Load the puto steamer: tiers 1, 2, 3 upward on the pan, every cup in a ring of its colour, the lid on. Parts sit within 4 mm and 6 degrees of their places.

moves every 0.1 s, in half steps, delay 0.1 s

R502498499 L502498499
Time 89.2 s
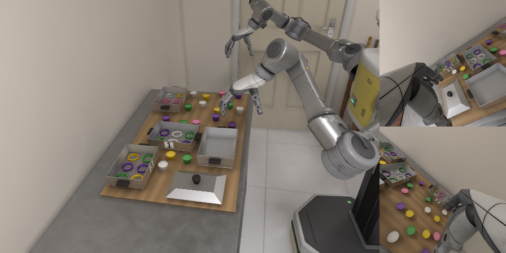C534 R556638608500600500401500511104t509490633i525612635m507613635r489613631e643625654 L537634464500600500599500489104t509510633i525388635m506387635r489387631e595628390

B502498501
B506491504
B512481509
L499500504 B518472514
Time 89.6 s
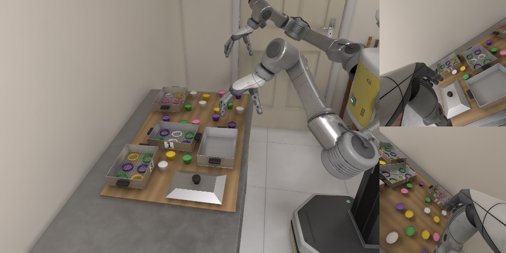C534 R555637609500600500401500510104t509490633i525612635m507613635r489613631e642625655 L536634464500600500599500489104t509510633i525388635m506387635r489387631e594628391

B524464517
B529457520
B533451524
B537446526
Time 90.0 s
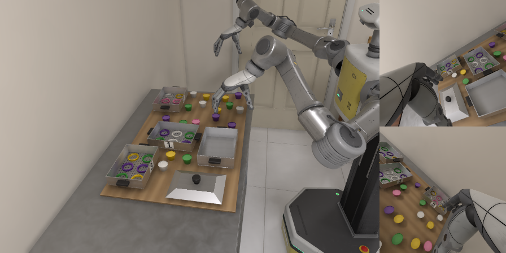C534 R540638618500600500400500505104t509490633i525612635m507613635r489613631e627625667 L529634473500600500600500495104t509510633i525388635m506387635r489387631e592628402

B539443528
B540442528
B539442528
B538444527
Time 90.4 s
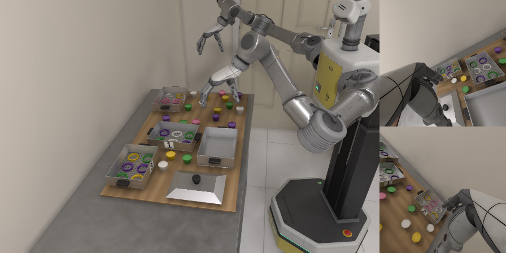C534 R518638631500600500400500497104t509490633i525612635m507613635r489613631e601625685 L519634485500600500600500503104t509510633i525388635m506387635r489387631e587628418

B536447526
B534451524
B529457521
B524465517
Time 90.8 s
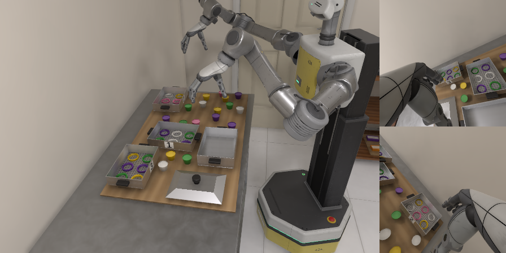C534 R497638640500600500401500490104t509490633i525612635m507613635r489613631e575625701 L508634495500600500600500510104t509510633i525388635m506387635r489387631e582628433

B518473513
B512482509
B505491504
hold
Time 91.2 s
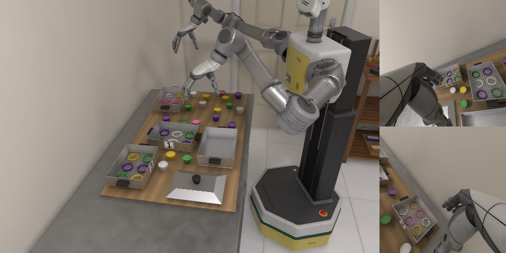C534 R487638644500600500401500487104t509490633i525612635m507613635r489613631e561625709 L503634499500600500599500513104t509510633i525388635m506387635r489387631e578628441

hold
hold
hold
hold
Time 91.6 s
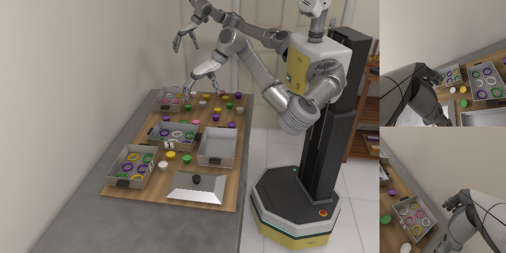C534 R488638644500600500401500487104t509490633i525612635m507613635r489613631e561625709 L504634498500600500599500513104t509510633i525388635m506387635r489387631e578628442

hold
hold
R506496498
hold
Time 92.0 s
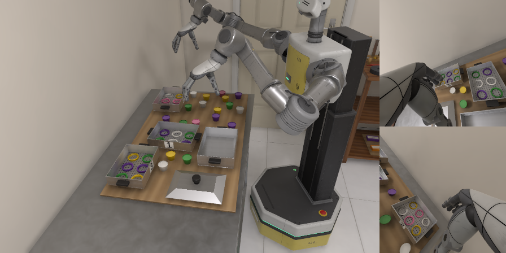C534 R487638644500600500401500487104t509490633i525612635m507613635r489613631e561625709 L503634499500600500599500513104t509510633i525388635m506387635r489387631e578628442

hold
L489516504500492500500t500497501i500503501m500503500r500503500e492496507
L472536510501482497500t501494501i500506501m500506500r500506500e484490514
L457554515501472496500t501491500i500509500m500509500r500509500
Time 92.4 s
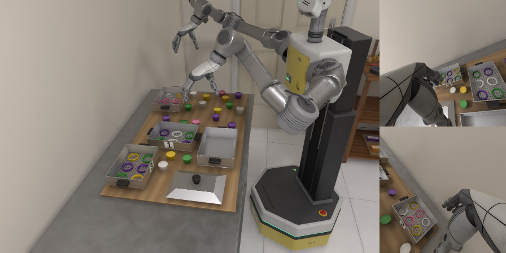C534 R487638644500600500401500487104t509490633i525612635m507613635r489613631e561625709 L502636499501600500599499517103t509508634i525389635m506389635r489389631e577628442

L449566518501464496500t502490500i500510500m500510500r500510500
L446572521502462495500t502491499i500509499m500511500r500511500e453510542
L443574520503462497500t502491500i500509500m500511500r500511500e456506543
L445570519501462497500t502490500i500510500m500511500r500510500
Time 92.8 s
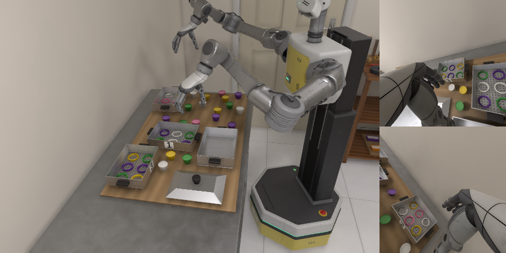C534 R487638644500600500401500487104t509490633i525612635m507613635r489613631e560625709 L491650503505600502591495541077t511495634i525403635m506403635r489402631e570629448

L445572519501462497500t502490500i500510500m500510500r500510500
L443574520503462497500t502489500i500511500m500510500r500510500
L443574520503462497500t502490500i500511500m500510500r500511500
L445574519503462497500t501491501i500511500m500511500r500511500
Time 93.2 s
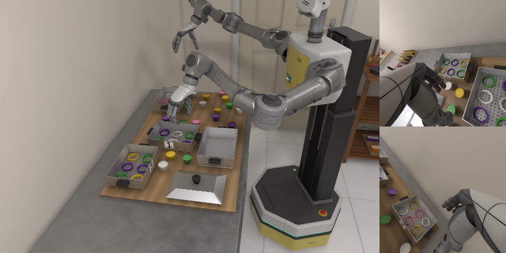C534 R487638644500600500401500487104t509490633i525612635m507613635r489613631e561625709 L479665507507600506577491563050t513483634i525416636m506416635r489415631e560634459

L445572519504462499500t501491501i500511500m500511500r500511500
L445574519504462499500t501491500i500506500m500505500r500505500
L445572519504462499500t501496500i500505500m500505500r500505500
L446570516504462499500t501496500i500503500e464524586
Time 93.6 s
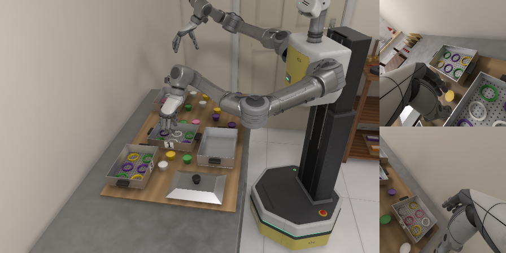C534 R487638644500600500401500487104t509490633i525612635m507613635r489613631e561625709 L467680511508599510557487581028t515472634i525428636m506427635r489427631e551641473

L453564516504466501500t500496499i500504499m500502499
L466550512503474501500t501484495i499509497m500504498r500501500
L477534508503482501500t500499500i500501500m500501500
L490516501t500494499i500503500m500502500
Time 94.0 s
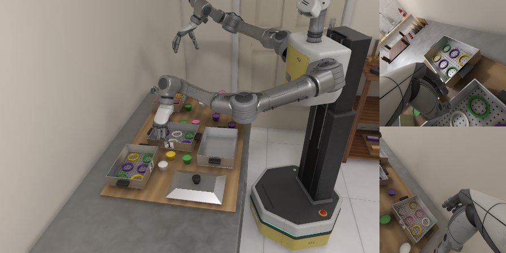C534 R487638644500600500401500487104t509490633i525612635m507613635r489613631e561625709 L457692515507599514538484591012t517462632i524435634m506431634r489430631e545646489

Lt500489496i499506498m500504499
Lt499505501i500497501m500499501
hold
Lt498511503i501493502m500497501
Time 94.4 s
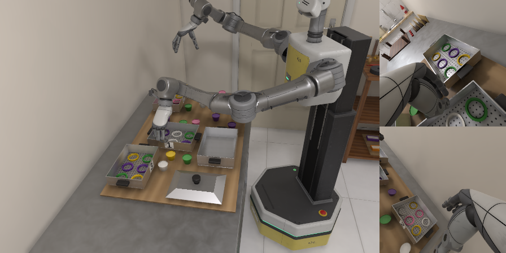C534 R487638644500600500401500487104t509490633i525612635m507613635r489613631e561625709 L456693515506599515536484592012t517461632i524435635m506432635r489430631e544647492

hold
hold
L506498498
hold
hold
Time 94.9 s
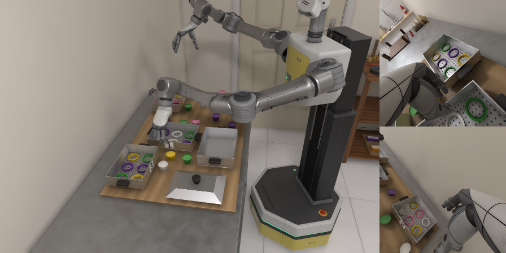C534 R487638644500600500401500487104t509490633i525612635m507613635r489613631e561625709 L456694515506599515536484592021t515468634i525431636m506431635r489430631e544647492

hold
L504514499
L504530501500498500500
L504540499
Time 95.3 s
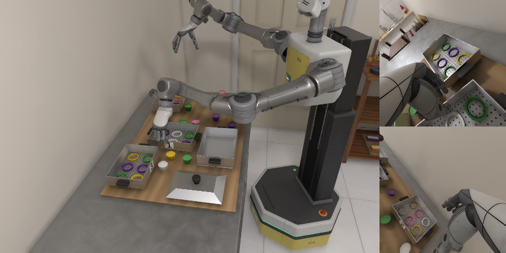C534 R487638644500600500401500487104t509490633i525612635m507613635r489613631e561625709 L456695515506599515536484592021t515468634i525431636m506431635r489430631e544647491

L502538499
L504534499
L504528499
L503516497
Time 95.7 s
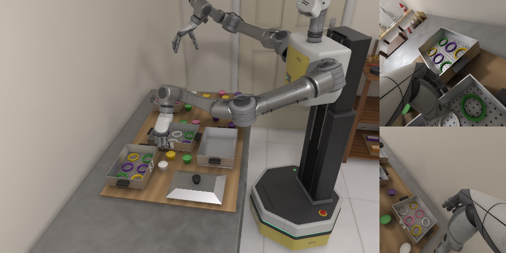C534 R487638644500600500401500487104t509490633i525612635m507613635r489613631e561625709 L456703515506599515535484592021t515468634i525431636m506431635r489430631e545652493

hold
L504498499
hold
Lt500499500i500503500m500502500r500502500
Lt501496500i500506500m500505500r500505500
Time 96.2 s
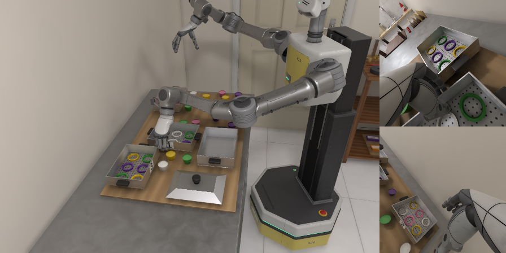C534 R487638644500600500401500487104t509490633i525612635m507613635r489613631e561625709 L456705515506599515535484592021t515468634i525431636m506431635r489430631e545653493

Li500506500r500505500
Lt501496500i500506500m500505500r500505500
Lt501497500i500506500m500505500r500505500
Lt500497500i500506499m500505500r500505500
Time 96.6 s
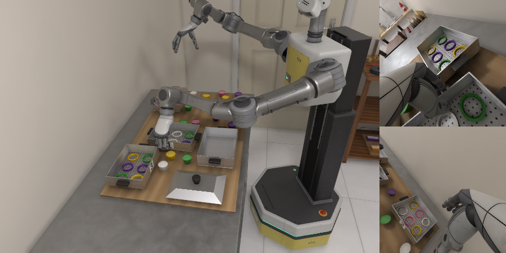C534 R487638644500600500401500487104t509490633i525612635m507613635r489613631e561625709 L456705515506599515535484592010t516464634i525438636m506437635r489436631e545653493

Lt501497500i500506499m500505500r500505500
Lt501497500i500501499m500505500r500505500
Lt501496501m500505500r500505500
Lt500500501i499501500m500501500
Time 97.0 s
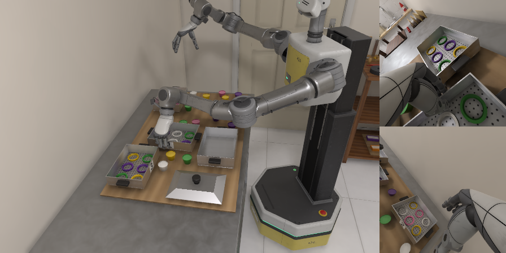C534 R487638644500600500401500487104t509490633i525612635m507613635r489613631e561625709 L456705515506599515535484592002t517460634i525442635m506443636r489443632e545653493

Lt500493498i499506499m500502499r500505500
Lt501485494i498510497m500504497
Lt502480491i498512495m500506496r500504498
Lt502480491r500505498
L504492499t502479492i498512496m499506498r500504498
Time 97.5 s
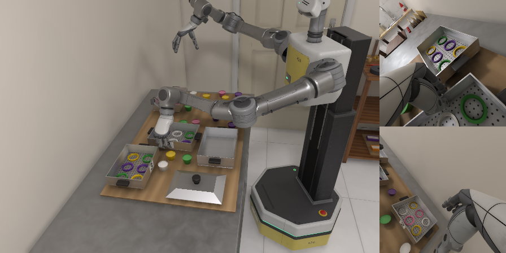C534 R487638644500600500401500487104t509490633i525612635m507613635r489613631e561625709 L456705515506599515535484592000t517459634i525444635m507444635r489447632e545653493

L504470499t502479492r500503499
L504442499t502479492e492466503
L504412499t502478491i497511495m500504498e492448501
L506392498500504500500t502478491
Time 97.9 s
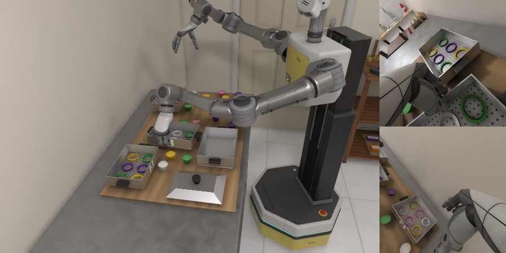C534 R487638644500600500401500487104t509490633i525612635m507613635r489613631e561625709 L456700515505599514535485592000t517460634i526445636m506446635r489448631e544650492

L515388499502512499500t502478491
L525400498503522497500t502478491
L534430499505530496500t502478492
L540462499507536495500t502478492
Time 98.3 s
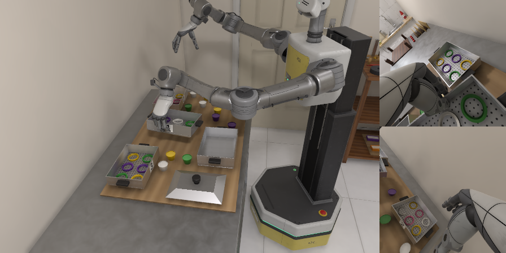C534 R487638644500600500401500487104t509490633i525612635m507613635r489613631e561625709 L459679515506599514542485589000t517460634i526445635m506445635r489447632e545640487

L544488498507538495500t502478492
L542496498507538495500t502478491
L542502498504538494500t502478491e524502454
L542504500504540494500t502478491
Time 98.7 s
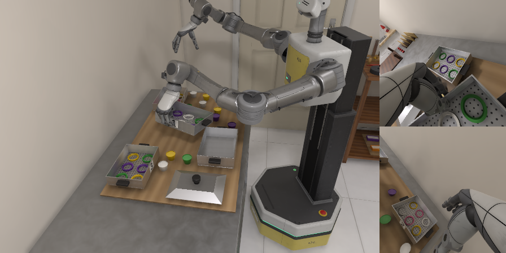C534 R487638644500600500401500487104t509490633i525612635m507613635r489613631e561625709 L467674515512598514564481575000t517460634i526445635m506445635r489447632e549640476

L542504500504538494500t502478491
L542504500506538494500t502478491
L540504499506538492500t502478491
L540504499504538492500t502478491
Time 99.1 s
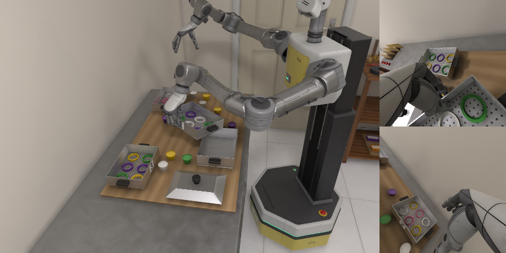C534 R487638644500600500401500487104t509490633i525612635m507613635r489613631e561625709 L475676516518598512581478554000t517460634i526445635m506445635r489447632e555641467

L540502501502538493500t502478491
L543502502504538492500t502478491
L542504500504538492500t502478491
L540504501502538493500t502478491
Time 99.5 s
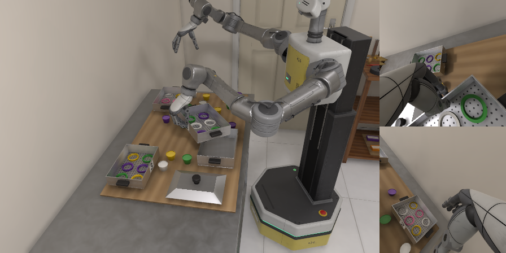C534 R487638644500600500401500487104t509490633i525612635m507613635r489613631e561625709 L483677516525597507592474530000t517460634i526445635m506445635r489447632e559642460

L540504501502538493500t502478491
L540502501502538493500t502478491r500503498
L543504502502538493500t502478491
L543506502499538492500t502478491
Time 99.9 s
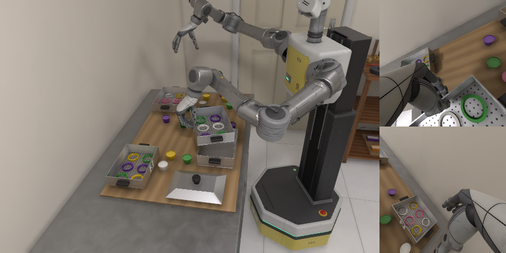C534 R487638644500600500401500487104t509490633i525612635m507613635r489613631e561625709 L492679516529596501596471504000t517460634i526445635m506445635r489447631e564643455

L539512501499536492500t502478491e512502487
L534518501500534494500t502478491r500502499e509502490
L528524501501526496500t502477491
L522522501499516496500t502478491
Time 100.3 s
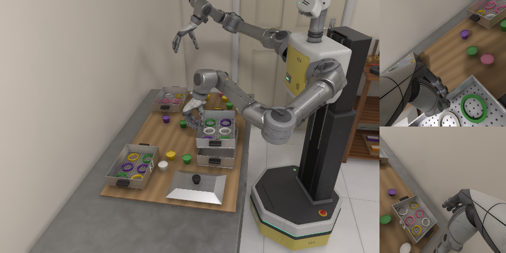C534 R487638644500600500401500487104t509490633i525612635m507613635r489613631e561625709 L499682516531595493592468479000t517460634i526445635m506445635r488447631e568644451

L513512500499508496500t502478491
Lt502478491
L502498499t502477491
Lt502477491i497512495
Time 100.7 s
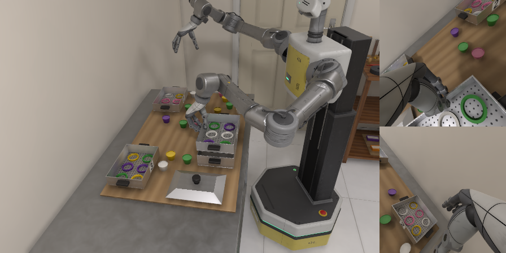C534 R487638644500600500401500487104t509490633i525612635m507613635r489613631e561625709 L502685516532594490590466471000t517460634i526445635m506445635r488447631e569645450

L502498499t502478491
L500504500495496498500t502477491m500504498
L496512499492494496500t502477491i496512495
L496514501494494496500t502477491
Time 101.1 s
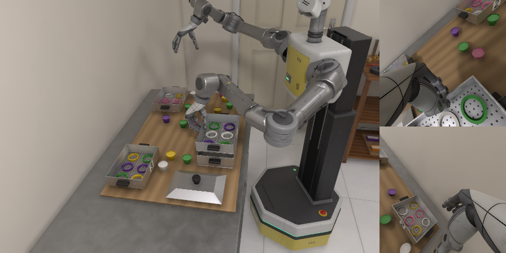C534 R487638644500600500401500487104t509490633i525612635m507613635r489613631e561625709 L502686516532594489590466473000t517460634i526445635m506445635r488447631e568646450

L498514501t502477491
L502512499t502477491
L501510497497500499500t502478491
L502508499t502477491
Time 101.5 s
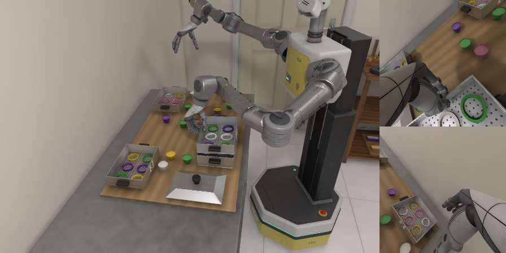C534 R487638644500600500401500487104t509490633i525612635m507613635r489613631e561625709 L501690517534593488590464476000t517460634i525445636m507445635r488447631e567647452

L502508499t502477491
L500506500500500500500t502477491
L500500500501500504500t502477491
L504498499500500506500t502477491
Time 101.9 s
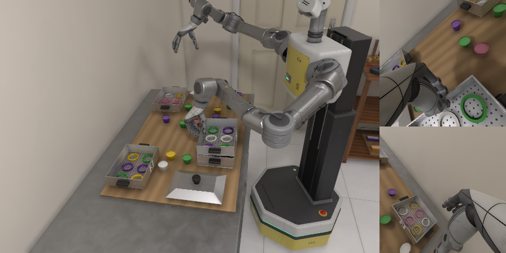C534 R487638644500600500401500487104t509490633i525612635m507613635r489613631e561625709 L501692517534593488590464476000t517460634i525445636m507445635r488447631e567648452

L506498498500500506500t502477491
Lt502477491
L504498499t502477491
Lt502477491
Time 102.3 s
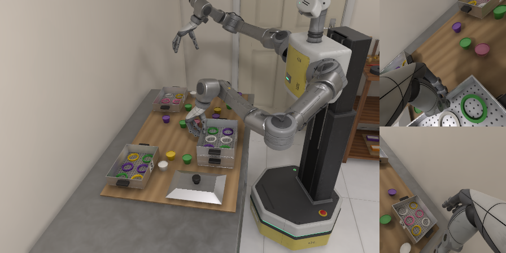C534 R487638644500600500401500487104t509490633i525612635m507613635r489613631e561625709 L501692517530595489592469476000t517460634i525445636m507445635r488447631e569649450

Lt502477491
L502500499500500500500t501483494i498509496m500503499
Lt500494499i499503499m500501500r500501500
Lt500500499i500499500m500499500r500499500
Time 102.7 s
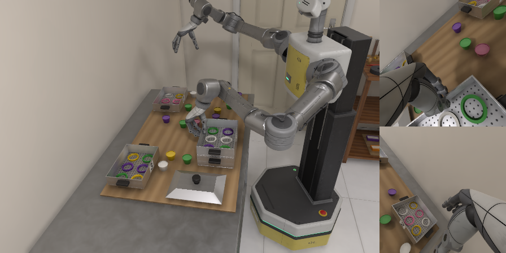C534 R487638644500600500401500487104t509490633i525612635m507613635r489613631e561625709 L501692517529595489592469476000t517460634i525445635m507445635r488447631e569649450

Lt500500499
Li500499500m500499500r500498500
Lt500500499i500499500m500498500
Lt500502500i500497500m500496500r500497500
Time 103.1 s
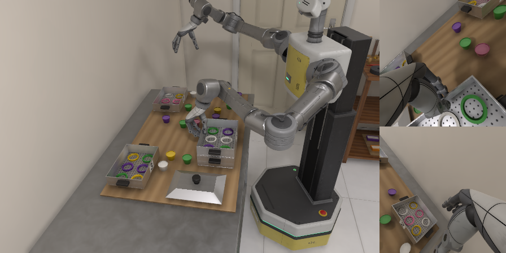C534 R487638644500600500401500487104t509490633i525612635m507613635r489613631e561625709 L501692517530595489592469476003t516462634i525443636m507444635r488445631e569650450

Lt499506500i500490500m500491500r500492500
Lt499509500i500487499m500489500r500491499
Lt499506500i500491500r500490500
Lt500502500r500492500
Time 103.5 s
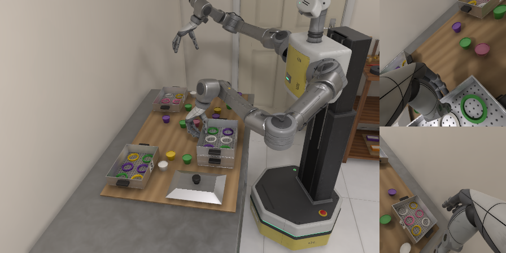C534 R487638644500600500401500487104t509490633i525612635m507613635r489613631e561625709 L501692517530595489592468476021t515469634i525432635m507433635r488437631e569649451

Lt500498500
L504494499m500499500
L504480499
L502460499
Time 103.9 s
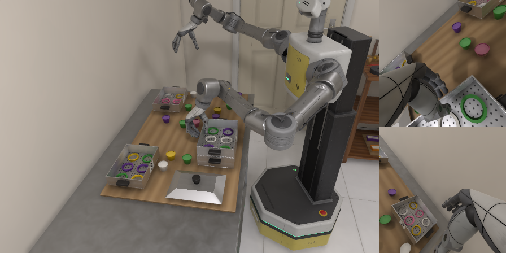C534 R487638644500600500401500487104t509490633i525612635m507613635r489613631e561625709 L501692517530595489592468476022t515469634i525430636m507431635r488430631e569649450

L502440499
L502430499
L502434499
L502448499
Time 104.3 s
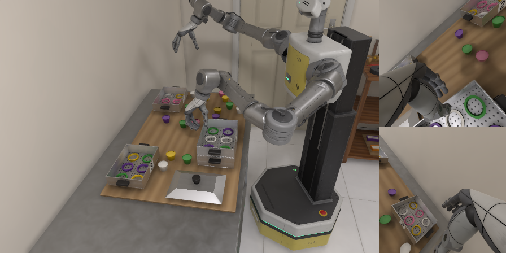C534 R487638644500600500401500487104t509490633i525612635m507613635r489613631e561625709 L501680517529595489592469476022t515469634i525430636m507430635r488430631e568644451

L502470499
hold
hold
hold
Lt500501501i500498501m500501500
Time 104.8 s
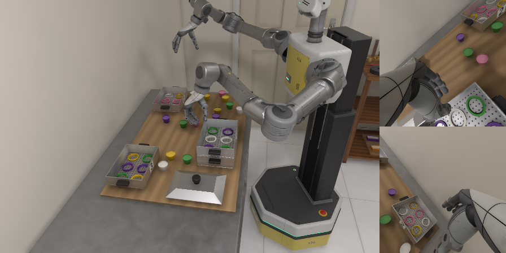C534 R487638644500600500401500487104t509490633i525612635m507613635r489613631e561625709 L501675517530595489592468476022t515469634i525430636m507430635r488430631e567640451

Lt498510503i499488503m499507496r500505498
Lt496524502i497473502m499520475r500519484
Lt495534499i495465498m500521458r500526464
Lt495530497i494472496m502512456r501519449
Li494485497m501502473r501506462
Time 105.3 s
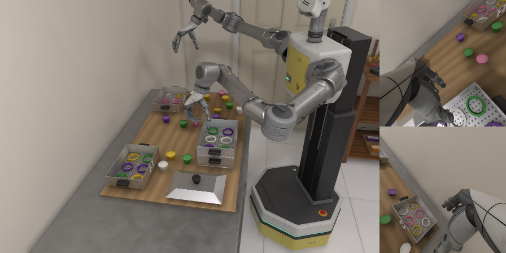C534 R487638644500600500401500487104t509490633i525612635m507613635r489613631e561625709 L501675517530595489592468476049t511492636i522403638m506451608r488451612e567640451

Lm500501491r501498482
Lt500502499m500500496r500499494
hold
L497502510501502504500t501495501i500503501m500499498r500500498
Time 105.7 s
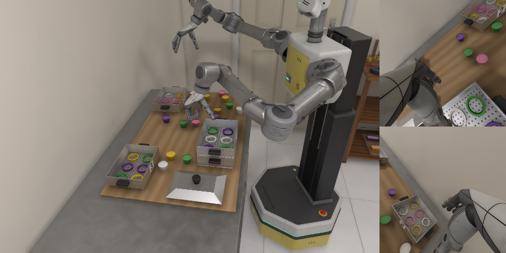C534 R487638644500600500401500487104t509490633i525612635m507613635r489613631e561625709 L501675517530595489592468476071t509509633i516390635m507454582r489456573e567640451

L486506532503508508500t501492501i500506501
L474514560504514511500t502489501i500509500
L462520581507520514500t502489500i500510499
L459528590508522518500t502490500i500509499
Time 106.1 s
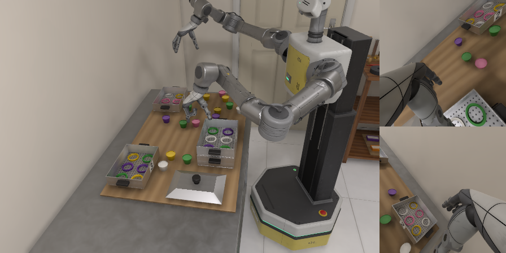C534 R487638644500600500401500487104t509490633i525612635m507613635r489613631e561625709 L497676523525596489592473471060t510501634i516397636m507453580r489456571e564642455

L459538590510522518500t502490500i500509500
L461548588510522518500t502490500i500509500e473544550
L462556585512522517500t502490500i500506500
L464558580512520517500t501497500i500505500
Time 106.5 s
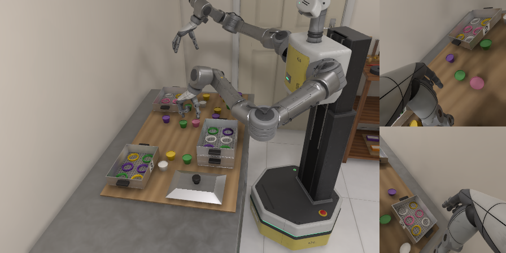C534 R487638644500600500401500487104t509490633i525612635m507613635r489613631e561625709 L488684542513599492588485455041t512488634i516410635m507453580r489456571e557650465

L465556576512518515500t500498500i500505500
L470548561508516512500t500499500
L480534545508512510500
L490520525t500501500i500502500
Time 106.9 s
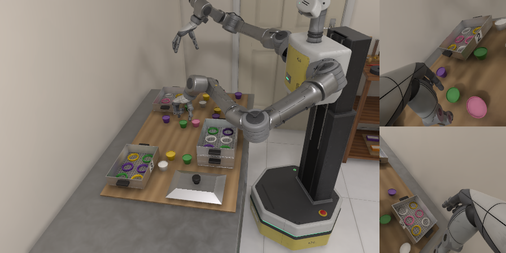C534 R487638644500600500401500487104t509490633i525612635m507613635r489613631e561625709 L480696558503600498582496443033t513483634i516416635m507453580r489456571e553659475

L497508510504502505500t500494499i500509499m500500499r500500498
Lt500499500i500499500m500500501r500501500
Li500497500m500500501r500500501
L501498497500500500500r500500501
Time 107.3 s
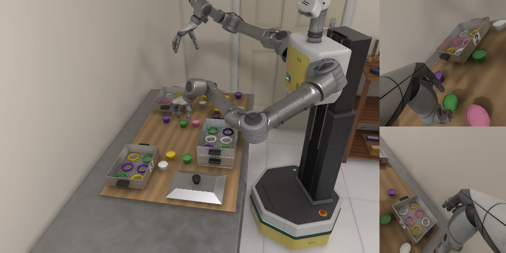C534 R487638644500600500401500487104t509490633i525612635m507613635r489613631e561625709 L478699561500600500580500441027t514480634i516421635m507453580r489457570e553662477

hold
hold
L504514499
L504528501
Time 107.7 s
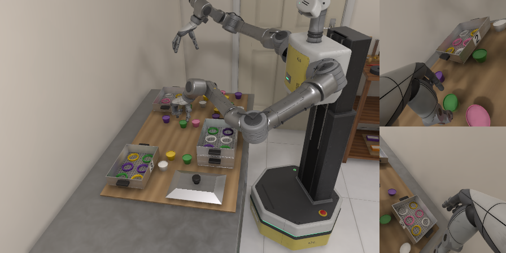C534 R487638644500600500401500487104t509490633i525612635m507613635r489613631e561625709 L478699561500600500580500441031t513482634i516417635m507453581r489457572e553662477

L504534501
L502528499
L502518499
hold
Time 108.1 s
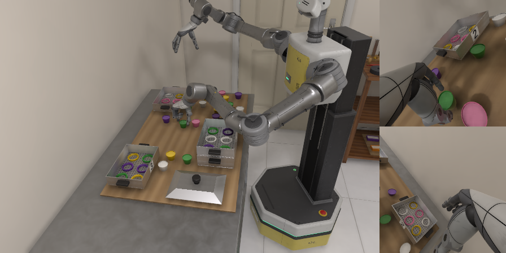C534 R487638644500600500401500487104t509490633i525612635m507613635r489613631e561625709 L478705561500600500581500441031t513482634i516417635m507453581r489457572e554666478

L504498499
hold
hold
hold
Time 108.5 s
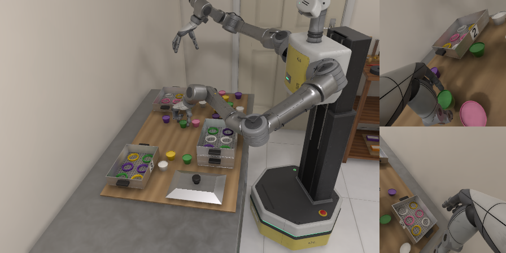C534 R487638644500600500401500487104t509490633i525612635m507613635r489613631e561625709 L478706562500600500580500441031t513482634i516417635m507453581r489457572e554666478

Lt501496500i500503500
L502500499t501494500i500504500
Li500504500
Lt501496500i500504500
L501498497t501496500i500504500
L501494497i500504500
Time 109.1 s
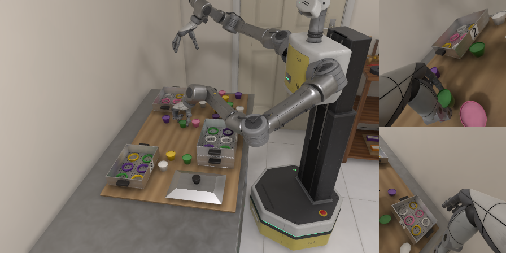C534 R487638644500600500401500487104t509490633i525612635m507613635r489613631e561625709 L478706562500600500580500441023t514476634i517421635m507453581r489457572e554666478

L503470497t500499500i500501500m500500499
L506442494500502500500t500494499i500506499m500500497r500500498
L521420480500506500500t501492498i501508498m500500496r500500497
L536414464500510500500t501492498r500500497e508448455
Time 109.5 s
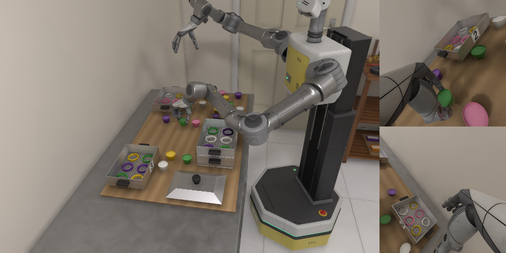C534 R487638644500600500401500487104t509490633i525612635m507613635r489613631e561625709 L478701561500600500580500440022t514475634i516422635m507453579r489457571e553663477

L553418446500514500500t501491499i501508499m500500497r500500497
L564426433500518500500t500491499m500500497r500500497
L571434429501520497500t500492499m500500497r500500497
L572440428501520497500t500492498m500500497r500499497
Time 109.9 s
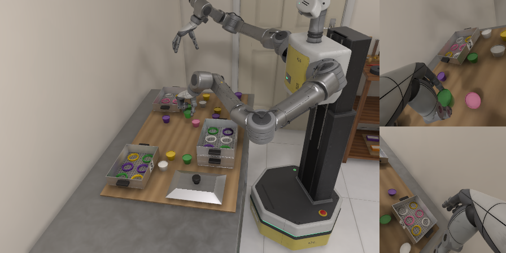C534 R487638644500600500401500487104t509490633i525612635m507613635r489613631e560625709 L487685552499600500574500433020t515474634i517423635m507453575r489457567e558654465

L573454424499522498500
L576468421499522498500t500492498m500500497r500499497
L576486421499522498500
L574500426499520498500t500492498m500500497r500499497
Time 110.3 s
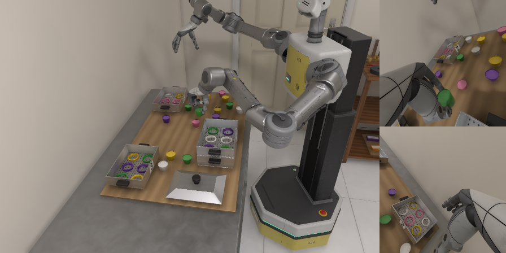C534 R487638644500600500401500487104t509490633i525612635m507613635r489613631e561625709 L502675537499600500564501423020t515474634i517423635m507453572r489456563e570647449

L556512442501516497500t500492498m500499498
L537516462501510497500t500492498i501509498m500499498r500499499
L519512481499506498500t500492499m500499499r500499499
Lt500492499
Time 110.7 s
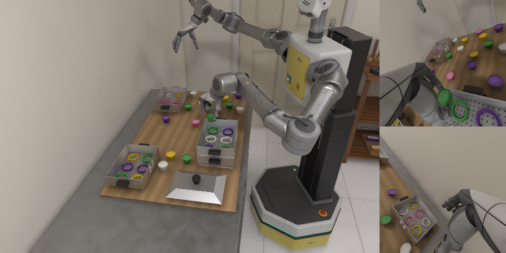C534 R488638644500600500401500487104t509490633i525612635m507613635r489613631e561625709 L514677525499600500555501416021t515474634i517423635m507452568r489454561e583646439

hold
Lt500491499
L504502499t500491499
L504520499t500491498
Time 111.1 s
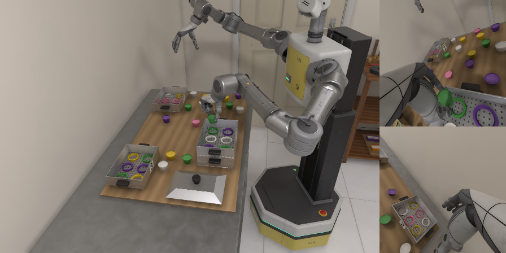C534 R487638644500600500401500487104t509490633i525612635m507613635r489613631e560625709 L514677524500600500554500416021t514475634i517424635m507452568r489454560e584646438

L502538499
L502550499
L503552501
L503540501
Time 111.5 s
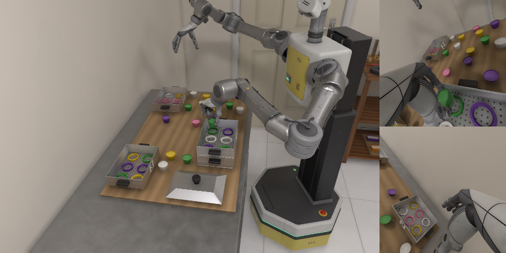C534 R487638644500600500401500487104t509490633i525612635m507613635r489613631e560625709 L514684524500600500554500416021t514475634i517424635m507452568r489454560e585650438

L504528499500500500500
L504514499
hold
L502500499
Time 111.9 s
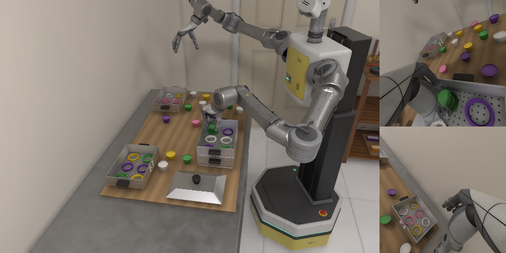C534 R487638644500600500401500487104t509490633i525612635m507613635r489613631e560625709 L515690524500600500554500416021t514474634i517424635m507452568r489454560e585654438

hold
Lt500493499i500506499
Lt500498500i500502500
L503500497t500501500i500499500
hold
Lt500501500i500499500
Lt500501500
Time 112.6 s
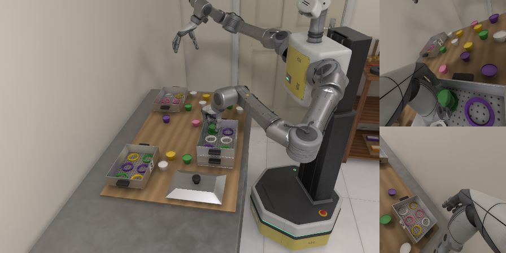C534 R487638644500600500401500487104t509490633i525612635m507613635r489613631e560625709 L515691524500600500554500416023t514476634i517422635m507452568r489454560e586654438

Lt499503500i500497500
L502496499t499505500i500495500m500501504r500501503
L502490499i500496500m500501507r500501506
L503470501m500502508r500501506
L503448508502502499500m500500506r500501506
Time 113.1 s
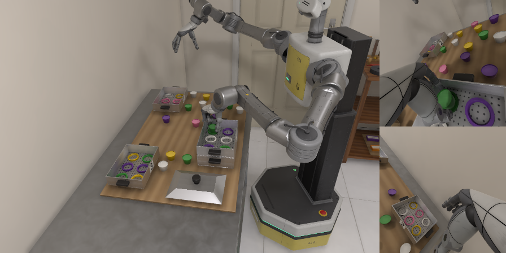C534 R487638644500600500401500487104t509490633i525612635m507613635r489613631e560625709 L515690524500600500554500416030t513481634i517417635m507453573r489455564e586653438

L507438532504508494500t500501500m500500505r500501505
L508442561507516489500r500501504
L511466587507522483500
L513490604508526480500
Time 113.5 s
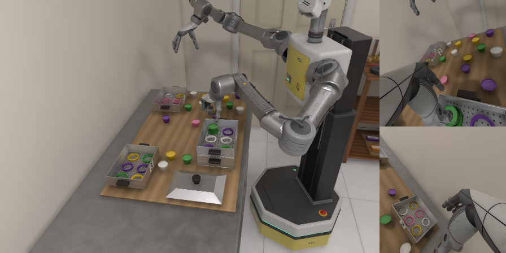C534 R487638644500600500401500487104t509490633i525612635m507613635r489613631e560625709 L516678533505600503547500412030t513482634i517417635m507453579r489456570e580649441

L513514605510526480500e428516572
L512528602508524480500
L513546593507522483500
L512562585507522483500
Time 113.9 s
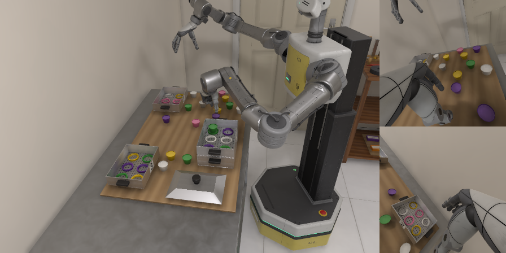C534 R487638644500600500401500487104t509490633i525612635m507613635r489613631e560625709 L518682554521598506530499405030t513482634i517417635m507453580r489456571e565651455

L512568576506518485500
L511566568504516488500
L509550552503512490500
L507532533502508493500
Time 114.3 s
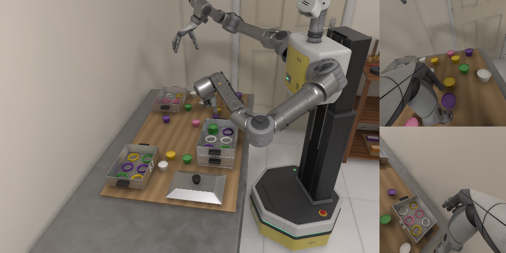C534 R487638644500600500401500487104t509490633i525612635m507613635r489613631e561625709 L521696570532595505517499402030t513482634i517417635m507453580r489456571e557660469

L503514516501504497500
L503504503
hold
hold
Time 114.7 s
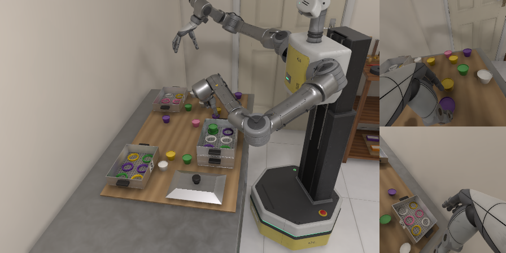C534 R487638644500600500401500487104t509490633i525612635m507613635r489613631e560625709 L521699573534594505514500401030t513482634i517417635m507453580r489456571e555663474

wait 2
L501514497
L501530497
L501536497
L501528497
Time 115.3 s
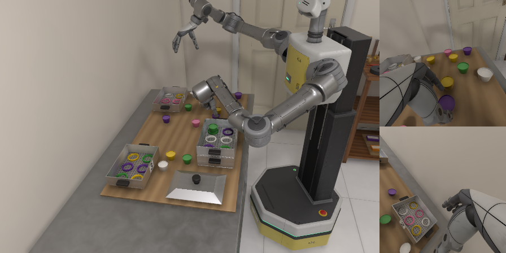C534 R487638644500600500401500487104t509490633i525612635m507613635r489613631e561625709 L521702573534594505515500401030t513482634i517417635m507453580r489456571e555665474

L504516499
hold
hold
hold
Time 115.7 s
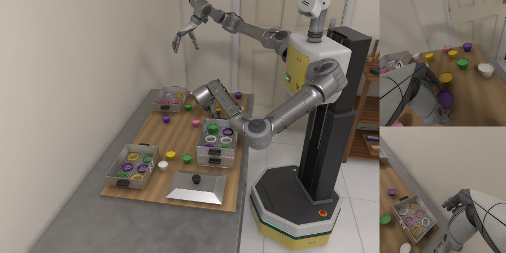C534 R487638644500600500401500487104t509490633i525612635m507613635r489613631e561625709 L521706573534594505515500401030t513482634i517417635m507453580r489456571e556667475

L501500497t501496500i500503500
Lt501495500i500504500
L503500497t501495500i500504500
Lt501496500i500504500
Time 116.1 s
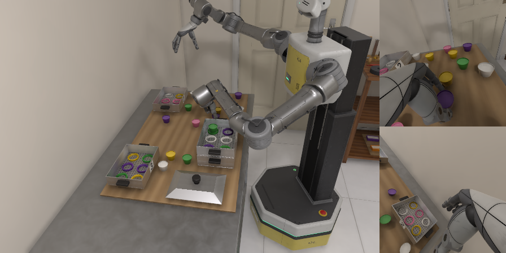C534 R487638644500600500401500487104t509490633i525612635m507613635r489613631e561625709 L521706573534594505515500401025t514478634i517420635m507453580r489456571e556667475

Lt501496500i500504500
L501494497t501496500i500504500
L501470497t500497499
L504442492500498500500t500493498i500507498m500500497r500500497
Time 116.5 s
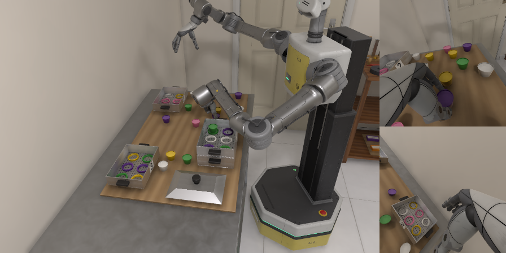C534 R487638644500600500401500487104t509490633i525612635m507613635r489613631e561625709 L521706573534594505515500401022t514476634i516422636m507453580r489456571e556667474

L507420472501494502500t500493498i501508498
L511414447500488500500t500491499i501509499m500500496r500500497
L515418423500484500500t500491499i501508499m500500497r500500497
L519428409502480499500t500491499m500500497r500500497
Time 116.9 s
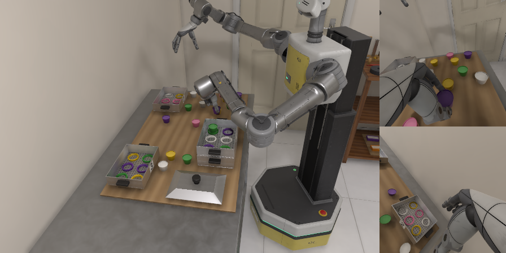C534 R487638644500600500401500487104t509490633i525612635m507613635r489613631e561625709 L522690566533594507520500402021t514475634i517423635m507453576r489456567e557660468

L520438400502478499500t500492498m500500497r500500497e557458415
L522444397499478498500t500492498m500500497r500499497
L522456393499476498500t500492498m500500497r500499497
L523470390499476498500t500492498m500500497r500499497
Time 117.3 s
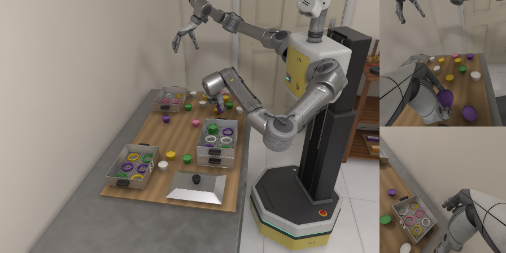C534 R487638644500600500401500487104t509490633i525612635m507613635r489613631e561625709 L526677546531594512535500406021t514475634i516423635m507453572r489456563e569651451

L523486390499476498500t500492499m500499497r500499498
L522500397499478498500t500492499
L517512420499482498500t500492499m500499498r500499499
L509514448500488500500t500491498m500499499
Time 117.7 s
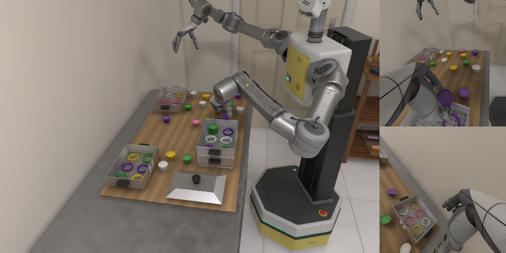C534 R487638644500600500401500487104t509490633i525612635m507613635r489613631e561625709 L530675525529594517551500414021t514475634i516424635m507452568r489454561e587647436

L506510475t500491498
Lt500491498
L503500501499500498500t500492498
Lt500492498
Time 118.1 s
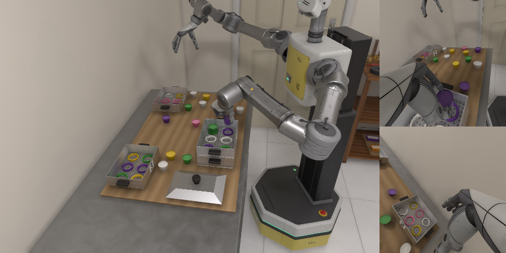C534 R487638644500600500401500487104t509490633i525612635m507613635r489613631e561625709 L531677520528594519554500416021t514475634i516423635m507451568r489454560e594646432

Lt500492499
L502502499t500492499
L502518499t500492499
L503538501t500492498
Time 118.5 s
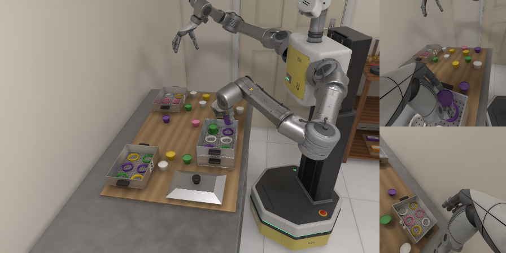C534 R487638644500600500401500487104t509490633i525612635m507613635r489613631e560625709 L531678520529594518554500416022t514475634i516424635m507451568r489454560e594646432

L503550501t500492498
L503550501t500492498
L504540499t500492499
L504526501t500492499
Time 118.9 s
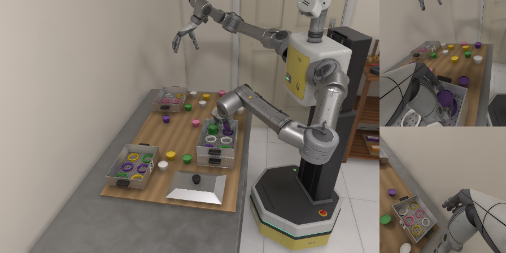C534 R487638644500600500401500487104t509490633i525612635m507613635r489613631e561625709 L531688520529594519554500416022t514475634i516424635m507451568r489454560e595651432

L502512499t500492499
L502504499t500492498
L502500499t500491499
Lt500491499
Lt500494499i501506499
Lt500498500i500502500
L504500499t500500499i500499500
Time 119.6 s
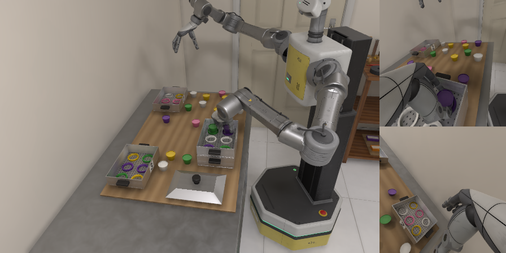C534 R487638644500600500401500487104t509490633i525612635m507613635r489613631e560625709 L531690520529594519554500416022t514475634i517424635m507451568r489454560e595653433

Lt500501500
Li500499500
Lt500501500
Lt500503500i500497500
L502496499t499505500i500495500m500501504r500501503
L502490499m500502507r500502506
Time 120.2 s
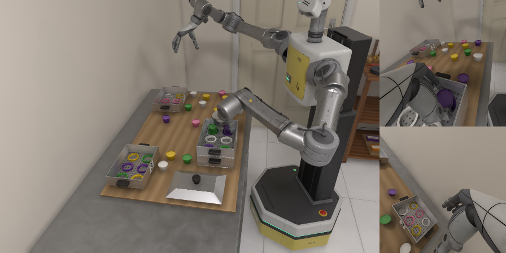C534 R487638644500600500401500487104t509490633i525612635m507613635r489613631e560625709 L531691520529594518554500416025t514477634i517421635m507451568r489454560e596653432

L501468497m500502508r500503507
L496446495499500503500m500500507r500501506
L471438483496504508500m500500505r500500505
L444446467495506510500e465470514
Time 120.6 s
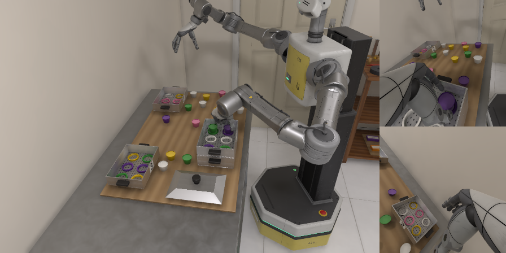C534 R487638644500600500401500487104t509490633i525612635m507613635r489613631e561625709 L531685520528594518554500416030t513481634i517417635m507453577r489457568e595650432

L422468453492508513500m500500502r500500502
L413486445491508516500
L410496442489510518500
L408498443489510518500
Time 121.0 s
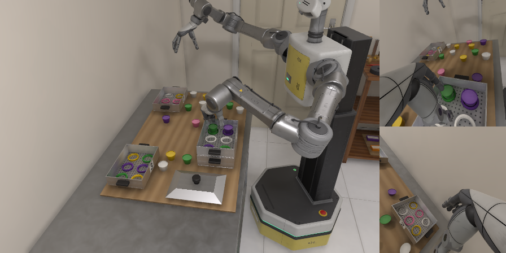C534 R487638644500600500401500487104t509490633i525612635m507613635r489613631e560625709 L516678511521597512549500413030t513482634i517417635m507453580r489456571e588646435

L408500443489508518500
L411506444490508520500
L419526450489508518500
L432552456491506516500
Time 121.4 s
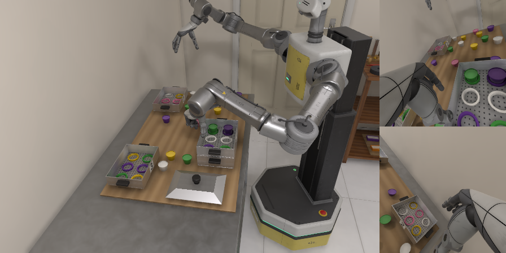C534 R487638644500600500401500487104t509490633i525612635m507613635r489613631e561625709 L496678499509599505544501410031t513482634i517417635m507453580r489456571e580647441

L453576470494504513500
L472586480
L486574490498502505500e494530513
L494550494
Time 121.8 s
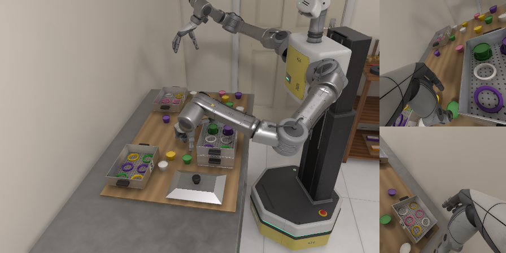C534 R487638644500600500401500487104t509490633i525612635m507613635r489613631e561625709 L485692492502600501540500409031t513482634i517417635m507453580r489456571e575653445

L499524496
L502508499499500503500
hold
hold
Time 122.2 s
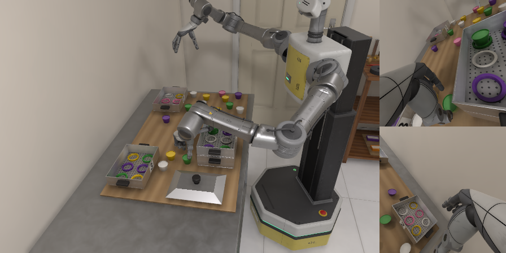C534 R487638644500600500401500487104t509490633i525612635m507613635r489613631e561625709 L483699491500600500540500408031t513482634i517417635m507453580r489456571e575655446

L502514499
L502530499
L502536499
L502528499
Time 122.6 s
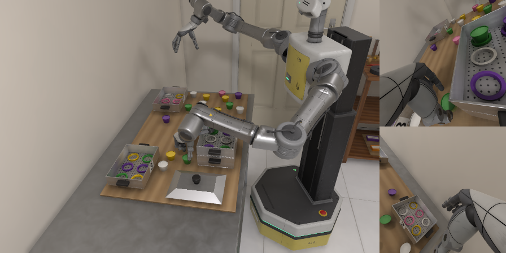C534 R487638644500600500401500487104t509490633i525612635m507613635r489613631e561625709 L484702491500600500540500408031t513482634i517417635m507453580r489456571e576657446

L502516499
hold
hold
hold
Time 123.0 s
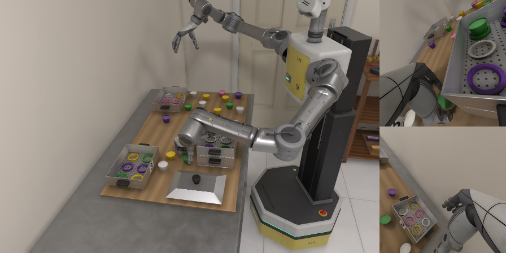C534 R487638644500600500401500487104t509490633i525612635m507613635r489613631e561625709 L483706491500600500540500408031t513482634i517417635m507453580r489456571e576659447

Lt501497500i500503500
L504500499t501495500i500505500
Li500505500
Lt501496500i500505500
L503498501t501496500i500505500
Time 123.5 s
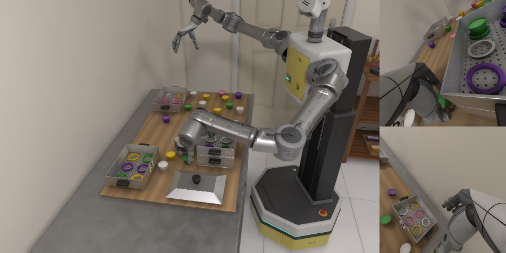C534 R487638644500600500401500487104t509490633i525612635m507613635r489613631e561625709 L484706490500600500540500408024t514477634i517422636m507453580r489456571e576659447

L503494501i500502500
L503472501i500504499
L502444499t500493498i500508498m500500497r500500497
L508416499t501492498i501509498
L515400499500498500500t501491498i501509498m500500496r500500497
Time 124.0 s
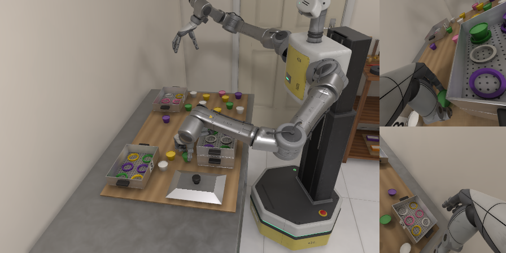C534 R487638644500600500401500487104t509490633i525612635m507613635r489613631e561625709 L484701491500600500540500408022t514476634i516424635m507453579r489456570e576657446

L527392499t500491499m500500497r500500497
L540400499500496500500t500491499m500500497r500500497e517452477
L566422494500492500500t500491499m500500497r500500497e542460462
L590450492501490497500t500491499m500500497r500499497e571468448
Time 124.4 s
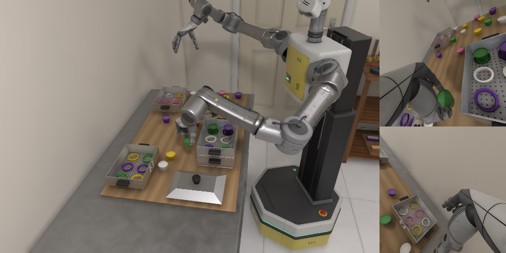C534 R487638644500600500401500487104t509490633i525612635m507613635r489613631e561625709 L488681491499600500541500409021t514476634i516424635m507453575r489456566e578647442

L607478492501488497500t500491498m500500497r500499497e587478445
L612494493502488499500t500491498m500500497r500499497
L606502493502490499500t500491498m500500497
L597508494501490497500t500491498m500499497r500499498
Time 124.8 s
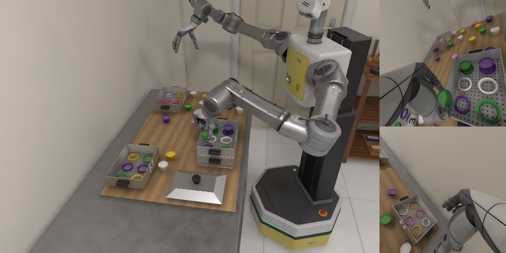C534 R487638644500600500401500487104t509490633i525612635m507613635r489613631e560626709 L508674489499600499549500413021t514476634i516424635m507453571r489455562e596641431

L575514495501492497500t500491499
L550518497t500491499m500499499r500499499
L525512500t500491499
Lt500491498
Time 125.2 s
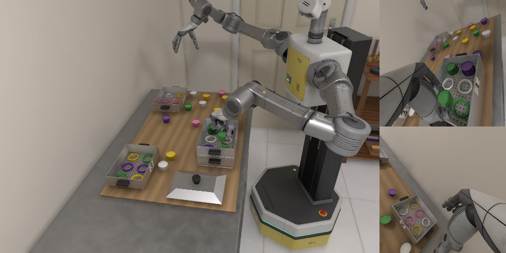C534 R488638644500600500401500487104t509490633i525612635m507613635r489613631e560626709 L524676488499600500553500415021t514476634i516424635m507452568r489454560e612637425

Lt500491498
Lt500491498
L502502499t500491498
L502520499t500491498
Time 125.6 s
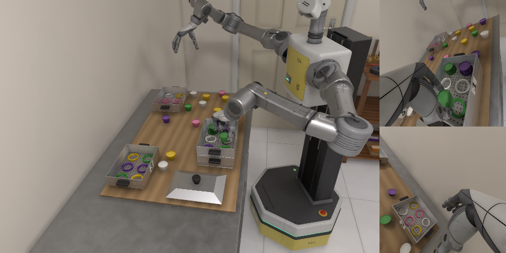C534 R487638644500600500401500487104t509490633i525612635m507613635r489613631e560626709 L524677488500600500553500415021t514476634i516424635m507452568r489454560e612637425

L503538501500498500500t500491498
L503548501t500491499
L503550501t499491499
L503540501t499491499
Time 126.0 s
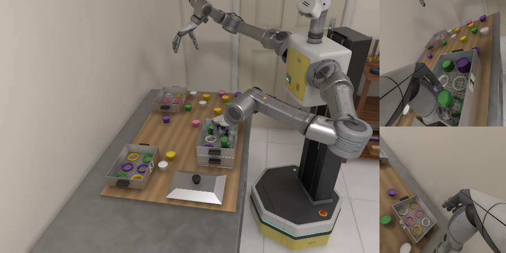C534 R487638644500600500401500487104t509490633i525612635m507613635r489613631e560626709 L524684488500600500554500416021t514476634i516424635m507452568r489454560e613640425

L503528501t499491498
L502512499t499491498
Lt499491498
Lt499492498
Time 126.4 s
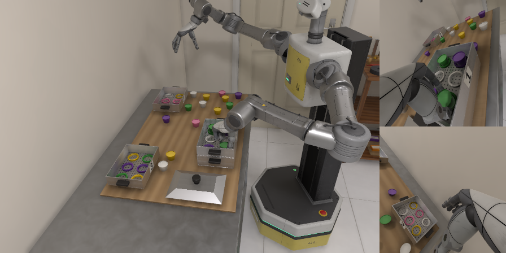C534 R487638644500600500401500487104t509490633i525612635m507613635r489613631e560626709 L524690489500600500554500416021t514475634i516424635m507452568r489454560e613643425

Lt499492498
L502500499t499494499i501507499
Lt500498500i500502500
L504500499t500500501i500499500
Lt500501500
Li500499500
Lt500501500i500499500
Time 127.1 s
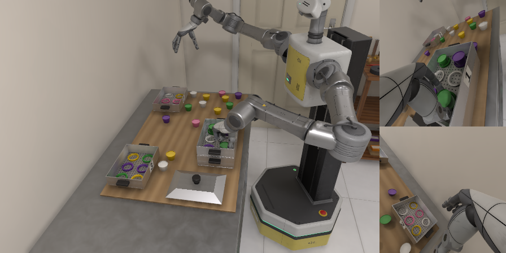C534 R487638644500600500401500487104t509490633i525612635m507613635r489613631e560626709 L525691488500600500554500416023t514477634i516423635m507452568r489454560e613643425

Lt500503500i500497500
L502496499t499505500i500495500m500501504r500501503
L502490499m500501507r500502506
L500466500i500497500m500502508r500502508
L494444500499500503500m500500507r500501506
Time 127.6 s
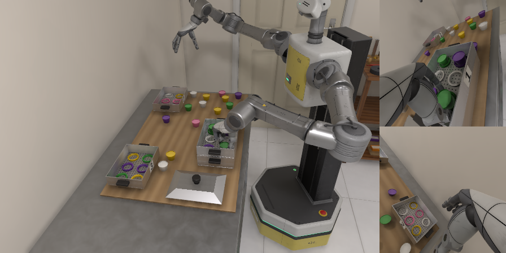C534 R487638644500600500401500487104t509490633i525612635m507613635r489613631e560626709 L525690488500600500554500416029t513481634i516418635m507453572r489455563e613643425

L463438498496498506500m500500505r500501505
L431448496494498508500
L404468493493496511500
L393488491490494514500e422516531
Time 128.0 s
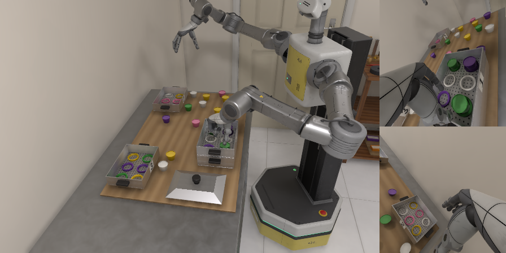C534 R488638644500600500401500487104t509490633i525612635m507613635r489613631e560626709 L517679488497600498555500416031t513482634i516417635m507453579r489457571e607641426

L389500492489494517500
L391508491489496517500
L396524492489496517500
L398540493489494517500
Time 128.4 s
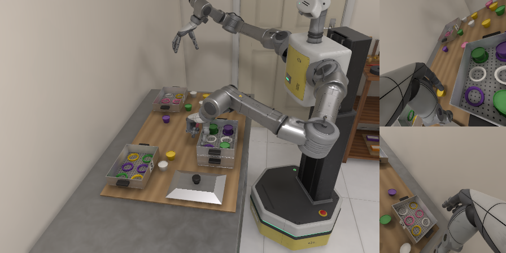C534 R487638644500600500401500487104t509490633i525612635m507613635r489613631e560625709 L494678485488599491557500418031t513482634i516417635m507453580r489457571e591645433

L403556494490494514500
L406562492490496514500m500500501
L413564492490496514500
L419558492490496514500
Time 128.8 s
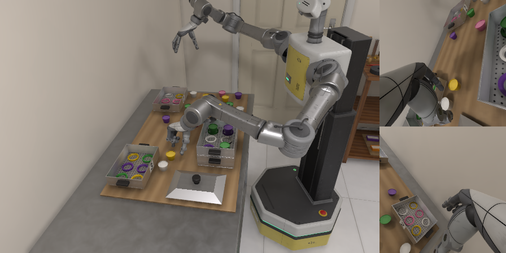C534 R487638644500600500401500487104t509490633i525612635m507613635r489613631e560625709 L473688483480597485560500420031t513482634i516417635m507453580r489457571e578652443

L439546494491496511500
L459530497494498508500
L482516498
hold
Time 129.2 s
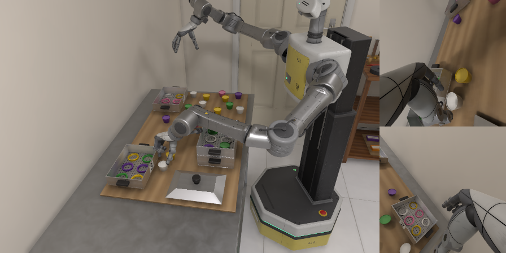C534 R487638644500600500401500487104t509490633i525612635m507613635r489613631e560625709 L459698482475595479562499421031t513482634i516417635m507453580r489457571e570657451

hold
hold
L503514501
L503530503501498502500
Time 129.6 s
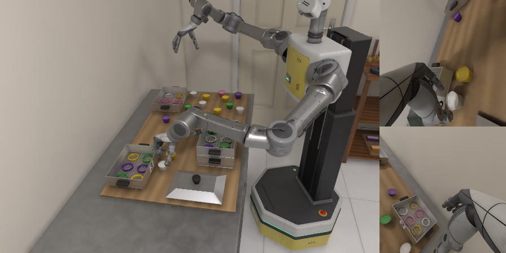C534 R487638644500600500401500487104t509490633i525612635m507613635r489613631e561625709 L458699482474594479562500421031t513482634i516417635m507453580r489457571e570658451

L503536501
L502528499
L502516499
hold
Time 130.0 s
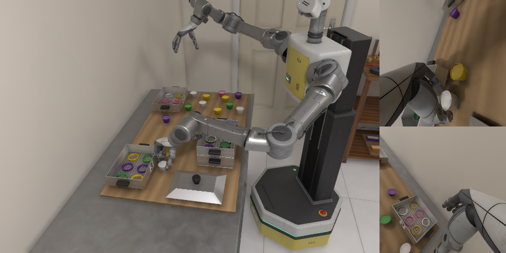C534 R487638644500600500401500487104t509490633i525612635m507613635r489613631e561625709 L458705482473594479563500422031t513482634i516417635m507453580r489457571e571661452

hold
hold
Lt501497500i500503500
L502500499t501495500i500505500
Li500505500
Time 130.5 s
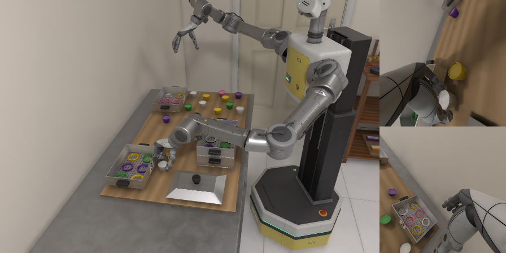C534 R487638644500600500401500487104t509490633i525612635m507613635r489613631e561625709 L458706482473594479563500422029t513481634i516418635m507453580r489457571e571662452

Lt501496500i500505500
Lt501496500i500505500
L504494501t501496500i500505500
L504472501t500498500i500502500
L507448502500502500500t500494499i501506499m500500498r500499498
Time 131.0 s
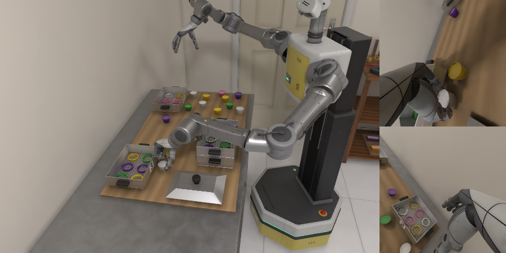C534 R487638644500600500401500487104t509490633i525612635m507613635r489613631e561625709 L458706482473594479563500422022t514477634i516424636m507453580r489457571e571662452

L522426509500504500500t500492498i501508498m500500496r500500497e504464486
L545420520500506500500t500492498r500500497e514460474
L565424528500508500500t501490498i501510498m500500496r500500497
L580440536500512500500t501490498i501509498m500500497r500500497
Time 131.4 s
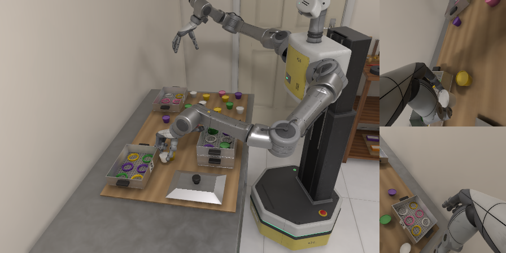C534 R487638644500600500401500487104t509490633i525612635m507613635r489613631e561625709 L462693484472594479561500420021t514476634i517425635m507453577r489457568e573655448

L588448539499514498500t501490498m500500497r500500497
L588450541501514497500t501490498m500500497r500499497
L590452541501512497500t501491499m500500497r500499497
L590456541501514497500
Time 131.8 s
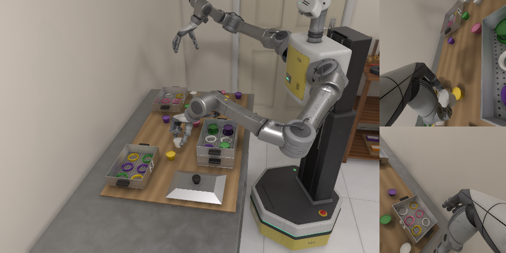C534 R487638644500600500401500487104t509490633i525612635m507613635r489613631e561625709 L479682492470594481553500415021t514475634i516425635m507453573r489456564e581651440

L594466544501514497500t501491499m500500497r500499498
L596480545501514497500
L594496544501514497500
L585506538502514499500t501490498m500499499r500499499
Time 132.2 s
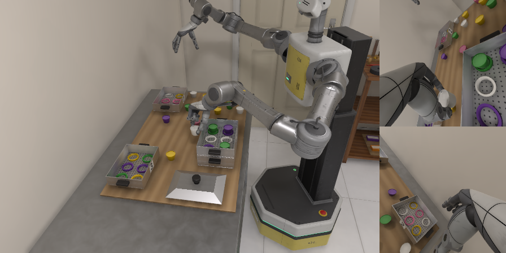C534 R487638644500600500401500487104t509490633i525612635m507613635r489613631e561625709 L497675502469594484545500411021t514476634i517425635m507453569r489455562e590647434

L565514528502510499500
L543516519501506497500
L523510511
hold
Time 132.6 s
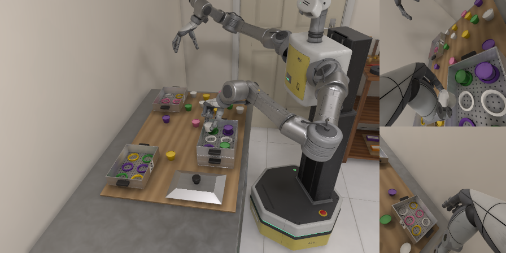C534 R487638644500600500401500487104t509490633i525612635m507613635r489613631e560625709 L511677508468594486539500408021t514476634i516425635m507452568r489454561e596647431

Lt501491498m500499499
L502500499
L502500499500502500500
hold
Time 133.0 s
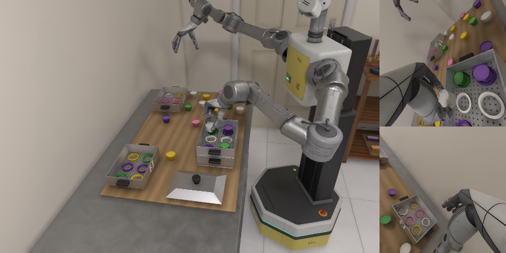C534 R487638644500600500401500487104t509490633i525612635m507613635r489613631e560625709 L511678508469594487539500408022t514476634i517425635m507451567r489454561e596647431

L502508499
L503528501
L503546501
L502550499
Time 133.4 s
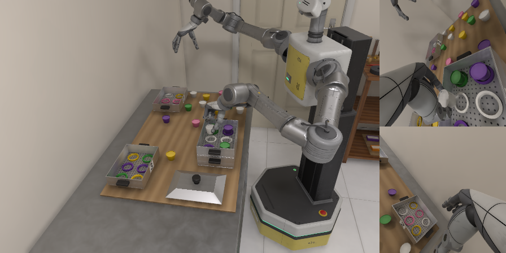C534 R487638644500600500401500487104t509490633i525612635m507613635r489613631e560625709 L511682509469594487538500407022t514476634i516425635m507451567r489454561e596649431

L501544497
L502534499
L503522501
hold
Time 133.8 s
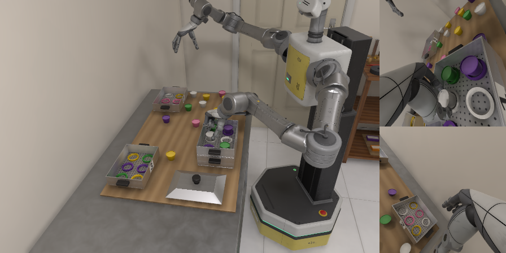C534 R487638644500600500401500487104t509490633i525612635m507613635r489613631e560625709 L511690508469594487538500407022t514476634i516425635m507451567r489454561e598654432

hold
L503500497t500493499i500507499
Lt500498500i500502500
Lt500501500i501500500
Li501500500
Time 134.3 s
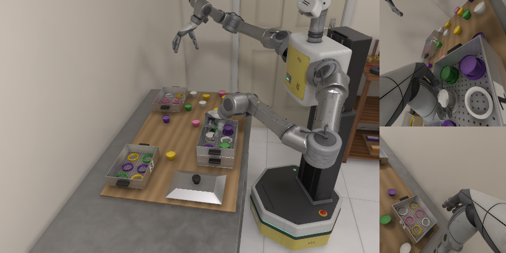C534 R487638644500600500401500487104t509490633i525612635m507613635r489613631e560625709 L511691508468594487538500407022t514476634i516424635m507451567r489454561e598655432

Lt500501500i500499500
Lt500501500
L502496499t500503500i500497500
L502490499t499505500i500495500m500501504r500501503
L503468501t499503500i500495500m500502507r500501506
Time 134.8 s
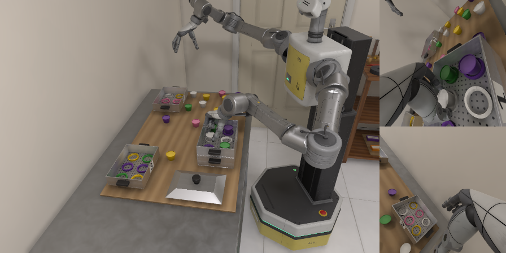C534 R487638644500600500401500487104t509490633i525612635m507613635r489613631e560625709 L511691508469594487538500407026t514478634i516422635m507451567r489454561e598655432

L503446508m500502508r500501506
L500438536501508497500m499500507r500501506
L498444568502514493500i500499500m499500505r500501505
L495466595503520490500m500500503r500501503
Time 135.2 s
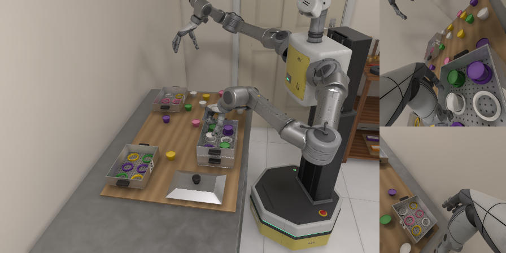C534 R487638644500600500401500487104t509490633i525612635m507613635r489613631e560625709 L511682511469594488536500407030t513482634i516417635m507453576r489455568e595651432

L494486606503522490500m500500502r500501502
L496498611503524490500
L496500611503524490500
L496504611502526489500
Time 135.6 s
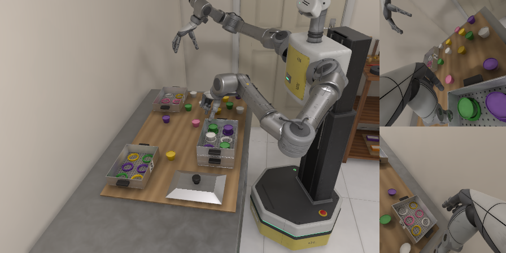C534 R487638644500600500401500487104t509490633i525612635m507613635r489613631e560625709 L510678532474596494522499402030t513482634i516417635m507453580r489457571e578651443

L496510609502524489500
L495520608503524490500
L497528607501524491500
L496532605501524491500
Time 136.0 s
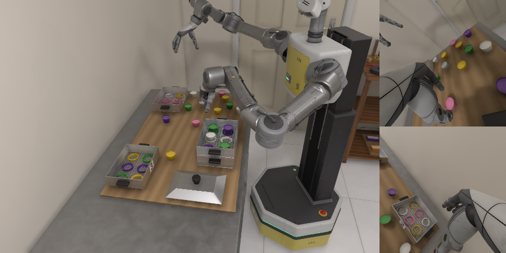C534 R487638644500600500401500487104t509490633i525612635m507613635r489613631e560625709 L509681555481598499504500400030t513482634i516417635m506453580r489457571e562653460

L496532605501522491500
L496534605501522489500
L496534605499522490500
L494532606499522492500e461502609
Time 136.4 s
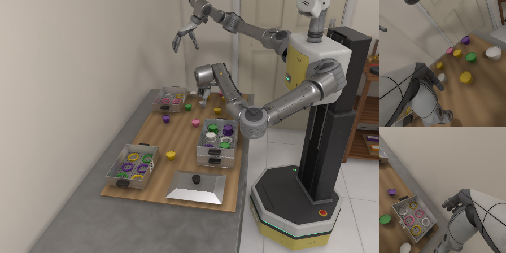C534 R487638644500600500401500487104t509490633i525612635m507613635r489613631e561625709 L508688578489599501487499401030t513482634i516417635m506453580r489457571e550656479

L496532605499522492500
L496530599499522492500
L497528590499520492500
L499522570499516496500
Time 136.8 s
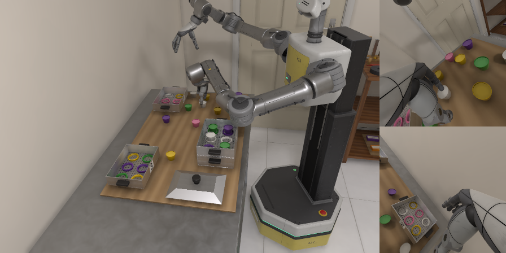C534 R487638644500600500401500487104t509490633i525612635m507613635r489613631e560625709 L506695600497600500471500404030t513482634i516417635m506453580r489457571e543657503

L499514547499510498500
L501506521500504500500
hold
hold
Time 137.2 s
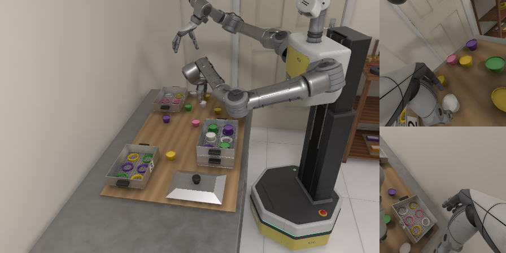C534 R487638644500600500401500487104t509490633i525612635m507613635r489613631e560625709 L506699611500600500463500407030t513482634i516417635m506453580r489457571e542657517

hold
L502514499
L502528499
L504534499
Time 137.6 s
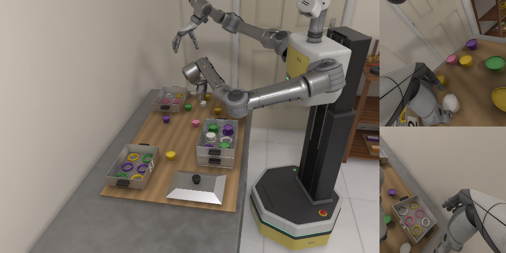C534 R487638644500600500401500487104t509490633i525612635m507613635r489613631e560625709 L506700611500600500463500407030t513482634i516417635m506453580r489457571e542657517

L503526497
L503514497
hold
hold
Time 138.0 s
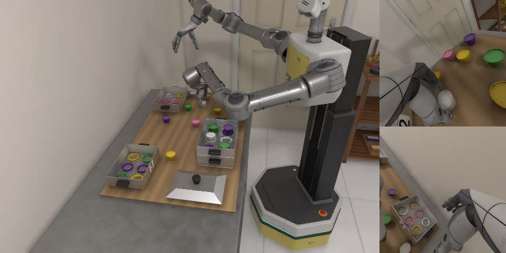C534 R487638644500600500401500487104t509490633i525612635m507613635r489613631e560625709 L506706611500600500463500407030t513482634i516417635m506453580r489457571e543660517

hold
L502500499t501497500i500503500
Lt501495500i500505500
Li500505500
L503498497t501496500i500505500
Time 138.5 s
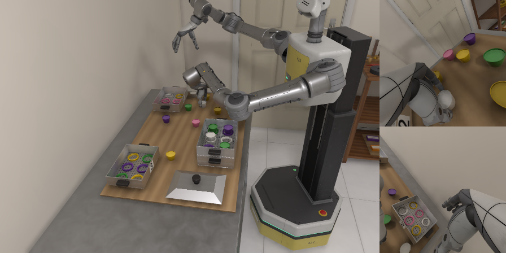C534 R487638644500600500401500487104t509490633i525612635m507613635r489613631e560625709 L506706611500600500463500407027t514479634i516419635m506453580r489457571e543661517

Lt501496500i500505500
L503494497i500505500
L503474497t500498499i500503499
L504448492t500494499i500507499m500500498r500499498
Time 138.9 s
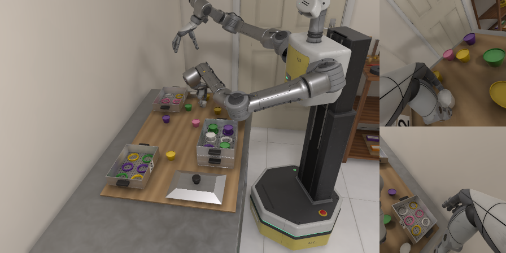C534 R487638644500600500401500487104t509490633i525612635m507613635r489613631e560625709 L506706611500600500463500407022t514476634i516423636m507453580r489457571e543661517

L509430471500494500500t501492498i501508498m500500496r500500497e493466468
L513428445500488500500t501491499r500500497e497468437
L518442418500484500500t501491498i501508498m500500497r500500497e505480411
L521458402502480499500t500491499m500500497r500500497e515496397
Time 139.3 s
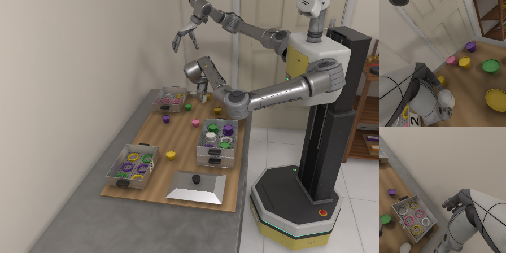C534 R487638644500600500401500487104t509490633i525612635m507613635r489613631e560625709 L507694606499600500467499406021t514476634i517424635m507453576r489457569e542655509

L523468395501478497500t500491499m500500497r500500497e524500392
L522472393499478498500t500492499m500500497r500500497e529494395
L525472394499480498500t501491498m500500497r500499497
L525470394499480498500t501491498m500500497r500499497
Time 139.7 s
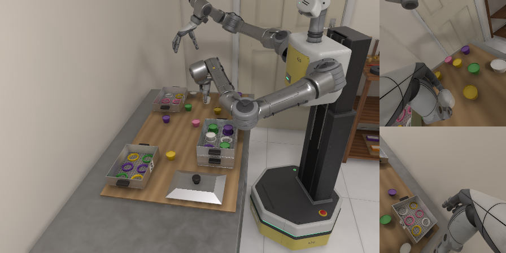C534 R487638644500600500401500487104t509490633i525612635m507613635r489613631e560625709 L511687585499600500481500402021t514475634i517424635m507453573r489456565e547654487

L525470394499478498500t501491498m500500497r500499497
L522470393499478498500t500492499i501509499m500499498r500499498
L522472393499478498500t500492499m500499498r500499499
L523472395499478498500t500492499m500499499r500498499
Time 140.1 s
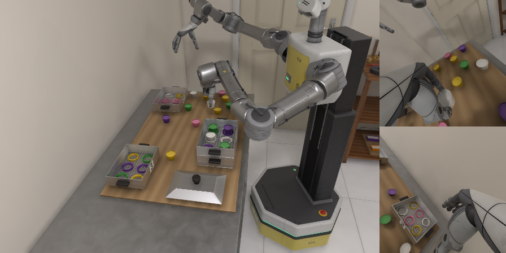C534 R487638644500600500401500487104t509490633i525612635m507613635r489613631e561625709 L516681564499600500497500400021t514475634i517424635m507453569r489455561e557652466

L523472395499478498500t500491498
L524476392499478498500t500491498
L523484390499480498500t500491498
L523490390499478498500t500491498
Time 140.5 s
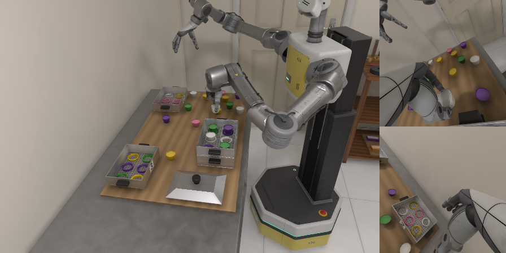C534 R487638644500600500401500487104t509490633i525612635m507613635r489613631e561625709 L520675542499600500512500401021t514475634i517424636m507452568r489453560e571648449

L523496390499478498500t500491498
L524500392500478500500t500491498
L522506397500480500500t500492499e588476448
L521510408499482498500t500492499
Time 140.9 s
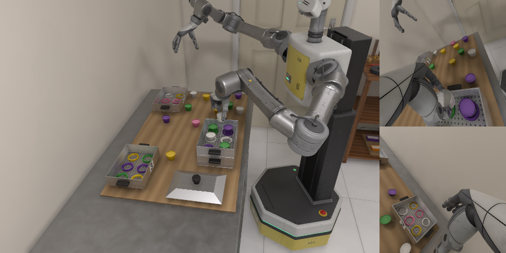C534 R487638644500600500401500487104t509490633i525612635m507613635r489613631e561625709 L525674520499600501527501404021t514475634i517424636m507452568r489453560e589644434

L516512431499486498500t500491499
L510512454497490499500t500491498
L505508479t500491498
Lt500491498
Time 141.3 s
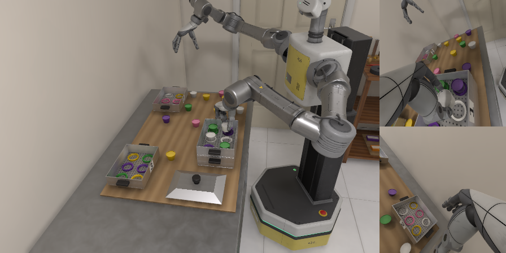C534 R487638644500600500401500487104t509490633i525612635m507613635r489613631e560625709 L528677505500600500537500407021t514475634i517424636m507452568r489453560e603641428

L502498499t500491498
L502498499t500491498
L502502499t500491499
L502520499t500491499
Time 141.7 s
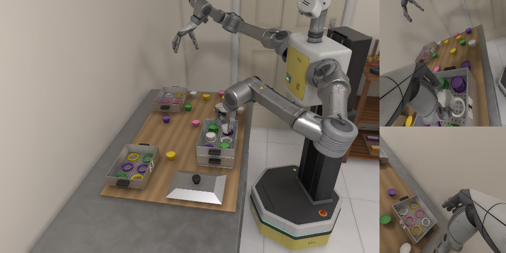C534 R487638644500600500401500487104t509490633i525612635m507613635r489613631e560625709 L528677504500600500538500407021t514475634i517424636m507452568r489453560e604640428

L500538500t500491499
L500550500t500491498
L501550502t500491498
L503540501t500491498
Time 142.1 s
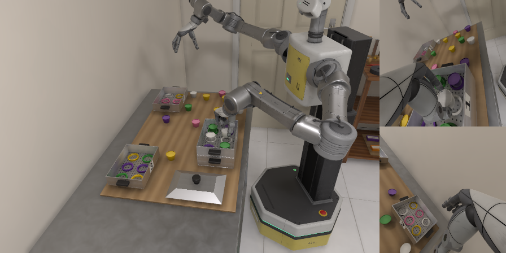C534 R487638644500600500401500487104t509490633i525612635m507613635r489613631e560625709 L528684504501600500538499407021t514475634i517424636m507452568r489453560e604644428

L503528501t500491498
L503514501t500491498
L502504499501500502500t500491498
Lt500491499
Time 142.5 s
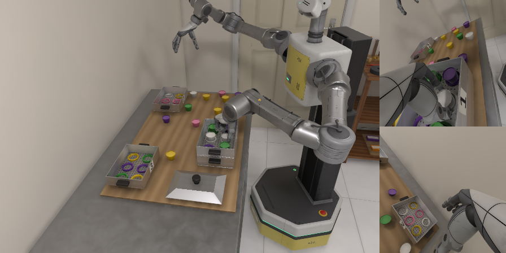C534 R487638644500600500401500487104t509490633i525612635m507613635r489613631e560625709 L528691504500600500538500407021t514475634i517425636m507452568r489453560e604647428

Lt500491499
Lt500493499i500506499
Lt500498500i500502500
L503500497t500500499i500499500
Lt500501500
Li500499500
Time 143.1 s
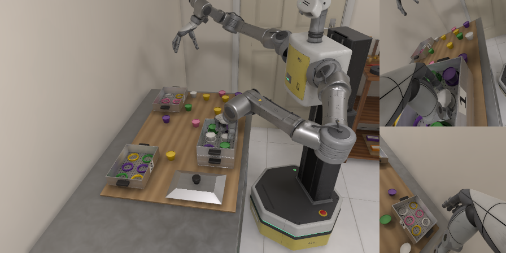C534 R487638644500600500401500487104t509490633i525612635m507613635r489613631e560625709 L528691504500600500538500407022t514476634i516424636m507452568r489453560e605647428

Lt500501500
Lt499503500i500497500
Lt499506500i500493500m500501504r500501503
L503492501t499505500i500494500m500501507r500503506
L501468502t500502500m500502508r500503507
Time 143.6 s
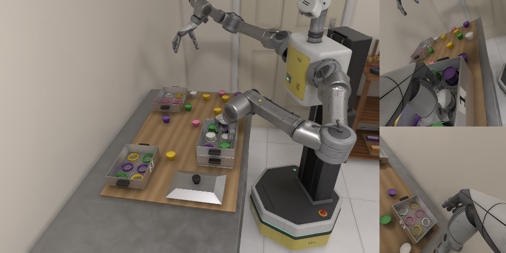C534 R487638644500600500401500487104t509490633i525612635m507613635r489613631e560625709 L528691504500600500538500407028t514480634i516419636m507452569r489453561e605647428

L496444506500498500500m500500507r500502507
L477436525500494500500
L455444547500490500500m500499503r500500503
L434466567500486500500
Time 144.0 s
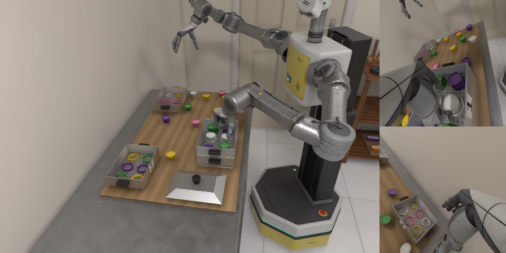C534 R488638644500600500401500487104t509490633i525612635m507613635r489613631e560625709 L526682506500600500540500408031t513482634i516416636m507453578r489457570e602644429

L425488577500484500500
L422498580501482502500
L422498580501482502500i500501500
L423500582501482502500
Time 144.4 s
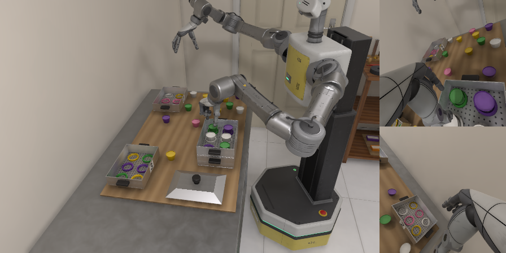C534 R487638644500600500401500487104t509490633i525612635m507613635r489613631e560625709 L511678520501600500549499413031t513482634i516416636m507453580r489457571e583647439

L423504582501482502500
L424516579499482503500
L425526577499484503500
L426534574501484504500
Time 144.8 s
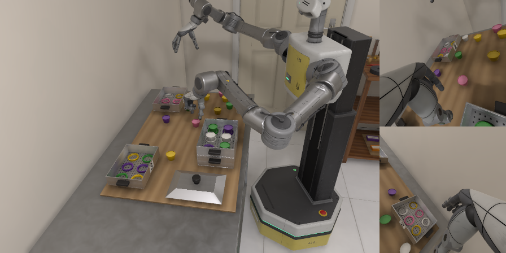C534 R487638644500600500401500487104t509490633i525612635m507613635r489613631e560625709 L494679537501600500560499420031t513482634i516417636m507453580r489457571e566650454

L426536574501484504500e446518582
L426538574501482504500
L426538574501482504500
L426540574501484504500
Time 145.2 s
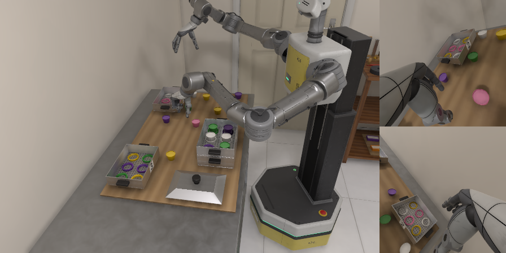C534 R487638644500600500401500487104t509490633i525612635m507613635r489613631e561625709 L478686553501600500569499427031t513482634i516417636m507453580r489457571e554653471

L428540572499484503500
L431538569499484503500
L438534564499484504500
L451526549501488504500
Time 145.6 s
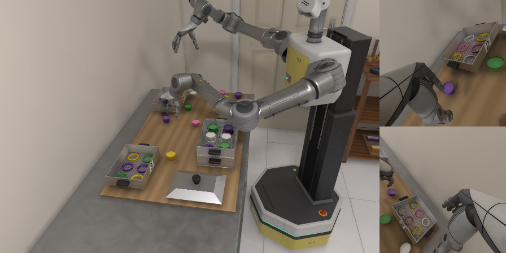C534 R487638644500600500401500487104t509490633i525612635m507613635r489613631e560625709 L462694568502600500577498436031t513482634i516417636m507453580r489457571e545655492

L468518530501492504500
L485508512
hold
hold
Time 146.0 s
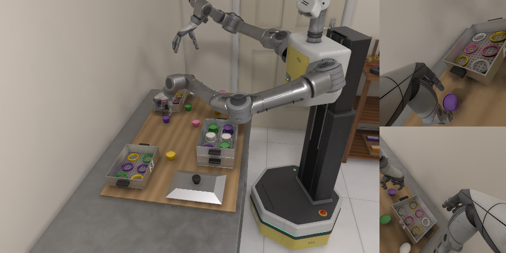C534 R487638644500600500401500487104t509490633i525612635m507613635r489613631e560625709 L455698576501600500580499440031t513482634i516417636m507453580r489457571e543656504

hold
L502516499
L503530501
L504536501
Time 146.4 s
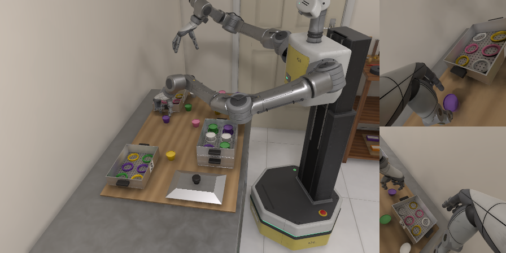C534 R487638644500600500401500487104t509490633i525612635m507613635r489613631e560625709 L454700576500600500580500440031t513482634i516417636m507453580r489457571e543657504

L504528499
L503516497
L503504497
hold
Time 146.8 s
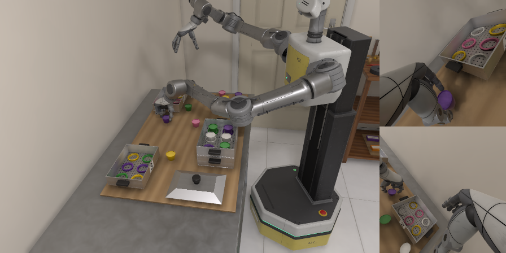C534 R487638644500600500401500487104t509490633i525612635m507613635r489613631e560625709 L454706576500600500580500440031t513482634i516417636m507453580r489457571e544660505

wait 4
L503496497
hold
hold
hold
L502500499t501497500i500505499
Lt501495500i500506499
Li500505500
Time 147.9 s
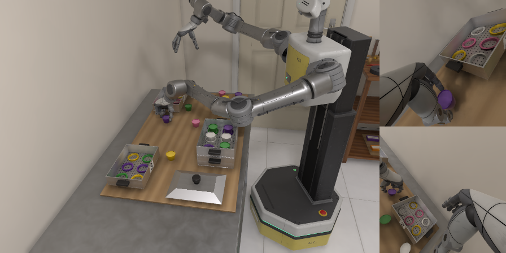C534 R487638644500600500401500487104t509490633i525612635m507613635r489613631e560625709 L454706576500600500580500441030t513481634i516418636m507453580r489457571e544660505

Lt501496500i500504500
Lt501497500i500504500
L503494497t500501500i500502500
L503472497t500497499i500504499
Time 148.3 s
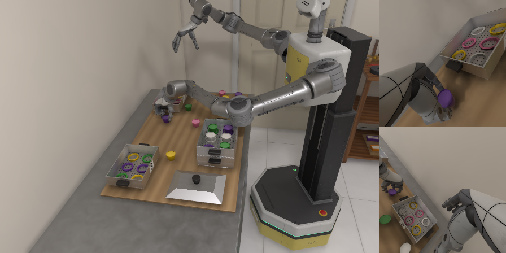C534 R487638644500600500401500487104t509490633i525612635m507613635r489613631e560625709 L454706576500600500580500440023t514477634i517423635m507453580r489457571e544660505

L506446494500498500500t501492498i501508498m500500497r500500497
L519430474500490500500t501491499e499468466
L534428450500480500500t500492499m500500497r500500497
L546442425500470500500t500492499m500500497r500500497
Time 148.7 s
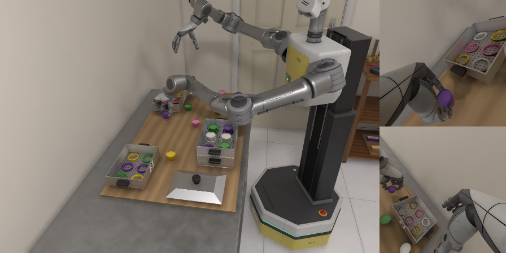C534 R487638644500600500401500487104t509490633i525612635m507613635r489613631e560625709 L456697574500600500582500443021t514476634i517425635m507453577r489456569e543656501

L555458413502466499500t500492499m500500497r500500497
L559470408501464497500t500492499m500500497r500500497
L559472408499462498500t500493499m500500497r500499497
L559472408499462498500
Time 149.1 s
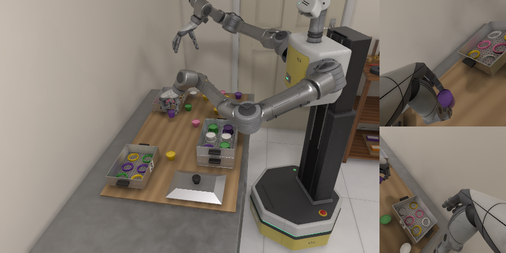C534 R487638644500600500401500487104t509490633i525612635m507613635r489613631e560625709 L466688558499600501593501463021t514476634i517424635m507453574r489456565e549656483

L561472407499462498500t500493499m500500497r500499497e536494428
L560470405499462498500
L558470406499462498500t500493499m500500497r500499498
L558472406499462498500
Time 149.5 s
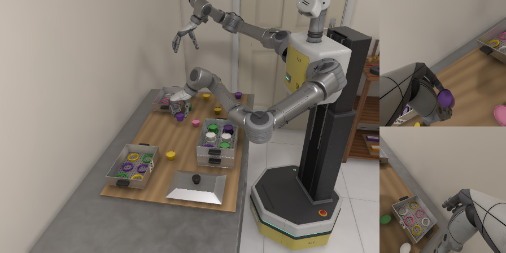C534 R487638644500600500401500487104t509490633i525612635m507613635r489613631e561625709 L477682539499600501599501489021t514476634i517424635m507453570r489455561e557656467

L558472406499462498500t500492498m500499498r500498499
L560474405499462496500
L560476405499462496500e543482447
L560482405499462498500
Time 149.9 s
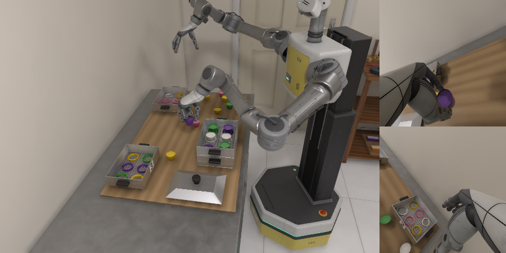C534 R487638644500600500401500487104t509490633i525612635m507613635r489613631e561625709 L489676520499600501599501516021t514476634i517424635m507452568r489453560e566654455

L560490405499462498500
L558500410499462498500t500493499e551490453
L551508417499466498500e553470452
L539514436497474499500e544470462
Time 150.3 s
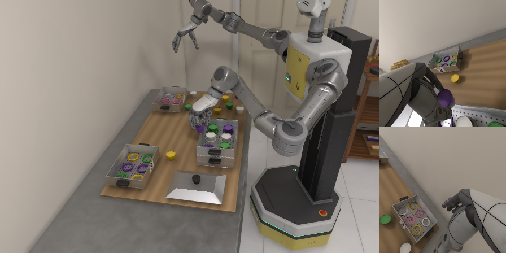C534 R487638644500600500401500487104t509490633i525612635m507613635r489613631e561625709 L501674502499600501591501541021t514475634i517424635m507452568r489453560e577652444

L527514457499482498500e527490480
L514510480e509500495
Le500500500
L502500499497500499500
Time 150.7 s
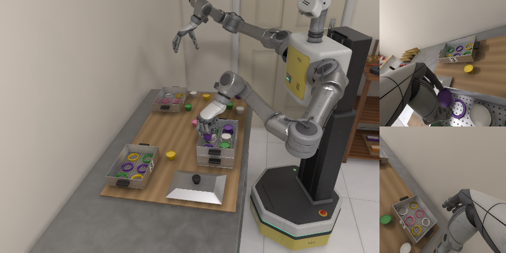C534 R487638644500600500401500487104t509490633i525612635m507613635r489613631e561625709 L507677492500600501585500553022t514476634i517424635m507452568r489453560e584648438

hold
hold
hold
hold
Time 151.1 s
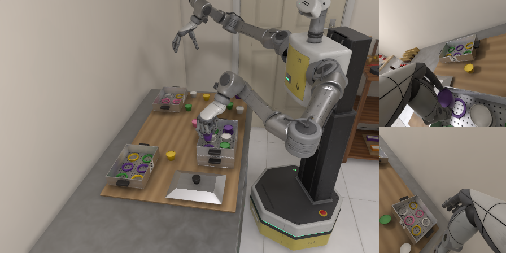C534 R487638644500600500401500487104t509490633i525612635m507613635r489613631e560625709 L507677492500600500584500554022t514476634i517424635m507452568r489453560e584648438

hold
L503498501
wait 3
L502518499
L501540497
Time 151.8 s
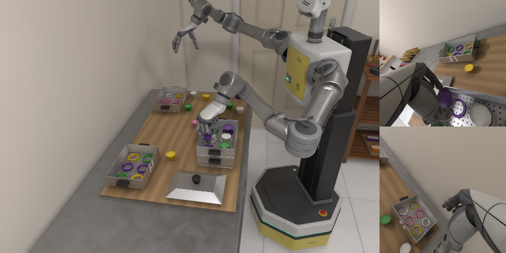C534 R487638644500600500401500487104t509490633i525612635m507613635r489613631e560625709 L507677492500600500584500553022t514476634i517424635m507452568r489453560e584648438

L503552497
L504550499
L503540501
L502528499
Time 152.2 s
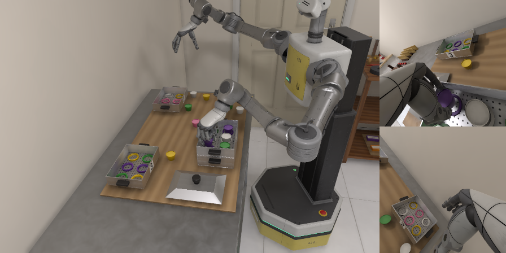C534 R487638644500600500401500487104t509490633i525612635m507613635r489613631e560625709 L507687492500600500584500554022t514476634i517424635m507452568r489453560e585653438

L502514499
hold
hold
hold
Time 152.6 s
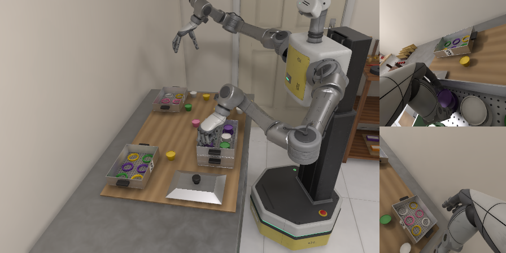C534 R487638644500600500401500487104t509490633i525612635m507613635r489613631e560625709 L507691492500600500584500554022t514476634i517424635m507452568r489453560e586656438

R485516494499502498500t500503501i500497501m500497500r500497500 Lt500496500i500504500
R469536490501506497500t501507501i500493501m500493500r500493500 L504500501t500499500i500500501
R450558484501508496500t501509500i500490500m500490500r500490500 Lt500501500i500499500
R440568480501510496500t502510500i500490499m500489500r500490500 L502500499
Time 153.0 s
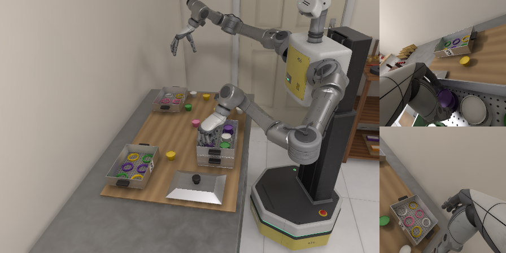C534 R483643643502600500401502489095t510495634i525606636m506607635r489608631e558627707 L507691492500600500584500553023t514476634i517423636m507452568r489453560e586656438

R434576481501510496500t502509500i500491499m500490500r500490500 Lt500501500i500499499
R433576479501512496500t502510500i500491500m500490500r500490500 Lt500502500
R433576479501512496500t502510500i500491500m500490500r500489500 L504494499t499504500i500496500
R433576479501512496500t502510500i500490500m500489500r500489500 L504490499m500500501
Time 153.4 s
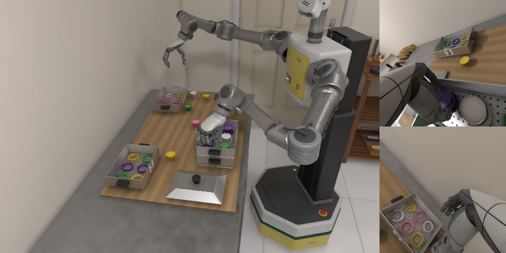C534 R469659638507600500400507497070t512508634i525593635m506594635r489594631e550633700 L507691492500600500584500553025t514478634i517422635m507452568r489453560e586656438

R433578479501510496500t502510500i500490500m500489500r500489500 L504468499m500501506r500502505
R434578481501510496500t502510500i500489500m500489500r500490500 L506444498500504500500i500498500m500502508
R432578481501512496500t502509500i500489500m500489500r500490500 L516426492500512500500t500501500m500501508r500501506
R434576481501512496500t501509500i500489500m500489500r500489500 L530422483502522499500i500498500m500500506r500501506
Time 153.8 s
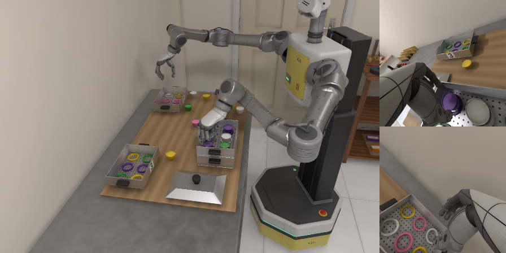C534 R455675634512599499401512504043t514520634i525580635m506580635r489580631e541640689 L508683492500600499586500552029t513481634i517418635m507453575r489455564e586653438

R440572480501510497500t501509500i500495500m500495500r500495500 L542434475502532499500r500501505e558446461
R447564482499510498500t501504500i500495500m500495500r500495500 L549448470500538500500m500500502r500501504e576448457
R460550488t500503500 L549458470500538500500m500500501
R474534492500504500500t500502499m500499499 L549460470502538499500m500500501
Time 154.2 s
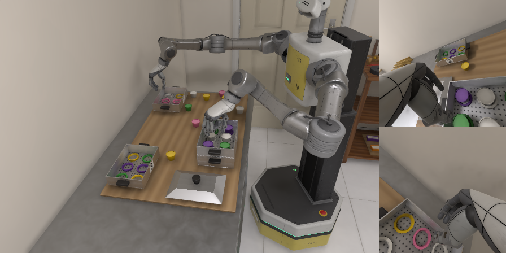C534 R443690630516599498402516511026t515529634i525571635m506571636r489571631e534645676 L516671487500600499595500531030t513481634i517417635m507453579r489456571e597642430

R489516498t501515496i499492498m500496498 L547460471502538499500
R498504501501502502500t500501500i500499500m500499500 L549460470500540500500
Rt500504499i500497499m500499500 L550460472500540500500
Rt500512497i499493498m500496499 L550460472502538499500
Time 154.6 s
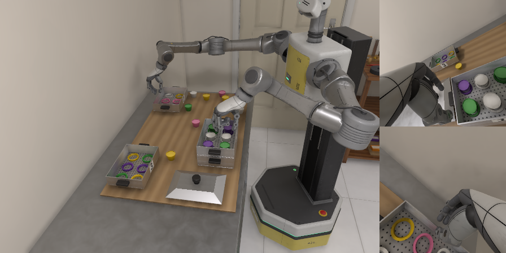C534 R440694629516599498402516513016t516536633i524567635m506568635r489570631e532647672 L525663480500600499600500503030t513482634i517417635m507453580r489456571e616631424

Rt499497502i500503501m500501501 L547462471502536499500
Rt499493502 L543464472502536499500
L537468479502530499500
L528474484502522499500
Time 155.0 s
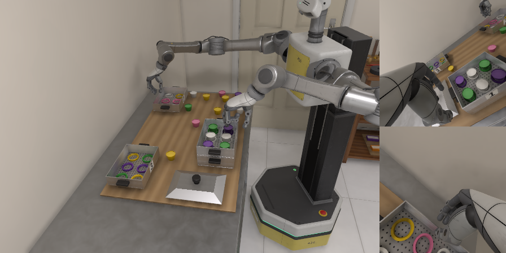C534 R440693629516599498402516513018t516534634i524569635m506569635r489570631e532647672 L535655475500600500597500477030t513482634i517417635m507453580r489456571e635615424

L516486490500512500500
hold
hold
L503498501
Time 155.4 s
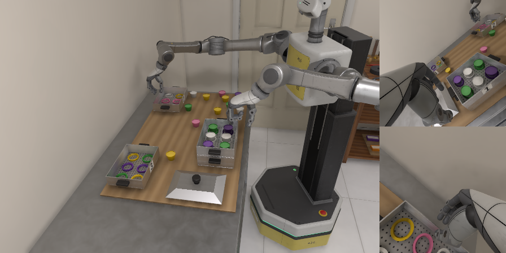C534 R440694629515599498402516513021t516532634i524569636m506569636r489570631e532647672 L537653473500600500595500470030t513482634i517417635m507453580r489456571e641608426

hold
hold
R503496503 L504498501
R503496503 L504500501
L505500502
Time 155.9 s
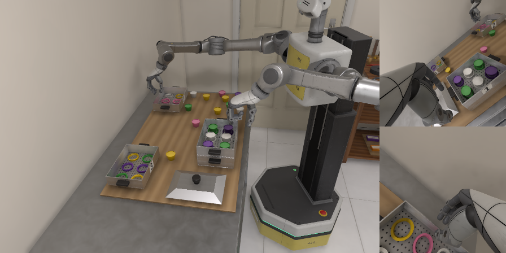C534 R440693629515599498402516513021t516532634i524569636m506569636r489570631e532647672 L537653473500600500595500470030t513482634i517417635m507453580r489456571e641608426

hold
hold
hold
R503514503
R503530503
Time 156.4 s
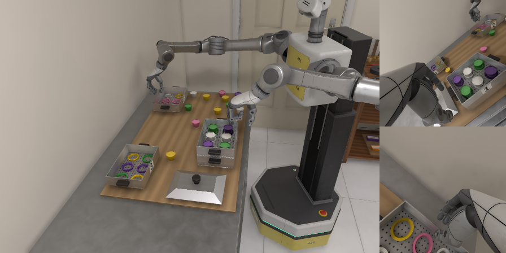C534 R440693629515599498402515513021t516532634i524569636m506569636r489570631e532647672 L537653473500600500595500470030t513482634i517417635m507453580r489456571e641608426

R503540503e502528493
R503540501e501528491
R502536499e498524488
R503530501
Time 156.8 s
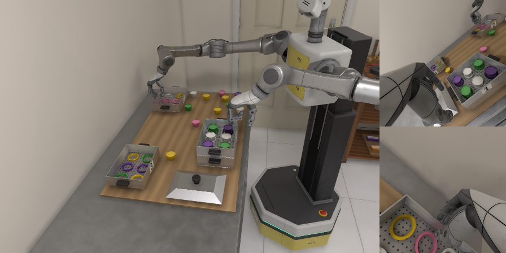C534 R440702630516599498402516513021t516532634i524569636m506569636r489570631e533651672 L537653473500600500595500470030t513482634i517417635m507453580r489456571e641608426

R503514501
hold
R503498501
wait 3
Rt500502501i500496500m500496500r500496500
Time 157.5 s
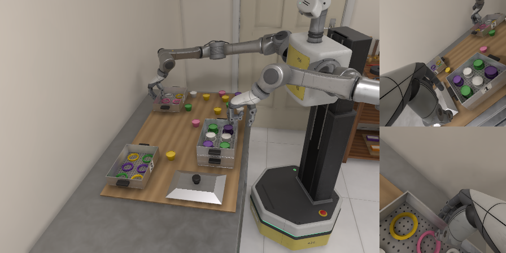C534 R440705630515599498402516513021t516532634i524569636m506569636r489570631e533653672 L537653473500600500595500470030t513482634i517417635m507453580r489456571e641608426

Rt501504501i500494500m500494500r500495500
Ri500494499r500495500
Rt501506500i500494500m500494500r500495500
Rt501506500i500495500m500494500r500495500
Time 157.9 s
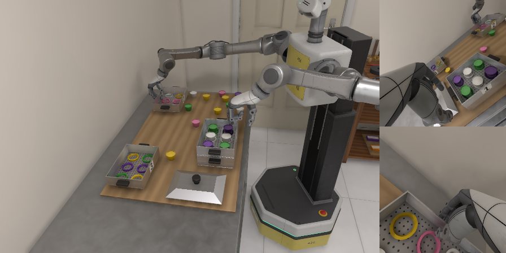C534 R440705630515599498402516513011t516536635i525563635m506563636r489565631e533653672 L537653473500600500595500470030t513482634i517417635m507453580r489456571e641608426

Rt501506500i500495500m500494500r500495500
Rt501506500i500499500m500495500r500494500
Rt500503499i500498499m500498499r500494500
Rt501509497i499494498m500497498r500494500
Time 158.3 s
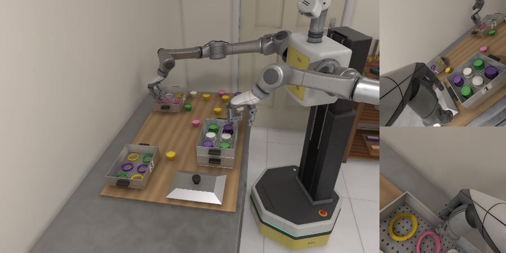C534 R440705630515599498402516513001t517542635i525560636m507558637r489558632e533653672 L537653473500600500595500470030t513482634i517417635m507453580r489456571e641608426

Rt502516493i498490496m500495496
R503484501t502521491i498488495m499493496r500496498
R503458501t502521491r500495498
R503426501t502521492r500496498
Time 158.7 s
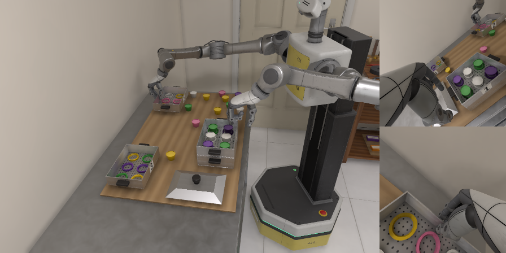C534 R440703630516599498402516513000t517543634i525558635m506557635r489554632e533653672 L537653473500600500595500470030t513482634i517417635m507453580r489456571e641608426

R502402499t502522491m500495498
R511396483499502498500t502522492
R522404461t502521492
R535426435499500496500t502522492
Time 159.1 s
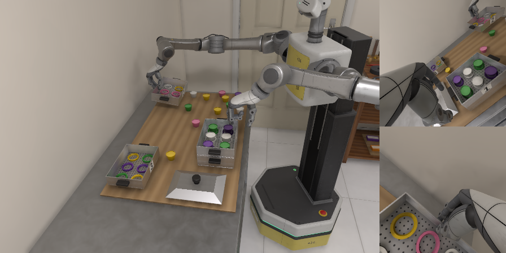C534 R441685627515599498402515514000t517542634i525558635m506557635r489554631e532644672 L537653474500600500595500470030t513482634i517417635m507453580r489456571e642608426

R543450415500500494500t502521491
R548468405499500492500t502522491e481492452
R549474403t502522491
R549474403498500494500t502521492
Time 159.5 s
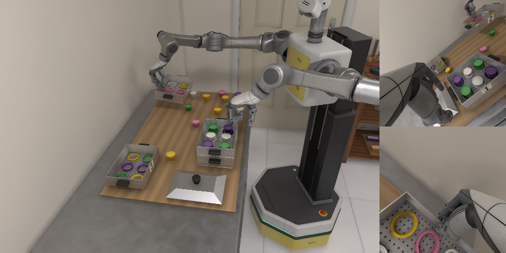C534 R450676610518598498403518514000t517543634i525558635m506557635r489554631e530639667 L537653473500600500595500470030t513482634i517417635m507453580r489456571e641608426

R551470404498500494500t502521492
R552472406499498492500t502521492
R549472405499498492500t502521491
R549472403497500492500t502521491e485492431
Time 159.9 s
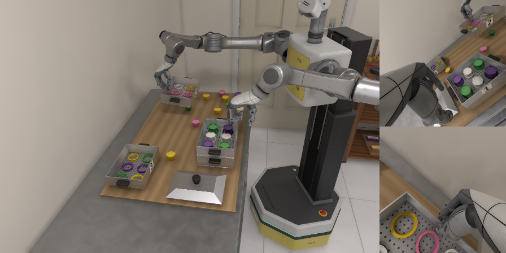C534 R460671590521598498403521513000t517542634i525558635m506557635r489554631e527637658 L537653473500600500595500470030t513482634i517417635m507453580r489456571e641608426

R549474405t501522491e487494431
R550476406498500494500t501521492e492488427
R550480406500500494500t501521492e491488420
R551486404499500492500t501521492
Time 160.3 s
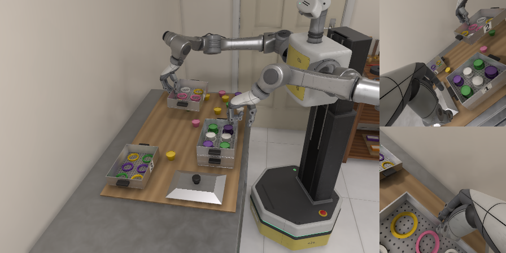C534 R470666570524597497404524513000t517542634i525558635m506557635r489554631e524634644 L537653473500600500595500470030t513482634i517417635m507453580r489456571e641608426

R551496404497500492500t501522491i498489496
R551500404497500492500t501522491
R549502405498500494500t501522491
R551500404498500494500t501522492
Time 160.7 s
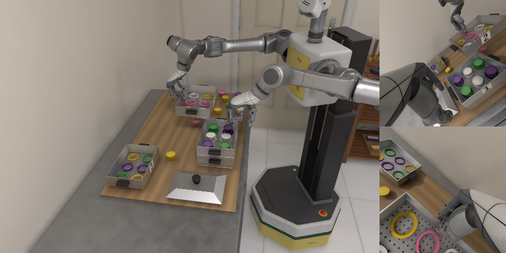C534 R481666549528596496405528513000t517542634i525558635m506557635r489554631e524633628 L537653473500600500595500470030t513482634i517417635m507453580r489456571e641608426

R551500404498500494500t501522491m500495498e515502410
R551502404498500494500t501522491e518496407
R551504404498500494500t501522491e524480409
R549508409498500494500t501521491e526462417 Le493510498
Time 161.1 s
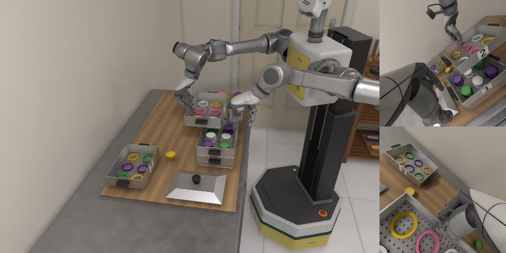C534 R491667528531595496406531513000t517542634i525558635m506557635r489554631e527632610 L537653473500600500595500470030t513482634i517417635m507453580r489456571e641608426

R544514415498500494500t501521491e531462424
R536518433t501521491e528480433
R525522455497500497500t501521492e520502453 L503498503
R514516478t501522492
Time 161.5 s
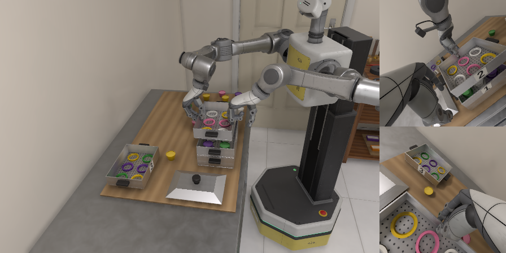C534 R499671512533594496407534513000t517542634i525558635m507557635r489553631e532625595 L538653473500600500595500470030t513482634i517417635m507453580r489456571e641608426

Rt501522492
Rt501522491
R503494503t501522491
Rt501521491
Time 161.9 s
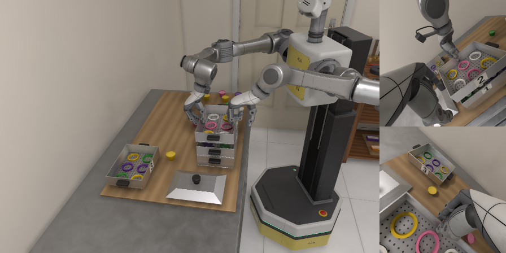C534 R500673510534594495407534513000t517542634i525558635m507557635r489554631e533626593 L537653473500600500595500470030t513482634i517417635m507453580r489456571e641608426

R503500501499498498500t501521491
R499506504497496497500t501521491
R500512506495496498500t501521491
R500512506t501522491
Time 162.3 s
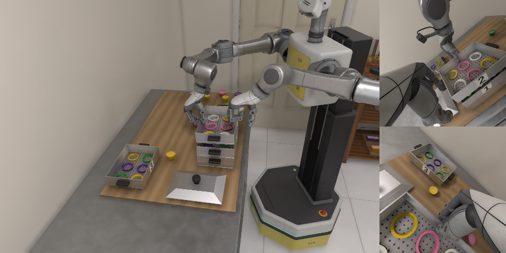C534 R500675510534594495407535511000t517542634i525558635m507557635r489553631e533627593 L538653473500600500595500470030t513482634i517417635m507453580r489456571e641608426

R501512504t501522491
R501510504t501522491
R503508503t501521491
R501506504t501521491
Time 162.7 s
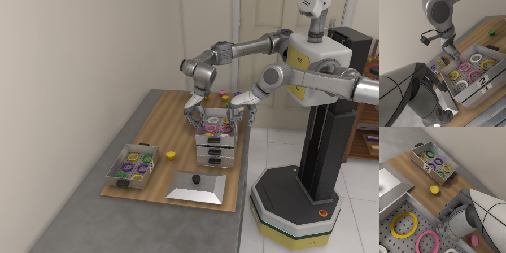C534 R500678510534594494407535510000t517542634i525558635m507557635r489553631e532629594 L537653473500600500595500470030t513482634i517417635m507453580r489456571e641607426

R501504504t501522491
R499502504501500502500t501522491
R501500504499500504500t501522491
R505498502500500506500t500521491
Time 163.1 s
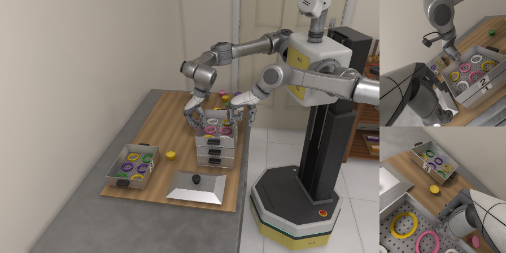C534 R500679510533594495406533510000t517542634i525558635m507557635r489553631e532630594 L537653473500600500595500470030t513482634i517417635m507453580r489456571e641608426

R507498502t500521491m500496498
R505496502501500502500t500522491
Rt500522491
R501496504t500522491
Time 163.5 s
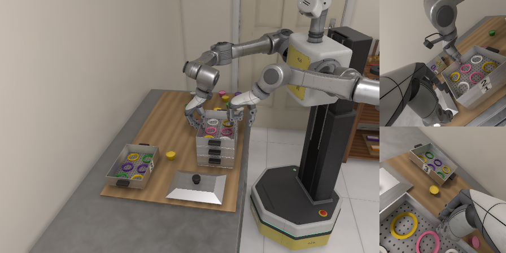C534 R500680510530595495405530510000t517542634i525558635m507557635r489553631e532630595 L537653473500600500595500470030t513482634i517417635m507453580r489456571e641607426

Rt500521491
Rt500521491
R503498503500500500500t500516494i498492497m500497499
Rt500506499i499497499m500499500r500499500
Rt500499500i500501500m500501500r500501500
hold
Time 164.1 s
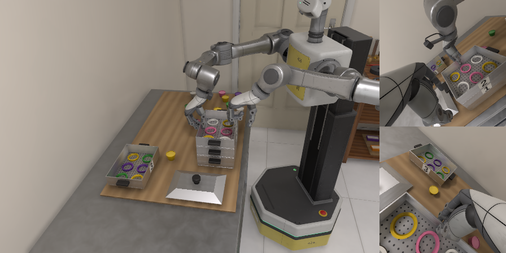C534 R500680510529596495405530510000t517541634i524558635m507557635r489553631e532630595 L537653473500600500595500470030t513482634i517417635m507453580r489456571e641608426

Rt500500499i500501500m500501500r500501500
Ri500501500m500501500r500502500
Rt500498500i500503500m500503500r500504500
Rt499494500i500508500m500508500r500509500
Rt498490500i500510500m500511500r500509499
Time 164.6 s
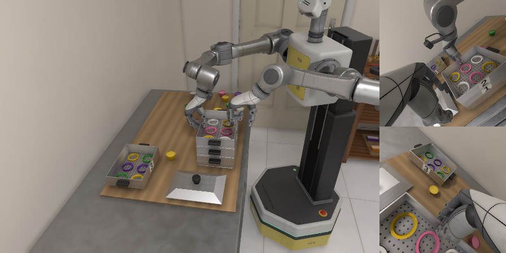C534 R500680510530595495405530510004t517539634i525560635m507559635r489556631e532630595 L537653473500600500595500470030t513482634i517417635m507453580r489456571e641608426

Rt499494500i500507500r500510500
Rr500507500
hold
R501494502r500502500
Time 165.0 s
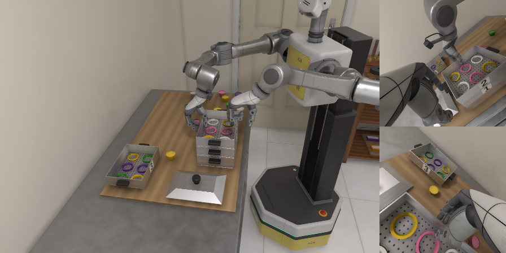C534 R500680510530595495405530510022t515531634i525570635m507570635r489568631e532630595 L537653473500600500595500470030t513482634i517417635m507453580r489456571e641608426

R501478502
R503458503
R503438503
R503430503
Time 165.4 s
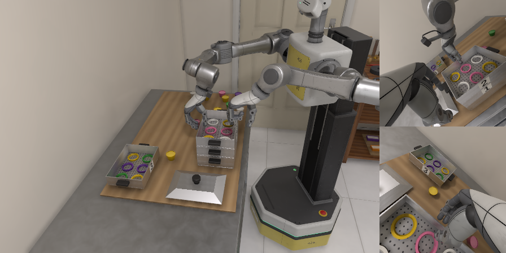C534 R500676510530595495405530510022t515531634i525570635m507570635r489570631e532628594 L537653473500600500595500470030t513482634i517417635m507453580r489456571e641608426

R503436503
R503450503
R503470501
hold
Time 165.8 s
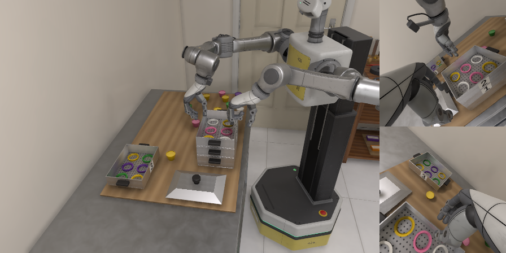C534 R500664510530595495405530510022t515531634i525570635m507570635r489570631e534620594 L538653473500600500595500470030t513482634i517417635m507453580r489456571e641608426

hold
R501498504
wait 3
R501498504
hold
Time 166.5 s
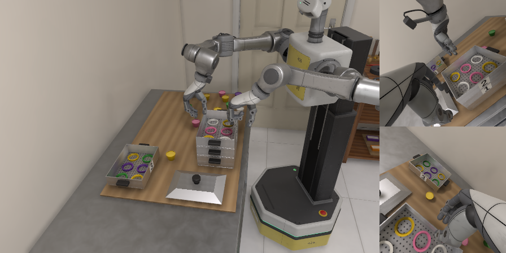C534 R500662510530595495405530510022t515531634i525570635m507570635r489570631e534619593 L537653473500600500595500470030t513482634i517417635m507453580r489456571e641608426

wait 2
Rt500499501i500502501m499499500
R503498503t498491502i499512503m499491494r500495498
Rt496476502i497527502m499480475r500481484
Rt494466499i494535499m500479458r500474464
Rt495469497i494528496m502489457r500481449
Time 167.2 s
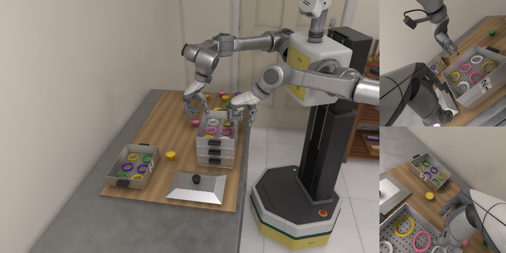C534 R500662510530595495405530510041t512515637i523591638m505553617r489555620e534619593 L537653473500600500595500470030t513482634i517417635m507453580r489456571e641608426

Ri495515496m501500476r501494461
Rm500499491r501501480
Rm500500496
Rr500500498
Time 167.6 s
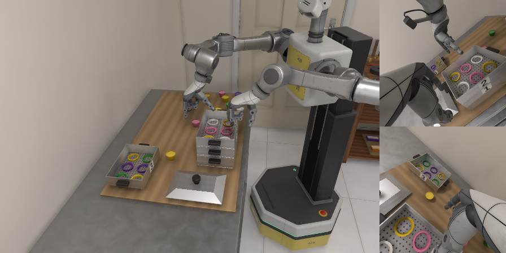C534 R500662510530595495405530510073t509490633i517612634m507547583r489543573e534619593 L537653473500600500595500470030t513482634i517417635m507453580r489456571e641608426

R502500512500498500500t501505501i500492502r500500499
R502504537503496501500t501508501i499488502m500500499
R500510566506492504500t502510500i500487501
R495514591506488506500t502510500i500489500e471504586
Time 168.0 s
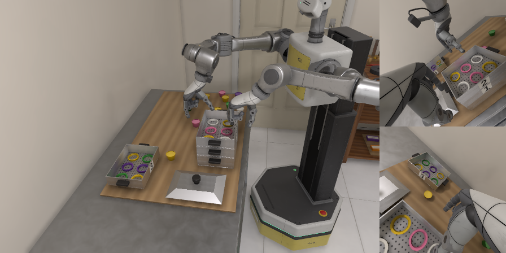C534 R500663514529596497405529509062t510497634i516602636m507547580r489543571e532620596 L538653473500600500595500470030t513482634i517417635m507453580r489456571e641608426

R496518605508486506500t502510500i500490500e472502596
R498520611508486506500t502510500i500490500
R498522609510486505500t502510500i500490500
R498524609510486505500t502510500i500497500
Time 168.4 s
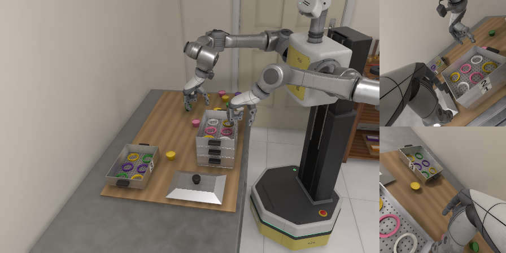C534 R498668535524597504403524501042t512510634i516588636m507547580r489543571e526621617 L537653473500600500595500470030t513482634i517417635m507453580r489456571e641608426

R498528609510486505500t501504500i500497500
R498530609508486506500t500502500
R498530609509486507500t500501500
R498530609509486507500t500502500e509518600
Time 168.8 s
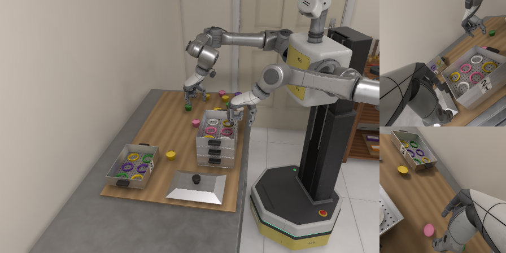C534 R497674558518598512402519492033t513516634i516584636m507547580r489543571e524623638 L537653473500600500595500470030t513482634i517417635m507453580r489456571e641608426

R498530609509486507500i500495499e514518595
R498530609508486506500t500499500i500499500e520514595
R498530609509488507500t500501500i500501500e526508593
R499530606507488508500e532510593
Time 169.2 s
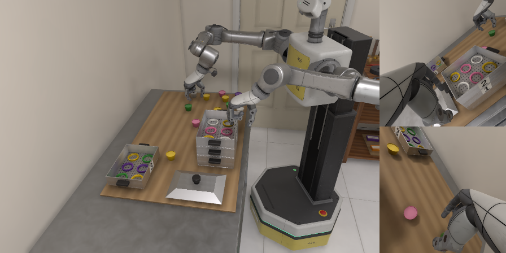C534 R496680580511597520402514483031t513517634i516582635m507547580r489543571e527625659 L537653473500600500595500470030t513482634i517417635m507453580r489456571e642607426

R499530606507486508500e537510595 Le492510496
R498530609507486508500
R498528609507488508500
R499532608507488508500
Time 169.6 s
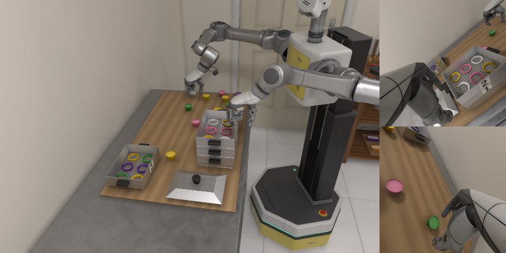C534 R495687602502597525404509475031t513518634i516584636m507547580r489543571e535627679 L537653473500600500595500470030t513482634i517417635m507453580r489456571e641608426

R499530606505488509500
R499532608505488509500
R499532606505488509500
R499530602505488509500
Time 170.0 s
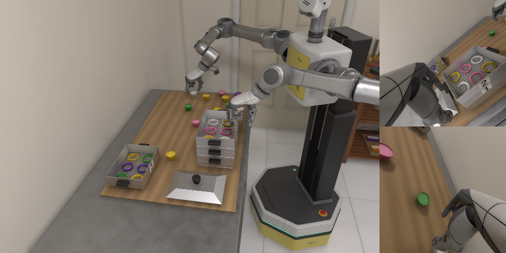C534 R494694624494595529406504466031t513518634i516584636m507547580r489543571e548627697 L537653473500600500595500470030t513482634i517417635m507453580r489456571e641608426

R499524587505490509500
R500518566
R499510540501496504500
R500504519
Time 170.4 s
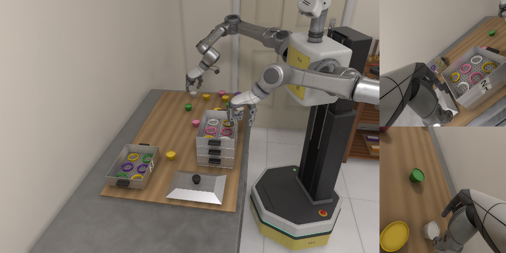C534 R493698641487594531408501461031t513518634i516584636m507547580r489543571e561626709 L538653474500600500595500470030t513482634i517417635m507453580r489456571e641608426

hold
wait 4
R502498499
R501498497
hold
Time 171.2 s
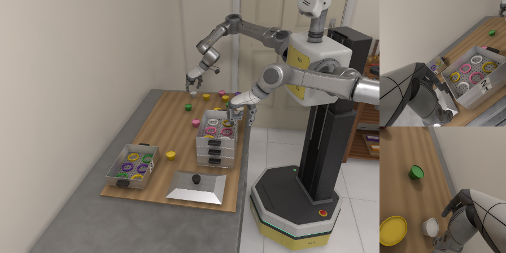C534 R493699642486594531408500460031t513518634i516584636m507547580r489543571e562626711 L537653473500600500595500470030t513482634i517417635m507453580r489456571e641608426

hold
hold
R503516501
R503530501
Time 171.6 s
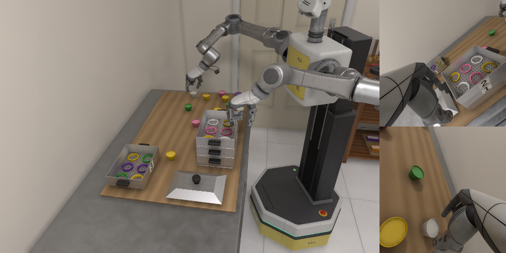C534 R492699642486594531408500460031t513518634i516584636m507547580r489543571e562626710 L537653473500600500595500470030t513482634i517417635m507453580r489456571e641608426

R504536501
R502528499
R504516499
R502504499
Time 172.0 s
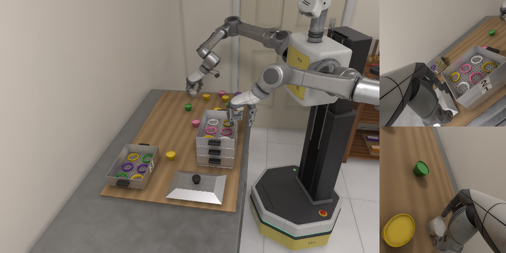C534 R493705642487594531408500460031t513518634i516584636m507547580r489543571e561630710 L537653473500600500595500470030t513482634i517417635m507453580r489456571e641608426

hold
hold
Rt501503500i500496500
R501500502t501504500i500495500
Rt501504500i500495500
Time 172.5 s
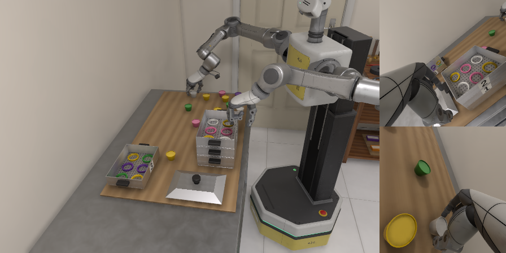C534 R493706641486594531408500460029t514520634i516581636m507547580r489543571e561630710 L537653473500600500595500470030t513482634i517417635m507453580r489456571e641608426

Rt501504500i500495500
R502498499i500495500
R502494499t501503500i500495500
R502472499t500501500i500497500
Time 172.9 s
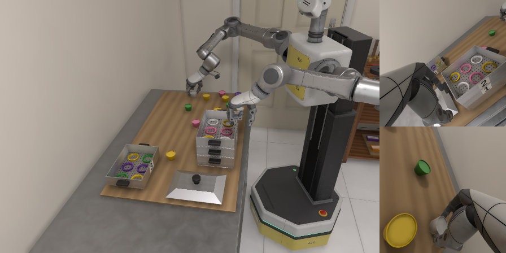C534 R493706641486594531408500460023t514523634i516577636m507547580r489543571e561630710 L537653473500600500595500470030t513482634i517417635m507453580r489456571e641608426

R504448494t500506499i500494498m500500498r500500498
R508430470t501509499i501492498m500500496r500500497
R513428445502498499500t501509498r500500497
R516440418502496499500t501510498i501492498m500500497r500500497
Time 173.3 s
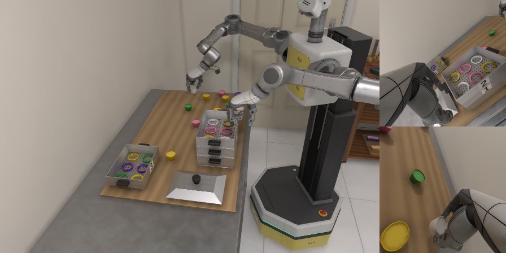C534 R494696638486594531408500460021t514524634i517575635m507547577r489543569e561626710 L538653474500600500595500470030t513482634i517417635m507453580r489456571e641608426

R519456402t501509498m500500497r500500497
R519464396500496500500t500509499m500500497r500500497
R519466396500496500500t501509499i501491499m500500497r500501497
R521466395500496500500t501509499m500500497r500501497
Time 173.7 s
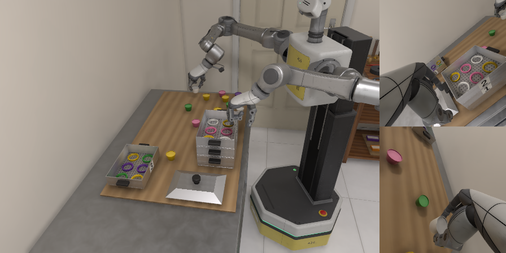C534 R497687618485594531410500457021t514524634i517575635m507547573r489543565e550625699 L537653473500600500595500470030t513482634i517417635m507453580r489456571e641608426

R523466397500496500500
R522466397500496500500t501508498m500500497r500501497
R522466397500496500500t500509498
R522466397500496500500
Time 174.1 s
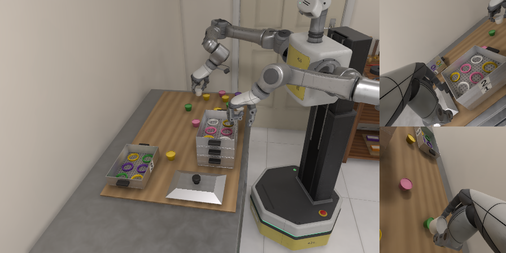C534 R501680596485594531411500455021t514524634i517575636m507547570r489545562e537624682 L537653473500600500595500470030t513482634i517417635m507453580r489456571e641608426

R522466397498496501500t500509499m500501498r500502499
R522468397498496501500t500509499
R520466398498496501500t500509499m500501499
R520466400500494500500t500509498
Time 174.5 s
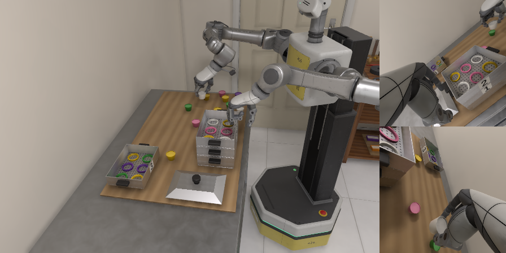C534 R505673574484594530412500453022t514524634i517575636m507548568r489547560e529621661 L537653473500600500595500470030t513482634i517417635m507453580r489456571e641608426

R520466400
R522466397498496501500
R522468397498496501500
R522470397498494501500
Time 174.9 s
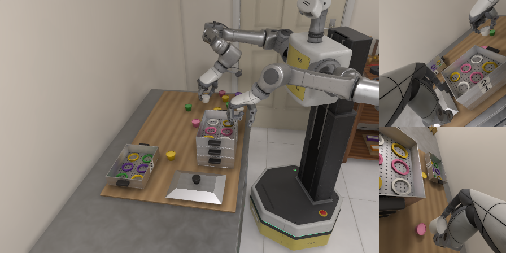C534 R509667552483594530413501450022t514524634i517575636m507548568r489547560e525616639 L537653473500600500595500470030t513482634i517417635m507453580r489456571e641608426

R522476399
R519490402499496503500
R518502411499496503500e513508411
R515510433498496501500
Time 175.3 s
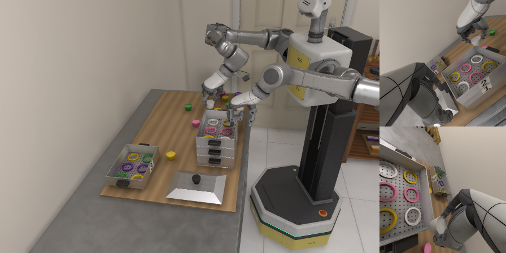C534 R513663531482594530415501448022t514524634i517575636m507548568r489547560e527613618 L538653473500600500595500470030t513482634i517417635m507453580r489456571e641608426

R510512456
R504508482
hold
hold
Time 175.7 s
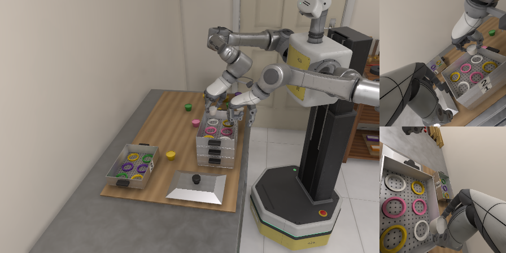C534 R515666523482594529415501447022t514524634i517575636m507548568r489547560e529615608 L537653473500600500595500470030t513482634i517417635m507453580r489456571e641608426

hold
hold
Rt500508499
Rt500508499
R502498506t500509499
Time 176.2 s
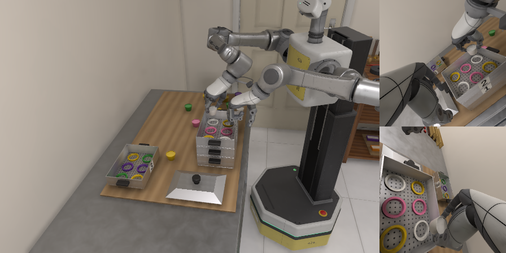C534 R515666523482594529416500447022t514524634i517575636m507548568r489547560e529615608 L537653473500600500595500470030t513482634i517417635m507453580r489456571e641608426

Rt500509498
hold
hold
hold
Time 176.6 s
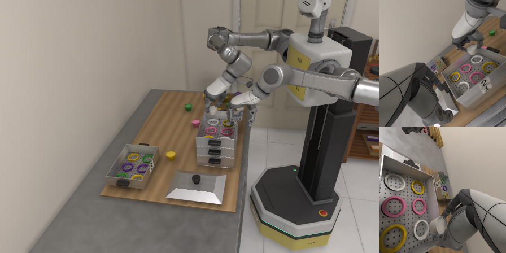C534 R514666523482594529415500447022t514524634i517575636m507548568r489547560e529615609 L537653473500600500595500470030t513482634i517417635m507453580r489456571e641608426

R501518502
R499538504
R499550504
R501548504
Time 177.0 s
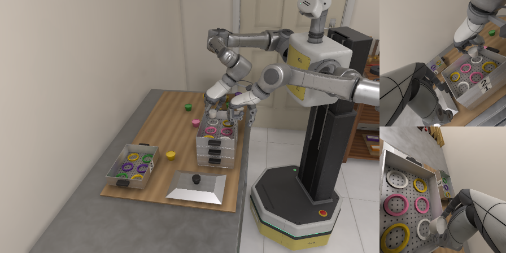C534 R514671523482594529415500447022t514524634i517575636m507548568r489547560e529617609 L538653473500600500595500470030t513482634i517417635m507453580r489456571e641608426

R503540503
R503526501
R503512501
hold
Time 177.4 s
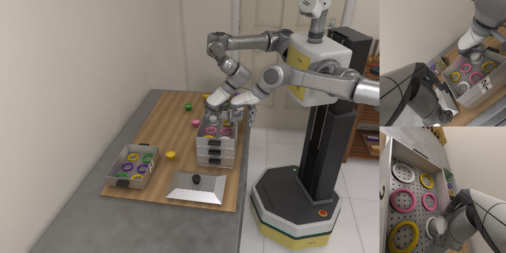C534 R514678523482594529415500447022t514524634i517575636m507548568r489547560e528621608 L538653473500600500595500470030t513482634i517417635m507453580r489456571e641608426

hold
R503500503t500507499i500494499
Rt500502500i500498500
Rt500499500i501500500
Ri501500500
R501500504t500499500i500501500
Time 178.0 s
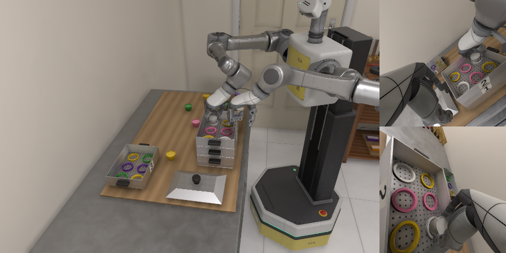C534 R514679523482594529416500447024t514523634i517576636m507548568r489547560e528622608 L537653473500600500595500470030t513482634i517417635m507453580r489456571e641608426

Rt500499500
R503496503t500497500i500503500
R503490503t499494500i500507500m500499504r500499503
R503470503t500496500m500499506r500497507e501492497
R503448509t500499500m500500506r500497507e501480508
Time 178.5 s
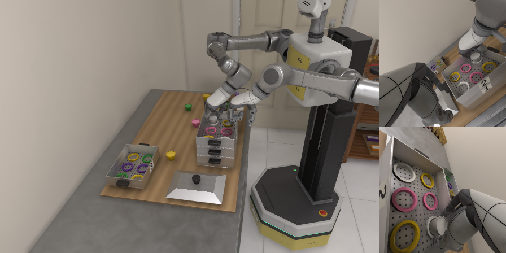C534 R514678524482594529415500447028t513519634i517580636m507548569r489547561e528621609 L537653473500600500595500470030t513482634i517417635m507453580r489456571e641608426

R505438534497498497500m500500507r500498506e495478534
R511442562492498496500m500500506r500499504
R514464588489496493500m500500505r500500503
R517488604487496492500
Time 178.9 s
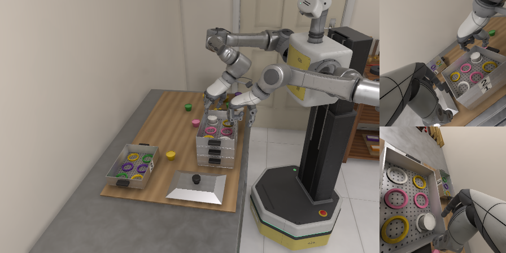C534 R515668529483595526416500446031t513518634i517584636m507547578r489543569e527617616 L538653473500600500595500470030t513482634i517417635m507453580r489456571e641608426

R517516609488496489500m500500501
R517534604488496489500
R516550596490496491500e504552615
R514558590490496491500
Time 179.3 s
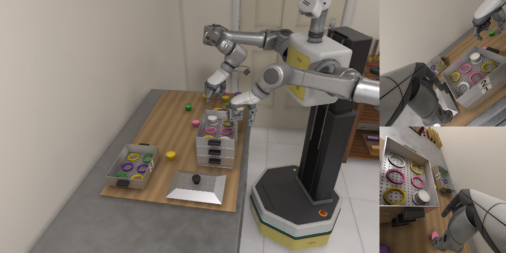C534 R519669550488598517418499443031t513518634i517584636m507547580r489544571e525621641 L537653473500600500595500470030t513482634i517417635m507453580r489456571e641608426

R514564588490496491500
R514564588490496491500
R514564590490496491500
R516562588489496491500
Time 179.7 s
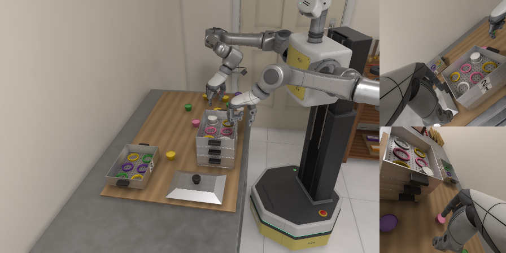C534 R521682568493599509420500440031t513518634i517584636m507547580r489544571e529631664 L537653473500600500595500470030t513482634i517417635m507453580r489456571e641608426

R514560582491498493500
R513554574491498493500
R509540556494498494500
R507528540
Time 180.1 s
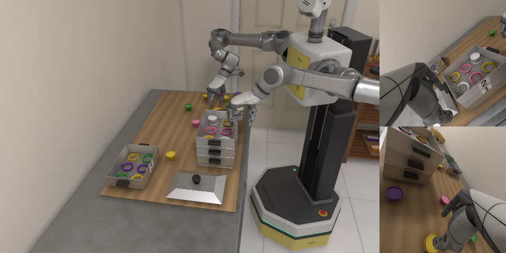C534 R524695584498600502421500439031t513518634i517584636m507547580r489544571e539639686 L537653473500600500595500470030t513482634i517417635m507453580r489456571e641608426

R503514520
hold
hold
hold
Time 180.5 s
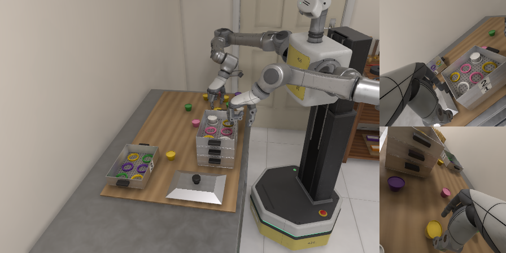C534 R525699589500600501421500438031t513518634i517584636m507547580r489544571e543641692 L537653473500600500595500470030t513482634i517417635m507453580r489456571e641608426

R503514501497500499500
R503530501
R503534501
R503528501
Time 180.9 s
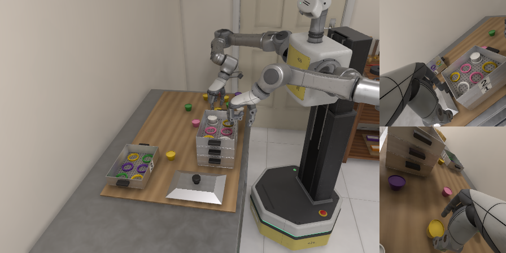C534 R525702589500600500422500438031t513518634i517584636m507547580r489544571e544643692 L537653473500600500595500470030t513482634i517417635m507453580r489456571e641608426

R503516501
R503506501
hold
hold
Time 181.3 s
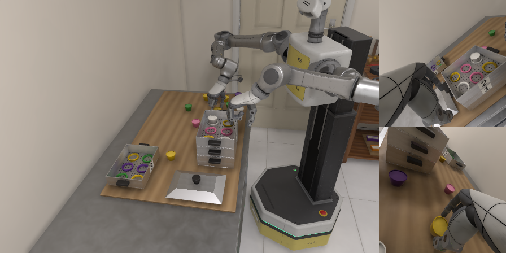C534 R525706589500600500421500438031t513518634i517584636m507547580r489544571e544645692 L537653473500600500595500470030t513482634i517417635m507453580r489456571e641608426

Rt500501500i499497499
R502500499t501505500i500494499
Ri500494500
Rt501504500i500496500
Rt501504500i500496500
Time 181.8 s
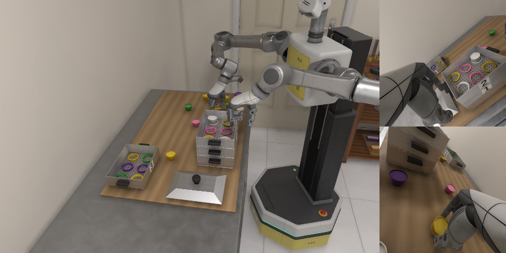C534 R525706588500600500421500438024t514522634i517578635m507547580r489544571e544646692 L537653473500600500595500470030t513482634i517417635m507453580r489456571e641608426

R503494501i500495500
R503472501t500501500i500498500
R503446497t500505499i500495499m500500499r500500499
R504424480t501508498i501492498m500500496r500500497
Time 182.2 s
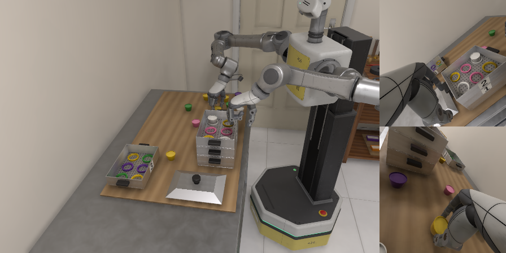C534 R525703588500600499421500438023t514523634i516577636m507547580r489544571e544644692 L537653473500600500595500470030t513482634i517417635m507453580r489456571e641608426

R506416456t500508498
R508420432500502500500t501509498i501491498m500500497r500500497
R509430416500504500500t501509499m500500497r500500497
R509434410500504500500t501509499m500500497r500500497
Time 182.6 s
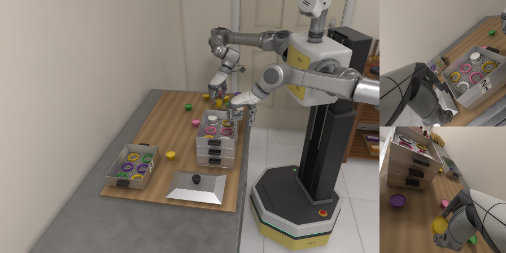C534 R526687578500600499421500439021t514524634i517575635m507547576r489544567e537637683 L538653473500600500595500470030t513482634i517417635m507453580r489456571e641608426

R509436410501504502500t501509499m500500497r500500497
R512438411501504502500t501509499m500500497r500501497
R512438411500504500500
R511440409500504500500t501509498m500500497r500501497
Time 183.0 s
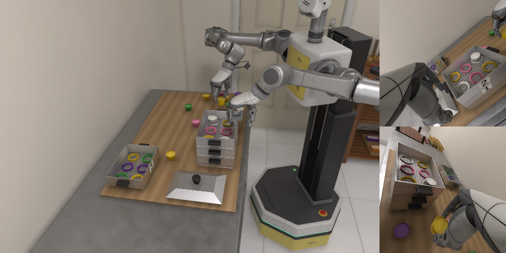C534 R528674559500600500419500441021t514524634i516575635m507547572r489544563e528629661 L537653473500600500595500470030t513482634i517417635m507453580r489456571e641608426

R510444408498504501500
R511456403498504501500t500509498m500501497r500501498
R512468401498504501500
R512486401499504503500e501492394
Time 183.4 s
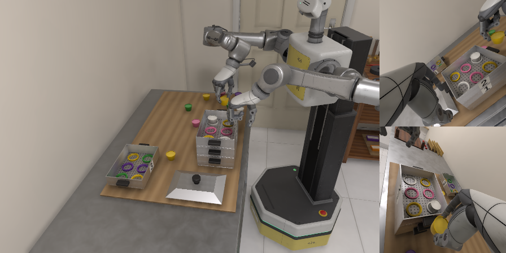C534 R530664539501600500417501444021t514524634i516575635m507548568r489545560e525621639 L537653473500600500595500470030t513482634i517417635m507453580r489456571e641608426

R511500409499504503500t500509499r500501500
R508512432t500509499
R505514458498502501500t500509499
R502508482t500509498
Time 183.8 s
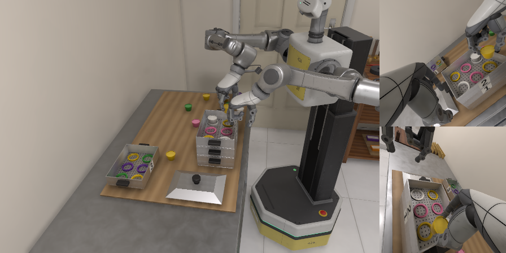C534 R531664521500600501416501446022t514524634i516575635m507548568r489546560e526620620 L538653473500600500595500470030t513482634i517417635m507453580r489456571e641608426

R501502497t500509498
Rt500509498
Rt500509498
R503502501t500509498
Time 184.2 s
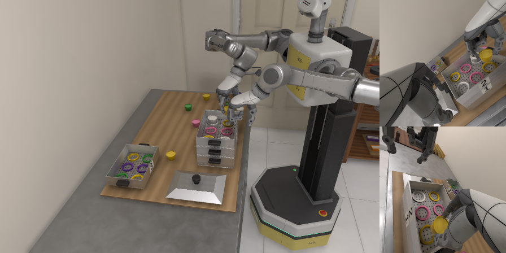C534 R531665520500600500416500446022t514524634i516575635m507548568r489547560e526620617 L537653473500600500595500470030t513482634i517417635m507453580r489456571e641608426

R503518501t500509498
R503538503t500509499
R501548504t500509499
R501548504t500509499
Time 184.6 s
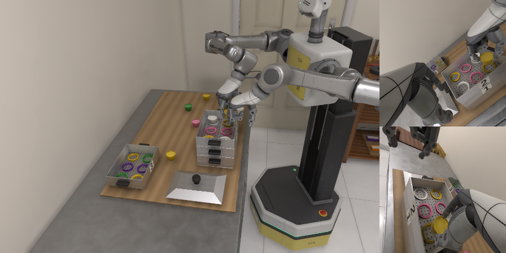C534 R532671520500600500416500446022t514524634i516575635m507548568r489547560e526623617 L538653473500600500595500470030t513482634i517417635m507453580r489456571e641608426

R501540504t500509498
R503526501t500509498
R503512501t500509498
Rt500509498
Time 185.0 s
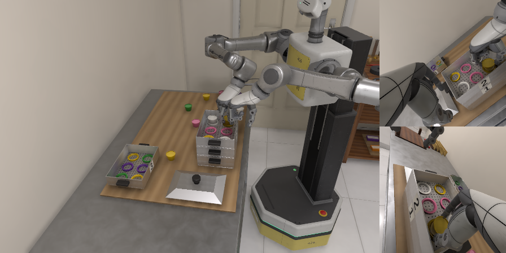C534 R531678520500600500416500446022t514524634i516575635m507548568r489547560e525627617 L537653473500600500595500470030t513482634i517417635m507453580r489456571e641608426

Rt500509498
Rt500509499
Rt500507499i501494499
R503500503t500502500i500498500
Rt500500499i500501500
Rt500499500
Rt500499500
Rt500499500i500501500
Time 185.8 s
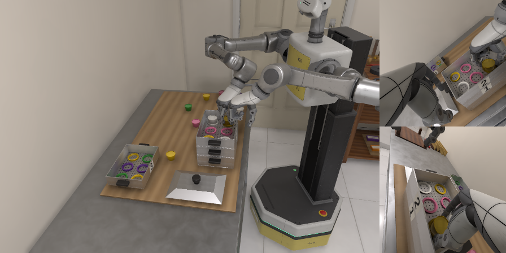C534 R532679520500600500416500446024t514523634i516577635m507548568r489547560e525628617 L537653473500600500595500470030t513482634i517417635m507453580r489456571e641608426

Rt500497500i500503500
R503496503t499495500i500506500m500499504r500499503
R503490503t499496500m500499506r500499506
R501466504m500500506r500499506e501492497
R494444508500502500500m500500507r500499506
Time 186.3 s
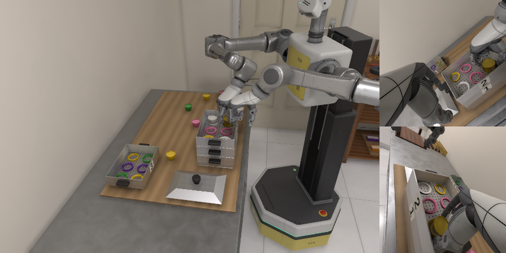C534 R532677520500600500416500446031t513518634i516583635m507547572r489545565e525627617 L537653473500600500595500470030t513482634i517417635m507453580r489456571e641608426

R477438531500508500500m500500506r500498505
R456446556500516500500m500499505
R440468576500520500500r500499502
R430488584500524500500
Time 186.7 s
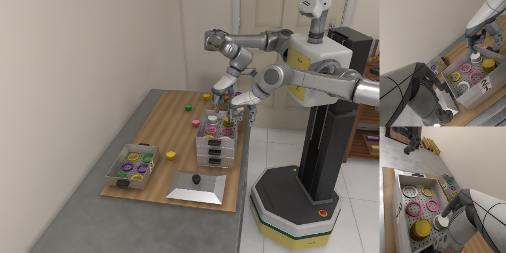C534 R525666527500600500412500453031t513518634i516583635m507547580r489543570e525622623 L538653473500600500595500470030t513482634i517417635m507453580r489456571e641608426

R428508584500524500500
R431522581500524500500
R440548572500520500500e499536558
R450572562501518502500e499548547
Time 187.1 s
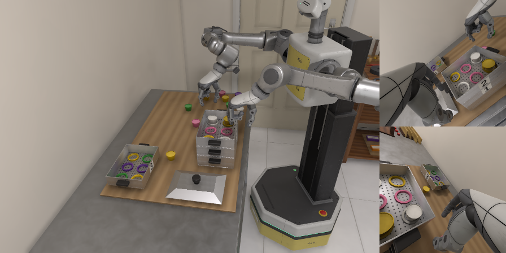C534 R510669544500600499405500468031t513518634i516583635m507547580r489543571e525622638 L537653473500600500595500470030t513482634i517417635m507453580r489456571e641608426

R454588556501516502500e500554538
R457590553500514500500e502554537 Le492512496
R460584550500514500500e504552535
R463578547501514502500 Le495502498
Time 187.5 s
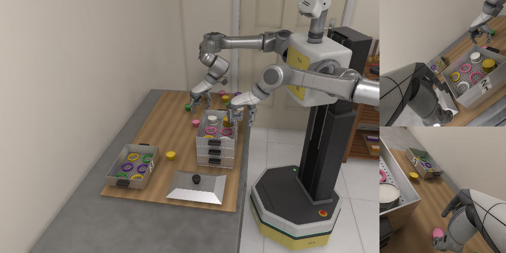C534 R500687555501600500402501478031t513518634i516583635m507547580r489543571e525633648 L537653473500600500595500470030t513482634i517417635m507453580r489456571e641609426

R473560537501510502500
R483538525500506500500
R494520513
R498504505
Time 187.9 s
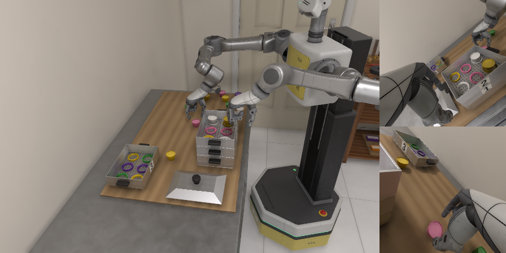C534 R495698561501600500401501485031t513518634i516583635m507547580r489543571e526639653 L537653473500600500595500470030t513482634i517417635m507453580r489456571e641608426

R501498502
hold
R503500503
R501514502
R501528502
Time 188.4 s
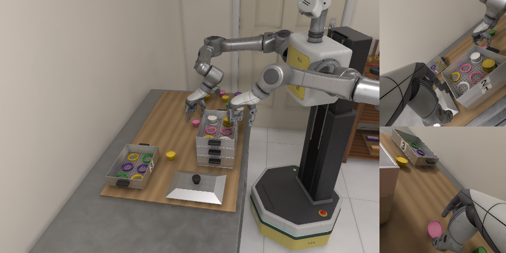C534 R495699561500600500401500485031t513518634i516583635m507547580r489543571e526640653 L537653473500600500595500470030t513482634i517417635m507453580r489456571e641608426

R501534502
R501528502e502526493
R503516501
hold
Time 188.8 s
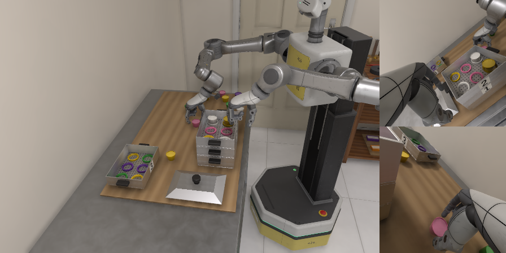C534 R494706561501600500401501485031t513518634i516583635m507547580r489543571e526643653 L537653473500600500595500470030t513482634i517417635m507453580r489456571e641608426

hold
hold
R501498502t501503500i500497500
R501500502t501504500i500495500
Rt501504500i500495500
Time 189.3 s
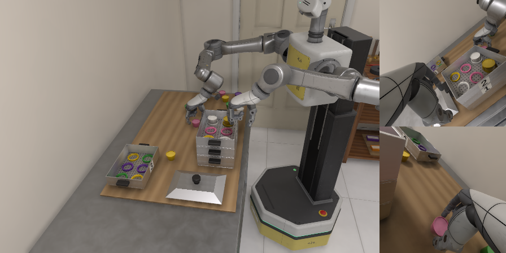C534 R494706561500600500401500485029t513519634i516582635m507547580r489543571e526644653 L537653473500600500595500470030t513482634i517417635m507453580r489456571e641608426

Rt501504500i500495500
Ri500495500
R503494501t501503500i500495500
R503470501t500502500i500497500
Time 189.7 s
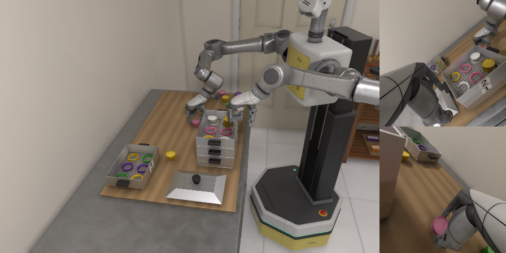C534 R494706561500600500401500485023t514522634i516577636m507547580r489543571e526645653 L537653473500600500595500470030t513482634i517417635m507453580r489456571e641608426

R504440499t501507499i501494499m500500497r500501498
R507412485501496502500t500508499i501493498r500500497
R511396471501494502500t501510499i501490498m500500496r500500497
R517392456500490500500t501510498m500500497r500500497
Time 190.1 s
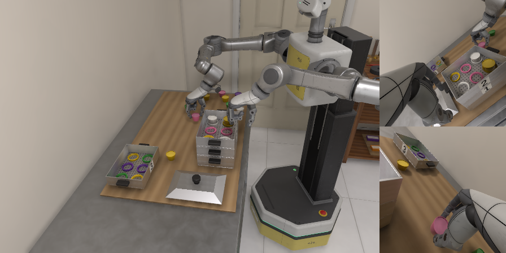C534 R495693559499600500401500483022t514523634i517575635m507547577r489544569e526638652 L537653473500600500595500470030t513482634i517417635m507453580r489456571e641608426

R520396447500488500500t501510498m500500497r500500497
R520400440500486500500t501509498m500500497r500500497e496452446
R520404436500484500500t500509499m500500497r500501497e498458446
R526422423500482500500t500509499m500500497r500501497
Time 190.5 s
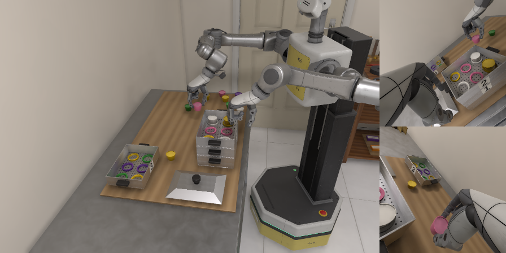C534 R499672547500600500403500475021t514524634i516576636m507547573r489544565e525626643 L538653473500600500595500470030t513482634i517417635m507453580r489456571e641608426

R530444409500480500500t500509499m500500497r500501497
R534470397500476500500
R535488393498474501500t500509498m500501498r500501498
R534502395498476501500
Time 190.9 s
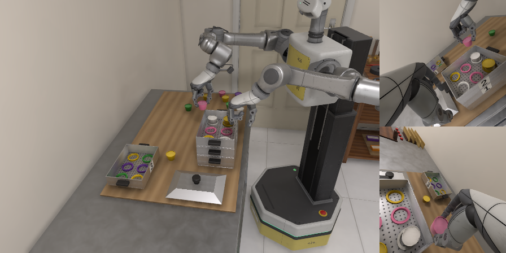C534 R505662528500600501408500460022t514524634i516575636m507547570r489545562e525620627 L538653473500600500595500470030t513482634i517417635m507453580r489456571e641608426

R532508404498478501500e512516418
R526514428498482501500t500509498m500501499r500501499
R518516454498488501500t500509498
R508510480t500509499
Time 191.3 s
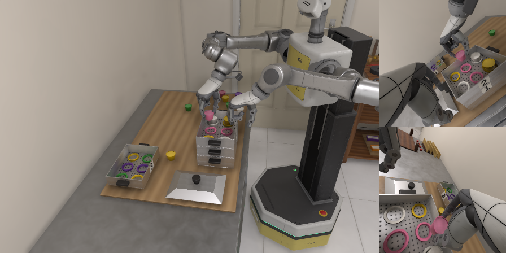C534 R510664509500600501415501447022t514524634i516576636m507548568r489546560e527621611 L538653473500600500595500470030t513482634i517417635m507453580r489456571e641608426

R502502495t500509499
Rt500509499
R503498503498500501500t500509498
Rt500509498
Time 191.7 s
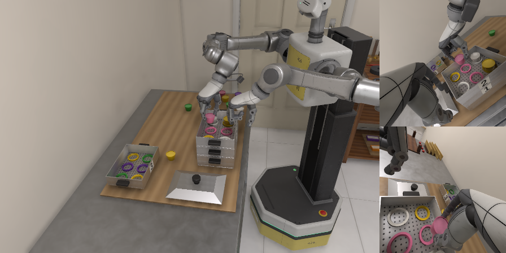C534 R511665507500600501416500446022t514523634i516575636m507549568r489547560e528622608 L537653473500600500595500470030t513482634i517417635m507453580r489456571e641608426

Rt500509498
R501502504t500509498
R501520504t500509498
R501538504t500509499
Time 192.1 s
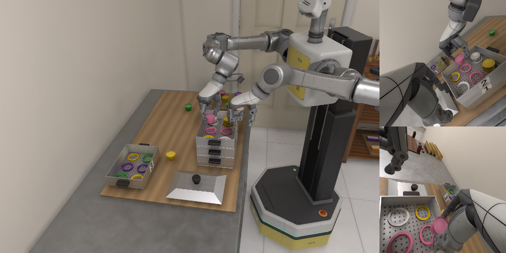C534 R511666508500600500416500446022t514524634i516575636m507549568r489547560e528622609 L538653473500600500595500470030t513482634i517417635m507453580r489456571e641608426

R501550502t500509499
R501548502t500509499
R503540503t500509498
R503526503t500509498
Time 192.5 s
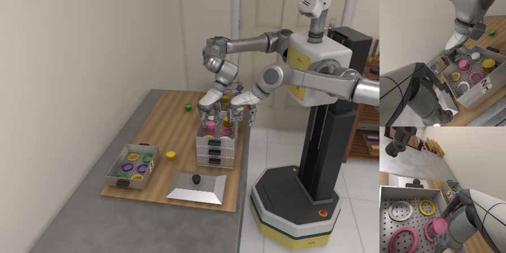C534 R511676508500600500416500446022t514523634i516575636m507549568r489547560e527627609 L537653473500600500595500470030t513482634i517417635m507453580r489456571e641608426

R503512503t500509498
Rt500509498
Rt500509499
Rt500509499
Rt500507499i501493499
Rt500502500i500498500
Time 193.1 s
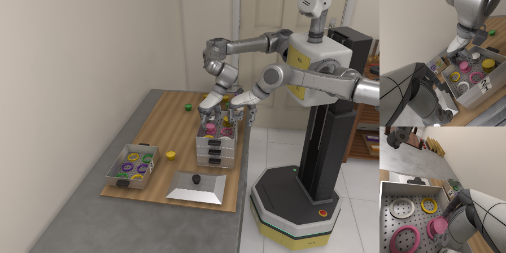C534 R511678508500600500416500446022t514524634i516576636m507549568r489547560e527629609 L538653473500600500595500470030t513482634i517417635m507453580r489456571e641608426

Rt500500499i500501500
Rt500499500
R503500503t500499500i500501500
Rt500499500i500501500
Rt499497500i500503500
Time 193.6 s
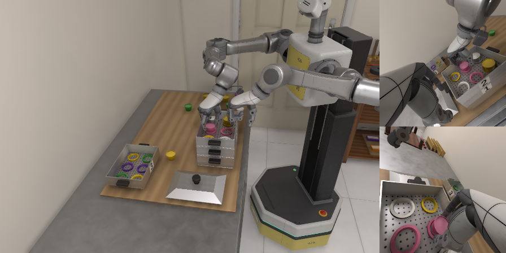C534 R511679508500600500416500446025t514522634i516577636m507549568r489547560e527629609 L537653473500600500595500470030t513482634i517417635m507453580r489456571e641608426

R501496504t499495500i500506500m500499503r500499503
R501490504t499497500m500499507r500499505
R501468504m500498508r500499507
R501444510m500500507r500499506e501478502
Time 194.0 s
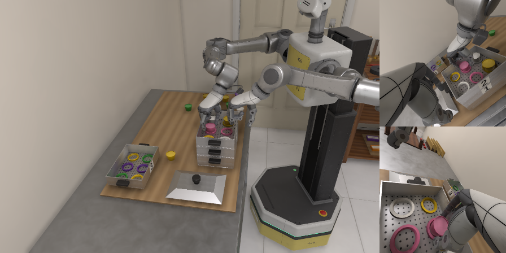C534 R511678508500600500416500446031t513518634i516583636m507547573r489545564e527629610 L537653473500600500595500470030t513482634i517417635m507453580r489456571e641608426

R503436539m500500505r500499505
R503444571500502500500r500499504
R502466599500504500500
R503486611500504500500
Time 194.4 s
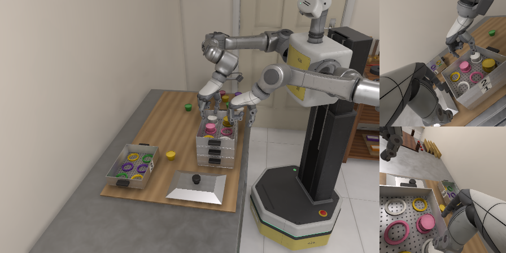C534 R511666517499600500415499447031t513518634i516583636m507547579r489544570e526624616 L538653473500600500595500470030t513482634i517417635m507453580r489456571e641608426

R504498615499504498500e493508602
R504502615501504497500e498514604
R504510615502504499500
R504518615502504499500
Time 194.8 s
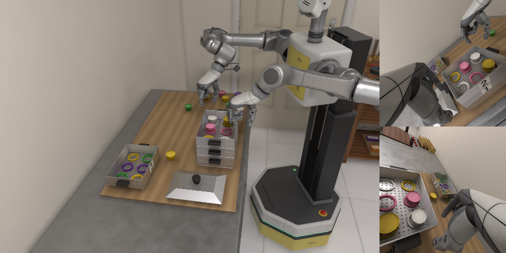C534 R511666540499600499414499450031t513518634i516583636m507547580r489544571e524624638 L537653473500600500595500470030t513482634i517417635m507453580r489456571e641608426

R503530613501504497500
R503538611501504497500
R502542609502504499500
R504540609502504499500
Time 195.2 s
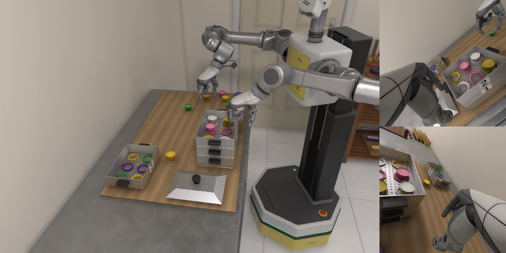C534 R511672563499600499412499452031t513518634i516583636m507547580r489544571e528627660 L537653473500600500595500470030t513482634i517417635m507453580r489456571e641608426

R504540609502504499500
R503540607501504497500
R501540608499506498500
R501540608
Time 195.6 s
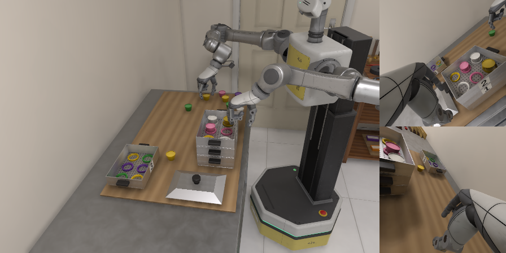C534 R512681585500600500411500455031t513518634i516583636m507547580r489544571e537631682 L537653473500600500595500470030t513482634i517417635m507453580r489456571e641608426

R504540609502504499500
R505538606502504499500
R503538607500504500500
R503540605500504500500
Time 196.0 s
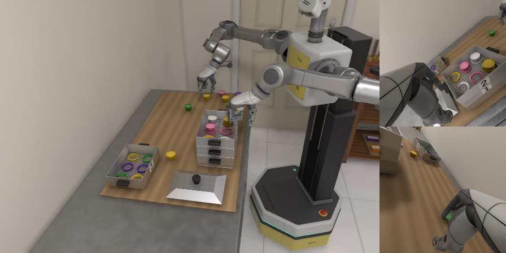C534 R512689607500600500410500457031t513518634i516583636m507547580r489544571e551632701 L537653473500600500595500470030t513482634i517417635m507453580r489456571e641608426

R502538603500504500500
R502534592500504500500
R503526571
R502518548
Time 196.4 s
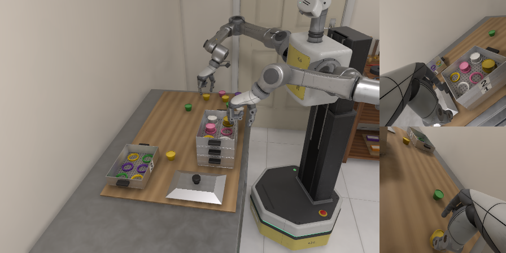C534 R512697627500600499409500460031t513518634i516583636m507547580r489544571e568630715 L538653474500600500595500470030t513482634i517417635m507453580r489456571e641608426

R502508523
R501500508
hold
R502498499
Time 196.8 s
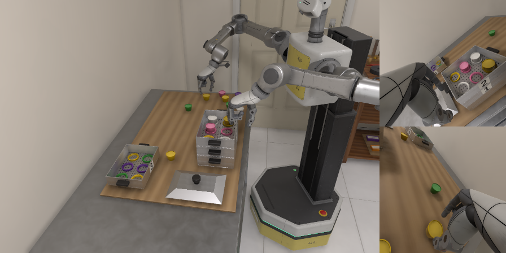C534 R512699631500600500408500460031t513518634i516583636m507547580r489544571e573629718 L537653473500600500595500470030t513482634i517417635m507453580r489456571e641608426

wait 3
R503498497
hold
R502498499
hold
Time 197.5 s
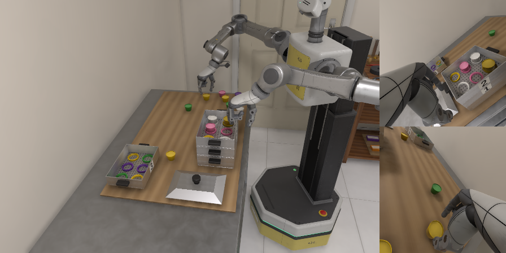C534 R512699631500600500408500460031t513518634i516583636m507547580r489544571e573629718 L537653473500600500595500470030t513482634i517417635m507453580r489456571e641608426

hold
R501516502500502500500
R500530500
R500536500
R503528501
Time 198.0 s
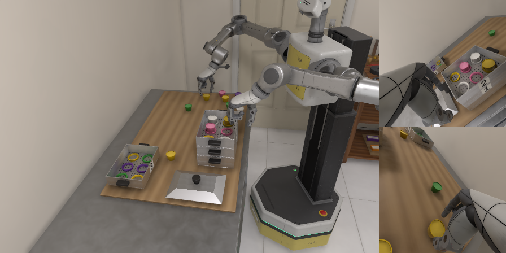C534 R512702631500600500408500460031t513518634i516583636m507547580r489544571e572631717 L538653473500600500595500470030t513482634i517417635m507453580r489456571e641608426

R503516501
hold
hold
hold
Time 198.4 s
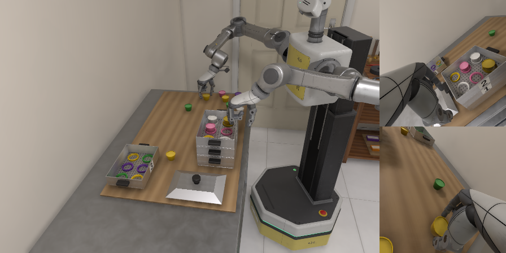C534 R512706631500600500408500461031t513518634i516583636m507547580r489544571e571633717 L537653473500600500595500470030t513482634i517417635m507453580r489456571e641608426

hold
hold
R501498502
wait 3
R502500499t500503500i500495499
Rt501504500i500494499
Rt501504500i500495500
Rt501504500i500496500
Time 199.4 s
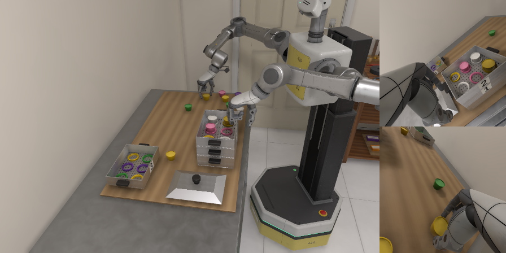C534 R511706631500600500408500461027t514520634i516579635m507547580r489544571e571633717 L537653473500600500595500470030t513482634i517417635m507453580r489456571e641608426

Ri500496500
R503494501t500499500i500496500
R502472499t500502500i500497500
R502444493t501508499i501494499m500500497r500500497
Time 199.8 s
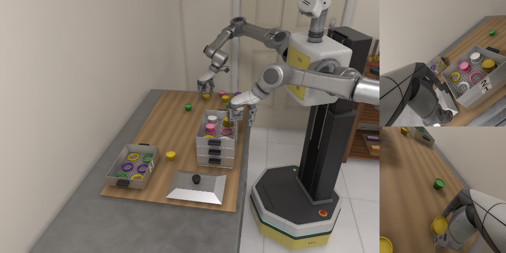C534 R512706631500600500408500461024t514522634i516576635m507547580r489544571e571633717 L537653473500600500595500470030t513482634i517417635m507453580r489456571e641608426

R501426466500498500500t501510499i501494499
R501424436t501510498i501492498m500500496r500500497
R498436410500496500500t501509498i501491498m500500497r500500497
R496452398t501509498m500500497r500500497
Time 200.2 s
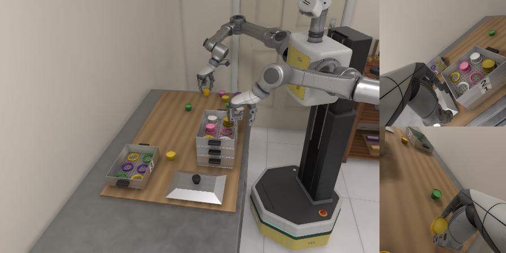C534 R512693624500600500408500460021t514524634i517575635m507547576r489544568e568629715 L538653474500600500595500470030t513482634i517417635m507453580r489456571e641608426

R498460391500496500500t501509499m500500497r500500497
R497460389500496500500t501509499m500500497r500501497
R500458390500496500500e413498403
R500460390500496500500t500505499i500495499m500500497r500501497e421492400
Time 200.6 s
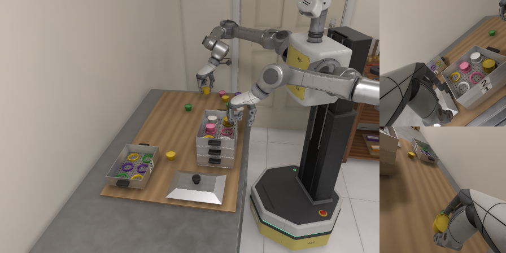C534 R510684602500600500410500457014t515529633i517570634m507547572r489544564e550632700 L537653473500600500595500470030t513482634i517417635m507453580r489456571e641608426

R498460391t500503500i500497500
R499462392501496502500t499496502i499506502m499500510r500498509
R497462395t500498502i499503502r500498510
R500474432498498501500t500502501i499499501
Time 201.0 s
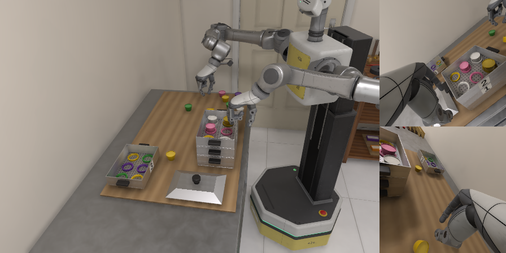C534 R510676579500600501411501455008t516532633i517567634m507546572r489544564e535629678 L537653473500600500595500470030t513482634i517417635m507453580r489456571e641607426

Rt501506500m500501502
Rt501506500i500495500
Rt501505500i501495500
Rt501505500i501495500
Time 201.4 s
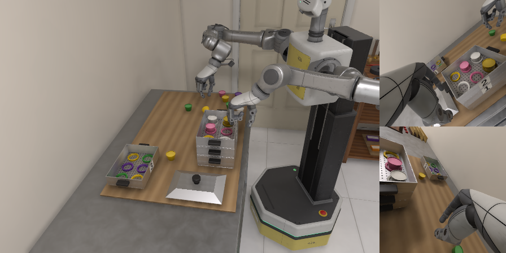C534 R510673570500600500411500454005t516535634i517566636m507547580r489543571e531628670 L537653473500600500595500470030t513482634i517417635m507453580r489456571e641607426

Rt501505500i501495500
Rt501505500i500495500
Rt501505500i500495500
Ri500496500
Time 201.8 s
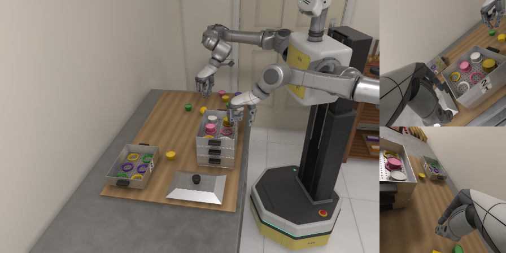C534 R510673570500600500411500454000t517542635i518560636m507547580r489543571e531628670 L537653473500600500595500470030t513482634i517417635m507453580r489456571e641607426

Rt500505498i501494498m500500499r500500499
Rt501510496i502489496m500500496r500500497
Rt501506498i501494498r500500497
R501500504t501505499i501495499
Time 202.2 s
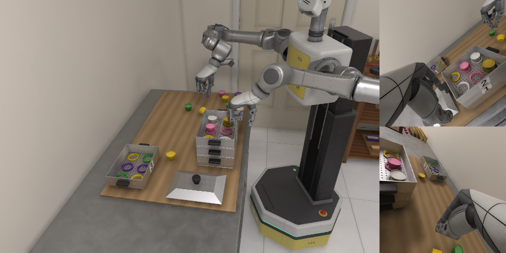C534 R510673571500600500411500454000t518544634i518556635m507547579r489543570e531628670 L537653473500600500595500470030t513482634i517417635m507453580r489456571e641607426

R498510513492500496500t499497500i500503500m500499500
R497524527482500491500t497483501i499517501m500500502r500500502
R493536541472500486500t496475500i498526500m500500504r500500503
R489546548467502484500i498526499
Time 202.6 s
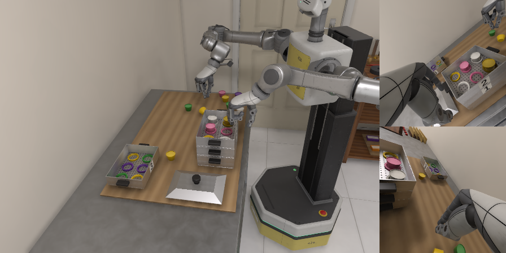C534 R509676572503600495411500454000t517539635i518561637m507547577r489543569e533631675 L537653473500600500595500470030t513482634i517417635m507453580r489456571e641607426

R487550549464502483500i499513498
R489552548462500481500
R489552548462500481500
R489554548464502481500
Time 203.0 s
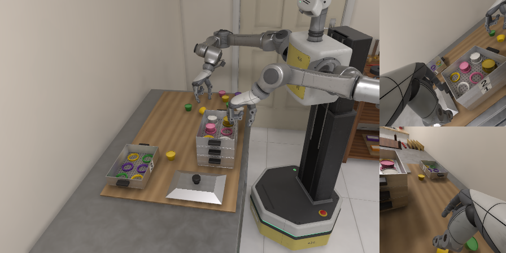C534 R507685581515594471411500455030t513519634i516584635m507547580r489543571e544644692 L537653473500600500595500470030t513482634i517417635m507453580r489456571e641607426

R489554546464502483500
R489552542467502484500
R493544534475502490500
R495534523483500493500 L503498501
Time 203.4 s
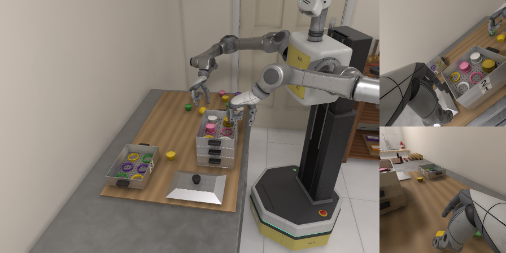C534 R505696589526582449411501455031t513518634i516584635m507547580r489543571e556657703 L537653473500600500595500470030t513482634i517417635m507453580r489456571e641607426

R499518511490500497500
hold
hold
hold
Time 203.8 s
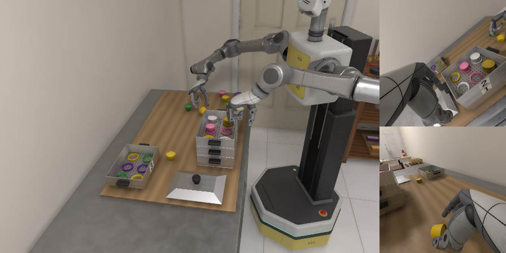C534 R504700592528577443410500455031t513518634i516584635m507547580r489543571e560663705 L537653474500600500595500470030t513482634i517417635m507453580r489456571e641607426

hold
hold
R504498499
hold
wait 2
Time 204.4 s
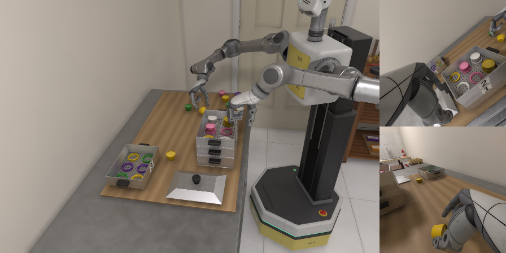C534 R505700592528577443410500456031t513518634i516584635m507547580r489543571e560662704 L537653473500600500595500470030t513482634i517417635m507453580r489456571e641607426

R504514501
R506528498
R506534498
R502528499
R503518501
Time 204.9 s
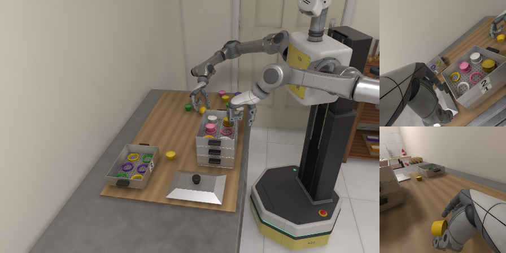C534 R505705591529577443410500455031t513518634i516584635m507547580r489543571e561665704 L537653473500600500595500470030t513482634i517417635m507453580r489456571e641607426

hold
R503498501
hold
hold
hold
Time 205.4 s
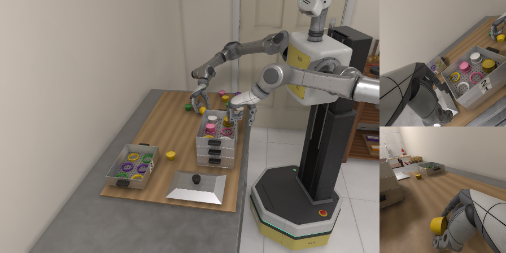C534 R505707591528577443410500456031t513518634i516584635m507547580r489543571e561667704 L537653473500600500595500470030t513482634i517417635m507453580r489456571e641607426

R501498502500502500500t501505500i500497501
Rt501507500i500496501
Rt501506500i500495500
Rt501505500i500493500
Rt501504500i500493500
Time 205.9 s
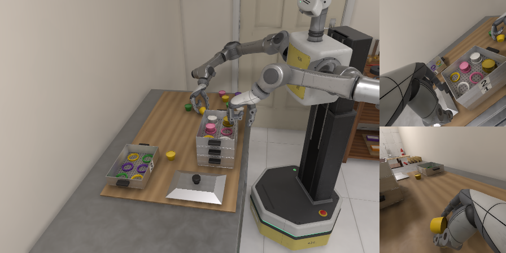C534 R505707591528577442410500456023t514524634i516580636m507547580r489543571e561666704 L537653473500600500595500470030t513482634i517417635m507453580r489456571e641607426

R501494502t500500499i500498500
R503470501t500505499i500495499m500500499r500500499
R502444499503498501500t501510498i501491498m500500496r500500497
R503436497513494506500t501510498
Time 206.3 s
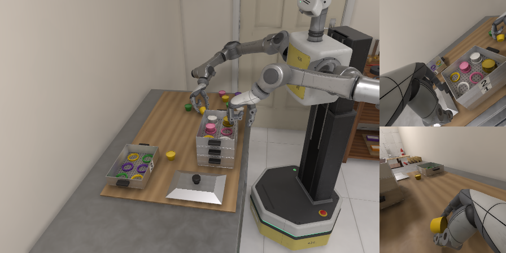C534 R505705591528577442410500456021t514525634i516577636m507547580r489543571e561665704 L537653473500600500595500470030t513482634i517417635m507453580r489456571e641607426

R506446492524490513500t501510498i501490498m500500497r500500497
R505464490531486517500t501510498m500500497r500500497
R505480490534486518500t500509498m500500497r500500497
R506492492533486520500t500509498m500500497r500500497
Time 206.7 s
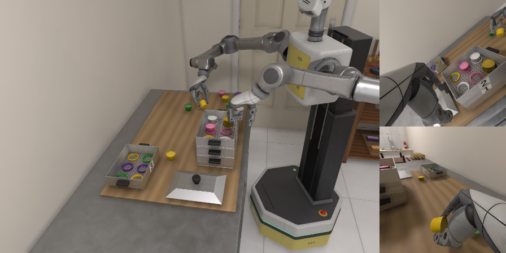C534 R505695591525586456413500451019t515526634i516577636m507547575r489543567e555654702 L537653473500600500595500470030t513482634i517417635m507453580r489456571e641607426

R507494491533484520500t500509498m500500497r500501497
R507496491533484520500
R507494491531486521500t500509498m500500497r500501497
R509496490529486524500t500509498m500500497
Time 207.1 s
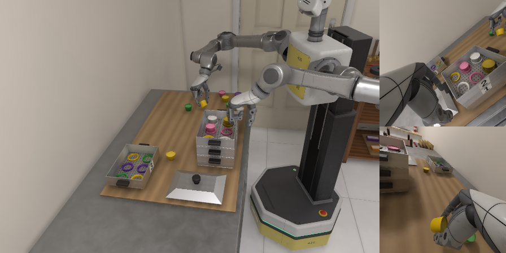C534 R506695590515597479419500442019t515526634i516576636m507547572r489544563e548647697 L537653473500600500595500470030t513482634i517417635m507453580r489456571e641607426

R509496490529486524500t500509498m500501497r500501498
R507496491529486524500t500510498r500502499
R509498490529486524500t500510498m500501499
R509498490528484526500t500509498
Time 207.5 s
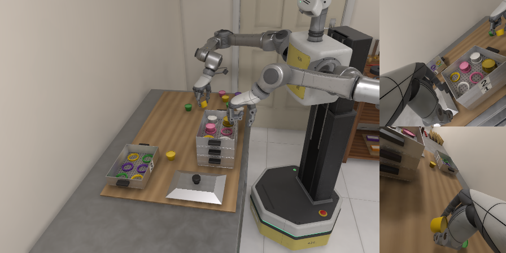C534 R506694588499600500425500434020t515526634i516576636m507548568r489546561e543642691 L537653473500600500595500470030t513482634i517417635m507453580r489456571e641607426

R510498492526484527500t500509499
R510498492526486527500t500509498
R510500492526486527500t500510498
R510502492525486529500t500510498
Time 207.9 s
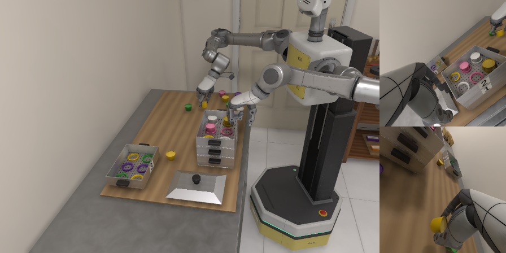C534 R507694587480596518432500426020t515526634i516576636m507548568r489547560e538638684 L537653473500600500595500470030t513482634i517417635m507453580r489456571e641607426

R509504495523486530500t500509498
R509510497522486528500t500509498
R509518497521488524500t500509498
R508524497515490520500t500510498
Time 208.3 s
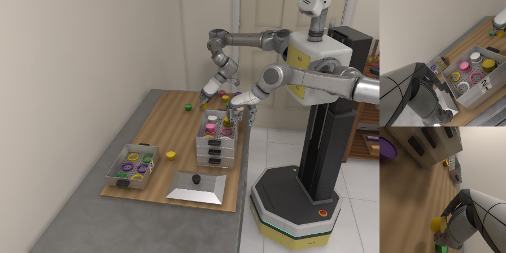C534 R508695586458585531440500420020t515526634i516576636m507548568r489547560e534637677 L537653473500600500595500470030t513482634i517417635m507453580r489456571e641607426

R506524498510494516500t500510498
R504516501505496509500t500509498
Rt500509498
Rt500509498
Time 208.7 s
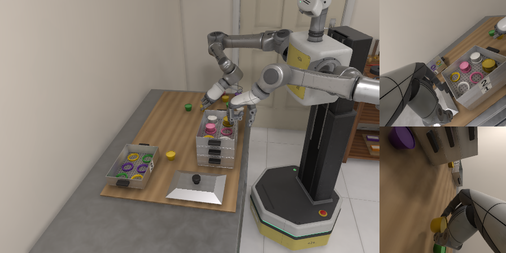C534 R508700586447577535444500417020t515526634i516576636m507548568r489547560e532640673 L537653473500600500595500470030t513482634i517417635m507453580r489456571e641607426

Rt500509498
Rt500510498
Rt500510498
Rt500509498
R501498504t500509499
Rt500509498
Rt500510498
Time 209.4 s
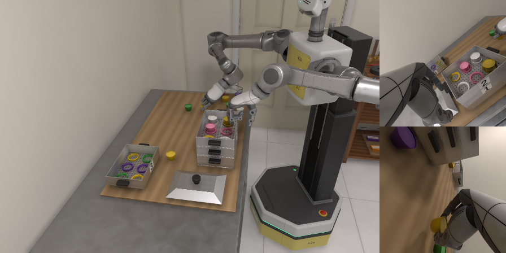C534 R508700586447577535445500417020t515526634i516576636m507548568r489547560e532640673 L537653473500600500595500470030t513482634i517417635m507453580r489456571e641607426

Rt500510498
Rt500509498
R501506502t500509498
R501518502497500499500t499509498
R501528504t499509498
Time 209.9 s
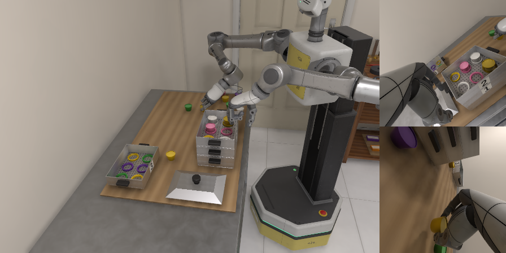C534 R508701586447577535445500417020t515526634i516576636m507548568r489547560e532640673 L537653473500600500595500470030t513482634i517417635m507453580r489456571e641607426

R501530504497500499500t499509498
R501526504497500499500t499510498
R503520503497500499500t499510498
R503512503t499509498
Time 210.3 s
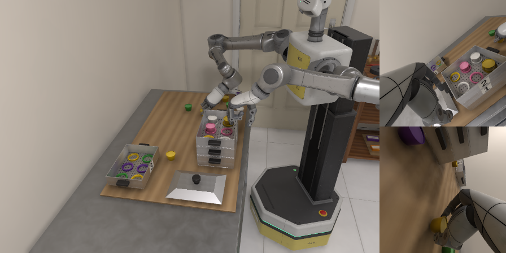C534 R508707586448579534445499417020t515526634i516576636m507548568r489547560e533644673 L537653473500600500595500470030t513482634i517417635m507453580r489456571e641607426

Rt499509498
Rt499509498
R501500502t499509498i502490498
Rt499509498
Rt500505499i501495499
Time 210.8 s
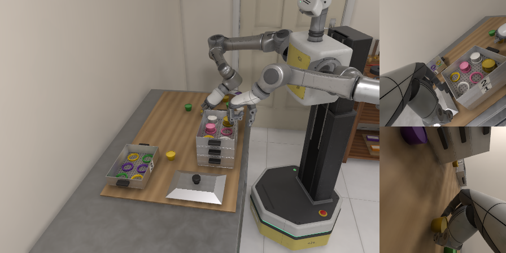C534 R508708586448579533445499417020t515526634i516576636m507548568r489547560e533645674 L537653473500600500595500470030t513482634i517417635m507453580r489456571e641607426

R503500503t500501500i499500500
Rt500499500i499501500
Ri500501500
Rt500499500
Rt500499500i500501500
Rt499495500i500505500m500500501
R501496504t499494500i500506500m500499506r500498505
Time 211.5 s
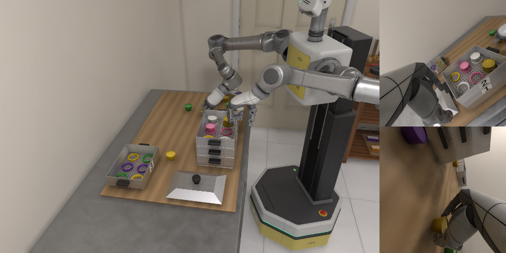C534 R508708586448579533445499417023t514524634i516578636m507548568r489547560e533645674 L537653473500600500595500470030t513482634i517417635m507453580r489456571e641607426

R501482504499500498500m500498508r500497507
R501460502497500497500i501501500m500499508r500497507
R501448502493500492500m500500506r500499505
R499452503487502481500r500500504
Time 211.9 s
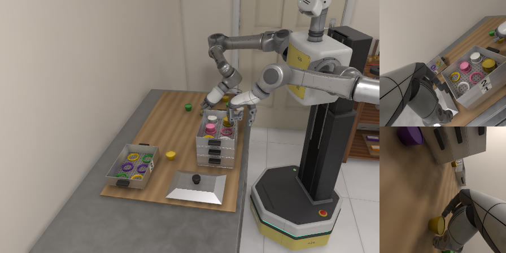C534 R508704586449580533445499417030t513519634i516584636m507547576r489543567e533642675 L537653473500600500595500470030t513482634i517417635m507453580r489456571e641607426

R496466506484502474500m500500502
R496480506481502471500m500500501
R496492506479504469500
R496496506479504469500
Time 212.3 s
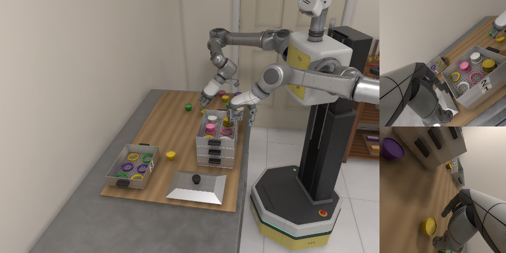C534 R508697586463590525444500417031t513518634i517584636m507547580r489543571e536637681 L537653473500600500595500470030t513482634i517417635m507453580r489456571e641607426

R495498504479502471500
R496498506479502471500
R496500506479502471500
R496502506481504475500
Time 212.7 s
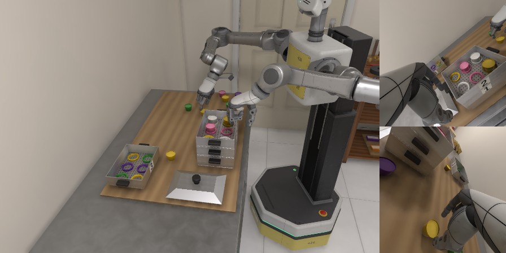C534 R508697586484598512442500419031t513518634i517584636m507547580r489543571e540637687 L537653473500600500595500470030t513482634i517417635m507453580r489456571e641607426

R497506503483502481500
R499504503489502487500
R501502504493502492500
R501500502
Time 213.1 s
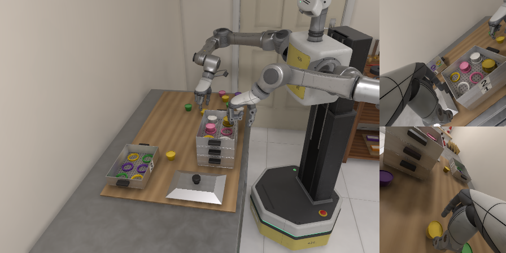C534 R507698586499600501441500420031t513518634i517584636m507547580r489543571e542640690 L537653473500600500595500470030t513482634i517417635m507453580r489456571e641607426

hold
hold
hold
hold
R501514502
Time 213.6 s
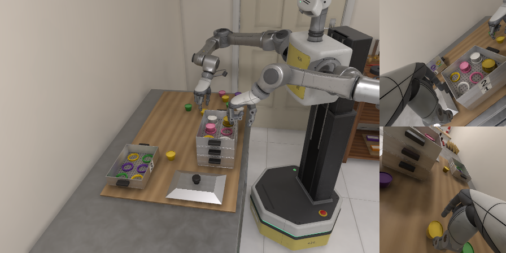C534 R507699586500600500440500420031t513518634i517584636m507547580r489543571e542641691 L537653473500600500595500470030t513482634i517417635m507453580r489456571e641607426

R499530503
R499536503
R501530504
R503516501
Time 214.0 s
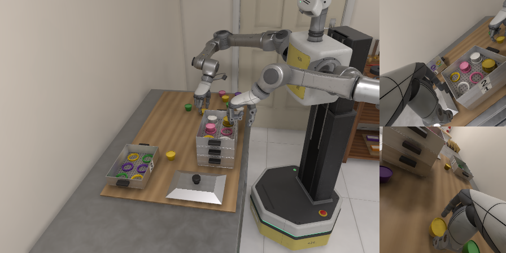C534 R506704586500600500440500420031t513518634i517584636m507547580r489543571e543643690 L537653473500600500595500470030t513482634i517417635m507453580r489456571e641607426

hold
R503498501
R503498501500498500500
hold
hold
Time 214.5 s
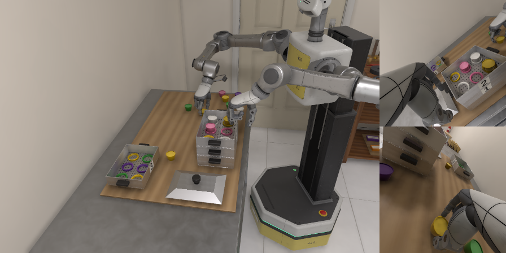C534 R507706586500600500440500420031t513518634i517584636m507547580r489543571e543645690 L537653473500600500595500470030t513482634i517417635m507453580r489456571e641607426

Rt500501500i499498500
R503500501t501505500i500495500
Ri500494500
Rt501504500i500494500
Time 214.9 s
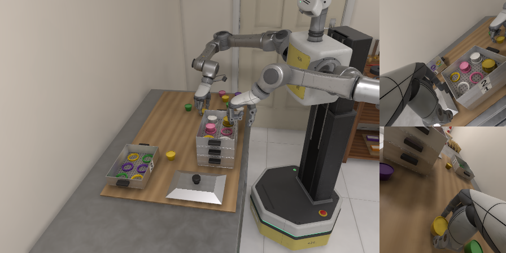C534 R507706586500600500441500419026t514521634i516580636m507547580r489543571e543645690 L537653473500600500595500470030t513482634i517417635m507453580r489456571e641607426

Rt501504500i500494500
R501494502i500494500
R502472499i500496499
R501444496500502500500t500507499i501492498m500500497r500500498
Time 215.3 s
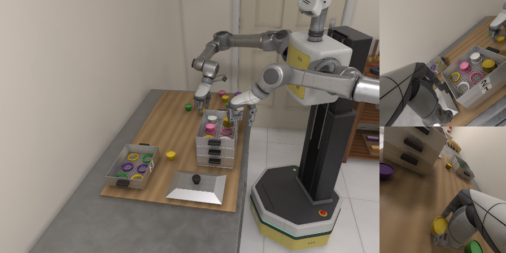C534 R507705586500600500441500419022t514523634i516576636m507547580r489543571e543645690 L537653473500600500595500470030t513482634i517417635m507453580r489456571e641607426

R502420476500504500500t500509498i501492498r500500497
R501410455500506500500t501511498i501491498m500500496r500500497
R502414432500508500500t501510498m500500497r500500497
R503424416500508500500t501510498m500500497r500500497
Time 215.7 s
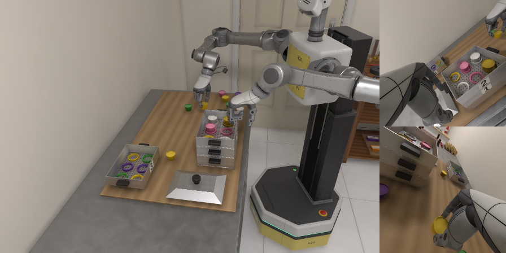C534 R507690580500600500438500421021t514524634i516575635m507547576r489543568e539638687 L538653473500600500595500470030t513482634i517417635m507453580r489456571e641607426

R503430410500508500500t501509498m500500497r500500497
R503430410501510502500
R503430410501510502500t500509498m500500497r500501497
R505432409500510500500
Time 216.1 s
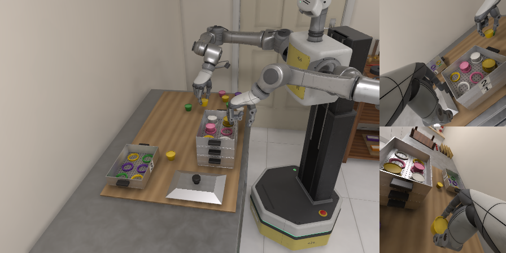C534 R507675561500600500433500426021t514524634i516575635m507547572r489544565e531630669 L537653473500600500595500470030t513482634i517417635m507453580r489456571e641607426

R503438406498512501500t500509499m500500497r500501497
R502446402499512503500
R503464398499512503500t500509498m500501498r500501498
R503482393501512502500t500510498r500502499
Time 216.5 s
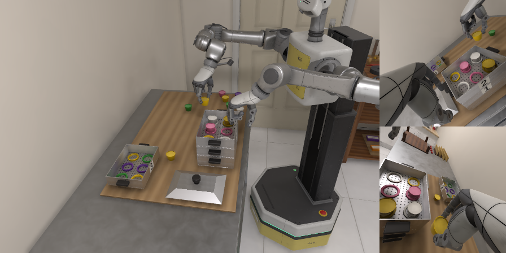C534 R507663541500600500427501431021t514524634i516575635m507547569r489545561e526621648 L537653473500600500595500470030t513482634i517417635m507453580r489456571e641607426

R502494391498512501500t500510498m500501499
R502496389498512501500t500509498
R502498389499512503500t500509498
R502500391499512503500t500509498
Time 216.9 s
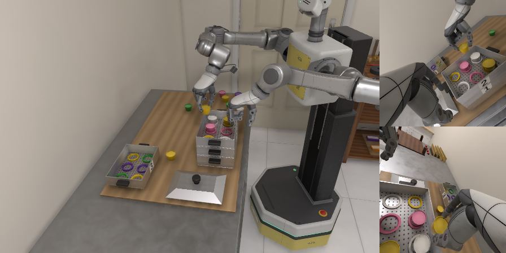C534 R507662517501600501421501438022t514524634i516575635m507548568r489547560e525618624 L537653473500600500595500470030t513482634i517417635m507453580r489456571e641607426

R502504396499512503500t500509499
R503508404499512503500t500509499
R502512427497510503500t500509499e528516416
R501514455t500510498e518518449
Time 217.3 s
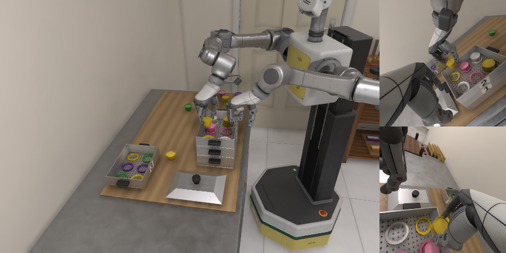C534 R508663496501600501416501445022t514524634i516575635m507548568r489547560e531616600 L537653473500600500595500470030t513482634i517417635m507453580r489456571e641607426

R498510482t500510498
Rt500510498
Rt500509498
R503498503t500509498
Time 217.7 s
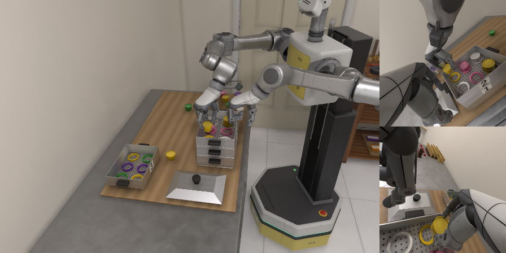C534 R507665492500600500416500446022t514524634i516575635m507548568r489547560e534618593 L537653473500600500595500470030t513482634i517417635m507453580r489456571e641607426

Rt500509498
Rt500509498
R501508504t500509498
R499528504t500509499
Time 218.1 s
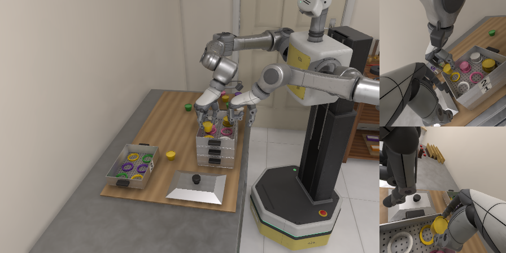C534 R507665491500600500416500446022t514524634i516575635m507548568r489547560e534618593 L538653473500600500595500470030t513482634i517417635m507453580r489456571e641607426

R499544504t500509499
R501550504t500510499
R503544503t500510498
R503534503500502500500t500509498
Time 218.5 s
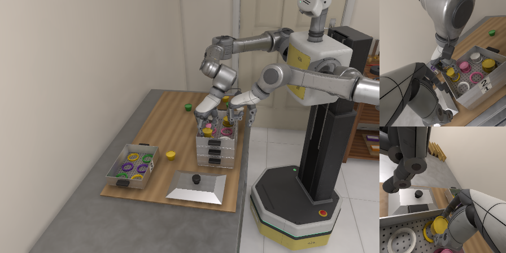C534 R507675492500600500416500446022t514524634i516575635m507548568r489547560e533622594 L537653473500600500595500470030t513482634i517417635m507453580r489456571e641607426

R503520503t500509498
Rt500509498
Rt500509498
Rt500509498
Rt500509499
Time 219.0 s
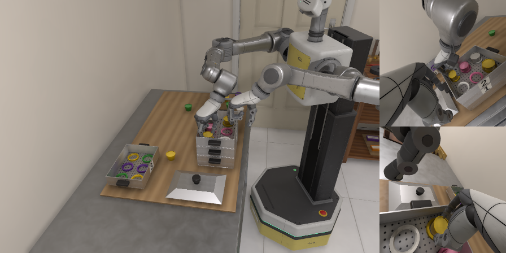C534 R507678492500600500415500447022t514524634i516575635m507548568r489547560e533625594 L538653473500600500595500470030t513482634i517417635m507453580r489456571e641607426

Rt500505499i501495499
R503500503t500501500i500501500
Rt500499500
hold
Rt500499500i500501500
Rt500498500
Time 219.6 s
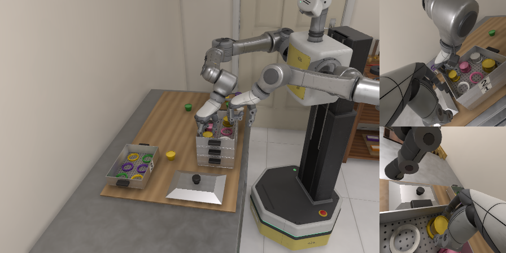C534 R507679492500600500415500447024t514523634i516577635m507548568r489547560e533625594 L537653473500600500595500470030t513482634i517417635m507453580r489456571e641607426

R503496503t499495500i500505500m500500501
R503494503i500506500m500499506r500498505
R501484504r500497507
R501470502t500499500m500500507r500497507
R503454501m500500506r500499506
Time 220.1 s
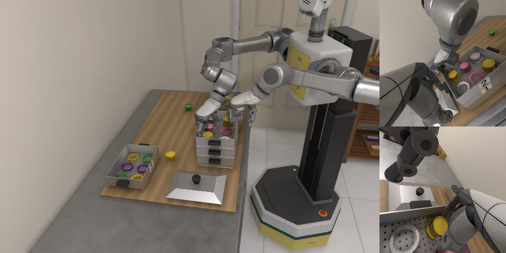C534 R507677492500600500415500447031t513518634i516583635m507547573r489544566e533624594 L537653473500600500595500470030t513482634i517417635m507453580r489456571e641607426

R503442503m500500505
R501442504
R503448503m500500502r500500501
R503464503
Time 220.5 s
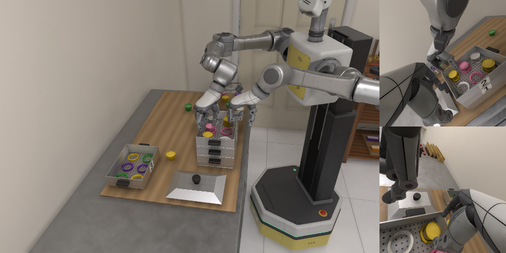C534 R507666492500600500415500447032t513518634i516583635m507547579r489543571e534618594 L538653473500600500595500470030t513482634i517417635m507453580r489456571e641607426

hold
hold
R501498502
hold
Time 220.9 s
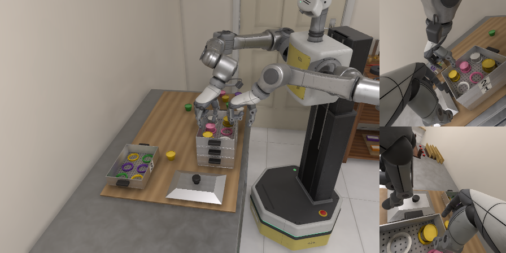C534 R507663492500600500415500447032t513518634i516583635m507547580r489543571e534616594 L537653473500600500595500470030t513482634i517417635m507453580r489456571e641607426

hold
R503498503 B498503500
B491513500
B482527499
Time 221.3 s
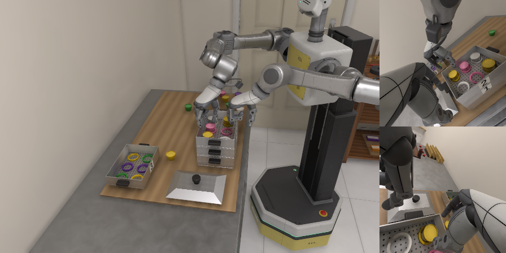C534 R508663492500600500415500447032t513518634i516583635m507547580r489543571e534616593 L538653473500600500595500470030t513482634i517417635m507453580r489456571e641607426

B474539499
B470544500
B469544500
B474537499
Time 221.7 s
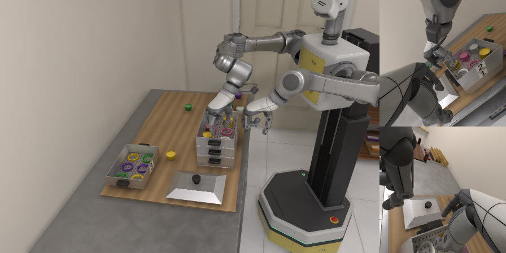C534 R521663476500600500415500447032t513518634i516583635m507547580r489543571e546616581 L551653458500600500595500470030t513482634i517417635m507453580r489456571e653606414

B482526499
hold
hold
hold
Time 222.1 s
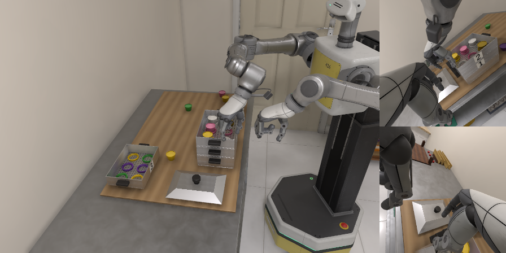C534 R528663469500600500415500447032t513518634i516583635m507547580r489543571e555616571 L558653450500600501595501470030t513482634i517417635m507453580r489456571e660608403

hold
hold
hold
hold
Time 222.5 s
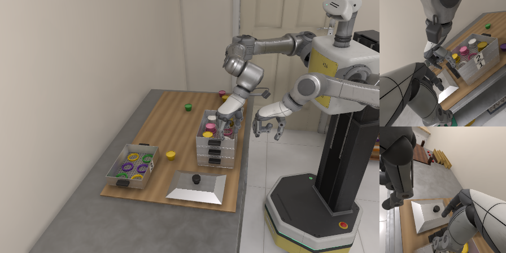C534 R528663470500600500415500447032t513518634i516583635m507547580r489543571e555616571 L558653451500600500595500470030t513482634i517417635m507453580r489456571e661607404

hold
hold
hold
hold
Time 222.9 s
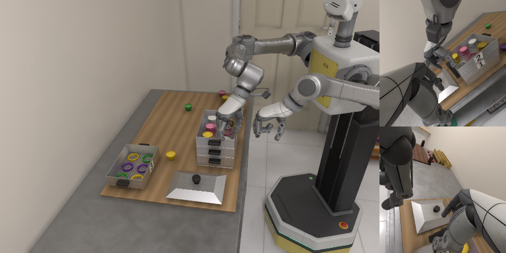C534 R527663470500600500415500447032t513518634i516583635m507547580r489543571e555616571 L557653451500600500595500470030t513482634i517417635m507453580r489456571e661607403

R505498528500506500500
R506500559500514500500
R504500592500522500500
R506502608500526500500
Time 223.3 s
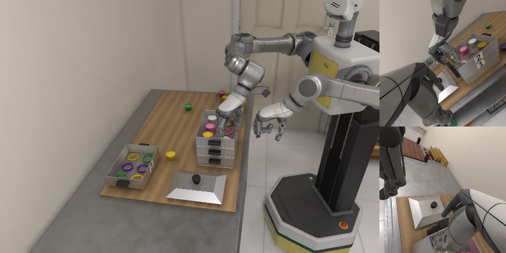C534 R528664477500600500412500453031t513518634i516583635m507547580r489543571e553615576 L558653451500600500595500470030t513482634i517417635m507453580r489456571e661607403

R508502616500528500500
R510502615502528499500
R510502615501528497500e487496579
R508502616501528497500e490500580
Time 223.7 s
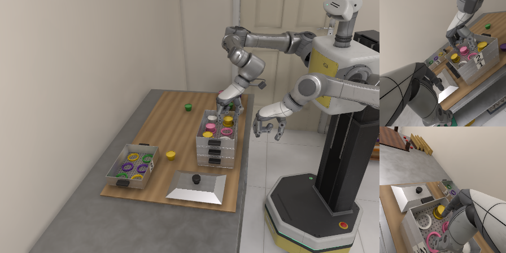C534 R529664500499600499404499470031t513518634i516583635m507547580r489543571e548612594 L558653451500600500595500470030t513482634i517417635m507453580r489456571e661607403

R507502618502530499500e494498580
R507502618504530499500
R509504618504528499500
R508506616501528497500
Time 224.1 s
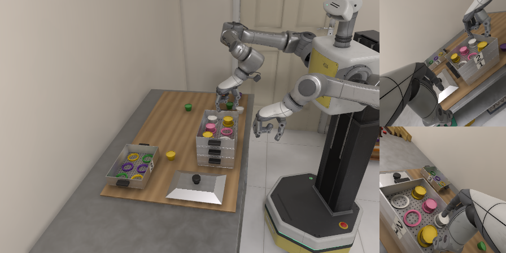C534 R530665523499600499400499491031t513518634i516583635m507547580r489543571e547611611 L558653451500600500595500470030t513482634i517417635m507453580r489456571e661607403

R508514616501528497500
R508524614502528499500
R507530612502528499500
R507534612502528499500
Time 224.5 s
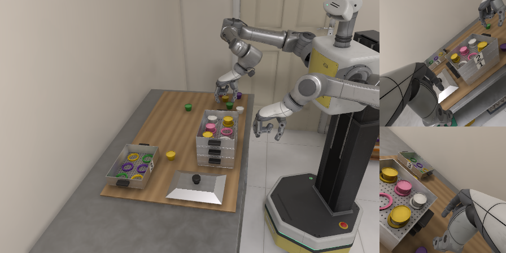C534 R531669546499600499400499510031t513518634i516583635m507547580r489543571e548611629 L558653451500600500595500470030t513482634i517417635m507453580r489456571e661607403

R507534612502528499500
R509534611502528499500
R509534611502528499500
R507534612502528499500
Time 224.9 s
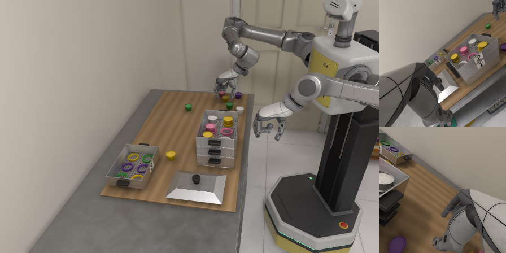C534 R533676568499600499404499529031t513518634i516583635m507547580r489543571e553614645 L558653451500600500595500470030t513482634i517417635m507453580r489456571e661607403

R507534612501528497500
R509532611502526499500
R508534609500526500500
R508534609500528500500
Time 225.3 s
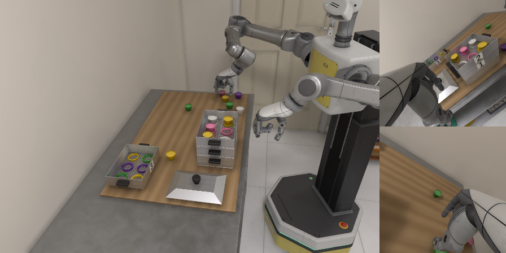C534 R534683591499600500412500547031t513518634i516583635m507547580r489543571e561617662 L558653451500600500595500470030t513482634i517417635m507453580r489456571e661607403

R508534609502528499500
R508534609502528499500
R508532607500526500500
R508532607500526500500
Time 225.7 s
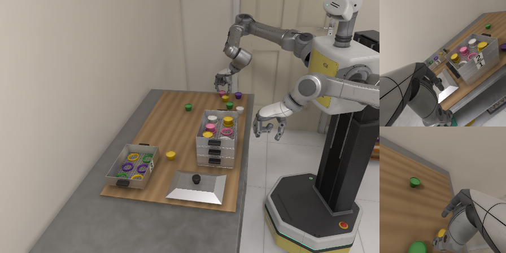C534 R535691613500600500423500563031t513518634i516583635m507547580r489543571e572619678 L558653451500600500595500470030t513482634i517417635m507453580r489456571e661607403

R506532604502526499500
R507530595502524499500
R507522574501518502500
R504514549501512502500
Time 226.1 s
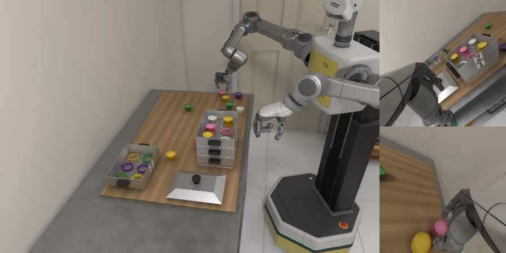C534 R536697634500600500435500576031t513518634i516583635m507547580r489543571e585619689 L558653451500600500595500470030t513482634i517417635m507453580r489456571e661607403

R502504525
hold
hold
hold
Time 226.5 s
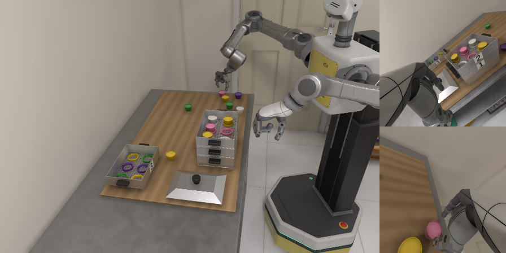C534 R536698639500600500438500578031t513518634i516583635m507547580r489543571e589619692 L558653451500600500595500470030t513482634i517417635m507453580r489456571e661607403

hold
hold
R502500499
hold
hold
R502498499
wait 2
R502514499
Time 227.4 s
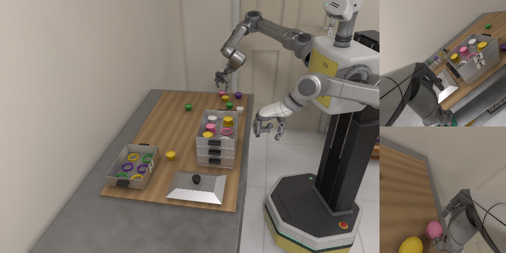C534 R536699638500600500437500578031t513518634i516583635m507547580r489543571e589619691 L558653451500600500595500470030t513482634i517417635m507453580r489456571e661607403

R502530499
R502536499
R502530499
hold
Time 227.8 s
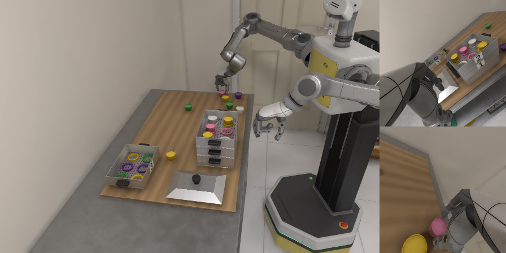C534 R536704638500600500437500578031t513518634i516583635m507547580r489543571e587622691 L558653451500600500595500470030t513482634i517417635m507453580r489456571e661607403

R503504501500502500500
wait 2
Rt500501500i500498500
R502500499t501504500i500495500
Ri500495500
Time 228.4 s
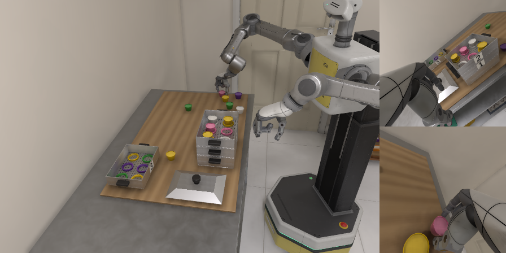C534 R536706638500600500438500579031t513518634i516583635m507547580r489543571e587623690 L558653451500600500595500470030t513482634i517417635m507453580r489456571e661607403

Rt501504500i500495500
Rt501503500i500495500
R503494501t501503500i500495500
R502472499t500499500i500499500
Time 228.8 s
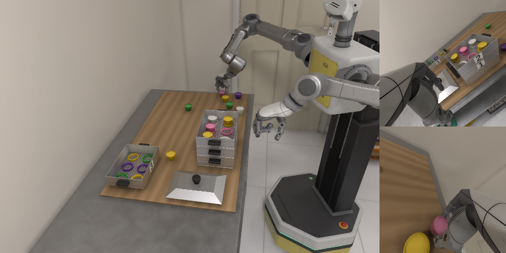C534 R536706638500600500438500579024t514522634i516577636m507547580r489543571e587623690 L558653451500600500595500470030t513482634i517417635m507453580r489456571e661607403

R502446493500496500500t500503500i500496499m500500499
R500430470500488500500t501508499i501492498m500500496r500500497
R499428441500480500500t501509498i501492498
R496440415500472500500t501510498i501491498m500500497r500500497e456480464
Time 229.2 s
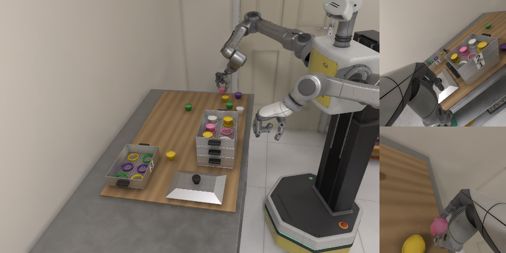C534 R536697635500600500435500576023t514522634i516575635m507547579r489543570e588619691 L558653451500600500595500470030t513482634i517417635m507453580r489456571e661607403

R493454401500464500500t501509499m500500497r500500497
R495464394500462500500t501508499m500500497r500500497
R496466391499462498500t501509499m500500497r500500497
R495466394497462499500t501509499m500500497r500501497
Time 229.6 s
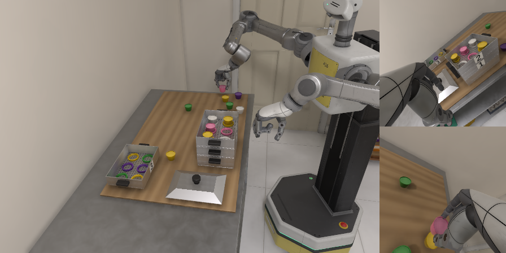C534 R535687616500600501419499559022t514523634i516575635m507547574r490543566e578616682 L557653451500600500595500470030t513482634i517417635m507453580r489456571e661607403

R495464394498462501500
R495464394498462501500t501509499m500500497r500501497
R497466393500462500500
R495466394498462501500t500509498m500501497r500501498
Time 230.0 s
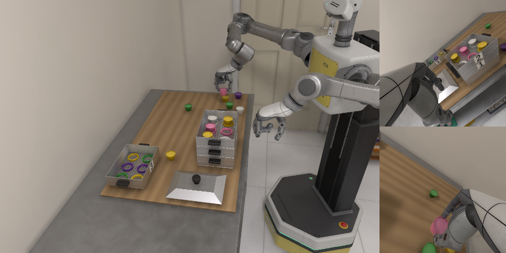C534 R533680594500600500406500535022t514523634i516575635m507547571r489545563e566615670 L558653451500600500595500470030t513482634i517417635m507453580r489456571e661607403

R495464394498462501500
R496464396498462501500
R496464396498462501500t500509499r499501499
R495464394498462501500t500509499e471486434
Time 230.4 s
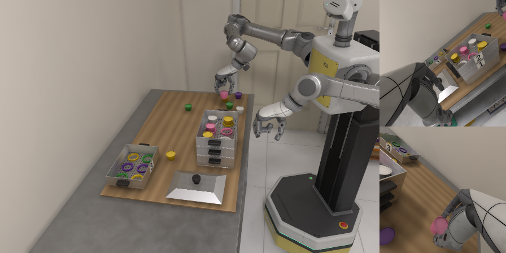C534 R532673571500600501400500509022t514523634i516575635m507548568r489545561e557613656 L558653451500600500595500470030t513482634i517417635m507453580r489456571e661607403

R493466394498462501500t500509499
R494466396498462501500t500509498
R494466396498462501500
R495474394498462501500t500509498
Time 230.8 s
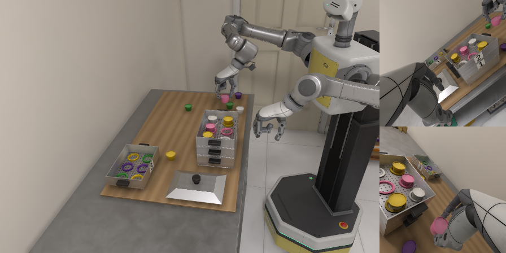C534 R531666549500600501402500482022t514523634i516575635m507548568r488546560e552610641 L558653451500600500595500470030t513482634i517417635m507453580r489456571e661607403

R495482394496462501500t500509499i501492499
R492490393496462501500t500509499
R492498393498460501500t500508499
R494504398498462501500t500508498i501491498
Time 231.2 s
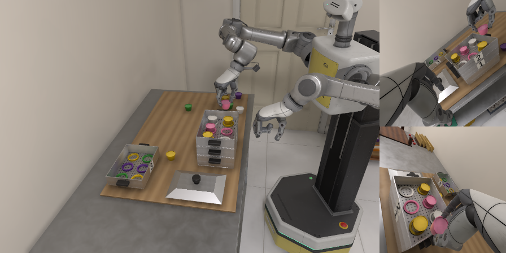C534 R530662526500600501410500456022t514524634i516575636m507548568r488546560e548611625 L558653451500600500595500470030t513482634i517417635m507453580r489456571e661607403

R496508408496466501500t500508498
R495512430496474501500t500508498
R497514454498484501500t500509498
R498510482498492501500t500509499
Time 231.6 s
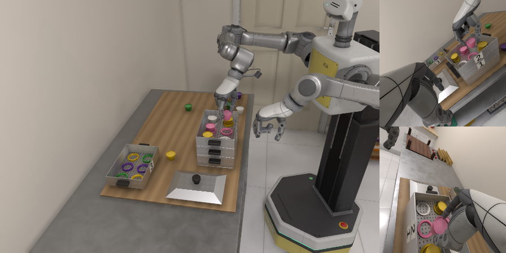C534 R529663506500600501424501435022t514523634i516575635m507548568r488546560e546615610 L558653451500600500595500470030t513482634i517417635m507453580r489456571e661607403

Rt500509499
Rt500509499
R501498504t500509498
Rt500509498
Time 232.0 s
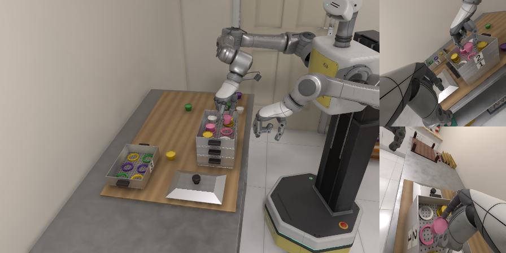C534 R528665504500600501426500432022t514523634i516575635m507548568r488546560e546617608 L558653451500600500595500470030t513482634i517417635m507453580r489456571e661607403

Rt500509498
R501510502t500509499
R501528502t500509499
R501544502t500509499
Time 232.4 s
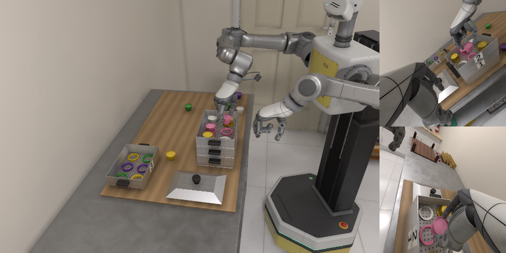C534 R528666503500600500426500433022t514523634i516575635m507548568r488546560e546617608 L558653451500600500595500470030t513482634i517417635m507453580r489456571e661607403

R501550502t500509498
R503546503t500509498
R503534503t500509498
R503520503t500509499
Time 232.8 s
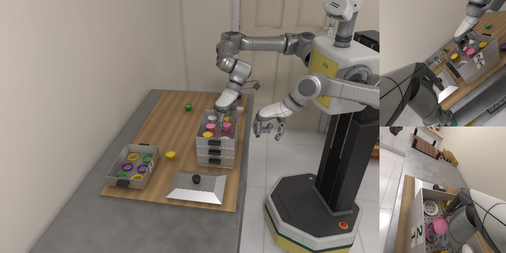C534 R528676503500600500426500433022t514523634i516575635m507548568r488546560e545622608 L558653451500600500595500470030t513482634i517417635m507453580r489456571e661607403

Rt500509499
Rt500509499
Rt500509498
Rt500509498
Rt500504499i500496499
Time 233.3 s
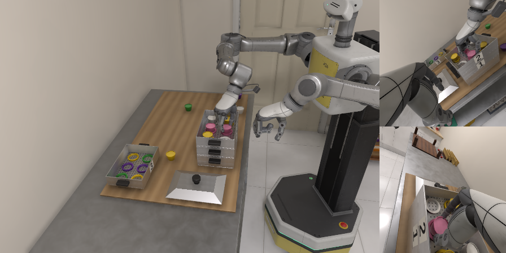C534 R528678503500600500426500433022t514523634i516575635m507548568r488546560e545624608 L558653451500600500595500470030t513482634i517417635m507453580r489456571e661607403

R503500503t500500501i500500501
Ri500501500
Rt500499500
Ri500501499
Rt500498500i500501500
R503496503t499495500i500505500m500500501r500500501
R503494503i500506500m500499506r500498505
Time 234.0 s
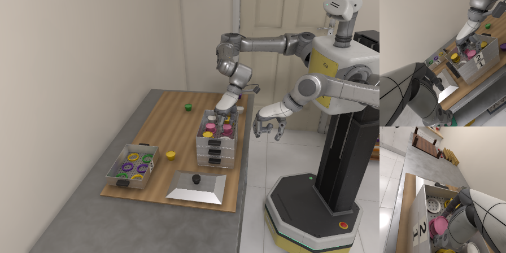C534 R528678504500600500426500433025t514521634i516577635m507548568r488546560e545624608 L558653451500600500595500470030t513482634i517417635m507453580r489456571e661607403

R503478503t500498500r501497507
R502454506m500500507r501498507
R509438525497500499500m499500506r500499506
R520440557494502496500m499500505r500500504
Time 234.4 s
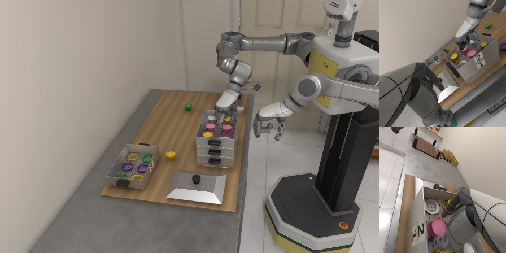C534 R528674504500600500426500433031t513518634i516583635m507547575r489543567e545621609 L558653451500600500595500470030t513482634i517417635m507453580r489456571e661607403

R529458589491502493500
R534480609490502491500r500500501
R536494617490502489500m500500501
R538502616492502488500
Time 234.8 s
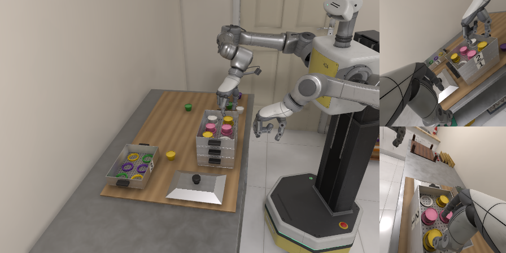C534 R533665519503600495425499434031t513518634i516583635m506547579r489543571e547618626 L558653451500600500595500470030t513482634i517417635m507453580r489456571e661607403

R539508613492502490500
R539518611490502491500
R536534610490502491500
R534552605492502490500
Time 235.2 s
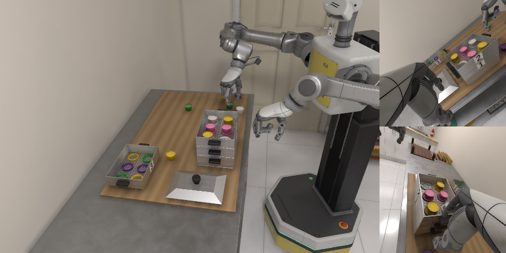C534 R541667542509599487424499435031t513518634i516583635m506547580r489543571e554622652 L558653451500600500595500470030t513482634i517417635m507453580r489456571e661607404

R532564599492502490500
R531568595492502490500
R530568593493502492500
R530568593493502492500
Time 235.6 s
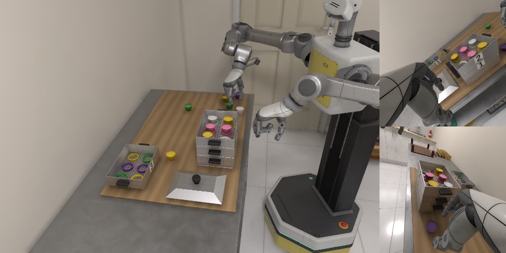C534 R547679562515597481423499436031t513518634i516583635m506547580r489543571e568629675 L558653451500600500595500470030t513482634i517417635m507453580r489456571e661607403

R531568591491502493500
R530566587491502493500
R526554574494502494500
R516540554496502495500
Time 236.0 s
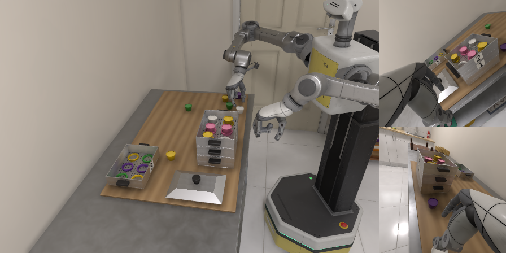C534 R553693580519595475422499437031t513518634i516583635m506547580r489543571e587633691 L558653451500600500595500470030t513482634i517417635m507453580r489456571e661607403

R509522531
R504510511
hold
hold
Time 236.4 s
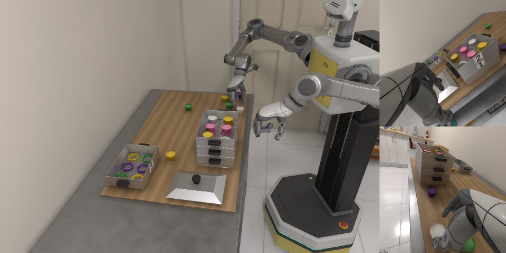C534 R555699588521594473422500438031t513518634i516583635m506547580r489543571e595633696 L558653451500600500595500470030t513482634i517417635m507453580r489456571e661607403

hold
R503514501
R503528501
R503534501
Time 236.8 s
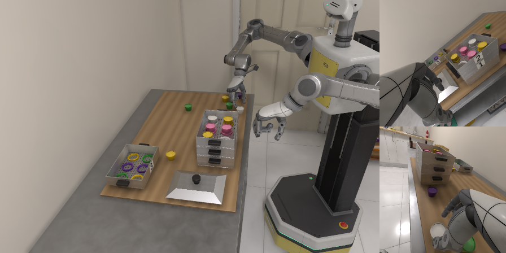C534 R555700588521594473422500438031t513518634i516583635m506547580r489543571e594633696 L558653451500600500595500470030t513482634i517417635m507453580r489456571e661607403

R503528501
R503518501
hold
hold
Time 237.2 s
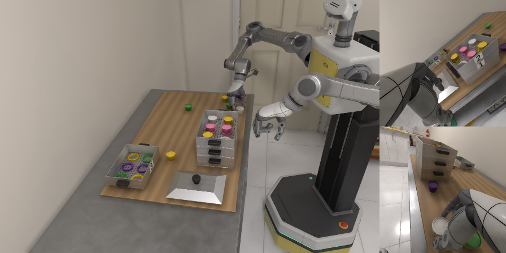C534 R555706588521594473422500438031t513518634i516583635m506547580r489543571e594637696 L558653451500600500595500470030t513482634i517417635m507453580r489456571e661607403

hold
Rt501504500i500497500
R501500502t501505500i500495500
Rt501505500
Rt501504500i500495500
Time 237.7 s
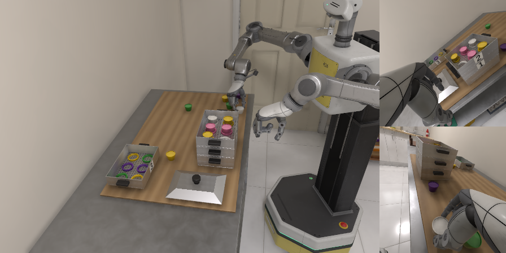C534 R555706588521594473422500438026t514522634i516580635m506547580r489543571e594637696 L558653451500600500595500470030t513482634i517417635m507453580r489456571e661607403

Rt501504500i500496500
R502494499t501504500i500495500
R502472499t500503499i500498499
R501446496t500507498i500493498m500500498r500501498
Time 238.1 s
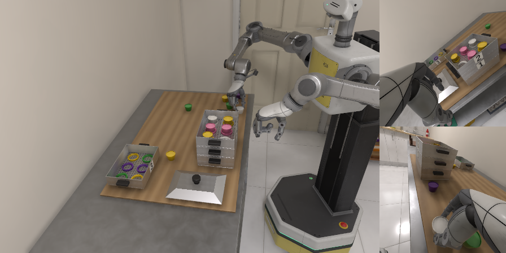C534 R555705588521594473422500438022t514524635i516578636m506547580r489543571e594637696 L558653451500600500595500470030t513482634i517417635m507453580r489456571e661607403

R494426477t501508498i501492498m500500496r500500497
R488418453t500508499i501492499r500500497e457478473
R480424431500502500500t500508499m500500497r500500497e432486456
R476434417t500508499m500500497r500500497 Le495510498
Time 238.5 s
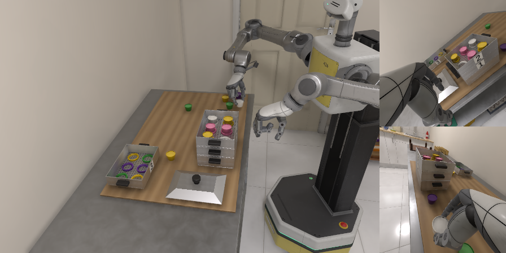C534 R553690582521594473421500438021t514525634i517577635m506547576r489544568e590632694 L558653451500600500595500470030t513482634i517417635m507453580r489456571e661607403

R473442410500502500500t500508499m500500497r500500497
R472442408498502501500t500508499m500500497r500501497
R472440408498504501500t500508498m500500497r500501497
R476442411t500508498m500500497r500501497e426480416
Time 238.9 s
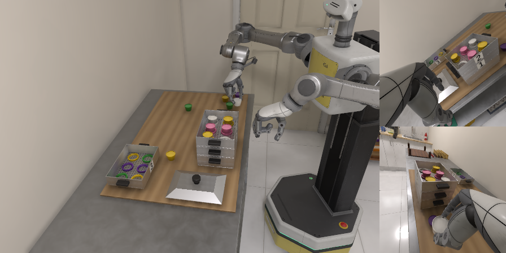C534 R547679563521594473420500440021t514525634i517577635m507547572r489544564e573632680 L557653451500600500595500470030t513482634i517417635m507453580r489456571e661607403

R476442411501504502500t500507498m500500497
R473444410t500507499m500501497r500501498
R472448408499504503500t500507499
R472456406t500508499r500502499
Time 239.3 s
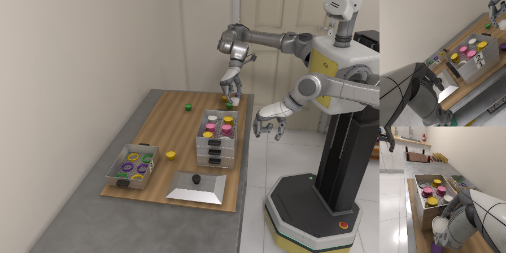C534 R541667544520594473419501441021t514525634i517577635m507548568r489545561e559627662 L558653451500600500595500470030t513482634i517417635m507453580r489456571e661607403

R470470402498504501500t500508499
R469484399t500508499
R469494399498504501500t500508498
R469498399499504503500t500508498
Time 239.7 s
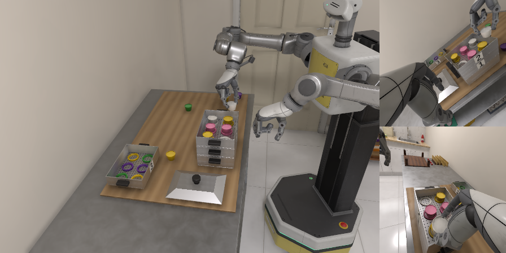C534 R535662523520594472418501443021t514525634i517577635m507548568r489547560e550624641 L558653451500600500595500470030t513482634i517417635m507453580r489456571e661607403

R469500399499504503500t500508498
R469500399499504503500t500508499
R471504404t500508499
R472510414499504503500t500508499
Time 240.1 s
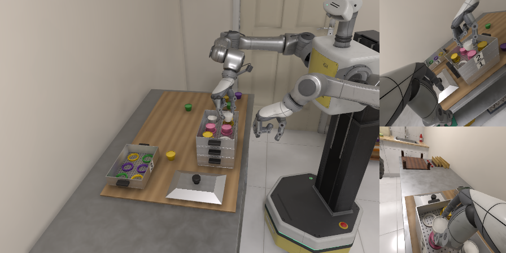C534 R528662501520594472417501445021t514525634i517577635m507548568r489547560e545624619 L558653451500600500595500470030t513482634i517417635m507453580r489456571e661607403

R478514436t500508498
R486514458t500508498
R494508483t500509498i501491498
Rt500508499
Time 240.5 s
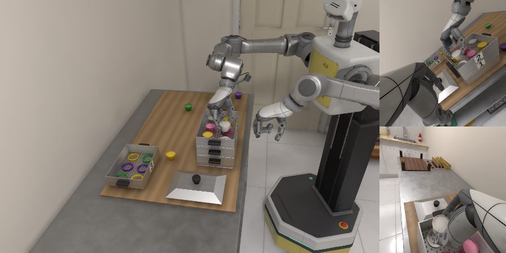C534 R524665488519594472416501446020t515526634i517576635m507548568r489547560e545625604 L558653451500600500595500470030t513482634i517417635m507453580r489456571e661607403

R501498504t500507499
R501498504498500501500t500508499
R501502502t500508498
R501520502t500508498
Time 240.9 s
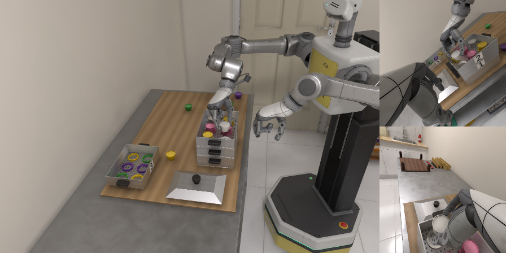C534 R524665488518594471416500446020t515526634i517575635m507548568r489547560e545625603 L558653451500600500595500470030t513482634i517417635m507453580r489456571e661607403

R501538502t500508498
R501550504t500508499
R501550504t500508499
R503540501t500508499
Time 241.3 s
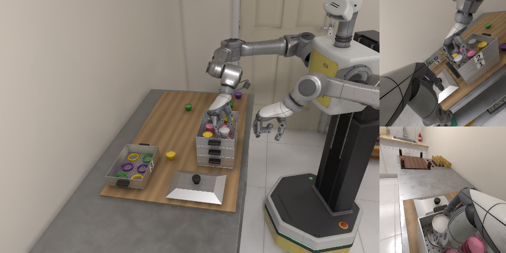C534 R524673488518594471416500446020t515526634i517575635m507548568r489547560e545629604 L558653451500600500595500470030t513482634i517417635m507453580r489456571e661607403

R503526503t500508498
R503512503t500508498
Rt500508498
Rt500508499
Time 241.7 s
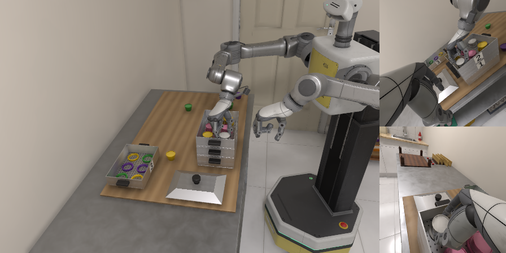C534 R524679488518594471416500446020t515526634i517576635m507548568r489547560e545633604 L558653451500600500595500470030t513482634i517417635m507453580r489456571e661607403

Rt500508499
Rt500508499
Rt500508498
R501496504t500508498
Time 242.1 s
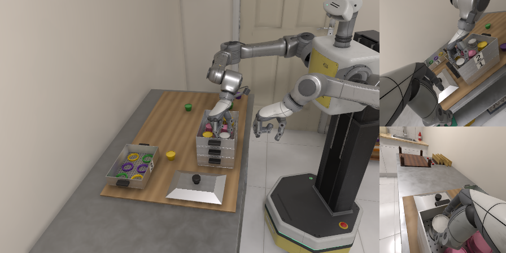C534 R524679488518594471416500446020t515526634i517575635m507548568r489547560e545633604 L558653451500600500595500470030t513482634i517417635m507453580r489456571e661607403

Rt500508498
Rt500508499
Rt500508499
Rt500508499
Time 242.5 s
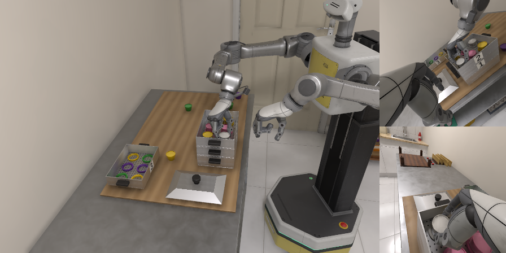C534 R524678488518594471416500446020t515526634i517575635m507548568r489547560e545633604 L558653451500600500595500470030t513482634i517417635m507453580r489456571e661607403

Rt500508498
Rt500504499i500496499
R503498503t500499500i500499500
R504498505i500501500
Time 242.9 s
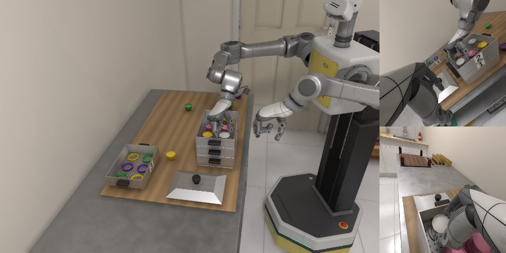C534 R524678488518594471416500446020t514526634i517576635m507548568r489547560e545633604 L558653451500600500595500470030t513482634i517417635m507453580r489456571e661607403

hold
Rt500499500i500501500
Ri500501500
R503496501t499495500i500505500m500500501
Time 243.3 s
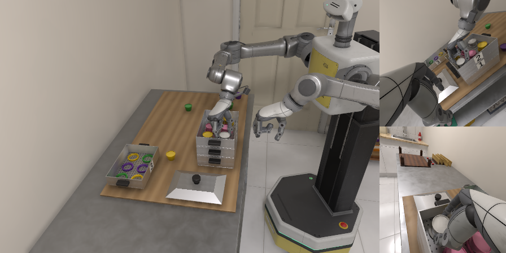C534 R524679488518594471416500446023t514524634i517577635m507548568r489547560e545633604 L558653451500600500595500470030t513482634i517417635m507453580r489456571e661607403

R503494501t499494500i500506500m500499506r500498505
R503484501
R503470503t500498500m500500507r500499506
R501454504m500500506r500499506
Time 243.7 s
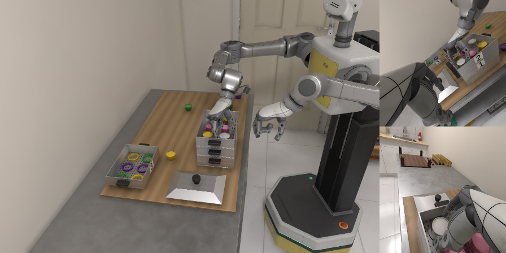C534 R524677488518594471416500446031t513518634i516583635m507547573r489545565e545632604 L558653451500600500595500470030t513482634i517417635m507453580r489456571e661607403

R503442503m500500505
R503442503r500499503
R503448501m500500502r500499502
R501466502
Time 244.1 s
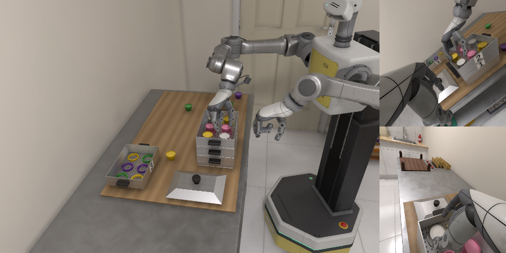C534 R524666488518594471416500446031t513518634i516583635m507547579r489544570e545626604 L558653451500600500595500470030t513482634i517417635m507453580r489456571e661607403

R501482502
hold
hold
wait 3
R503490503e499496496 L503490503e495498498
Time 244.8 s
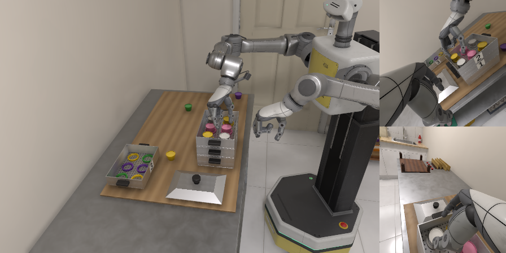C534 R524663488518594471416500446031t513518634i516584635m507547580r489543571e545624604 L558653451500600500595500470030t513482634i517417635m507453580r489456571e661607403

R503478503e499482496 L503476503e495484498
R503462503e501466496 L503462501e495468498
R503450503e501456496 L503450501e493462498
R501438504e501452496 L503440503e493462498
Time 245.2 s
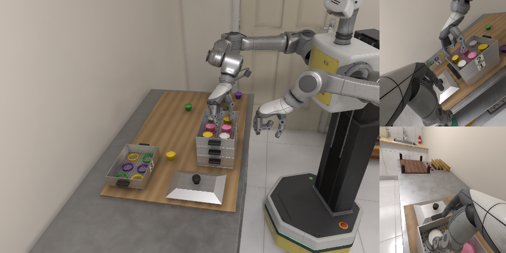C534 R524659488518594471416500446031t513518634i516584635m507547580r489543571e545620604 L558649451500600500595500470030t513482634i517417635m507453580r489456571e661603403

R501448504e501458496 L503448503e492466496
R501454504e501458496 L503454501e492466496
R503454501e501458496 L501454502e492462496
R503450501e501456496 L501450502e493460498
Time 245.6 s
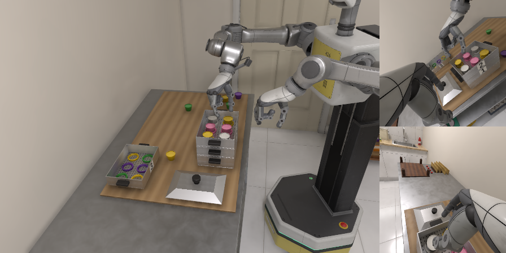C534 R524648488518594471416500446031t513518634i516584635m507547580r489543571e545610604 L558638451500600500595500470030t513482634i517417635m507453580r489456571e661594403

R503456503e501460496 L503454503e493464498
R501456504e501462496 L503456503e495466498
R501458504e501464496 L503458503e492468496
R503460503e501462496 L503460501e494466496
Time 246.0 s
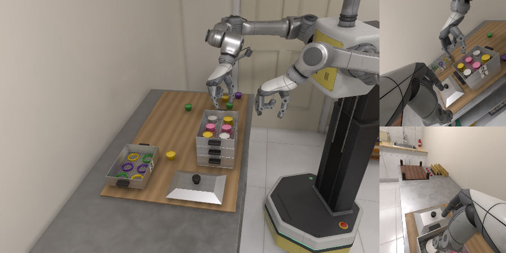C534 R524639488518594471416500446031t513518634i516584635m507547580r489543571e545601604 L558629451500600500595500470030t513482634i517417635m507453580r489456571e661585404

R503470503e499468496 L503470501e495466498
R503484501 L503482503e495482498
hold
hold
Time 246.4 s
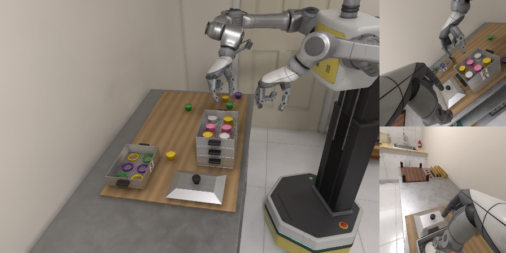C534 R524633488518594471416500446031t513518634i516584635m507547580r489543571e545594604 L558623451500600500595500470030t513482634i517417635m507453580r489456571e661577403

hold
hold
hold
B500503498
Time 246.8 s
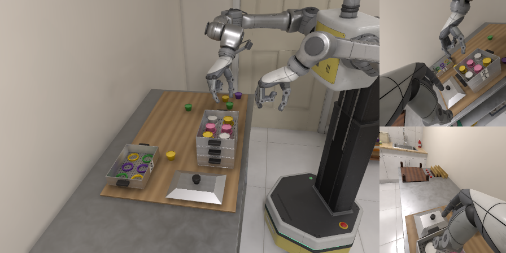C534 R524633488518594471416500446031t513518634i516584635m507547580r489543571e545594604 L558623451500600500595500470030t513482634i517417635m507453580r489456571e661577403

B500510494
B500520489
B500529484
B500536480
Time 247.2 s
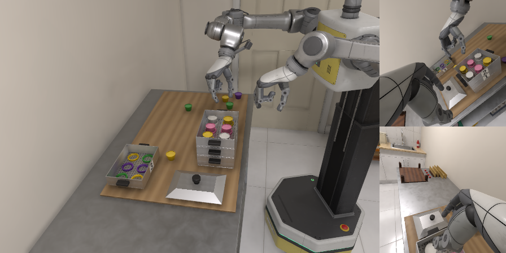C534 R523633487518594470415500448031t513518634i516584635m507547580r489543571e546594602 L556623449500600500595500468030t513482634i517417635m507453580r489456571e660577400

R503498497 B501543476
B501550472
B501555469
B501559467
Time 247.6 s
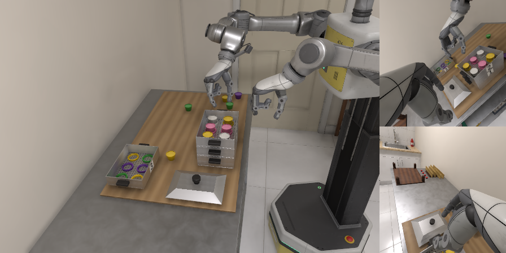C534 R521633479516594470411500454031t513518634i516584635m507547580r489543571e551594593 L550623438500600500592500461030t513482634i517417635m507453580r489456571e651577384

B502561466
B502563465
B502563464
B502562465
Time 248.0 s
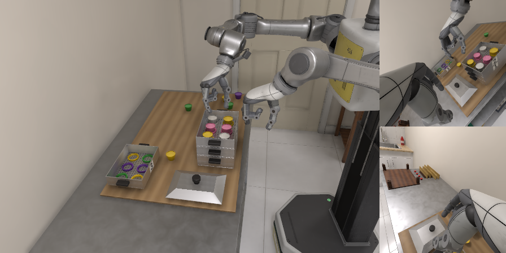C534 R516633468512594468407500463031t513518634i516584635m507547580r489543571e558594580 L541623425500600500588500452030t513482634i517417635m507453580r489456571e636577362

B502559467
B501555469
B501550472
B501543476
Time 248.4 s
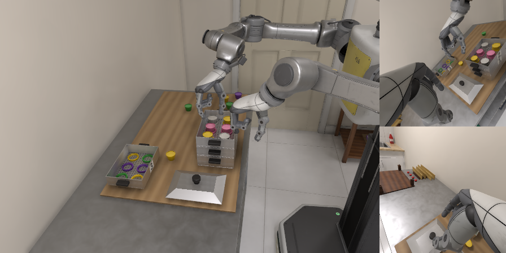C534 R510633460509594467404500472031t513518634i516584635m507547580r489543571e563594566 L532623414500600500583500444030t513482634i517417635m507453580r489456571e619577341

B501536480
B500528484
B500520488
B500511494
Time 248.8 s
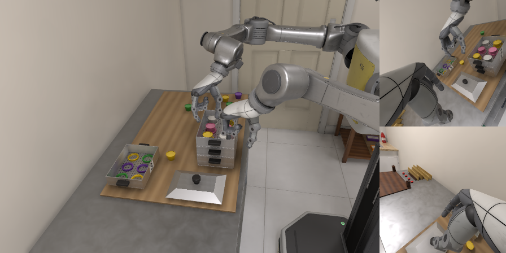C534 R506633455508594467403500477031t513518634i516584635m507547580r489543571e565594558 L525623408500600500580500440030t513482634i517417635m507453580r489456571e608577329

hold
hold
L503498503
hold
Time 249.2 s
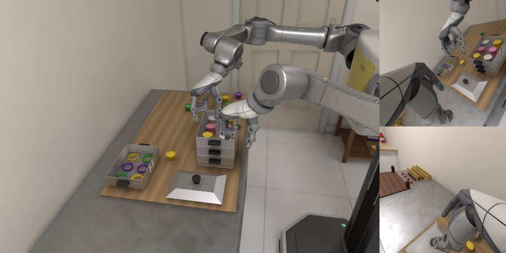C534 R506633455507594467402500478031t513518634i516584635m507547580r489543571e565594556 L525623408500600500579500439030t513482634i517417635m507453580r489456571e606577327

hold
hold
hold
hold
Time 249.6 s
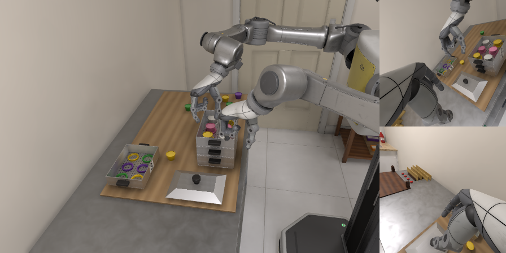C534 R506633454507594467402500478031t513518634i516584635m507547580r489543571e565594555 L525623407500600500579500439030t513482634i517417635m507453580r489456571e606577327

hold
hold
Le488526496
Le483542493
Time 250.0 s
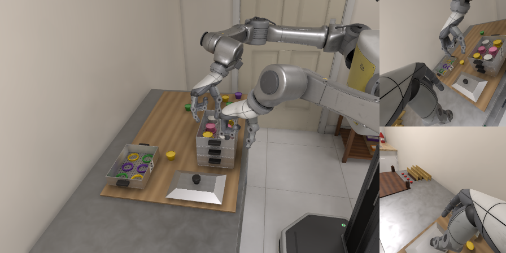C534 R506633454507594467402500478031t513518634i516584635m507547580r489543571e565594556 L525623408500600500579500439030t513482634i517417635m507453580r489456571e606577327

Le478554493
Le472570493
Le466584495
Le465588497
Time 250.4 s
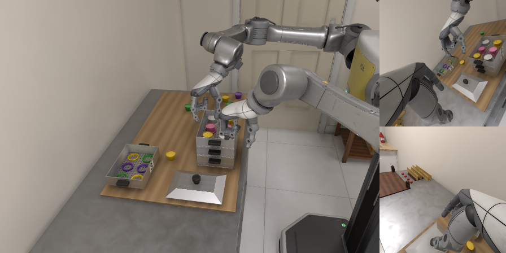C534 R506633454507594467402500478031t513518634i516584635m507547580r489543571e565594556 L525623408500600500579500439030t513482634i517417635m507453580r489456571e603586326

hold
hold
hold
hold
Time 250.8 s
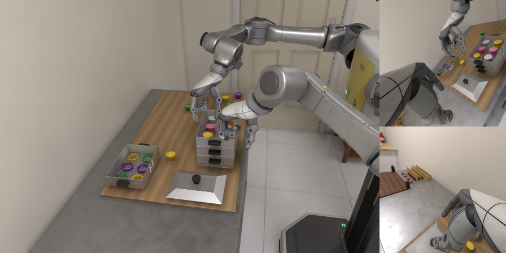C534 R506633454507594467402500478031t513518634i516584635m507547580r489543571e565594556 L525623407500600500579500439030t513482634i517417635m507453580r489456571e599596326

hold
hold
Lt499505501i501494502m500500507r500501502
Lt498514501i503487502m499494526r499501519
Lt496522500i505478500m498469547r498484546
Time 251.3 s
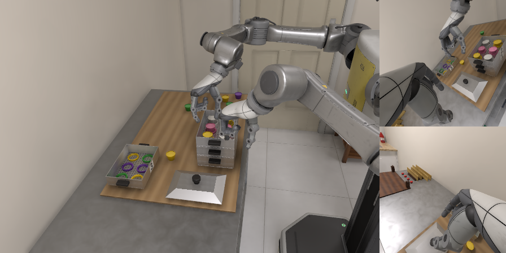C534 R506633454507594467402500478031t513518634i516584635m507547580r489543571e565594556 L525623407500600500579500439033t513483634i517415636m507454582r489457572e599596326

Lt497522498i506479498m498443544r498449555
Lt498515498i505487499m500445525r498438537
Li503494499m503467506r501452512
Lm502486500r502476499
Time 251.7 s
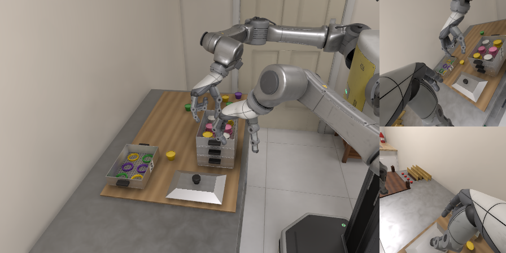C534 R506633454507594467402500478031t513518634i516584635m507547580r489543571e565594556 L525623408500600500579500439097t509508633i523389635m505401635r487412632e599596326

Lr502489498
R507500508500502500500 L499502504t501496501i500501500m500503500r501501499
R517502530503506501500 L484516516501498504500t501492501i500504500m500509500r500507500
R529506558504510501500 L464532531504494505500t502490501i500507500m500511500r500510500
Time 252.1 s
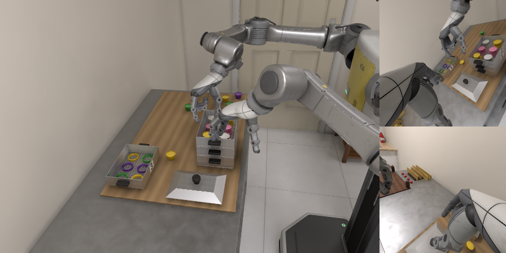C534 R506633454507594467402500478031t513518634i516584635m507547580r489543571e565594556 L524624408500600500579500439104t509509633i524390636m506389635r489389631e599596326

R540510584506514500500 L449546547505492507500t502490500i501506499m500511500r500510500
R547514598506518500500 L439556557505492509500t502491500m500510500r500510500
R551514603509520501500 L434560561506490511500t502491500i500505499m500511500r500511500
R552514602508520499500 L434560561506490513500t502490500i500507500m500511500r500511500
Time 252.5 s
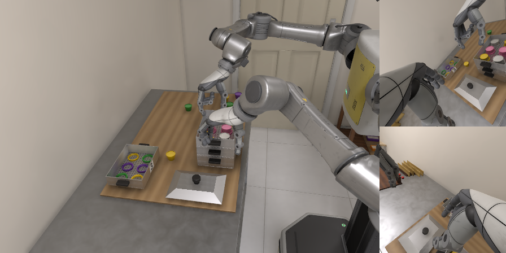C534 R513635470503595469401500488031t513518634i516584635m507547580r489543571e571592569 L514633416496600503582505443078t511496634i525400636m506404635r489402631e587609331

R552512601508520499500 L436562558506490513500t502490500i500509500m500511500r500511500
R551514603510520499500 L436562558506490513500t502491500i500510500m500510500r500510500
R551514603510520499500 L434562559506490513500t502491500i500511500m500510500r500510500
R551514603509520497500 L432562560506490513500t502491500i500511500m500511500r500511500
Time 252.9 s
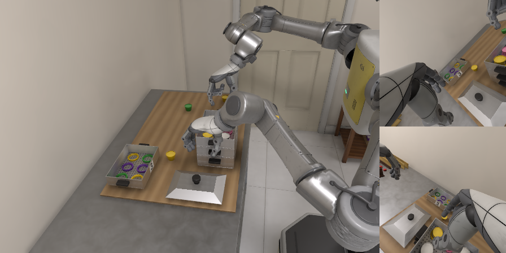C534 R522639491498597475400499503031t513518634i516584635m507547580r489543571e580589585 L499645428488599507585514449054t513484634i525410636m506418635r489417631e575626342

R551514603509520497500 L432562560506490513500t502491500i500511500m500505500r500507500
R551514603509520497500 L434564559506490513500t502490500i500510500m500505500r500505500
R551514603509520497500 L434564559505490513500t500497500m500504500r500504500
R551514603509520497500 L434562559505490513500t500497500i500506500
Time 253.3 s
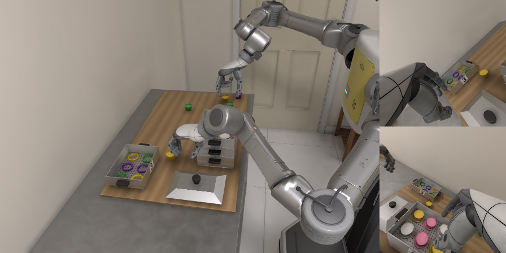C534 R532642512496598481401499517031t513518634i516584635m507547580r489543571e592587599 L484658440481598510587522456031t515473634i525424636m506427636r489427631e567642355

R549516604509520497500 L434562559505490513500i500503499m500501499
R549516604509520497500 L433562557505490513500t500501500i500502500
R549514604507522495500 L433562557505490513500t500498500i500501500
R551514603507522495500 L433564557505490513500t500496499i500502500m500501500
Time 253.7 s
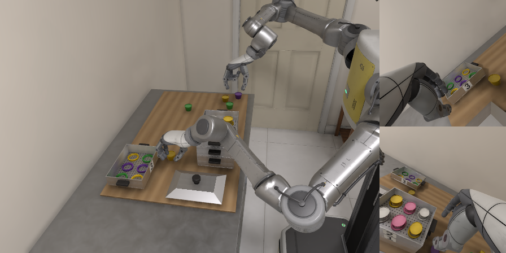C534 R541645533495599487405499531031t513518634i516584635m507547580r489543571e607585610 L470671452473595512588530462024t515470634i525430635m506430635r489430631e562653372

R550514601509520495500 L433564557505490513500t500499500i500501500m500499501
R549514599509520495500 L432562555505490513500t500499500i500501500
R547514600509520495500 L435560552505490513500m501500500
R547514600509520495500 L444554545504490511500m500501500
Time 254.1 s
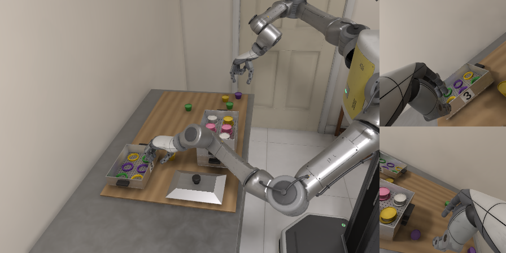C534 R551649555496600492411500545031t513518634i516584635m507547580r489543571e625584619 L455684465465593512587538469022t515469634i525431636m506430635r489430631e559662391

R547514598507520495500 L459540533503492509500
R544512591507518495500 L475526519i500499500
R536510572507514495500 L489512506501498504500
R526506550506510498500
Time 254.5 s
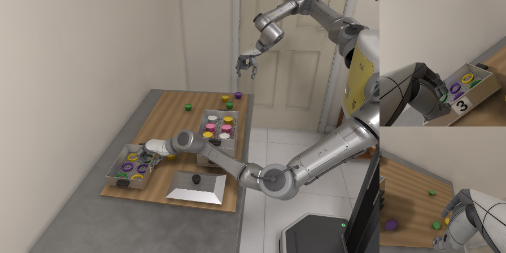C534 R560652576499600497418500557031t513518634i516584635m507547580r489543571e643582623 L445693473459590512586543474021t516468634i525431635m506430635r489430631e558665406

R512502523504506499500
hold
hold
R501498497500500500500
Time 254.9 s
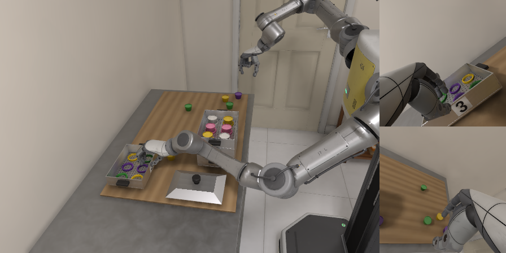C534 R564653583500600500421500561031t513518634i516584635m507547580r489543571e649581623 L445693473458590512586544474022t516468634i525430636m506430635r489430631e558665407

R503498497
hold
hold
R500498494 L501498496
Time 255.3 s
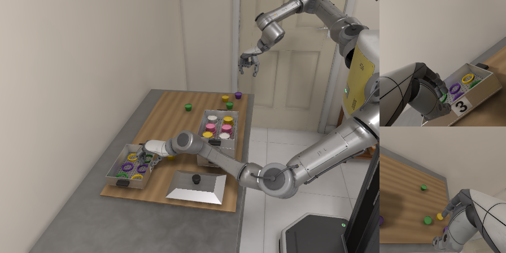C534 R564653583500600500421500561031t513518634i516584635m507547580r489543571e649581623 L445694473458590512586544474022t516468634i525430636m506430635r489430631e558665407

R499498492 L498496494
hold
hold
L503498497
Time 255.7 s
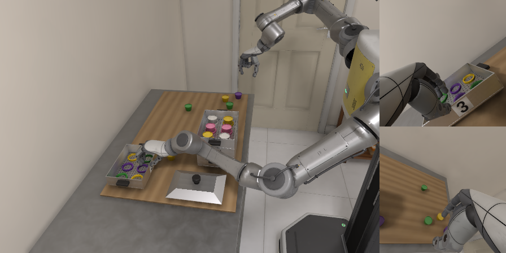C534 R563653582500600500421500561031t513518634i516584635m507547580r489543571e648582623 L444693472458590512586544474022t516468634i525430636m506430635r489430631e558665407

hold
R503498497 L503504497
L503520497
L503534497
L504538499
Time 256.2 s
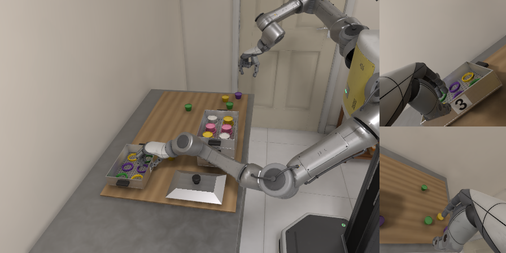C534 R564653582500600500421500561031t513518634i516584635m507547580r489543571e648582623 L445696472458590512586544474022t516468634i525430636m506430635r489430631e559665407

L501536497
L503534497
L503526497e502504512
L503512497e498500507
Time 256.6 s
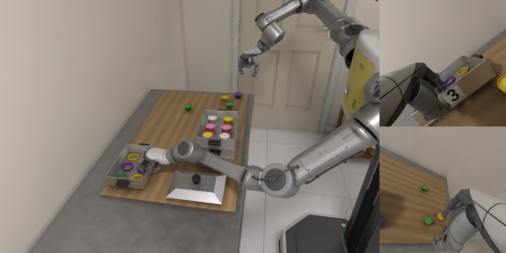C534 R563653582500600500421500561031t513518634i516584635m507547580r489543571e648582623 L445704472458590512586543474022t516468634i525430636m506430635r489430631e561668410

Re493496498 Le496498506
hold
hold
hold
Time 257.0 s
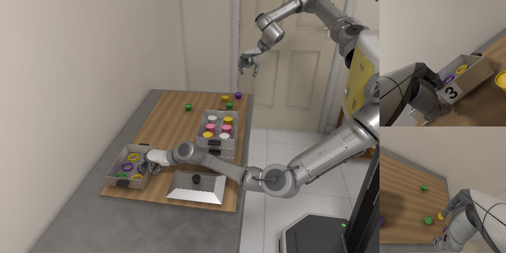C534 R563653582500600500421500561031t513518634i516584635m507547580r489543571e648581623 L445705472458590512586544474022t516468634i525430636m506430635r489430631e561669410

Lt500498500i500503500m500503500r500503500
Lt501496500i500505500m500505500r500505500
Li500505500m500505500r500505500
Lt501496500i500506500m500505500r500505500
Lt501497500i500506500m500505500r500505500
Lt501497501i500506500m500505500r500505500
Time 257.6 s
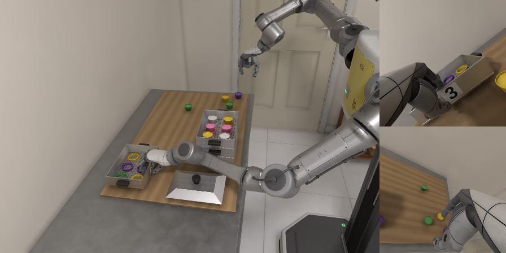C534 R563653582500600500421500561031t513518634i516584635m507547580r489543571e648581623 L445705472458590512586544474012t516464634i525436636m506436636r489436632e561668410

Lt501497501i500506500m500506500r500506500
Lt501496500i500501500m500506500r500505500
Lt500497499i500503499m500502499r500504500
Lt501491497i499507497r500505500
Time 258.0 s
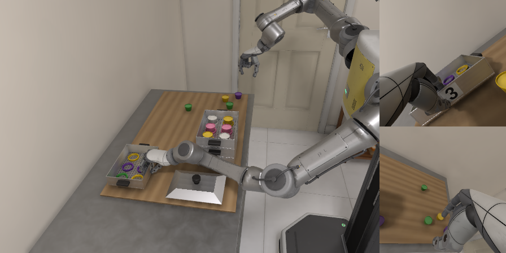C534 R563653582500600500421500561031t513518634i516584635m507547580r489543571e648581623 L445705472458590512586544474003t517461635i525440637m506443636r489443632e561668410

Lt502483494i498511496m500503497r500503498
Lt502477491i497513495m500505497r500505498
Lt502478491
Lt502479492r500504498
L501488497t502479492r500505498
L501464497t502479492
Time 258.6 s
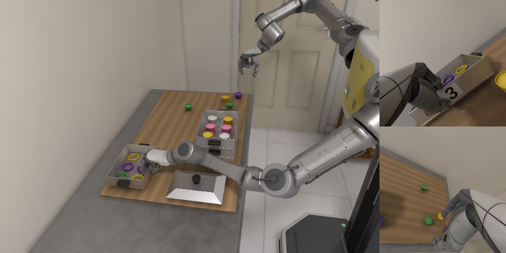C534 R563653582500600500421500561031t513518634i516584635m507547580r489543571e648581623 L445705472459590512586543474000t517459634i525443635m507444634r489444632e561668410

L504434499t502479491
L513408502t502478491
L531398504t502478491e487480469
L557406512t502478492i498511496e497490467
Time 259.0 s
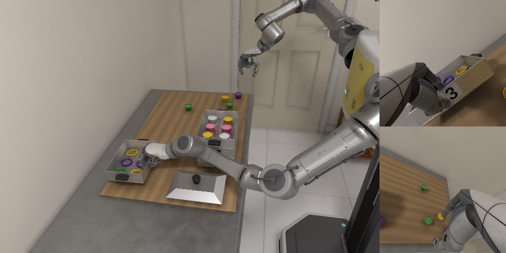C534 R563653582500600500421500561031t513518634i516584635m507547580r489543571e648581623 L445694472459590512587543474000t517460634i525443635m507444634r489445632e559666406

L575420516t502478492e508504470
L586432521t502478492m500503499e512510479
L590436522t502478492e512510485
L590436522t502478491r500505497e510508492
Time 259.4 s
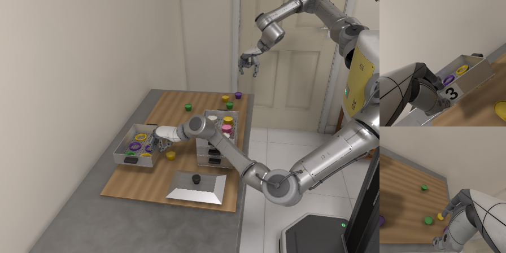C534 R564653582500600500421500561031t513518634i516584635m507547580r489543571e648581623 L459678476458590512586543474000t517460634i526444636m507444634r489445632e560666399

L590436522t502478491e508508497
L590436522t502478491e503506503
L593436523t502478491r500504498e501504510
L595442522t502478491e501506516
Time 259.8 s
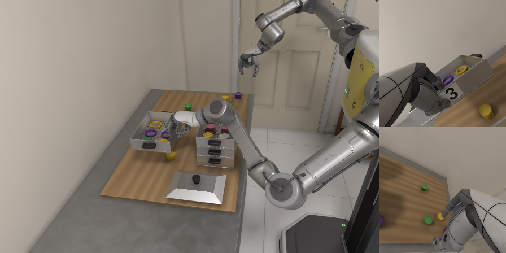C534 R563653582500600500421500561031t513518634i516584635m507547580r489543571e648581623 L477665481458590512586543474000t517460634i526443636m507444635r489445631e562667398

L599454523t502478491e505512521
L604472525t502478491e510518524
L607484527t502478491e516524528
L608492526t502478491e520528533
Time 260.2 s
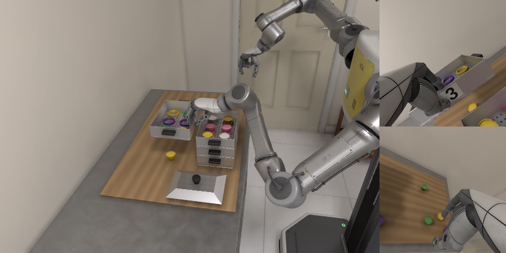C534 R563653582500600500421500561031t513518634i516584635m507547580r489543571e648581623 L497657486458590512586543474000t517460634i526443636m507444635r489445631e563670402

L608496526t502478492e523528536
L608498526t502478492e523526541
L607502527t502478491e523526543
L600510525t502478491e526528540
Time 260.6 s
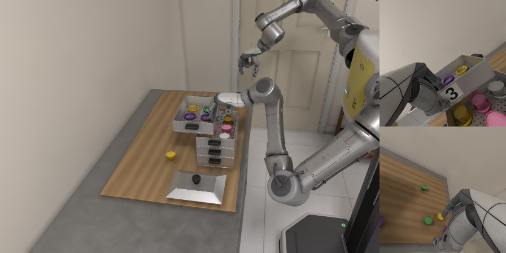C534 R563653582500600500421500561031t513518634i516584635m507547580r489543571e648581623 L519656491458590512586544474000t517460634i526444636m507444635r489445632e567675409

L583516520t502478491e528526531
L560520513t502478491e525522517
L537518508t501479492i497511495r500506497e517516507
L516510503t501479492
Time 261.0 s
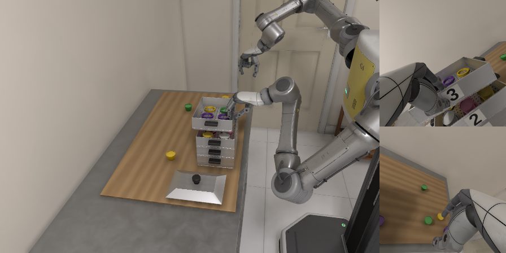C534 R564653583500600500421500561031t513518634i516584635m507547580r489543571e648581623 L535660496458590512586543474000t517459634i526443636m507444635r489444632e573680415

Lt501479492
L501496497503500501500t501479492
L503496497t501479492
Lt501479492
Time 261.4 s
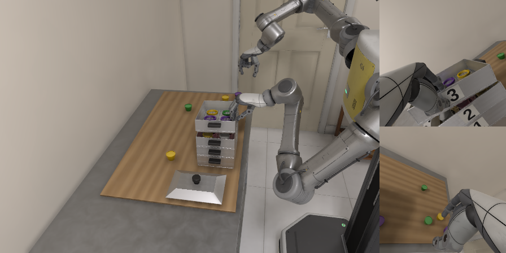C534 R563653582500600500421500561031t513518634i516584635m507547580r489543571e648581623 L537661497459590512586543474000t517459634i526443635m507444635r488445631e574681416

L503498497503500503500t501479492
L501500497510500503500t501479492
L501502496514502504500t501479492
L500504494517502505500t501479492
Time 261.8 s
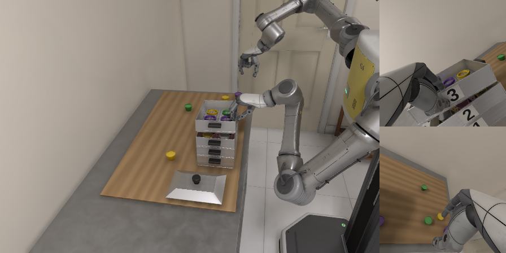C534 R563653582500600500421500561031t513518634i516584635m507547580r489543571e648581623 L537662497458590514586544475000t517459634i526443635m507444635r488445631e575682414

L502506493517502505500t501479492
L502508495516502503500t501479492
L503508497511502502500t501479492
L501510497t501479492
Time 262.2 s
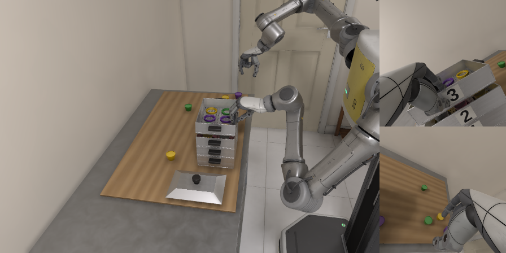C534 R563653582500600500421500561031t513518634i516584635m507547580r489543571e648581623 L537663496457587524585548479000t517459634i526443636m507444635r488445631e579685409

L501510497503500503500t501479492
L503508497t501479492
L503506497t501479492i497513495
L503502497500500500500t501479492
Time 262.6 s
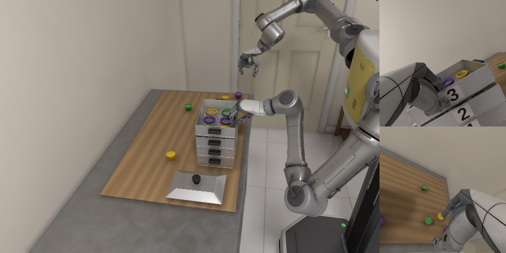C534 R563653583500600500421500561031t513518634i516584635m507547580r489543571e648581623 L537666497457586527585549480000t517459634i526443636m507444635r488445631e582686406

L503500497499500498500t501479492
L501498497501500497500t501479492
L499498498501500497500t501479492
L499498498499500496500t501479492
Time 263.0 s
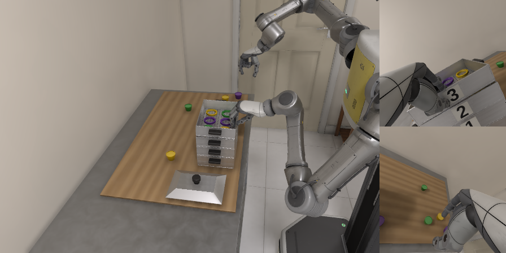C534 R563653582500600500421500561031t513518634i516584635m507547580r489543571e648581623 L537667497458587526586547480000t517459634i526443636m507444635r488445631e582687407

L501498497t501479492e489494504
Lt501479492e492496501
Lt500480492
Lt500480492
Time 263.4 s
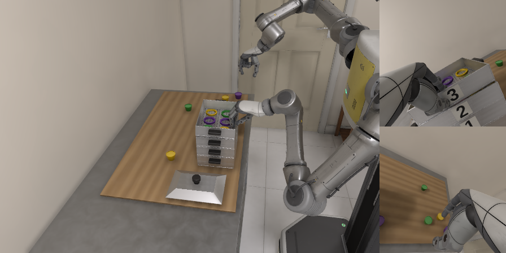C534 R563653582500600500421500561031t513518634i516584635m507547580r489543571e648581623 L537667497460588526587545479000t517459634i526443636m507444635r488445631e581686407

Lt500480492
L501494497t500480492
L501484497t500480492
L503476497t500480492
L503476497t500480492
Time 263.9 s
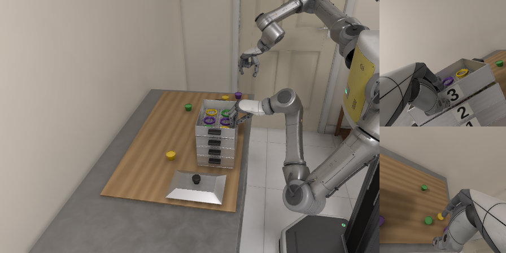C534 R563653582500600500421500561031t513518634i516584635m507547580r489543571e648581623 L537666497461588526587545479000t517459634i526443636m507444635r488445631e580686408

L501482497t500479492
Lt500479492
L503494497t500479492
Lt500479492
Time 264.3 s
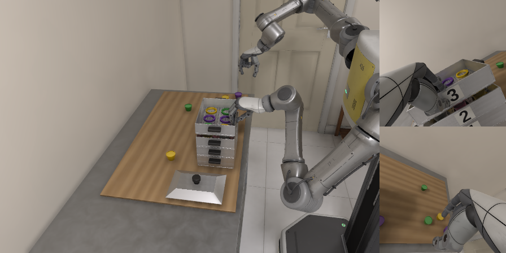C534 R563653582500600500421500561031t513518634i516584635m507547580r489543571e648581623 L537663497461588525587545479000t517459634i526443636m507444635r488446631e579685410

Lt500479492
Lt500479492
Lt500479492
Lt500479492m499502499
L501498497t500479492i496513494
Lt500479492
Lt500479492
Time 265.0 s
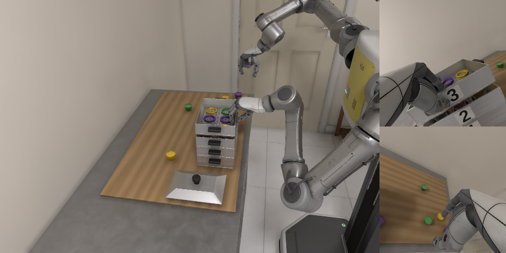C534 R563653582500600500421500561031t513518634i516584635m507547580r489543571e648581623 L537664497461588525587545479000t517459634i525443635m506444635r488446631e579685410

Lt500479492
Lt500479492
L506498498502504506500t500480492
L508502497503508509500t500480492
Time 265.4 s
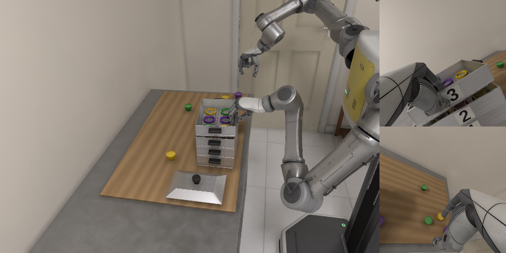C534 R563653582500600500421500561031t513518634i516584635m507547580r489543571e648581623 L537664497460588526587545479000t517459634i525442635m506444635r488446631e579685410

L505506496503508509500t500480492
L503510497t499480492
L503510497t499480492
L503508497t499480492
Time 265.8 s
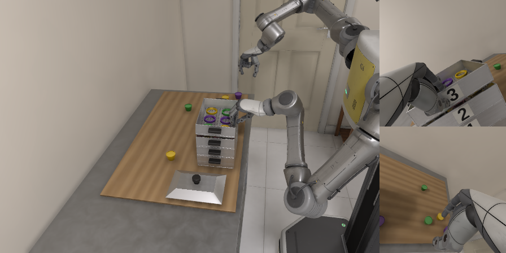C534 R563653582500600500421500561031t513518634i516584635m507547580r489543571e648581623 L537666497458586528584549476000t517459634i525442635m506444635r488446631e581686405

L503504497t499480492
L504502499501500497500t499480492e497496499
Lt499480492
L499496498499500498500t499480492
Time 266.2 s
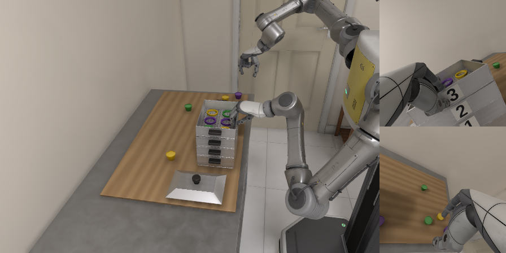C534 R563653582500600500421500561031t513518634i516584635m507547580r489543571e648581623 L537667497459587528585547476000t517459634i525443635m506444635r488446631e582686404

L499498496499500498500t499480492
L499498496499500496500t498480492r501504498
Lt498480492
Lt498480492
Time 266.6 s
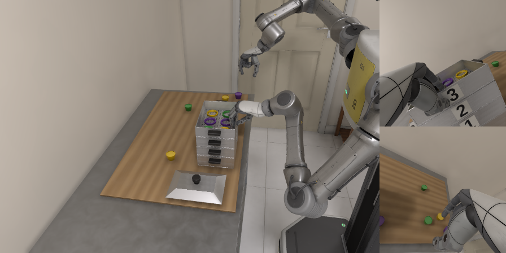C534 R564653582500600500421500561031t513518634i516584635m507547580r489543571e648581623 L537667497462588527586545475000t517459634i525443635m506444635r489446631e581686405

Lt498480493r500504498
Lt498480493
L501500497502498499500t498483494i498511496r500503498
Lt499493498i499505499m500501500r500501499
Lt500500499i499500500m500499500r500501500
Lt500501500i500500499r501500500
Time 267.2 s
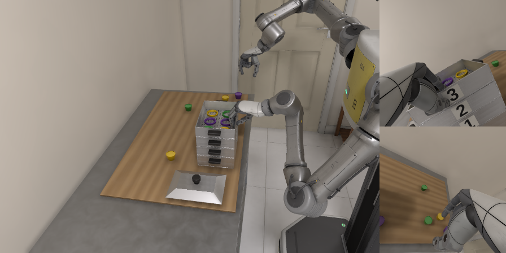C534 R564653582500600500421500561031t513518634i516584635m507547580r489543571e648581623 L537667497463589527587544476000t517459634i525442636m506444635r489445631e581686405

Lt500501500i500500499r500499500
Lm500499500
Lt500502500i500498500m500497500r500498500
Lt499506500i500492500m500493500r500493500
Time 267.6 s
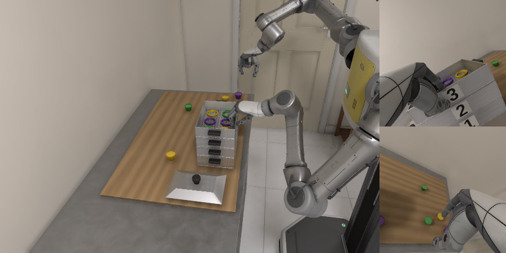C534 R563653582500600500421500561031t513518634i516584635m507547580r489543571e648581623 L537667497462588528586544476003t517461634i525441635m506443635r489444631e581686405

Lt498511500i500490500m500489500r500487500
Lt499507500r499490500
Lt500502500i500497500r499494500
hold
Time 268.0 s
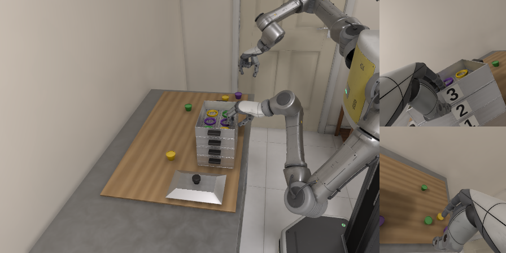C534 R563653582500600500421500561031t513518634i516584635m507547580r489543571e648581623 L537667497462588528586544476022t515470634i525431635m506432635r489432631e581686405

Lr500499500
L503484497
L503464497
L502442499
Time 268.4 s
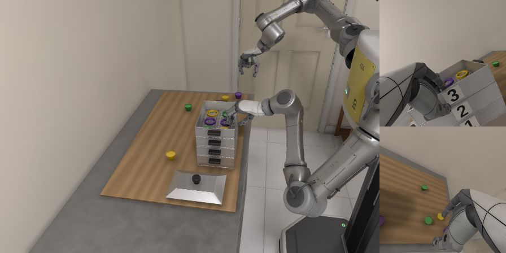C534 R563653582500600500421500561031t513518634i516584635m507547580r489543571e648581623 L537666497462588527586544476022t515469634i525431635m506431635r489430631e580686406

L502430499e458470538
L501434497
L501444497
L503466497
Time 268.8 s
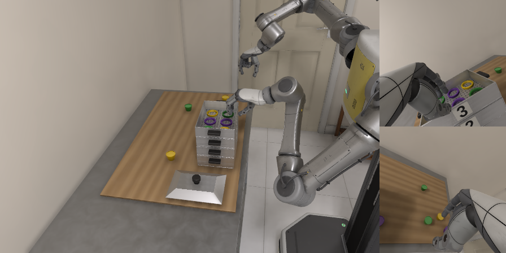C534 R563653583500600500421500561031t513518634i516584635m507547580r489543571e648581623 L537653497462588528586544476022t515469634i525431635m506431635r489430631e573681412

L503484497
hold
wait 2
Lt500503501i500496501m500502499
Lt497514502i498483503m500513488r500509495
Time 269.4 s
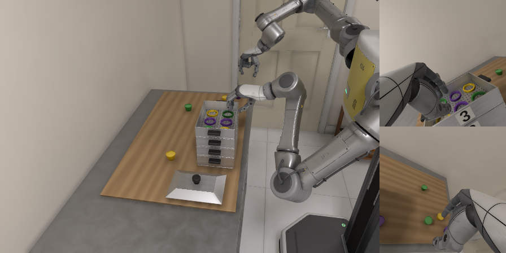C534 R563653582500600500421500561031t513518634i516584635m507547580r489543571e648581623 L537650497462588528586544476022t515469634i525431635m506431635r489430631e571679415

Lt495528502i495469502m500522469r500522478
Lt495534498i495466498m500517459r500526456
Lt496527496i494476495m501506464r498514454
Lm501500479r501503468
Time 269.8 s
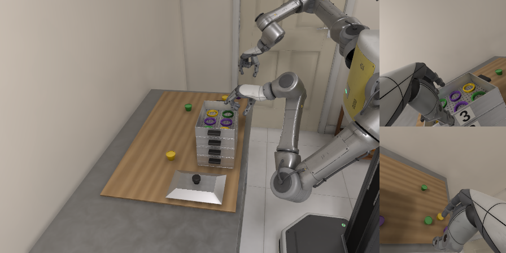C534 R563653582500600500421500561031t513518634i516584635m507547580r489543571e648581623 L537650497462588528586544476054t511496636i521399638m506453603r488454605e571679415

Li497494498m501501490r501500488
Lm500501496r501500494
L501498497500502500500t500497501i499499500m500500498
L489498498497508499500t501493501i500505501
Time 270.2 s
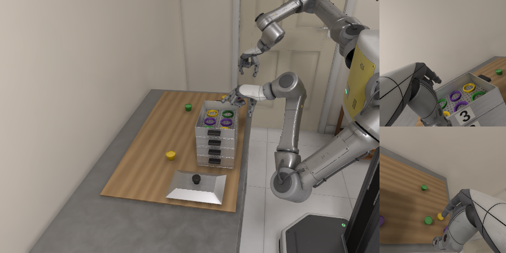C534 R563653582500600500421500561031t513518634i516584635m507547580r489543571e648581623 L537650497462588528586544476073t509510633i516389635m507453581r489457574e571679415

L472500497493516498500t502490501i500508501
L454500497488526496500t502489500i500509500
L444500498485532494500t502491500i500510500
L438500498486536496500t502491500i500510500e461456448
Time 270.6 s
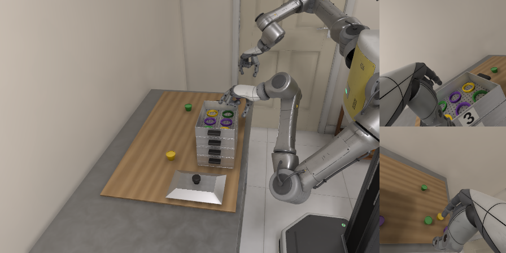C534 R564653582500600500421500561031t513518634i516584635m507547580r489543571e648581623 L532650497467590527584541465058t510499634i516398636m507453580r489457572e568676411

L438500498486538496500t502491500i500510500
L438500498487538498500t502490500i500510500
L439498500485538501500t500501500i500499500
L441500499485538501500t500494500i500506500m500500499r500499499
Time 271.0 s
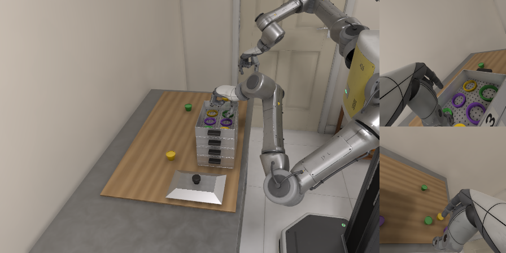C534 R563653582500600500421500561031t513518634i516584635m507547580r489543571e648581623 L519651497476594524573533440039t512488634i516411636m507453580r489457572e560667401

L441500499485538501500t500499500i500503500m500500501
L441500499486536503500m500500501
L441500499487536505500t500499500i500502500r500500501
L442500499487538506500
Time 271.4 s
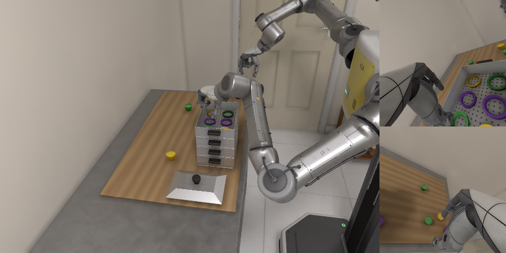C534 R563653582500600500421500561031t513518634i516584635m507547580r489543571e648581623 L507652497481597518554526420035t513485634i516415636m507453581r489456571e553655396

L442500499486538507500t500498500m500500499
L442506499486538509500i500503500
L445514500488538508500t501491499i501511498m500500498r500500498
L444538498489536510500t500499500i500500499m500500501r500501500
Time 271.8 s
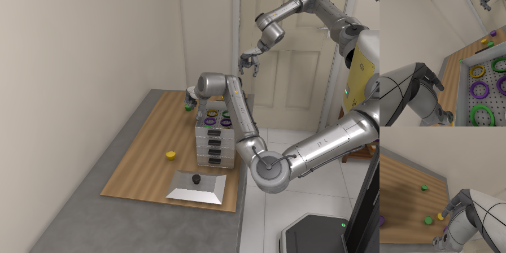C534 R563653582500600500421500561031t513518634i516584635m507547580r489543571e648581623 L494653498481597513529518406033t513484634i516417636m507453580r489456572e547643396

L446564497489536510500t500499500m500500501
L449586499489536510500t499503500i499494501r500500501
L449596499491534511500t500501500
L451602498492534513500
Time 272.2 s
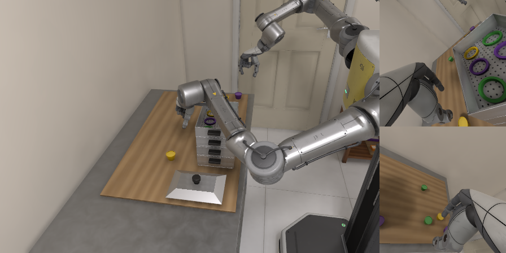C534 R563653582500600500421500561031t513518634i516584635m507547580r489543571e648581623 L483665498478597510502511401030t513481634i516417635m507453580r489457572e544640401

L453604497492534513500
L455600499492534513500
L455592499494532515500
L465572497496526512500
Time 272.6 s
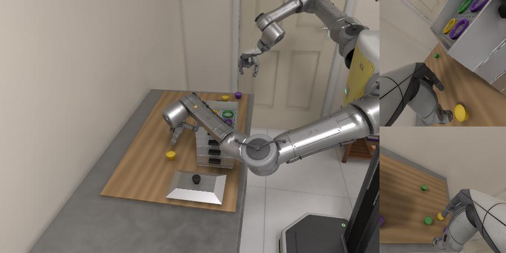C534 R563653582500600500421500561031t513518634i516584635m507547580r489543571e648581623 L472687498473596511478505403031t513482634i516417636m507453580r489457572e544641412

L478552497497518510500
L489526498498510507500
hold
hold
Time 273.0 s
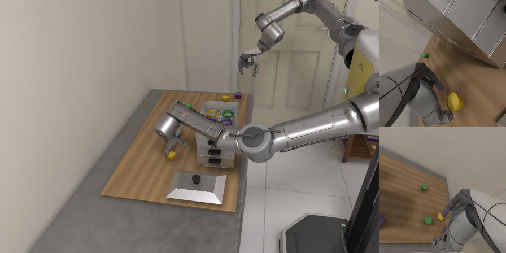C534 R563653583500600500421500561031t513518634i516584635m507547580r489543571e648581623 L466699498468594513464501407031t513482634i516417636m507453580r489457572e544640424

hold
hold
hold
hold
L505496496
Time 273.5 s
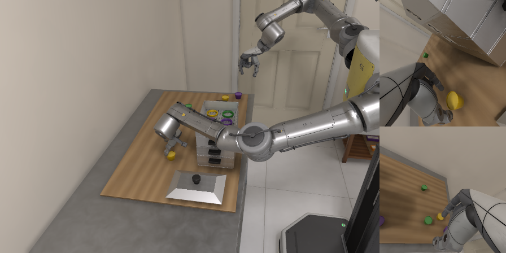C534 R563653582500600500421500561031t513518634i516584635m507547580r489543571e648581623 L465699498468594513464500407031t513482634i516417636m507453580r489457572e544640424

hold
L505496496
hold
hold
L503514497
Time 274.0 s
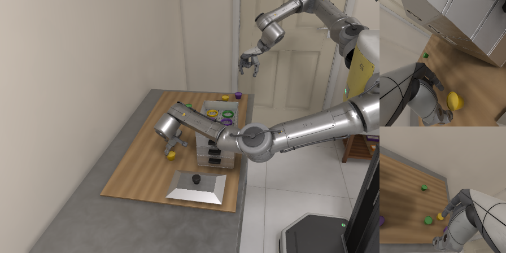C534 R563653582500600500421500561031t513518634i516584635m507547580r489543571e648581623 L466699498468594513464500407031t513482634i516417636m507453580r489457572e544640424

L504530499
L504534501
L506528498
L505514496498500501500
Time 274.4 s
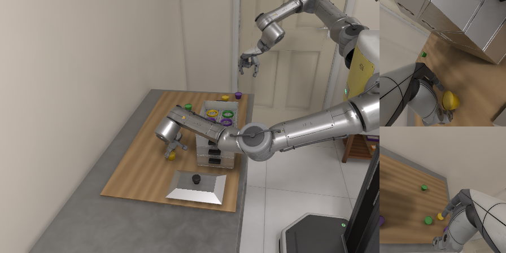C534 R563653582500600500421500561031t513518634i516584635m507547580r489543571e648581623 L466704498468594513464500407031t513482634i516417636m507453580r489457572e544641427

hold
L504496499500500500500
hold
hold
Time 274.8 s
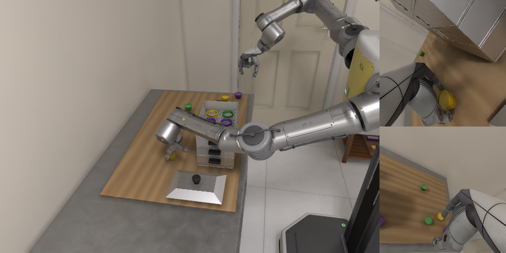C534 R564653582500600500421500561031t513518634i516584635m507547580r489543571e648581623 L466706498468594512464500407031t513482634i516417636m507453580r489457572e545641428

L505498496t500498500i500502500
Lt501495500i500506500
Lt501495500
L503498497t501496500i500506500
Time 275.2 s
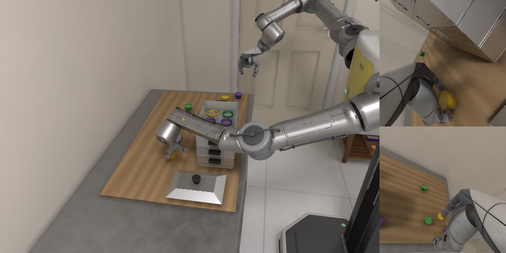C534 R563653582500600500421500561031t513518634i516584635m507547580r489543571e648581623 L466706498468594512464500407028t514480634i516419636m507453580r489457572e545641428

Lt501496500i500506500
L505492496i500506500
L505470496i500504499m500500499r500500499
L508444497t500493499i501508498m500500497r500500497
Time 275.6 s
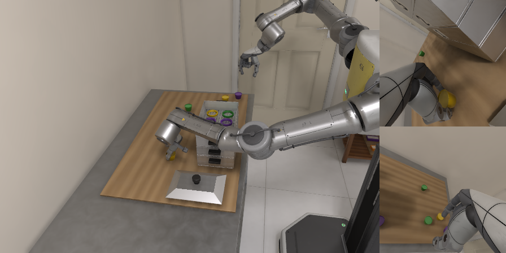C534 R563653583500600500421500561031t513518634i516584635m507547580r489543571e648581623 L466706498468594512464500407023t514477634i516424636m507453580r489457572e545641428

L516418503500504500500t500491498i501508498m500500496r500500497
L528404507500508500500t501489498i501509498r500500497
L542400517500510500500t501489498m500500497r500500497e488472470
L552404522502512499500t501490498m500500497r500500497e487472475
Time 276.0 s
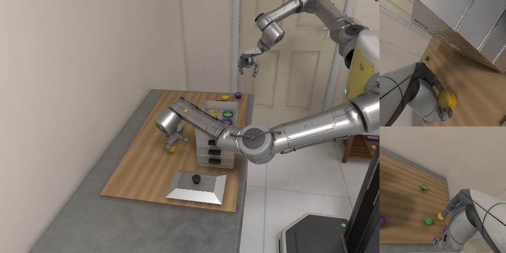C534 R563653582500600500421500561031t513518634i516584635m507547580r489543571e648581623 L468691499468594513461500408021t514476634i516425635m507453577r489456568e543639420

L557406525501514497500t501491498m500500497r500500497e488470485
L558406526501516497500t501491498m500500497r500499497e489466493
L558406526500516500500e489466499
L560406526500516500500t501490498m500500497r500499497
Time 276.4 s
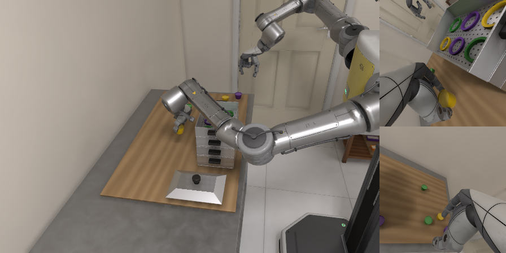C534 R564653582500600500421500561031t513518634i516584635m507547580r489543571e648581623 L479672505469594516453500412021t514476634i516425635m507453573r489456564e541633414

L562410527501516497500t501490498m500500497
L568418531501518497500t501491499r500499498
L581440538499522498500t500491499m500499498
L591466543500524500500
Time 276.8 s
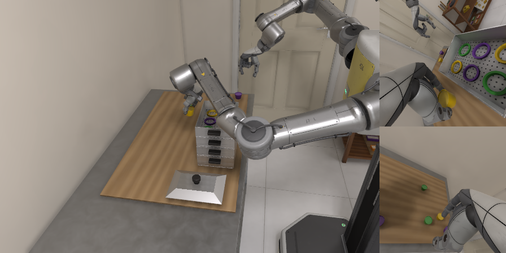C534 R564653582500600500421500561031t513518634i516584635m507547580r489543571e648581623 L492655511471594519443500418021t514476634i516425635m507453569r489455561e539627414

L592488544502526499500t501490498m500499499r500499499
L584502541501524497500
L565512528499518498500
L544514517499512498500t500491498
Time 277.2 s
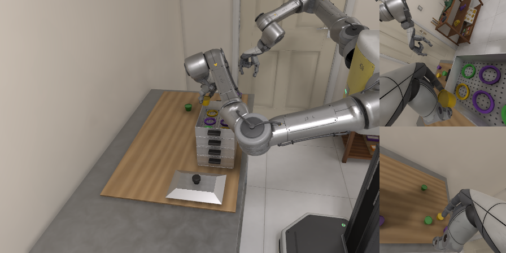C534 R564653583500600500421500561031t513518634i516584635m507547580r489543571e648581623 L510651521475594524430500429022t514476634i516425635m507452568r489454560e539628418

L523510507
hold
Lt500490498
Lt500490498
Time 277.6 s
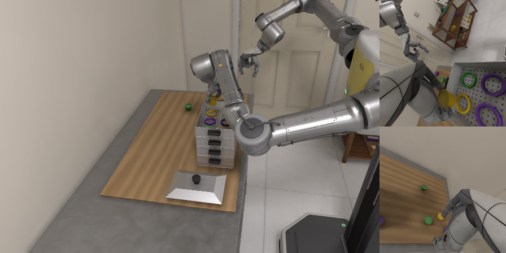C534 R563653582500600500421500561031t513518634i516584635m507547580r489543571e648581623 L516653523477594525426500433022t514476634i516425635m507452568r489454560e540630420

Lt500491498
Lt500491499
L501498497t500491499
Lt500490498
L501498496t500490498
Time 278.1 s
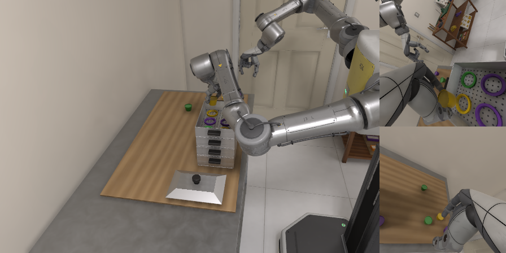C534 R563653582500600500421500561031t513518634i516584635m507547580r489543571e648581623 L515653523477594525426500432022t514476634i516425635m507452568r489454560e540630420

Lt500490498
L501498497t500491498
Lt500491498
L502508499t500491498
L503528501t500490498
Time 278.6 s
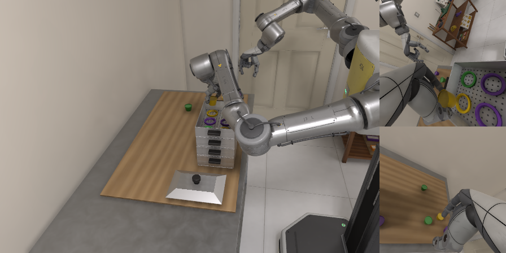C534 R563653582500600500421500561031t513518634i516584635m507547580r489543571e648581623 L515653523477594525426500432022t514476634i516425635m507452568r489454560e540630420

L503544501t500490498
L502550499t500491499
L501544497t500491499
L503534497t500490498
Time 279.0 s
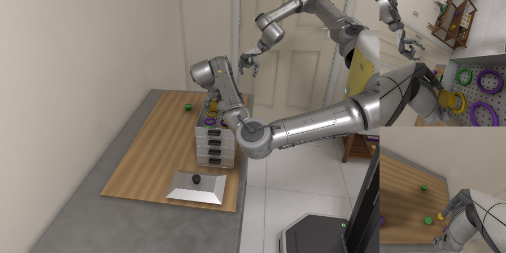C534 R563653582500600500421500561031t513518634i516584635m507547580r489543571e648581623 L515661524477594525426500432022t514476634i516425635m507452568r489454560e541634420

L503518497501500502500t500490498
L503508497t500490498
Lt500491498
Lt500491498
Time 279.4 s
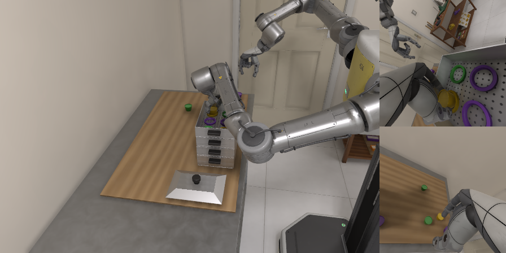C534 R563653582500600500421500561031t513518634i516584635m507547580r489543571e648581623 L515667524477594525426500433022t514476634i516425635m507452568r489454560e542637420

Lt500490498
R500508506500502500500 L501498497t500495499i501505499
R500524525500504500500 L501498496t500500501i500500501
R499544545500508500500 Lt500501500i500499500
R497560565500510500500
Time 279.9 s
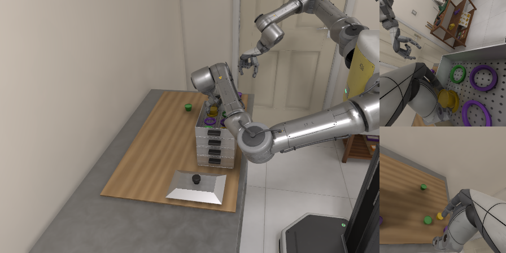C534 R563656585500600500421500562031t513518634i516584635m507547580r489543571e649582623 L515667524477594525426500433023t514477634i516424636m507452568r489454560e542637420

R496570573501512502500 Lt500501499i500500499
R495574576501512502500 Lt500501500i500499500
R496574575501512502500 Lt499505500i500495500m500500501r500500501
R496572575502512499500 L501494497i500493500m500501506r500502505
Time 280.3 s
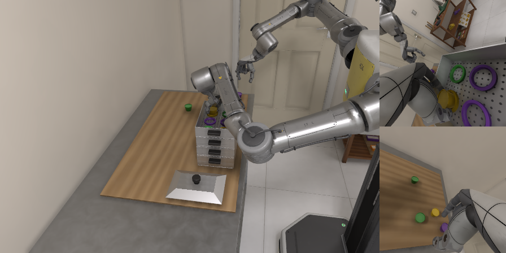C534 R562670599500600499426501568031t513518634i516584635m507547580r489543571e651586624 L515667524477594525426500432025t514478634i516423635m507452568r489454560e542637420

R496572575502512499500 L501480497i500495500r500503507
R495574576501512502500 L501456496t500500501m500500507r500502507e491472503
R495572576501510502500 L500440477501494497500t500499500m500500506r500501506e488466483
R497568571501510502500 L501438447501484496500m500500505e492476452
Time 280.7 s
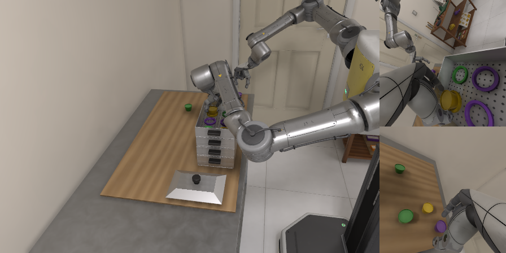C534 R560685615501600499432501574031t513518634i516584635m507547580r489543571e649592625 L515663524477594525426500432032t513483634i516417635m507453574r489456567e542635420

R496554556503510501500 L498454416501474491500
R499538539503508501500 L496476396502468489500m500500502r500500501
R499520522 L495490387504464488500
L496496385504464488500
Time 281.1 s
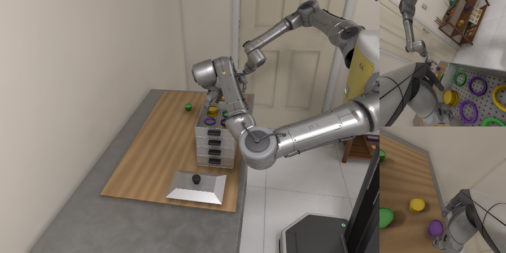C534 R559698628501600499437501578031t513518634i516584635m507547580r489543571e646597625 L514653509477595522438504421031t513481634i516417635m507453580r489457571e542633404

L499498386504464488500
L497500387504464488500
L495500387504464488500
R499498498 L495498387505466490500
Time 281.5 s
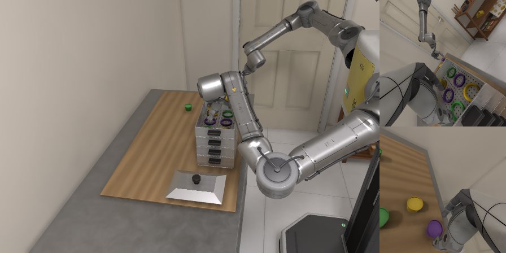C534 R559699629500600500438500578031t513518634i516584635m507547580r489543571e646598625 L514653486480596520462511408031t513481634i516417635m507453580r489457571e549637381

L496500385507466489500
L496500385507466491500
L497500387507464491500
L497498387507464491500
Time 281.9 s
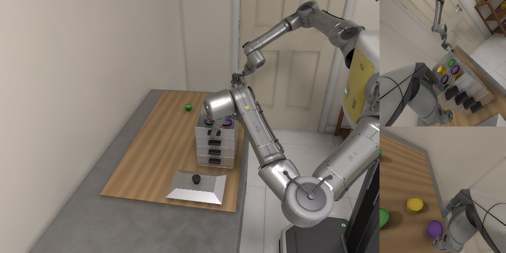C534 R559699629500600500438500578031t513518634i516584635m507547580r489543571e646598625 L512653463481596520487518403031t513481634i516417635m507453580r489457571e562638360

L497500387508466493500
L497500387509466495500
L499500386509466495500
L499500386511466494500
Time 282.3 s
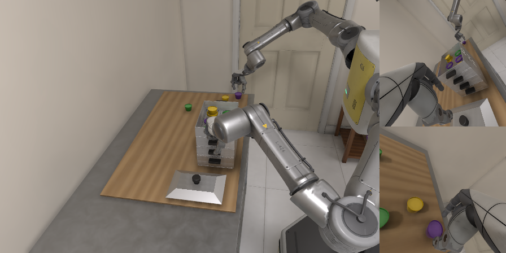C534 R559699629500600500438500578031t513518634i516584635m507547580r489543571e646598625 L512653440481596522512524404031t513481634i516417635m507453580r489457571e578636342

L499500386511466494500
L497500387509466497500
L497500387509466497500
L497500387509466497500e579494466
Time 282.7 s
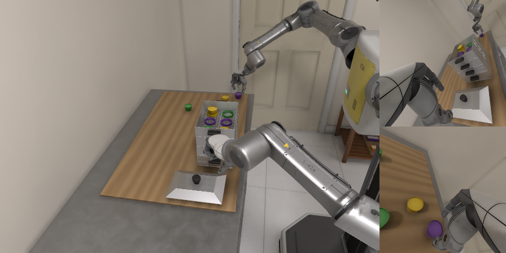C534 R559699629500600500438500578031t513518634i516584635m507547580r489543571e646598625 L511653416479595524536531412031t513481634i516417635m507453580r489457571e597631329

L499500386510466499500e577500473
L499502386511466501500
L497502389511466501500
L498502391511466501500
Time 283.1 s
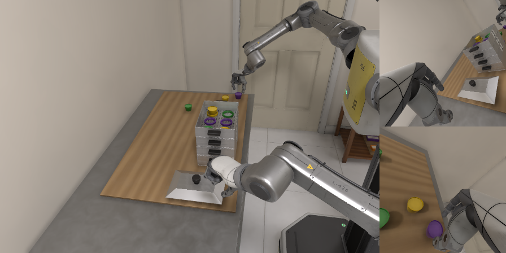C534 R559699629500600500438500578031t513518634i516584635m507547580r489543571e646598625 L510653393474593526556537426031t513481634i516417635m507453580r489457571e614630323

L498500403509470501500
L500502422506476500500
L499502449503484501500
L500500477
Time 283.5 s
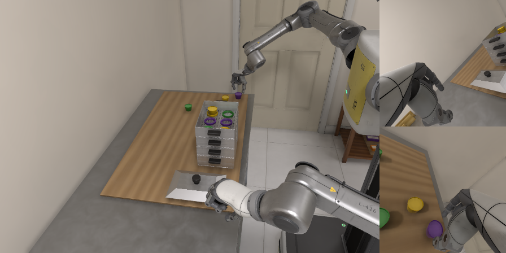C534 R559699629500600500438500578031t513518634i516584635m507547580r489543571e646598625 L509653373468591527570542442031t513481634i516417635m507453580r489457571e625633322

L501498496500498500500
L503498501
hold
hold
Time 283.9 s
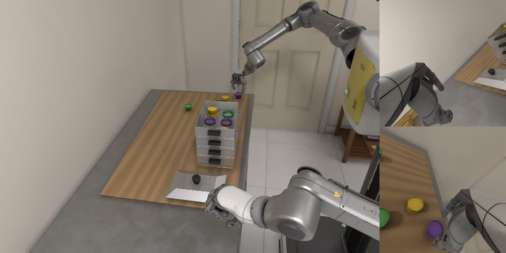C534 R559699629500600500438500578031t513518634i516584635m507547580r489543571e646598625 L509653370467591526572542445031t513481634i516417635m507453580r489457571e627634322

hold
R503498503 L503498501
hold
hold
L503498501
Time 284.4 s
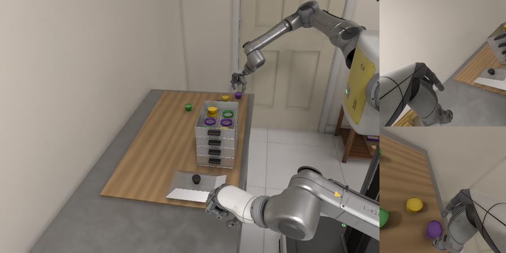C534 R559699630500600500438500578031t513518634i516584635m507547580r489543571e646598625 L509653370467591526572542445031t513481634i516417635m507453580r489457571e627634322

hold
R502502499
R501514497
R501528497e480514498
R501534497
R500528500
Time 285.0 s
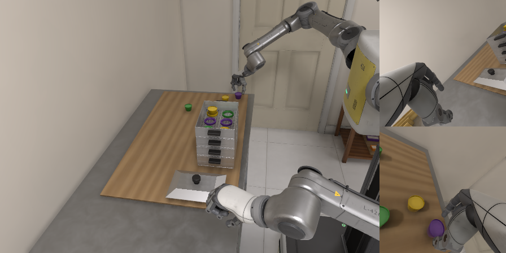C534 R559702629500600500438500578031t513518634i516584635m507547580r489543571e644600625 L509653370467591526572542445031t513481634i516417635m507453580r489457571e627634322

R503518501
hold
R504498499
hold
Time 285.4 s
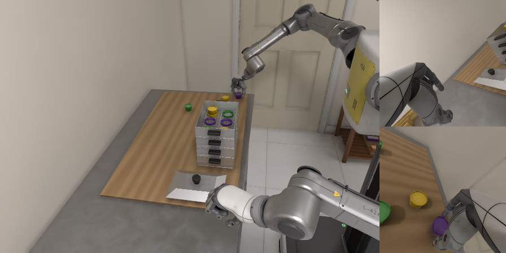C534 R559706629500600500438500578031t513518634i516584635m507547580r489543571e643602625 L509653371467591526572542445031t513481634i516417635m507453580r489457571e627634322

Rt501502500
Rt501505500i500496501
R503500501
Rt501505500i500495500
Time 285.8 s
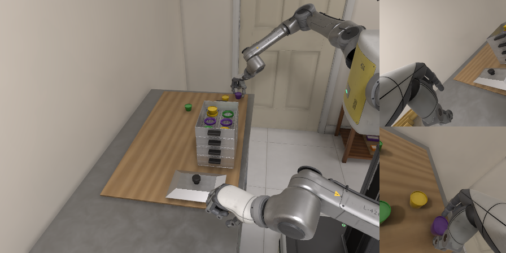C534 R559706629500600500438500578029t514520634i516583635m507547580r489543571e643602625 L509653370467591526572542445031t513481634i516417635m507453580r489457571e627634322

R502500499t501504500i500494500
Rt501504500i500494500
R502494499t500500499i500499500
R502472499t500505499i500495499m500500499r500500499
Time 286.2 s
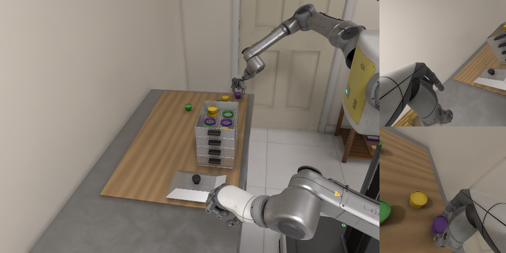C534 R559706629500600500438500578022t514524634i517578636m507547580r489543571e643602625 L509653370467591526572542445031t513481634i516417635m507453580r489457571e627634322

R500446494500498500500t501509498i501491498m500500496r500500497
R495426472500492500500t501509499
R488420447500482500500t501509498i501491498m500500497r500500497
R482430424500474500500t500509498m500500497r500500497
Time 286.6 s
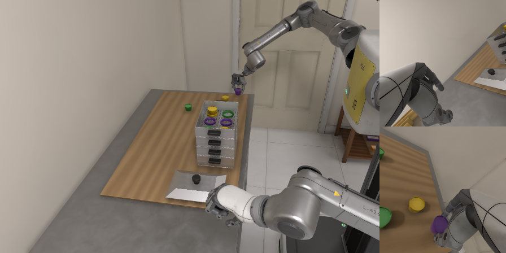C534 R559697627500600500436500577021t514525634i517577636m507547577r489543569e646597625 L509653371467591526572542445031t513481634i516417635m507453580r489457571e627634322

R479442408500470500500t500509498m500500497r500500497
R477452402500468500500t500509498m500500497r500500497
R476452400498466501500t500509499m500500497r500501497
R476452400498466501500e475486494
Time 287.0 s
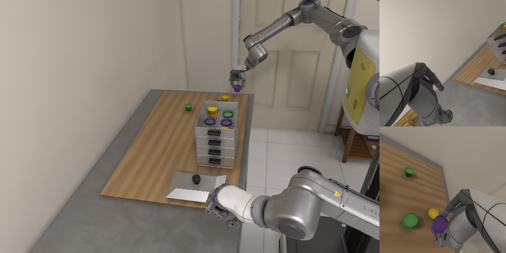C534 R554684610500600501422499562021t514525634i517576635m507547573r489543565e645593625 L509653370467591526572542445031t513481634i516417635m507453580r489457571e627634322

R478452400498466501500t500509498m500500497r500501497
R478452400500466500500t500509498m500500497
R476452400499466498500
R477452402497466499500t500509498m500501498r500501499
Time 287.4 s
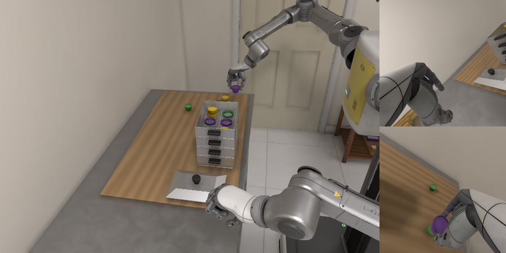C534 R549675589499600501409499541021t514525634i517576635m507547570r489545562e640590624 L509653370467591526572542445031t513481634i516417635m507453580r489457571e627634322

R477452402498468501500t500509498r500502499
R477452402498468501500t500509498
R476452400500466500500t500509498
R477452402500466500500t500509499e440488479
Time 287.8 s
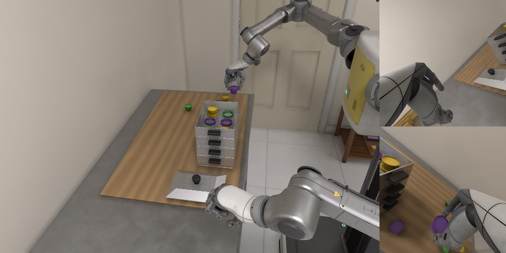C534 R544665568500600500402500519021t514525634i517576635m507548568r489546560e631589621 L509653370467591526572542445031t513481634i516417635m507453580r489457571e627634322

R477452402498466501500t500509499e438486475
R477452402498466501500t500509498
R478456400498466501500t500509498
R477464398498466501500t500509498
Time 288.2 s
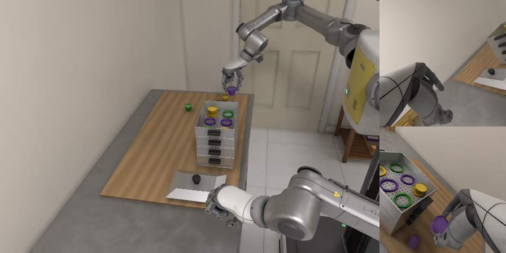C534 R539655548500600500400500494021t514525634i517576635m507548568r489547560e618587616 L509653370467591526572542445031t513481634i516417635m507453580r489457571e627634322

R477476396498466501500t500509498
R476488394500464500500t500509498
R474496395500464500500t500509498
R476502400498466501500t500509498e428514445
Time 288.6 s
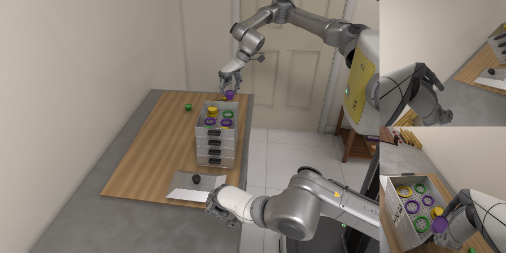C534 R533650526500600501405500470021t514525634i517576635m507548568r489547560e603588607 L509653370467591526572542445031t513481634i516417635m507453580r489457571e627634322

R479508410498468501500t500509498
R487512431498476501500t500509499
R491514455498484501500t500509499
R497508480t500509498
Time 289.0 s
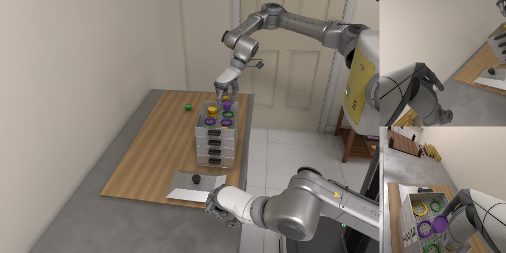C534 R528652507501600501414501450021t514525634i517576635m507548568r489547560e590590597 L509653370467591526572542445031t513481634i516417635m507453580r489457571e627634322

R501502496499498503500t500509498
Rt500509498
Rt500509498
Rt500509498
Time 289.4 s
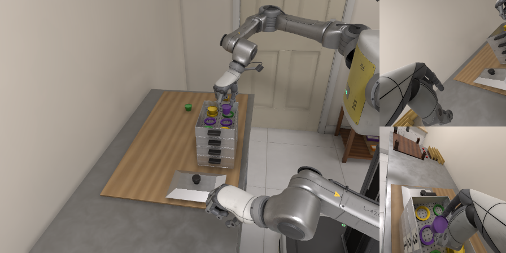C534 R528653504500600500415500447021t514525634i517576635m507548568r489547560e588592595 L509653370467591526572542445031t513481634i516417635m507453580r489457571e627634322

Rt500509498
R503498503t500509498
R504498505t500509498
Rt500509499
Rt500508499
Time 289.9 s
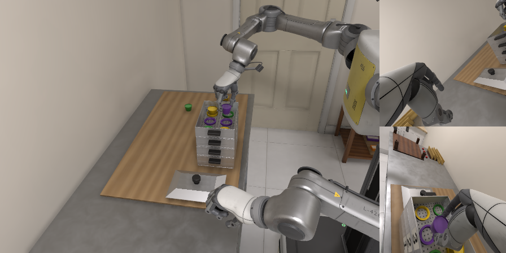C534 R528653504500600500415500447021t514525634i517576635m507548568r489547560e588592595 L509653370467591526572542445031t513481634i516417635m507453580r489457571e627634322

Rt500509498
Rt500509498
R503510501t500509498 L503498501
R503530501t500509498
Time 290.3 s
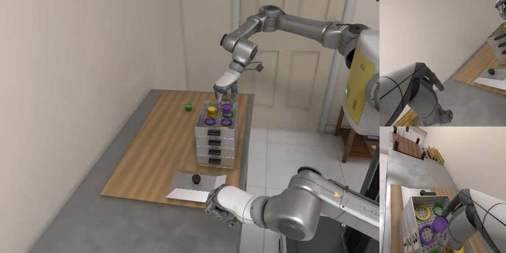C534 R528653504500600500415500447021t514525634i517576635m507548568r489547560e588592595 L509653370467591526572542445031t513481634i516417635m507453580r489457571e627634322

R503546501t500509498
R503552501t500509498
R503546501t500509499
R503534501t500509499
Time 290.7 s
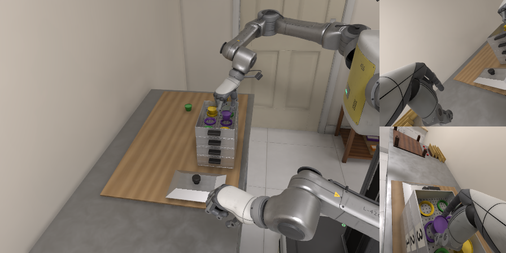C534 R528663504500600500415500447021t514525634i517576635m507548568r489547560e587596595 L509653370467591526572542445031t513481634i516417635m507453580r489457571e627634322

R503520501t500509498
Rt500509498
Rt500509498
Rt500509499
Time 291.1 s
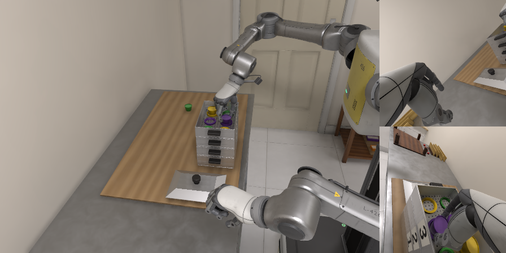C534 R528666504500600500415500447021t514525634i517576635m507548568r489547560e587599595 L509653370467591526572542445031t513481634i516417635m507453580r489457571e627634322

Rt500509498
Rt500504499i500496499
R505500502t500500499i500501500
Rt500499500
hold
Rt500499500i500501500
Rt500499500
R503496503t499496500i500505500m500500501
Rt499495500m500499506r500498505
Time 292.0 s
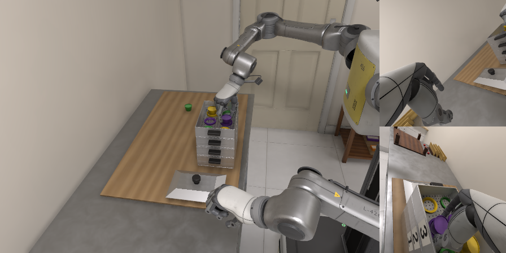C534 R528667504500600500415500447024t514523634i516579635m507548568r489547560e587600595 L509653370467591526572542445031t513481634i516417635m507453580r489457571e627634322

R503480503m500498508r500497507
R503458503m500499508r500497507
R505440520500504500500m500500506r500499506
R510438547500512500500
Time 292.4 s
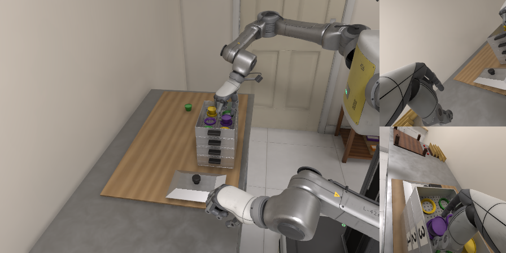C534 R528663505500600500415500447030t513518634i516583635m507547576r489544567e587597595 L509653370467591526572542445031t513481634i516417635m507453580r489457571e627634322

R516454577500520500500m500500502
R519476597500526500500m500500501r500500501
R520492607500530500500m500500501e566482549
R519500610499530498500e570484548
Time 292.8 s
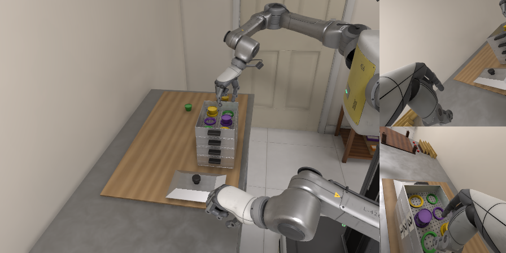C534 R530654518499600500409500458031t513518634i516583635m507547579r489543571e597591604 L509653370467591526572542445031t513481634i516417635m507453580r489457571e627634322

R520506607499530498500
R520516605500530500500
R518530602502528499500
R517546598502526499500
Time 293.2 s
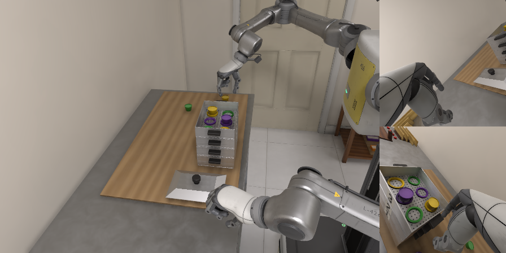C534 R533655540500600499402499479031t513518634i516583635m507547580r489543571e612589614 L509653370467591526572542445031t513481634i516417635m507453580r489457571e627634322

R518558593500526500500
R516564590500524500500
R516564588500524500500
R517564585502524499500
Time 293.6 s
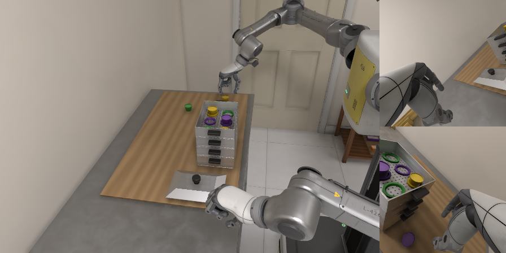C534 R536666560500600499400500497031t513518634i516583635m507547580r489543571e623592619 L509653370467591526572542445031t513481634i516417635m507453580r489457571e627634322

R517566585502524499500
R517566585501524502500
R518566587501524502500e522516507
R516564588500524500500
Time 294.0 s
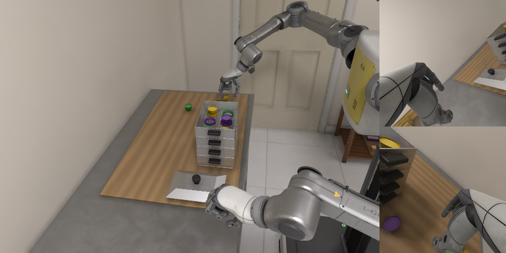C534 R539680577500600499401500514031t513518634i516583635m507547580r489543571e630597622 L509653370467591526572542445031t513481634i516417635m507453580r489457571e627634322

R514562584500522500500
R514560578502522499500
R514550565503518501500
R510536547501514502500
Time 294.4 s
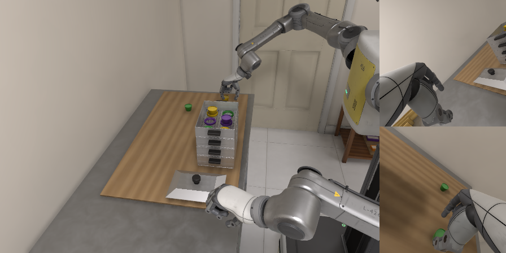C534 R542693595501600499405501530031t513518634i516583635m507547580r489543571e634601623 L509653370467591526572542445031t513481634i516417635m507453580r489457571e627634322

R508520529
R504506511502504499500
hold
hold
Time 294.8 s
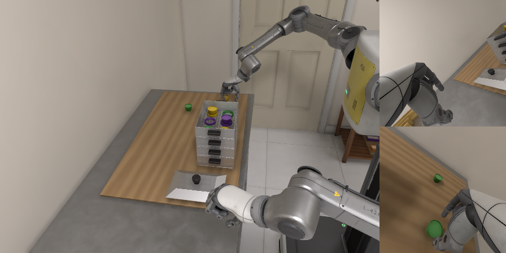C534 R543699602500600500407500536031t513518634i516583635m507547580r489543571e635603624 L509653370467591526572542445031t513481634i516417635m507453580r489457571e627634322

hold
hold
hold
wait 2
R501514497
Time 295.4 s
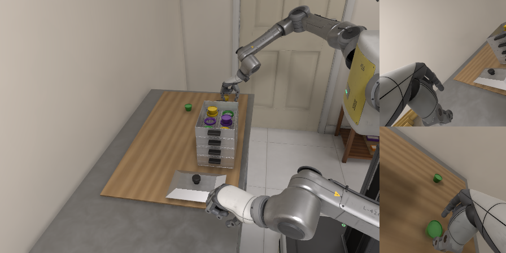C534 R543699602500600500407500537031t513518634i516583635m507547580r489543571e635603624 L509653370467591526572542445031t513481634i516417635m507453580r489457571e627634322

R501530497
R502536499
R503530501
R503516501
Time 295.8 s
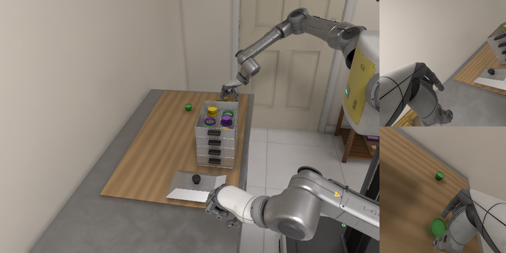C534 R543704601501600500407500537031t513518634i516583635m507547580r489543571e633606623 L509653370467591526572542445031t513481634i516417635m507453580r489457571e627634322

hold
hold
R502500499t500501500i500498500
Rt501504500i500495500
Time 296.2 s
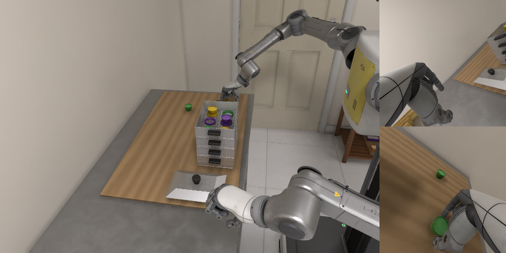C534 R543706601500600500407500537031t513518634i516583635m507547580r489543571e633607623 L509653370467591526572542445031t513481634i516417635m507453580r489457571e627634322

hold
Rt501504500i500495500
Ri500495500
R503494501t500503500i499495500
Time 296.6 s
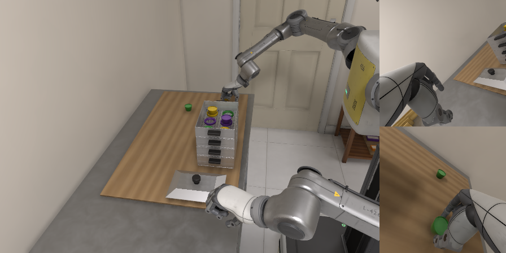C534 R543706601500600500407500537024t514522634i517577635m507547580r489543571e633607623 L509653370467591526572542445031t513481634i516417635m507453580r489457571e627634322

R502470499t500499500i500499500
R500442494498498501500t500504500i500496499m500500499r500500499
R497420473498490501500t500509499i501492498m500500497r500500497
R496410451500482500500t501509499m500500496
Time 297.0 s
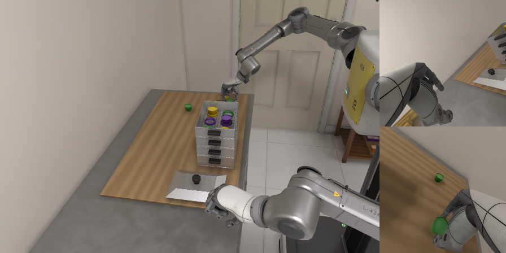C534 R543699601500600500407500536023t514522634i516575635m507547579r489543570e634604623 L509653371467591526572542445031t513481634i516417635m507453580r489457571e627634322

R492414427500476500500t501509498i501491498r500500497
R489424413500472500500t500509498m500500497r500500497
R489432407500468500500t500509499m500500497r500500497
R489432407500468500500t500508499m500500497r500500497e471474491
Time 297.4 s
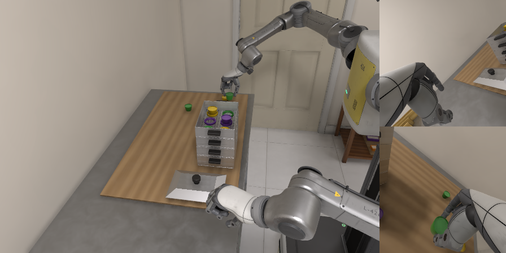C534 R541682585500600500402500519021t514523634i516575635m507547575r489543566e634597623 L509653370467591526572542445031t513481634i516417635m507453580r489457571e627634322

R489432407500468500500t500508499m500500497r500501497
R488430405498468501500t500509499m500500497r500501497
R490432404497468499500t500509499m500500497
R489430407500470500500t500509499m500501497r500501498
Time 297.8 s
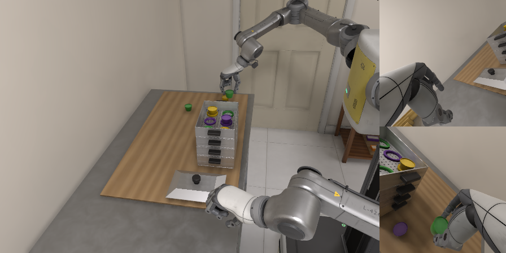C534 R538668565500600500400500496021t514523634i516575635m507547571r489544562e628592621 L509653370467591526572542445031t513481634i516417635m507453580r489457571e627634322

R489432407500468500500t500509498
R488436405498468501500t500509498m500501498r500501499
R487444401497466499500t500509498m500501499r500502499e441484470
R487458396497466499500t500509498
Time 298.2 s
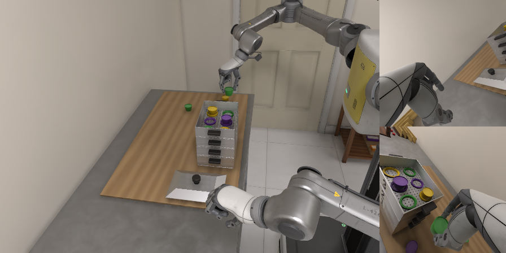C534 R535655546500600500404500473022t514524634i516575635m507548568r489546561e619589617 L509653370467591526572542445031t513481634i516417635m507453580r489457571e627634322

R487478395500466500500t500509499
R487496403498468501500t500508499
R493508424498474501500t500509499
R496514451498482501500t500509498i501492499
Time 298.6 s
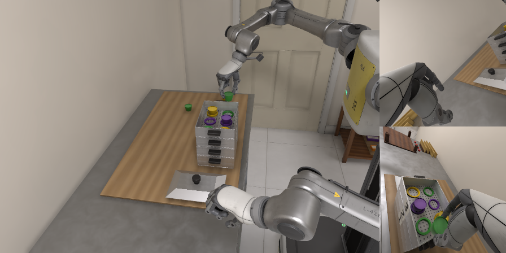C534 R532651524500600500413500451022t514523634i516575635m507549568r489547560e605589609 L509653370467591526572542445031t513481634i516417635m507453580r489457571e627634322

R501510478t500509498
R504504494t500509498
Rt499508498i501491498
Rt499508499
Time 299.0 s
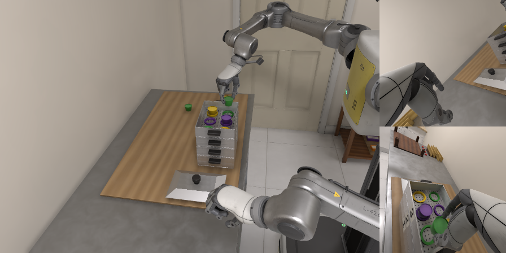C534 R532653520500600500416500446022t514524634i516575636m507549568r489547560e600591606 L509653370467591526572542445031t513481634i516417635m507453580r489457571e627634322

Rt499508499
Rt499508498
R501498504t500509498
Rt500509498
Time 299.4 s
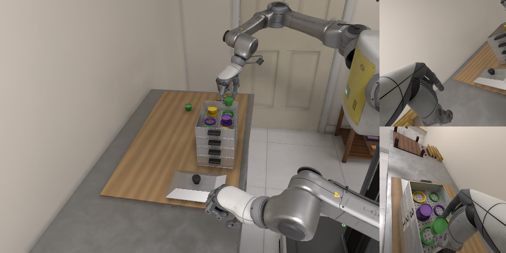C534 R532653520500600500416500446022t514523634i516575635m507549568r489547560e600591606 L509653370467591526572542445031t513481634i516417635m507453580r489457571e627634322

Rt499509499
R503500503t499509499
Rt499509499
Rt499509498
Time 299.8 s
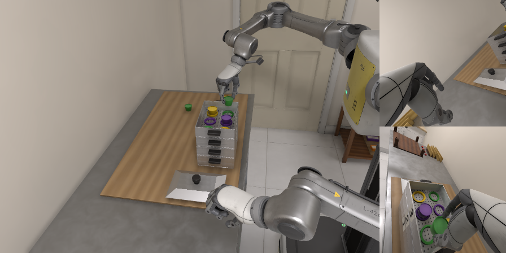C534 R532653520500600500416500446022t514523634i516575635m507549568r489547560e600591606 L509653370467591526572542445031t513481634i516417635m507453580r489457571e627634322

R503508501t499509498
R503528501t499509498
R503544501t499509498
R501550502t499509498
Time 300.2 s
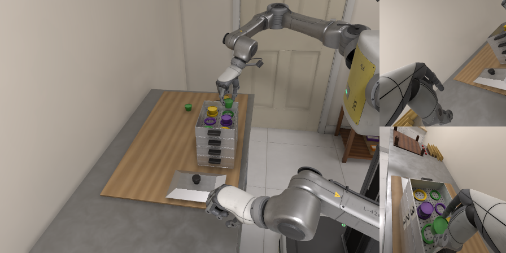C534 R532657520500600500416500447022t514523634i516575635m507549568r489547560e600593606 L509653370467591526572542445031t513481634i516417635m507453580r489457571e627634322

R503546501t499509498
R503534501t499509499
R503520501t499509499
Rt499509499
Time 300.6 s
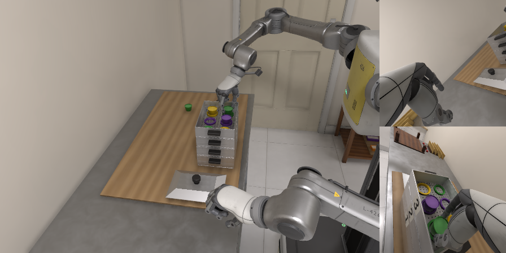C534 R531666520500600500416500446022t514523634i516575635m507549568r489547560e599598606 L509653370467591526572542445031t513481634i516417635m507453580r489457571e627634322

Rt499509498
Rt499509498
Rt499509498
Rt499505499i500496499
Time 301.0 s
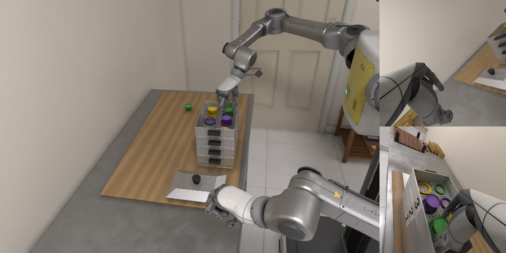C534 R531666520500600500416500446022t514523634i516574635m507549568r489547560e599598606 L509653370467591526572542445031t513481634i516417635m507453580r489457571e627634322

R505498502t500500501i500500501
Rt500499500i500501500
hold
Rt500499499i500500499
R503500501t500499500i500501500
R503498501t499495500i500506500m500500501
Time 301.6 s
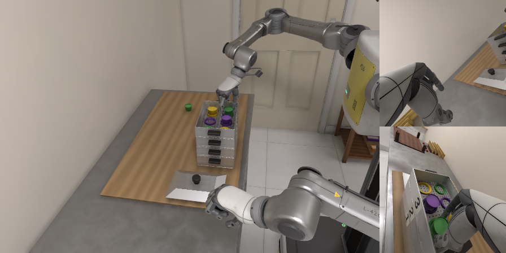C534 R532666520500600500416500447025t514522634i516576635m507549568r489547560e599598606 L509653370467591526572542445031t513481634i516417635m507453580r489457571e627634322

R503496501i500507500m500499506r500498505
R503480503t500498500m500498508
R503456503m500498508r500499506
R508440518500506500500m500500506r500499506
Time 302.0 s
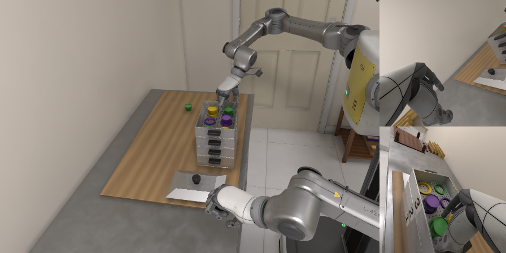C534 R531665520500600500416500446032t513517634i516583635m507547573r489545564e599598606 L509653370467591526572542445031t513481634i516417635m507453580r489457571e627634322

R518440545500518500500r500499505e537454521
R525456572500528500500m500501502r500499504
R529480589500536500500
R527514590500536500500m500500501
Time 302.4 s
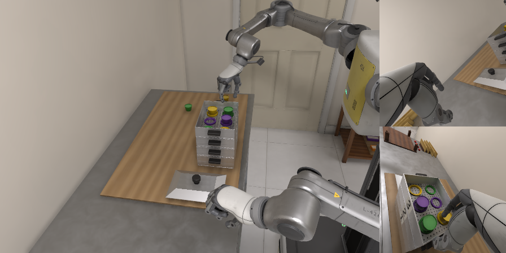C534 R534654528500600500410500456031t513518634i516583635m507547579r489544570e606589610 L509653370467591526572542445031t513481634i516417635m507453580r489457571e627634322

R524544581500532500500
R517574562500524500500
R511596538502514499500
R507608521502508499500
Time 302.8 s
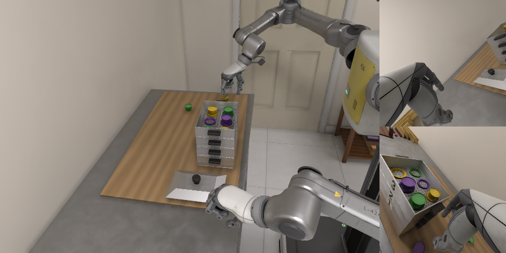C534 R538662545499600499403499478031t513518634i516583635m507547580r489544571e617591616 L509653370467591526572542445031t513481634i516417635m507453580r489457571e627634322

R506610513500506500500
R506606513501506502500
R506600513501504502500
R506584511500504500500
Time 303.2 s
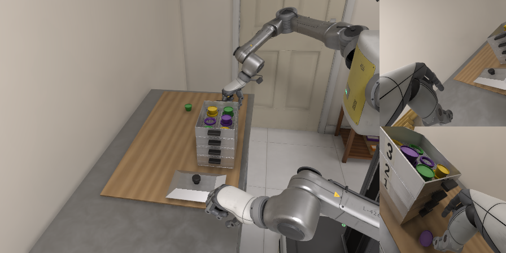C534 R539685548500600500402500483031t513518634i516583635m507547580r489544571e616603617 L509653370467591526572542445031t513481634i516417635m507453580r489457571e627634322

R505560507e492532496
R504534505501502502500e492516494
Re497510497
R504502501
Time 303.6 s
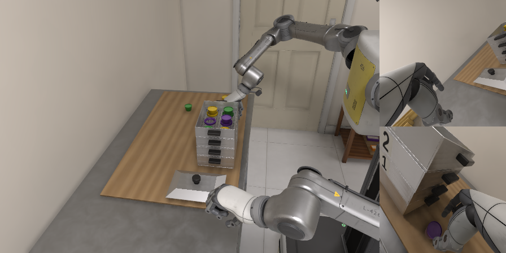C534 R540698550500600500401500485031t513518634i516583635m507547580r489544571e614610616 L509653370467591526572542445031t513481634i516417635m507453580r489457571e627634322

hold
hold
R500514500
R500528500
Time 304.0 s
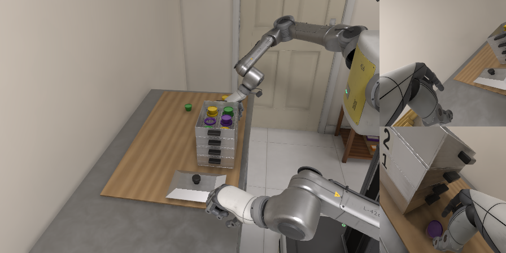C534 R540699550500600500401500485031t513518634i516583635m507547580r489544571e615611616 L509653370467591526572542445031t513481634i516417635m507453580r489457571e627634322

R503534501
R504530501
R504518501500500500500
hold
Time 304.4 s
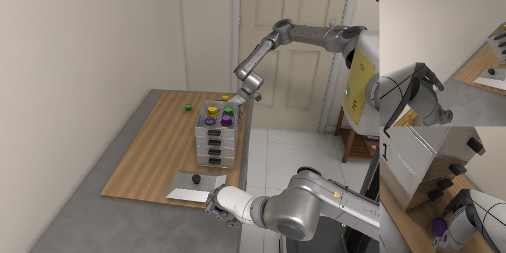C534 R540705549500600500401500485031t513518634i516583635m507547580r489544571e614615615 L509653370467591526572542445031t513481634i516417635m507453580r489457571e627634322

hold
R501500502t500501500i500499500
Rt501505500i500495500
hold
Rt501504500i500496500
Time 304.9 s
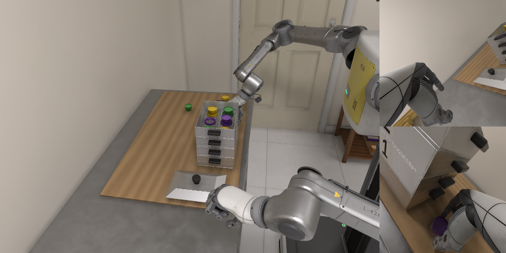C534 R539706550500600500401500485029t513519634i516582635m507547580r489544571e614616615 L509653370467591526572542445031t513481634i516417635m507453580r489457571e627634322

Rt501503500i500496500
R503494501t501503500i500496500
R503474501t500499500i500496500
R503448501t500503499r500500499
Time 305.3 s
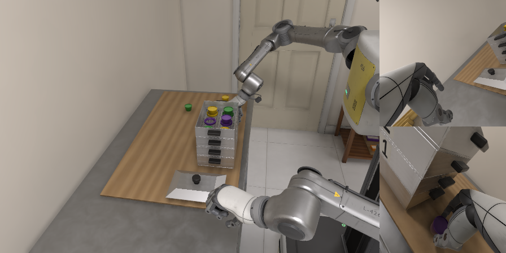C534 R540706550500600500401500485023t514523634i516577635m507547580r489544571e614616615 L509653370467591526572542445031t513481634i516417635m507453580r489457571e627634322

R499420498t501508499i501493499m500500497r500500497
R500404494500498500500t501510498
R497394492t501510498i501492498m500500496r500500497
R494392489500496500500t501509499i501491498m500500497r500500497
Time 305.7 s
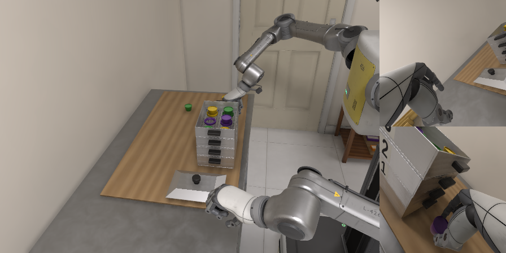C534 R539692549500600500401500485022t514524634i517576636m507547578r489544569e615607616 L509653370467591526572542445031t513481634i516417635m507453580r489457571e627634322

R492392488499496498500t500508499m500500497r500500497e502438499
R491394486499496498500t500508499m500500497r500500497e495440493
R490394484500494500500
R486398477500492500500t500509498m500500497r500501497
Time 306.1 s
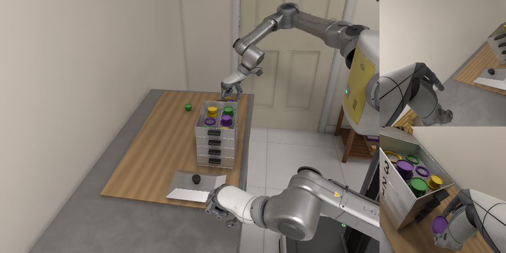C534 R537670547500600500402500482021t514524634i517576635m507547574r489544565e616594616 L509653370467591526572542445031t513481634i516417635m507453580r489457571e627634322

R474416460500488500500
R460436440500482500500t501509498m500500497r500501497
R448464425498478501500
R443484416498476501500t500509499m500501498r500501498
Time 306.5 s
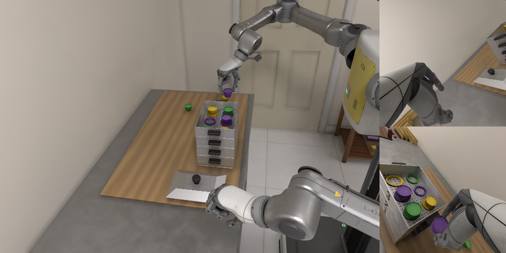C534 R532652538500600501404500474021t514524634i517576635m507547570r489545562e610588612 L509653370467591526572542445031t513481634i516417635m507453580r489457571e627634322

R443496414500476500500
R443498414500476500500
R447502419499476503500e427518436
R452508430499480503500
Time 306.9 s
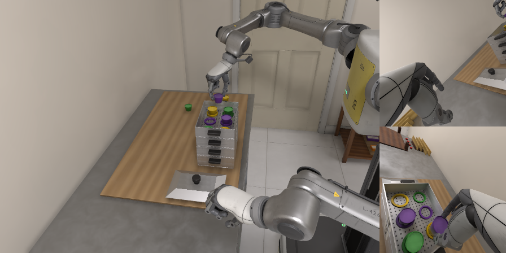C534 R520650520501600500410501457022t514524634i517576635m507548569r489546560e594590601 L509653370467591526572542445031t513481634i516417635m507453580r489457571e627634322

R465512449499484503500
R478514467499490503500
R491510486
hold
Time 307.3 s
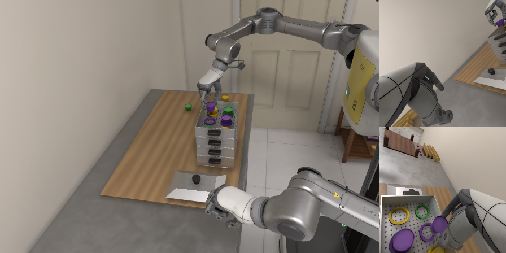C534 R511652508500600500415500447022t514524634i517576635m507548568r489546560e584594591 L509653370467591526572542445031t513481634i516417635m507453580r489457571e627634322

R503500501500500500500
hold
R503498501
hold
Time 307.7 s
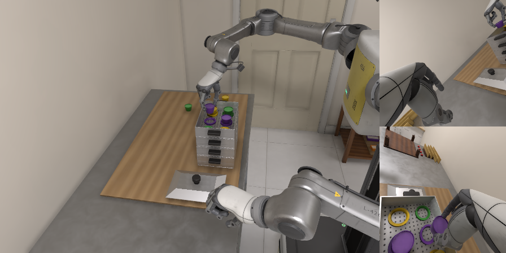C534 R511653508500600500416500446022t514524634i517576635m507548568r489546560e584594591 L509653370467591526572542445031t513481634i516417635m507453580r489457571e627634322

hold
hold
R505496502
hold
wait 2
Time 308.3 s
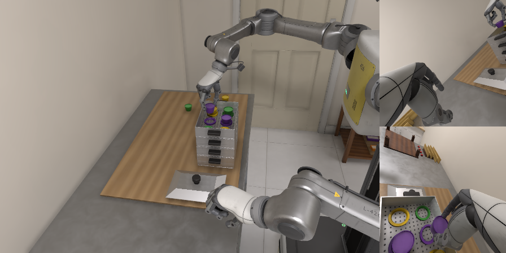C534 R511653508500600500416500446022t514524634i517576635m507548568r489546560e584594591 L509653370467591526572542445031t513481634i516417635m507453580r489457571e627634322

R501520502
R501540502
R501552502
R503548501
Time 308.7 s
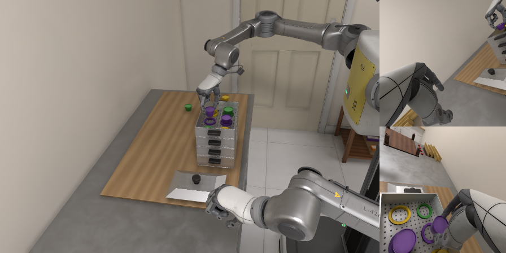C534 R511658508500600500416500447022t514524634i517576635m507548568r489546560e583596591 L509653370467591526572542445031t513481634i516417635m507453580r489457571e627634322

R503540501
R505528502
R504512501
R503502501
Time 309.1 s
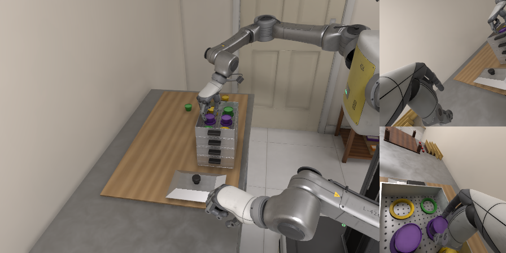C534 R511666508500600500416500446022t514524634i517576635m507548568r489546560e583601590 L509653370467591526572542445031t513481634i516417635m507453580r489457571e627634322

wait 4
R503500501
hold
hold
R503500503t501504499i500496499
Rt500499500i500500501
Ri500501500
hold
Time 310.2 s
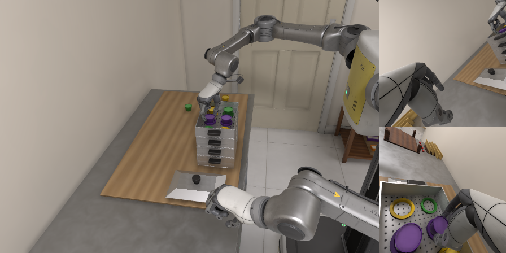C534 R511666508500600500416500446023t514523634i517577636m507548568r489546560e583602590 L509653370467591526572542445031t513481634i516417635m507453580r489457571e627634322

Rt500499500i500501499
Ri500501500
R504496501t499495500i500505500m500500501r500500501
R504490501i500505500m500499505r500498505
R503468503m500498508r500497507
R506446511500502500500m500499508r500498507
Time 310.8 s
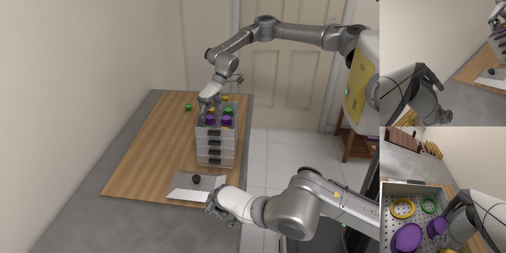C534 R511666508500600500416500446030t513519634i517582635m507548570r489545562e583601590 L509653370467591526572542445031t513481634i516417635m507453580r489457571e627634322

R513438538500508500500m500500506r500500506
R521446567500516500500
R526466595498522501500
R529486607500524500500m500500501r500500501
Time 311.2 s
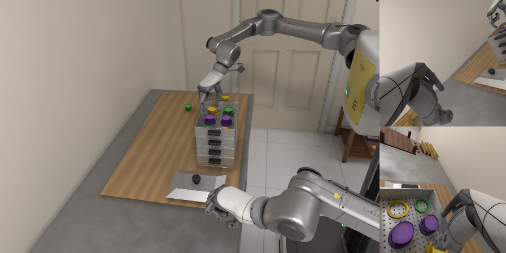C534 R513655515500600500413500451031t513518634i517583635m507547579r489544570e588595596 L509653370467591526572542445031t513481634i516417635m507453580r489457571e627634322

R528500611500526500500
R530506610500526500500e566488549
R529518607500524500500e564490543
R530528604502524499500e560500538
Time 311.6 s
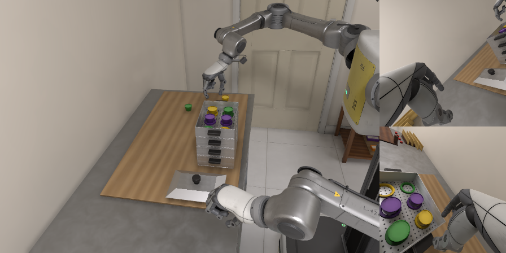C534 R518654537499600499405499468031t513518634i517583635m507547580r489544571e602592608 L509653370467591526572542445031t513481634i516417635m507453580r489457571e627634322

R528542600501524497500e557512535
R526550599499524498500e553512530
R526554599500522500500e546514524
R527552596500522500500
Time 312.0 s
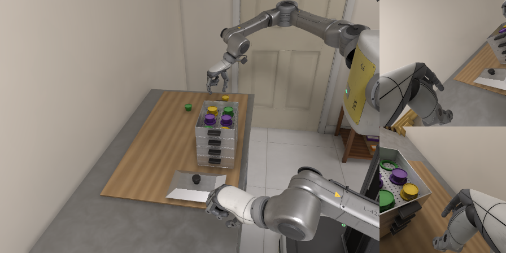C534 R523662558500600500401500485031t513518634i517583635m507547580r489544571e614593615 L509653370467591526572542445031t513481634i516417635m507453580r489457571e627634322

R527552596500522500500
R527554596502524499500
R527554596502522499500
R527554596500522500500
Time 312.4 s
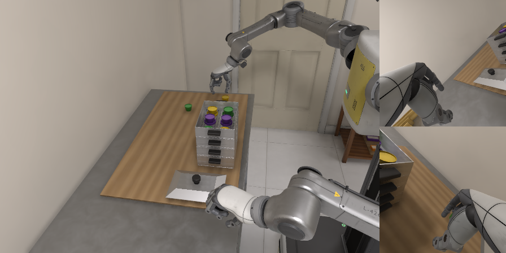C534 R528673578500600500400500501031t513518634i517583635m507547580r489544571e625596620 L509653370467591526572542445031t513481634i516417635m507453580r489457571e627634322

R525552597501522502500
R526552595501524502500
R527552596500524500500
R526552595500522500500
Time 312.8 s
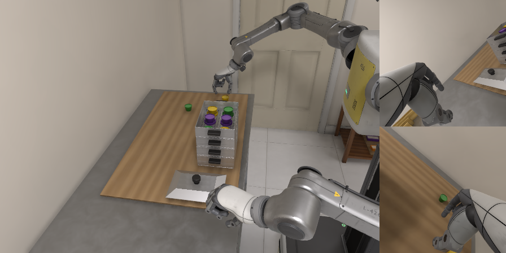C534 R533685598500600500401500517031t513518634i517583635m507547580r489544571e632599623 L509653370467591526572542445031t513481634i516417635m507453580r489457571e627634322

R525550591503520501500
R523546583503520501500
R519536566500516500500e500510500
R513522544500512500500e496504499
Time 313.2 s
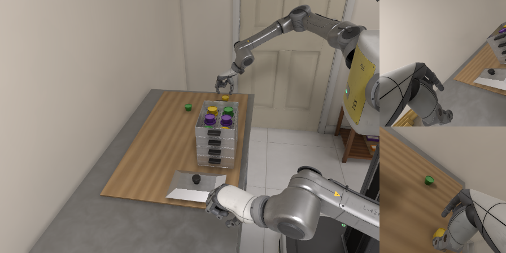C534 R538695616500600500405500531031t513518634i517583635m507547580r489544571e636603624 L509653370467591526572542445031t513481634i516417635m507453580r489457571e627634322

R505508521e497502499
Re496506499
hold
hold
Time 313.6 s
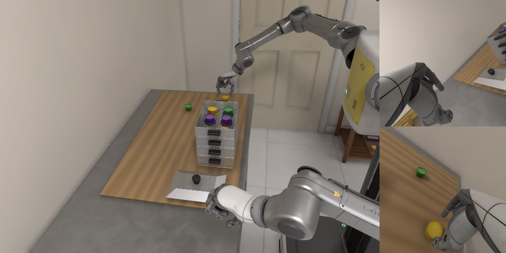C534 R539699622500600499407500536031t513518634i517583635m507547580r489544571e636603624 L509653370467591526572542445031t513481634i516417635m507453580r489457571e627634322

hold
hold
R503498497
hold
hold
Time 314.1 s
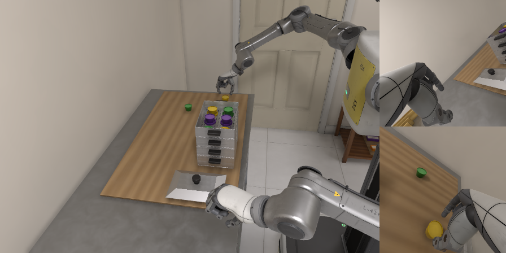C534 R539699622500600500407500536031t513518634i517583635m507547580r489544571e636603624 L509653370467591526572542445031t513481634i516417635m507453580r489457571e627634322

hold
R499514498
R499530498
R501536497
R502528499
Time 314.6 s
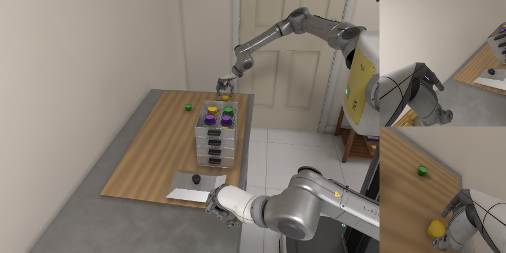C534 R539703622500600500407500536031t513518634i517583635m507547580r489544571e635605624 L509653370467591526572542445031t513481634i516417635m507453580r489457571e627634322

R502516499
hold
hold
hold
Rt501504500i500497500
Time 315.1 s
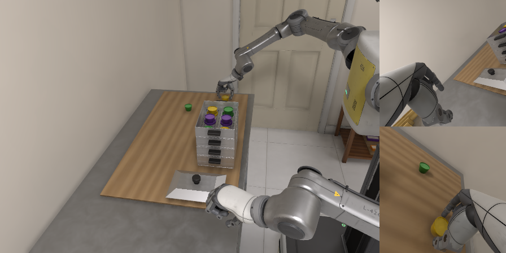C534 R539706622500600500407500536031t513518634i517583635m507547580r489544571e634607623 L509653370467591526572542445031t513481634i516417635m507453580r489457571e627634322

R503500501t501505500i500496500
Rt501505500i500496500
Rt501504500i500496500
Rt501504500i500496500
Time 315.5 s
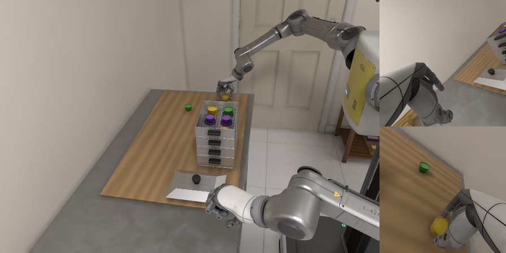C534 R539706622500600500407500536024t514522634i517579635m507547580r489544571e634607623 L509653370467591526572542445031t513481634i516417635m507453580r489457571e627634322

R502494499t501504500i500496500
R501470497t500502500i500499500
R501442491500498500500t500506499i500495499m500500498r500500498
R500422468500494500500t501508498i501492498m500500496r500500497
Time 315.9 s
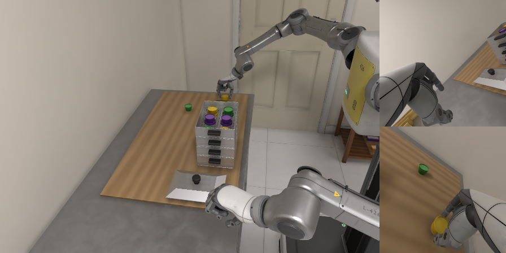C534 R539703622500600500407500536022t514524635i517578635m507547580r489544571e635606624 L509653371467591526572542445031t513481634i516417635m507453580r489457571e627634322

R495416443500488500500t501508498r500500497
R493424418500484500500t501509498i501491498m500500497r500500497
R492436403500480500500t500509499i500492499m500500497r500500497
R489442396500480500500t500509499m500500497r500500497
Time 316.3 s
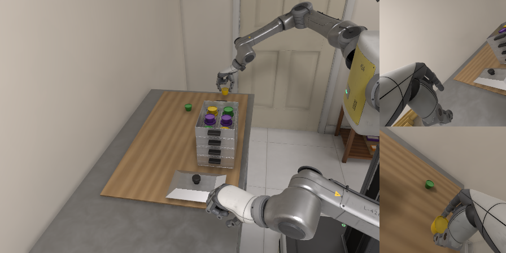C534 R537687609499600500404499528020t514525634i517577635m507547575r489544567e637599624 L509653370467591526572542445031t513481634i516417635m507453580r489457571e627634322

R489444396499478498500t500509499m500500497r500501497
R489444396499478498500t500508498i501491498m500500497r500501497
R490444398500478500500t500508498m500500497r500501497e464482489
R491444395498480501500t500508498m500500497
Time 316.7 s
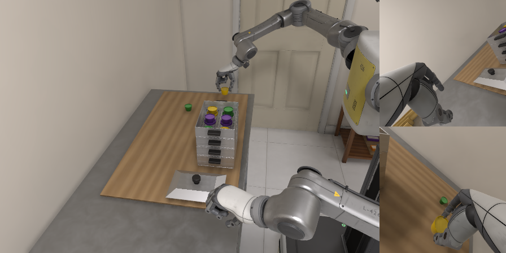C534 R535676587500600501401500513020t514525634i516577635m507547571r489545563e634595623 L509653370467591526572542445031t513481634i516417635m507453580r489457571e627634322

R491444395498480501500t500509498m500501497r500501498
R491444395499478498500t500509498i501492499
R490444398499478498500t500509498m500501499r500501499
R490444398500478500500t500509499
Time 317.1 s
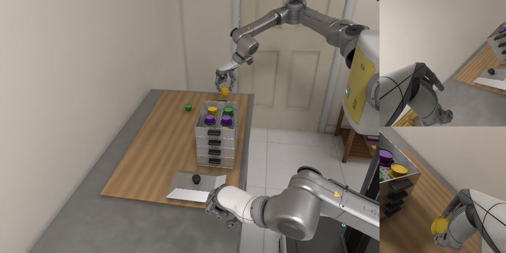C534 R533664566500600501400500498021t514525634i516577635m507548568r489546561e625592620 L509653370467591526572542445031t513481634i516417635m507453580r489457571e627634322

R490444398498480501500t500508499
R491448395498480501500t499508498e438482467
R490456393500478500500t499509498
R489470389500476500500t499509498
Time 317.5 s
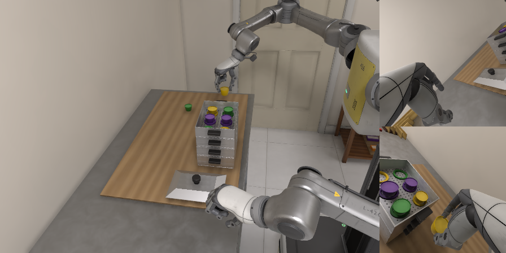C534 R530654544500600500401500483021t514525634i516577635m507548568r489546560e614589614 L509653370467591526572542445031t513481634i516417635m507453580r489457571e627634322

R489482388500476500500t499508498
R490492387498478501500t499508498
R490496385498478501500t499508498
R490498385498476501500t499508499
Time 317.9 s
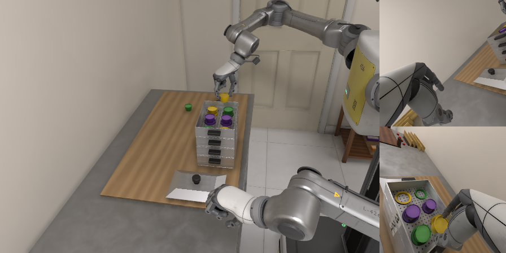C534 R528650520500600501405500467021t514525634i516577635m507548568r489546560e599588604 L509653370467591526572542445031t513481634i516417635m507453580r489457571e627634322

R490498385500476500500t499508499
R492502391500478500500t499509499
R493508401498480501500t499509498e442510431
R495512424498484501500t499509498
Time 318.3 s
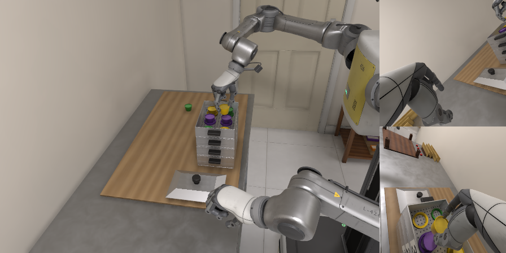C534 R525651497501600501412501452021t514525634i516576635m507548568r489546560e584590590 L509653370467591526572542445031t513481634i516417635m507453580r489457571e627634322

R496514453499488503500t499509498
R499508479t499508498
R502502495t499508498i502491498
Rt499508498
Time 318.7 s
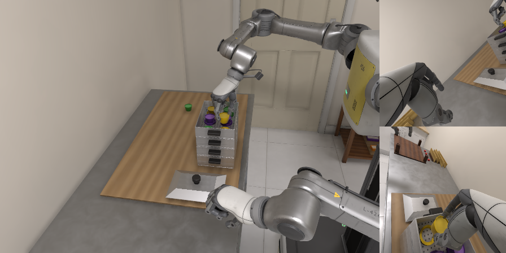C534 R524653487500600501416500446021t514525634i516576635m507548568r489546560e577592582 L509653370467591526572542445031t513481634i516417635m507453580r489457571e627634322

Rt498509498
Rt498509499
Rt498509499i500492499
R503498503t498509499
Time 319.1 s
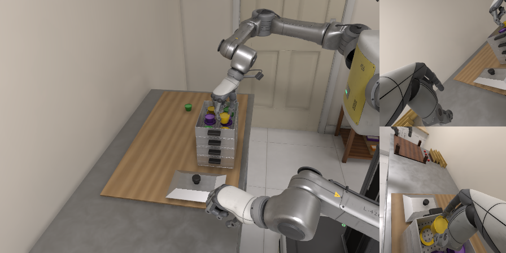C534 R524653487500600500416500446021t514524634i517576635m507548568r489546560e577592582 L509653370467591526572542445031t513481634i516417635m507453580r489457571e627634322

R504498505t499510498
Rt498509498
Rt498509498
Rt498509498i501491498
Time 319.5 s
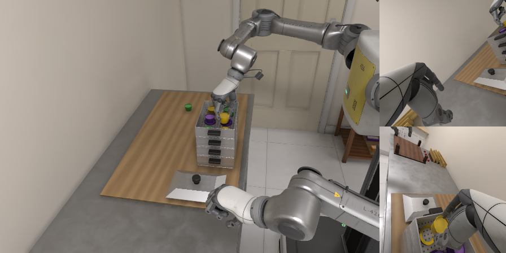C534 R524653488500600500416500446021t514525634i516576636m507548568r489546560e578592582 L509653370467591526572542445031t513481634i516417635m507453580r489457571e627634322

Rt498509498
R503510501t498509498
R503530503t498509498
R503546503t498509498
R503550501t498509498
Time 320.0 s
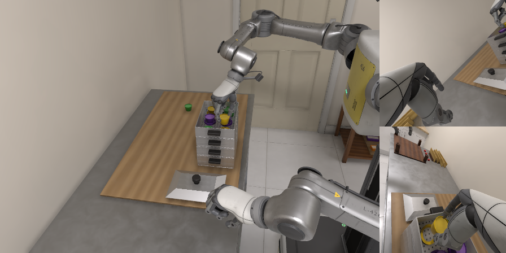C534 R524656488500600500416500446021t514525634i516576635m507548568r489546560e577594582 L509653370467591526572542445031t513481634i516417635m507453580r489457571e627634322

R503544501t498509498
R503534501t498509498
R503520501t498509498
Rt498509498
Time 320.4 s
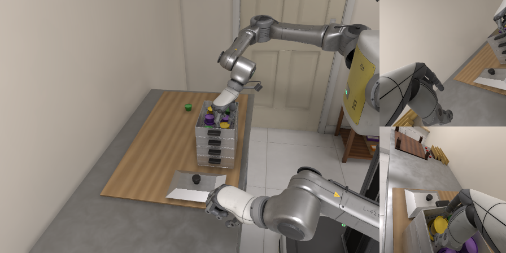C534 R524666488500600500416500446021t514525634i516576635m507548568r489546560e577599582 L509653370467591526572542445031t513481634i516417635m507453580r489457571e627634322

Rt498509498
Rt498509498
Rt498509498
R503502503t499505499i501496499
R505502502t500501500i500501500
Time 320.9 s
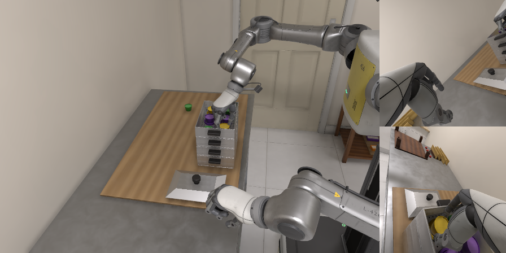C534 R524666488499600500416500446021t514524634i516576635m507548568r489546560e577600582 L509653370467591526572542445031t513481634i516417635m507453580r489457571e627634322

Rt500499500
hold
Rt500498500i500501500
hold
R503496503t499495500i500505500m500500501r500500501
R503494503i500505500m500499506r500498505
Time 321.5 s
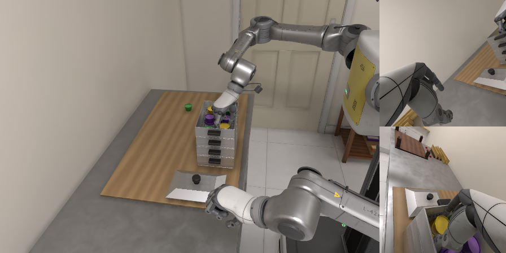C534 R524667488500600500416500446024t514523634i516578635m507548568r489546560e577600582 L509653370467591526572542445031t513481634i516417635m507453580r489457571e627634322

R503480503r500499506
R503456501i500502500m500500507r500499506
R496440518497506499500m500500506r500499506
R487438547497516497500m500500505
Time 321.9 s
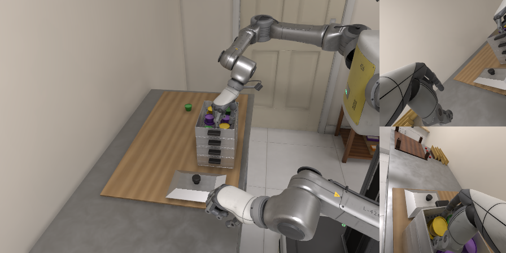C534 R524663488500600500416500446031t513518634i516583635m507547574r489545567e577598582 L509653370467591526572542445031t513481634i516417635m507453580r489457571e627634322

R478454576494526496500
R471476595492534496500m500500502r500500501
R468494604492536496500
R469500606493538498500
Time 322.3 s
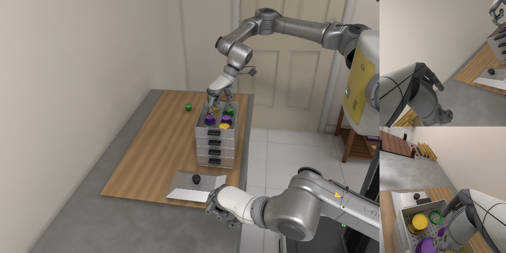C534 R520654501502600496408500461031t513518634i516583635m507547580r489544571e583593590 L509653370467591526572542445031t513481634i516417635m507453580r489457571e627634322

R468498604491538499500
R468498604491538499500
R468500604491536499500
R470502603492536501500
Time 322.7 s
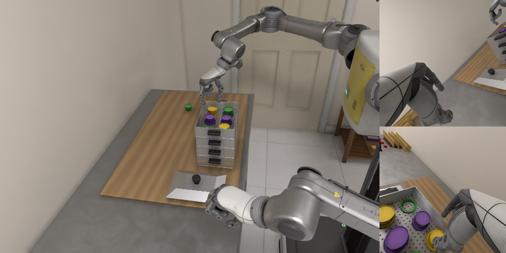C534 R512654522502599489401500487031t513518634i516583635m507547580r489544571e591594599 L509653370467591526572542445031t513481634i516417635m507453580r489457571e627634322

R470510603492536501500
R472522601492536503500
R472540596494536502500
R473552592494534502500
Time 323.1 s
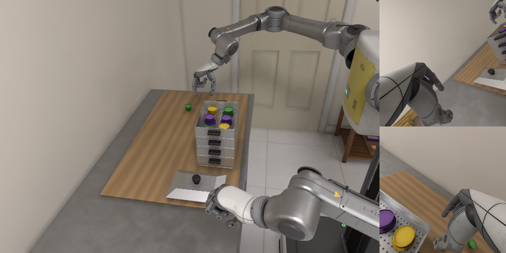C534 R506656543498599483401500513031t513518634i516583635m507547580r489544571e598596605 L509653370467591526572542445031t513481634i516417635m507453580r489457571e627634322

R474560590494532502500
R476562589493532505500
R476562589493532505500
R477562586493532505500
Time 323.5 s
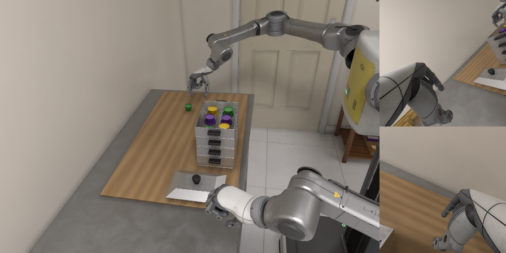C534 R499668561493598479407501536031t513518634i516583635m507547580r489544571e601602608 L509653370467591526572542445031t513481634i516417635m507453580r489457571e627634322

R477564586495530504500e497532497
R474564585496530506500
R474562585496532506500
R474560585496532506500
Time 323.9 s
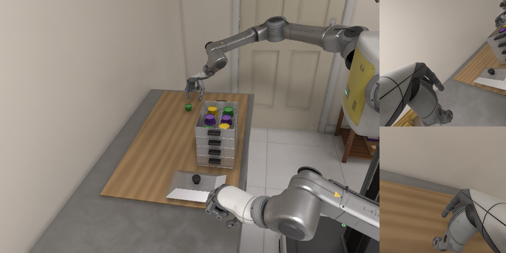C534 R493681579486596477417501555031t513518634i516583635m507547580r489544571e601609607 L509653370467591526572542445031t513481634i516417635m507453580r489457571e627635322

R476560584496532506500
R476556578496530508500
R482548565498524505500
R487534547499518504500
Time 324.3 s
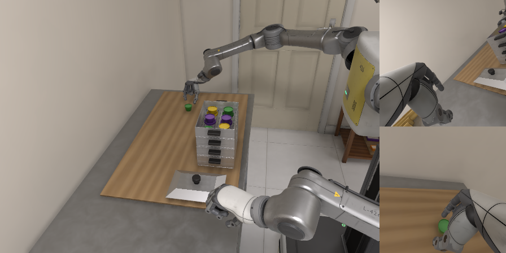C534 R487694597477595477431501572031t513518634i516583635m507547580r489544571e598618605 L509653370467591526572542445031t513481634i516417635m507453580r489457571e627634322

R493518528499512504500
R497506510
hold
hold
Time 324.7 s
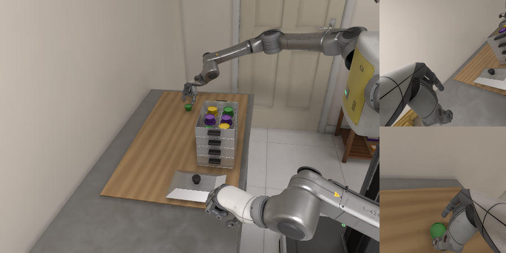C534 R485699603473594478438500578031t513518634i516583635m507547580r489544571e597622602 L509653370467591526572542445031t513481634i516417635m507453580r489457571e627634322

hold
hold
hold
R502498499
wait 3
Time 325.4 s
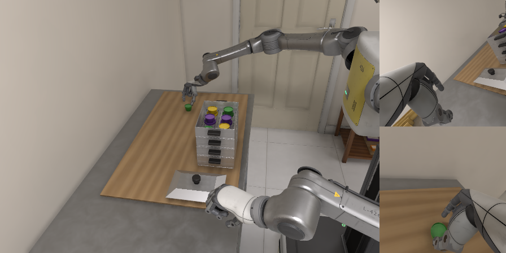C534 R485699603473594479438500578031t513518634i516583635m507547580r489544571e596622602 L509653370467591526572542445031t513481634i516417635m507453580r489457571e627634322

R504514501
R504530501
R504536501
R504528499
R504516501
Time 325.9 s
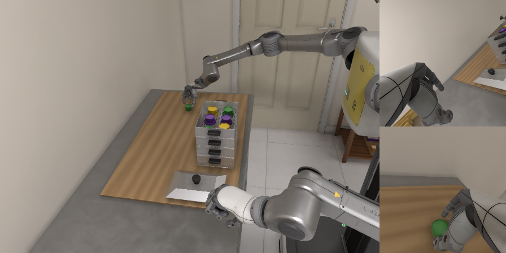C534 R485704603473594479438500578031t513518634i516583635m507547580r489544571e596624601 L509653370467591526572542445031t513481634i516417635m507453580r489457571e627634322

hold
hold
hold
Rt501503500i500497500
R503500501t501504500i500495500
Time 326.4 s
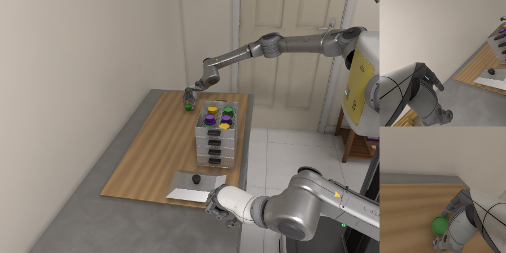C534 R485706603473594479438500578031t513518634i516583635m507547580r489544571e596626600 L509653370467591526572542445031t513481634i516417635m507453580r489457571e627634322

Rt501504500
Rt501503500i500496500
Rt501503500i500496500
R502494499t501503500i500496500
R502470499t500499500i500499500
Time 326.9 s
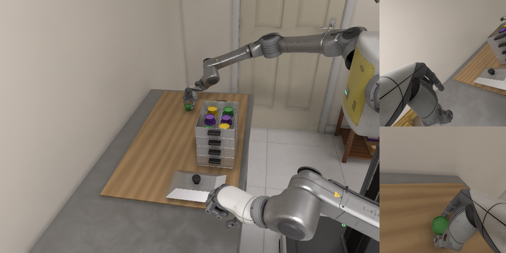C534 R485706603473594479438500578023t514523634i516577635m507547580r489544571e596626600 L509653370467591526572542445031t513481634i516417635m507453580r489457571e627634322

R504444494t500504499i500496499m500500499r500500499
R509422478t500508499i501492499m500500496r500500497
R512414456t501508499
R514416432499502498500t500509499i501492499m500500497r500500497
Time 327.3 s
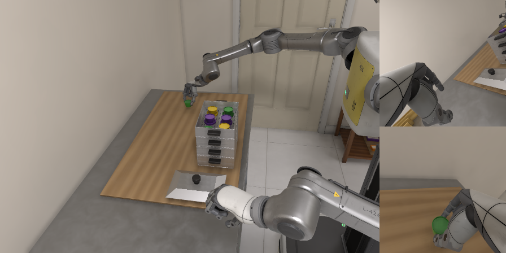C534 R485697601473594479438500578022t514523634i516576635m507547579r489544570e597620603 L509653370467591526572542445031t513481634i516417635m507453580r489457571e627634322

R519426415t501509499i501491498m500500497r500500497
R521434408499502498500t501509499m500500497r500500497
R521436408500502500500t501509499m500500497r500500497
R521436408500502500500t501509498m500500497r500501497
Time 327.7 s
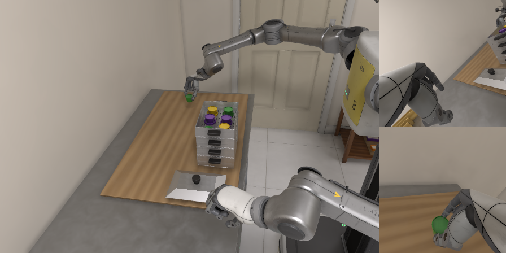C534 R489681586473594479439500579021t514524634i517575635m507547574r489544566e598610605 L509653370467591526572542445031t513481634i516417635m507453580r489457571e627634322

R521434408499502498500
R520434406499502498500t501509498m500500497r500501497
R520436406499502498500
R519436409499502498500t501509498m500501497r500501498
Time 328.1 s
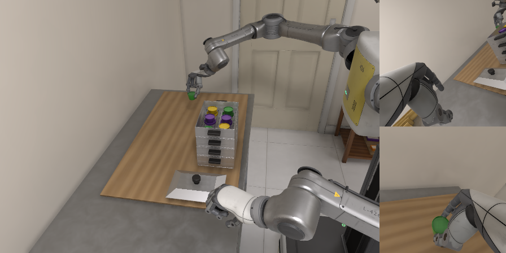C534 R492668567472594480440499580021t514524634i517575635m507547571r489545562e594602602 L509653370467591526572542445031t513481634i516417635m507453580r489457571e627634322

R518436407t501509498r500502499
R522440404499502498500t501509499
R523448401
R523462397500502500500
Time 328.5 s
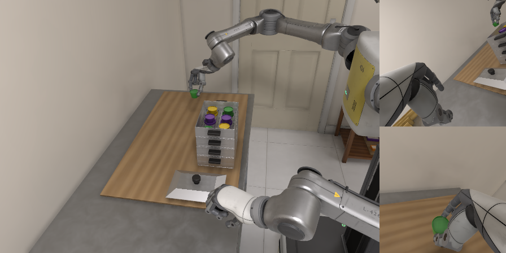C534 R496656548472594480442500581021t514524634i517575635m507548568r489547560e588596596 L509653370467591526572542445031t513481634i516417635m507453580r489457571e627634322

R522478393500504500500
R523488390
R523494390499502498500
R526498392500502500500
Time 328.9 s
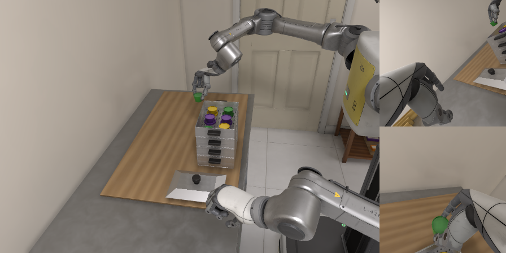C534 R501650525472594481444500583021t514524634i517575635m507548568r489547560e579592585 L509653370467591526572542445031t513481634i516417635m507453580r489457571e627634322

R525500394500502500500
R523504397500502500500
R521508408
R518512430498502501500
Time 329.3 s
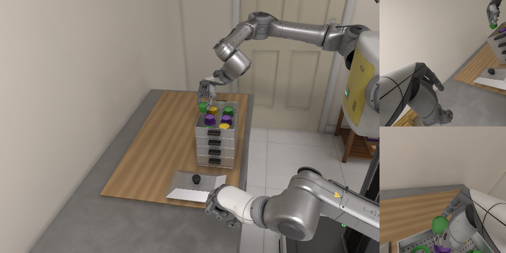C534 R505651503471594482445500584021t514524634i517575635m507548568r489547560e570592569 L509653370467591526572542445031t513481634i516417635m507453580r489457571e627634321

R512512456
R508508480
R505502496
hold
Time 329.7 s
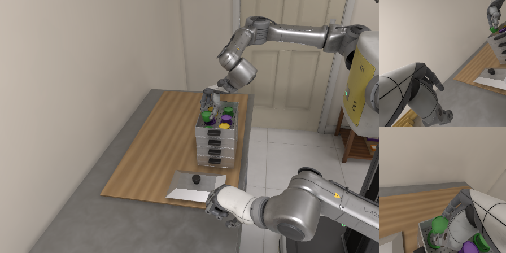C534 R507653492471594482446500584021t514524634i517575635m507548568r489547560e567594560 L509653370467591526572542445031t513481634i516417635m507453580r489457571e627634322

hold
R503518501
R503538501
R503550503
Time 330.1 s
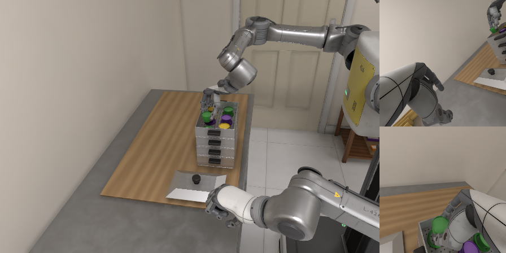C534 R507655492471594481446500584021t514524634i517575635m507548568r489547560e567595560 L509653370467591526572542445031t513481634i516417635m507453580r489457571e627634321

R503548503
R503540503
R503528503
R503512503
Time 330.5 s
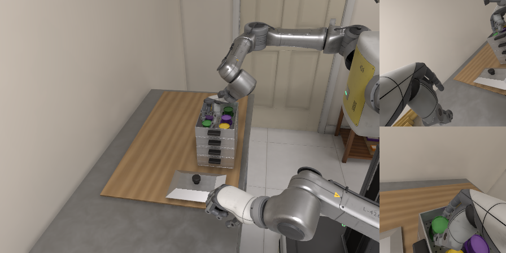C534 R507665492471594481446500584021t514524634i517575635m507548568r489547560e566600559 L509653370467591526572542445031t513481634i516417635m507453580r489457571e627634321

hold
hold
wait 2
R503500503
hold
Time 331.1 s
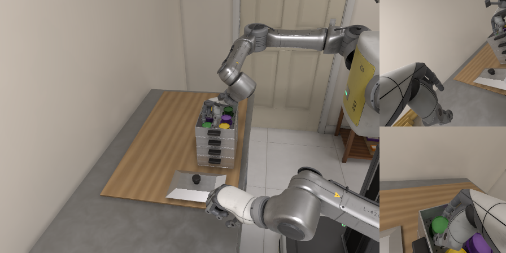C534 R507667492471594481446500584021t514524634i517575635m507548568r489547560e566601559 L509653370467591526572542445031t513481634i516417635m507453580r489457571e627634321

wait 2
Lt500501500i500498500
Lt499507501i502491501m499499512
Lt497517502i505485502m498488535
Lt496524500i506478500m499457550
Lt497520498i507481498m501443538
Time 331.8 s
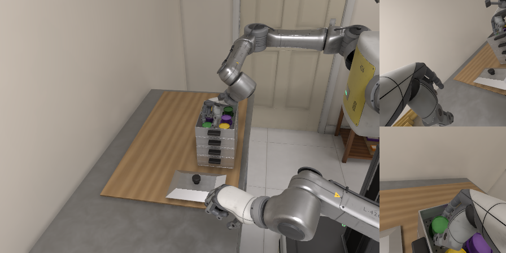C534 R508667492471594481446500584021t514524634i517575635m507548568r489547560e566601559 L509653370467591526572542445044t512490635i518407637m506451597r489457571e627634322

Li505488498m502451517
Lm501473503
Lm500490500
hold
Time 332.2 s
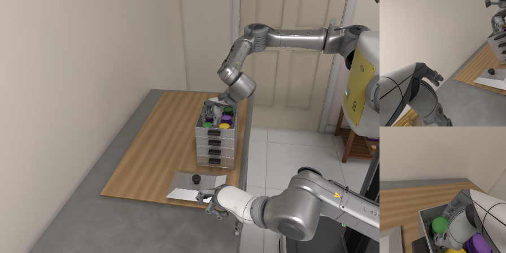C534 R508667492471594481446500584021t514524634i517575635m507548568r489547560e566601559 L509653370467591526572542445104t509509633i525388635m507390636r489457571e627634322

Rt500505499i500496499 L501504515497498499500t501496500i500502500m500504499
R504498501t500499500i500499500 L497514539497498497500t501492501i500505500m500507500
Ri500501500 L489526567494496494500t502490501i500507500m500510500
Rt500499500 L484536588492494490500t502490500i501504498m500510500
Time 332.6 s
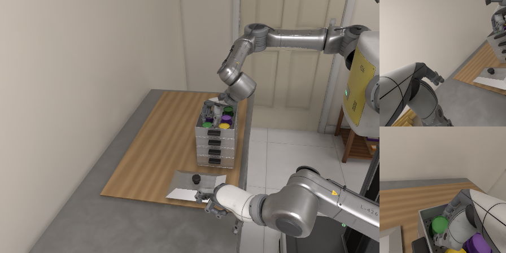C534 R508667492471594481446500584022t514524634i516576635m507548568r489547560e566601559 L508655373468591525573541445096t509505634i525395637m506392635r489457571e625634322

Ri500501500 L482540600492494488500t502490500i501503498m500511500e430530524
Rt500499500i500501500 L483544603492494488500t502491500i500504499m500511500
Rt499495500i500505500m500500501 L484544605492494488500t502491500i500507500m500511500
R503496501i500506500m500499506r500498505 L484544605492494488500t502490500i500510500m500510500
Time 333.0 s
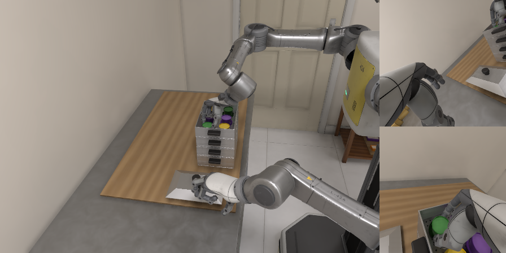C534 R508667492471594481446500584024t514522634i516577635m507548568r489547560e566601559 L505664392475595518578531446073t512492634i526401635m506406635r489457571e612639326

R504480501 L482544606492494488500t502490500i500510500m500505500
R505454502t500499500m500500507r500499506 L482544606492494488500t500497500i500510500m500505500
R513438519501498497500m499500506r500499506e509470520 L484544605492494488500t500498500i500505500m500504500
R528438545502496495500m499500505e521466548 L483544603492496490500t500498500i500505500
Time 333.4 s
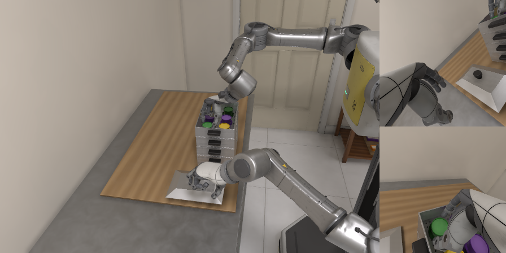C534 R508663492471594481446500584031t513518634i516583635m507547575r489545566e566599559 L500674413484598511583520448051t513482634i526413636m506415635r489457571e595650338

R544454572504494494500r500499503e531472570 L483544603492494488500i500501500
R554474587506490492500m500500502r500499502 L482542606492494488500t500493499i500504499m500504499r500500497
R561492595507490491500 L483544603492494488500t500501500i500501500m501500500r500500501
R561498597507490491500 L485544596494496489500t500501500i500501500r500500501
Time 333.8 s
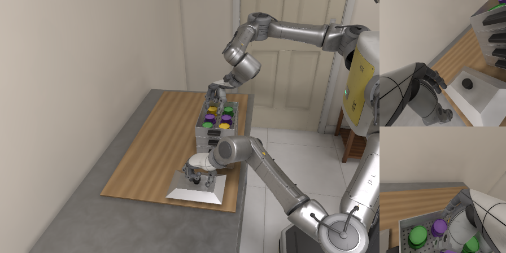C534 R515653505476595483442500581031t513518634i516583635m506547580r489544571e572592573 L496684434492600505587509451044t514479634i526418635m506419635r489457570e579660356

R561498595507490489500 L486538577495496491500m500498500
R561500595507490489500 L491528554495496493500
R561498595507490491500 L496516531
R563496595507490491500 L500506513
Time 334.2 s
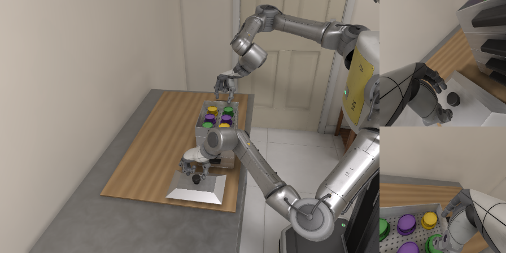C534 R527653525483597486436500577031t513518634i516583635m506547580r489543571e585589591 L493692450500600500588500453045t514480634i526418635m507418635r489457571e570664371

R563496595507490491500 L503500503
R560498594507490491500
R558498594507490491500
R560498594507490491500
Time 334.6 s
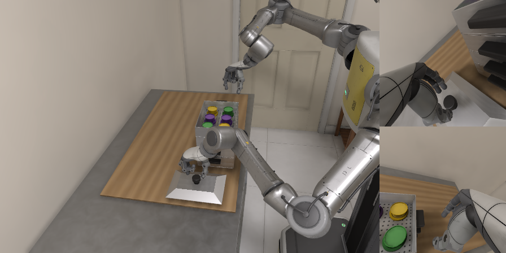C534 R540653545489599490431500572031t513518634i516583635m506547580r489543571e603586607 L493693452500600500589500454045t514480634i526418635m507418635r489457571e570665373

R560498594507490491500
R560496594508490493500
R559496592508490493500
R559496590508490493500
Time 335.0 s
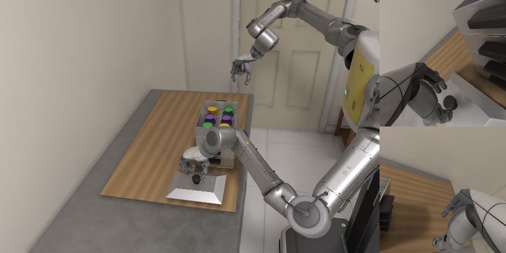C534 R552653565495600495425500567031t513518634i516583635m506547580r489543571e626583618 L493693452500600500589500454045t514480634i526418635m507418635r489457571e570665373

R552498582506492494500
R541498564504494494500
R526498540505496496500
R512498517
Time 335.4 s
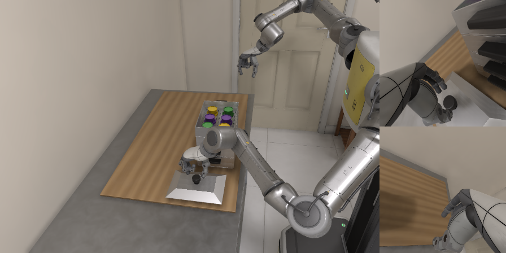C534 R563653582500600499421500562031t513518634i516583635m506547580r489543571e647580622 L493693452500600500589500454045t514480634i526418635m507418635r489457571e570665373

hold
R501498497500500500500
hold
hold
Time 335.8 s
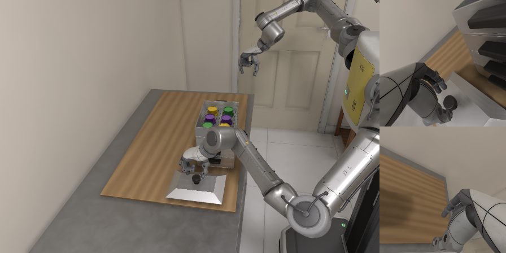C534 R564653584500600500421500561031t513518634i516583635m506547580r489543571e650580623 L493693452500600500589500454045t514480634i526418635m507418635r489457571e569665373

hold
hold
R500498494 L501498496
hold
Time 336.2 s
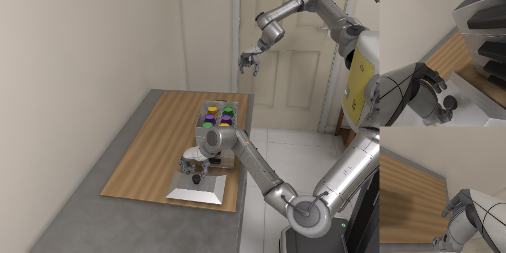C534 R564653584500600500421500561031t513518634i516583635m506547580r489543571e650580623 L493693452500600500589500454045t514480634i526418635m507418635r489457571e569665373

hold
hold
L502512499
L502526499
L502532499
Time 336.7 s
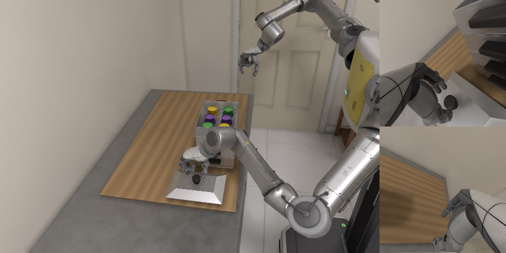C534 R564653584500600500421500561031t513518634i516583635m506547580r489543571e649580623 L493694452500600500589500454045t514480634i526418635m507418635r489457571e570665373

L502524499
L504512499
L503504497
hold
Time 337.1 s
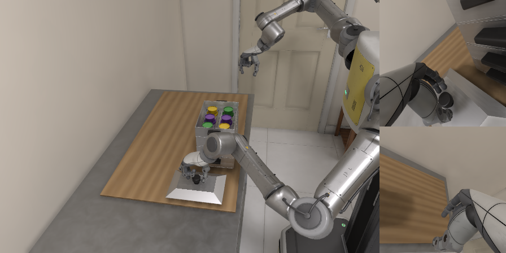C534 R564653584500600500421500561031t513518634i516583635m506547580r489543571e649580623 L493699452500600500589500454045t514480634i526418635m507418635r489457571e571668374

hold
Lt500498500i500501500m500501500
Lt501495500i500505500m500504500
hold
Lt501496500i500505500m500504500
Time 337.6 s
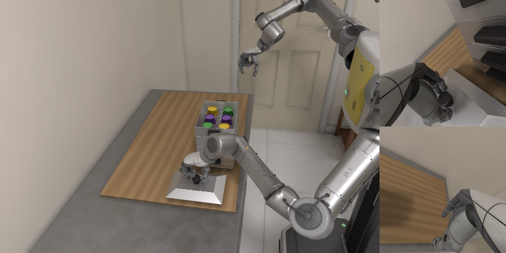C534 R564653584500600500421500561031t513518634i516583635m506547580r489543571e649580623 L493699452500600500589500454039t514477634i526422635m507421635r489457571e572668373

Lt501497500i500505500m500504500
Lt500497500i500505500m500504500
Lt501497500i500505500m500504500
Lt501497500i500505500m500504500
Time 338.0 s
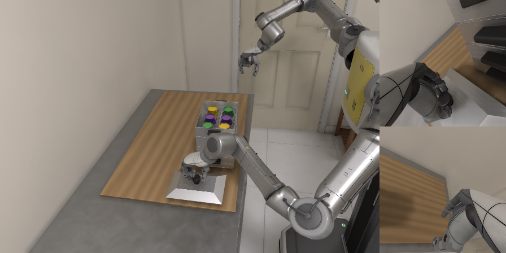C534 R564653584500600500421500561031t513518634i516583635m506547580r489543571e649580623 L493699452500600500589500454030t515473634i526427635m507426635r489457571e572668373

Lt500501500i499500500m500504500
L502498499i500499500m500504500
Lt500496499i500503499m500501499
Lt501487497i499508498m500503498r500500497
Lt501486497m500504498
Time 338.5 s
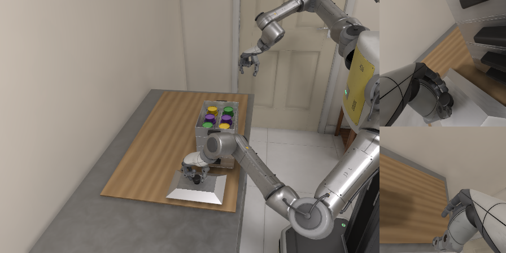C534 R564653584500600500421500561031t513518634i516583635m506547580r489543571e649580623 L493699452500600500589500454028t515473634i526429635m507429635r489457571e572668374

Lt501485497i499507499m500505499r500500497
L501494497t501485496i499508498m500506498r500500497
L501470497t501484496i499509498r500500497
L502440499t501484496r500500497
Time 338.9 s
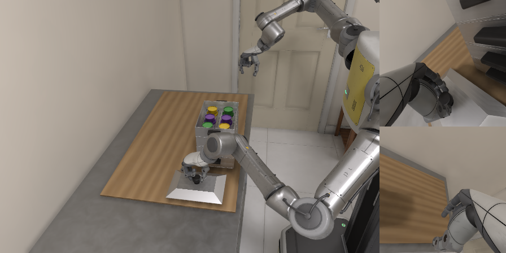C534 R564653584500600500421500561031t513518634i516583635m506547580r489543571e649580623 L493699452500600500589500454026t515471634i526430636m507429635r489457567e572668373

L502408499t501484496i499510497m500507497r500499497
L503390501500502500500t501481495i498511497m500508497r500499497
L503382503500504500500t502479494i498512496m499509496r500499497
L504380505499504498500t502479494m499509497
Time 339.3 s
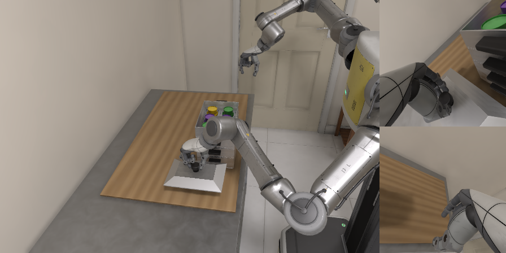C534 R564653584500600500421500561031t513518634i516583635m506547580r489543571e649580623 L493680452499600500588501453025t515471634i526430636m507429635r489456563e567661373

L506382506499506498500t502479494r500499498
L506382506500506500500t502479494
L508382510500510500500t502479494r500498499
L510386518500516500500t501479494
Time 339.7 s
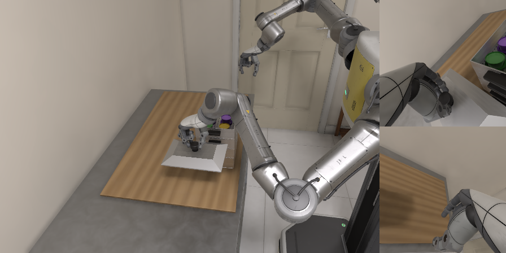C534 R564653584500600500421500561031t513518634i516583635m506547580r489543571e649580623 L494657454500600500586500449025t515471634i526430635m506430635r489455561e558650374

L516410528500524500500t501479494
L522440539502534499500t501479494
L524468545502538499500t501479494
L525484547500540500500t501479494
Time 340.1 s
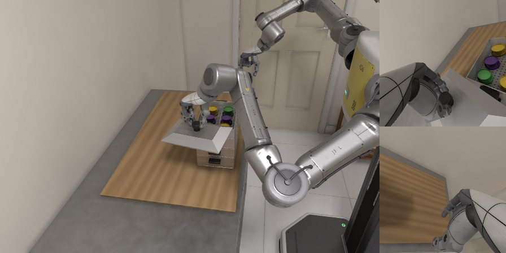C534 R564653584500600500421500561031t513518634i516583635m506547580r489543571e649580623 L497641460500600500575500433025t515471634i526430635m506430635r489453560e551639377

L525494547500540500500t501479494
L526496546502540499500t501479494
L526498546502540499500t501479494
L526498546500540500500t501479494m500508497
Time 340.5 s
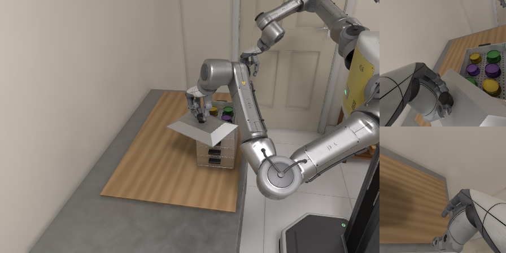C534 R564653584500600500421500561031t513518634i516583635m506547580r489543571e649580623 L502640470500600500553500415025t515471634i526430635m506430635r489453560e548637382

L524496545500540500500t501479494
L524496545502538499500t501479494
L525496547502538499500t501479494
L526498546500540500500t501479494
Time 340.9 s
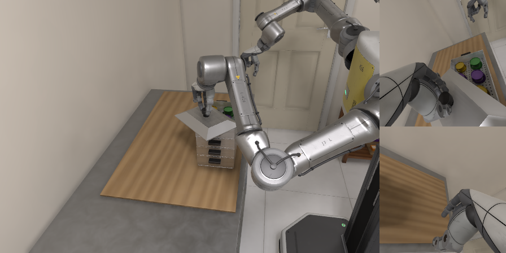C534 R564653584500600500421500561031t513518634i516583635m506547580r489543571e649580623 L507640480500600500527500404025t515471634i526430635m506430635r489453560e546636389

L526498544500540500500t501479494
L526496544502538499500t501479494
L526496544502538499500t501479494
L526496544500540500500t501479494
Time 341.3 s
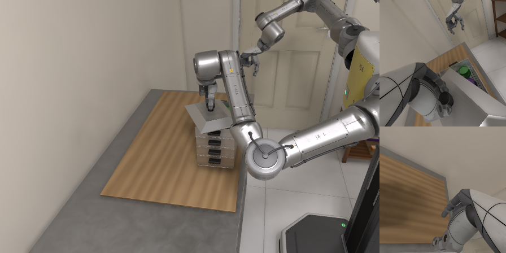C534 R564653584500600500421500561031t513518634i516583635m506547580r489543571e649580623 L511640490500600500499500400025t515471634i526430635m506430635r489453560e543634397

L526496544500540500500t501479494
L526498546500538500500t501479494
L523504543500536500500t501479494
L521512537502534499500t501479494
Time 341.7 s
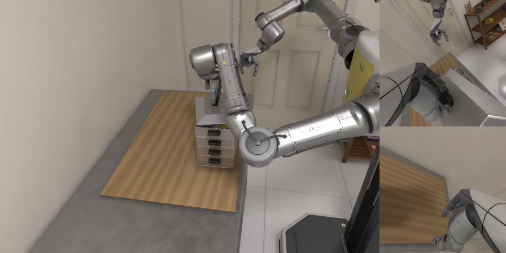C534 R564653584500600500421500561031t513518634i516583635m506547580r489543571e649580623 L516640500500600499471499404025t515471634i526430635m506430635r489453560e540631407

L518516528502526499500t501479494
L513516519500518500500t501479494
L507508508t501479494
Lt501479494
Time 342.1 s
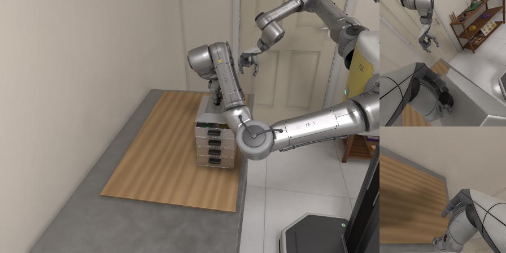C534 R564653584500600500421500561031t513518634i516583635m506547580r489543571e649580623 L519644506500600500455500411025t515471634i526430635m506430635r489453560e540631415

L502498495503500501500t501479494
Lt501479494
L503496497500500500500t501479494
L501496497t501479494
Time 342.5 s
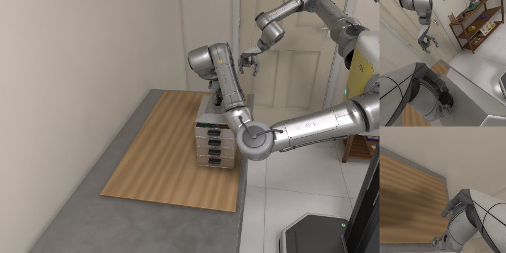C534 R564653584500600500421500561031t513518634i516583635m506547580r489543571e649580623 L519644506500600501454500411025t515471634i526430635m506430635r489453560e540632415

L501502497500500500500t501479494
L503510497503502501500t501479494
L502512495t501479494
L502512495t501479494
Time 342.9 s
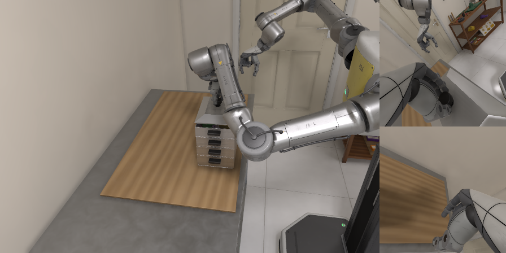C534 R564653584500600500421500561031t513518634i516583635m506547580r489543571e649580623 L519646506500600501454501411025t515471634i526430635m506430635r489453560e540633415

L503510497502500499500t501479494
L504510499t500479494
L501508497t500479494
L501508497t500479494
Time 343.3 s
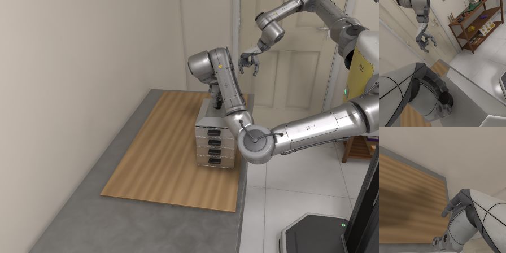C534 R564653584500600500421500561031t513518634i516583635m506547580r489543571e649580623 L519649506500600502453502412025t515471634i526430635m506430635r489453560e541635415

L503506497t500479494
L503504497t500479494
Lt500479494
Lt500479494
Lt500479494
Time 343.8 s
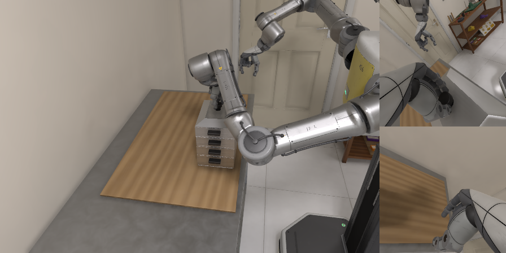C534 R564653584500600500421500561031t513518634i516583635m506547580r489543571e649580623 L519650506500600502454502411025t515471634i526430635m506430635r489453560e541636414

Lt500479494
L501500497t500484496i498509498m500506498
Lt500495499i499503499m500502499
Lt500501500i500499500m500499500
hold
Li500499500m500499500
Lt500501500m500499500
Lt500503500i500497500m500497500
Lt499506500i500492500m500493500r500501503
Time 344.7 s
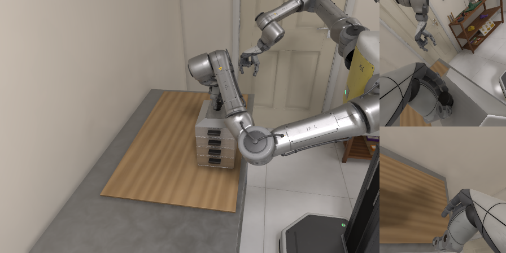C534 R564653584500600500421500561031t513518634i516583635m506547580r489543571e649580623 L519650506500600502454502411030t515474634i526428636m506428635r489453560e542636414

Lt499507500i500491500m500492500r500503506
Lt499504500r500503507
Lr500502507
hold
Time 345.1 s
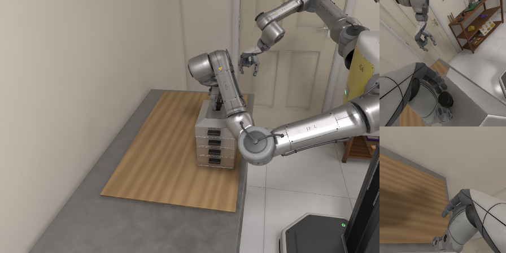C534 R564653584500600500421500561031t513518634i516583635m506547580r489543571e649580623 L519650506500600502454502411045t514480634i526419636m506419635r489456567e542636414

L503494497r500500503
L502472495
L505446490
L515428469
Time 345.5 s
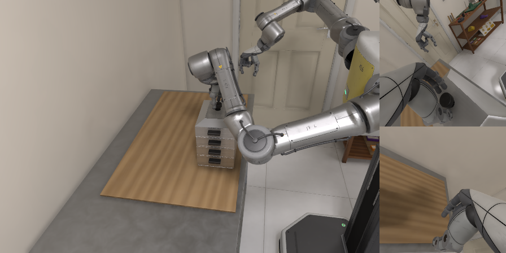C534 R564653584500600500421500561031t513518634i516583635m506547580r489543571e649580623 L519647506500600502454501411045t514480634i526418636m506419635r489457571e541635414

L525424445
L536434420
R502496495 L541450405
L544460400
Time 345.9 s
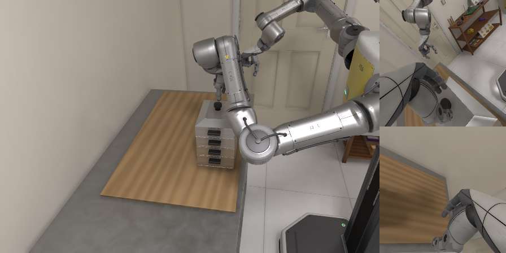C534 R564653584500600500421500561031t513518634i516583635m506547580r489543571e649580623 L525633494499600502454501411045t514480634i526418636m506419635r489457571e540629407

L541464403
L536470420
L528476440
L515486465
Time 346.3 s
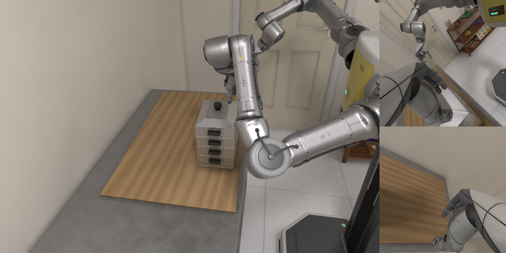C534 R564653584500600500421500561031t513518634i516583635m506547580r489543571e649580623 L532626477499600502454502411045t514480634i526418636m506419635r489457571e542628391

hold
hold
L502500499
hold
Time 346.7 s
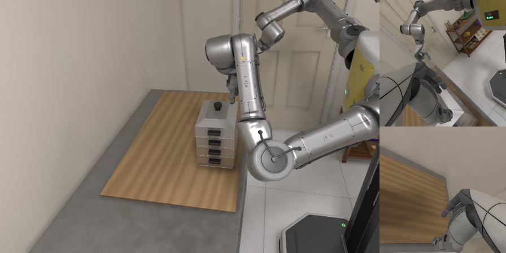C534 R564653584500600500421500561031t513518634i516583635m506547580r489543571e649580623 L533625474500600502454502411045t514480634i526418636m506419635r489457571e543627388

hold
hold
hold
hold
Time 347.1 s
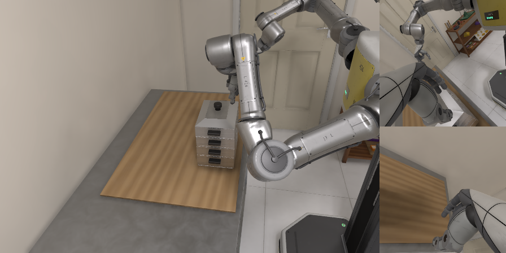C534 R564653584500600500421500561031t513518634i516583635m506547580r489543571e649580623 L533625474500600502454501411045t514480634i526418636m506419635r489457571e543627388

hold
hold
hold
hold
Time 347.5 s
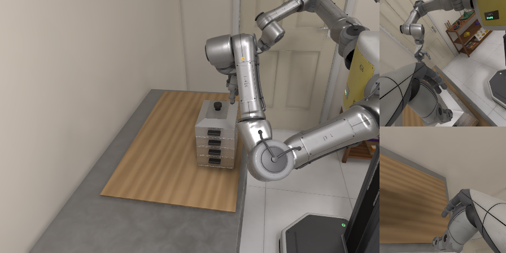C534 R564653584500600500421500561031t513518634i516583635m506547580r489543571e649580623 L533625474500600502454501411045t514480634i526418636m506419635r489457571e543627388

done
